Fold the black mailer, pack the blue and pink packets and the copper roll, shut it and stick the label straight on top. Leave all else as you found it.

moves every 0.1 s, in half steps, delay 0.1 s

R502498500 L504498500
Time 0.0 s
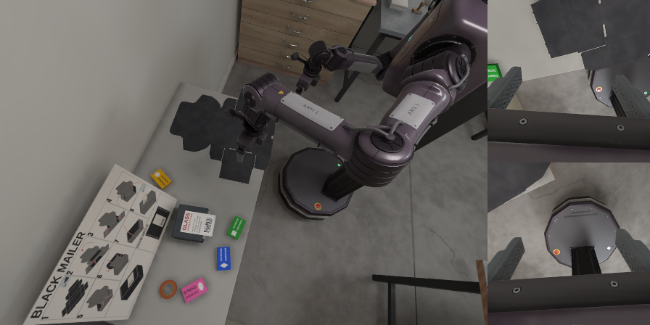C565 R581697425500600500555500584110e667666442 L520680344500600500555500584110e570589295

B503503504
B511509516
R500500500 B521519532
B531528546
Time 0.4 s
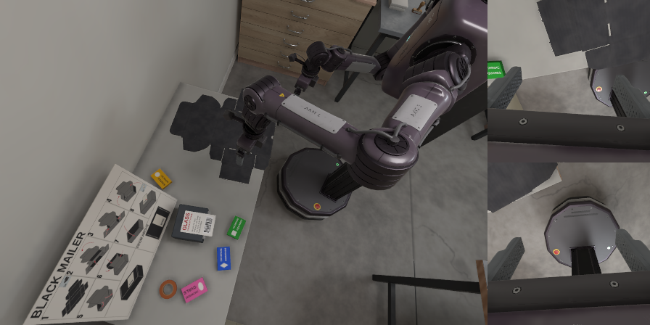C565 R577696422500600500552500586110e663666442 L518679339500600500552500586110e569589293

B538535555
B542539562
B543541565
B542539563
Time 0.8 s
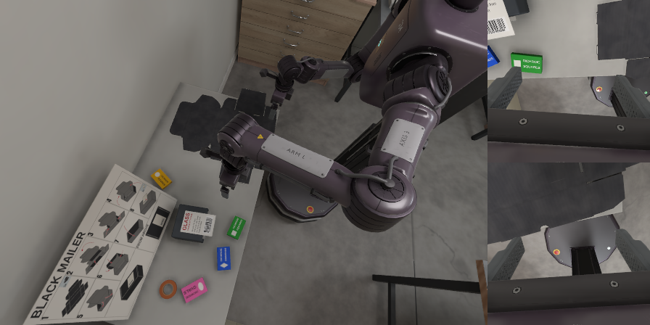C565 R547697401501600500536500593110e633665436 L504681308501600500536500593110e564588274

B537535557
B531529548
B523522535
B514512520
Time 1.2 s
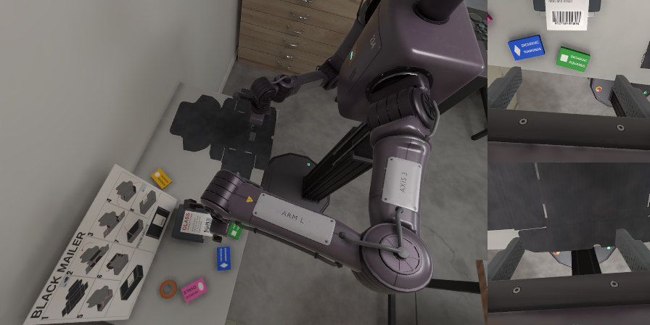C565 R526697376500600500520500598110e603666425 L499681278500600501520499598110e564589253

hold
hold
hold
hold
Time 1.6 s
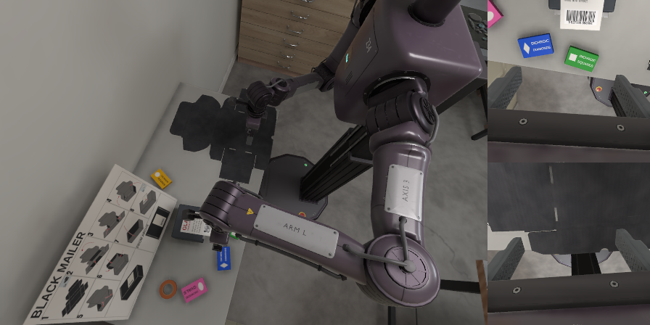C565 R525697373500600500518500598110e597666422 L499680275500600500518500598110e565589248

hold
hold
hold
hold
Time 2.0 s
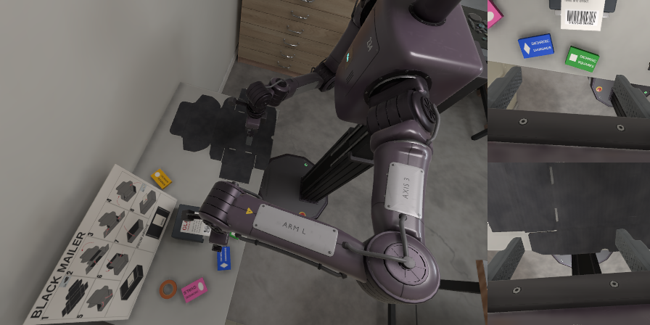C565 R524697373500600500518500598110e597666422 L499680274501600500518500598110e564589249

hold
R504512502
R502526500
R500536500
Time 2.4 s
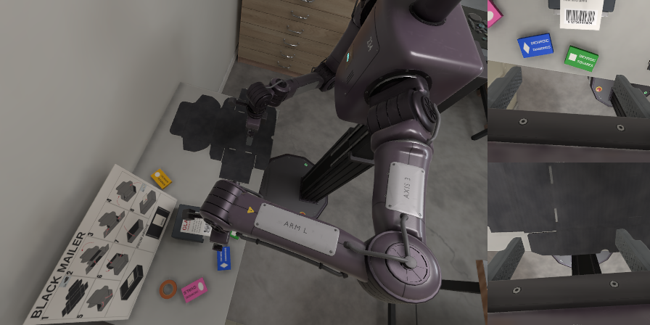C565 R524699373500600500518500598110e597666422 L499680275500600500518500598110e564589249

R500538502 L502500500
R502534502
R504526502
R504514502
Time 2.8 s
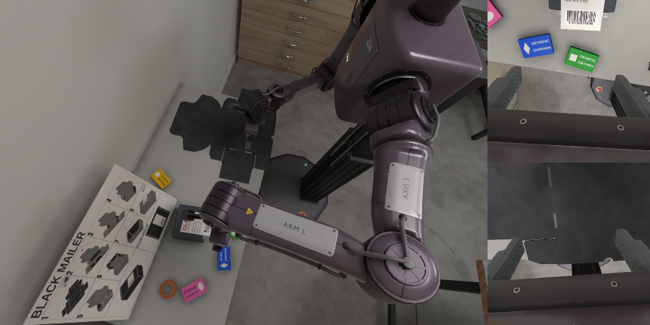C565 R524707373500600500518500598110e598666422 L499680274500600500518500598110e564589249

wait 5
R504498502
hold
R504498502
hold
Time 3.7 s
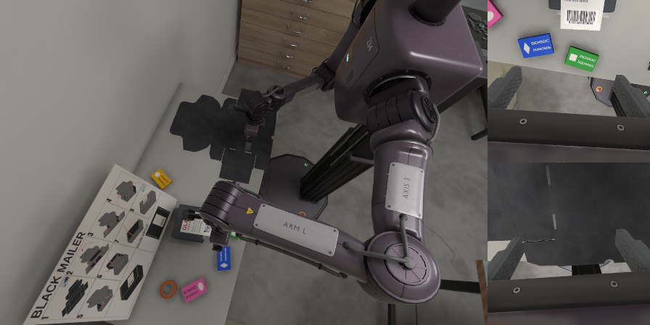C565 R524708373500600500518500598110e599666423 L499680274500600500518500598110e564589249

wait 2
R502498502500498500500
R504500504498490502500
R508502506498480504500
R510502509496472506500
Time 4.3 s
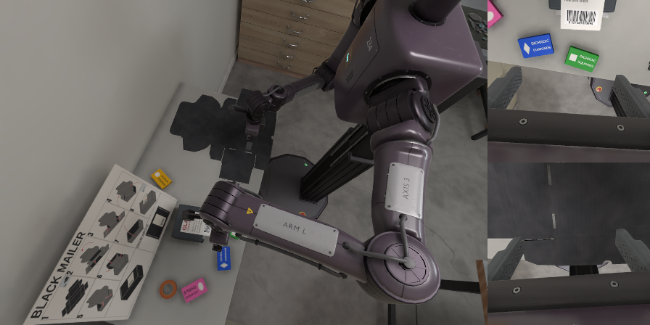C565 R524708373500600499513501599110e600666423 L499680274500600500518500598110e564589249

R512502509496462508500
R513504511495454510500e523504517
R517504517497448512500e527504523
R523506523499442510500e533502524
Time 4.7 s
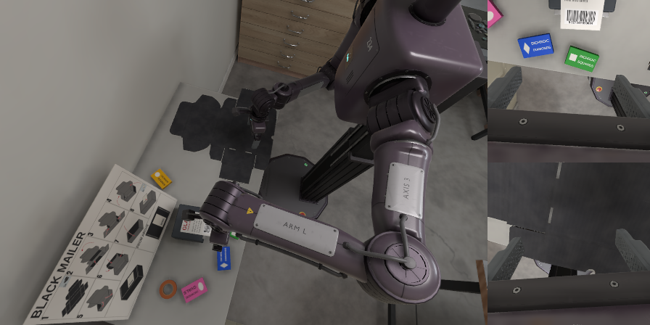C565 R527709375494600495482504598110e605667426 L499680274500600500518500598110e564589249

R530508534504438506500
R536510544508436504500
R541510548510434503500e540498532
R543510548510436501500e538496534
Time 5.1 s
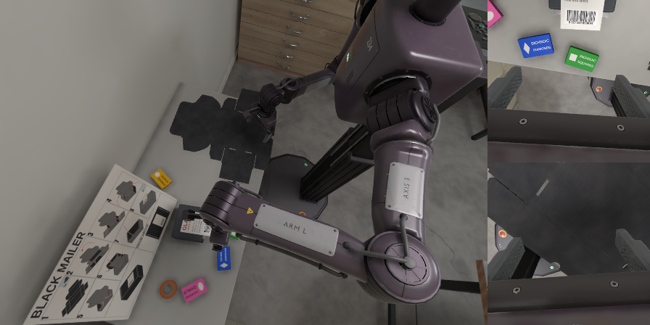C565 R533711383492600495438499578110e614667431 L499680274500600500518500598110e564589249

R540508546510438501500e534494530
R538504542508442500500e533492526
R534502536508450498500
R530500530508458498500
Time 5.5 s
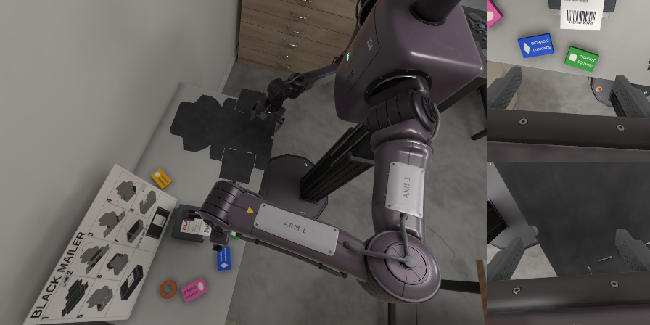C565 R542713393493600498410494542110e623666439 L499680274500600500518500598110e564589249

R525500525506466498500
R517500519504476498500e511496513
R511500513502486500500
hold
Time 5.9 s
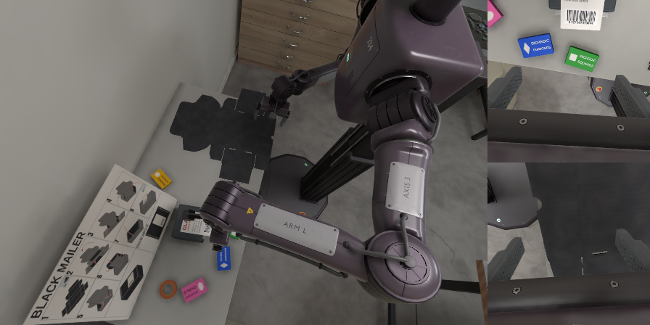C565 R546713398494600501402494520110e628664442 L499680274500600500518500598110e564589249

hold
hold
L500498502
L496496504498504502500
L488496507498510504500
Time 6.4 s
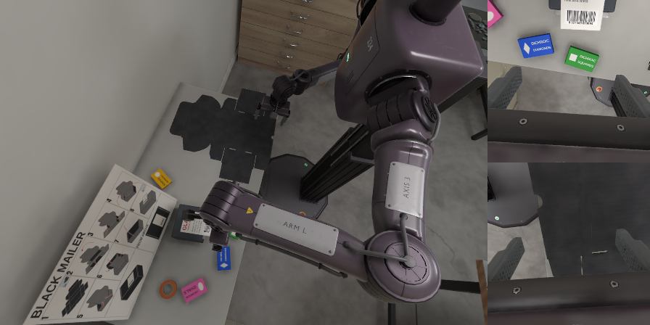C565 R546713398494600501402494519110e628664443 L499680274500600500518500598110e564588249

L475496511496516508500
L463494516493522512500
L455492526493530514500e471500512
L444492537493536516500e469500514
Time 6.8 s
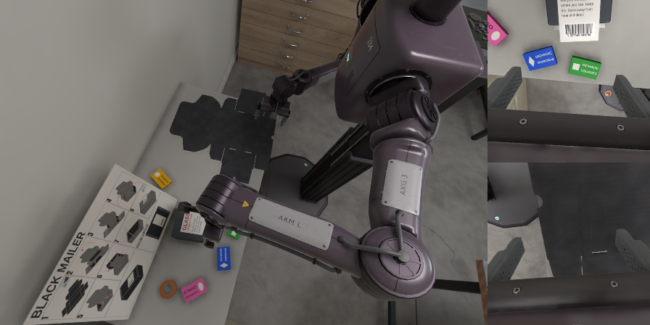C565 R546713398494600501402494519110e628664443 L493680276495600497529504596110e560587250

L435494549491542518500e463500518
L429494562491548522500e457502524
L426496580491552524500e452508527
L424496600491556526500e450514531
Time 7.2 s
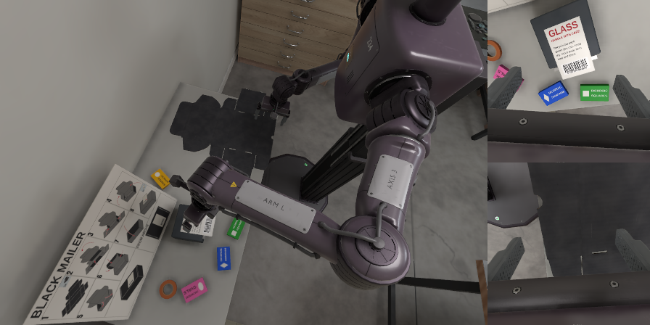C565 R546713398494600501402494519110e628664443 L478679287480598495557516581110e552587254

L427498620491560526500e448522537
L432500641492562528500e446528543
L441500659496560530500e449538545
L455498674498558532500e453548548
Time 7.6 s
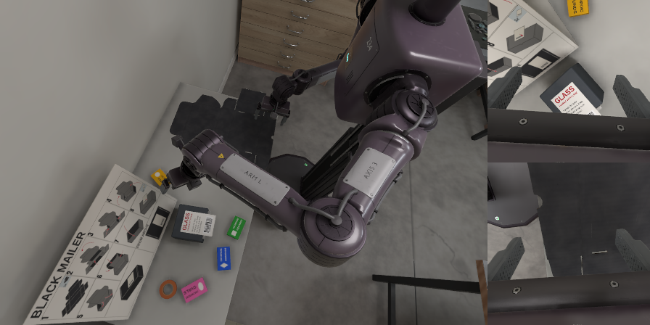C565 R546713398494600501402494519110e628665443 L462679313461592502582534547110e541592263

L470496683500556534500e457556556
L484492689502552534500e463566558
L496488690504544534500e471580562
L504488684504534536500e478588571
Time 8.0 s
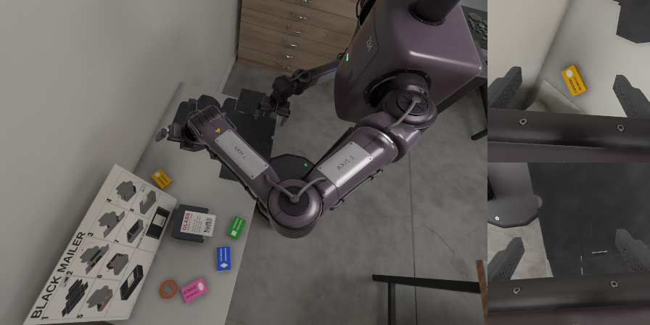C565 R546713398494600501402494519110e628664443 L454679352445580522583554511110e531604275

L511490669500518536500e488596579
L518488643496504534500e501600586
L520486609491496526500e515598585
L518488569487490513500e528592580
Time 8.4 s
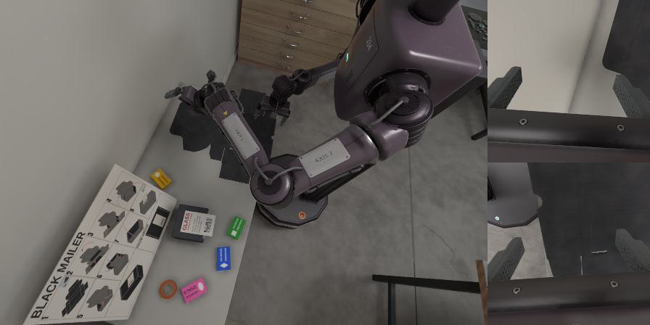C565 R546713398494600501402494519110e628664443 L455677389431564532567574498110e528624292

L518500537484486503500e538584572
L520516509480484493500e544574569
L523530489479486483500e549562561
L527542475477490475500e551554555
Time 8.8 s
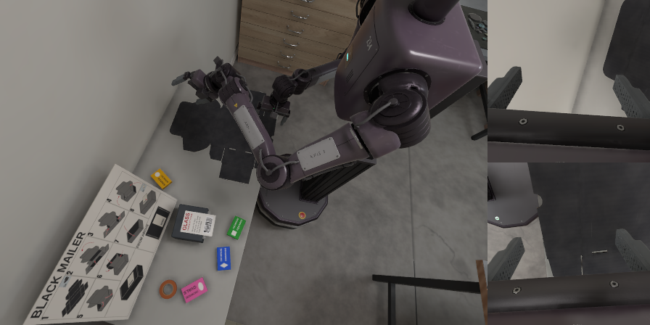C565 R546713398494600501402494519110e628664443 L459677399427566517566575495110e537643308

L536554468478494467500e551548549
L544562462482496463500e552542545
L552566463484498461500e552534541
L562568465486500459500e550528539
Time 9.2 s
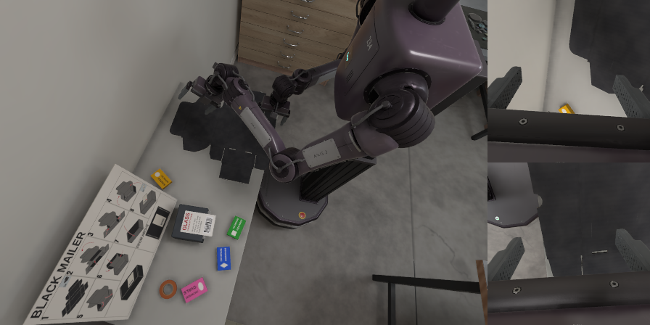C565 R546713398494600501402494519110e628664443 L466689393445583501583555488110e549655319

L568566468490500459500e548524537
L568560472492502460500
L565552478496504464500
L561546481498504468500
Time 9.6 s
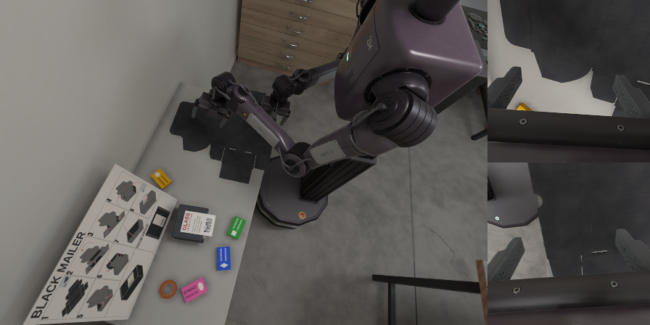C565 R546713398494600501402494519110e628664443 L480704386474596494596525485110e560660326

L555538485500504472500
L545526488501504478500
L534518492501502484500
L520510497500500492500
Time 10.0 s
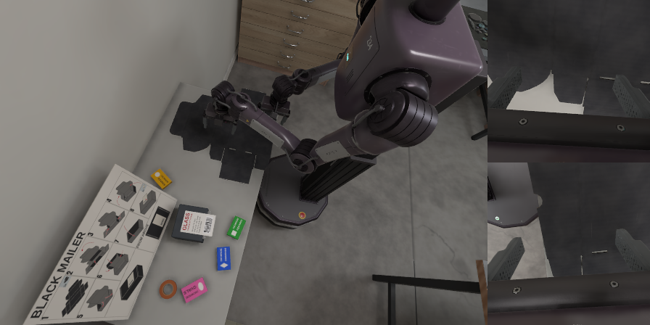C565 R546713398494600501402494519110e628664443 L492712382495600495598504481110e567663330

L508504498500500496500
hold
hold
hold
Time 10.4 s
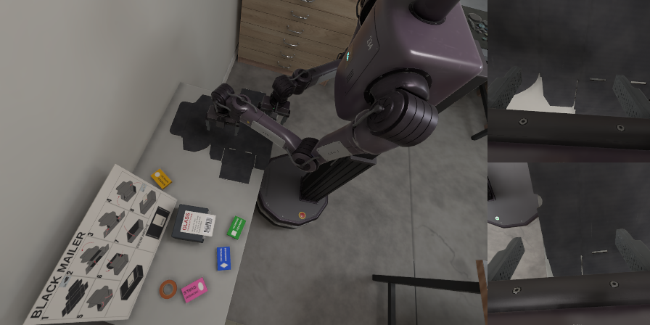C565 R546713398494600501402494519110e628664443 L495714382500600495598499481110e568663331

hold
L502496498
L504496498
hold
L502498498
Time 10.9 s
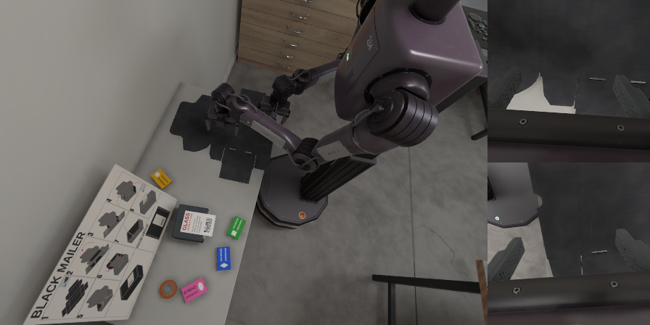C565 R546713398494600501402494519110e628664443 L495714382499600495598500481110e568663331

hold
hold
R498526496 L502528506
R496554494 L503556514500500502500
R494566494 L503566516
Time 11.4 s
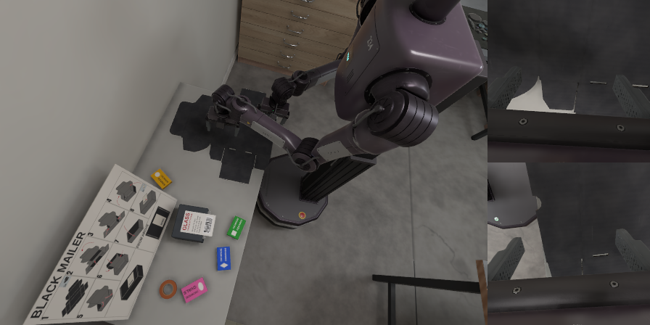C565 R546717398494600501402494519110e628664443 L495718383499600495598500481110e568663331

R494562496500498500500 L501562514
R498544498 L502548508
R500526498500500500500 L504532502
R502514498 L504520500
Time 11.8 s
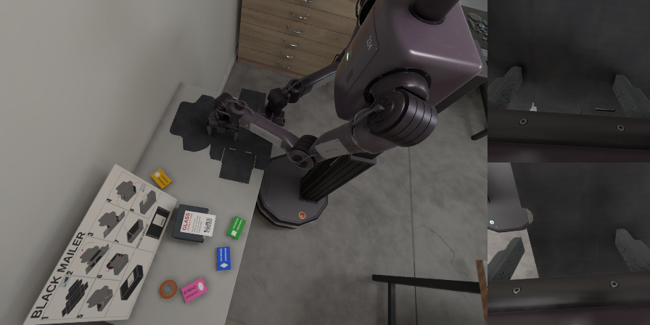C565 R545729397494600501402494518110e626665442 L495731385499600495598500481110e567662333

R502508498 L502516500
hold
R498502502
L502516498
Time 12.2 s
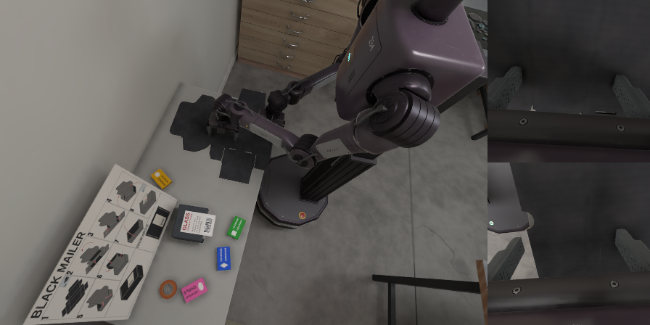C565 R545730396494600501402494518110e625665442 L495731385499600495598500481110e566661334

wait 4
R500500500
hold
hold
R492500502
R486502501
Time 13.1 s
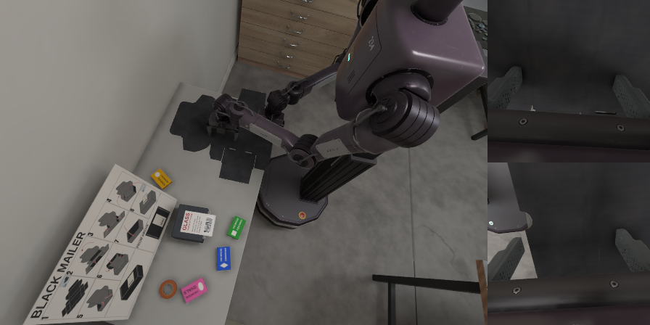C565 R545731397494600501402494518110e625665442 L495731385499600495598500481110e566662334

R484502503
R484500503
R484494503
R486488501
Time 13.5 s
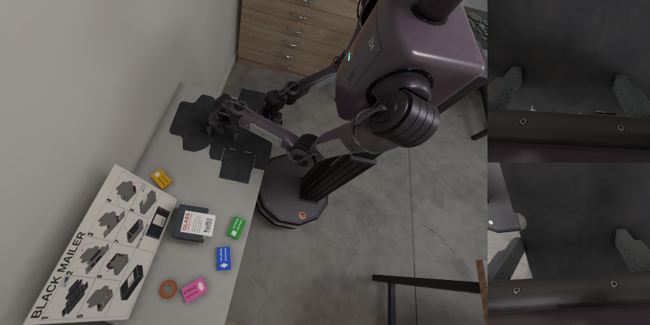C565 R543731397496600501402496518110e624666440 L494731386499600495598500481110e566661334

R486478499
R486468499
R484462499
R480462501
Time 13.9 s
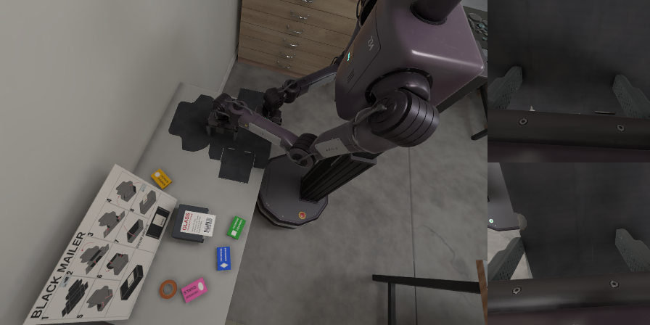C565 R542728398496600501402496518110e623666439 L494731386499600495598500481109e565661334

R476462501
R474466501
R478476501
R488486499
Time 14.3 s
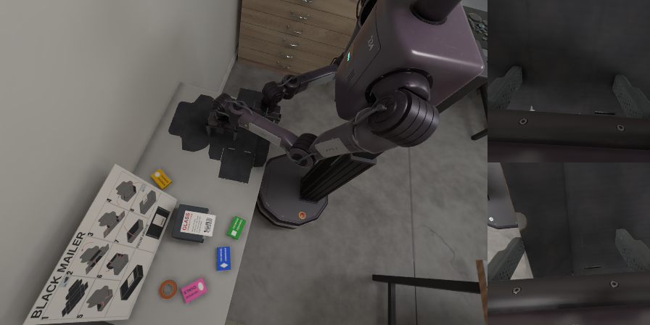C565 R539721398496600501402496518110e622666437 L494731386499600495598500482109e565661334

R516498507
R541512516500502506500
R550526531503500514500
R540532538505500522500
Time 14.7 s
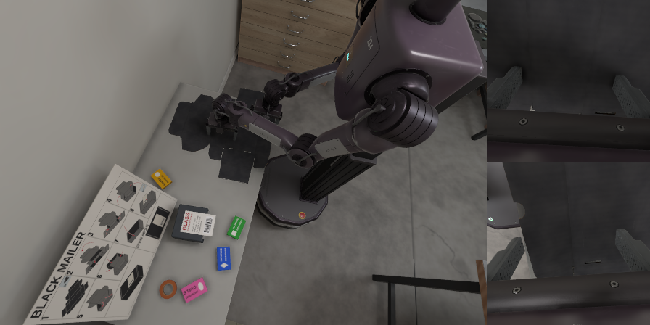C565 R542721400494600501402494519110e626665440 L494731386499600496598500482109e566661334

R522534535501500516500
R502530528
R485516515500500500500
R476502507
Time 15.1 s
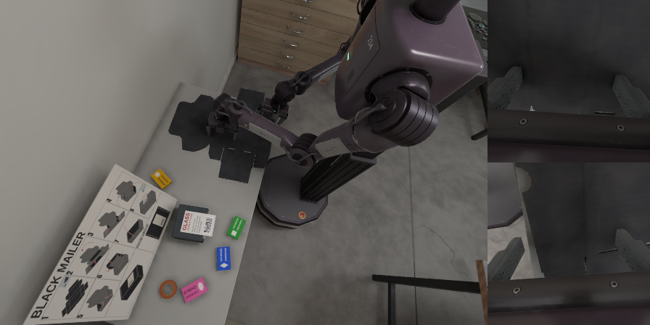C565 R547728408483599503403483518110e632660454 L494731386499600495598500482109e566661334

R478488503
R486482501
R484474503
R478468503
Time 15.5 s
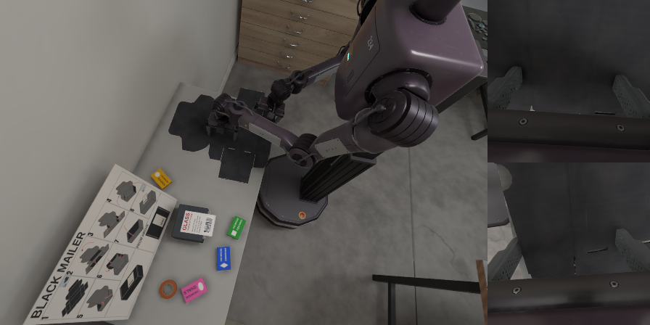C565 R543726409484599503403484518110e631662450 L494731386499600495598500482109e566661334

R470464504
R464464506
R456468508
R448474507
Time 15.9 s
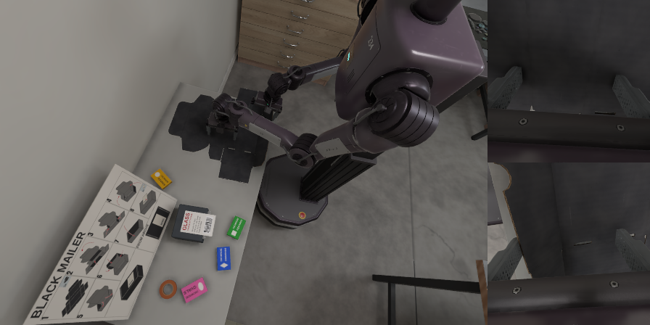C565 R538719410485599503403484518110e629664445 L494731386499600495598500482109e566661334

R443484509
R441496509
R445508509
R451520509
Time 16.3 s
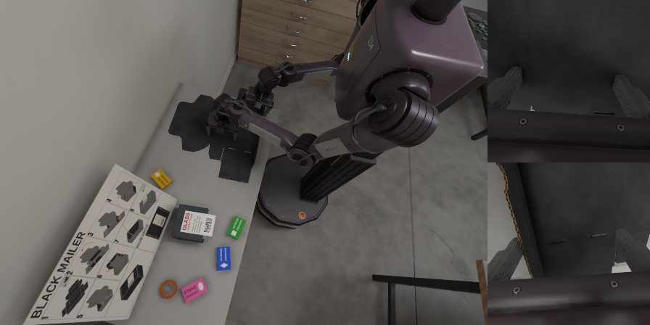C565 R527715412485599503403484518110e621666438 L494731386499600495598500482109e566661334

R458530508
R466534506
R480524505
R496512502
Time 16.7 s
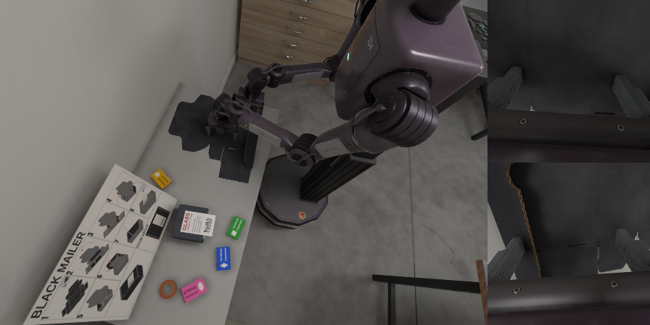C565 R518720414485599503403484518110e613667436 L494731386499600495598500482109e566661334

R512492499
R532474494
R547472491
R549476489
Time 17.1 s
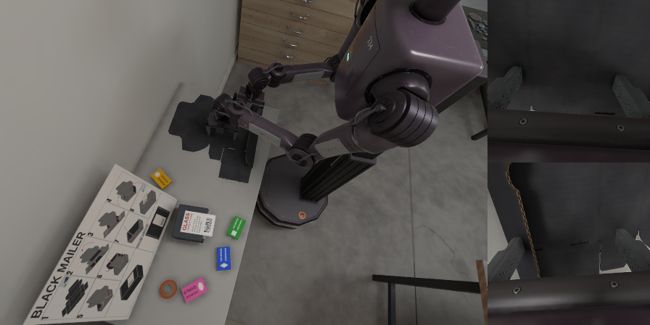C565 R520718413485599503403484518110e616667437 L494731386499600495598500482109e566661334

R537470486500506502500 L508510492
R523464485498516502500 L507500490
R505486484492540506500 L499484482
R493514482487568509500 L487468473
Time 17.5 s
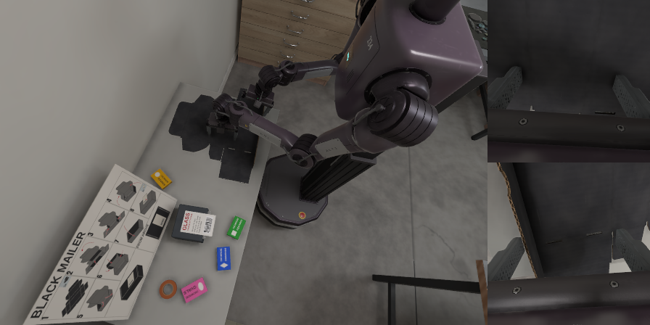C565 R528712411483599503404483524110e622666440 L494731385499600495598500481110e566662334

R489530485485586511500 L468472468500500500500
R491536487481594513496 L448486463502500498500
R495538488479594513500 L424494458504500496500
R499534490477590515500e505502486 L412496455
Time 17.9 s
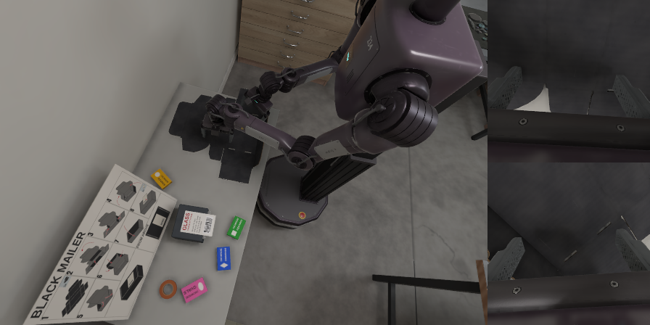C565 R526717407477597504438482576110e620665445 L487726379500600496598500481110e563661333

R503534490477588517500 L408496457502500496500
R507536490477584517500 L414496459504500496500
R504532494483562513500 L436496470504500498500
R504528496492536508500 L459498480
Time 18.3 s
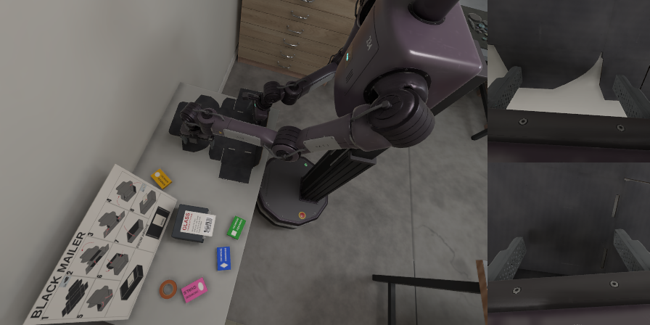C565 R526725405469595505502495600106e622666441 L467726369503600498598496481110e547651335

R504526498496516504500 L481498489500500500500
R504526500
R502522500
R504526500
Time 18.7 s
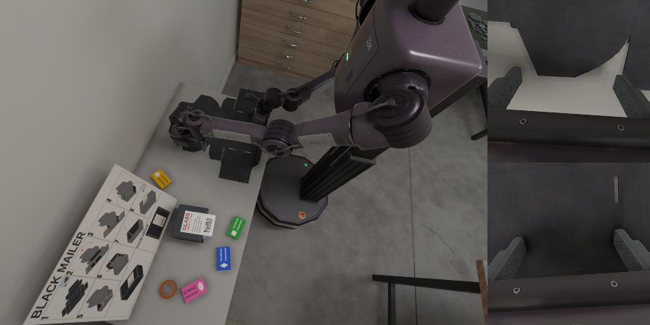C565 R526730405466594506519500598106e624666436 L461726367504600499598496481110e540645336

hold
R504528500
hold
hold
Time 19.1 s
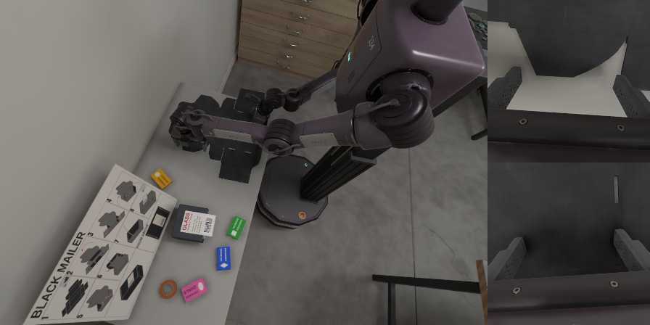C565 R526730405465594507519500598106e624666436 L462726367504600499598496481110e540645336

hold
hold
hold
L498500500
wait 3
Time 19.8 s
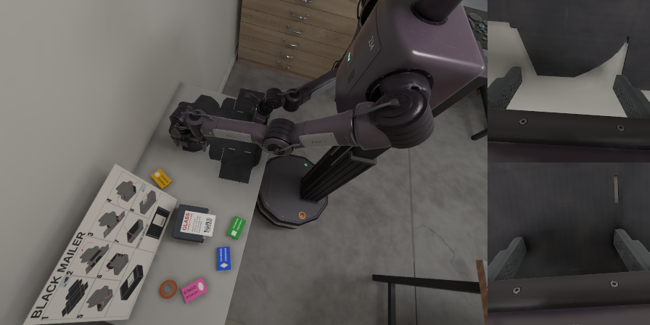C565 R526730405465594507519500598106e624666436 L461726367504600499598496481110e540645336

L500508500
L498518500500498500500
L498520500
L498518500
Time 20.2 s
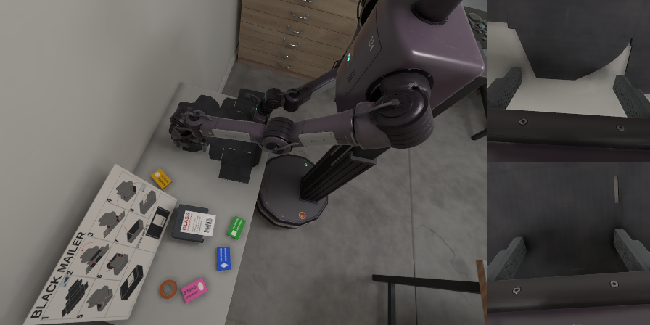C565 R526730405465594507519500598106e624666436 L461728367504600499598496482110e538643337

L504516498
L510512499
L514506497
L514500497
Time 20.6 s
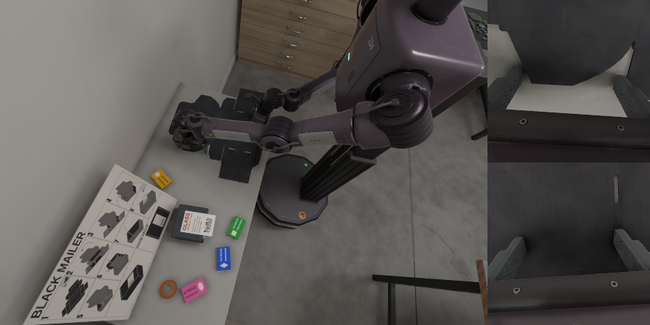C565 R526730405466594507519500598106e624666436 L462731366504600499598496482110e538643337

L510494497
L512486497
L512472499
L516458499
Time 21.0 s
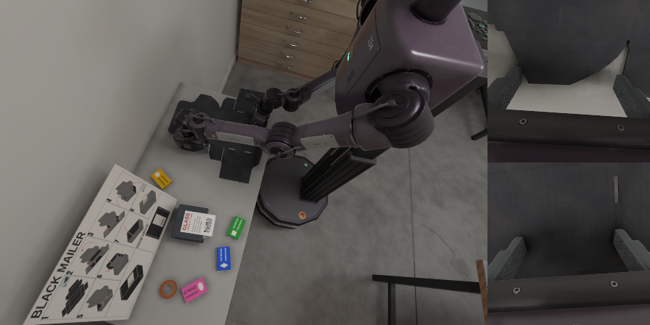C565 R526730405466594506519500598106e624666436 L463728366502600499598497483110e542647335

L524446497
L532442496
L542444494
L544452492
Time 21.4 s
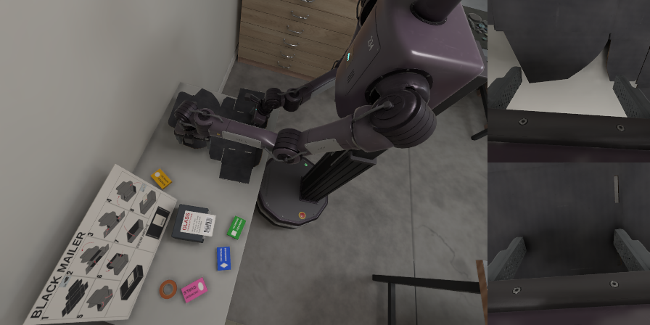C565 R526730405466594506518500598106e624666436 L467715365501600499599499483110e549653333

L518476497
L482504505
L457534510
L447556511
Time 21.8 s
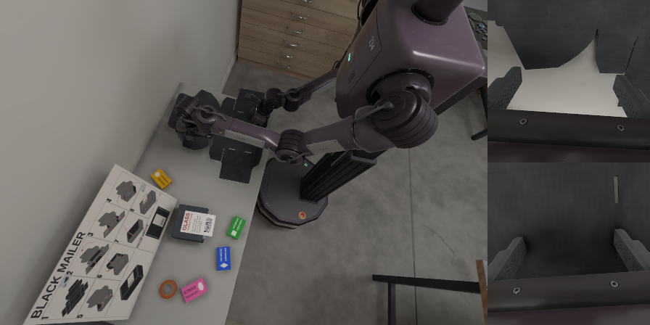C565 R526730405465594506518500598106e624666436 L467712365503600499598497482110e551654333

L458568508
L480574503
L500564500
L508538498
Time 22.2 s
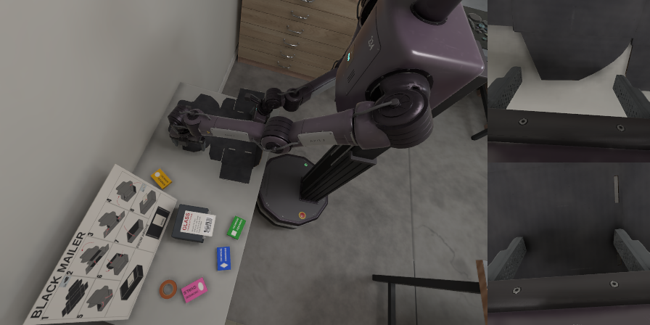C565 R526730405466594506518500598106e624666436 L460727367504600499598496482110e538643336

L514514497
L520504495
L522488495
L516466497
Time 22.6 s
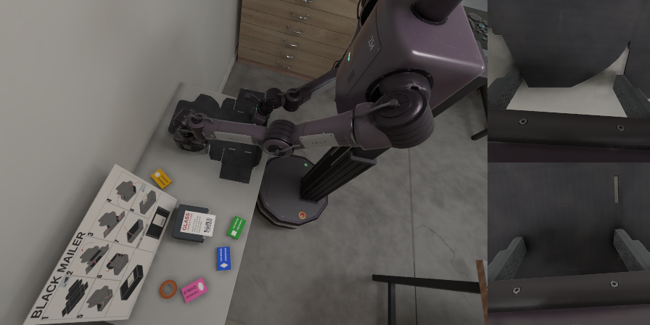C565 R526730405466594506518500598106e624666436 L463730366503600499598497482110e540645336

L524448495
L534434494
L544426492
L555426491
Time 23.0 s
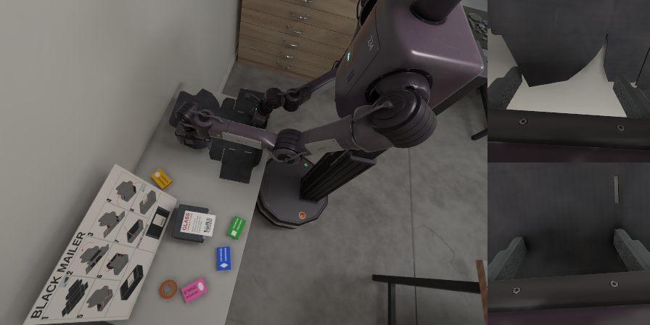C565 R526730405466594506518500598106e624666436 L468716365502600499598498483110e549653333

L563430487
L569438486
L569446488e552524495
L565456487e547520491
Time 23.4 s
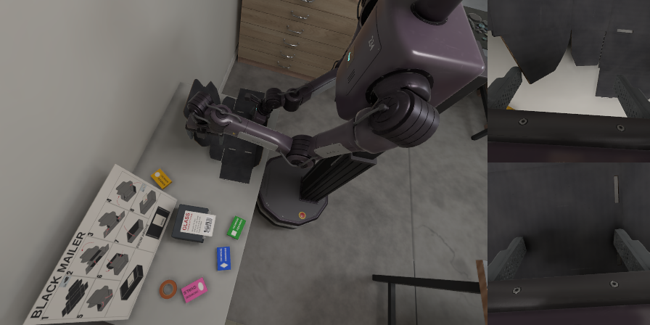C565 R526730405466594506518500598106e624666436 L481701363502600499598498482110e561660333

L546472493500500498460
L518492497500500500460
L496504500500500500460
L488510501500500502500
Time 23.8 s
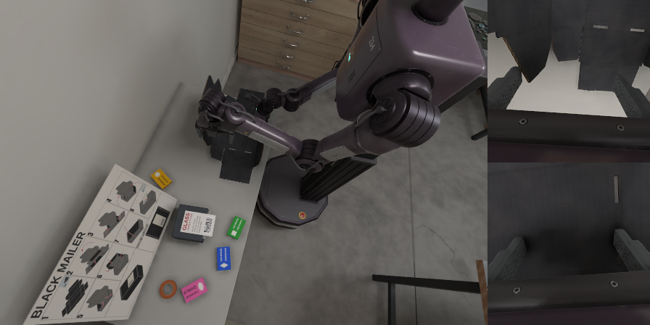C565 R526730405465594506518500598106e624666436 L489696362502600499598498482110e569663331

L486514503502500504500
L488518501502500502460
L488524501500500500460
L486532503500500500460
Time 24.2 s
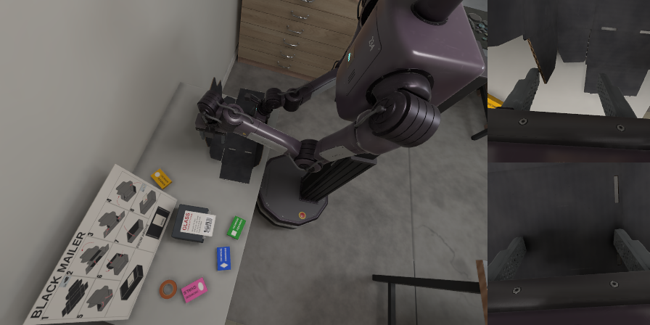C565 R526730405466594506518500598106e624666436 L486699362500600500598500483061e568663331

L488536503500502500460
L490532501
L492522500
hold
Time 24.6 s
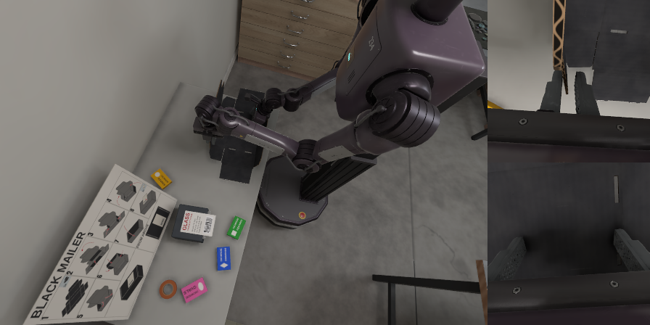C565 R526730405466594506518500598106e624666436 L483705363500600500598500482014e567663330

L500506500
L500504500498500500486
hold
hold
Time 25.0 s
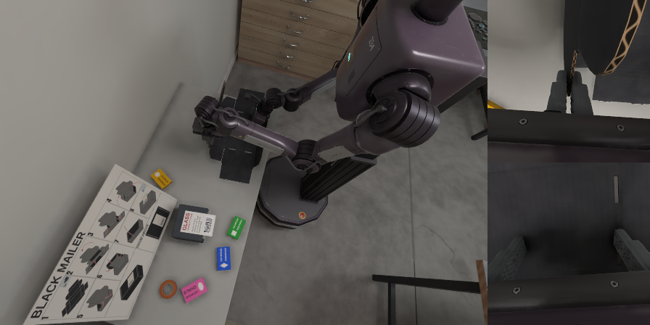C565 R526730405466594506518500598106e624666436 L482705363497600500598503483003e566662330

hold
hold
hold
hold
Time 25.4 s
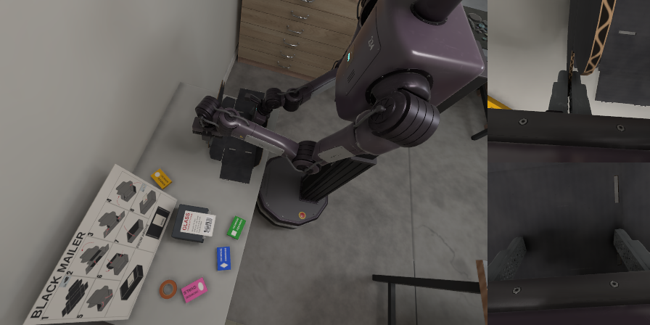C565 R526730405466594506518500598106e624666436 L482705363496600500599504484002e567663329

hold
L508490498499502490500
L508472498499500490500
L516458497
L526454495
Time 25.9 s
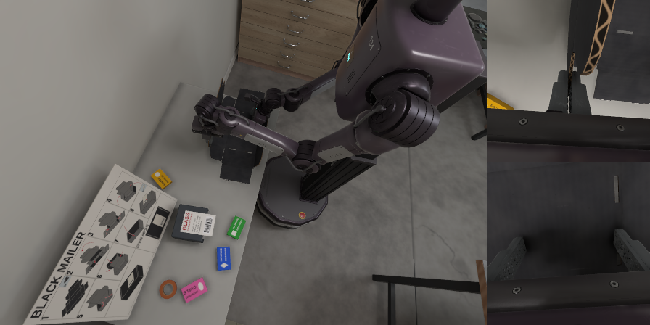C565 R526730405466594506518500598106e624666436 L482702362497600500599503485002e566662330

L542458494
L555464491
L565478489
L569492490
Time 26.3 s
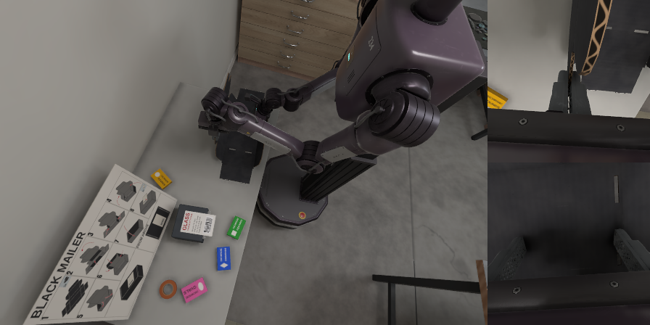C565 R526730405466594506518500598106e624666436 L490693361498600500599502484002e572664330

L571508490
L569524490
L559536491
L542540494
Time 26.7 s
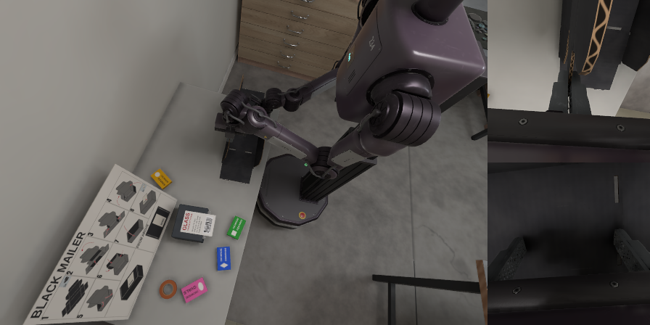C565 R526730405465594506518500598106e624666435 L504693359497600500599503484002e584667326

L526536497
L516530499
L512524501
L506518500
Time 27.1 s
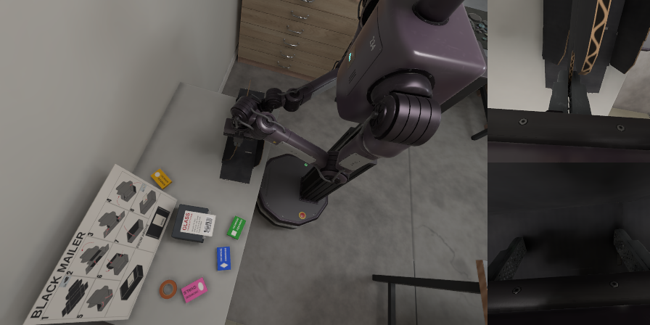C565 R526730405465594506518500598106e624666435 L510698358497600500599503484002e591667323

L490502503
L474486507
L451474509
L437472513
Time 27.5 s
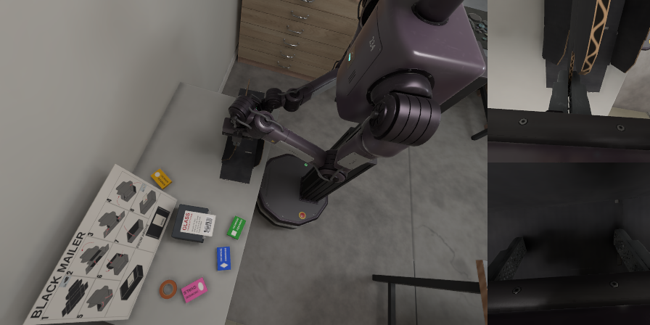C565 R526730405465594506518500598106e624666436 L508696358499600500599501484002e588667325

L437482513
L451494509500498502540
L472500506500498502540
L488502503500500500540
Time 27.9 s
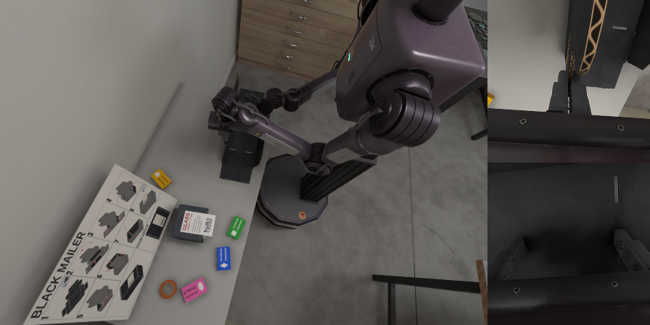C565 R526730405465594506518500598106e624666436 L497691360500600500599500484001e576665330

L496502502500500500540
L498502502500500500540
L498502500500500500540
L498500500500500500540
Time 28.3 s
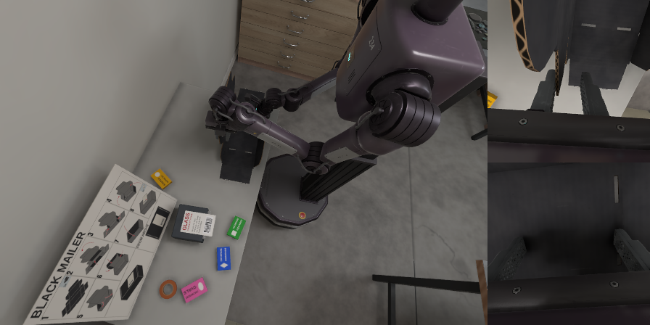C565 R526730405465594506518500598106e624666436 L495692360500600500599500484035e575665330

L500500500500500500535
hold
hold
hold
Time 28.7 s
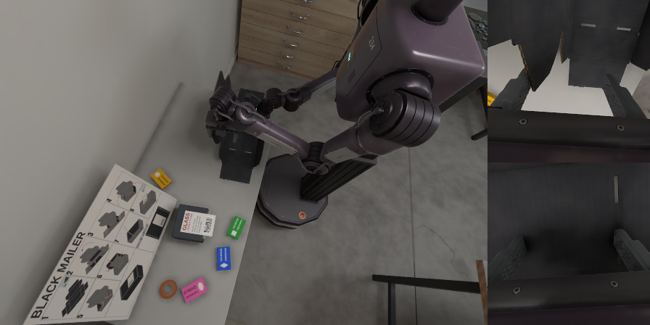C565 R526730405465594506518500598106e624666436 L496692360500600500599500484084e575665330

L496502500
L494502496
L489506473
L487512451
L487524447500500502500
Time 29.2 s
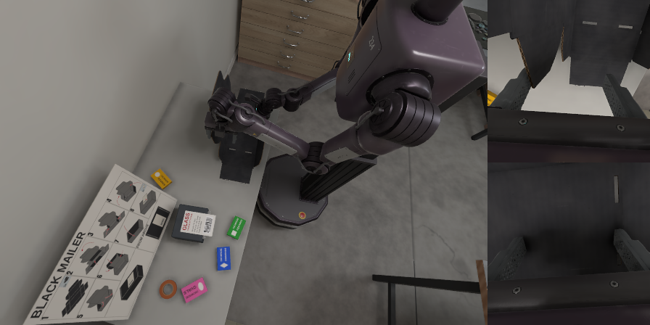C565 R526730405465594506518500598106e624666436 L494692358500600500599500484084e575665329

L490536457500500504500
L495558478502500508500
L498580494503500516500
L500598500503500522500
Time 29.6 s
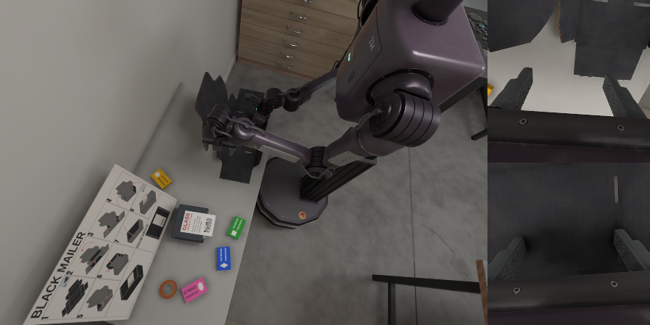C565 R526730405466594506518500598106e624666436 L492700349497600500599503484084e578666326

L500602500505500524500
L500590498505500522500
L500570500503500518500
L500540502501500510500
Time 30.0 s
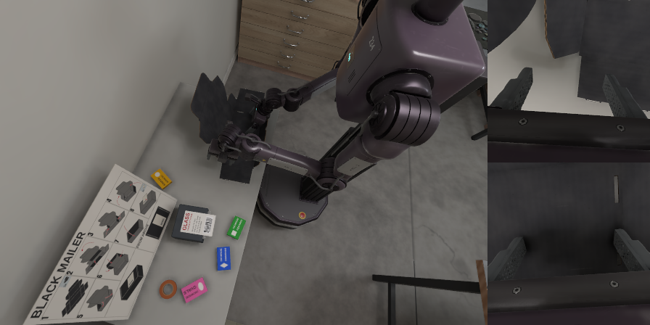C565 R526730405465594506518500598106e624666436 L493721349480598503597520484084e587667315

hold
hold
hold
hold
L498502500
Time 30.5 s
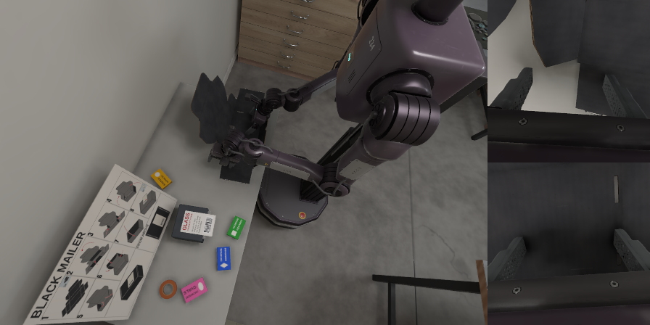C565 R526730405465594506518500598106e624666436 L493726349476597504596525485084e589667312

L498502502
L496502502
hold
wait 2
L499502514
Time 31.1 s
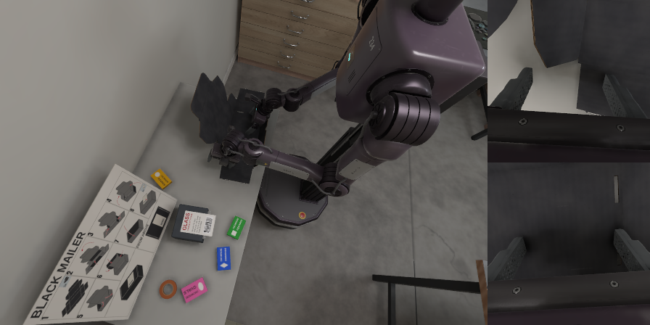C565 R526730405465594506518500598106e624666436 L493726349476597504596525485084e588667312

L502502528
L526500529e516500497
L555500521
L572500508
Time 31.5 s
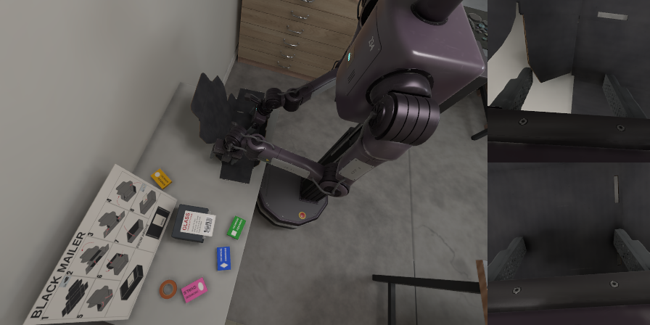C565 R526730405466594506518500598106e624666436 L497726354476597504596525485084e589667312

L582506502
L587516519498504492500
L572510540497504490500
L549508557497502482500
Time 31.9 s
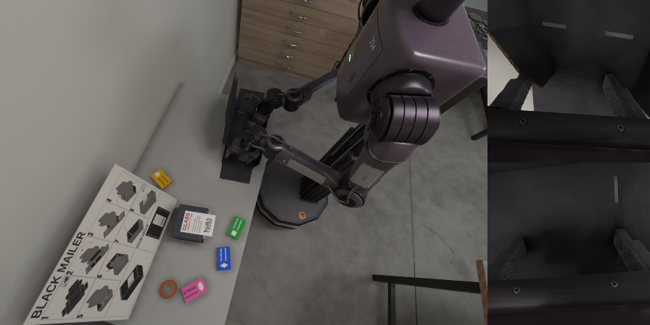C565 R526730405465593506518500598106e624666435 L513726356476597504596524485084e599665303

L528510568496502472500
L514516571496502472500
L503522564495500476500
L487516553497500484500
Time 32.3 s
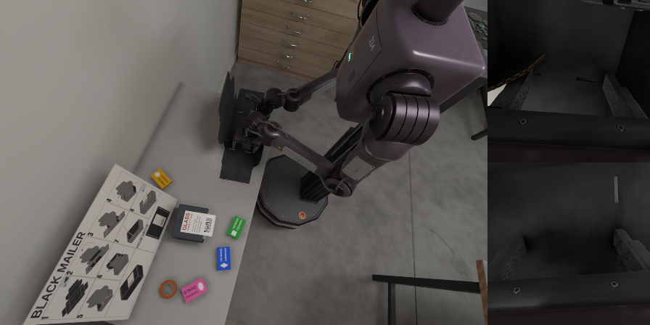C565 R526730405465594506518500598106e624666436 L520729370494600501598506484084e594667312

L472506541498500492500
L473502527
L477502517
hold
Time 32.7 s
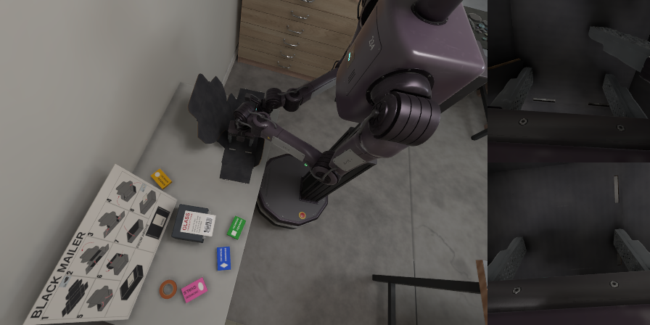C565 R526730405465594506518500598106e624666436 L515730378500600499599500484084e586667322

L496498500
L515494485
L528488469
L519482451
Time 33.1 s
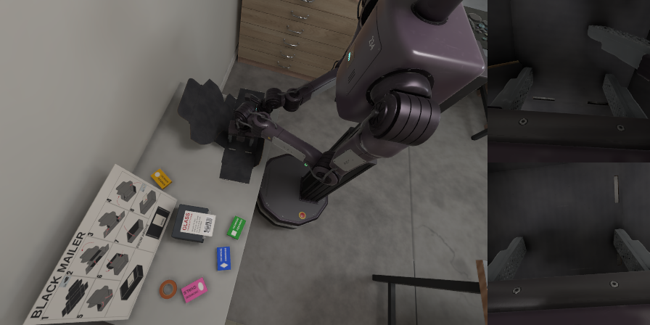C565 R526730405465594506518500598106e624666436 L516729377500600500599500484084e586667322

L504480434
L490484417
L485492405
L501496400
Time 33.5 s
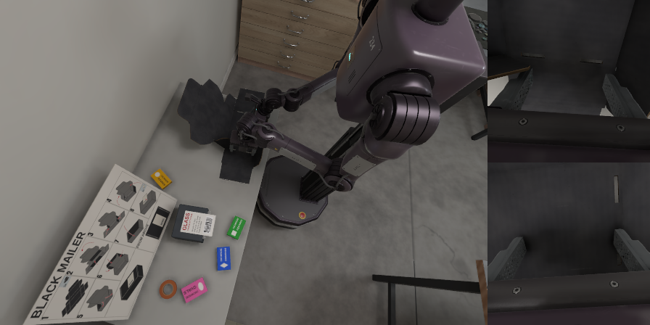C565 R526730405465594506518500598106e624666435 L517725361499600500599501484084e594667317

L525500407
L552502437
L574502468
L591502479
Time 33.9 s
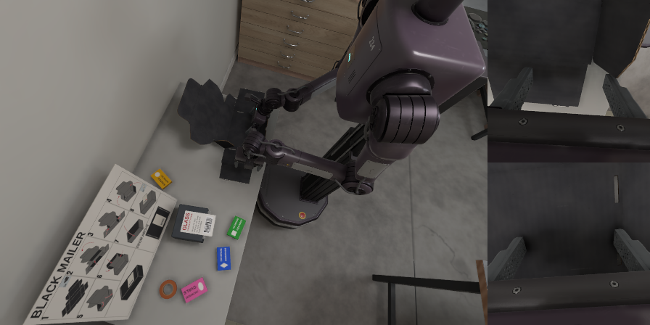C565 R526730405465594506518500598106e624666435 L525725344499600500599501484084e607665313

L603502484
L604502496
L589500513
L535500528
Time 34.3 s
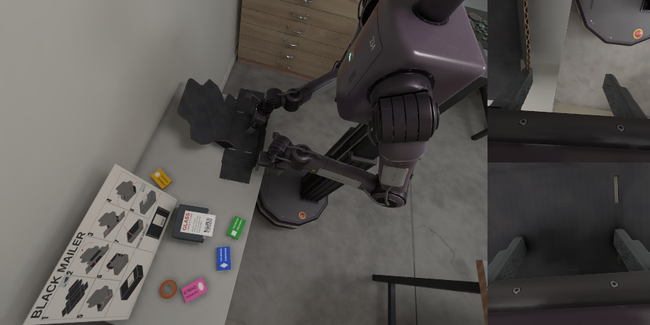C565 R526730405465593506518500598106e624666435 L548725342499600500599501484084e625657302

L474502537
L436502537
L426502534
L437506551
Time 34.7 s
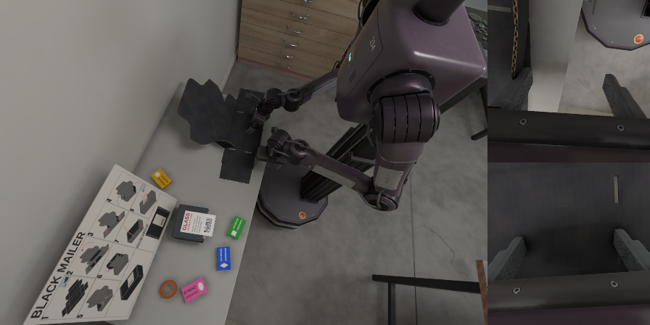C565 R526730405465593507518500598106e624666435 L542724347498600500599502486084e620658300

L454510568
L480520575
L500528574
L510524567
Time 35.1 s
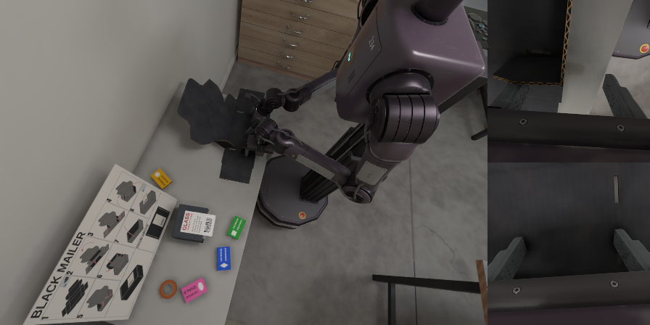C565 R526730405465594506518500598106e624666436 L534727361499600500599501485084e607664306

L521522557
L530514542
L537506528
L531502516
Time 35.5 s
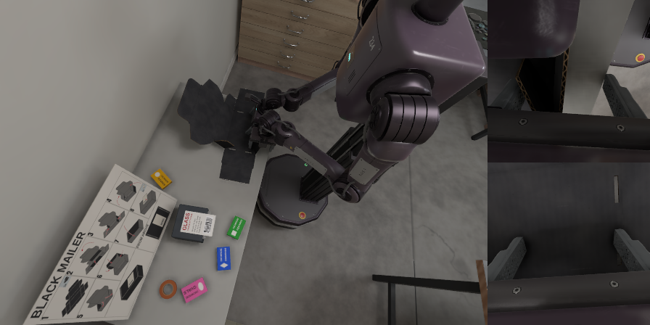C565 R526730405465594506518500598106e624666436 L540730372499600499599501484084e601666307

L524500509
hold
L498500500
L476498491
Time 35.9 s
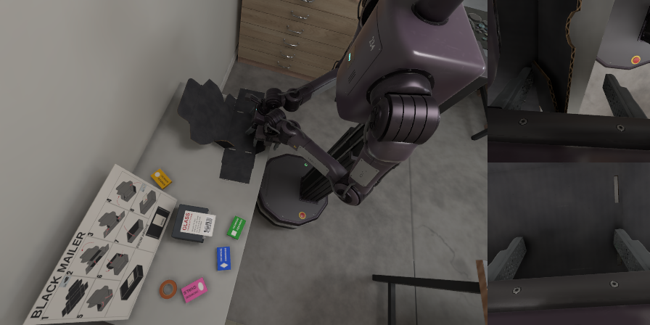C565 R526730405465594506518500598106e624666436 L544731374499600500599501484084e601665305

L455492478
L458478468
L472458464
L490426467e518496493
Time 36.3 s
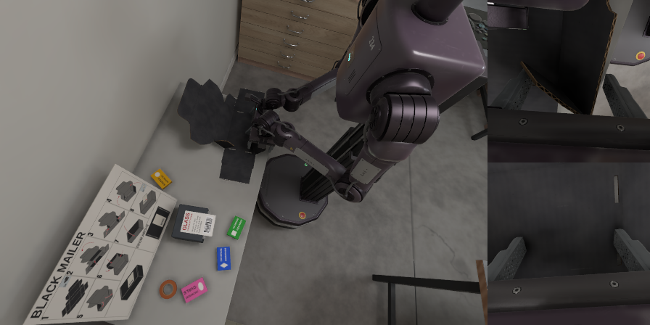C565 R526730405465594506518500598106e624666436 L537727368500600500599500484084e602665308

R502524502500500496478 L500404472500500500480e515496491
R499504510 L490434493e496502502
R495484520 L475476521e471508520
R492470532500496498500 L457496546e450510539
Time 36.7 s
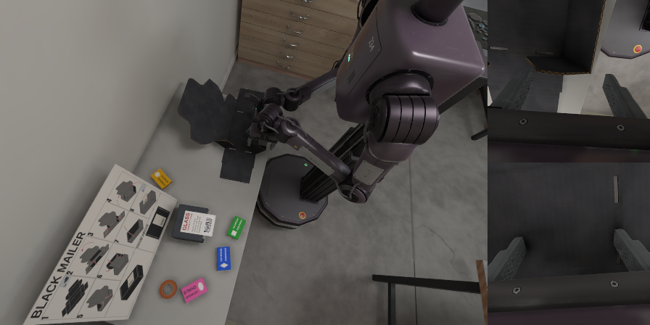C565 R526730406467594507518500598105e624666436 L534712365499600500599501484084e605665307

R496468536502488498500 L447498559e437510551
R504480544506464492500 L451500557e441506551
R505490550511440487500 L459504546e452502541
R507494552515418481500 L470526532
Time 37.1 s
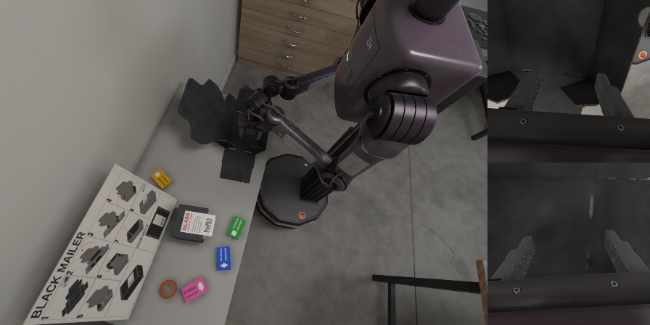C565 R525725415470595503499496600084e626665438 L523712377500600499599500484064e593667317

R507496556517404477500 L479552521
R507498560517402475500 L483570515
R503500564517402479500 L487574509
R486506571519406491500 L494558506
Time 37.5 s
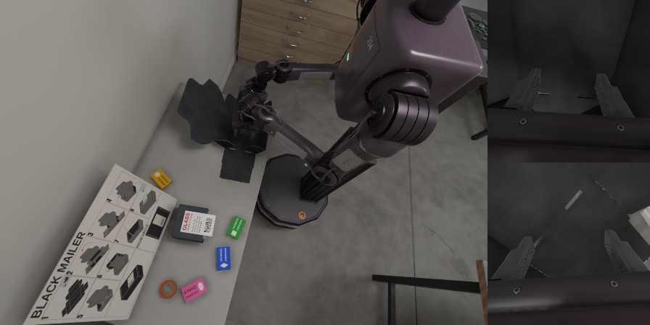C565 R526724428487599500433491573084e625666432 L518724382500600499599500484064e587667322

R466510576518414505500 L500538502
R446510567513432513500 L504524500
R433508548509454513500 L504518498
R432504528507476512500 L502518498
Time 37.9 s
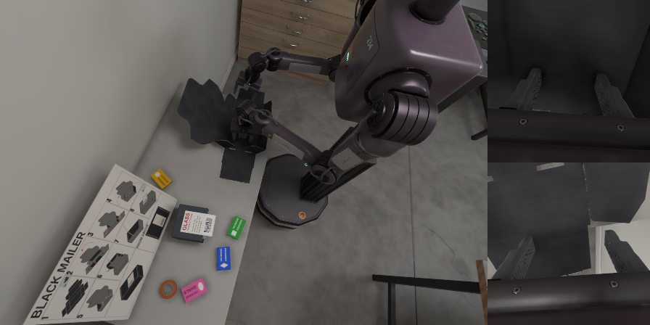C565 R517726443482598503404482522084e617667436 L518731382500600500599500484064e586667323

R443500515503494510500 L502522498
R468500506
hold
R498500500
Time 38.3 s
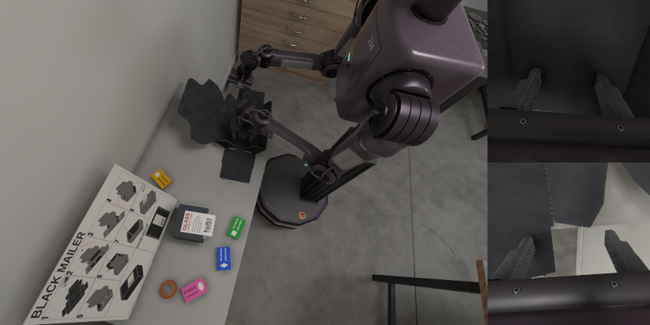C565 R507727447477597504404477516084e608666441 L518731382500600500599500484064e585667323

hold
R498500498
R489500487
R485500477
R512498467
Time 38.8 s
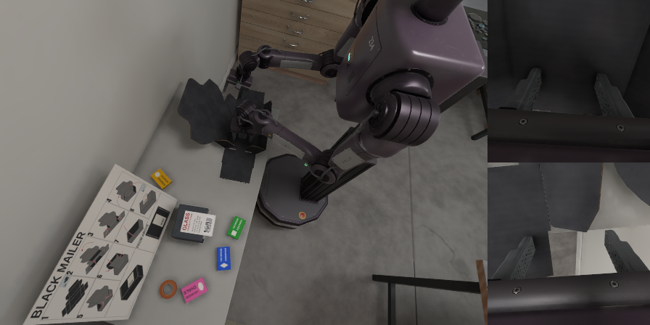C565 R506727445477597504404476516084e607666441 L518731382500600500599500484064e585667323

R546498464e551502491
R568500472
R577502478
R588516465
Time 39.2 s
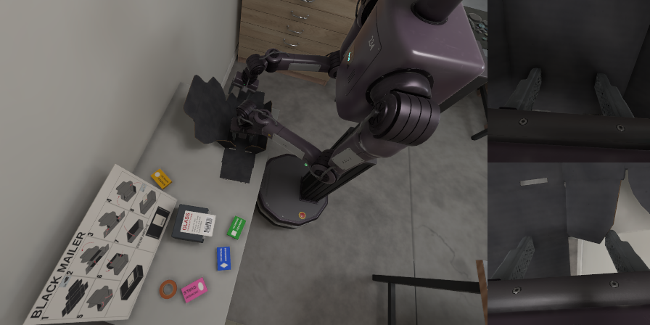C565 R514723439473596505405473518085e615666441 L518731382500600500599500484064e585667323

R587528447499496486500
R544508434497496482500
R512502423495498474500
R494510422496498472500
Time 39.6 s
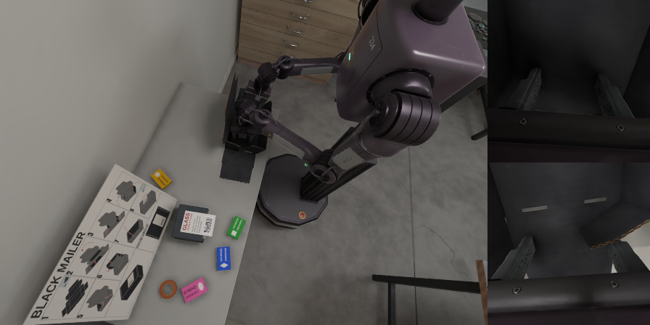C565 R528726428482598503403482517084e626665441 L518731382500600500599500484064e585667324

R486516429496498472500
R473516444497500480500
R462512462499500490500
R465510480
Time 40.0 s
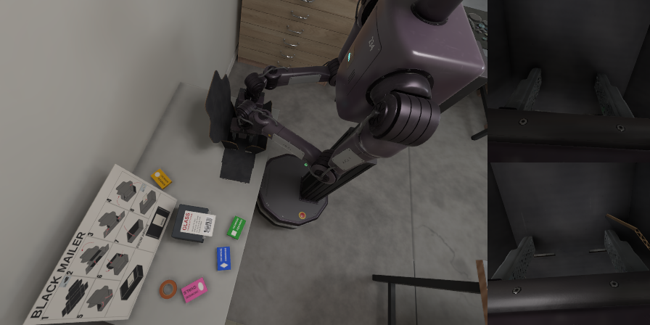C565 R523729414499600501401499517084e613667431 L518731382500600500599500484064e585667323

R474508491
R486504495
R496498500
R516490509
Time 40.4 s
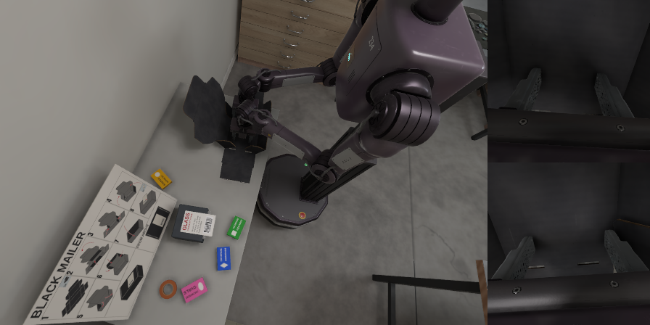C565 R519730412500600500401500517084e606667430 L517731382500600500599500484064e585667324

R531480520
R530478540
R517480559
R508488579500500498500
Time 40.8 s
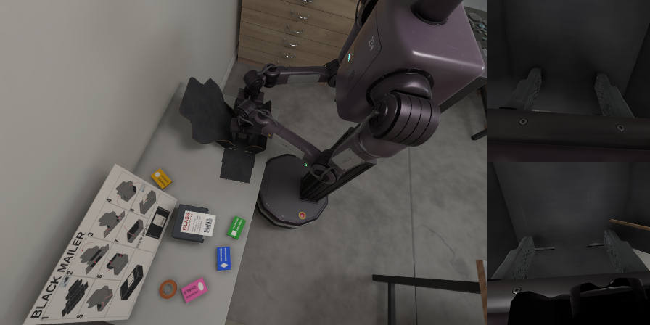C565 R524726418500600500401500516084e612667430 L517731382500600500599500484064e585667324

R509494591
R535498590
R562500579
R575500548
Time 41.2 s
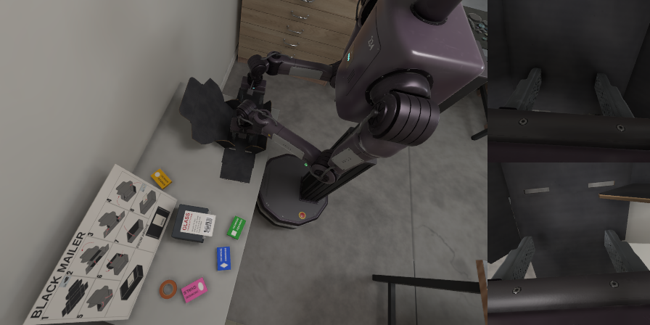C565 R530725437501600500401501516084e616667428 L517731382500600500599500484064e585667323

R579500516
R590500495
R599500487
R601500485
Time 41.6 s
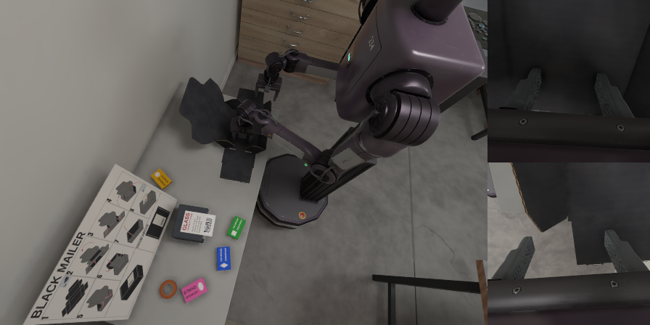C565 R549725440500600500401500517084e632664423 L517731382500600500599500484064e585667324

R595500483
R574502468
R543502454
R490500465
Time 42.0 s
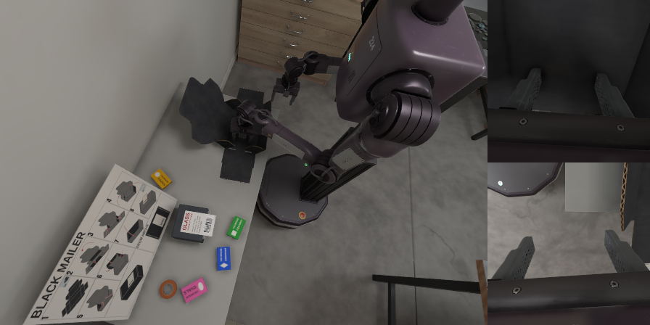C565 R568725434500600500401500517084e652655425 L517731382500600500599500484064e585667324

R443500487
R420502500
R420502498
R429508478
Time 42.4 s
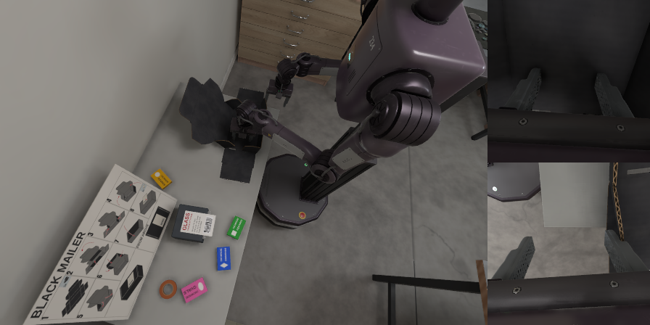C565 R556724432499600501402499517084e645659427 L517731382500600500599500484064e585667324

R438508455
R459514438
R480522429
R494522432
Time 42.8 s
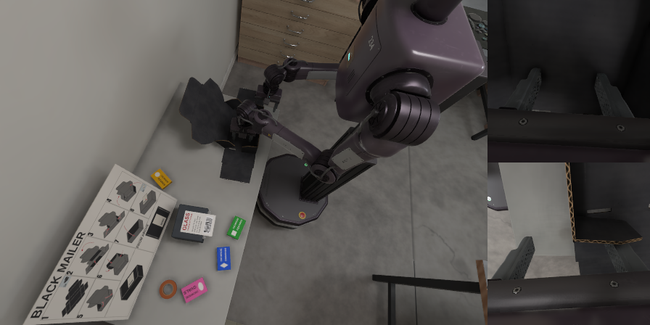C565 R544726422500600500401500517084e633664430 L517731382500600500599500484064e585667323

R503522440
R515518451
R526510459
R526504471
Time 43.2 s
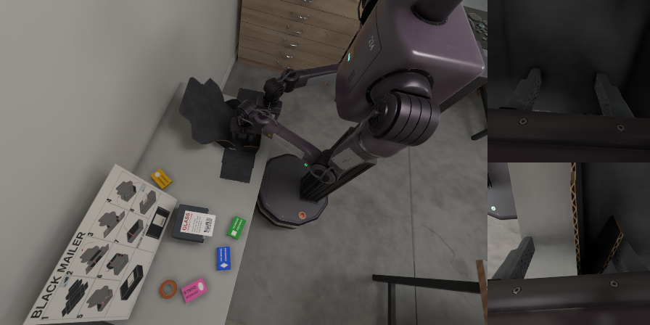C565 R546730410500600501401500517084e630665436 L517731382500600500599500484064e585667324

R519502483
R510500493
R502498500
R485494513
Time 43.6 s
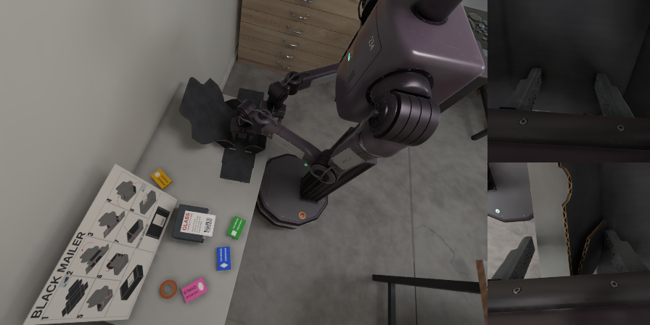C565 R549730407500600500401500517084e632664438 L517731382500600500599500484064e585667324

R472488529
R477482547
R495480562500500500461
R512482579500506500500
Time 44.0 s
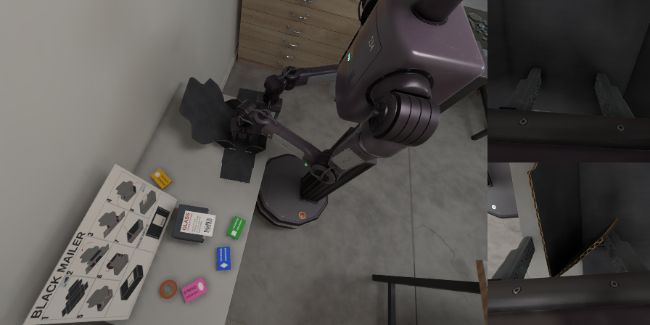C565 R545727414501600500401501516084e631664434 L517731382500600500599500484064e585667324

R519486591500518500500
R511492595500544500500
R497496590502566500500
R482500575500580498500
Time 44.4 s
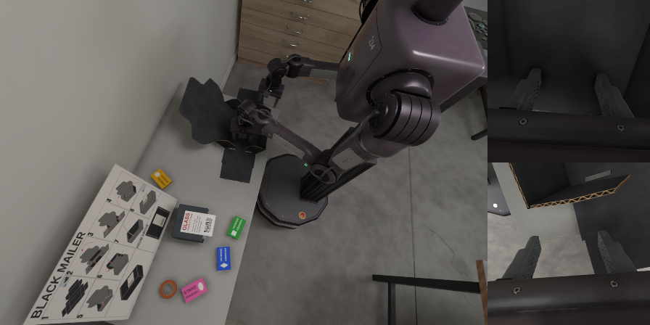C565 R548724434500600499408501540061e636663426 L517731382500600500599500484064e585667324

R471504559496584498500
R459506550494590498500
R451508545494594496500
R450508539496590496500
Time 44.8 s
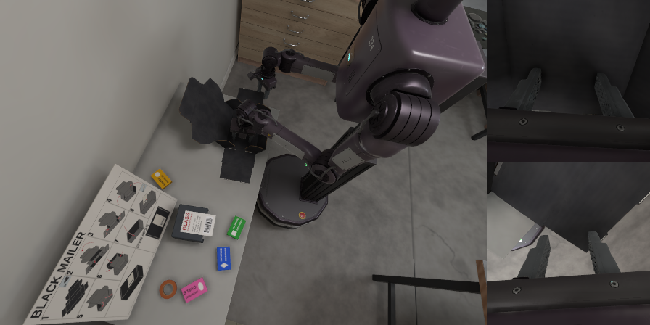C565 R541725447501600495453505588045e627665420 L517731382500600500599500484064e585667324

R452508533496582498500
R458506528496568498500
R469504520498550498500
R483502511500528500500
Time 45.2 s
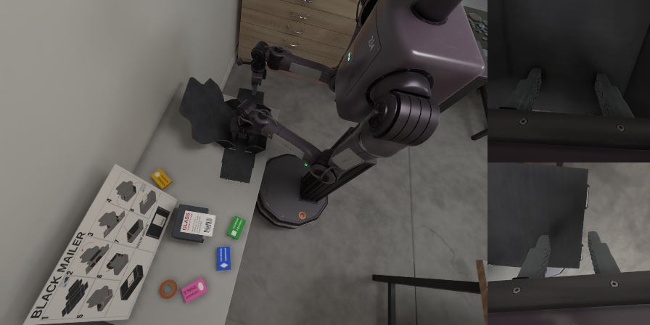C565 R531727454500600491509509599045e615667422 L517731382500600500599500484064e585667324

hold
hold
R500506500
R498512500
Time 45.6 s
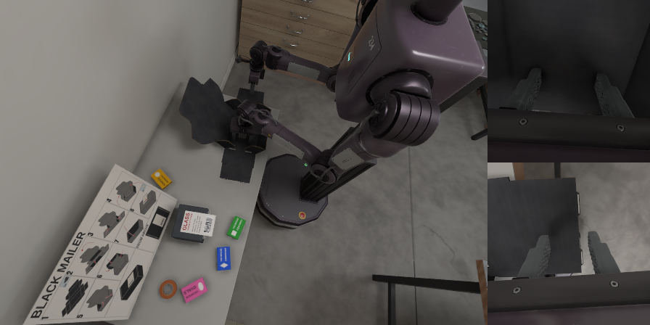C565 R530727455499600492517509598045e613667422 L517731382500600500599500484064e585667324

R496516500500498500500
R496514498
R496512494
R499510488
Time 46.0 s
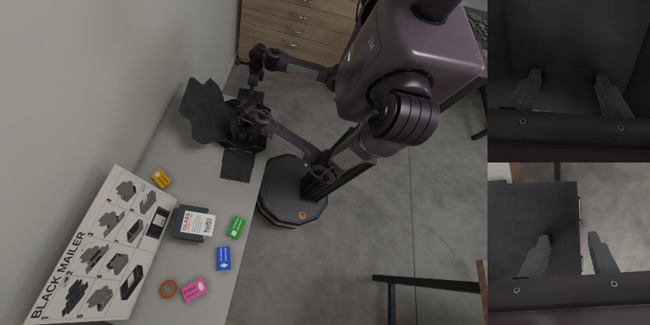C565 R529731454499600491516509598045e612667422 L517731382500600500599500484064e585667324

R499504484
R499500484
R497494490
R499488490
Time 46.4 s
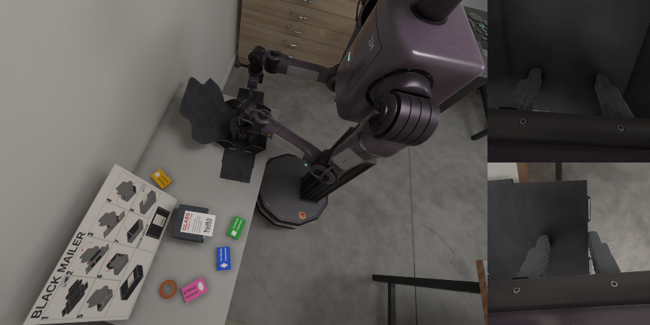C565 R529731452499600492516508598046e613667422 L517731382500600500599500484064e585667324

R499480488500500502500
R497474486502500504500
R497468480504498508500
R495466474505498512500
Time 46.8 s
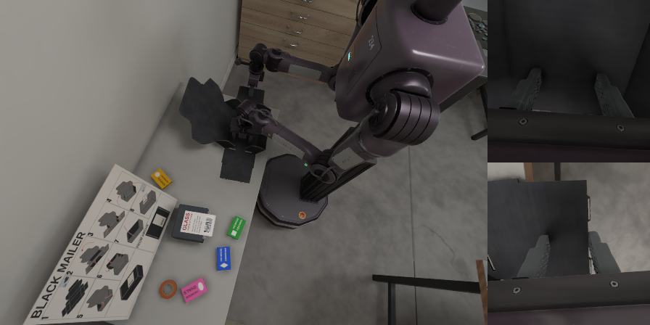C565 R529727451497600494516506598046e614667423 L517731382500600500599500484064e585667323

R494466470505500512500
R494470464505500512500
R492474458503500514500
R491480451501498514500
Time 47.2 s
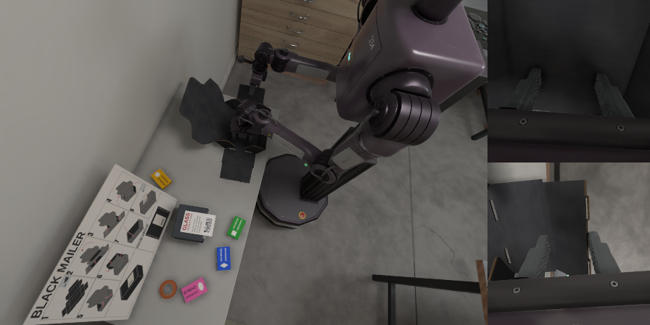C565 R528719446488599501516501599046e622666425 L517731382500600500599500484064e585667324

R491488447501498514500
R493494450499500512500
R494498458
R494496468500500504505
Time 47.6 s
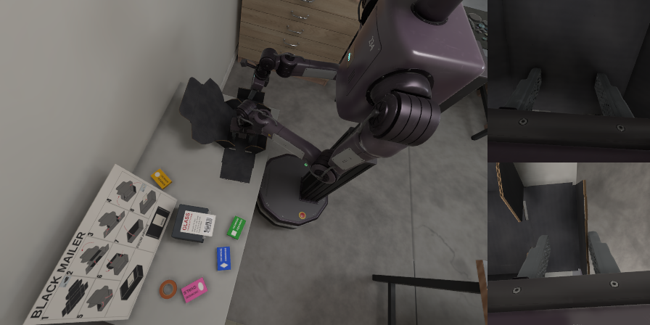C565 R527716436479598502515501599045e628665428 L517731382500600500599500484064e585667324

R492472492502500504500
R493452522502500506500 L504522496500502500540
R493460562502500506500 L504522496500502500540
R497482592 L504518496500502500540
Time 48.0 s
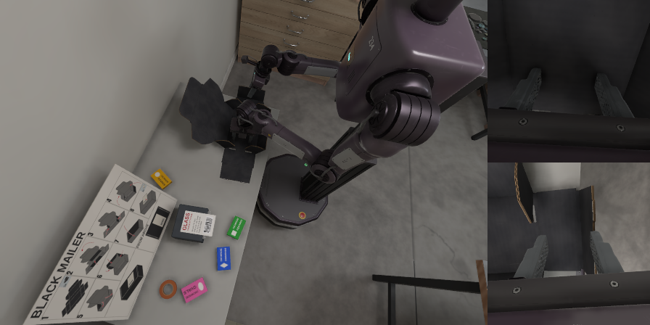C565 R525709438475597504516500599050e628665431 L517731382500600500599500484064e585667324

R501500594 L504500496500502500540
R504514578 L504476496500502500540
R505518558 L500440496500500502537
R508514540 L500416494
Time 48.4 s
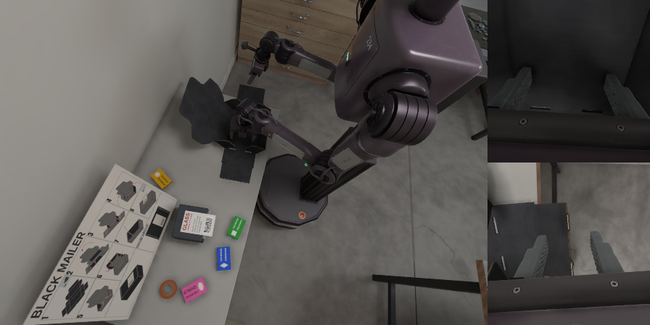C565 R525710457475597503516501599050e623666420 L517727382500600500599500484094e586667323

R507506520 L495418486
L481430475
L466452458500500496500
L459474446498500492500
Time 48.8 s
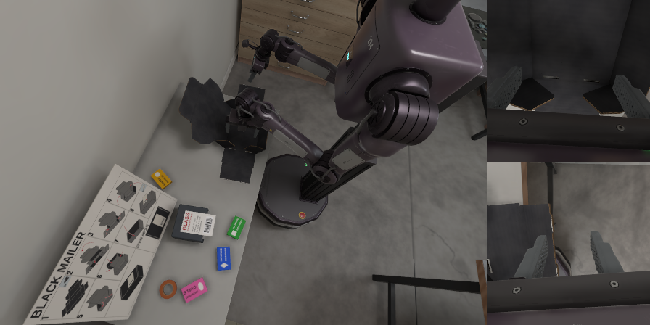C565 R526711461474597504516500599050e620666418 L514711378500600500599500484110e586667323

L463490448497500484500
R502500500 L474498459497500480500
L487500475497500486500
hold
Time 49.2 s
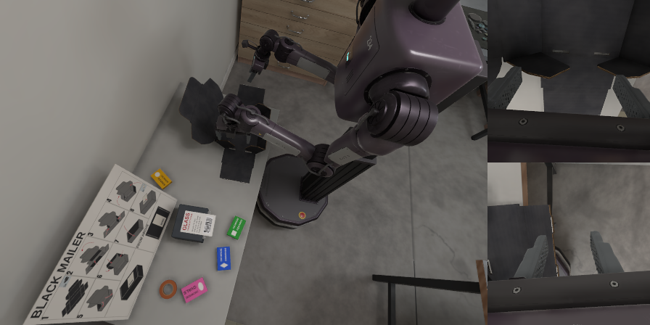C565 R526712461475597504516500599050e621666418 L507709368512599499598488484110e582666328

hold
hold
hold
hold
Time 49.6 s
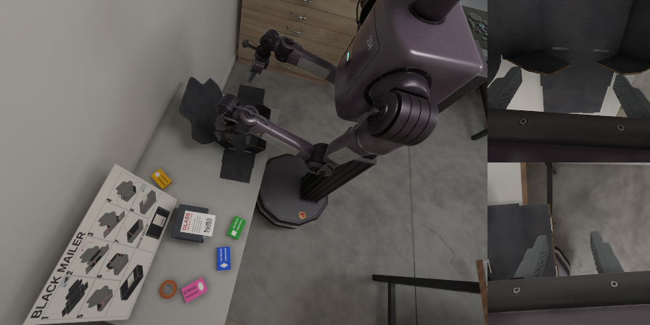C565 R526712461475597504516500599050e621666418 L507709368513599498598487484110e580666329

L502500498
L504498496
hold
hold
L502500500
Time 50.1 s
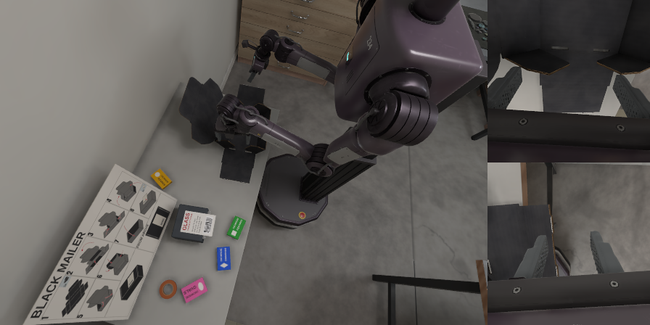C565 R526712461475597504516500599050e621666418 L507709367513599498598487484110e581666329

hold
L502506500
L504518498
L508522496
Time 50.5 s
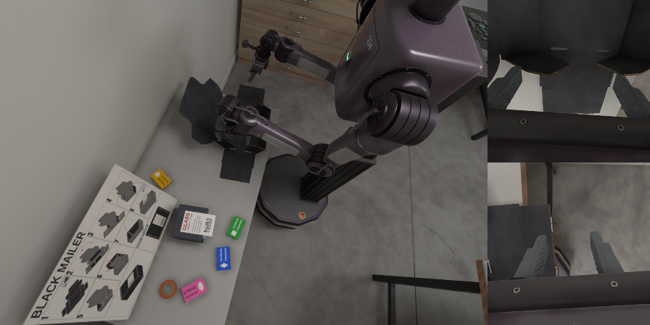C565 R526712461475597504516500599050e621666418 L507710368513599498598487484110e581666329

L516514495502500502500
L530510494
L545512490500500502500
L551516491
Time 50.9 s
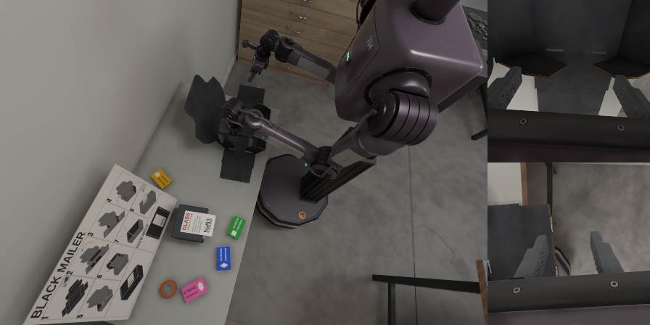C565 R526712461475597504516500599050e621666418 L511711367509600499598491484110e585667327

L549520491500500500500
L532520492500502498472
L510516497
R500506504 L496514500498500498500
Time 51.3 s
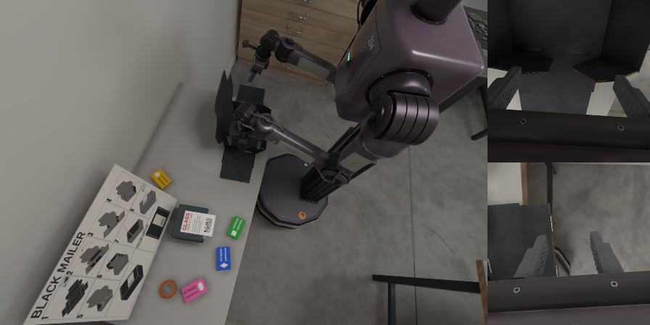C565 R526712461474597504516500599050e620666418 L518713365507600499598493484109e593667322

R501514512 L492516502
R505532526 L492516502500500502462
R510556541 L494516502502500506500
R510566535 L496514502501500510500
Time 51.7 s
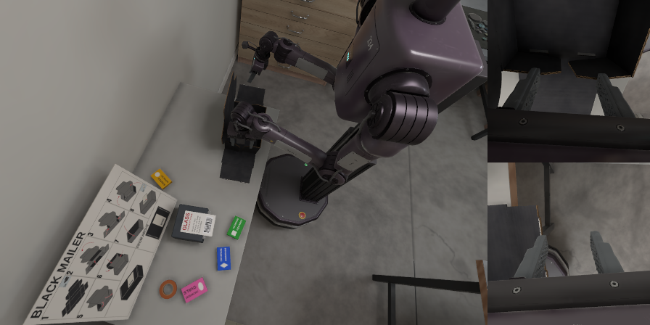C565 R526718465475597504516500599050e619666417 L516715366507600499599493484060e591667322

R507562514e497502510 L500512502501500510500
R502542494e507502514 L502512502502500508500
R499510480e512500507
R496484468e516500503
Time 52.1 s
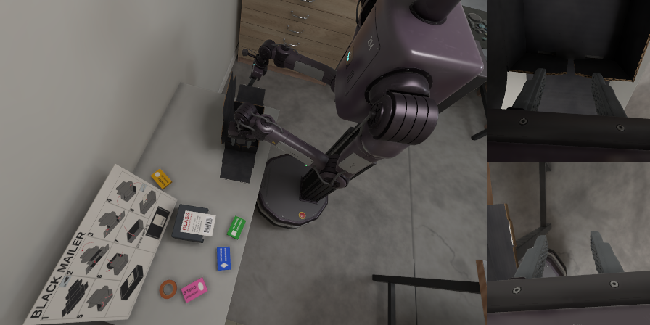C565 R527729467475597504516500599050e617666417 L515715367499600500599501484054e592667319

R494472458e520500505
R493466454e520498509
R493464446e521498513
R493462446e521500521
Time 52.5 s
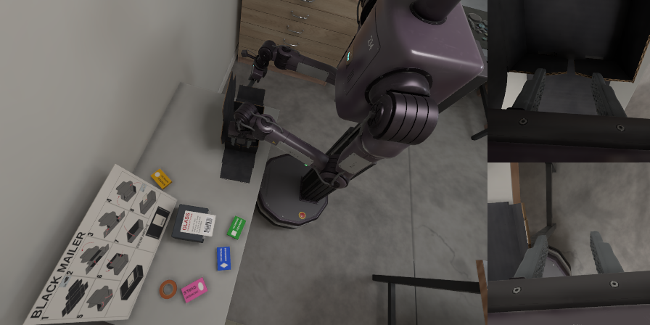C565 R526722459474597504516500599050e621666418 L515715367499600500599501484054e592667319

R493456446e517502527
R491456447e510500533
R491458447e504500536
R491462443500500500500e500502538
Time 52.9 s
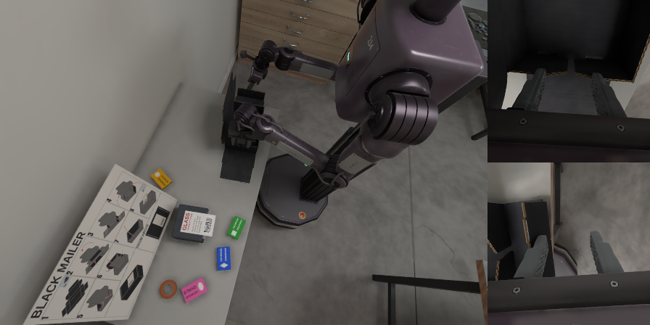C565 R524713447475597504516500599050e626666425 L515715367499600500599501484054e592667319

R489470437
R489482435
R489494435
R489510435
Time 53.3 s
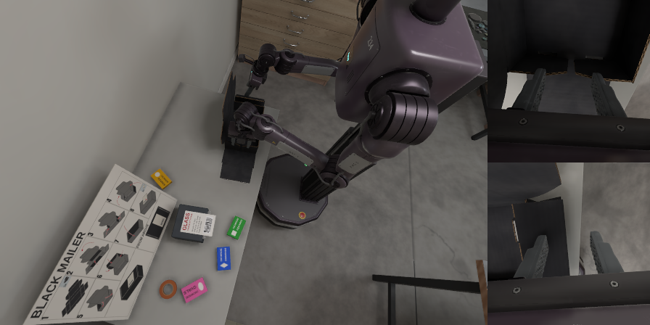C565 R522708434475597505516499599050e625666434 L515715367499600500599501484054e592667319

R491524441
R494536458500500504486
R497548480501500510500
R500550494503500520500
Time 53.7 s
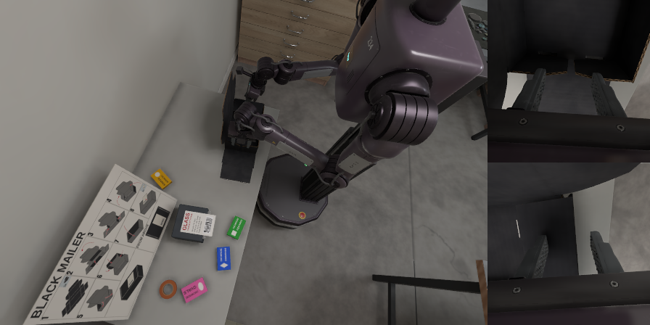C565 R520714423472596505516500599050e622666439 L515715367499600500599501484054e592667319

R500542498506500536500e549486519
R500536498508500542500e549484527
R500530502506500536463e537486526
R500520502505500524500e521490513
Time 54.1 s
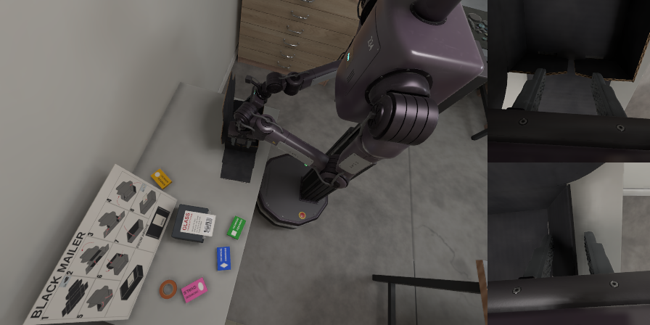C565 R519722421449585508516500599029e631663443 L515715367499600500599501484054e592667319

R502514508503500510500
R502514502
R502514504
hold
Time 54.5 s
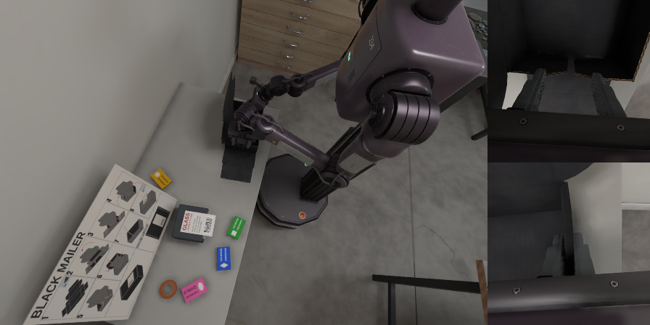C565 R519723422442581508515501599010e634662445 L515715367499600500599501484054e592667319

hold
hold
hold
hold
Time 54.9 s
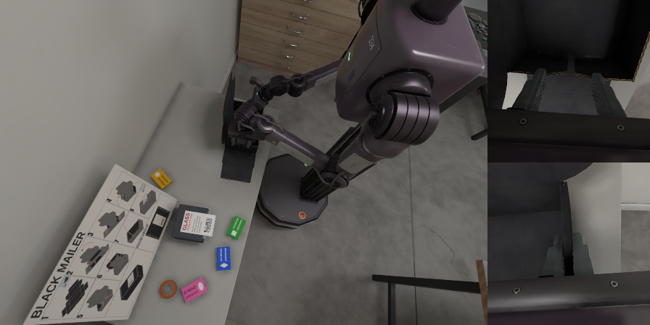C565 R519723423442581509515500599008e634662445 L515715367499600500599501484053e592667319

R502512502500502500509
R502514502
R502518502
R502524502
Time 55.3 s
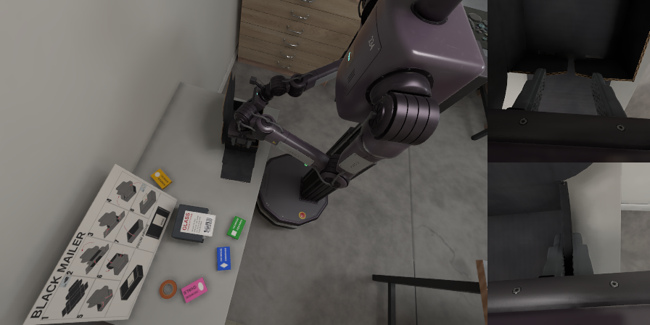C565 R519723423442581509515500599008e634662445 L515715367499600500599501484053e592667319

R502534502500504500509
R502546502502502500509
R504552502500500496509
R504548502
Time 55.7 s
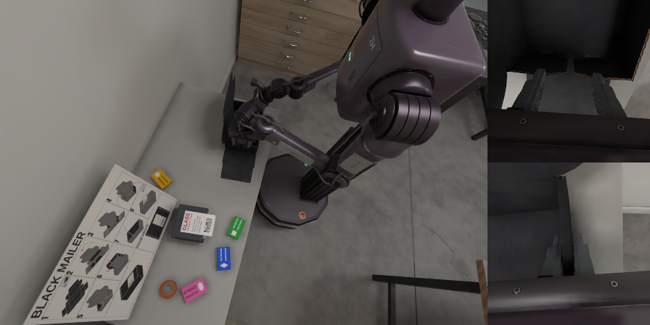C565 R519727423440580509516500599010e634662445 L515715367500600500599501484054e592667319

R502542502 L502512498
R500542504
R500540504502500502509
hold
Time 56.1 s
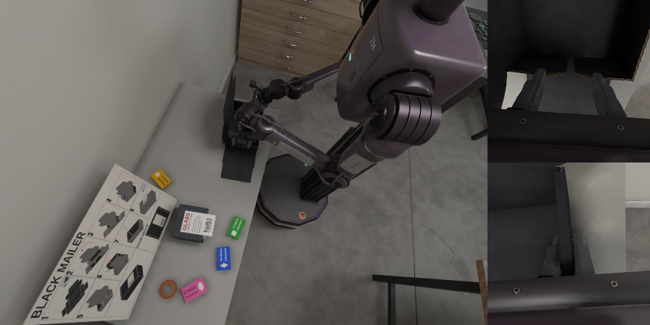C565 R520728423443582509516500599010e633662444 L515715367499600501599501484054e592667319

hold
hold
hold
hold
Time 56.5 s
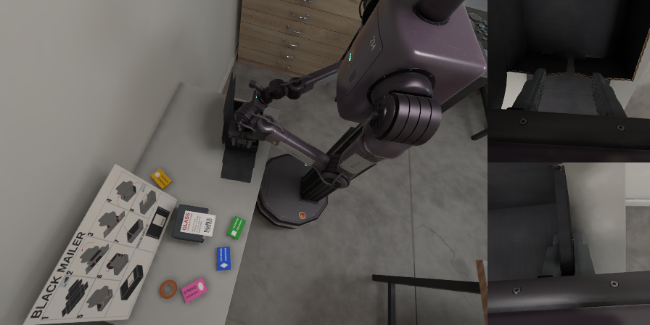C565 R520728423444582509516500599010e633662444 L515715367499600501599501484054e592667319

R498532504502500504490 L502510498498502498505
R498526502
R498520502 L502506498
R498512500 L500500494500500500491
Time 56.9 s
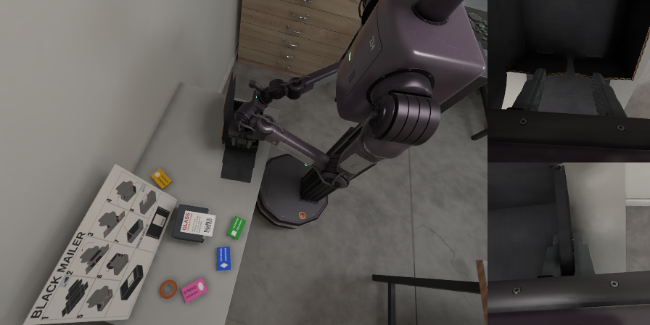C565 R520729423444582509516500599009e633663444 L515715367499600500599501484054e592667319

R498508500 L497488474500494500500
R498506500 L495474452500484500500
R498504500 L493486438500456500500
L490508431500424500500
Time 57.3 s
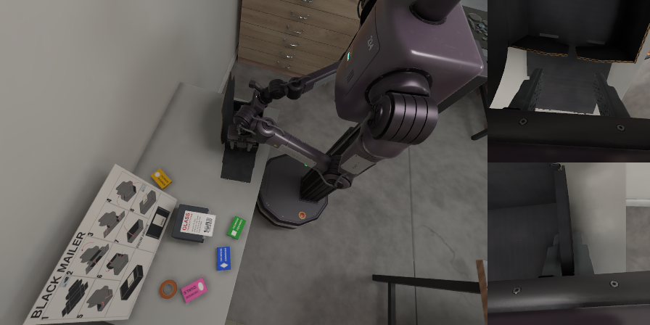C565 R520729423444582509516500599009e633663444 L514712360499600500600501494056e594667318

L490520431500408500500
L491524439500404500500
L493530448502408498500
L493534454506416496500
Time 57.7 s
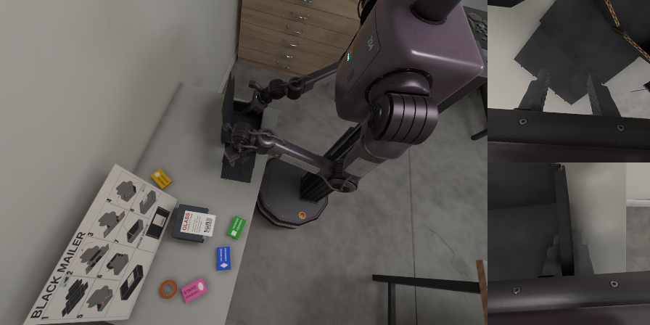C565 R520729423444582509516500599009e633662444 L512716345500600501580500560045e597667315

L496538460508420494500
L496540464506424494500
L496536472504438496500
L497526480504454498500
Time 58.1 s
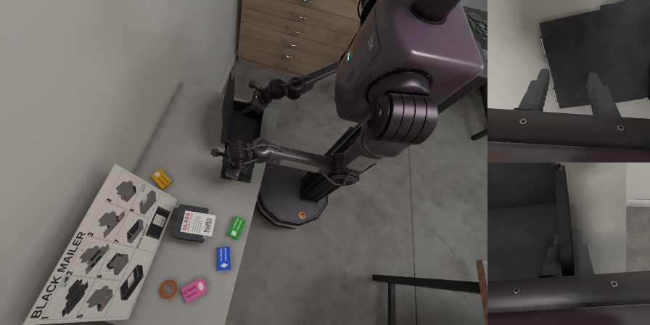C565 R520729423444582509516500599009e633662444 L510725337502600507532493594045e598667321

L501514488502474500500
L500504496500492500500
hold
L502500500
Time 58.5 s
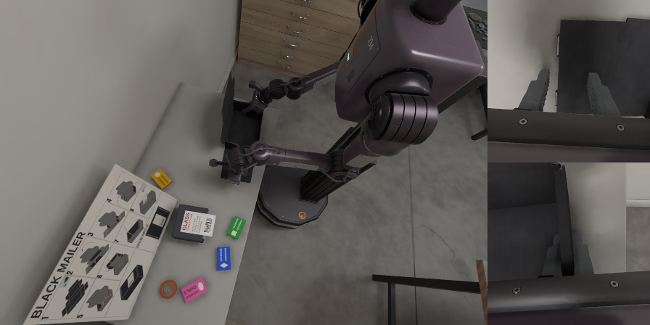C565 R520728423444582509516500599009e633662444 L510728335501600509516491598045e598667325

hold
L504506500500500500500
L506512500500498500500
L508514502500496500500
L506514504
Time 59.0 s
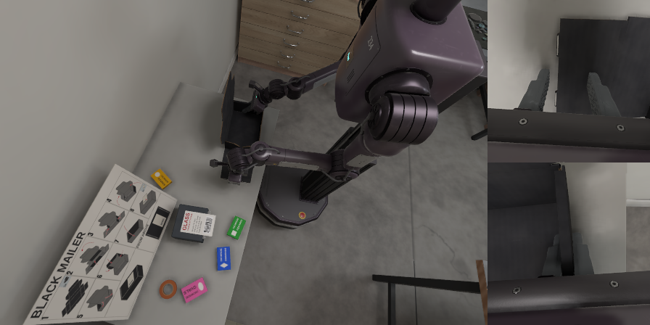C565 R520729423444582509516500599009e633662444 L511729335501600508515491598045e599666325

L504512506
L503508510
L503504516
L505504518
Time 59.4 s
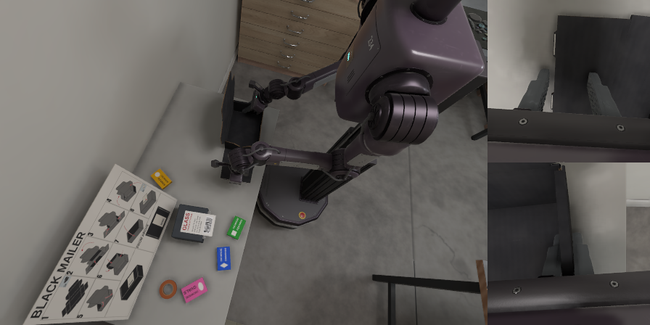C565 R520728423444582509516500599009e633662444 L511731336501600508514492599045e599666326

L503500516502500500500
L503492512
L503480514502500502500
L505472514502500506500
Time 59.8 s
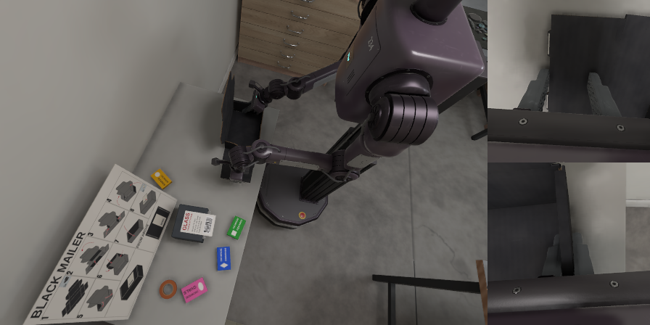C565 R519728423444582509516500599009e633662444 L512731337501600507514493599045e599666325

L507466518502502508500
L507464524499500510500
L506466530499500514500
L508468536499500514500
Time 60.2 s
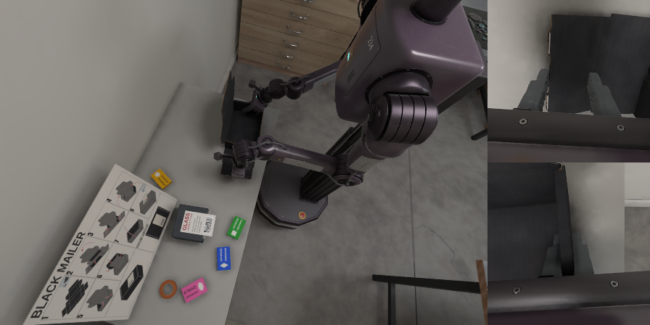C565 R519728423444582509516500599009e633662444 L512724339494600505514496599046e602666320

L510472545499500512500
L509480549501500512500e499500482
L511490553505502512500e506500498
L511496555505502512500e512500507
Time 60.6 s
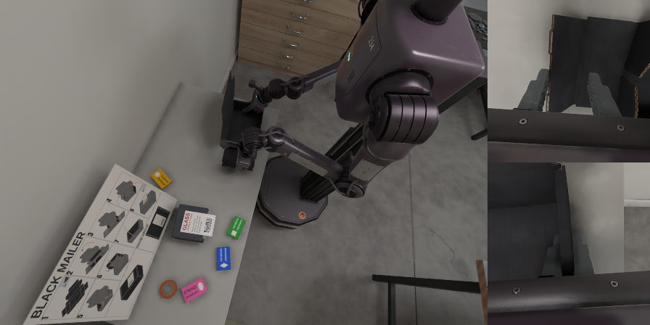C565 R520729423444582509516500599009e633662444 L513717346483599502513500599046e602666310

L509504549e505502512
L506508536504500502505e501502514
L499488514504500502500e496502496
L491464487502500506500e493498478
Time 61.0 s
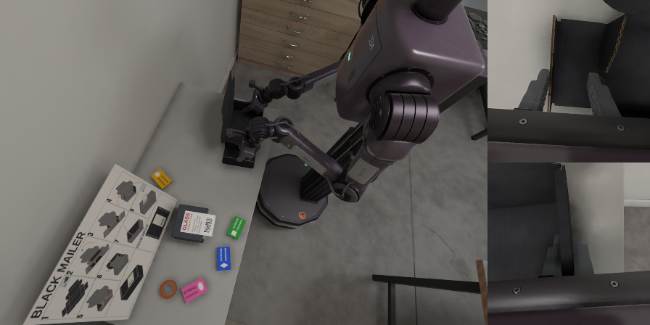C565 R520729423444582509516500599009e633662444 L514714355477597503514501599045e599666307

L481460453
L474476422
L478496417
L482510423
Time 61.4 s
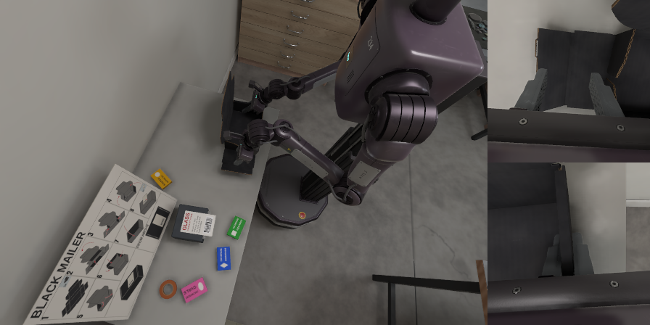C565 R519728423444582509516500599009e633662444 L510708346474597503514500599050e601665306

L484518433
L489518447
L494510470
hold
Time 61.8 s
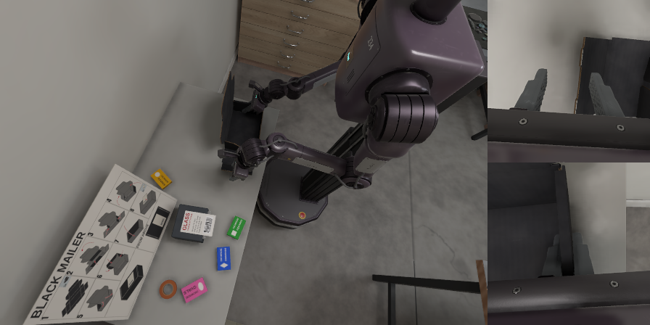C565 R519728423444582509516500599009e633662444 L506711331474597504514500599050e607665319

hold
hold
hold
hold
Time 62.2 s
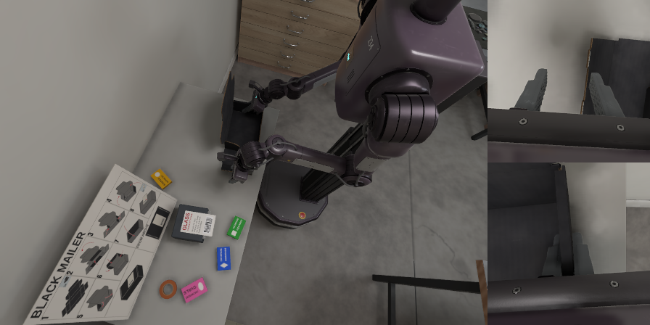C565 R519728423444582509516500599009e633662444 L506712330474597503514500599050e608665320

hold
Le506500496
hold
L502500498e508498494
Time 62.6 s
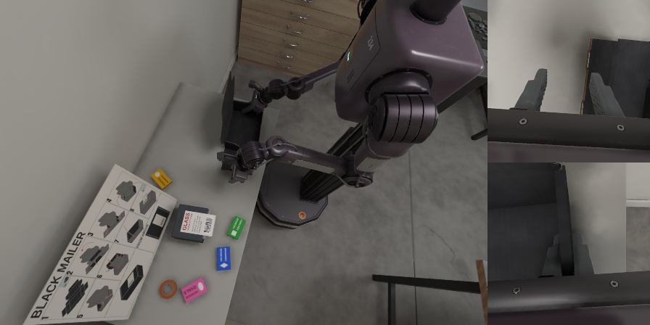C565 R519728423444582509516500599009e633662444 L506712330474597503514500599050e608665319

L501514490e510498507
L497538474e506498530
L496556472e500500542
L497562482e496500536
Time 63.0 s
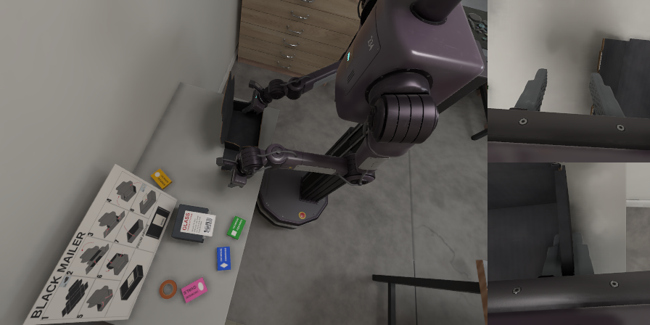C565 R519728423444582509516500599009e633662444 L505718326474597503514500599050e610665321

L500550494e497500518
L502526506e500500502
L503502520
L506482534
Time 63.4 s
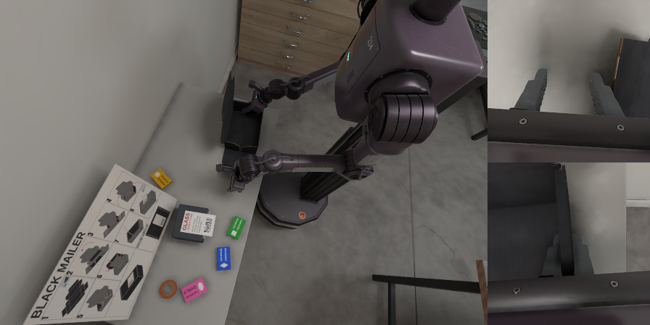C565 R519728423444582509516500599009e633663444 L505726326474597503514500599050e609665326

L508470544
L509464551
L509460551
L509458551
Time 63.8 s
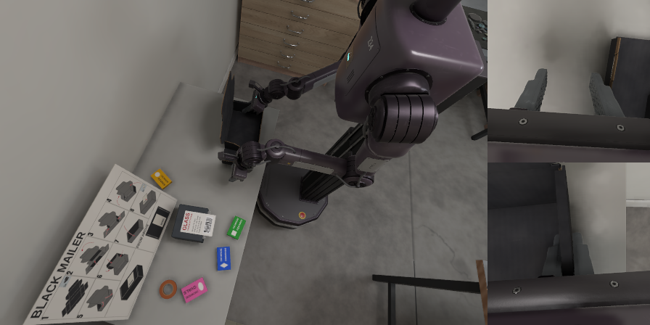C565 R519728423444582509516500599009e633663444 L507720336474597503514500599050e609665319

L507458552
L507460554
L509466557
L511472561
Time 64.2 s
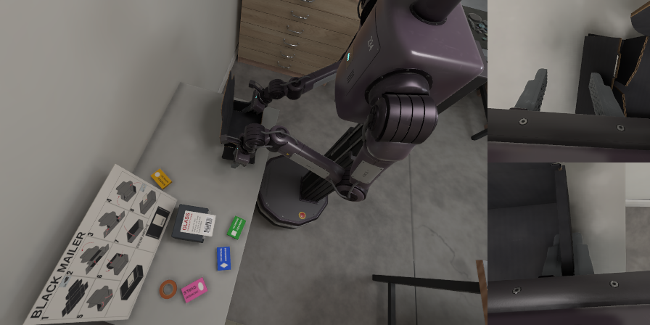C565 R519728423444582509516500599009e633663444 L508711348474597503514501599050e602666308

L511484565
L511496565
L511512561
L509528557502500500486
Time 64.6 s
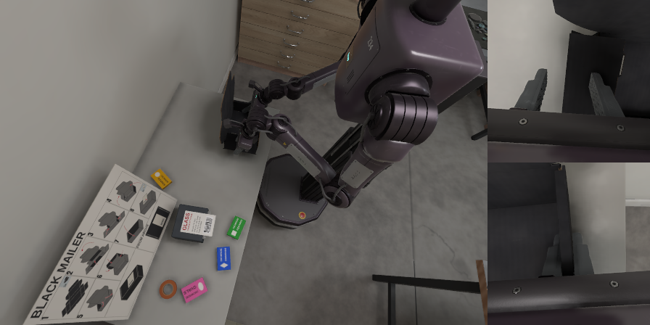C565 R519728423444582509516500599009e633663444 L510709362474597503514501599050e592666303

L506540540502500504500
L503546516501500512500
L500546502505500524500
L500542500506502538500
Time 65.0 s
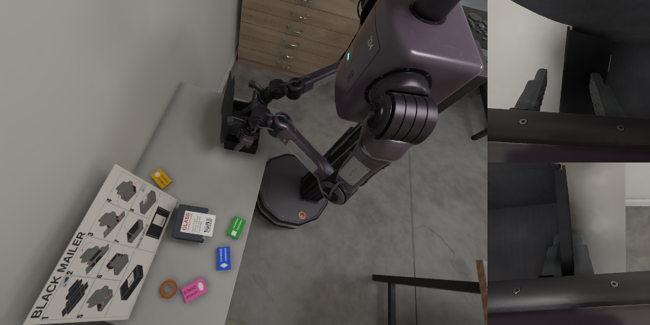C565 R519729423444582509516500599009e633663444 L511717369467594504513500599049e591666305

L500534500506502542460
L500528498504500536464
L500522492501498522500
L502524498
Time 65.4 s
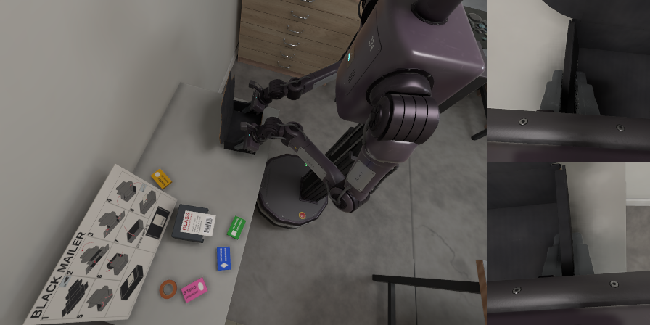C565 R519728423444582510517500599009e633663444 L511722369443582509515499599013e597664299

L502524496498498502500
L502524496
L502524494
hold
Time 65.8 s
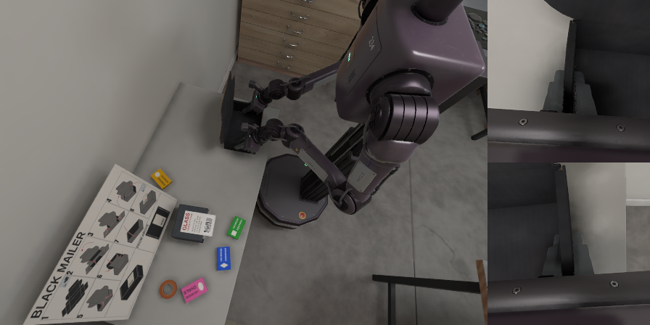C565 R519729423444582510517500599009e633663444 L511722369442581510515499599010e597664298

hold
hold
hold
L502522498
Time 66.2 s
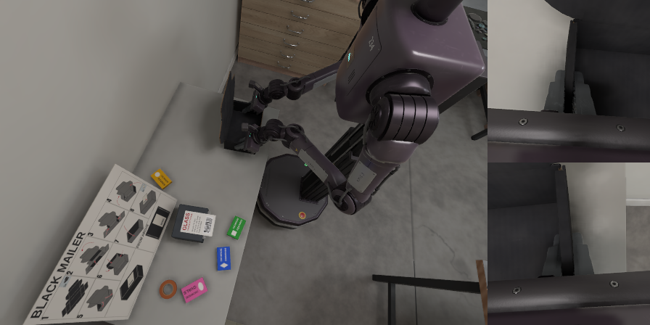C565 R519729423444582510517500599009e633663444 L510722369442581510515500599008e597664298

hold
L502522498500496500509
hold
hold
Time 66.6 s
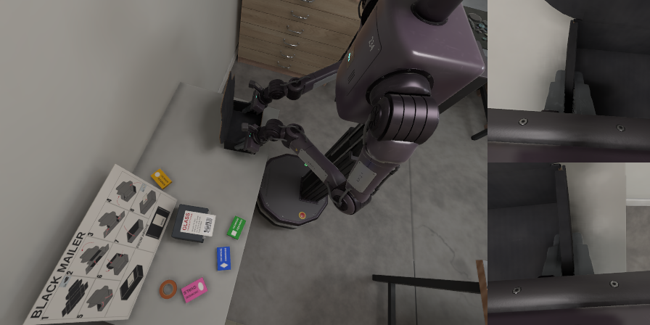C565 R519729423444582510517500599009e633663444 L510722368442581509515500599008e597664298

L502526498500498500509
L502532498
L502540496496498496509
L504550496
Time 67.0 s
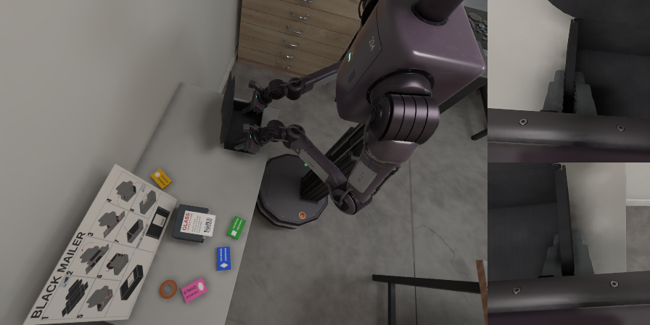C565 R519729423444582509517500599009e632663444 L511723368439579509514500599010e598664298

L502548496498500496509
L502546496
L500544496498500498509
L498544496498500502500
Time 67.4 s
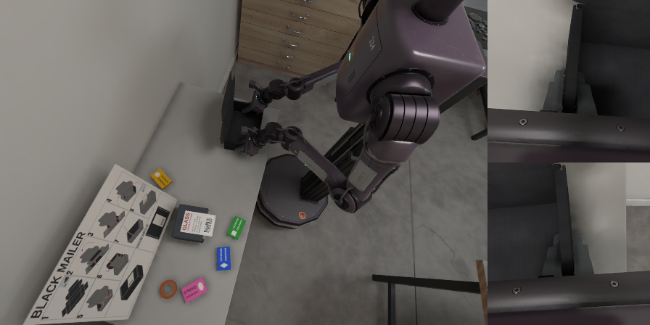C565 R520729422444582509517500599009e633663444 L511728368443582509514499599010e598664299

L498540496
hold
hold
hold
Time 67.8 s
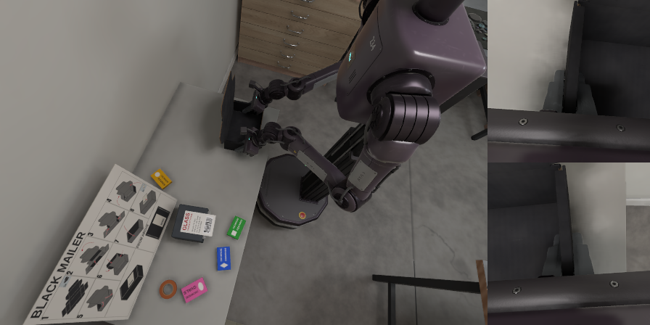C565 R520729423444582510517500599009e632663443 L511729368444583509514499599010e598664300

hold
hold
hold
R496502502502498506527 L496528498500500508526
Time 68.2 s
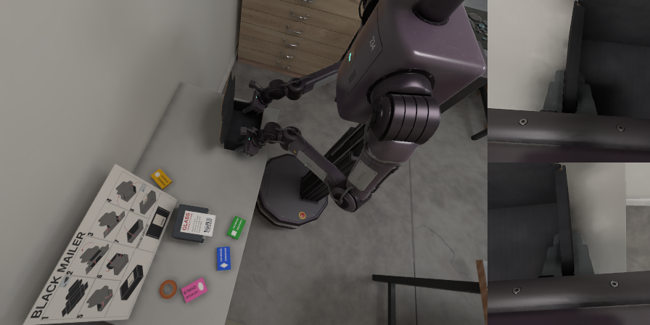C565 R520729423444582510517500599009e632663443 L511729368444583508514499599010e598665300

R496500502 L496518500
R494498502 L494504500
R494494504 L496484502500500506500
R496494506 L506448498496500494500
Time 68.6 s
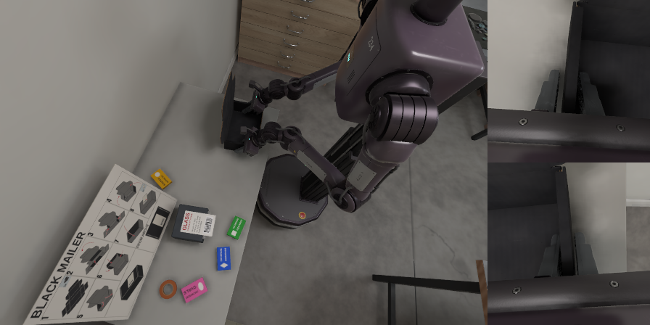C565 R519728422444582509516500599021e633663444 L511728368444583508514500599029e598665300

R498490504 L520414495495500480529
R508470500500500502500 L533422490498494472500
R518448499500500500500 L535446480498488472500
R526436497500500498500 L528470459499476482500
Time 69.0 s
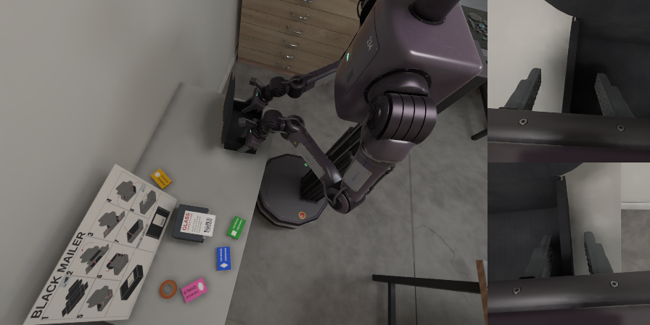C565 R520723423443581509516500599036e634662445 L516713367458591505511500599064e594664298

R528432496500498496534 L520486433500466492500
R520452499502490496500 L513494407500464496500
R508480508504480498500 L508496390500464496500
R497496518508464502500 L504498386500466496500
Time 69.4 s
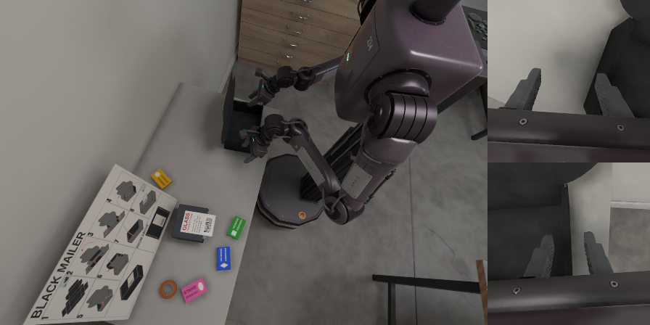C565 R524711423444583507511499599036e638660449 L519710350464593496487499599064e589661289

R495500524512448505500e523484515 L500498390500468498500
R496502530514438507500e508484536 L496500396498470498500
R496502534514432507500e489484557 L491500403498470498500
R498504538514430505500e472482569 L489500407500468498500
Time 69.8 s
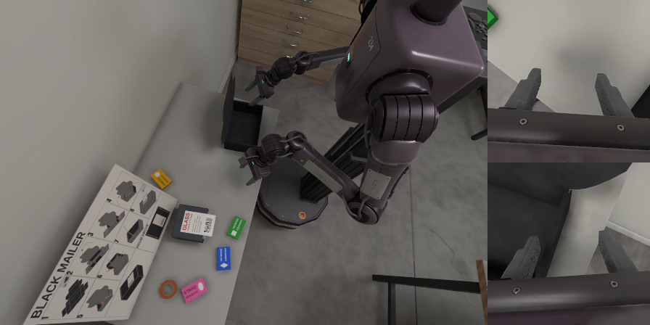C565 R523711428441580491471489595070e642656453 L519710326468594488463500593064e606660290

R498504544514432505500 L487502405500462498500
R501506550512440503500 L483504399502456498500
R505506552510460501500 L480504393502452500500
R507508552506478500500 L480504393502450498500
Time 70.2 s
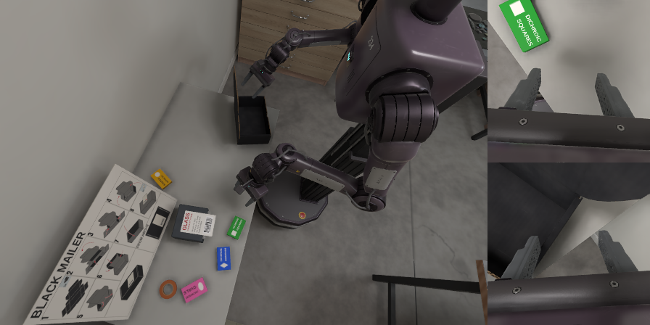C565 R522711438447580472432480570069e635652469 L515710305475595481437499577064e611661299

R511508555 L476504389502448498500
R513502557 L476504391502448500500
R515498563 L478506393502448500500
R514498567 L478506397502450498500
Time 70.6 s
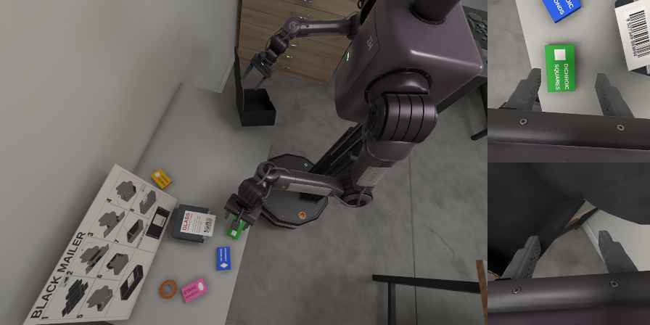C565 R525711451449581470427479565070e635647475 L509711281485595474411498546064e602665302

R514498567 L477504403502452498500
R516500565502500500500 L477504409502456498500
R515496559 L480506419502462498500
R513496551 L484504431502466500500
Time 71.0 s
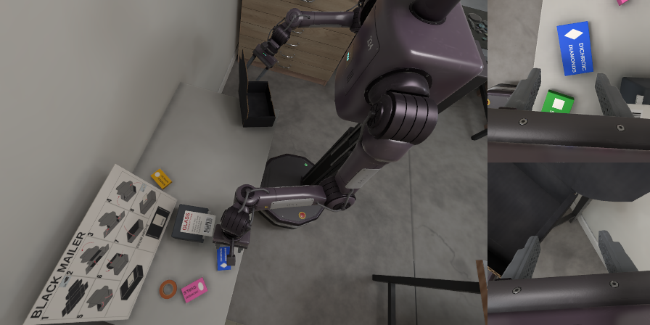C565 R528711466449581470428478565070e636642480 L504713259496596473401500512064e587665299

R512498543 L489502445502472500500
R508498530 L492500460500480500500
L497500478500490500500
R502498502
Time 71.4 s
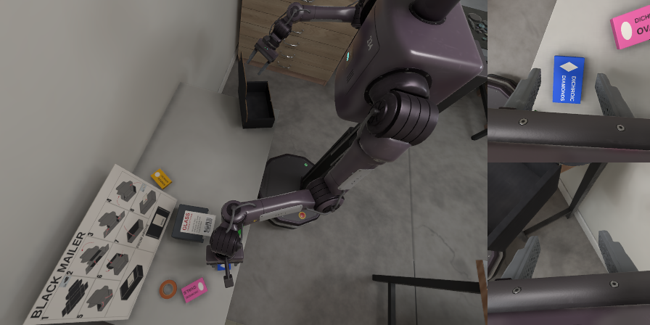C565 R529711474449581471428478565070e637639482 L501714249502597474400500493064e576663297

hold
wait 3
R502500498
R504500498
hold
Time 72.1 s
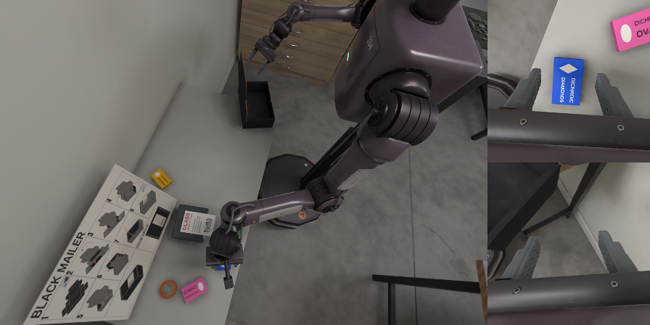C565 R529711474449581471428478565070e637639482 L501714248502597474400500493064e576662297

hold
R499492488495516488497
R495484476491532475500
R496482468490544467500
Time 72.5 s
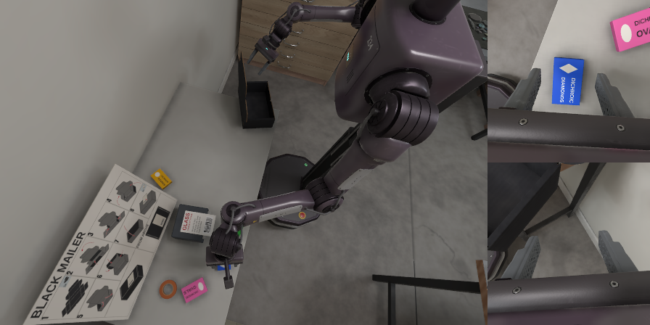C565 R530710473450582472430482569070e637639482 L502713248502597474400500493064e576662297

R498486460488552463500
R503502440496568464497
R508518426506578468500e458554456
R505524444507556482497e470546456
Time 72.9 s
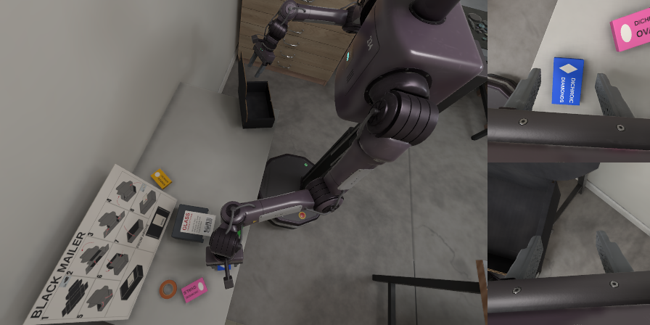C565 R529709463464592484462501593064e628645480 L501714248502597474400500493064e576662297

R502528472504526494500
R502538492502508498497
R502542500
R500534502498500500497
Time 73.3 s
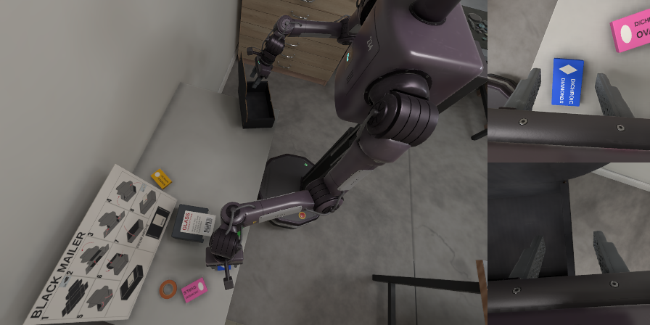C565 R529715455469595497488499599058e625651474 L501714248502597474400500493064e576662297

R498522500
R500510498500500500497
hold
R502500502500500500497
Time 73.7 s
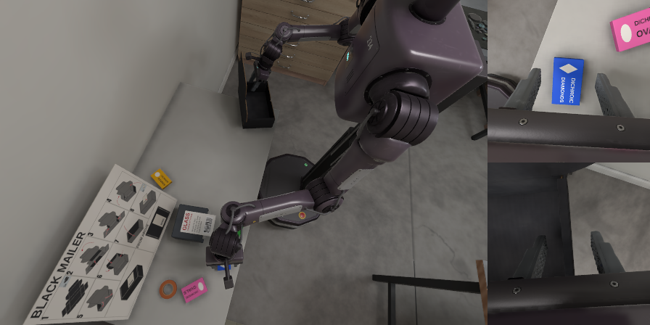C565 R529721455470595496488500599052e626652473 L501714248502597474400500493064e576662297

R502500502
R502498502500500500497
R502498500
R502498500500500502497
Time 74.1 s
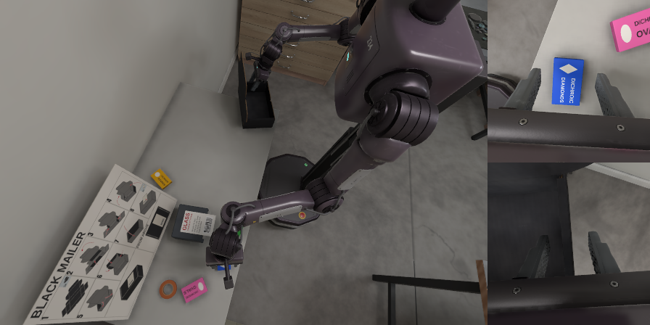C565 R529721455470595496488500599046e625652473 L501714248502597474400500493064e576662297

hold
R502500500500500500497
hold
R502500500500500500497
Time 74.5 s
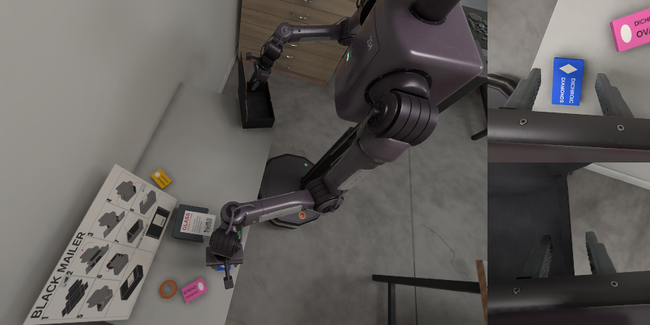C565 R529721455470595496488500599040e626652473 L501714248502597474400500493064e576662297

R502498500
R502498500500500500497
hold
R502500500500500500497
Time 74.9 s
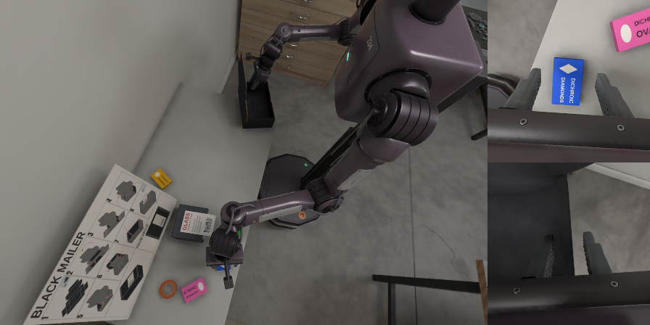C565 R529721455470595496488500599034e626652473 L501714248502597474400500493064e576662297

hold
R502498500500500500497
hold
R502498500500500500497
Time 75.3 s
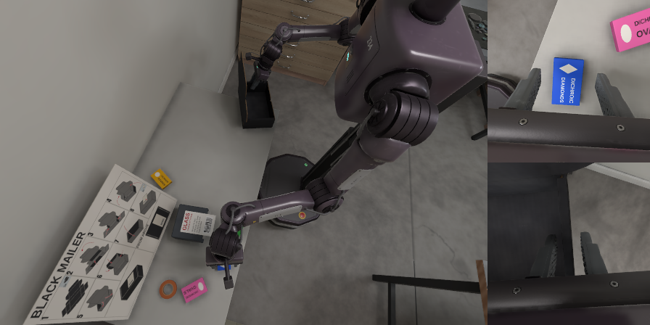C565 R529721455470595496488500599028e626652473 L501714248502597474400500493064e576662297

R502500500
R502500500500500500497
hold
R502498500500500502497
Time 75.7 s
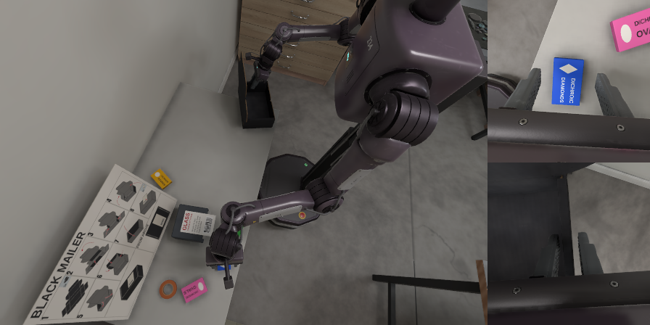C565 R529721455470595496488500599022e625652473 L501714248502597474400500493064e576662297

hold
R502500502500500500497
hold
R502500500500500500497
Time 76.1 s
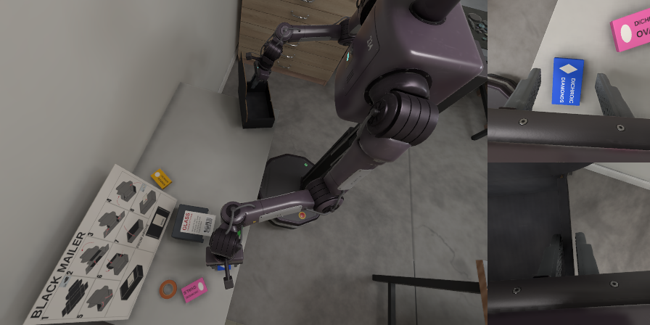C565 R529721455470595496488500599016e626652473 L501714248502597474400500493064e576662297

hold
R502498500500500500497
R502498500
R502498500500500500497
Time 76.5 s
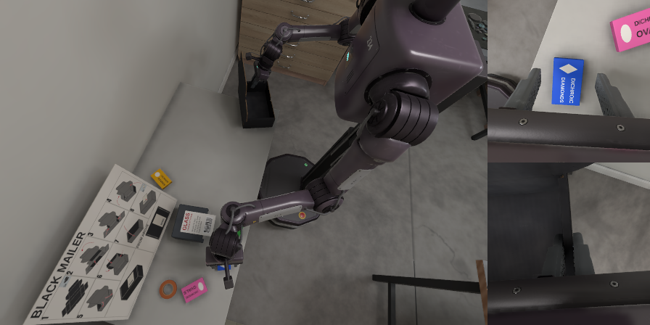C565 R529721455470595496488500599010e626652473 L501714248502597474400500493064e576662297

hold
hold
R502500498
R499500488500502500500
R497498474500506500500
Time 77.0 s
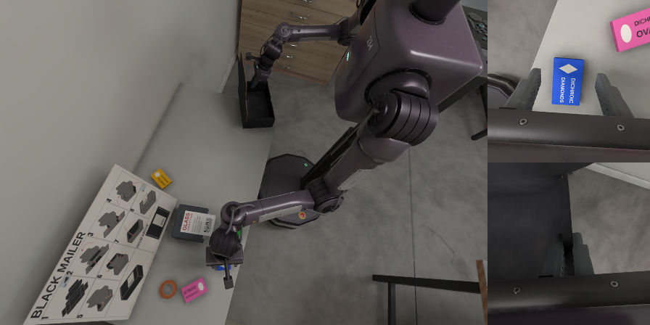C565 R529721455470595496488500599009e626652473 L501714248502597474400500493064e576662297

R496498456500512500500
R493498442500516500500
R491498437502516500500
R493500438500516502500
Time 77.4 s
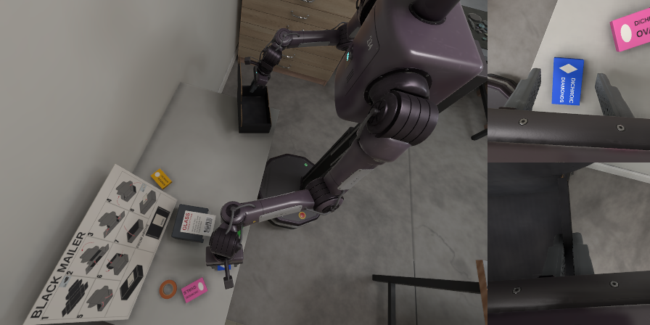C565 R527721446470595499497500600009e624655468 L501714248502597474400500493064e576662297

R493500438500514502500
R493498440500514500500
R493498442500514500500
R495500444500514500500
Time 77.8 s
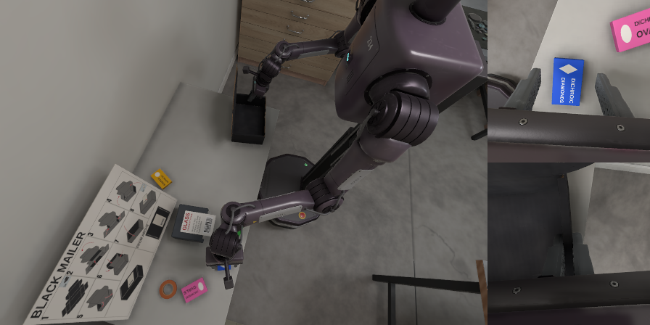C565 R525721432470595503508500600009e622659462 L501714248502597474400500493064e576662297

R495500452500512500500
R498500464500508500500
R499498482500504502500
hold
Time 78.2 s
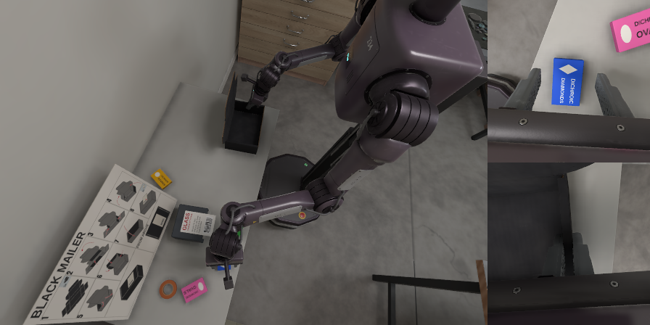C565 R524721421470595506517499598009e617661460 L501714248502597474400500493064e576662297

R502498502500500500500
hold
hold
hold
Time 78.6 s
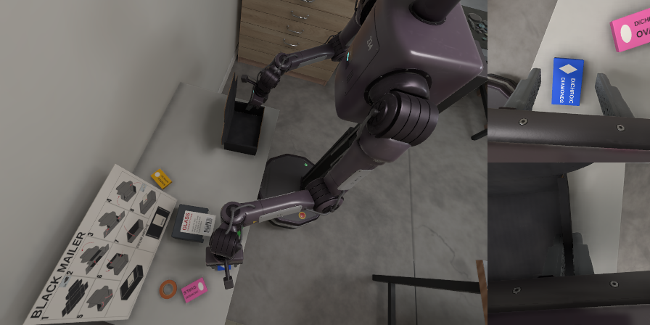C565 R524721421470595506518500598009e617661460 L501714248502597474400500493064e576662297

hold
R502500502
R502500504
hold
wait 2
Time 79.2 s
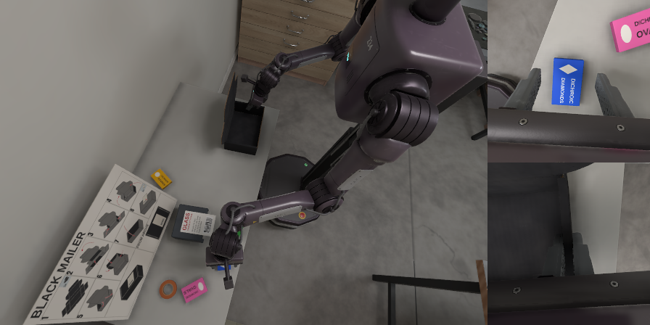C565 R524721421470595506518500598009e617661460 L501714248502597474400500493064e576662297

R502498502500500500527
hold
hold
hold
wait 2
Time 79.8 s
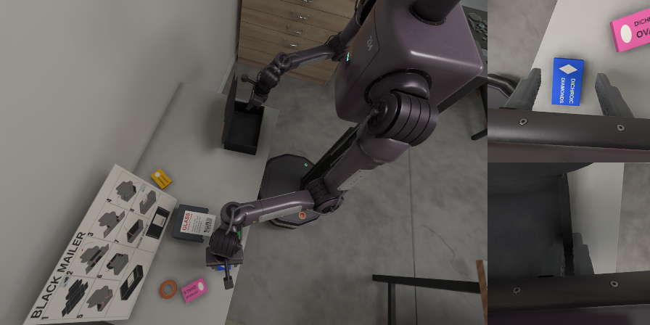C565 R524721421470595506518500598009e617661460 L501714248502597474400500493064e576662297

hold
hold
hold
hold
R506486500
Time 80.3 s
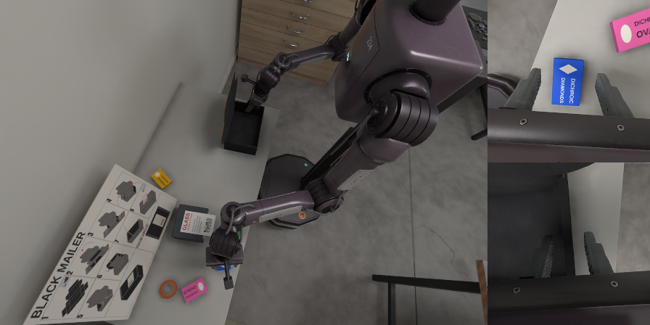C565 R524721421470595506518500598036e617661460 L501714248502597474400500493064e576662297

R510460499
R514446499500498500500
R514444501500496502500
R512454509498482504500
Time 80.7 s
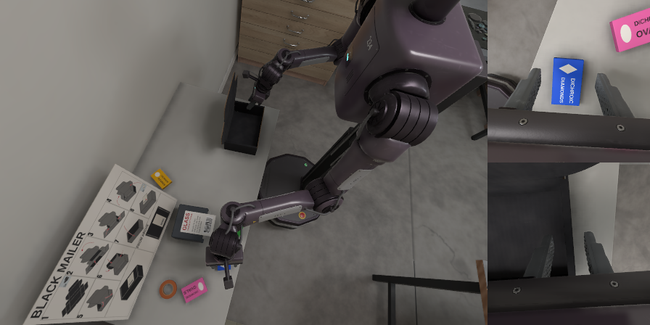C565 R525714421470595505517500598036e621662454 L501714248502597474400500493064e576662297

R509466523496456506500
R509480527494448508500e513514417
R509492521496460506500e493510440
R505496514498470504500e483508449
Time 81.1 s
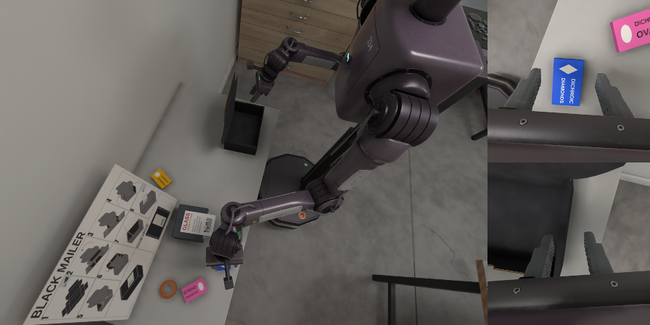C565 R527706424466594494491503600036e627665438 L501714248502597474400500493064e576662297

R503496512496474504500e476506457
R501494510496474506500e478502533
R503496510498474504500e484492603
R507498516498474502500e488486604
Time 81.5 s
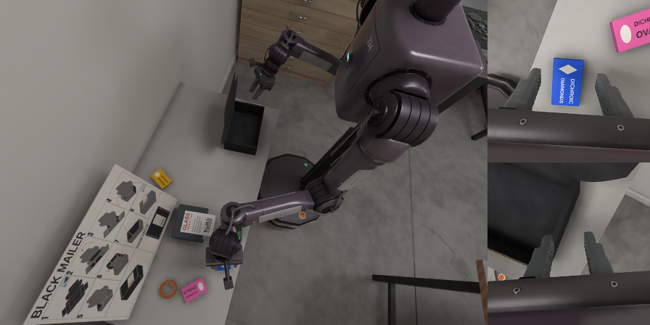C565 R527705426464592483469505595036e623666435 L501714248502597474400500493064e576662297

R507496516496472504514e493482584 L502498504500500500503
R509496519493456512500e507468599 L502516502
R513496525489436519500e513448623 L502536502500500500497
R514496531486426529500e521430623 L502548506
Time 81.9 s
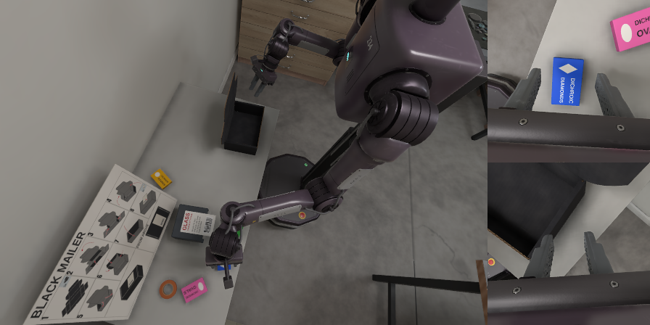C565 R528704430466590472446505584036e623661457 L501715248502597475400500493064e575663299

R516496533482426537500e520418611 L500548506498498502497
R516496529482430539500e505428586 L500544504
R515496527484436537500e487456553 L502538502
R513496519486450529500e478472535 L502530500
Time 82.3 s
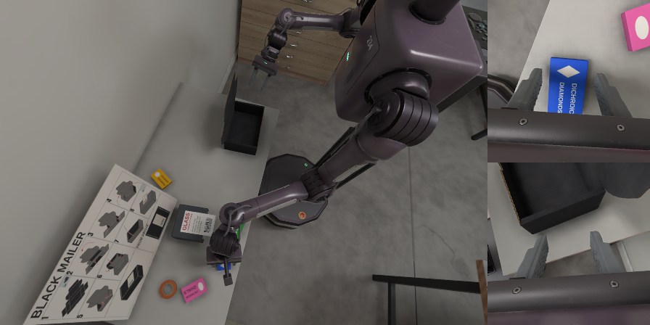C565 R532704436469577444410494542050e627645480 L501726249502597474400500492061e572664307

R509496511489466519500e478474529 L502520498500500500497
R506498504495484510500e485482517 L502510498
R504500502500496504500
L502498500500500500496
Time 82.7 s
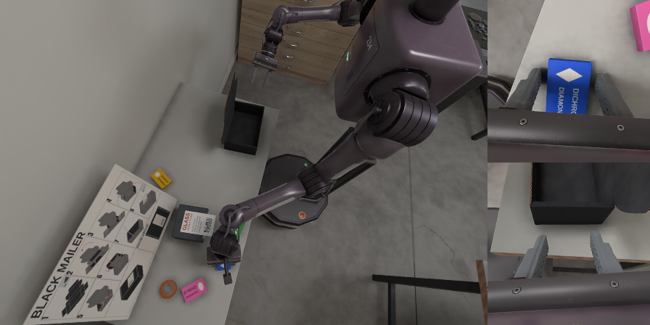C565 R533703439475567430403482517050e623640487 L501731249502596474400500492064e570664309

R502498500500500500500
L502498498500500500497
hold
L502500500500500500497
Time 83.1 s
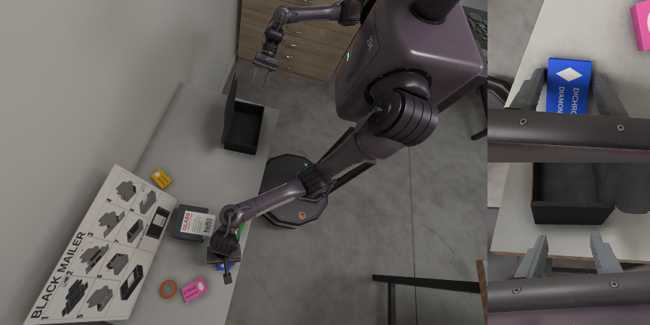C565 R533703440475567430403481517050e623640487 L501731249502596474400500492057e570664309

hold
L502498500500500500497
hold
L502498498500500502497
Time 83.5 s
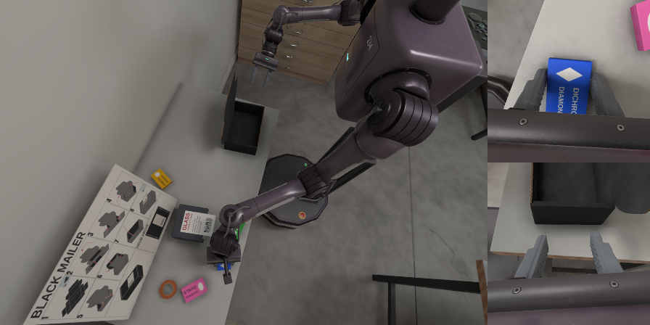C565 R533703440475567430403481517050e623640487 L501731250502596474400500492051e570664309

hold
L502500500502500500497
hold
hold
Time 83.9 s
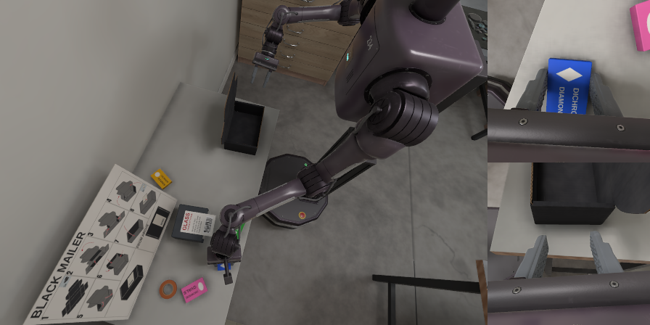C565 R533703440475567430403481517050e623640487 L501731249502597474400499492048e571664310

L502498500
L502488500
L502474498
L500458498
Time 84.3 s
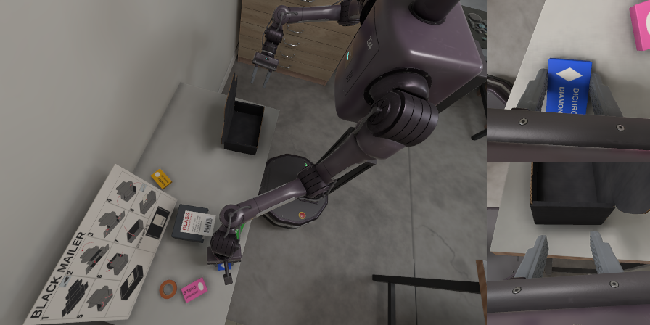C565 R533703440475567430403481517050e623640487 L501729250502597475400500492048e571664309

L502450500500502500500
L503448514498508500500
L504448530498514500500
L508454538498518500500
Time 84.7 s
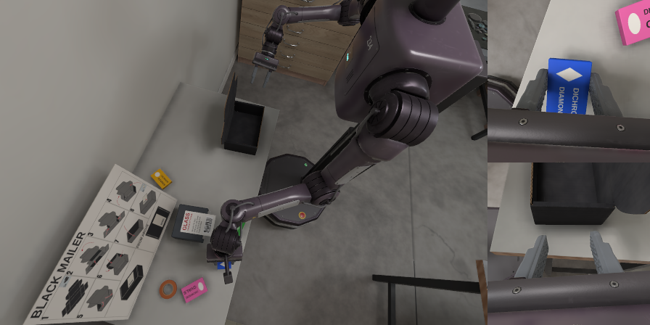C565 R533703439475567430403481517050e623640487 L501719252501596473400500496048e575664304

L508462538498518500500
L505478524498512500500
L502492508500504500500
hold
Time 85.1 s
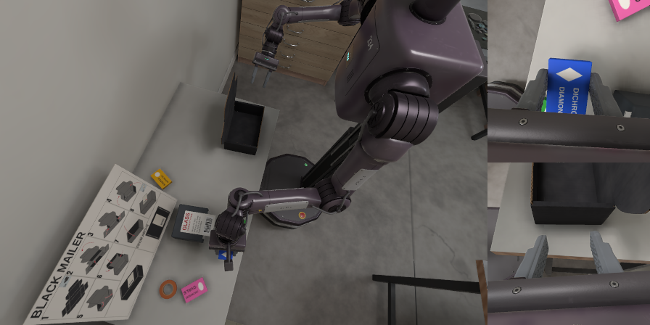C565 R533703440475567430403481517050e623640487 L502712258498596472400500507048e582663297

hold
hold
hold
R504498498 L504496500
R504500496
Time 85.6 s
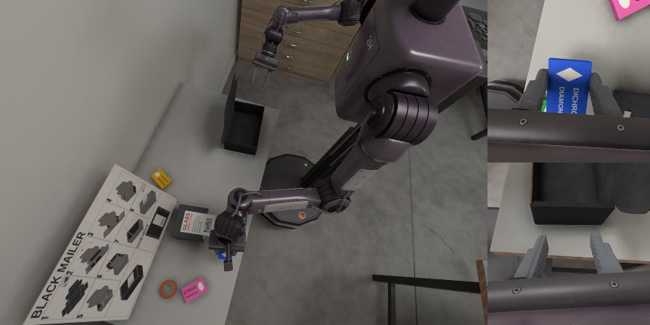C565 R533703440475567430403481517050e623640487 L502712258498596472400500507048e582663297

hold
hold
hold
L507496524500512500500
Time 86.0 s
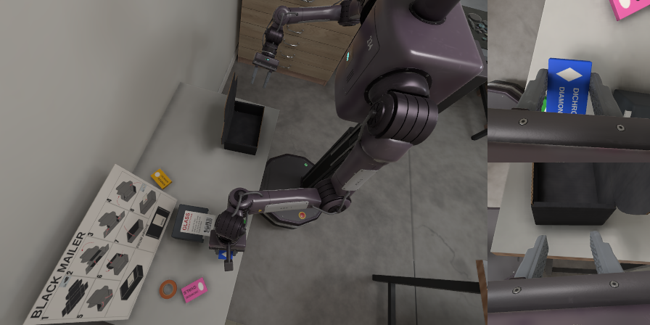C565 R534703439475567430403481517050e623640486 L502712258498596472400500507048e582663297

L509494553500524500500
L512494571500532500500
L514492579500538500500
L513492589502542500500
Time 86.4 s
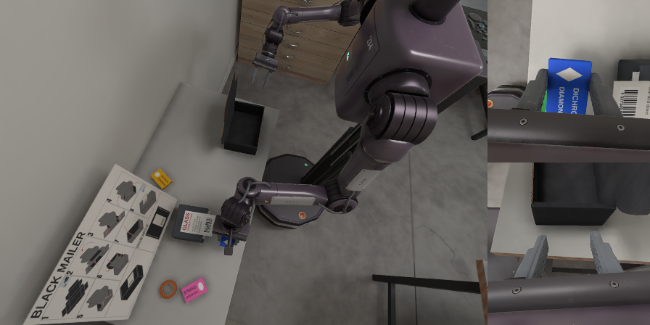C565 R534703439475567430403481517050e623640486 L504711270492596473404500526048e588664297

R502498500 L513492595502546500500
L515492599500548500500
L515494601500548500500
L515494599500548498500
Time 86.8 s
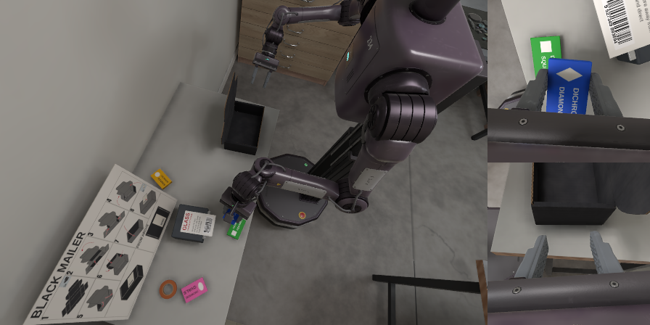C565 R534703439475567430403481517050e623640486 L507710292484596477419500558048e598664298

L515496597502548498500
L513498595502550500500
L513498595502552500500
L513500595500556500500
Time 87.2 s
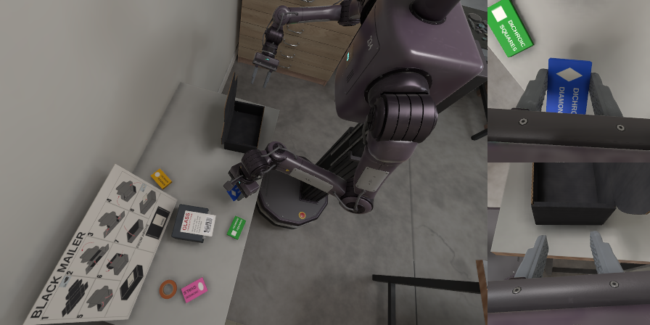C565 R534703439475567430403481517050e623640486 L510709314477596485447500584048e603663298

L513500597500560500500
L513500597502560498500
L513500597502556498500
L515500597500550500500
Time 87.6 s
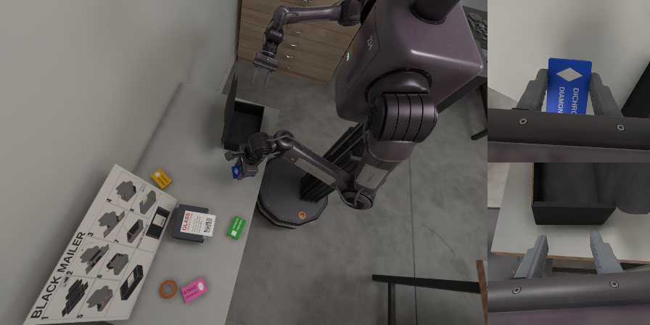C565 R534703439475567430403481517050e623640486 L512710335474597497489500599048e605664301

L515498599500542500500
L515498599502526500500
L515498599502514500500
L516498603
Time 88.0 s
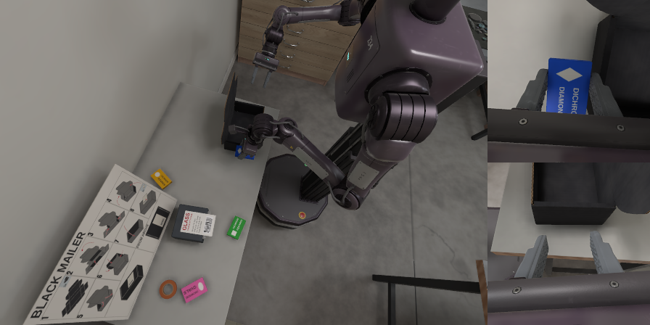C565 R534703439475567430403481517050e623640486 L515710358474597504516501599048e598665301

L518498607
L520498611
L520498611
L519498601
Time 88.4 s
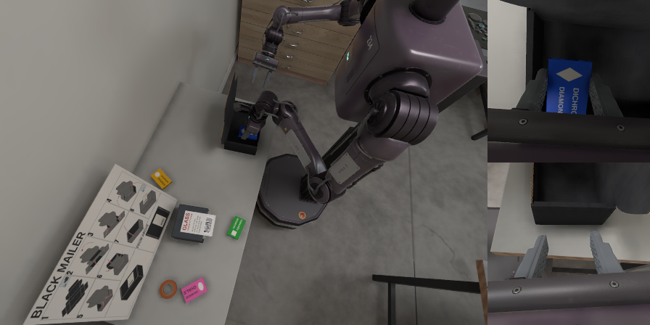C565 R534703439475567430403481517050e623640486 L519710382474596504517501599048e580665305

L517500585
L514514567
L509532547
L507556526e537508550
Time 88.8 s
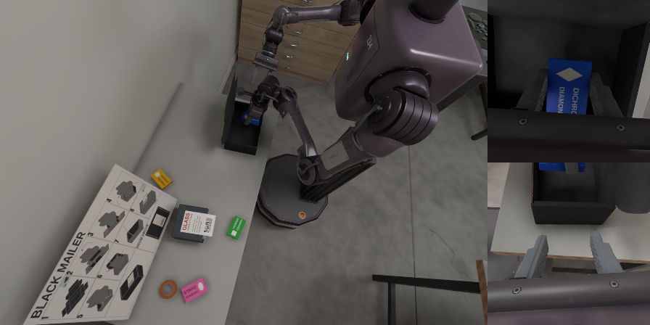C565 R534703440475567430403481517050e623640486 L522713400474596504517501599048e573665318

L505572514e550508545
L504564504
L502544498
L500528496
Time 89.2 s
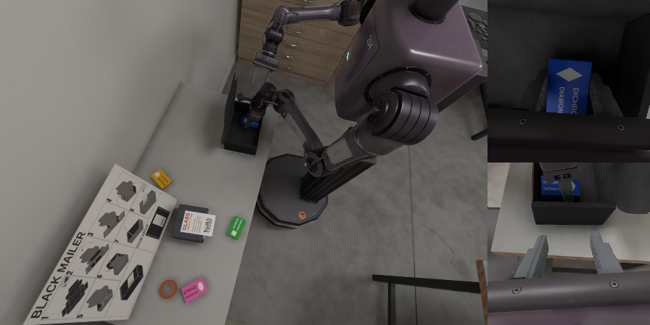C565 R534703439475567430403481517050e623640486 L522727404474597504517500599048e581666327

L502516496
L502506496
hold
hold
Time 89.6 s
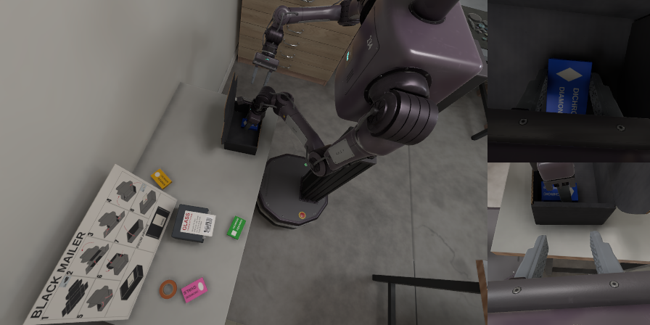C565 R534703439475567430403481517050e623640486 L522730403474596504517500599048e584666328

L500500498500500500513
hold
hold
hold
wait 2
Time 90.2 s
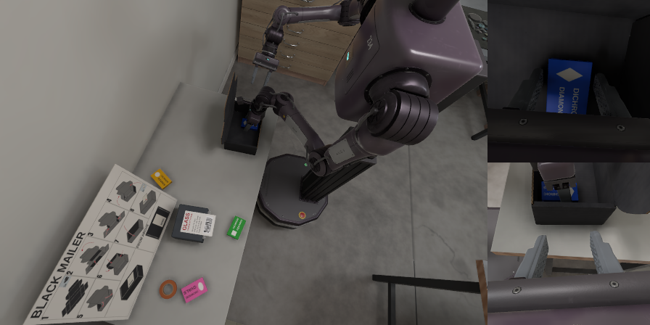C565 R534703439475567430403481517050e623640486 L522730403474597504517500599061e584666328

L502488498
L502468498
L500446496
L498430492
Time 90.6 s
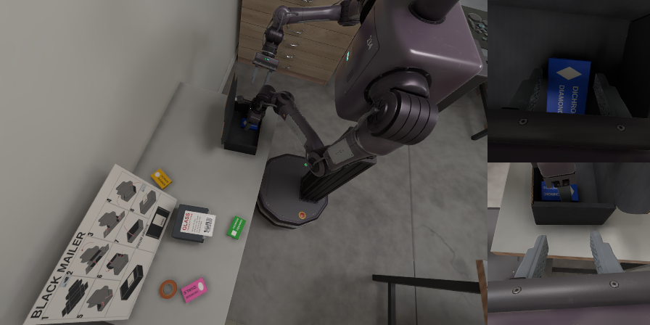C565 R534703439475567430403481517050e623640486 L522727403474597504517500599061e582666327

L499430474
L497442444
L497462442
L498484468e493498486
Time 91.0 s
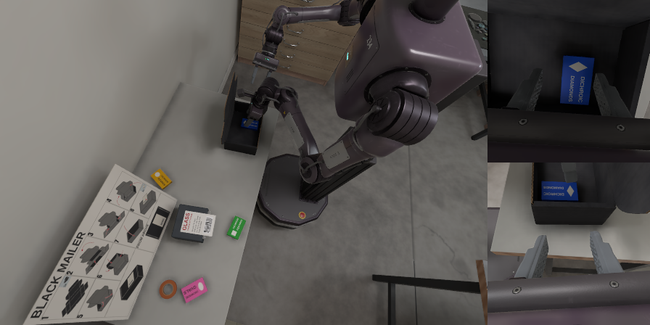C565 R534703440475567430403481517050e623640486 L522713397474596504517500599061e575666318

Le493498514
hold
L501500490498500500508e498498508
L497498448500500500500e511500477
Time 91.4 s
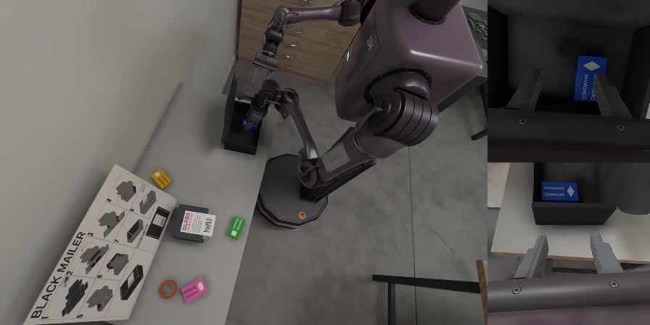C565 R534703440475567430403481517050e623640486 L521711394474596504517500599061e573665317

L491496409
L486496393
L480496397
L475498403
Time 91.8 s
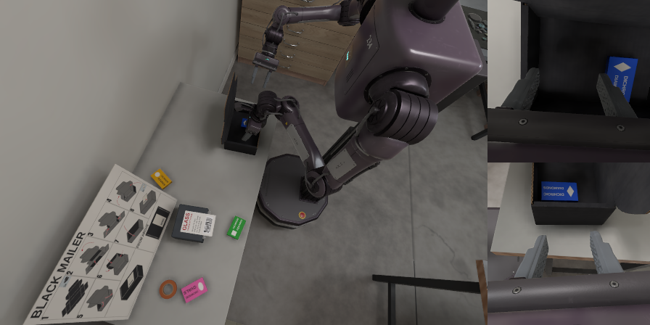C565 R534703439475567430403481517050e623640486 L519710377474597505517500599069e581666308

L473498404
L473498404
L473498400
L473498398
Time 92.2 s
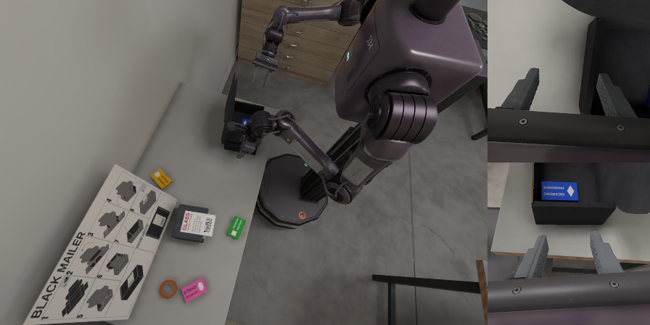C565 R534703440475567430403481517050e623640486 L513710356475597505517500599069e597666307

L473498398
L475498399
L479498399
L480496393
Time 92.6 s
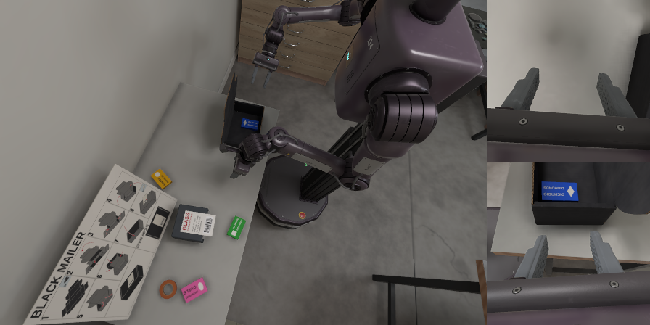C565 R534703439475567430403481517050e623640486 L507710334475597505517500598069e606666318

L480494387498496500500
L481494379498492500500e448506531
L479494373500490502500e433506520
L477492371500488500500e426506504
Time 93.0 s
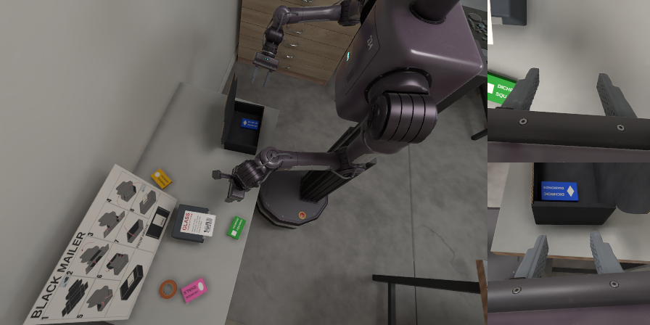C565 R534703439475567430403481517050e623640486 L503709309474597504515500599069e601666329

L477490367500486500500e425504484
L477490365498486500500
L479490367498484500500
L479490371500484502500
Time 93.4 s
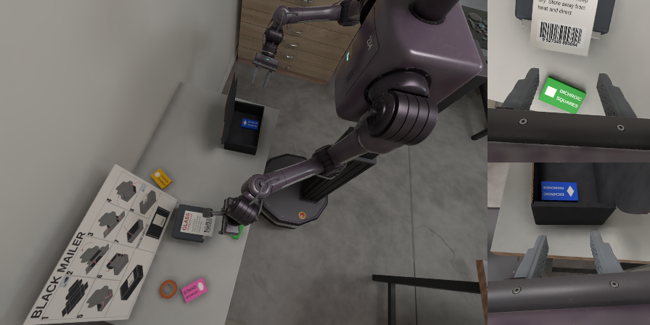C565 R534703439475567430403481517050e623640486 L498707280474597502505500600069e584667327

L479490375500482502500
L480490381498482500500
L482490387498482500500
L485490399498480500500
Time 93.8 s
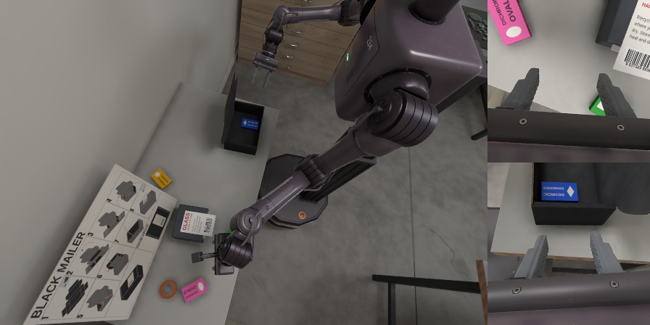C565 R534703439475567430403481517050e623640487 L493705253474597499493499600069e568664316

L487492411498480500500
L488492425500480502500
L491492439500480502500
L494494458498482500500
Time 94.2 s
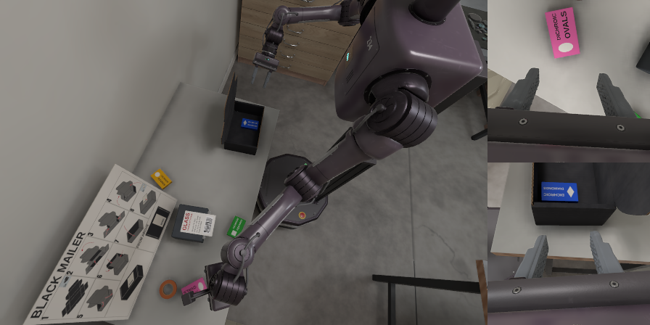C565 R534703439475567430403481517050e623640487 L489704233474597495478499597069e558659304

L493500474498482500500
L478514491500482500500
L464528504500482500500
L451542509500482500500
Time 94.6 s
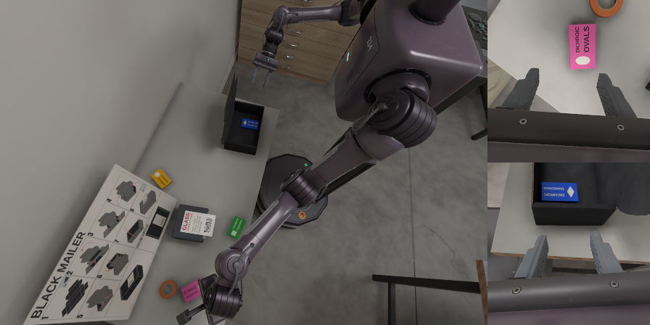C565 R534703439475567430403481517050e623640487 L486705226476597491464500593069e554655300

L451544509498484500500
L472524506
L494504504500498502500
hold
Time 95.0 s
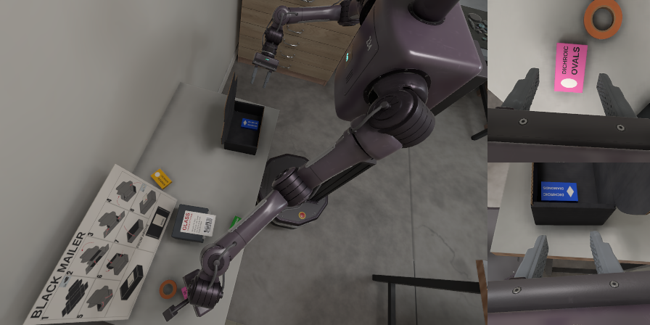C565 R533703439475567430403481517050e623640487 L476713228477597488454500589069e548651300

L504498500
hold
L500504500
L500524502
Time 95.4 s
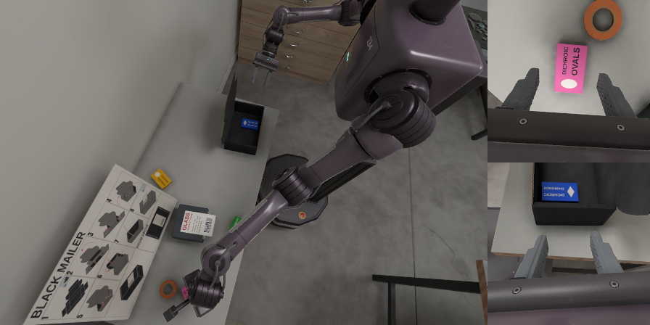C565 R534703439475567430403481517050e623640487 L477713228476596488454500589069e548651300

L500542502500500500497
L500548504
L500544502
L502540502
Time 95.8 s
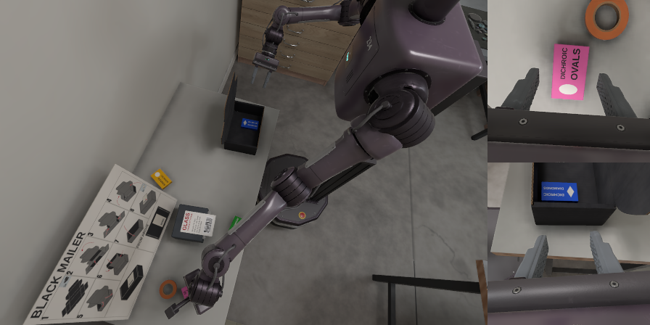C565 R534703439475567430403481517050e623640487 L476722228477597488454500589069e547650299

L502534500500500500497
L502524500
L502516500
hold
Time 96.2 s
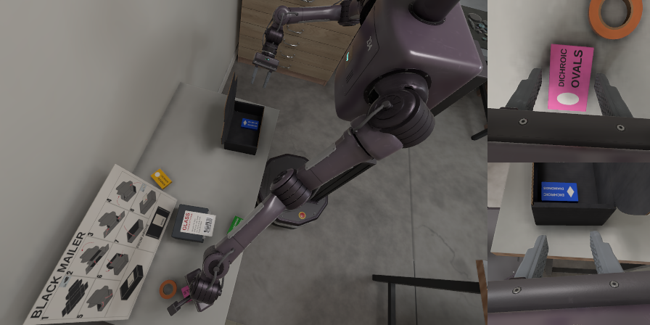C565 R534703439475567430403481517050e623640487 L476729228477597488454500589063e546649297

hold
L504498502500500500497
L504498502500500500496
hold
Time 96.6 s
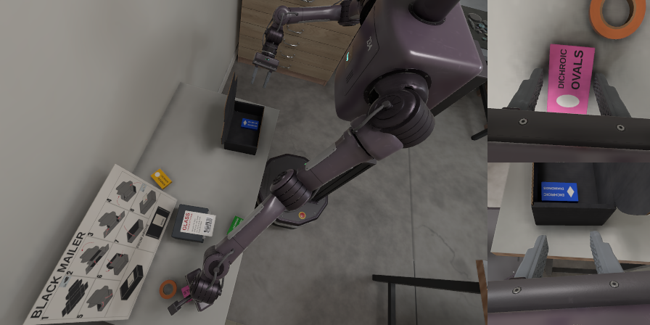C565 R534703439475567430403481517050e623640487 L476731228477597488454500589060e546648297

L502498500500500500497
hold
L502498500500500500497
hold
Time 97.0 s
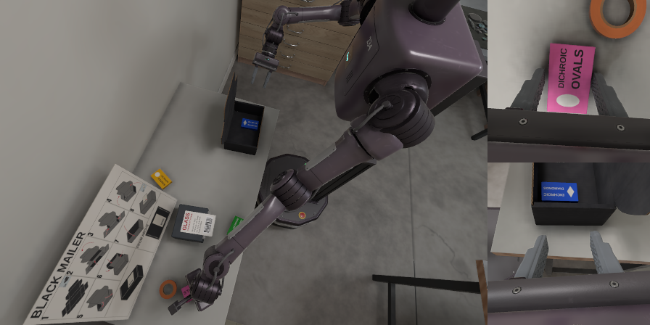C565 R534703439475567430403481517050e623640487 L476731228477597488454500589056e546648297

L502496500500500502497
hold
L502498502500500500497
hold
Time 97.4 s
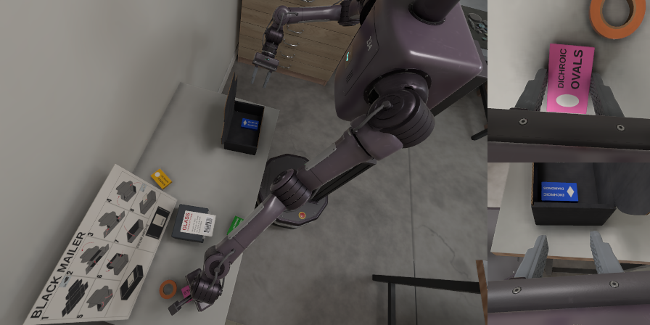C565 R534703439475567430403481517050e623640487 L476731228476596488454499589050e546649297

hold
hold
L504492500
L504478500
L502462500e495500510
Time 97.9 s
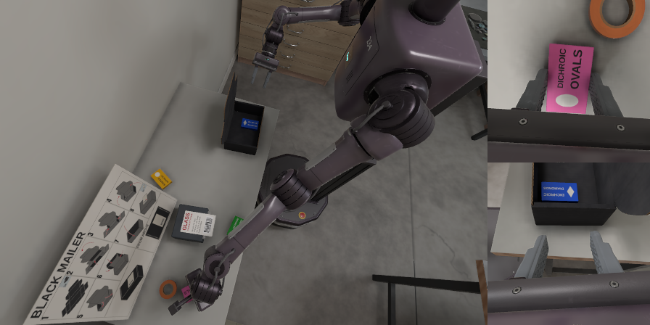C565 R534703439475567430403481517050e623640487 L476730228477597489454499589048e546649297

L502450500
L508440500500508500500
L516436499500516500500
L520438497500522500500
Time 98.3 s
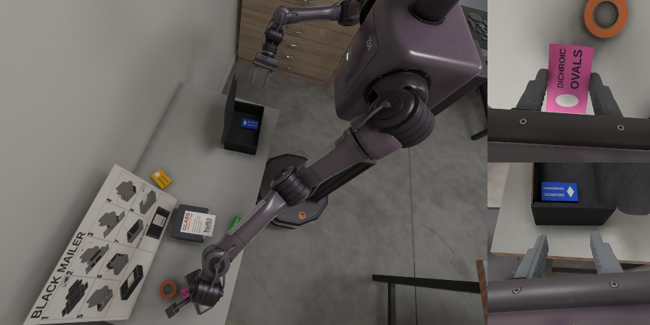C565 R533703439475567430403481517050e623640487 L477719228476597489458500591048e547650300

L522444497500524500500
L516462499500516500500
L508484498500506500500
hold
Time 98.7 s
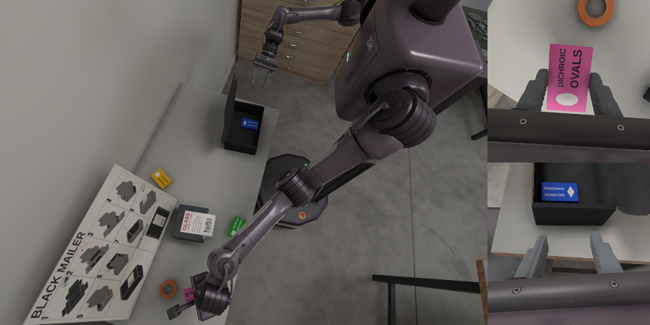C565 R534703439475567430403481517050e623640487 L481709227475597493471500596048e551653300

hold
hold
hold
Le488492501
hold
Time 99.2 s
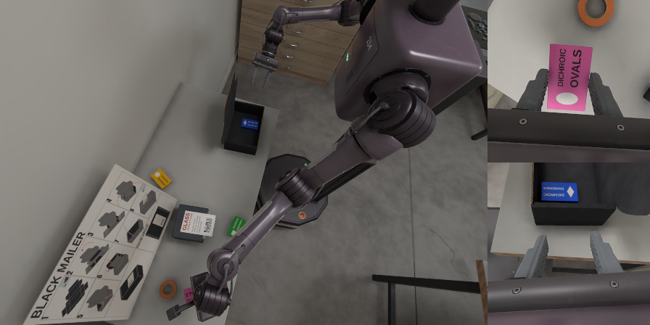C565 R534703439475567430403481517050e623640487 L480709227475597493471500596048e551653300

L518490499500504500500
L550476493498510500500
L561468491500514500500
L548476497500514500500
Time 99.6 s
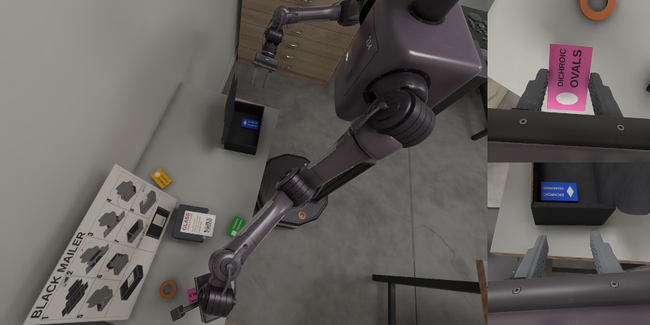C565 R533703439475567430403481517050e623640487 L485707226475597493474500597048e553654300

L528488508500514500500
L513496525500514500500
L506500540500514500500
L509504559500514500500
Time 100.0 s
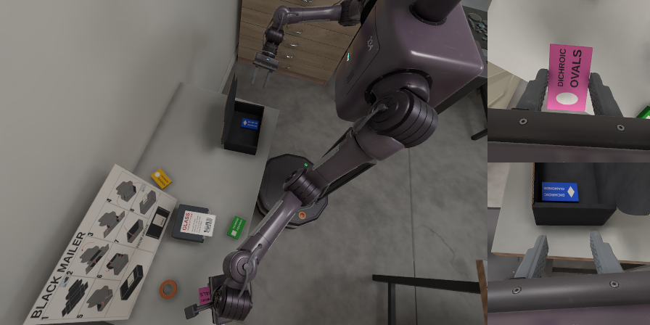C565 R534703439475567430403481517050e623640487 L492703228474596496485500599048e558658302

L512502573500512500500
L515504585500512500500
L515506597500512500500
L516506607500512500500
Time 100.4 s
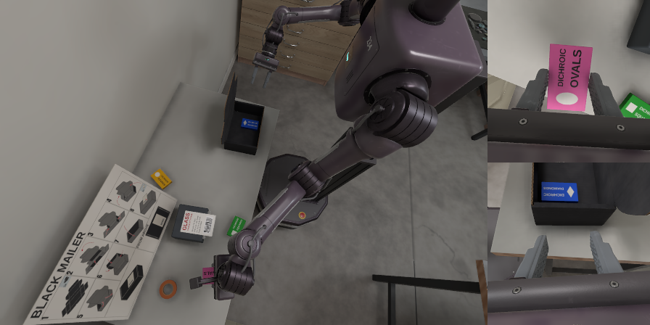C565 R534703439475567430403481517050e623640486 L494705243474597498495500600048e565662312

L518506615502512500500
L519508623502512500500
L519508627500512500500
L521508631500512500500e570504532
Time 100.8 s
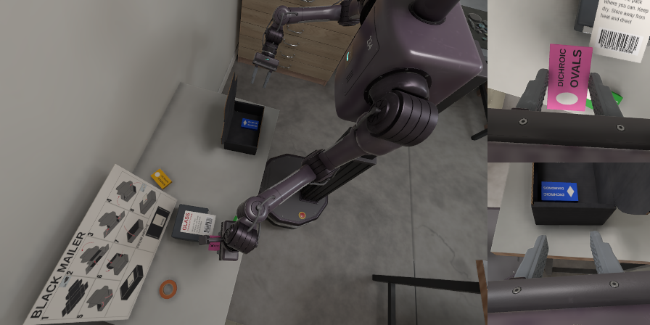C565 R534703439475567430403481517050e623640487 L498707269474597501504500600048e579666325

L521506633502510500500
L521506633502508500500
L521506631500508500500
L521506631500508500500
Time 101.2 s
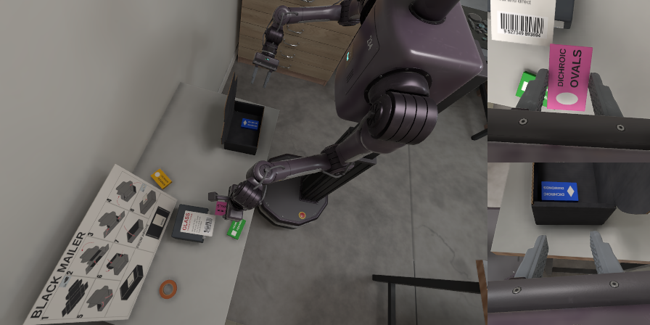C565 R534703439475567430403481517050e623640486 L502708299474597503512500599048e596666330

L519506625502506500500
L518504619502504500500
L520502615
L522500607
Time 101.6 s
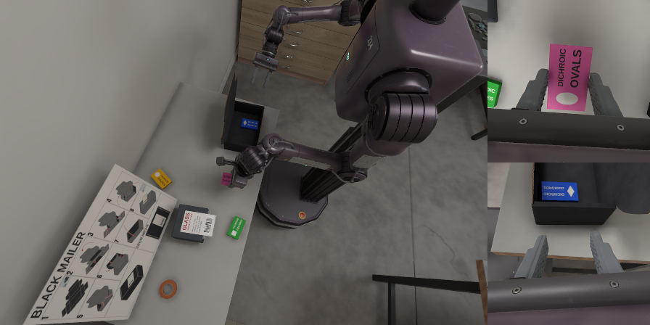C565 R534703439475567430403481517050e623640486 L506709328474596504516500599048e605666322

L527500600
L535498594
L535498596e434502468
L527498600e421500486
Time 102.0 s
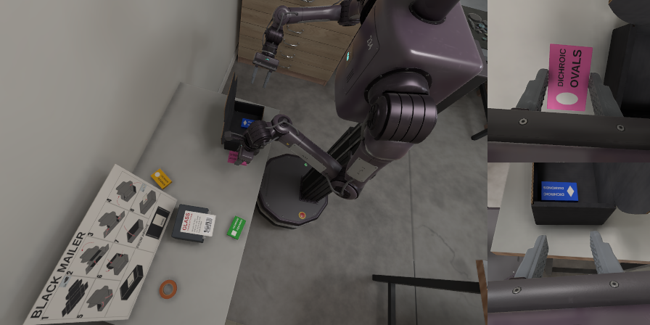C565 R534703439475567430403481517050e623640486 L513710351474596504516500599048e598666308

L520498605e416498503
L518498609e416498528
L518496611e429498548
L516496611e449496561
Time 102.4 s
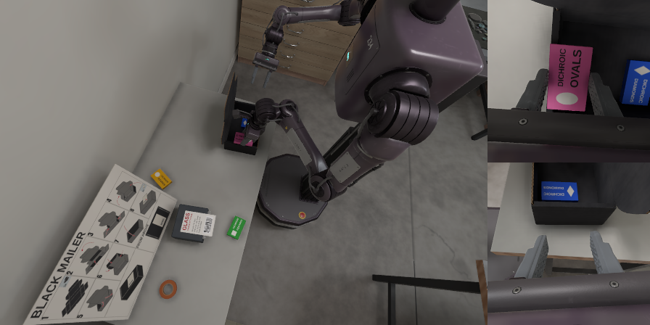C565 R534703439475567430403481517050e623640486 L518710375474597504516500599048e579665308

L515496601e466496570
L513496585e480496569
L511516565502502500500
L506552540
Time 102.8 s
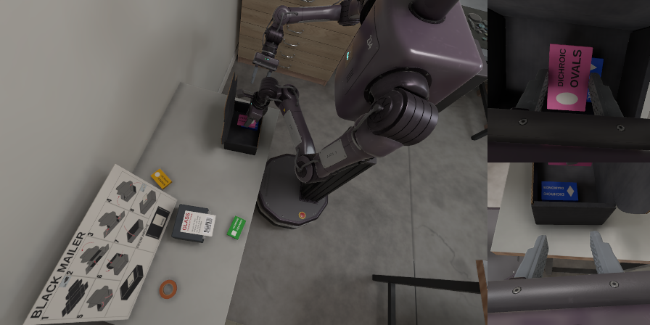C565 R534703440475567430403481517050e623640486 L521710397474597504516501599048e570664322

L505568520
L506558504
L502540498
L500526496
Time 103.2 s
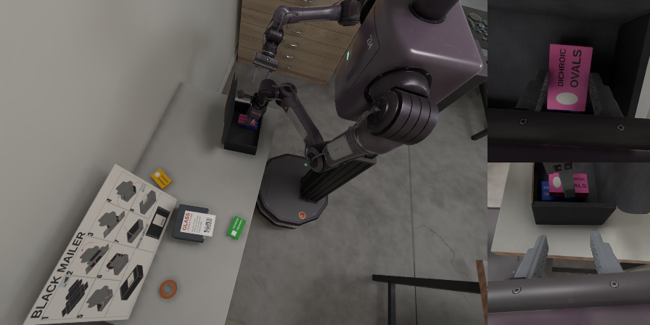C565 R534703439475567430403481517050e623640486 L523723404474597504517500599048e583666332

L500512496
L500512496
hold
hold
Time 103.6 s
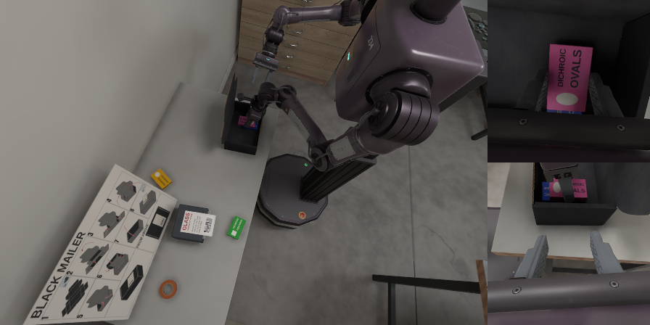C565 R534703439475567430403481517050e623640486 L522725404474596505517500599048e585666333

L500500500500500500500
hold
L500500498
hold
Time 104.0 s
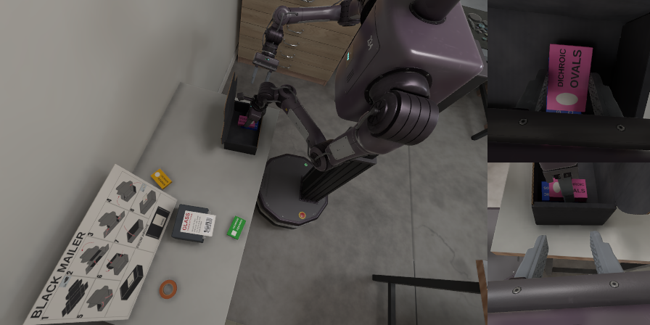C565 R533703439475567430403481517050e623640486 L522725404474596505517500599048e585666333

hold
L502498498
hold
hold
hold
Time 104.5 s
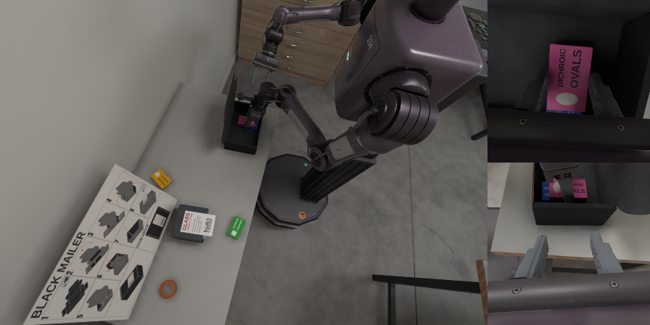C565 R534703439475567430403481517050e623640486 L522725404474596505517500599048e585666333

L502498498500500500513
hold
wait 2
L500498496
L500486494
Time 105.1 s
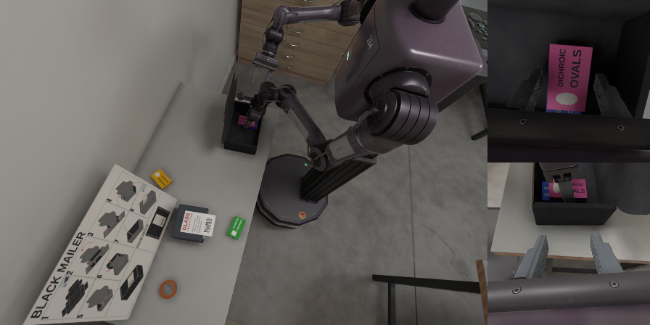C565 R534703439475567430403481517050e623640486 L522725404474596504517500599061e585666333

L500470492
L499448486
L497434478
L497450446
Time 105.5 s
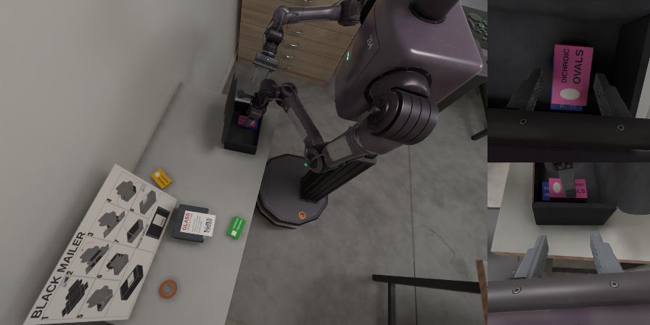C565 R534703439475567430403481517050e623640486 L522718403474596505517500599061e580666329

L497474412500500498513
L492488395
L486494393
L482496397
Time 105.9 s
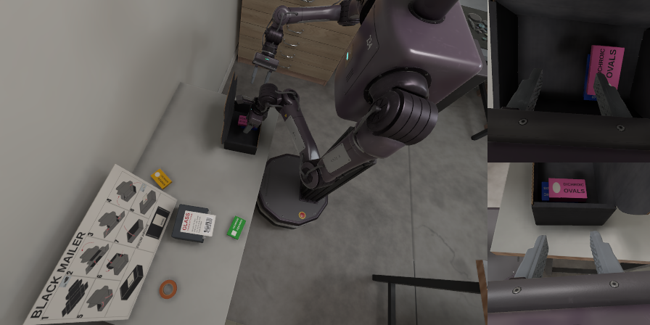C565 R534703439475567430403481517050e623640486 L520711386474597505517499599065e576666314

L475496401
L469498400
L467498400
L467496400
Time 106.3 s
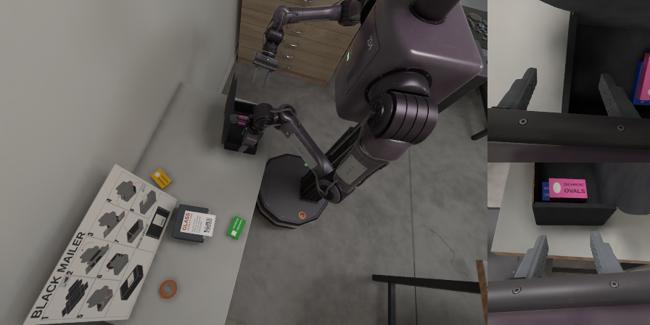C565 R534703439475567430403481517050e623640486 L515710364475597505517499599074e590666306

L467496402
L463496400498498502500
L459496398498496502500
L456496395500494500500
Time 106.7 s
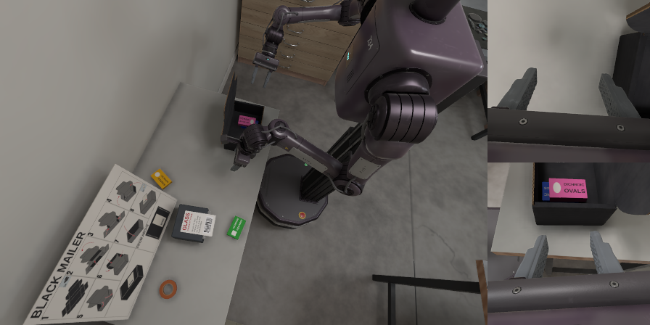C565 R534703439475567430403481517050e623640486 L507709342474597505517500599074e602666313

L452496395500492500500
L448494393498490502500
L446494393498488502500
L444494393500486500500
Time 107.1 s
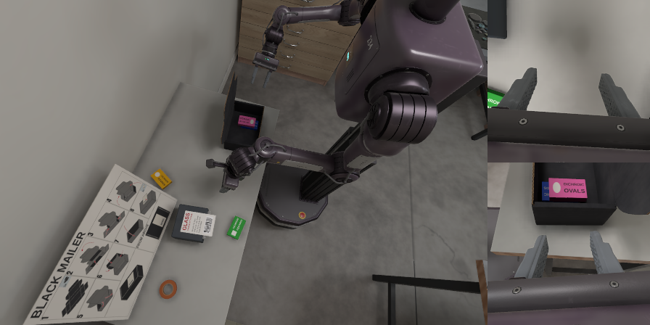C565 R534703439475567430403481517050e623640486 L496709319474597503512500599074e597667323

L444494395500486500500
L442492397500486502500
L443492399500486502500
L445492405498486500500
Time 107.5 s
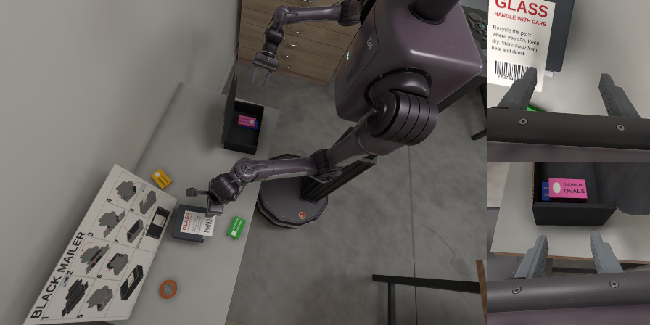C565 R534703439475567430403481517050e623640486 L483708296474597501501500600074e580666324

L447494409498486500500
L451494415500486502500e421474474
L454494423500488502500
L460494432498488500500
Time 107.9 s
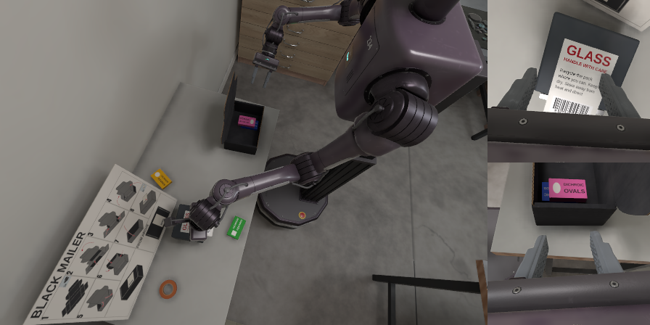C565 R534703439475567430403481517050e623640486 L471707276474597498491499600074e563662318

L465494440498490500500
L473494450500492502500
L480496461500494502500
L489496477
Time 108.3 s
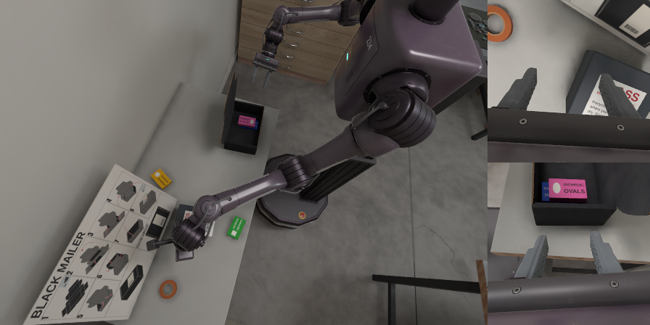C565 R534703439475567430403481517050e623640487 L463706263474597496483500599074e552656312

L496498492
hold
hold
hold
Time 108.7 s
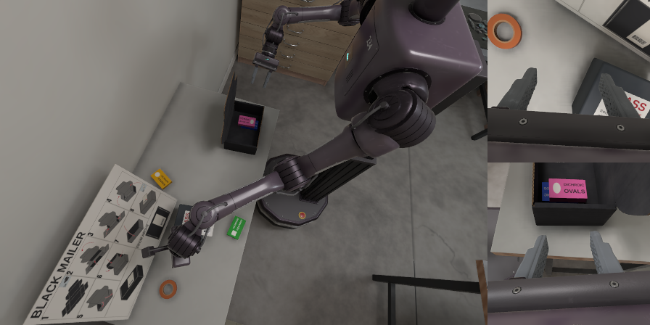C565 R534703439475567430403481517050e623640487 L461706260474596495482500598074e550655311

hold
B500503500
B501513500
B502527500
B503540500
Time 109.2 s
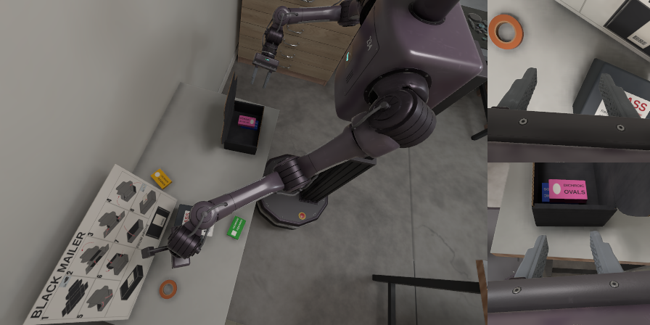C565 R533703438475567430403481517050e623640484 L461705259474596495482501598074e549655309

B503549500
B503551500
B503546500
B502537500
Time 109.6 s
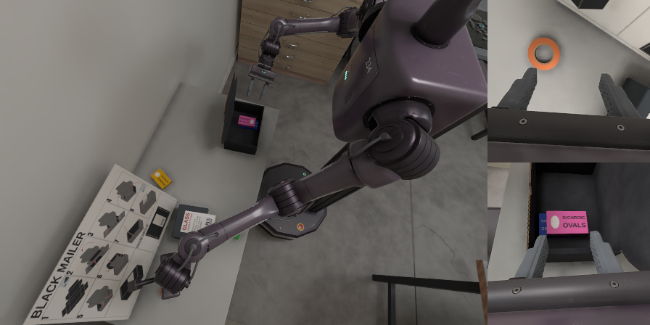C565 R528703417475567430403481517050e618640465 L455706238474596496482500598074e544654289

B501524500
B500509500
L506492508
hold
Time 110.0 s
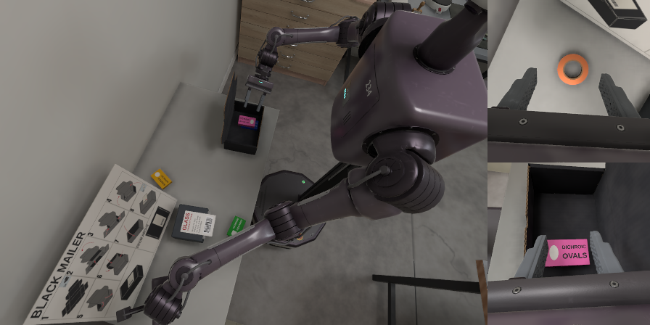C565 R525703405475567431403481517050e615640454 L453706226474596496482500598074e542655278

hold
hold
hold
hold
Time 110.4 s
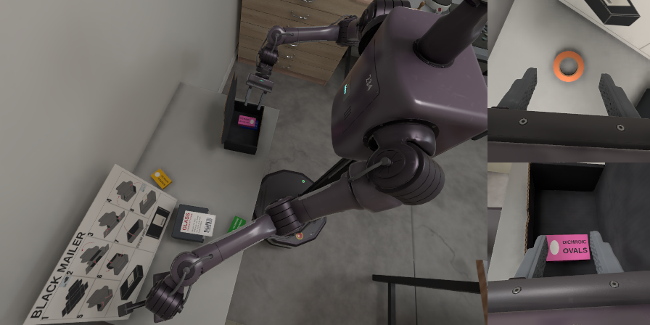C565 R526703407475567430403481517050e615640454 L453705228474596495482500598074e542655279

hold
hold
hold
L502530504
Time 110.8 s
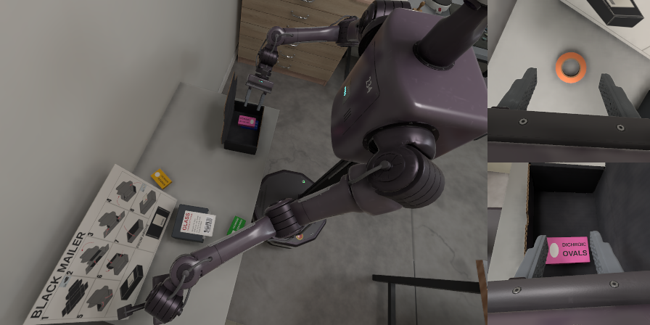C565 R526703407475567430403481517050e615640454 L453706227474596495482500598074e542655278

L502562504
L502578506500498498500
L502576506500498500497
L504564504
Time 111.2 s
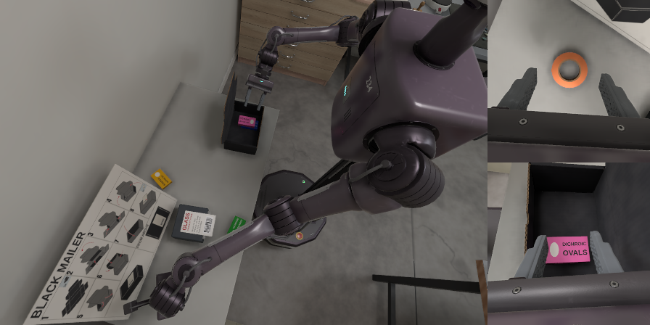C565 R526703407475567430403481517050e615640454 L453717228475597495482500598074e541654280

L502550500500500500496
L502536498
L504524500
L502512502500500502497
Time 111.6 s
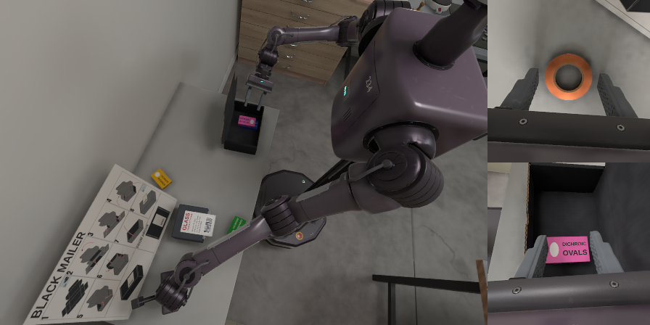C565 R526703407475567430403481517050e615640454 L453729229475597495481500598070e539653279

L502502500
L504498500500500500500
L504498500500500500497
L502498500
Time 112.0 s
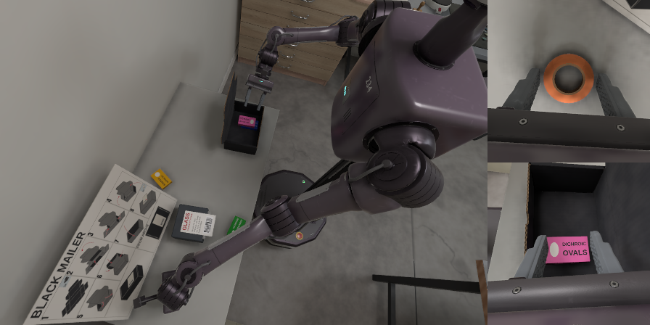C565 R526703407475567430403481517050e615640454 L453731229474597495481500598067e539653279

L502498500500500500497
hold
L502498498500500500497
hold
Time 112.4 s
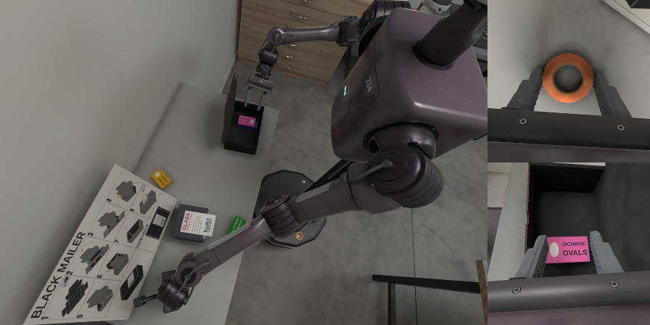C565 R526703407475567430403481517050e615640454 L453731229474597495481500598061e539653279

L502498500500500500497
hold
L502496500
L502482500
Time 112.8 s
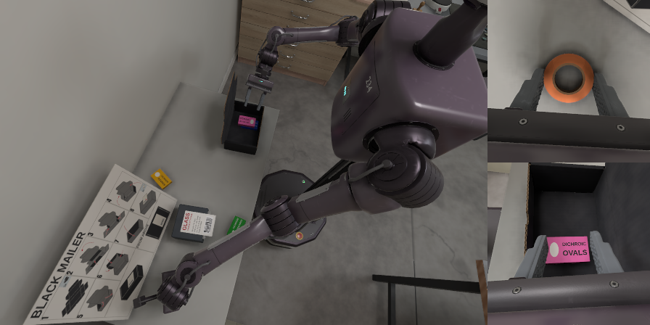C565 R526703407475567430403481517050e615640454 L453731229475597495481500598057e539653279

L502464500
L504448498
L508438498500502500500
L522428497500504500500
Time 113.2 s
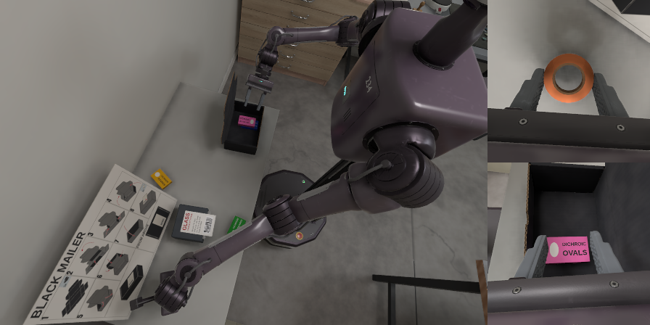C565 R526703407475567430403481517050e615640454 L454722229475597495482500598057e541654280

L534424496500506500500
L538430494500508500500
L534444494500506500500
L520468497500504500500
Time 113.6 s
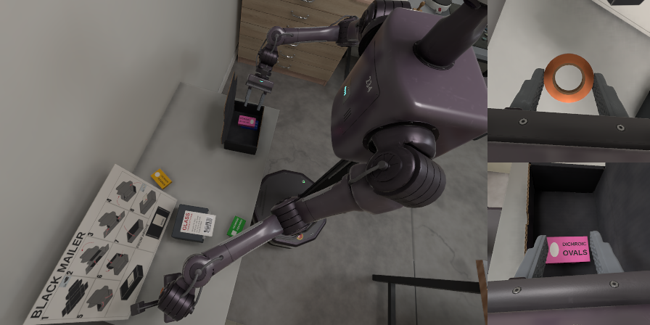C565 R526703407475567430403481517050e615640454 L461707228474596496486501599057e547658280

hold
hold
hold
hold
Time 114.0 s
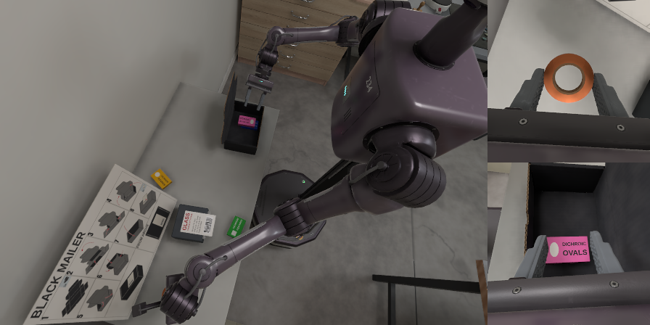C565 R526703407475567430403481517050e615640454 L462705228474597496487501599057e549659280

hold
B500496500
B500486500
B500472500
B500460500
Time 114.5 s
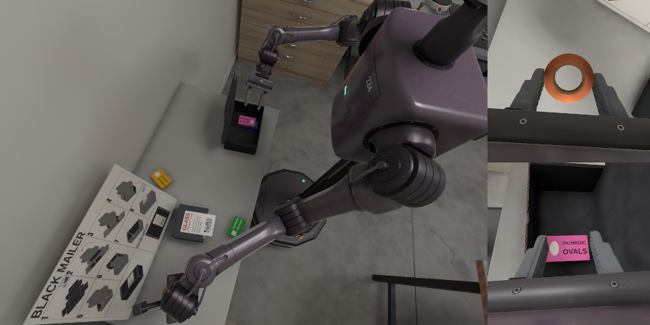C565 R526703408475567431403481517050e616640456 L462705229474597497487500599057e550659282

B500451500
B500449499
B500452499
B500460500
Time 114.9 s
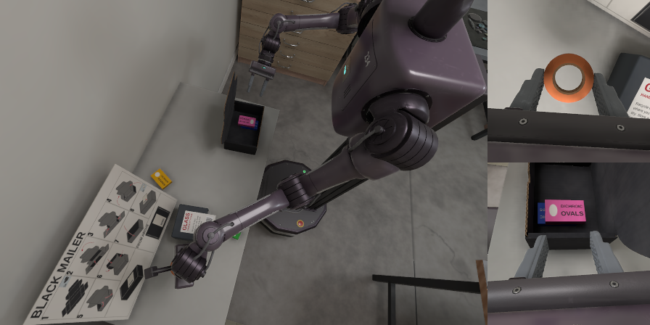C565 R530703430475567430403481517050e619640476 L466704251474597496487501599057e554659302

B500473500
B500488500
hold
hold
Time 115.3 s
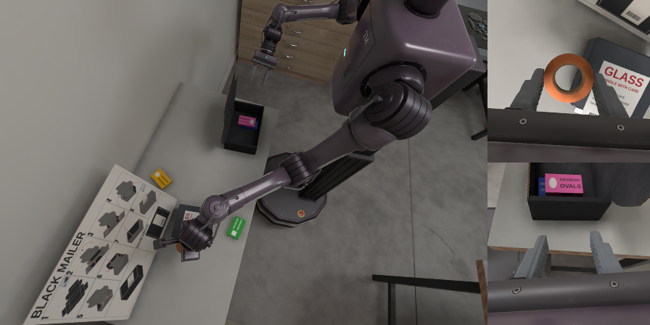C565 R532703443475567430403481517050e622640489 L468704264474597496487501599057e555659315

hold
hold
hold
hold
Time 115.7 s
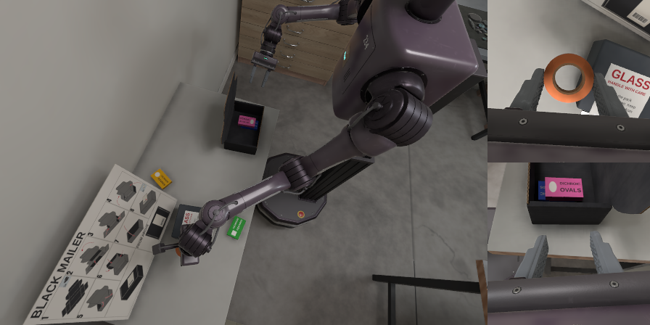C565 R532703440475567431403481517050e622640488 L468705261474597496487500599057e555659314

hold
hold
R472498500 L532496494500504500500
R442498505e433502508 L563492491502508500500
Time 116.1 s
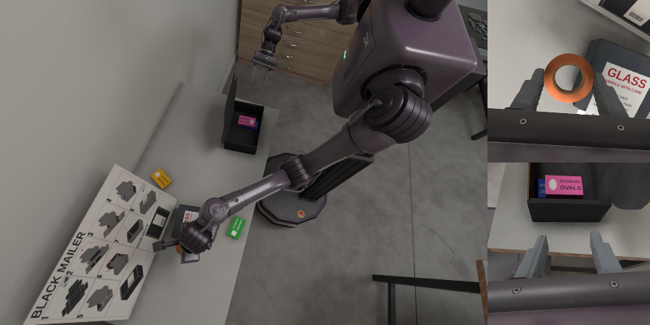C565 R532703441475567430403481517050e622640489 L468705263474597496487501599057e555659314

R423496508500498500500e413500507 L564494495502510500500
R417496510e410498503 L552496505500510500500
R429498508e422496498 L543500522500510500500
R450498505e444494497 L538504540500510500500
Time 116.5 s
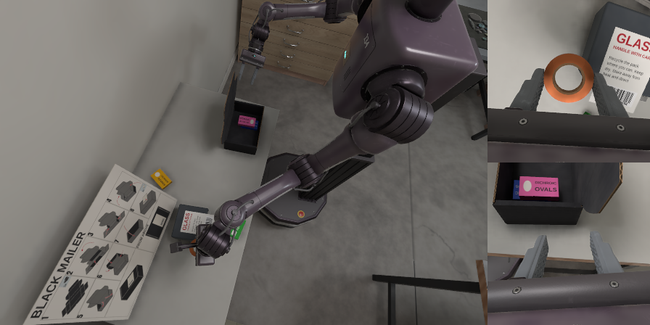C565 R516703443475567430403481516050e605640490 L480704262474597498494500600057e564663317

R476496503e470496498 L539506560500512500500
R496496500500500502500 L540508578500512500500
R504498500 L539508594500510500500
L538508606500510500500
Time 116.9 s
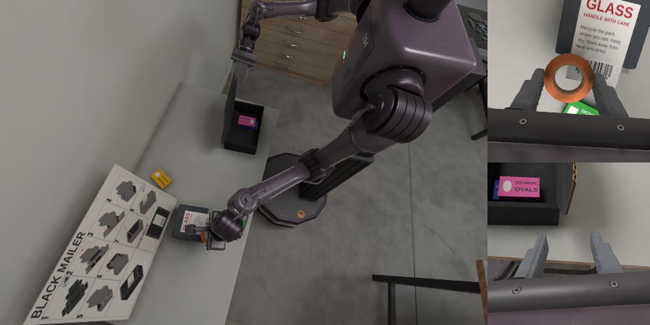C565 R509703444475567430403481516050e598639489 L488705275474597501503500600057e575666325

L536510614500510500500
L536512620502510500500
L537512624502508500500
L537508626502508500500
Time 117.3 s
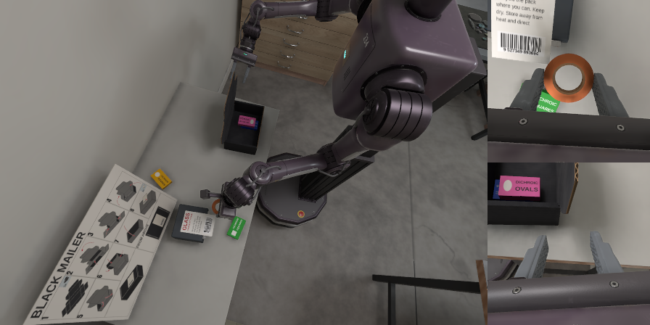C565 R509703444475567430403481516050e598639489 L496707300474596502510501599057e593667331

L537506622500506500500
L536506618500506500500
L534504610
L534502604
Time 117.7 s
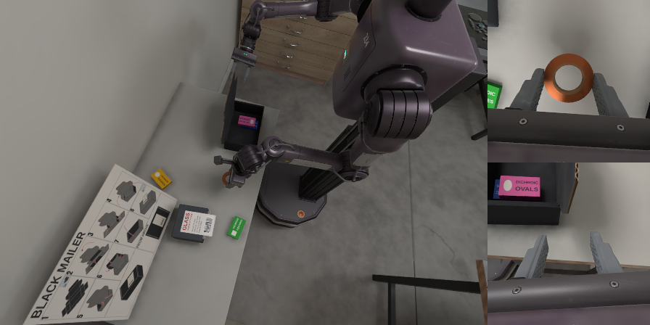C565 R509703444475567430403481516050e598639489 L505709328474596503515501599057e606665322

L537500600
L537498596
L527498596
L513498597e414508493
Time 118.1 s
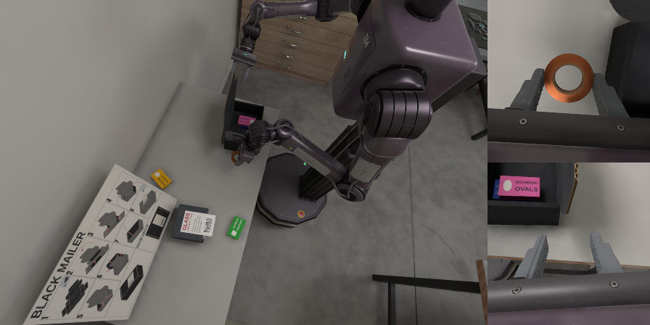C565 R509703444475567430403481516050e598639489 L513710351474596504516501599057e601665305

L488498602e408510535
L468500604e416510564
L471510589
L487524563
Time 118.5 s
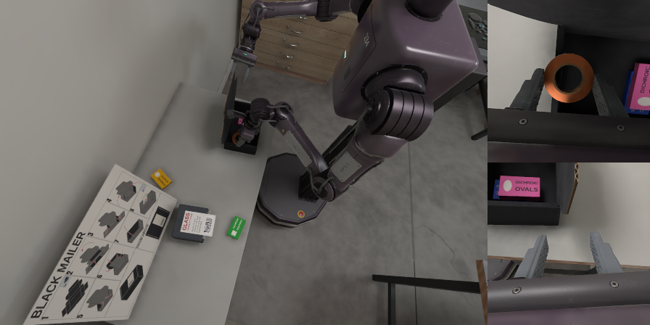C565 R509703444475567430403481516050e598639489 L512710374474596504516501599057e581666310

L496554536
L503578514
L506570504
L502550498
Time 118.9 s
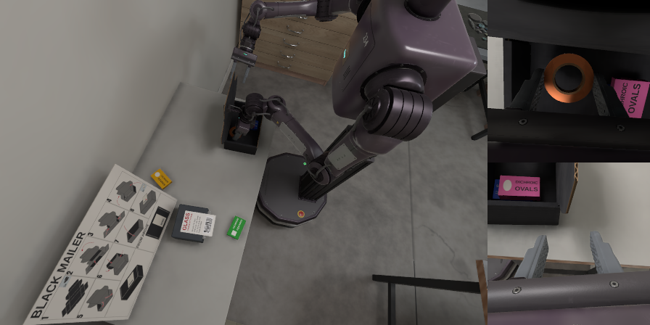C565 R509703444475567430403481516050e599639489 L510722384474597504516501599057e585667323

L500532496
L500520496502500500510
hold
L502500496
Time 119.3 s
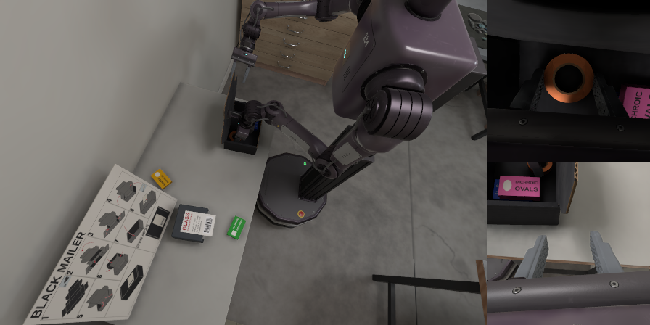C565 R509703444475567430403481516050e598639489 L510730385474597504516500599057e591667327

hold
hold
hold
hold
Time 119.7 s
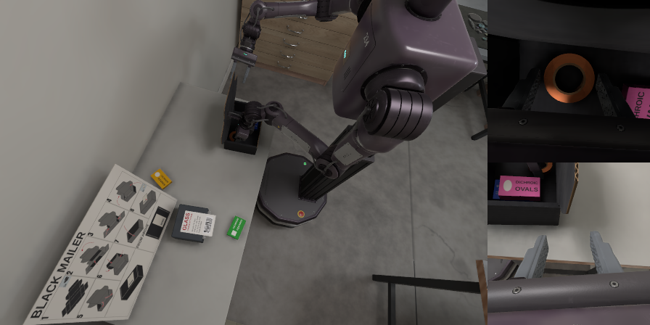C565 R509703444475567430403481516050e598639489 L510730385474597504516500599067e591667327

hold
hold
hold
L500498498
R500498496
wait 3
R502494498 L500494498
R502482498e496484500 L500482496e496484504
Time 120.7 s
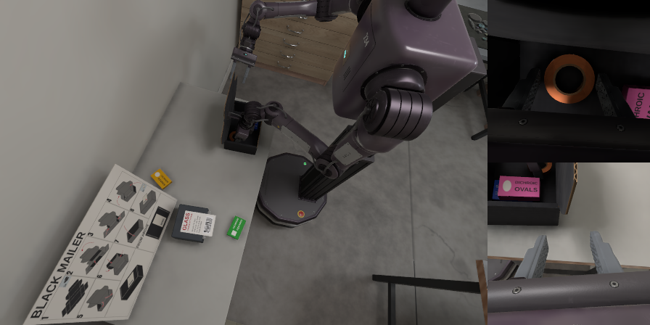C565 R509703444475567430403481516050e598639489 L510730385474597504516500599067e591667327

R502466498e496466500 L500468496e498466504
R502452498e496456500 L502454498e496458504
R504446496e498456502 L504446498e492458500
R502450498e496458500 L502450498e494460500
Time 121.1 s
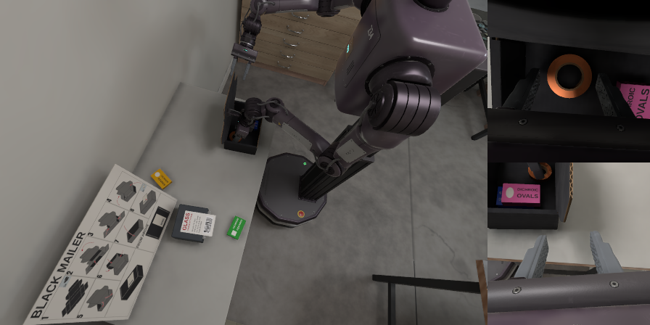C565 R509696444475567430403481516050e598633490 L510724384474597504516500599067e591661327

R502460498e494460498 L502462498e496460504
R500460498e494460498 L502462498e498460506
R502462498e494462498 L502462498e498460506
R502472498e494466496 L502472498e502460508
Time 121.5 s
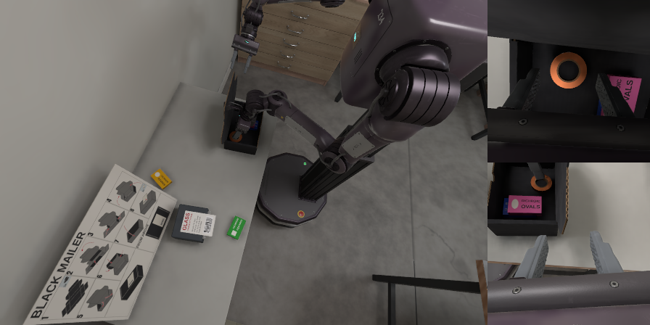C565 R509686444475567430403481516050e598624490 L510714384474597504516500599067e590652327

Le502476508
hold
hold
hold
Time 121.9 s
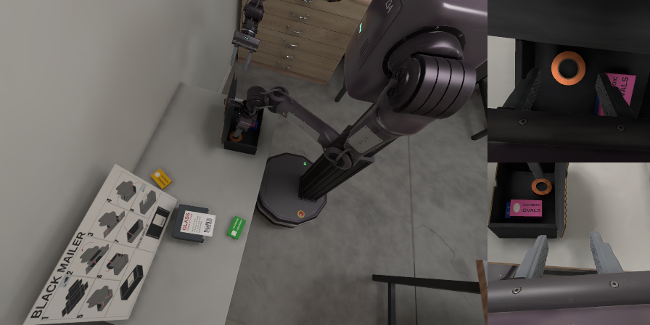C565 R509683444475567430403481516050e598619489 L510711384474597504516500599067e591647328

hold
R498498468502500500520 L511494475492516506483
R493500438 L521492449481534511500
R492502419 L526492429477544515500
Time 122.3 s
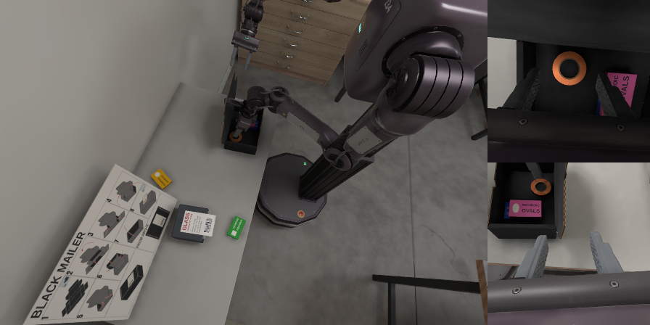C565 R508683442475567430403481516050e598620489 L510710383473596503521503598067e591647324

R491504415 L528490421475550519500
R493512413500500500500 L528490421471556520500
R496518422500500500460 L522490427469558520500
R501514446500500500460 L507492436473562523500
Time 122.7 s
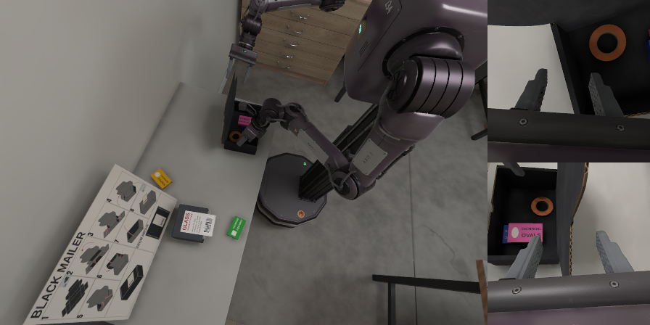C565 R506685423475567430403481516070e595625483 L516708367460592497553526580050e590644300

R506508472500500500460 L493492444481568523500
R511504489500500500460 L483492449487576523500
R512502495500500500460 L476492455491582524500
R512502499500500500460 L470492464493584522500
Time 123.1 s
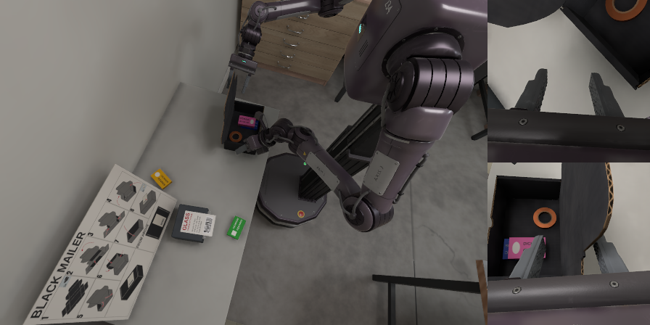C565 R507688416476567430403481516050e595628480 L515706354445583508579549538050e590633277

R510502499500500500465 L463492476497580516500e448430433
R508500498 L454490494512562497500e424440456
R508500500 L450486505527542473500e419462484
R510500501 L437480511536530456500e417494516
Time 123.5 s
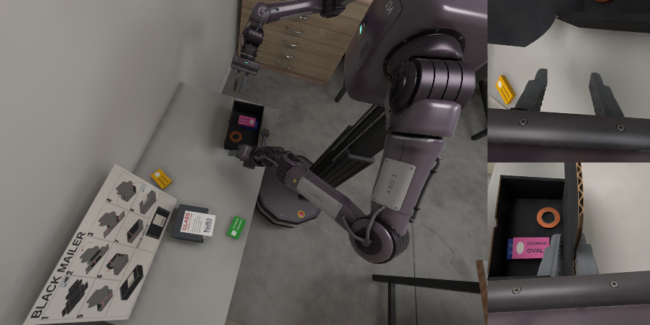C565 R509688415476567430403481516008e597628480 L507705349451577540582557491050e580618262

L425474514541524448500e405518547
R508500500 L425470516539518450500
R506500500 L435470518532516458500
L461478516519510473500
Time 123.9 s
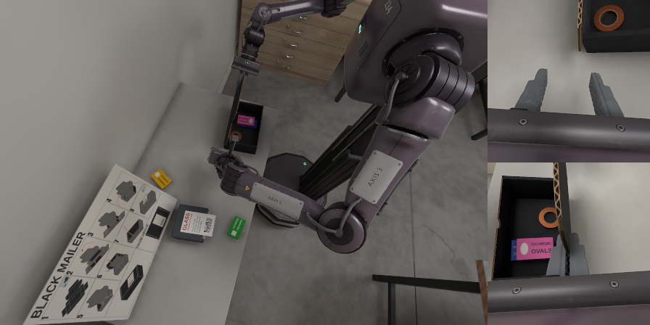C565 R510688415475567430403481516002e598628481 L492701351488573568595529486050e560619270

R506500500 L488488507
hold
L506498500500500500500
hold
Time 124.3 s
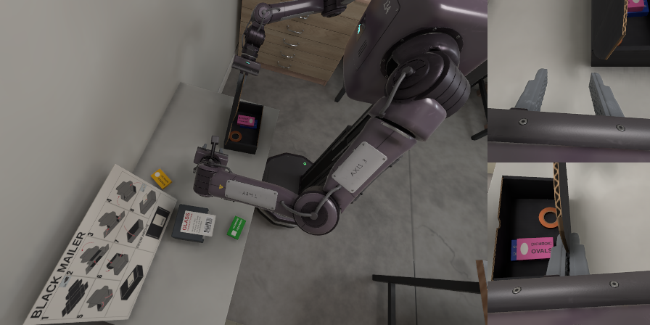C565 R510688415475567430403481516002e599628481 L487698352499567574597519484050e551620276

L500498502
hold
hold
L502498504
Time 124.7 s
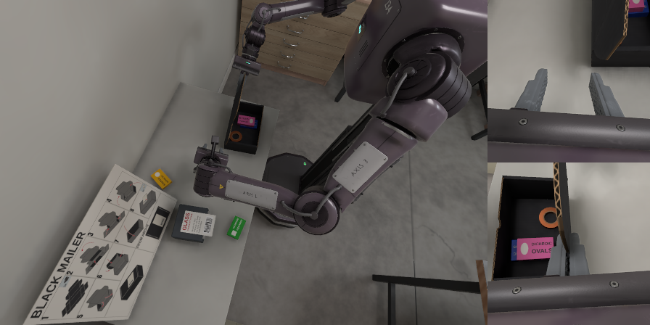C565 R510688415475567430403481516002e599628481 L487698352499567574597519484050e551620277

hold
hold
hold
L507498524
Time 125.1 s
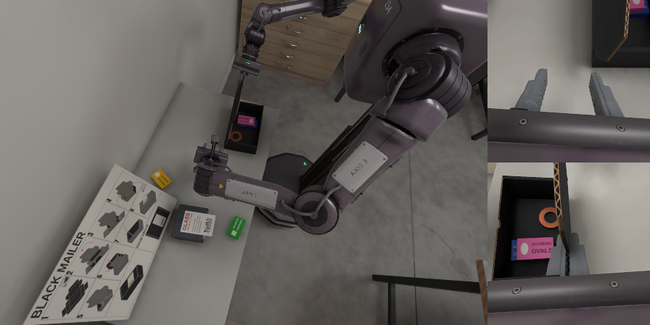C565 R510688415475567430403481516002e599628481 L487698353499567574597519484050e551620277

L511498549500498500500
L515500549
L522502533500498500500
L537504518
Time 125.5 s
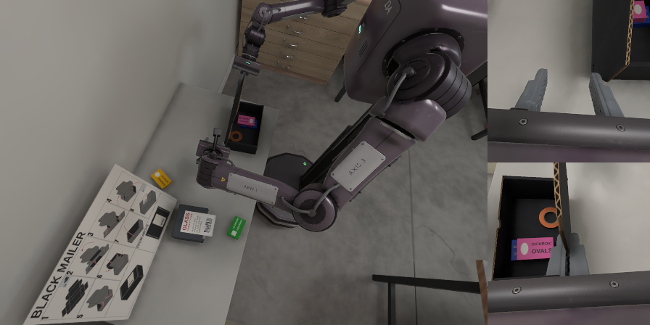C565 R510688415475567430403481516002e599628481 L488698361499567574597519485050e551622279

L551506511
L551506527
L544504544
L529502556
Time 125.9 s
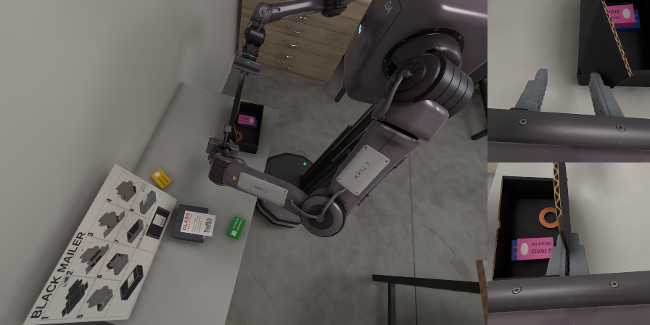C565 R511688415476567430403481515002e598628481 L497700364498567574597519485050e557623276

L517498559502500500460
L505496554502500500460
L500496546502498500460
L502498530
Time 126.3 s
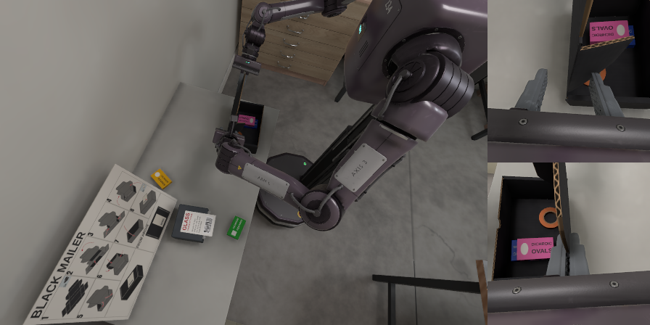C565 R510688416476567430403481516002e598628481 L501700375499567574597519485050e557627281

L507498516502500502460
R502500494 L508498506502500502470
L506498504
L504496504
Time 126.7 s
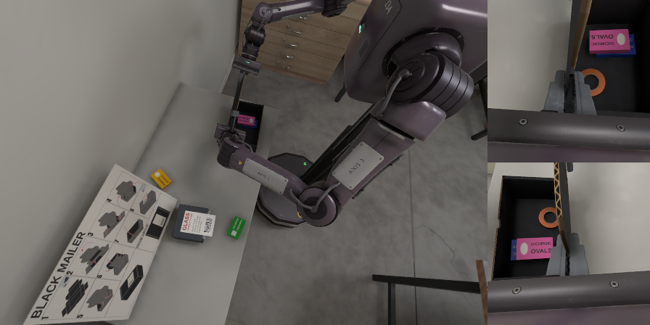C565 R510688416475567430403481516002e598628481 L502700379498567574597519485007e557628282

hold
L502496506
hold
L502496506502496500500
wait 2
R504500494500502500540
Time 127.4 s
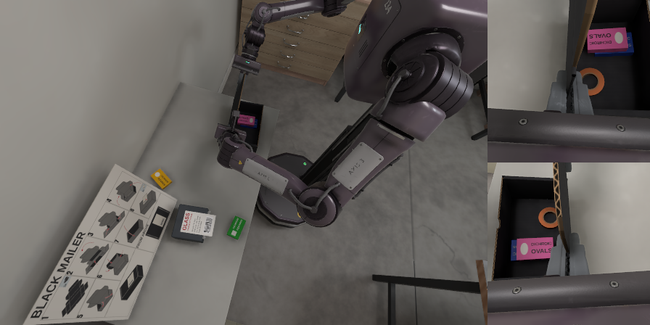C565 R510688416476567430403481515002e598628481 L503700379499568574597519484005e557628282

R504500494500502500540
R502500494500500500540
R502500494500500500540
R500498498500502500534
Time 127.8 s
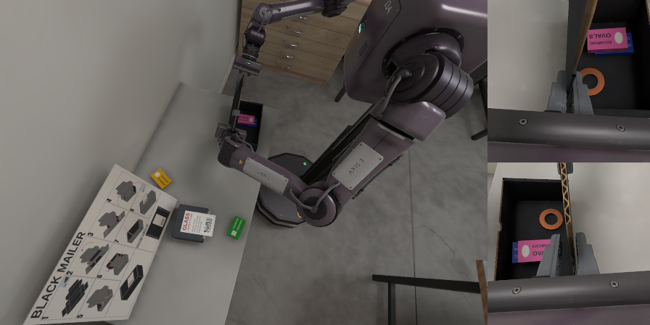C565 R510689415476567430403481515024e599628481 L503700380498568574597519485005e557628282

hold
hold
hold
R503488510
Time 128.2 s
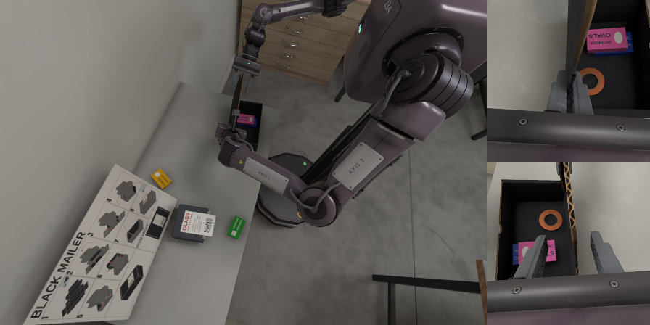C565 R510688415475567430403481516050e599628481 L502700380498568574597519485004e557628282

R506472528
R509462547
R515458561
R494464570
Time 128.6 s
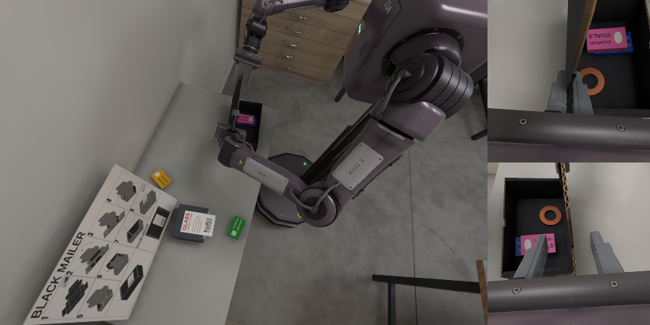C565 R511682423475567430403481516050e600625484 L502700380498568574597519485004e557628282

R456480570
R441504553
R455528524500498500500
R474552505500496500500
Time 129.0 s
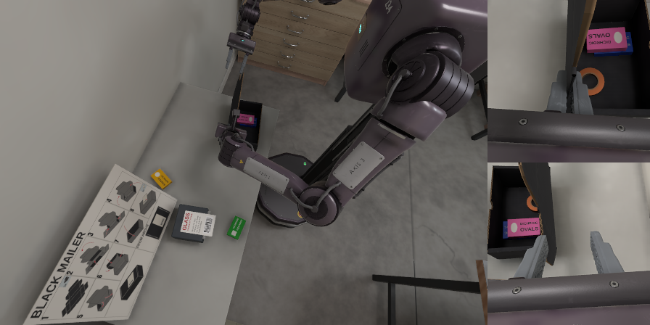C565 R503681436475567430403481516050e594621487 L502700380498568574597519485004e557628282

R486576497
R498576494502498500500
R512554495502498500500
R527532489
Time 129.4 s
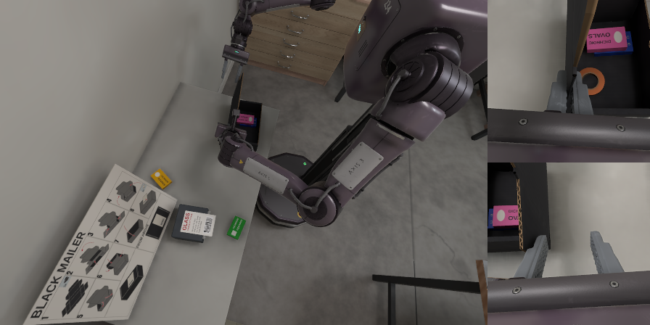C565 R500696435477567429403481513050e586623482 L502700380498568573597519485004e558628282

R541516480
R544510468
R535508454
R517504445
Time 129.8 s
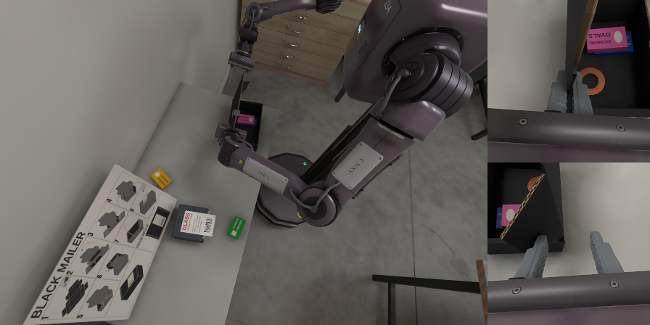C565 R507699431477567430403481513050e592625482 L503700380499568573597519484004e557628282

R503502440
R495500444500500500460
R491496453500500500460
R492494468498500502460
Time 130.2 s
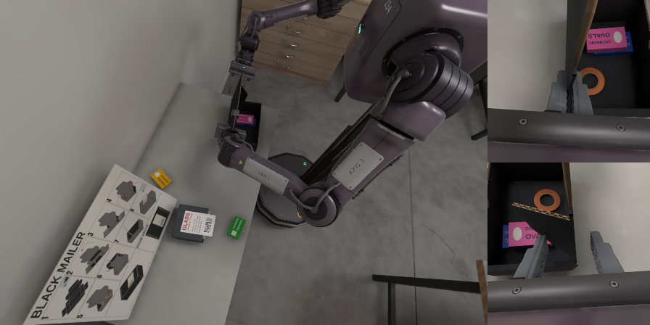C565 R507700420478568430403481513050e593629479 L502700379498568574597519485004e557628282

R499496480
R505498490500500500462
R506498494
R508500494
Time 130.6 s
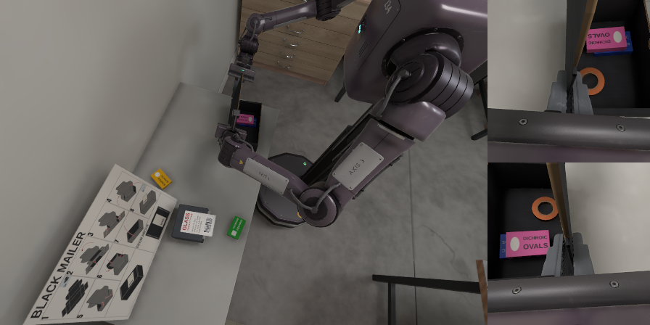C565 R507700416478568430403481512007e592630477 L502700379498568574597519484004e558628282

hold
R504500494
hold
hold
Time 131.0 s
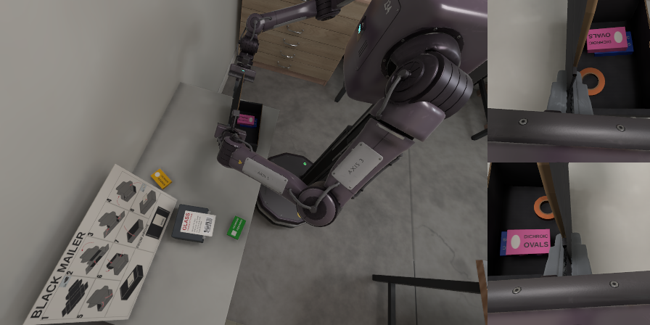C565 R507700416478568430402481512006e592629477 L502700379499568574597519484004e557628282

hold
R502498494498504500540
R502498496498504500540
R502500496498502500540
R502500496498502502540
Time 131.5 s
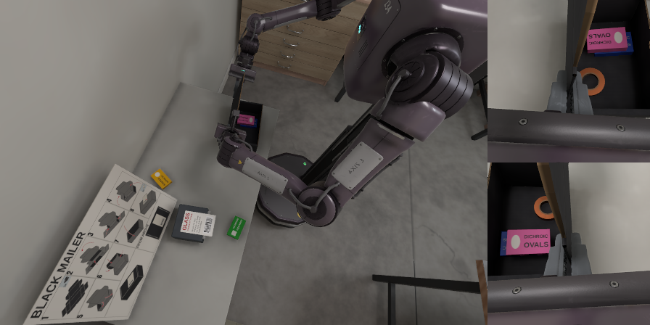C565 R508700416478568430403481512010e592630477 L502700379499568574597519484004e557628282

R502498498498504502533
hold
R500498498500500500500
R500498498
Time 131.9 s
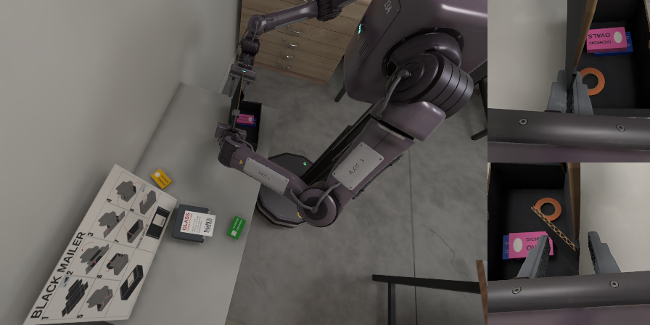C565 R508700416477567430403481513049e593630477 L502700380498568574597519485004e558628282

hold
hold
R504492508
R505482522
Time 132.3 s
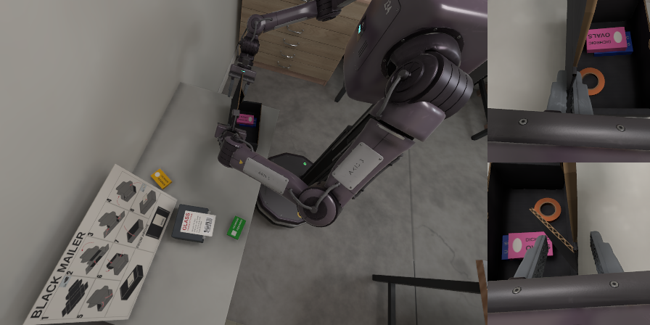C565 R508700416478567430403481513050e593630477 L502700380498568574597519485004e558628282

R506470538
R509458555
R505446558502500500500
R497442554504502500500e501478524
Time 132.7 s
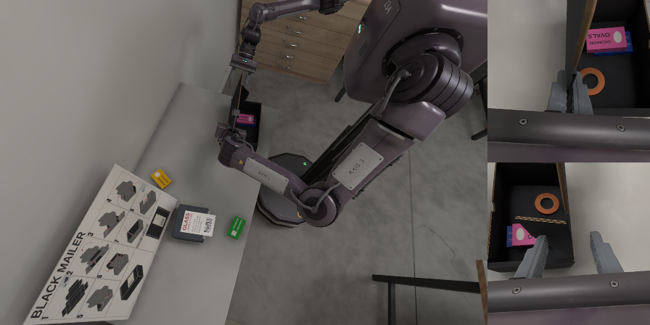C565 R509692425477568430403481513050e595626482 L502700380498568574597519485004e558628282

R482434543514502501500e489478519
R462424534530504502500
R458418506542506500500
R474420463546508497500e429460508
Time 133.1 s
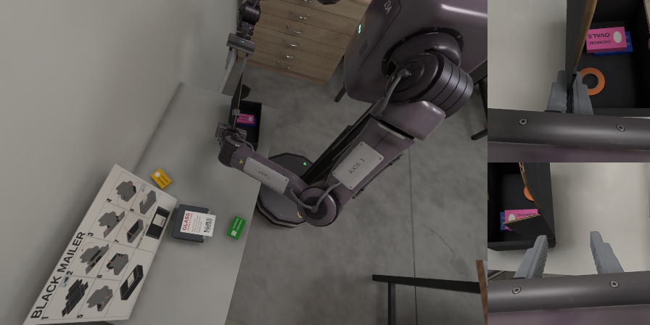C565 R502677434475578442403478512050e594621487 L502700380498568574597519485004e558628282

R488438431542510494500e414450501
R494466420536508496500e407456485
R501486416528506498500e406466467
R506496420524506497500e410470455
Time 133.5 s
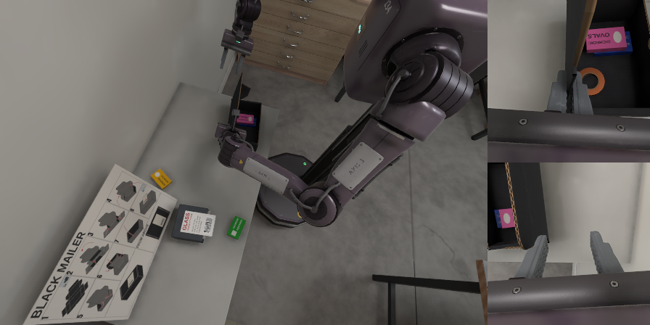C565 R499666420475592470403477511050e577611487 L502700380498568574597519485004e558628282

R514500429522506497500e417470449
R524504435520506497500e427468450
R537512452522506495500e436466454
R547518475524506495500e444462457
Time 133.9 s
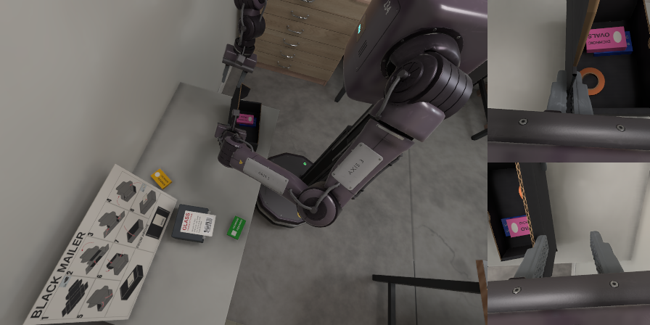C565 R502667405476596487403477512050e559605477 L502700380498568574597519485004e558628282

R553528489522504497500e458462470
R548544493514504497500e469470474
R538554496508504496500e481482481
R524554497e491492489
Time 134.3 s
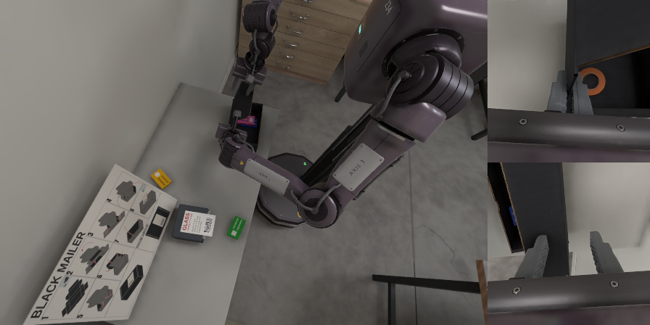C565 R511674402476597503404476511050e549596470 L503700379498567574596521483004e558628282

R514548499e496498496
R510536501
R508524500 L500496502502496496540
L506498500502496496540
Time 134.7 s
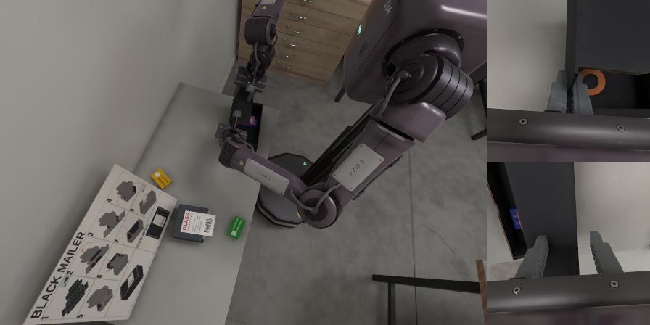C565 R512682402476597504404476512050e548595468 L503700379498567574596521483004e558628282

L516500501502496496540
L524502499502496496540
L526502495500498496540
L527498491500500498540
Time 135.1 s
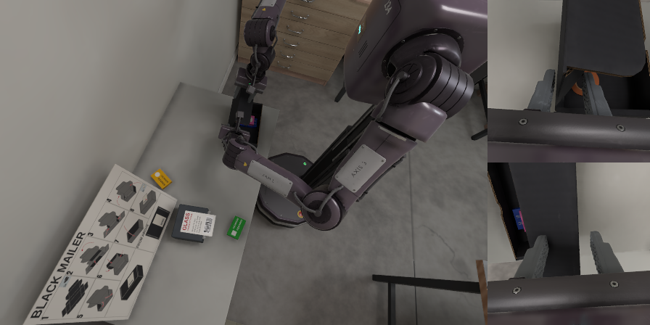C565 R513683402477597504403477512050e548595468 L506701379498567574597520485039e560628280

L525492479498500498540
L522480459494498498531
L521494447470496490500
L517530447433492478500
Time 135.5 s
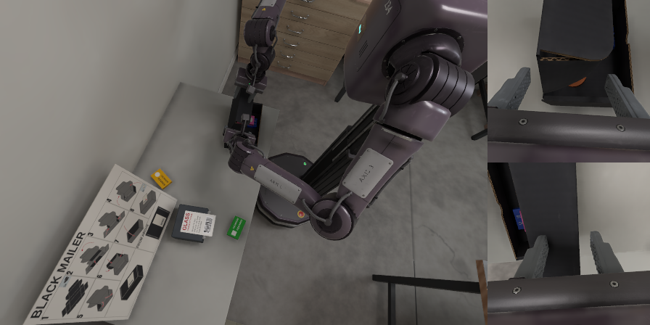C565 R513683402477597504403477512050e548595468 L511699372499571570598516485091e563626275

L514556465429490480500
L516568497460494492500
L519564513486498497500
L514544507
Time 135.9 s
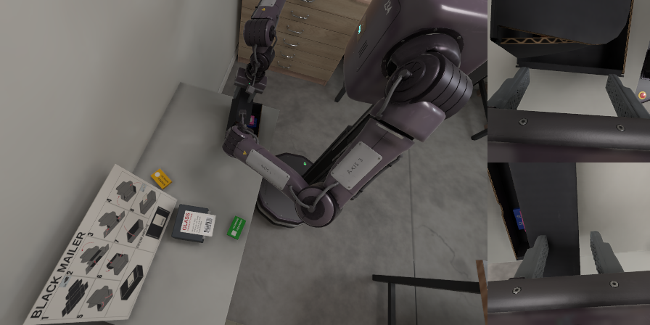C565 R513683402478597504403477512050e548595468 L515711367505592540599500488091e556627282

R504494498 L506524500
R506482496e492478500 L502516498
R504480498e490470501 L502518498
R500490498
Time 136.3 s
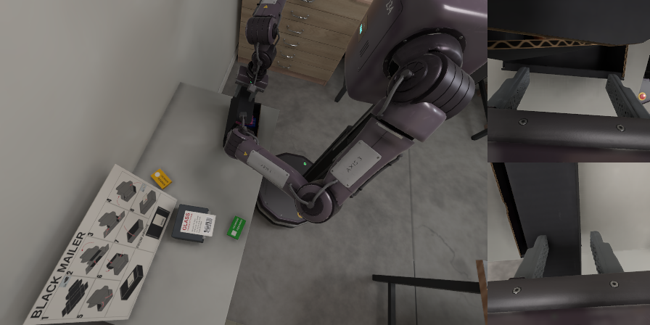C565 R514680402477597504403477512050e547593468 L515714368505591540599500488091e556629284

hold
hold
R504514494498500498500
R511528487498500494500
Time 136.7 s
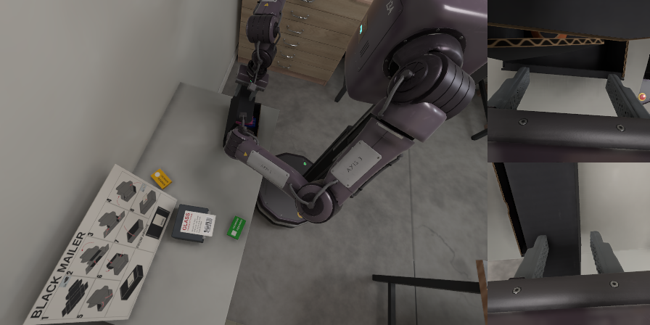C565 R514680402478597503403477512050e546591468 L515714368505591540599500488091e556629284

R515536485498500494500
R519540485498500496500
R525542487500500500500
R531546490500500508500
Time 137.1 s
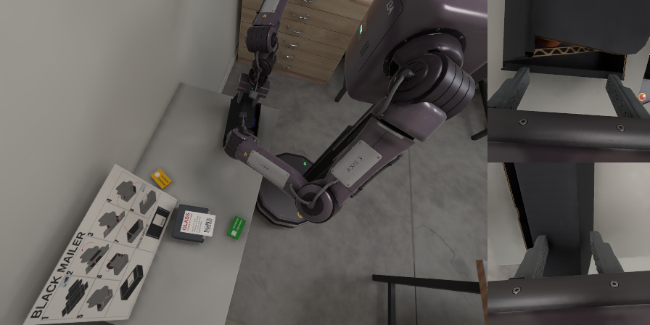C565 R518688400482598503402482511050e546595466 L515714368505591540599500488091e556629284

R530550494499500516500
R526550495501500522500
R518548495502500528500e510526495
R512546497502500528500e507520490
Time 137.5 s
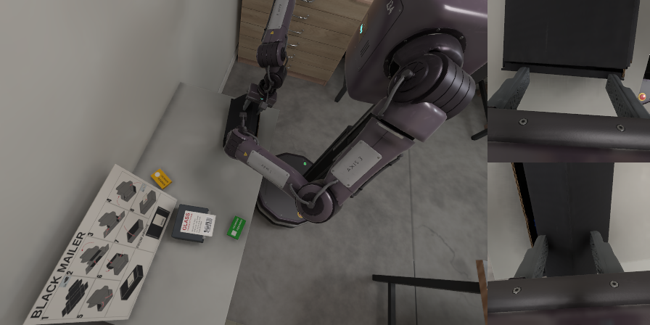C565 R525698398470595504405469511050e549602465 L515714368505591540599500488091e556629284

R508538498501500518500
R508532498500500504503
R512530499497500476500
R516532499495500450500
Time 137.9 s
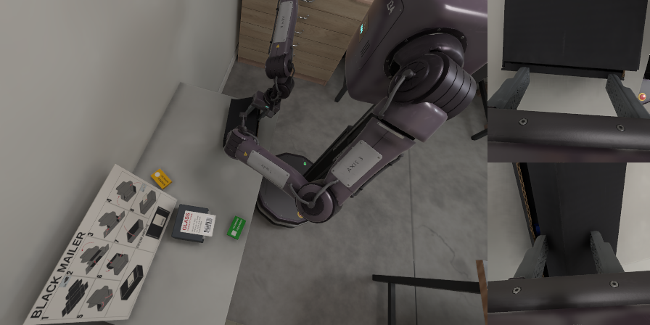C565 R527706398463593505408462510051e550606464 L515714368505591540599500488091e556629284

R514530499493500448500
R514526499494502458500e493506480
R512524499498500472500e493506480
R508520500499500486500e497506486
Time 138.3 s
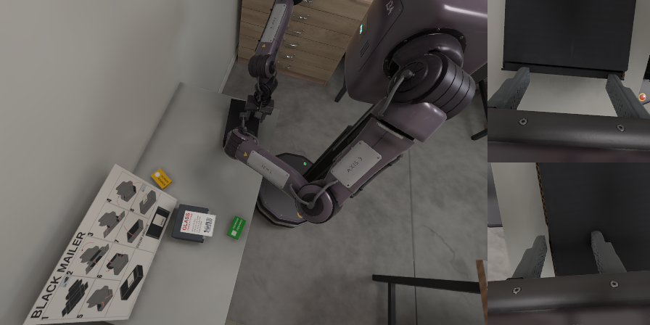C565 R530713397495600501401495512053e550607461 L515714368505591541599500488091e556629284

R504510500498500494500
R504500502
R508476504
R507452510500500500460 L502518498496500502460
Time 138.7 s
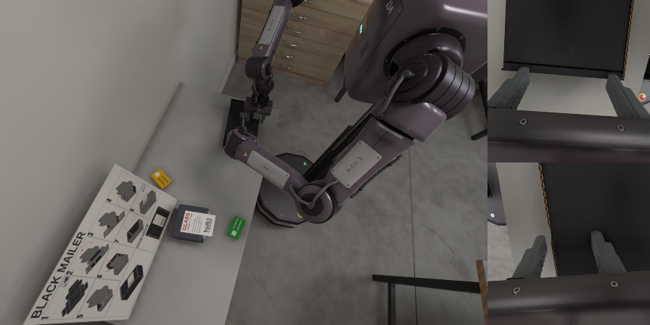C565 R531714398500600500401500512053e549608459 L515714368505591541599500488091e556629284

R505444522498500504460 L502510494496500502460
R502450538494500508460 L503500490496500502460
R497458560489498517460 L505480486
R498462574485498525463 L505456486498502502460
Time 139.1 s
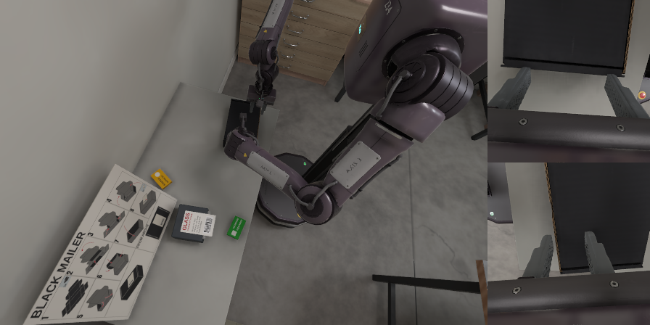C565 R531702404495600497401495512030e552603469 L515714366505592539599500488081e557629283

R502468572483498525500 L507452486498502500460
R503476558487498521500 L507464490500500500470
R500488532493498514500 L502482494
hold
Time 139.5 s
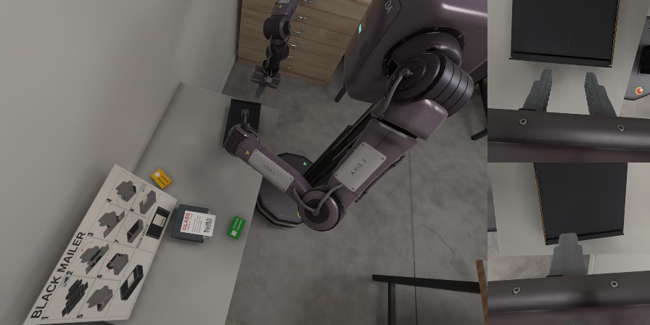C565 R531696418478597486403479511000e568595490 L516706364505592539599500487031e557625279

hold
hold
R502500500
hold
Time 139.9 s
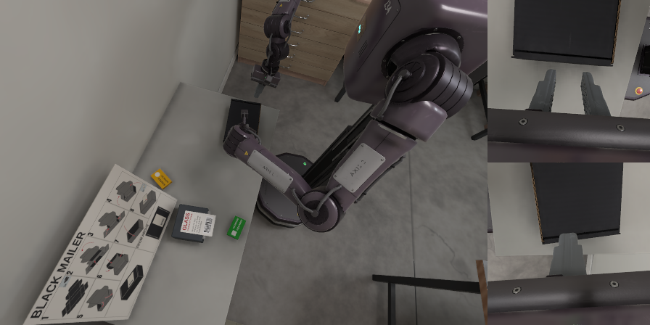C565 R530696418477596486403479511000e570595492 L515706363505592539599500487030e557625279

hold
hold
hold
hold
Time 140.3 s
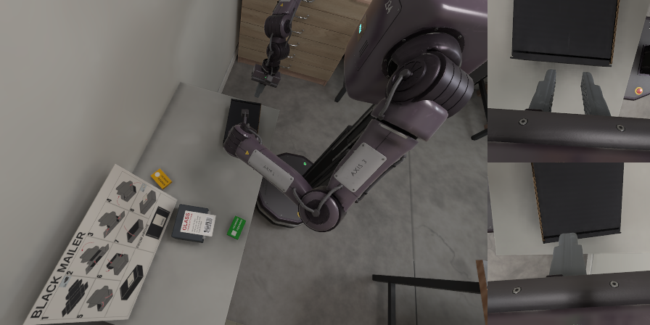C565 R530696418477596486403479511000e570595492 L516705364505592539599500487030e557625279

hold
R502500500 L504498498
R502502502
hold
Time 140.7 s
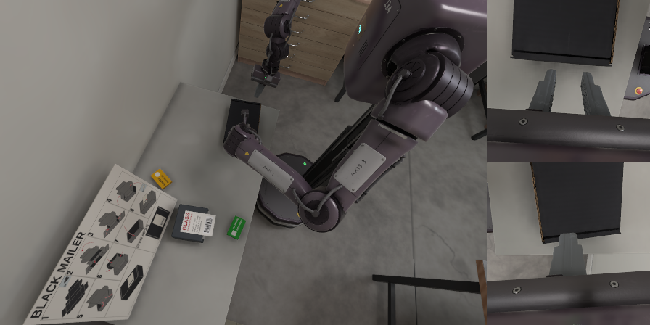C565 R530696418477596486403479511000e570595492 L516705363505592539599500487030e557625279

L502500500
hold
hold
R482484499494500500500e494486502 L495484478495498520500
R458468500488500501500 L486464455490496542500
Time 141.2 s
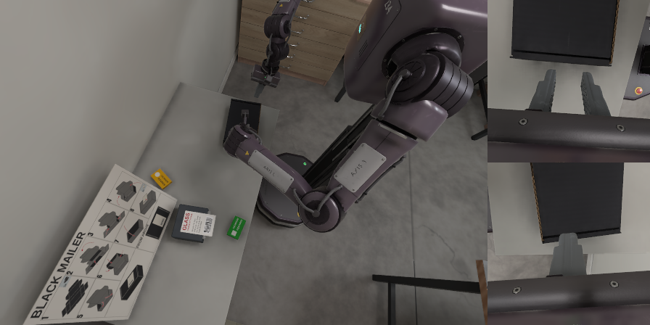C565 R530696418478596485403479511000e570595492 L515705363503592538599502488030e557625279

R442456501486500503500 L483452441489494555500
R434450500484500503500 L482446435489492561500
R426444502482500503500 L480448431487492559500e554434433
R420442504482500503500 L474452428489494553500e553442449
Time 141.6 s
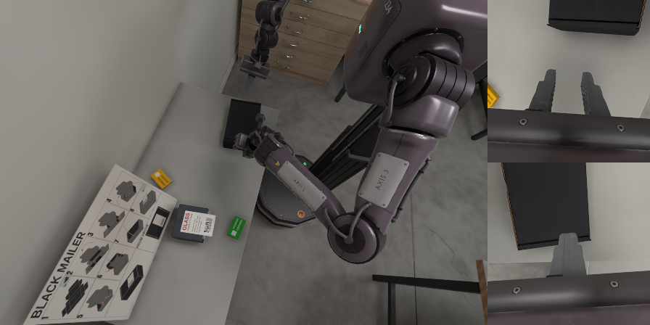C565 R516686418476593474403479514000e570590494 L511695350463588529591541490030e567614262

R420444504482500503500 L466458422494496544500e542444460
R422446502482500503500 L457462416500498538500e522434465
R430450502482500503500 L443464407502500534500
R440456501484498503500 L435464398502502532500
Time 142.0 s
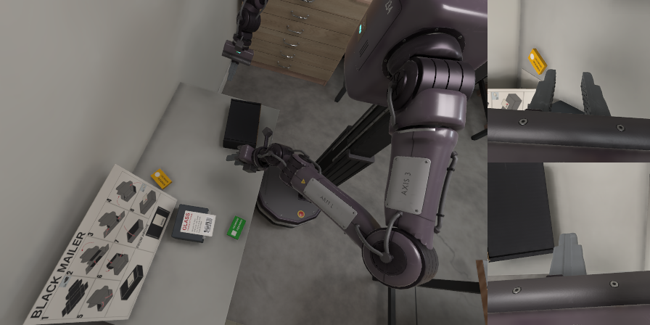C565 R498674419474588461404479517000e568586493 L503686332437573525574567491030e576600252

R458468502490498501500 L430464394502502530500
R474478503494500502500 L424466392502500528500
R488488501 L420466391502500528500
L420468393503500526500
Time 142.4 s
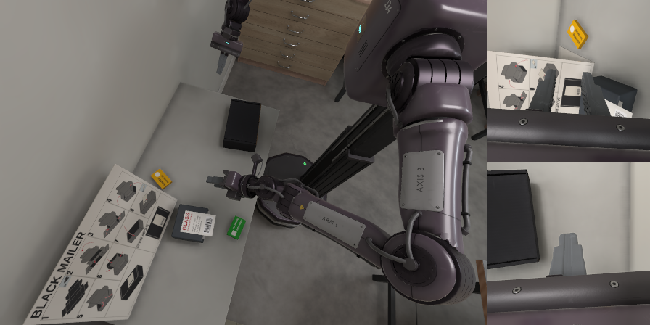C565 R489668419473585455404479518000e566585492 L486678308422557527557582491030e574585248

L422470396503500522500
L425472402503500520500
L433476412501500518500
L440480423501500516500
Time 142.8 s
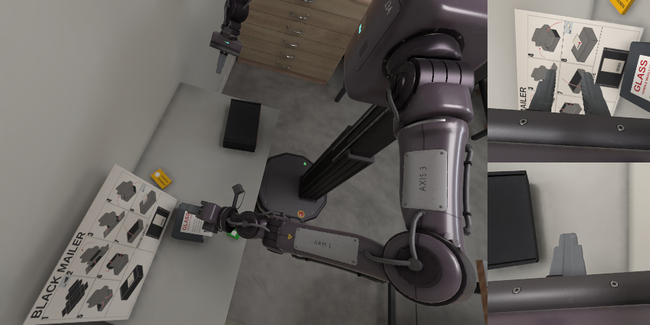C565 R489668419473585455404479518000e566585492 L468672285414542529542590493030e574583248

L451480437501500514500
L464484454499500510500
L483490475
hold
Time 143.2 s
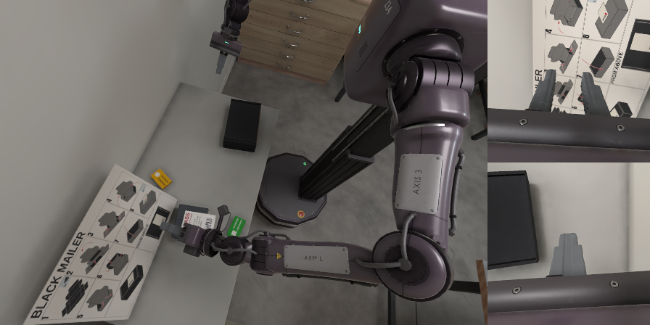C565 R489668419473585455404479518000e566585492 L458669272411534529534594493030e573589250

hold
L504498502
hold
L502498502
hold
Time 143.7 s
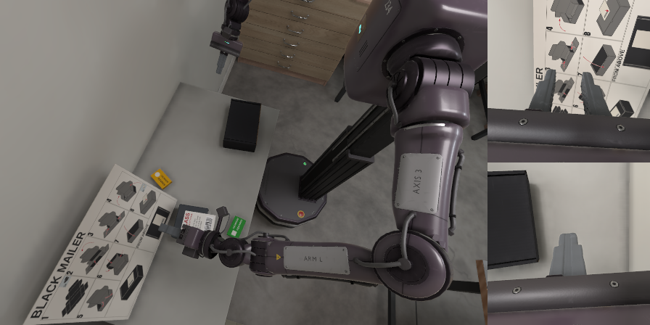C565 R489668419473585455404479518000e566585492 L458669272411535529534594493030e573590250

R504498502
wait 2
R502498502
hold
B497498501
B489493503
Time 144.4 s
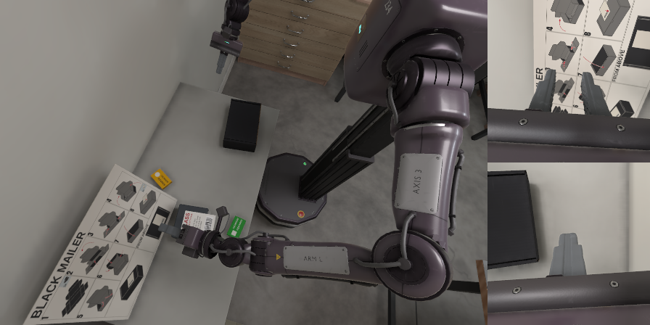C565 R489668419473585455404479518000e566585492 L458669272411535529534594493030e573590250

L506496502500500502500 B476485506
B465477509
B457472512
B453470513
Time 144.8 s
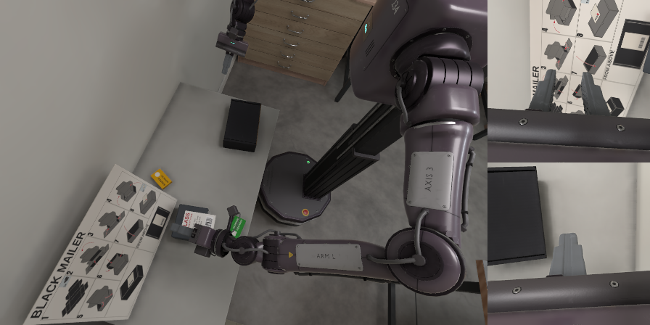C565 R497668421474585454403480516000e575584496 L468670273410534528534594494030e586589253

B454471512
B460474511
B469480509
B481487506
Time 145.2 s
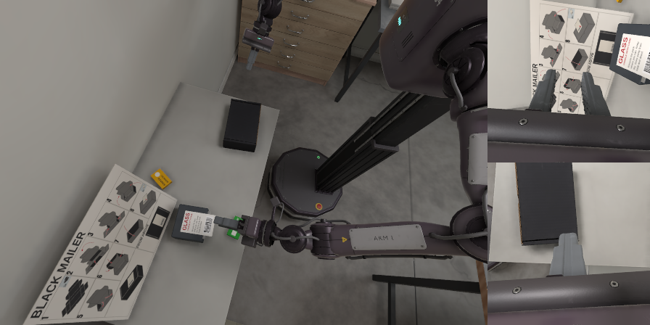C565 R520667427475585453403478512000e592585503 L497668278409534524533594495030e612590261

hold
hold
hold
hold
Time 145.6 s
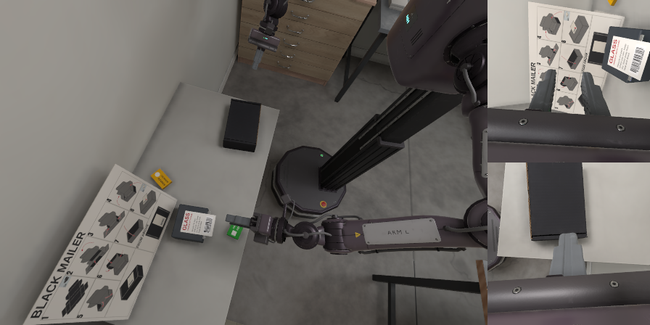C565 R524668428476585453403479511000e595585505 L502669279409534523534594495030e619591264

hold
hold
hold
hold
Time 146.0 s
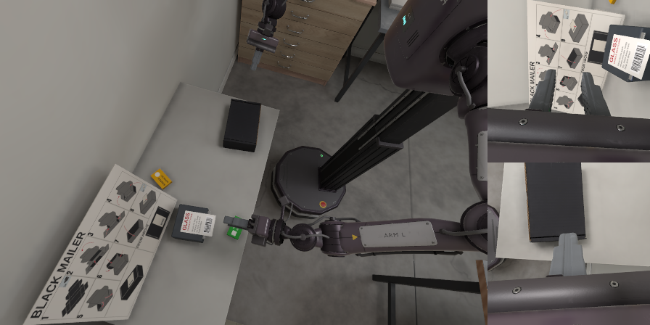C565 R523668427476585453403479511000e596585505 L502669278409534523534594495030e619590263

hold
hold
L502498502
R506506502e498510498 L506504502e500512500
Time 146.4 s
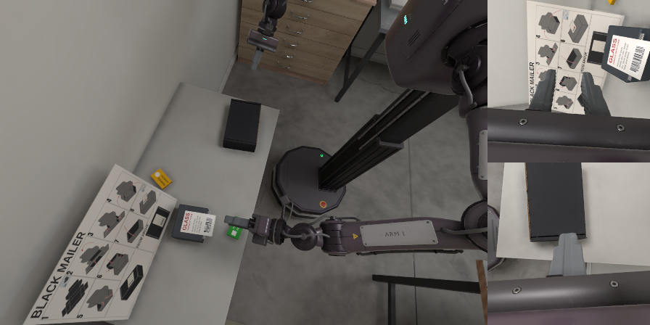C565 R523668427476585453403479511000e596585505 L502669278409534523534594495030e619590264

R506520504e498524498 L506518502e500526502
R504534504e496534496 L504534502e498542502
R500546502e494542496 L502546502e498552504
R500550500e494548496 L502550502e500554504
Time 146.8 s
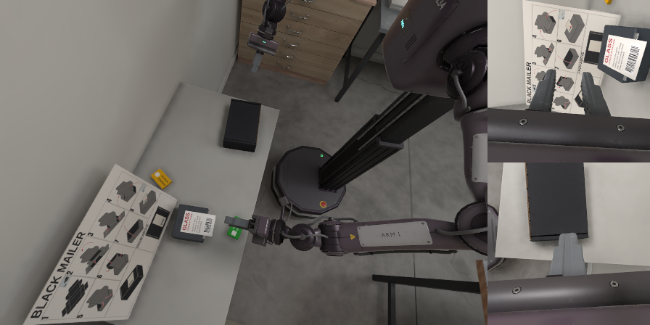C565 R524673428476585453403479511000e596589505 L502674278409534523534594495030e619595264

R502546500e496546496 L500542502e500550502
R502538502e498542498 L504538502e500546502
R504536502e498540498 L504534502e500542502
R504536502e496538498 L504534502e498542502
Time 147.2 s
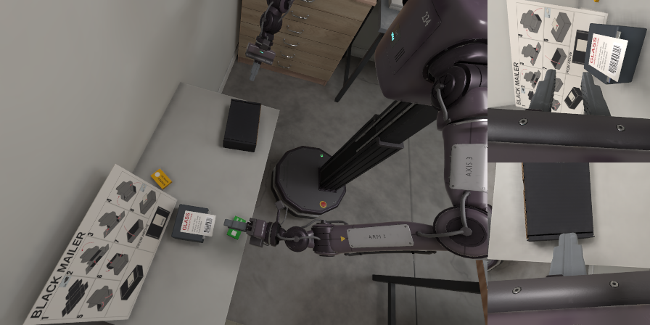C565 R523683427476585453403479511000e596599505 L502685278409534523534594495030e619606264

R502538502e496540498 L502536502e498544502
R502536502e496540498 L502534500e500542500
R502538502e496542498 L502536500e500544500
R502536502e498542498 L502534502e498540500
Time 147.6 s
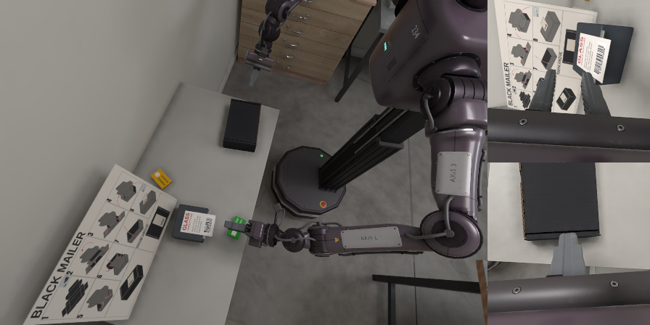C565 R523692427476585453403479511000e596608505 L502693278409534523534594495030e619614264

R502524502e498534500 L504524502e498530498
R504510502 L504508502
hold
hold
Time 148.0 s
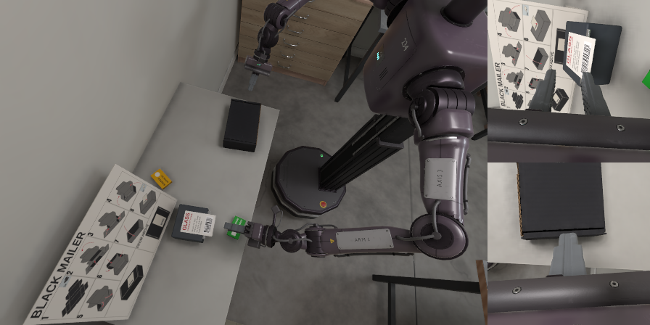C565 R523698427476585453403479511000e596615505 L502699278409534523534594495030e619620263

hold
hold
L494524502502500508496
L484548501503500518500
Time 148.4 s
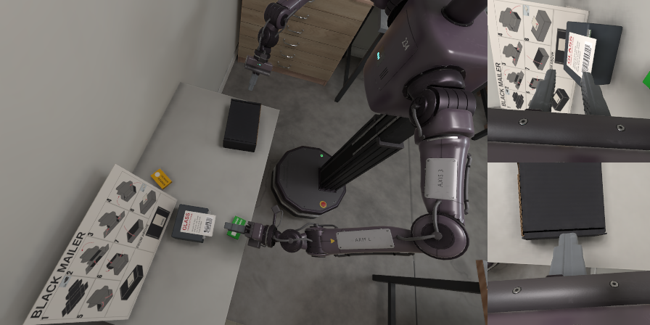C565 R523698427476585453403479511000e596614505 L502699278409534523534594495030e619620264

L478556505503498522500
L472546504501498520500
L469534510501500514500
L465518512501500510500
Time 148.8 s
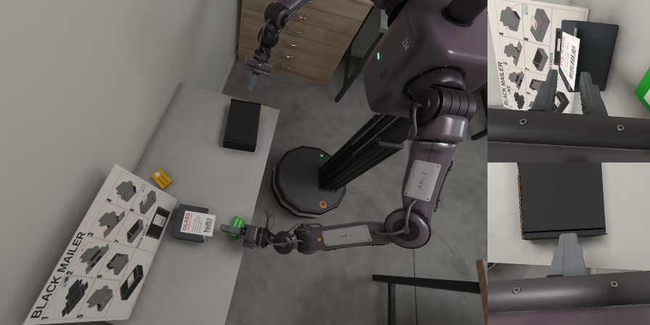C565 R523698427476585453403479511000e596614505 L497710279405520524520598497026e617641273

L469506510
L475500509
L484498507
L490498503500500500474
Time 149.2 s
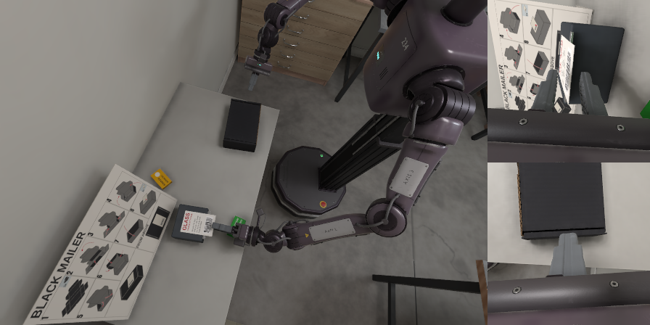C565 R523698428476585453403479511000e596614505 L489713281404516524516599498026e611648279

L496498502
hold
hold
hold
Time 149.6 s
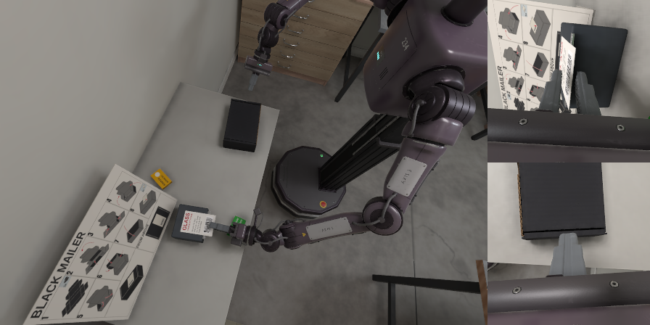C565 R523698427476585453403479511000e596614505 L488713281404516524516599498009e610649280

hold
L504502502
L506496500
L508486500
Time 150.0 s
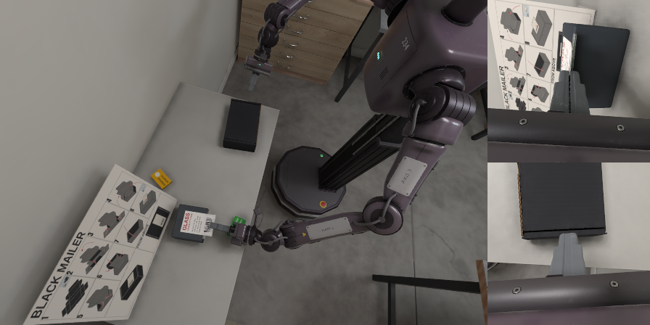C565 R523698428476585453403479511000e596614505 L488712281404515524515599498000e610649280

L512472499498500498500
L518460497498500496500
L524442495498500494500
L528432494500500492500
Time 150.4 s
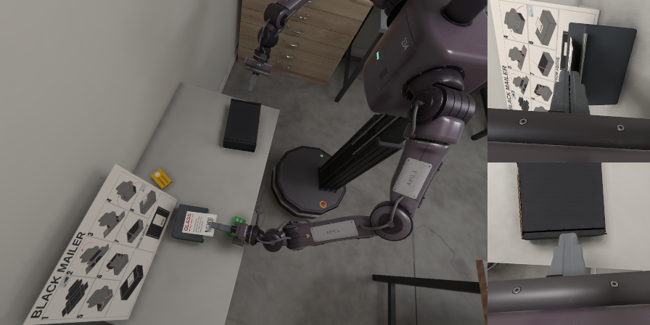C565 R523698427476585453403479511000e596614505 L489707281404517524517598497000e613643275

L530434494498500492500
L532446500498500492500
L528468510498500492500
L525490521500500494500
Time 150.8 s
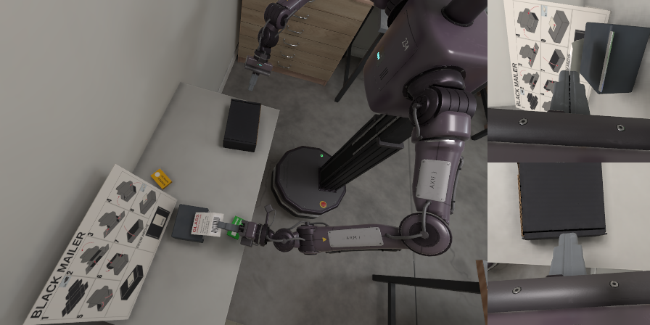C565 R523698427476585453403479511000e596614505 L496694279406524523524597497000e618626265

L524498537500500496500
L523498551498500496500
L526498568498500496500
L528496582500500496500
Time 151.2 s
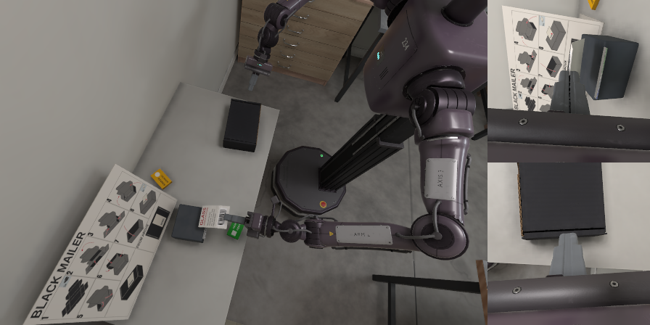C565 R523698427476585453403479511000e596614505 L501693287407528523528596496000e619620264

L529498596500500496500
L528498606498500496500
L528498614498500496500
L528498620500500496500
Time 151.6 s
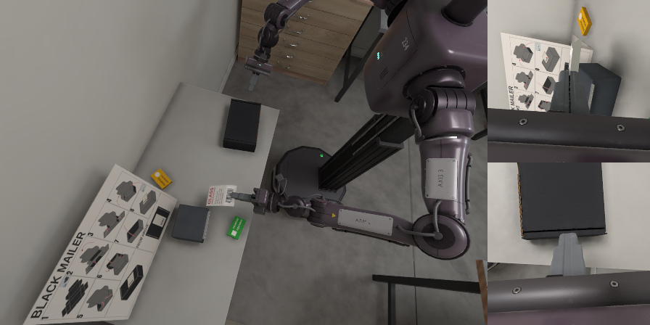C565 R523698428476585453403479511000e596614505 L506693307408531522531595496000e619620264

L529498624
L529498628500500498500e496574532
L527498632500500496500
L527498634
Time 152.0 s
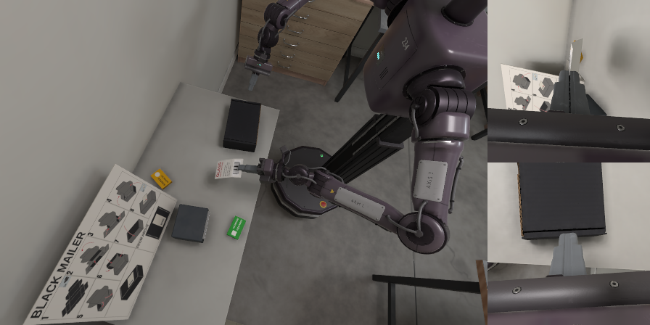C565 R523698427476585453403479511000e596614505 L512693334408534522534594496000e620633268

L527498630500500498500
L527498626498500498500
L525498624498500498500
L524500617500500498500
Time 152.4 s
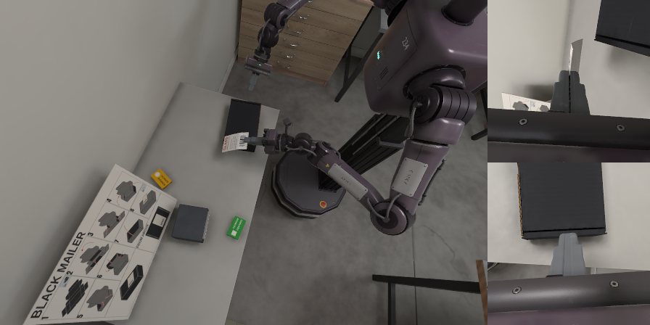C565 R523698428476585453403479511000e596614505 L518693363409536521536593496000e619654283

L522500609500500498500
L521500599e481548587
L519498587500500498500
L516498575
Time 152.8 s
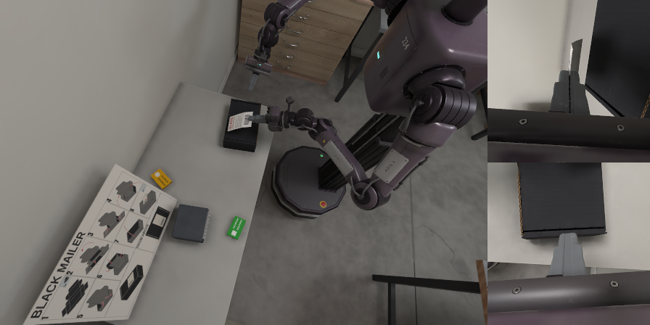C565 R523698428476585453403479511000e596614505 L522693388410538521537593495000e617668303

L513498561500500498500
L512498545
L509500523
L504500506
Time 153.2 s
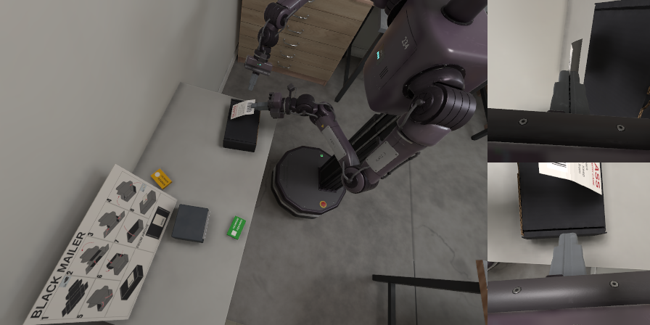C565 R523698428476585453403479511000e596614505 L525693402410539521539592495000e615673317

hold
hold
hold
hold
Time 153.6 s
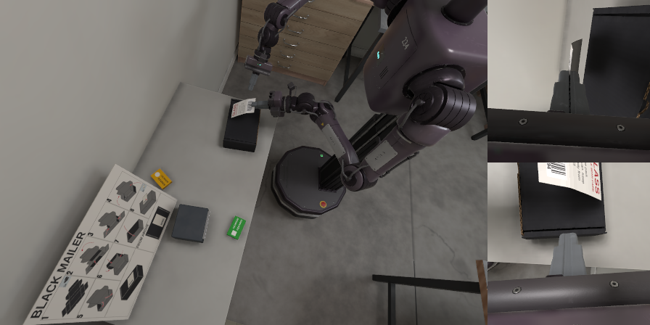C565 R523698428476585453403479511000e596614505 L525693403410539521539592495000e615673318

L502498496
hold
hold
hold
L510516495
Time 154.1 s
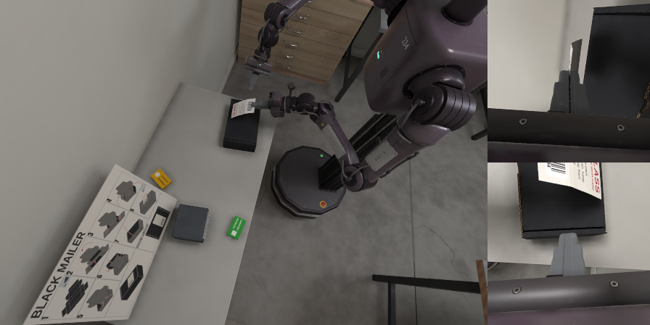C565 R523698428476585453403479511000e596614505 L525693403410539521539592495000e615673317

L517534491
L515544491
R500498496 L506544496500502502500
R493502488 L504540498500502504500
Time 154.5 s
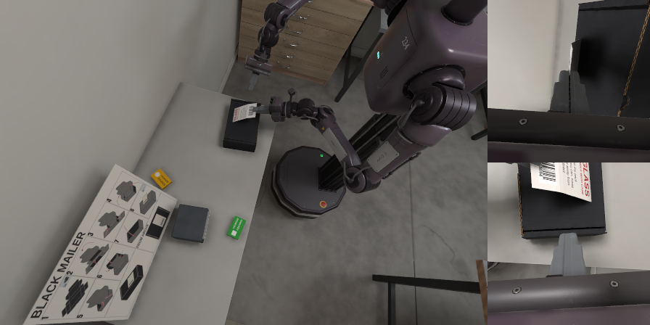C565 R523698428476585453403479511000e596614505 L527701402410539521539592495000e617673316

R481506475 L506534496502500506500
R461514452 L508528498502500508500
R446520431 L508524498502500508500
R446526421498500500500 L504516496502500508500
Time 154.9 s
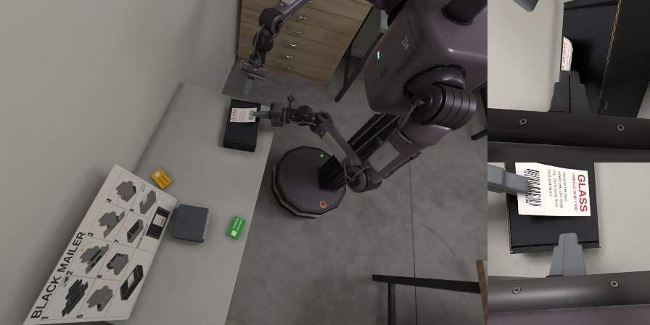C565 R517700420476585453403479511000e590616500 L528708402409534522534594495000e618674317

R458530424 L502510496
R478536435
R491540447
R498538468
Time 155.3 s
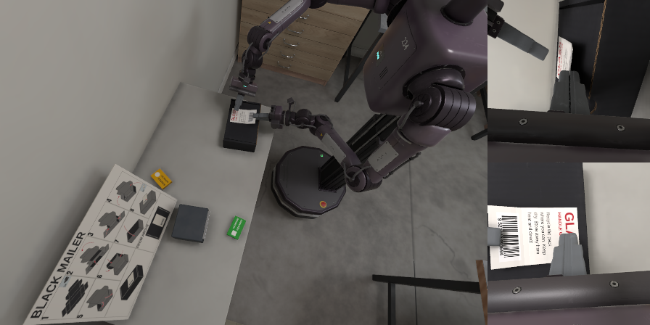C565 R509708405477585452403480511000e580622484 L529711401408531522531595496000e619674317

R501530488
R502522498
R504518500
R504520500
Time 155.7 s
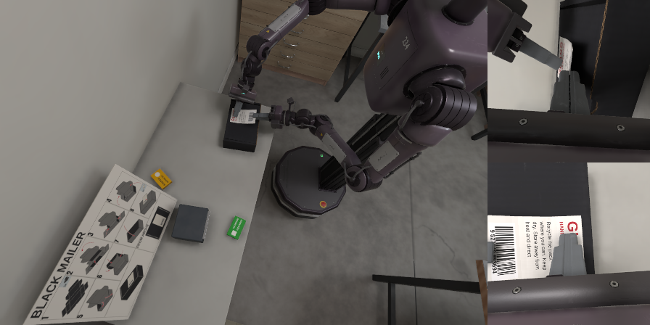C565 R508713402476584452403479511000e579625479 L528710401408531522531595496000e619674317

L504500500500500500514
hold
L504498500
L504494500
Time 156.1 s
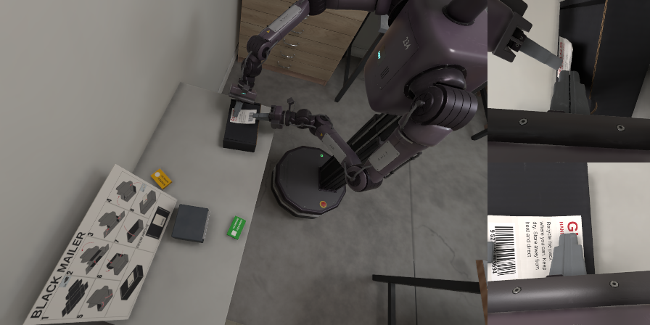C565 R508713402476584451403479511000e579626479 L528710401407531522531595496000e619674318

L508492498
L524490495
R504518500 L539486490500500500536
L551480485
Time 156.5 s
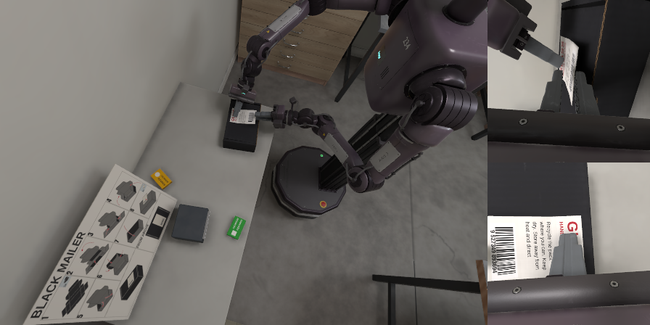C565 R508713402476584451403479512000e579626479 L532709401408531522531595496021e620674317

R506514500 L557476477
R510500501e498492502 L554472459e522486455
R518488499 L549468443e519478439
R540486496 L546464428e520468429
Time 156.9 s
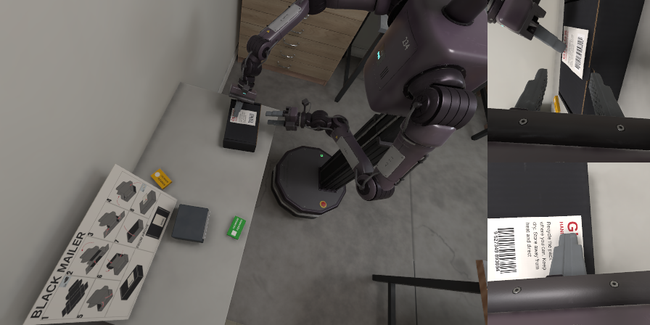C565 R509712402476584452403479511000e578625479 L544703394408531522531595496050e626672309

R556490493 L544464426e518460427
R546502497 L533470440e511464443
R522512499 L520480457e504472460
R506520500 L507492478
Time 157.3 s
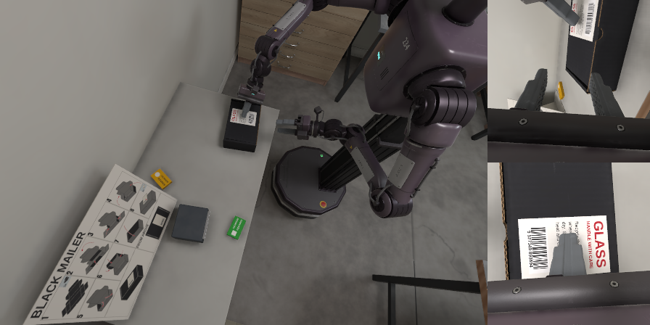C565 R518712401476585452403479512000e581624485 L552696379408531522531595496050e630664294

R500520500
hold
hold
R506502500 L500498500
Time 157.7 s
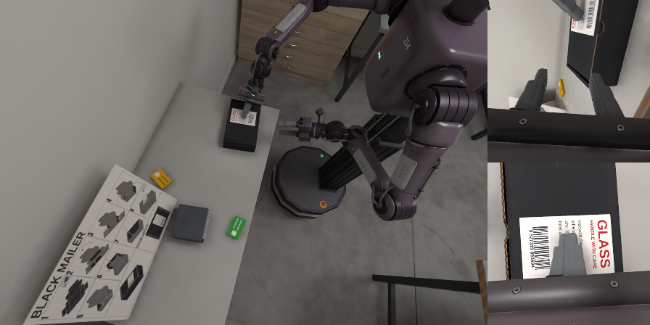C565 R518713401476584451403479512000e582625485 L552696378408531522531595496050e630662291

R514490501
R534486498
R548488495
R546498495 L506498500
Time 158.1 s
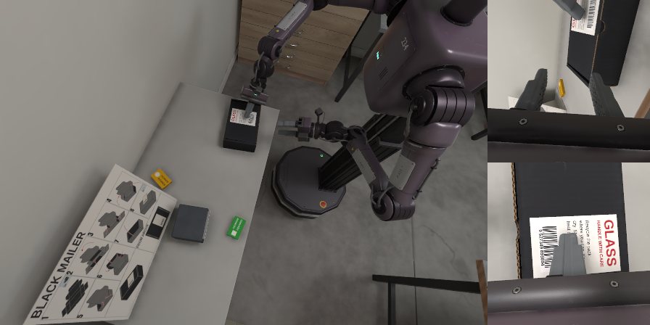C565 R522712400476585452403479511000e583625487 L552696378408531522531595496050e630662291

R530510498
R512518499
R502520500
R500514500
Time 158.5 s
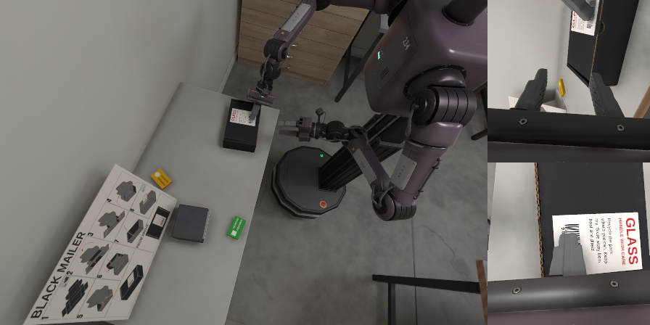C565 R527713400476584452403479512000e585627489 L552696378408531522531595496050e630662291

hold
R502514502
hold
hold
hold
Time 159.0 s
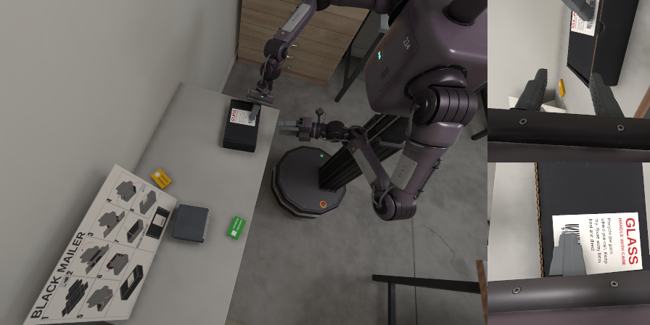C565 R527713400476584451403479512000e585627489 L552696378408531522531595496050e630662291

hold
hold
L500500502
hold
L500500500
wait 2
R503488510
R505464522502500500540e505474520
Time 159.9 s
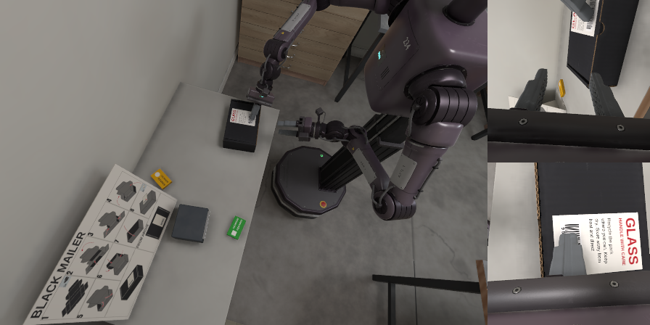C565 R527713400476584451403479512000e585627489 L552696378408531522531595496050e630662291

R508452536502500504540
R519456553504500506540
R530462578505500510540
R537468596507502516540
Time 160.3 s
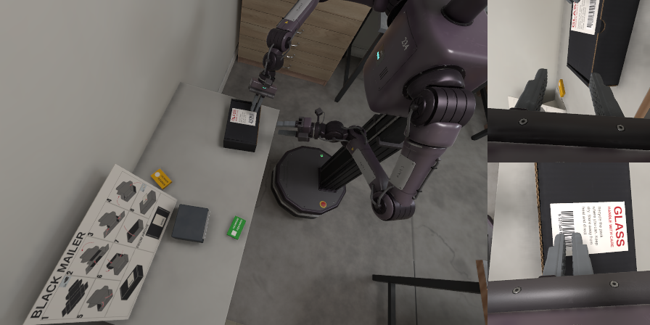C565 R529705407474585453403477511015e589621497 L552696378408531522531595496050e630662291

R543474602509502519540
R543478600509502519500e589470563
R535482584509502517500
R527486562507502512500
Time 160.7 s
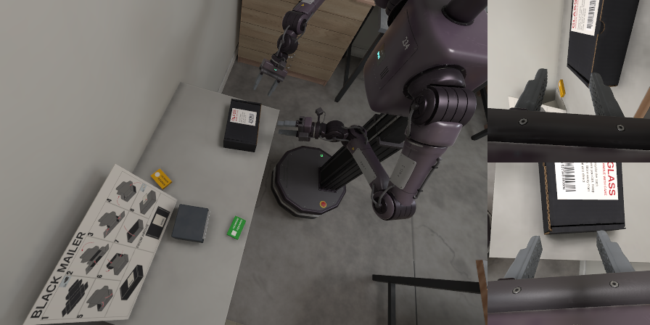C565 R538699430462583459408464511069e608615513 L552696378408531522531595496050e630662291

R516494533504500506500
R506498508
hold
hold
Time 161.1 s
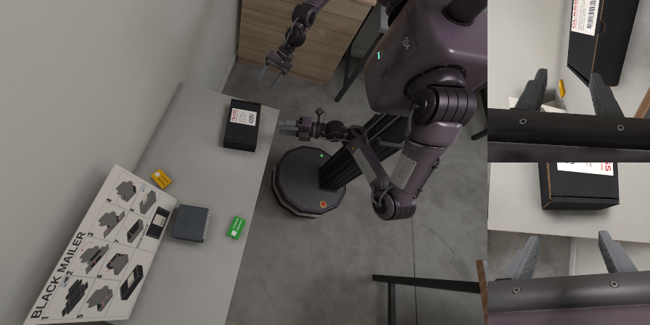C565 R541697438457582462410458510069e618613518 L552696378408531522531595496050e630663291

hold
hold
hold
R502498498
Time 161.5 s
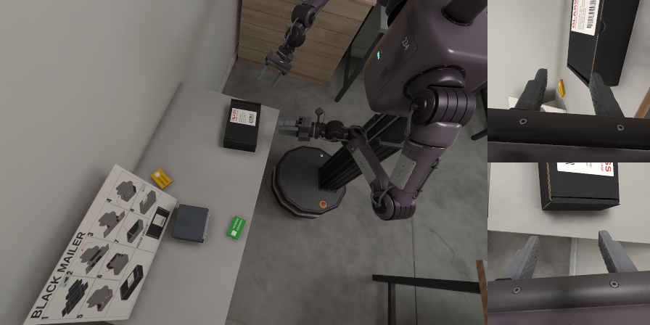C565 R541697438457582462410458510069e617613518 L552696378408531522531595496050e630663291

hold
hold
hold
hold
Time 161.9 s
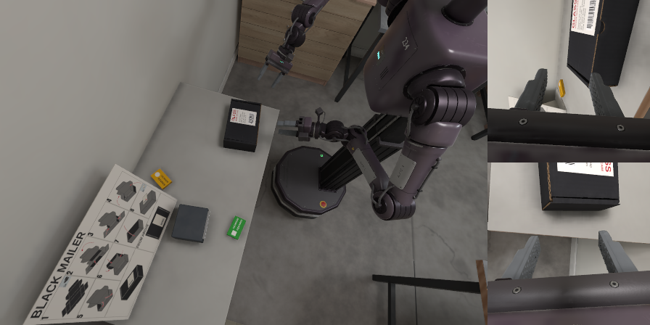C565 R541697438457582462410458510069e617613518 L552696378408531522531595496050e630663291

done
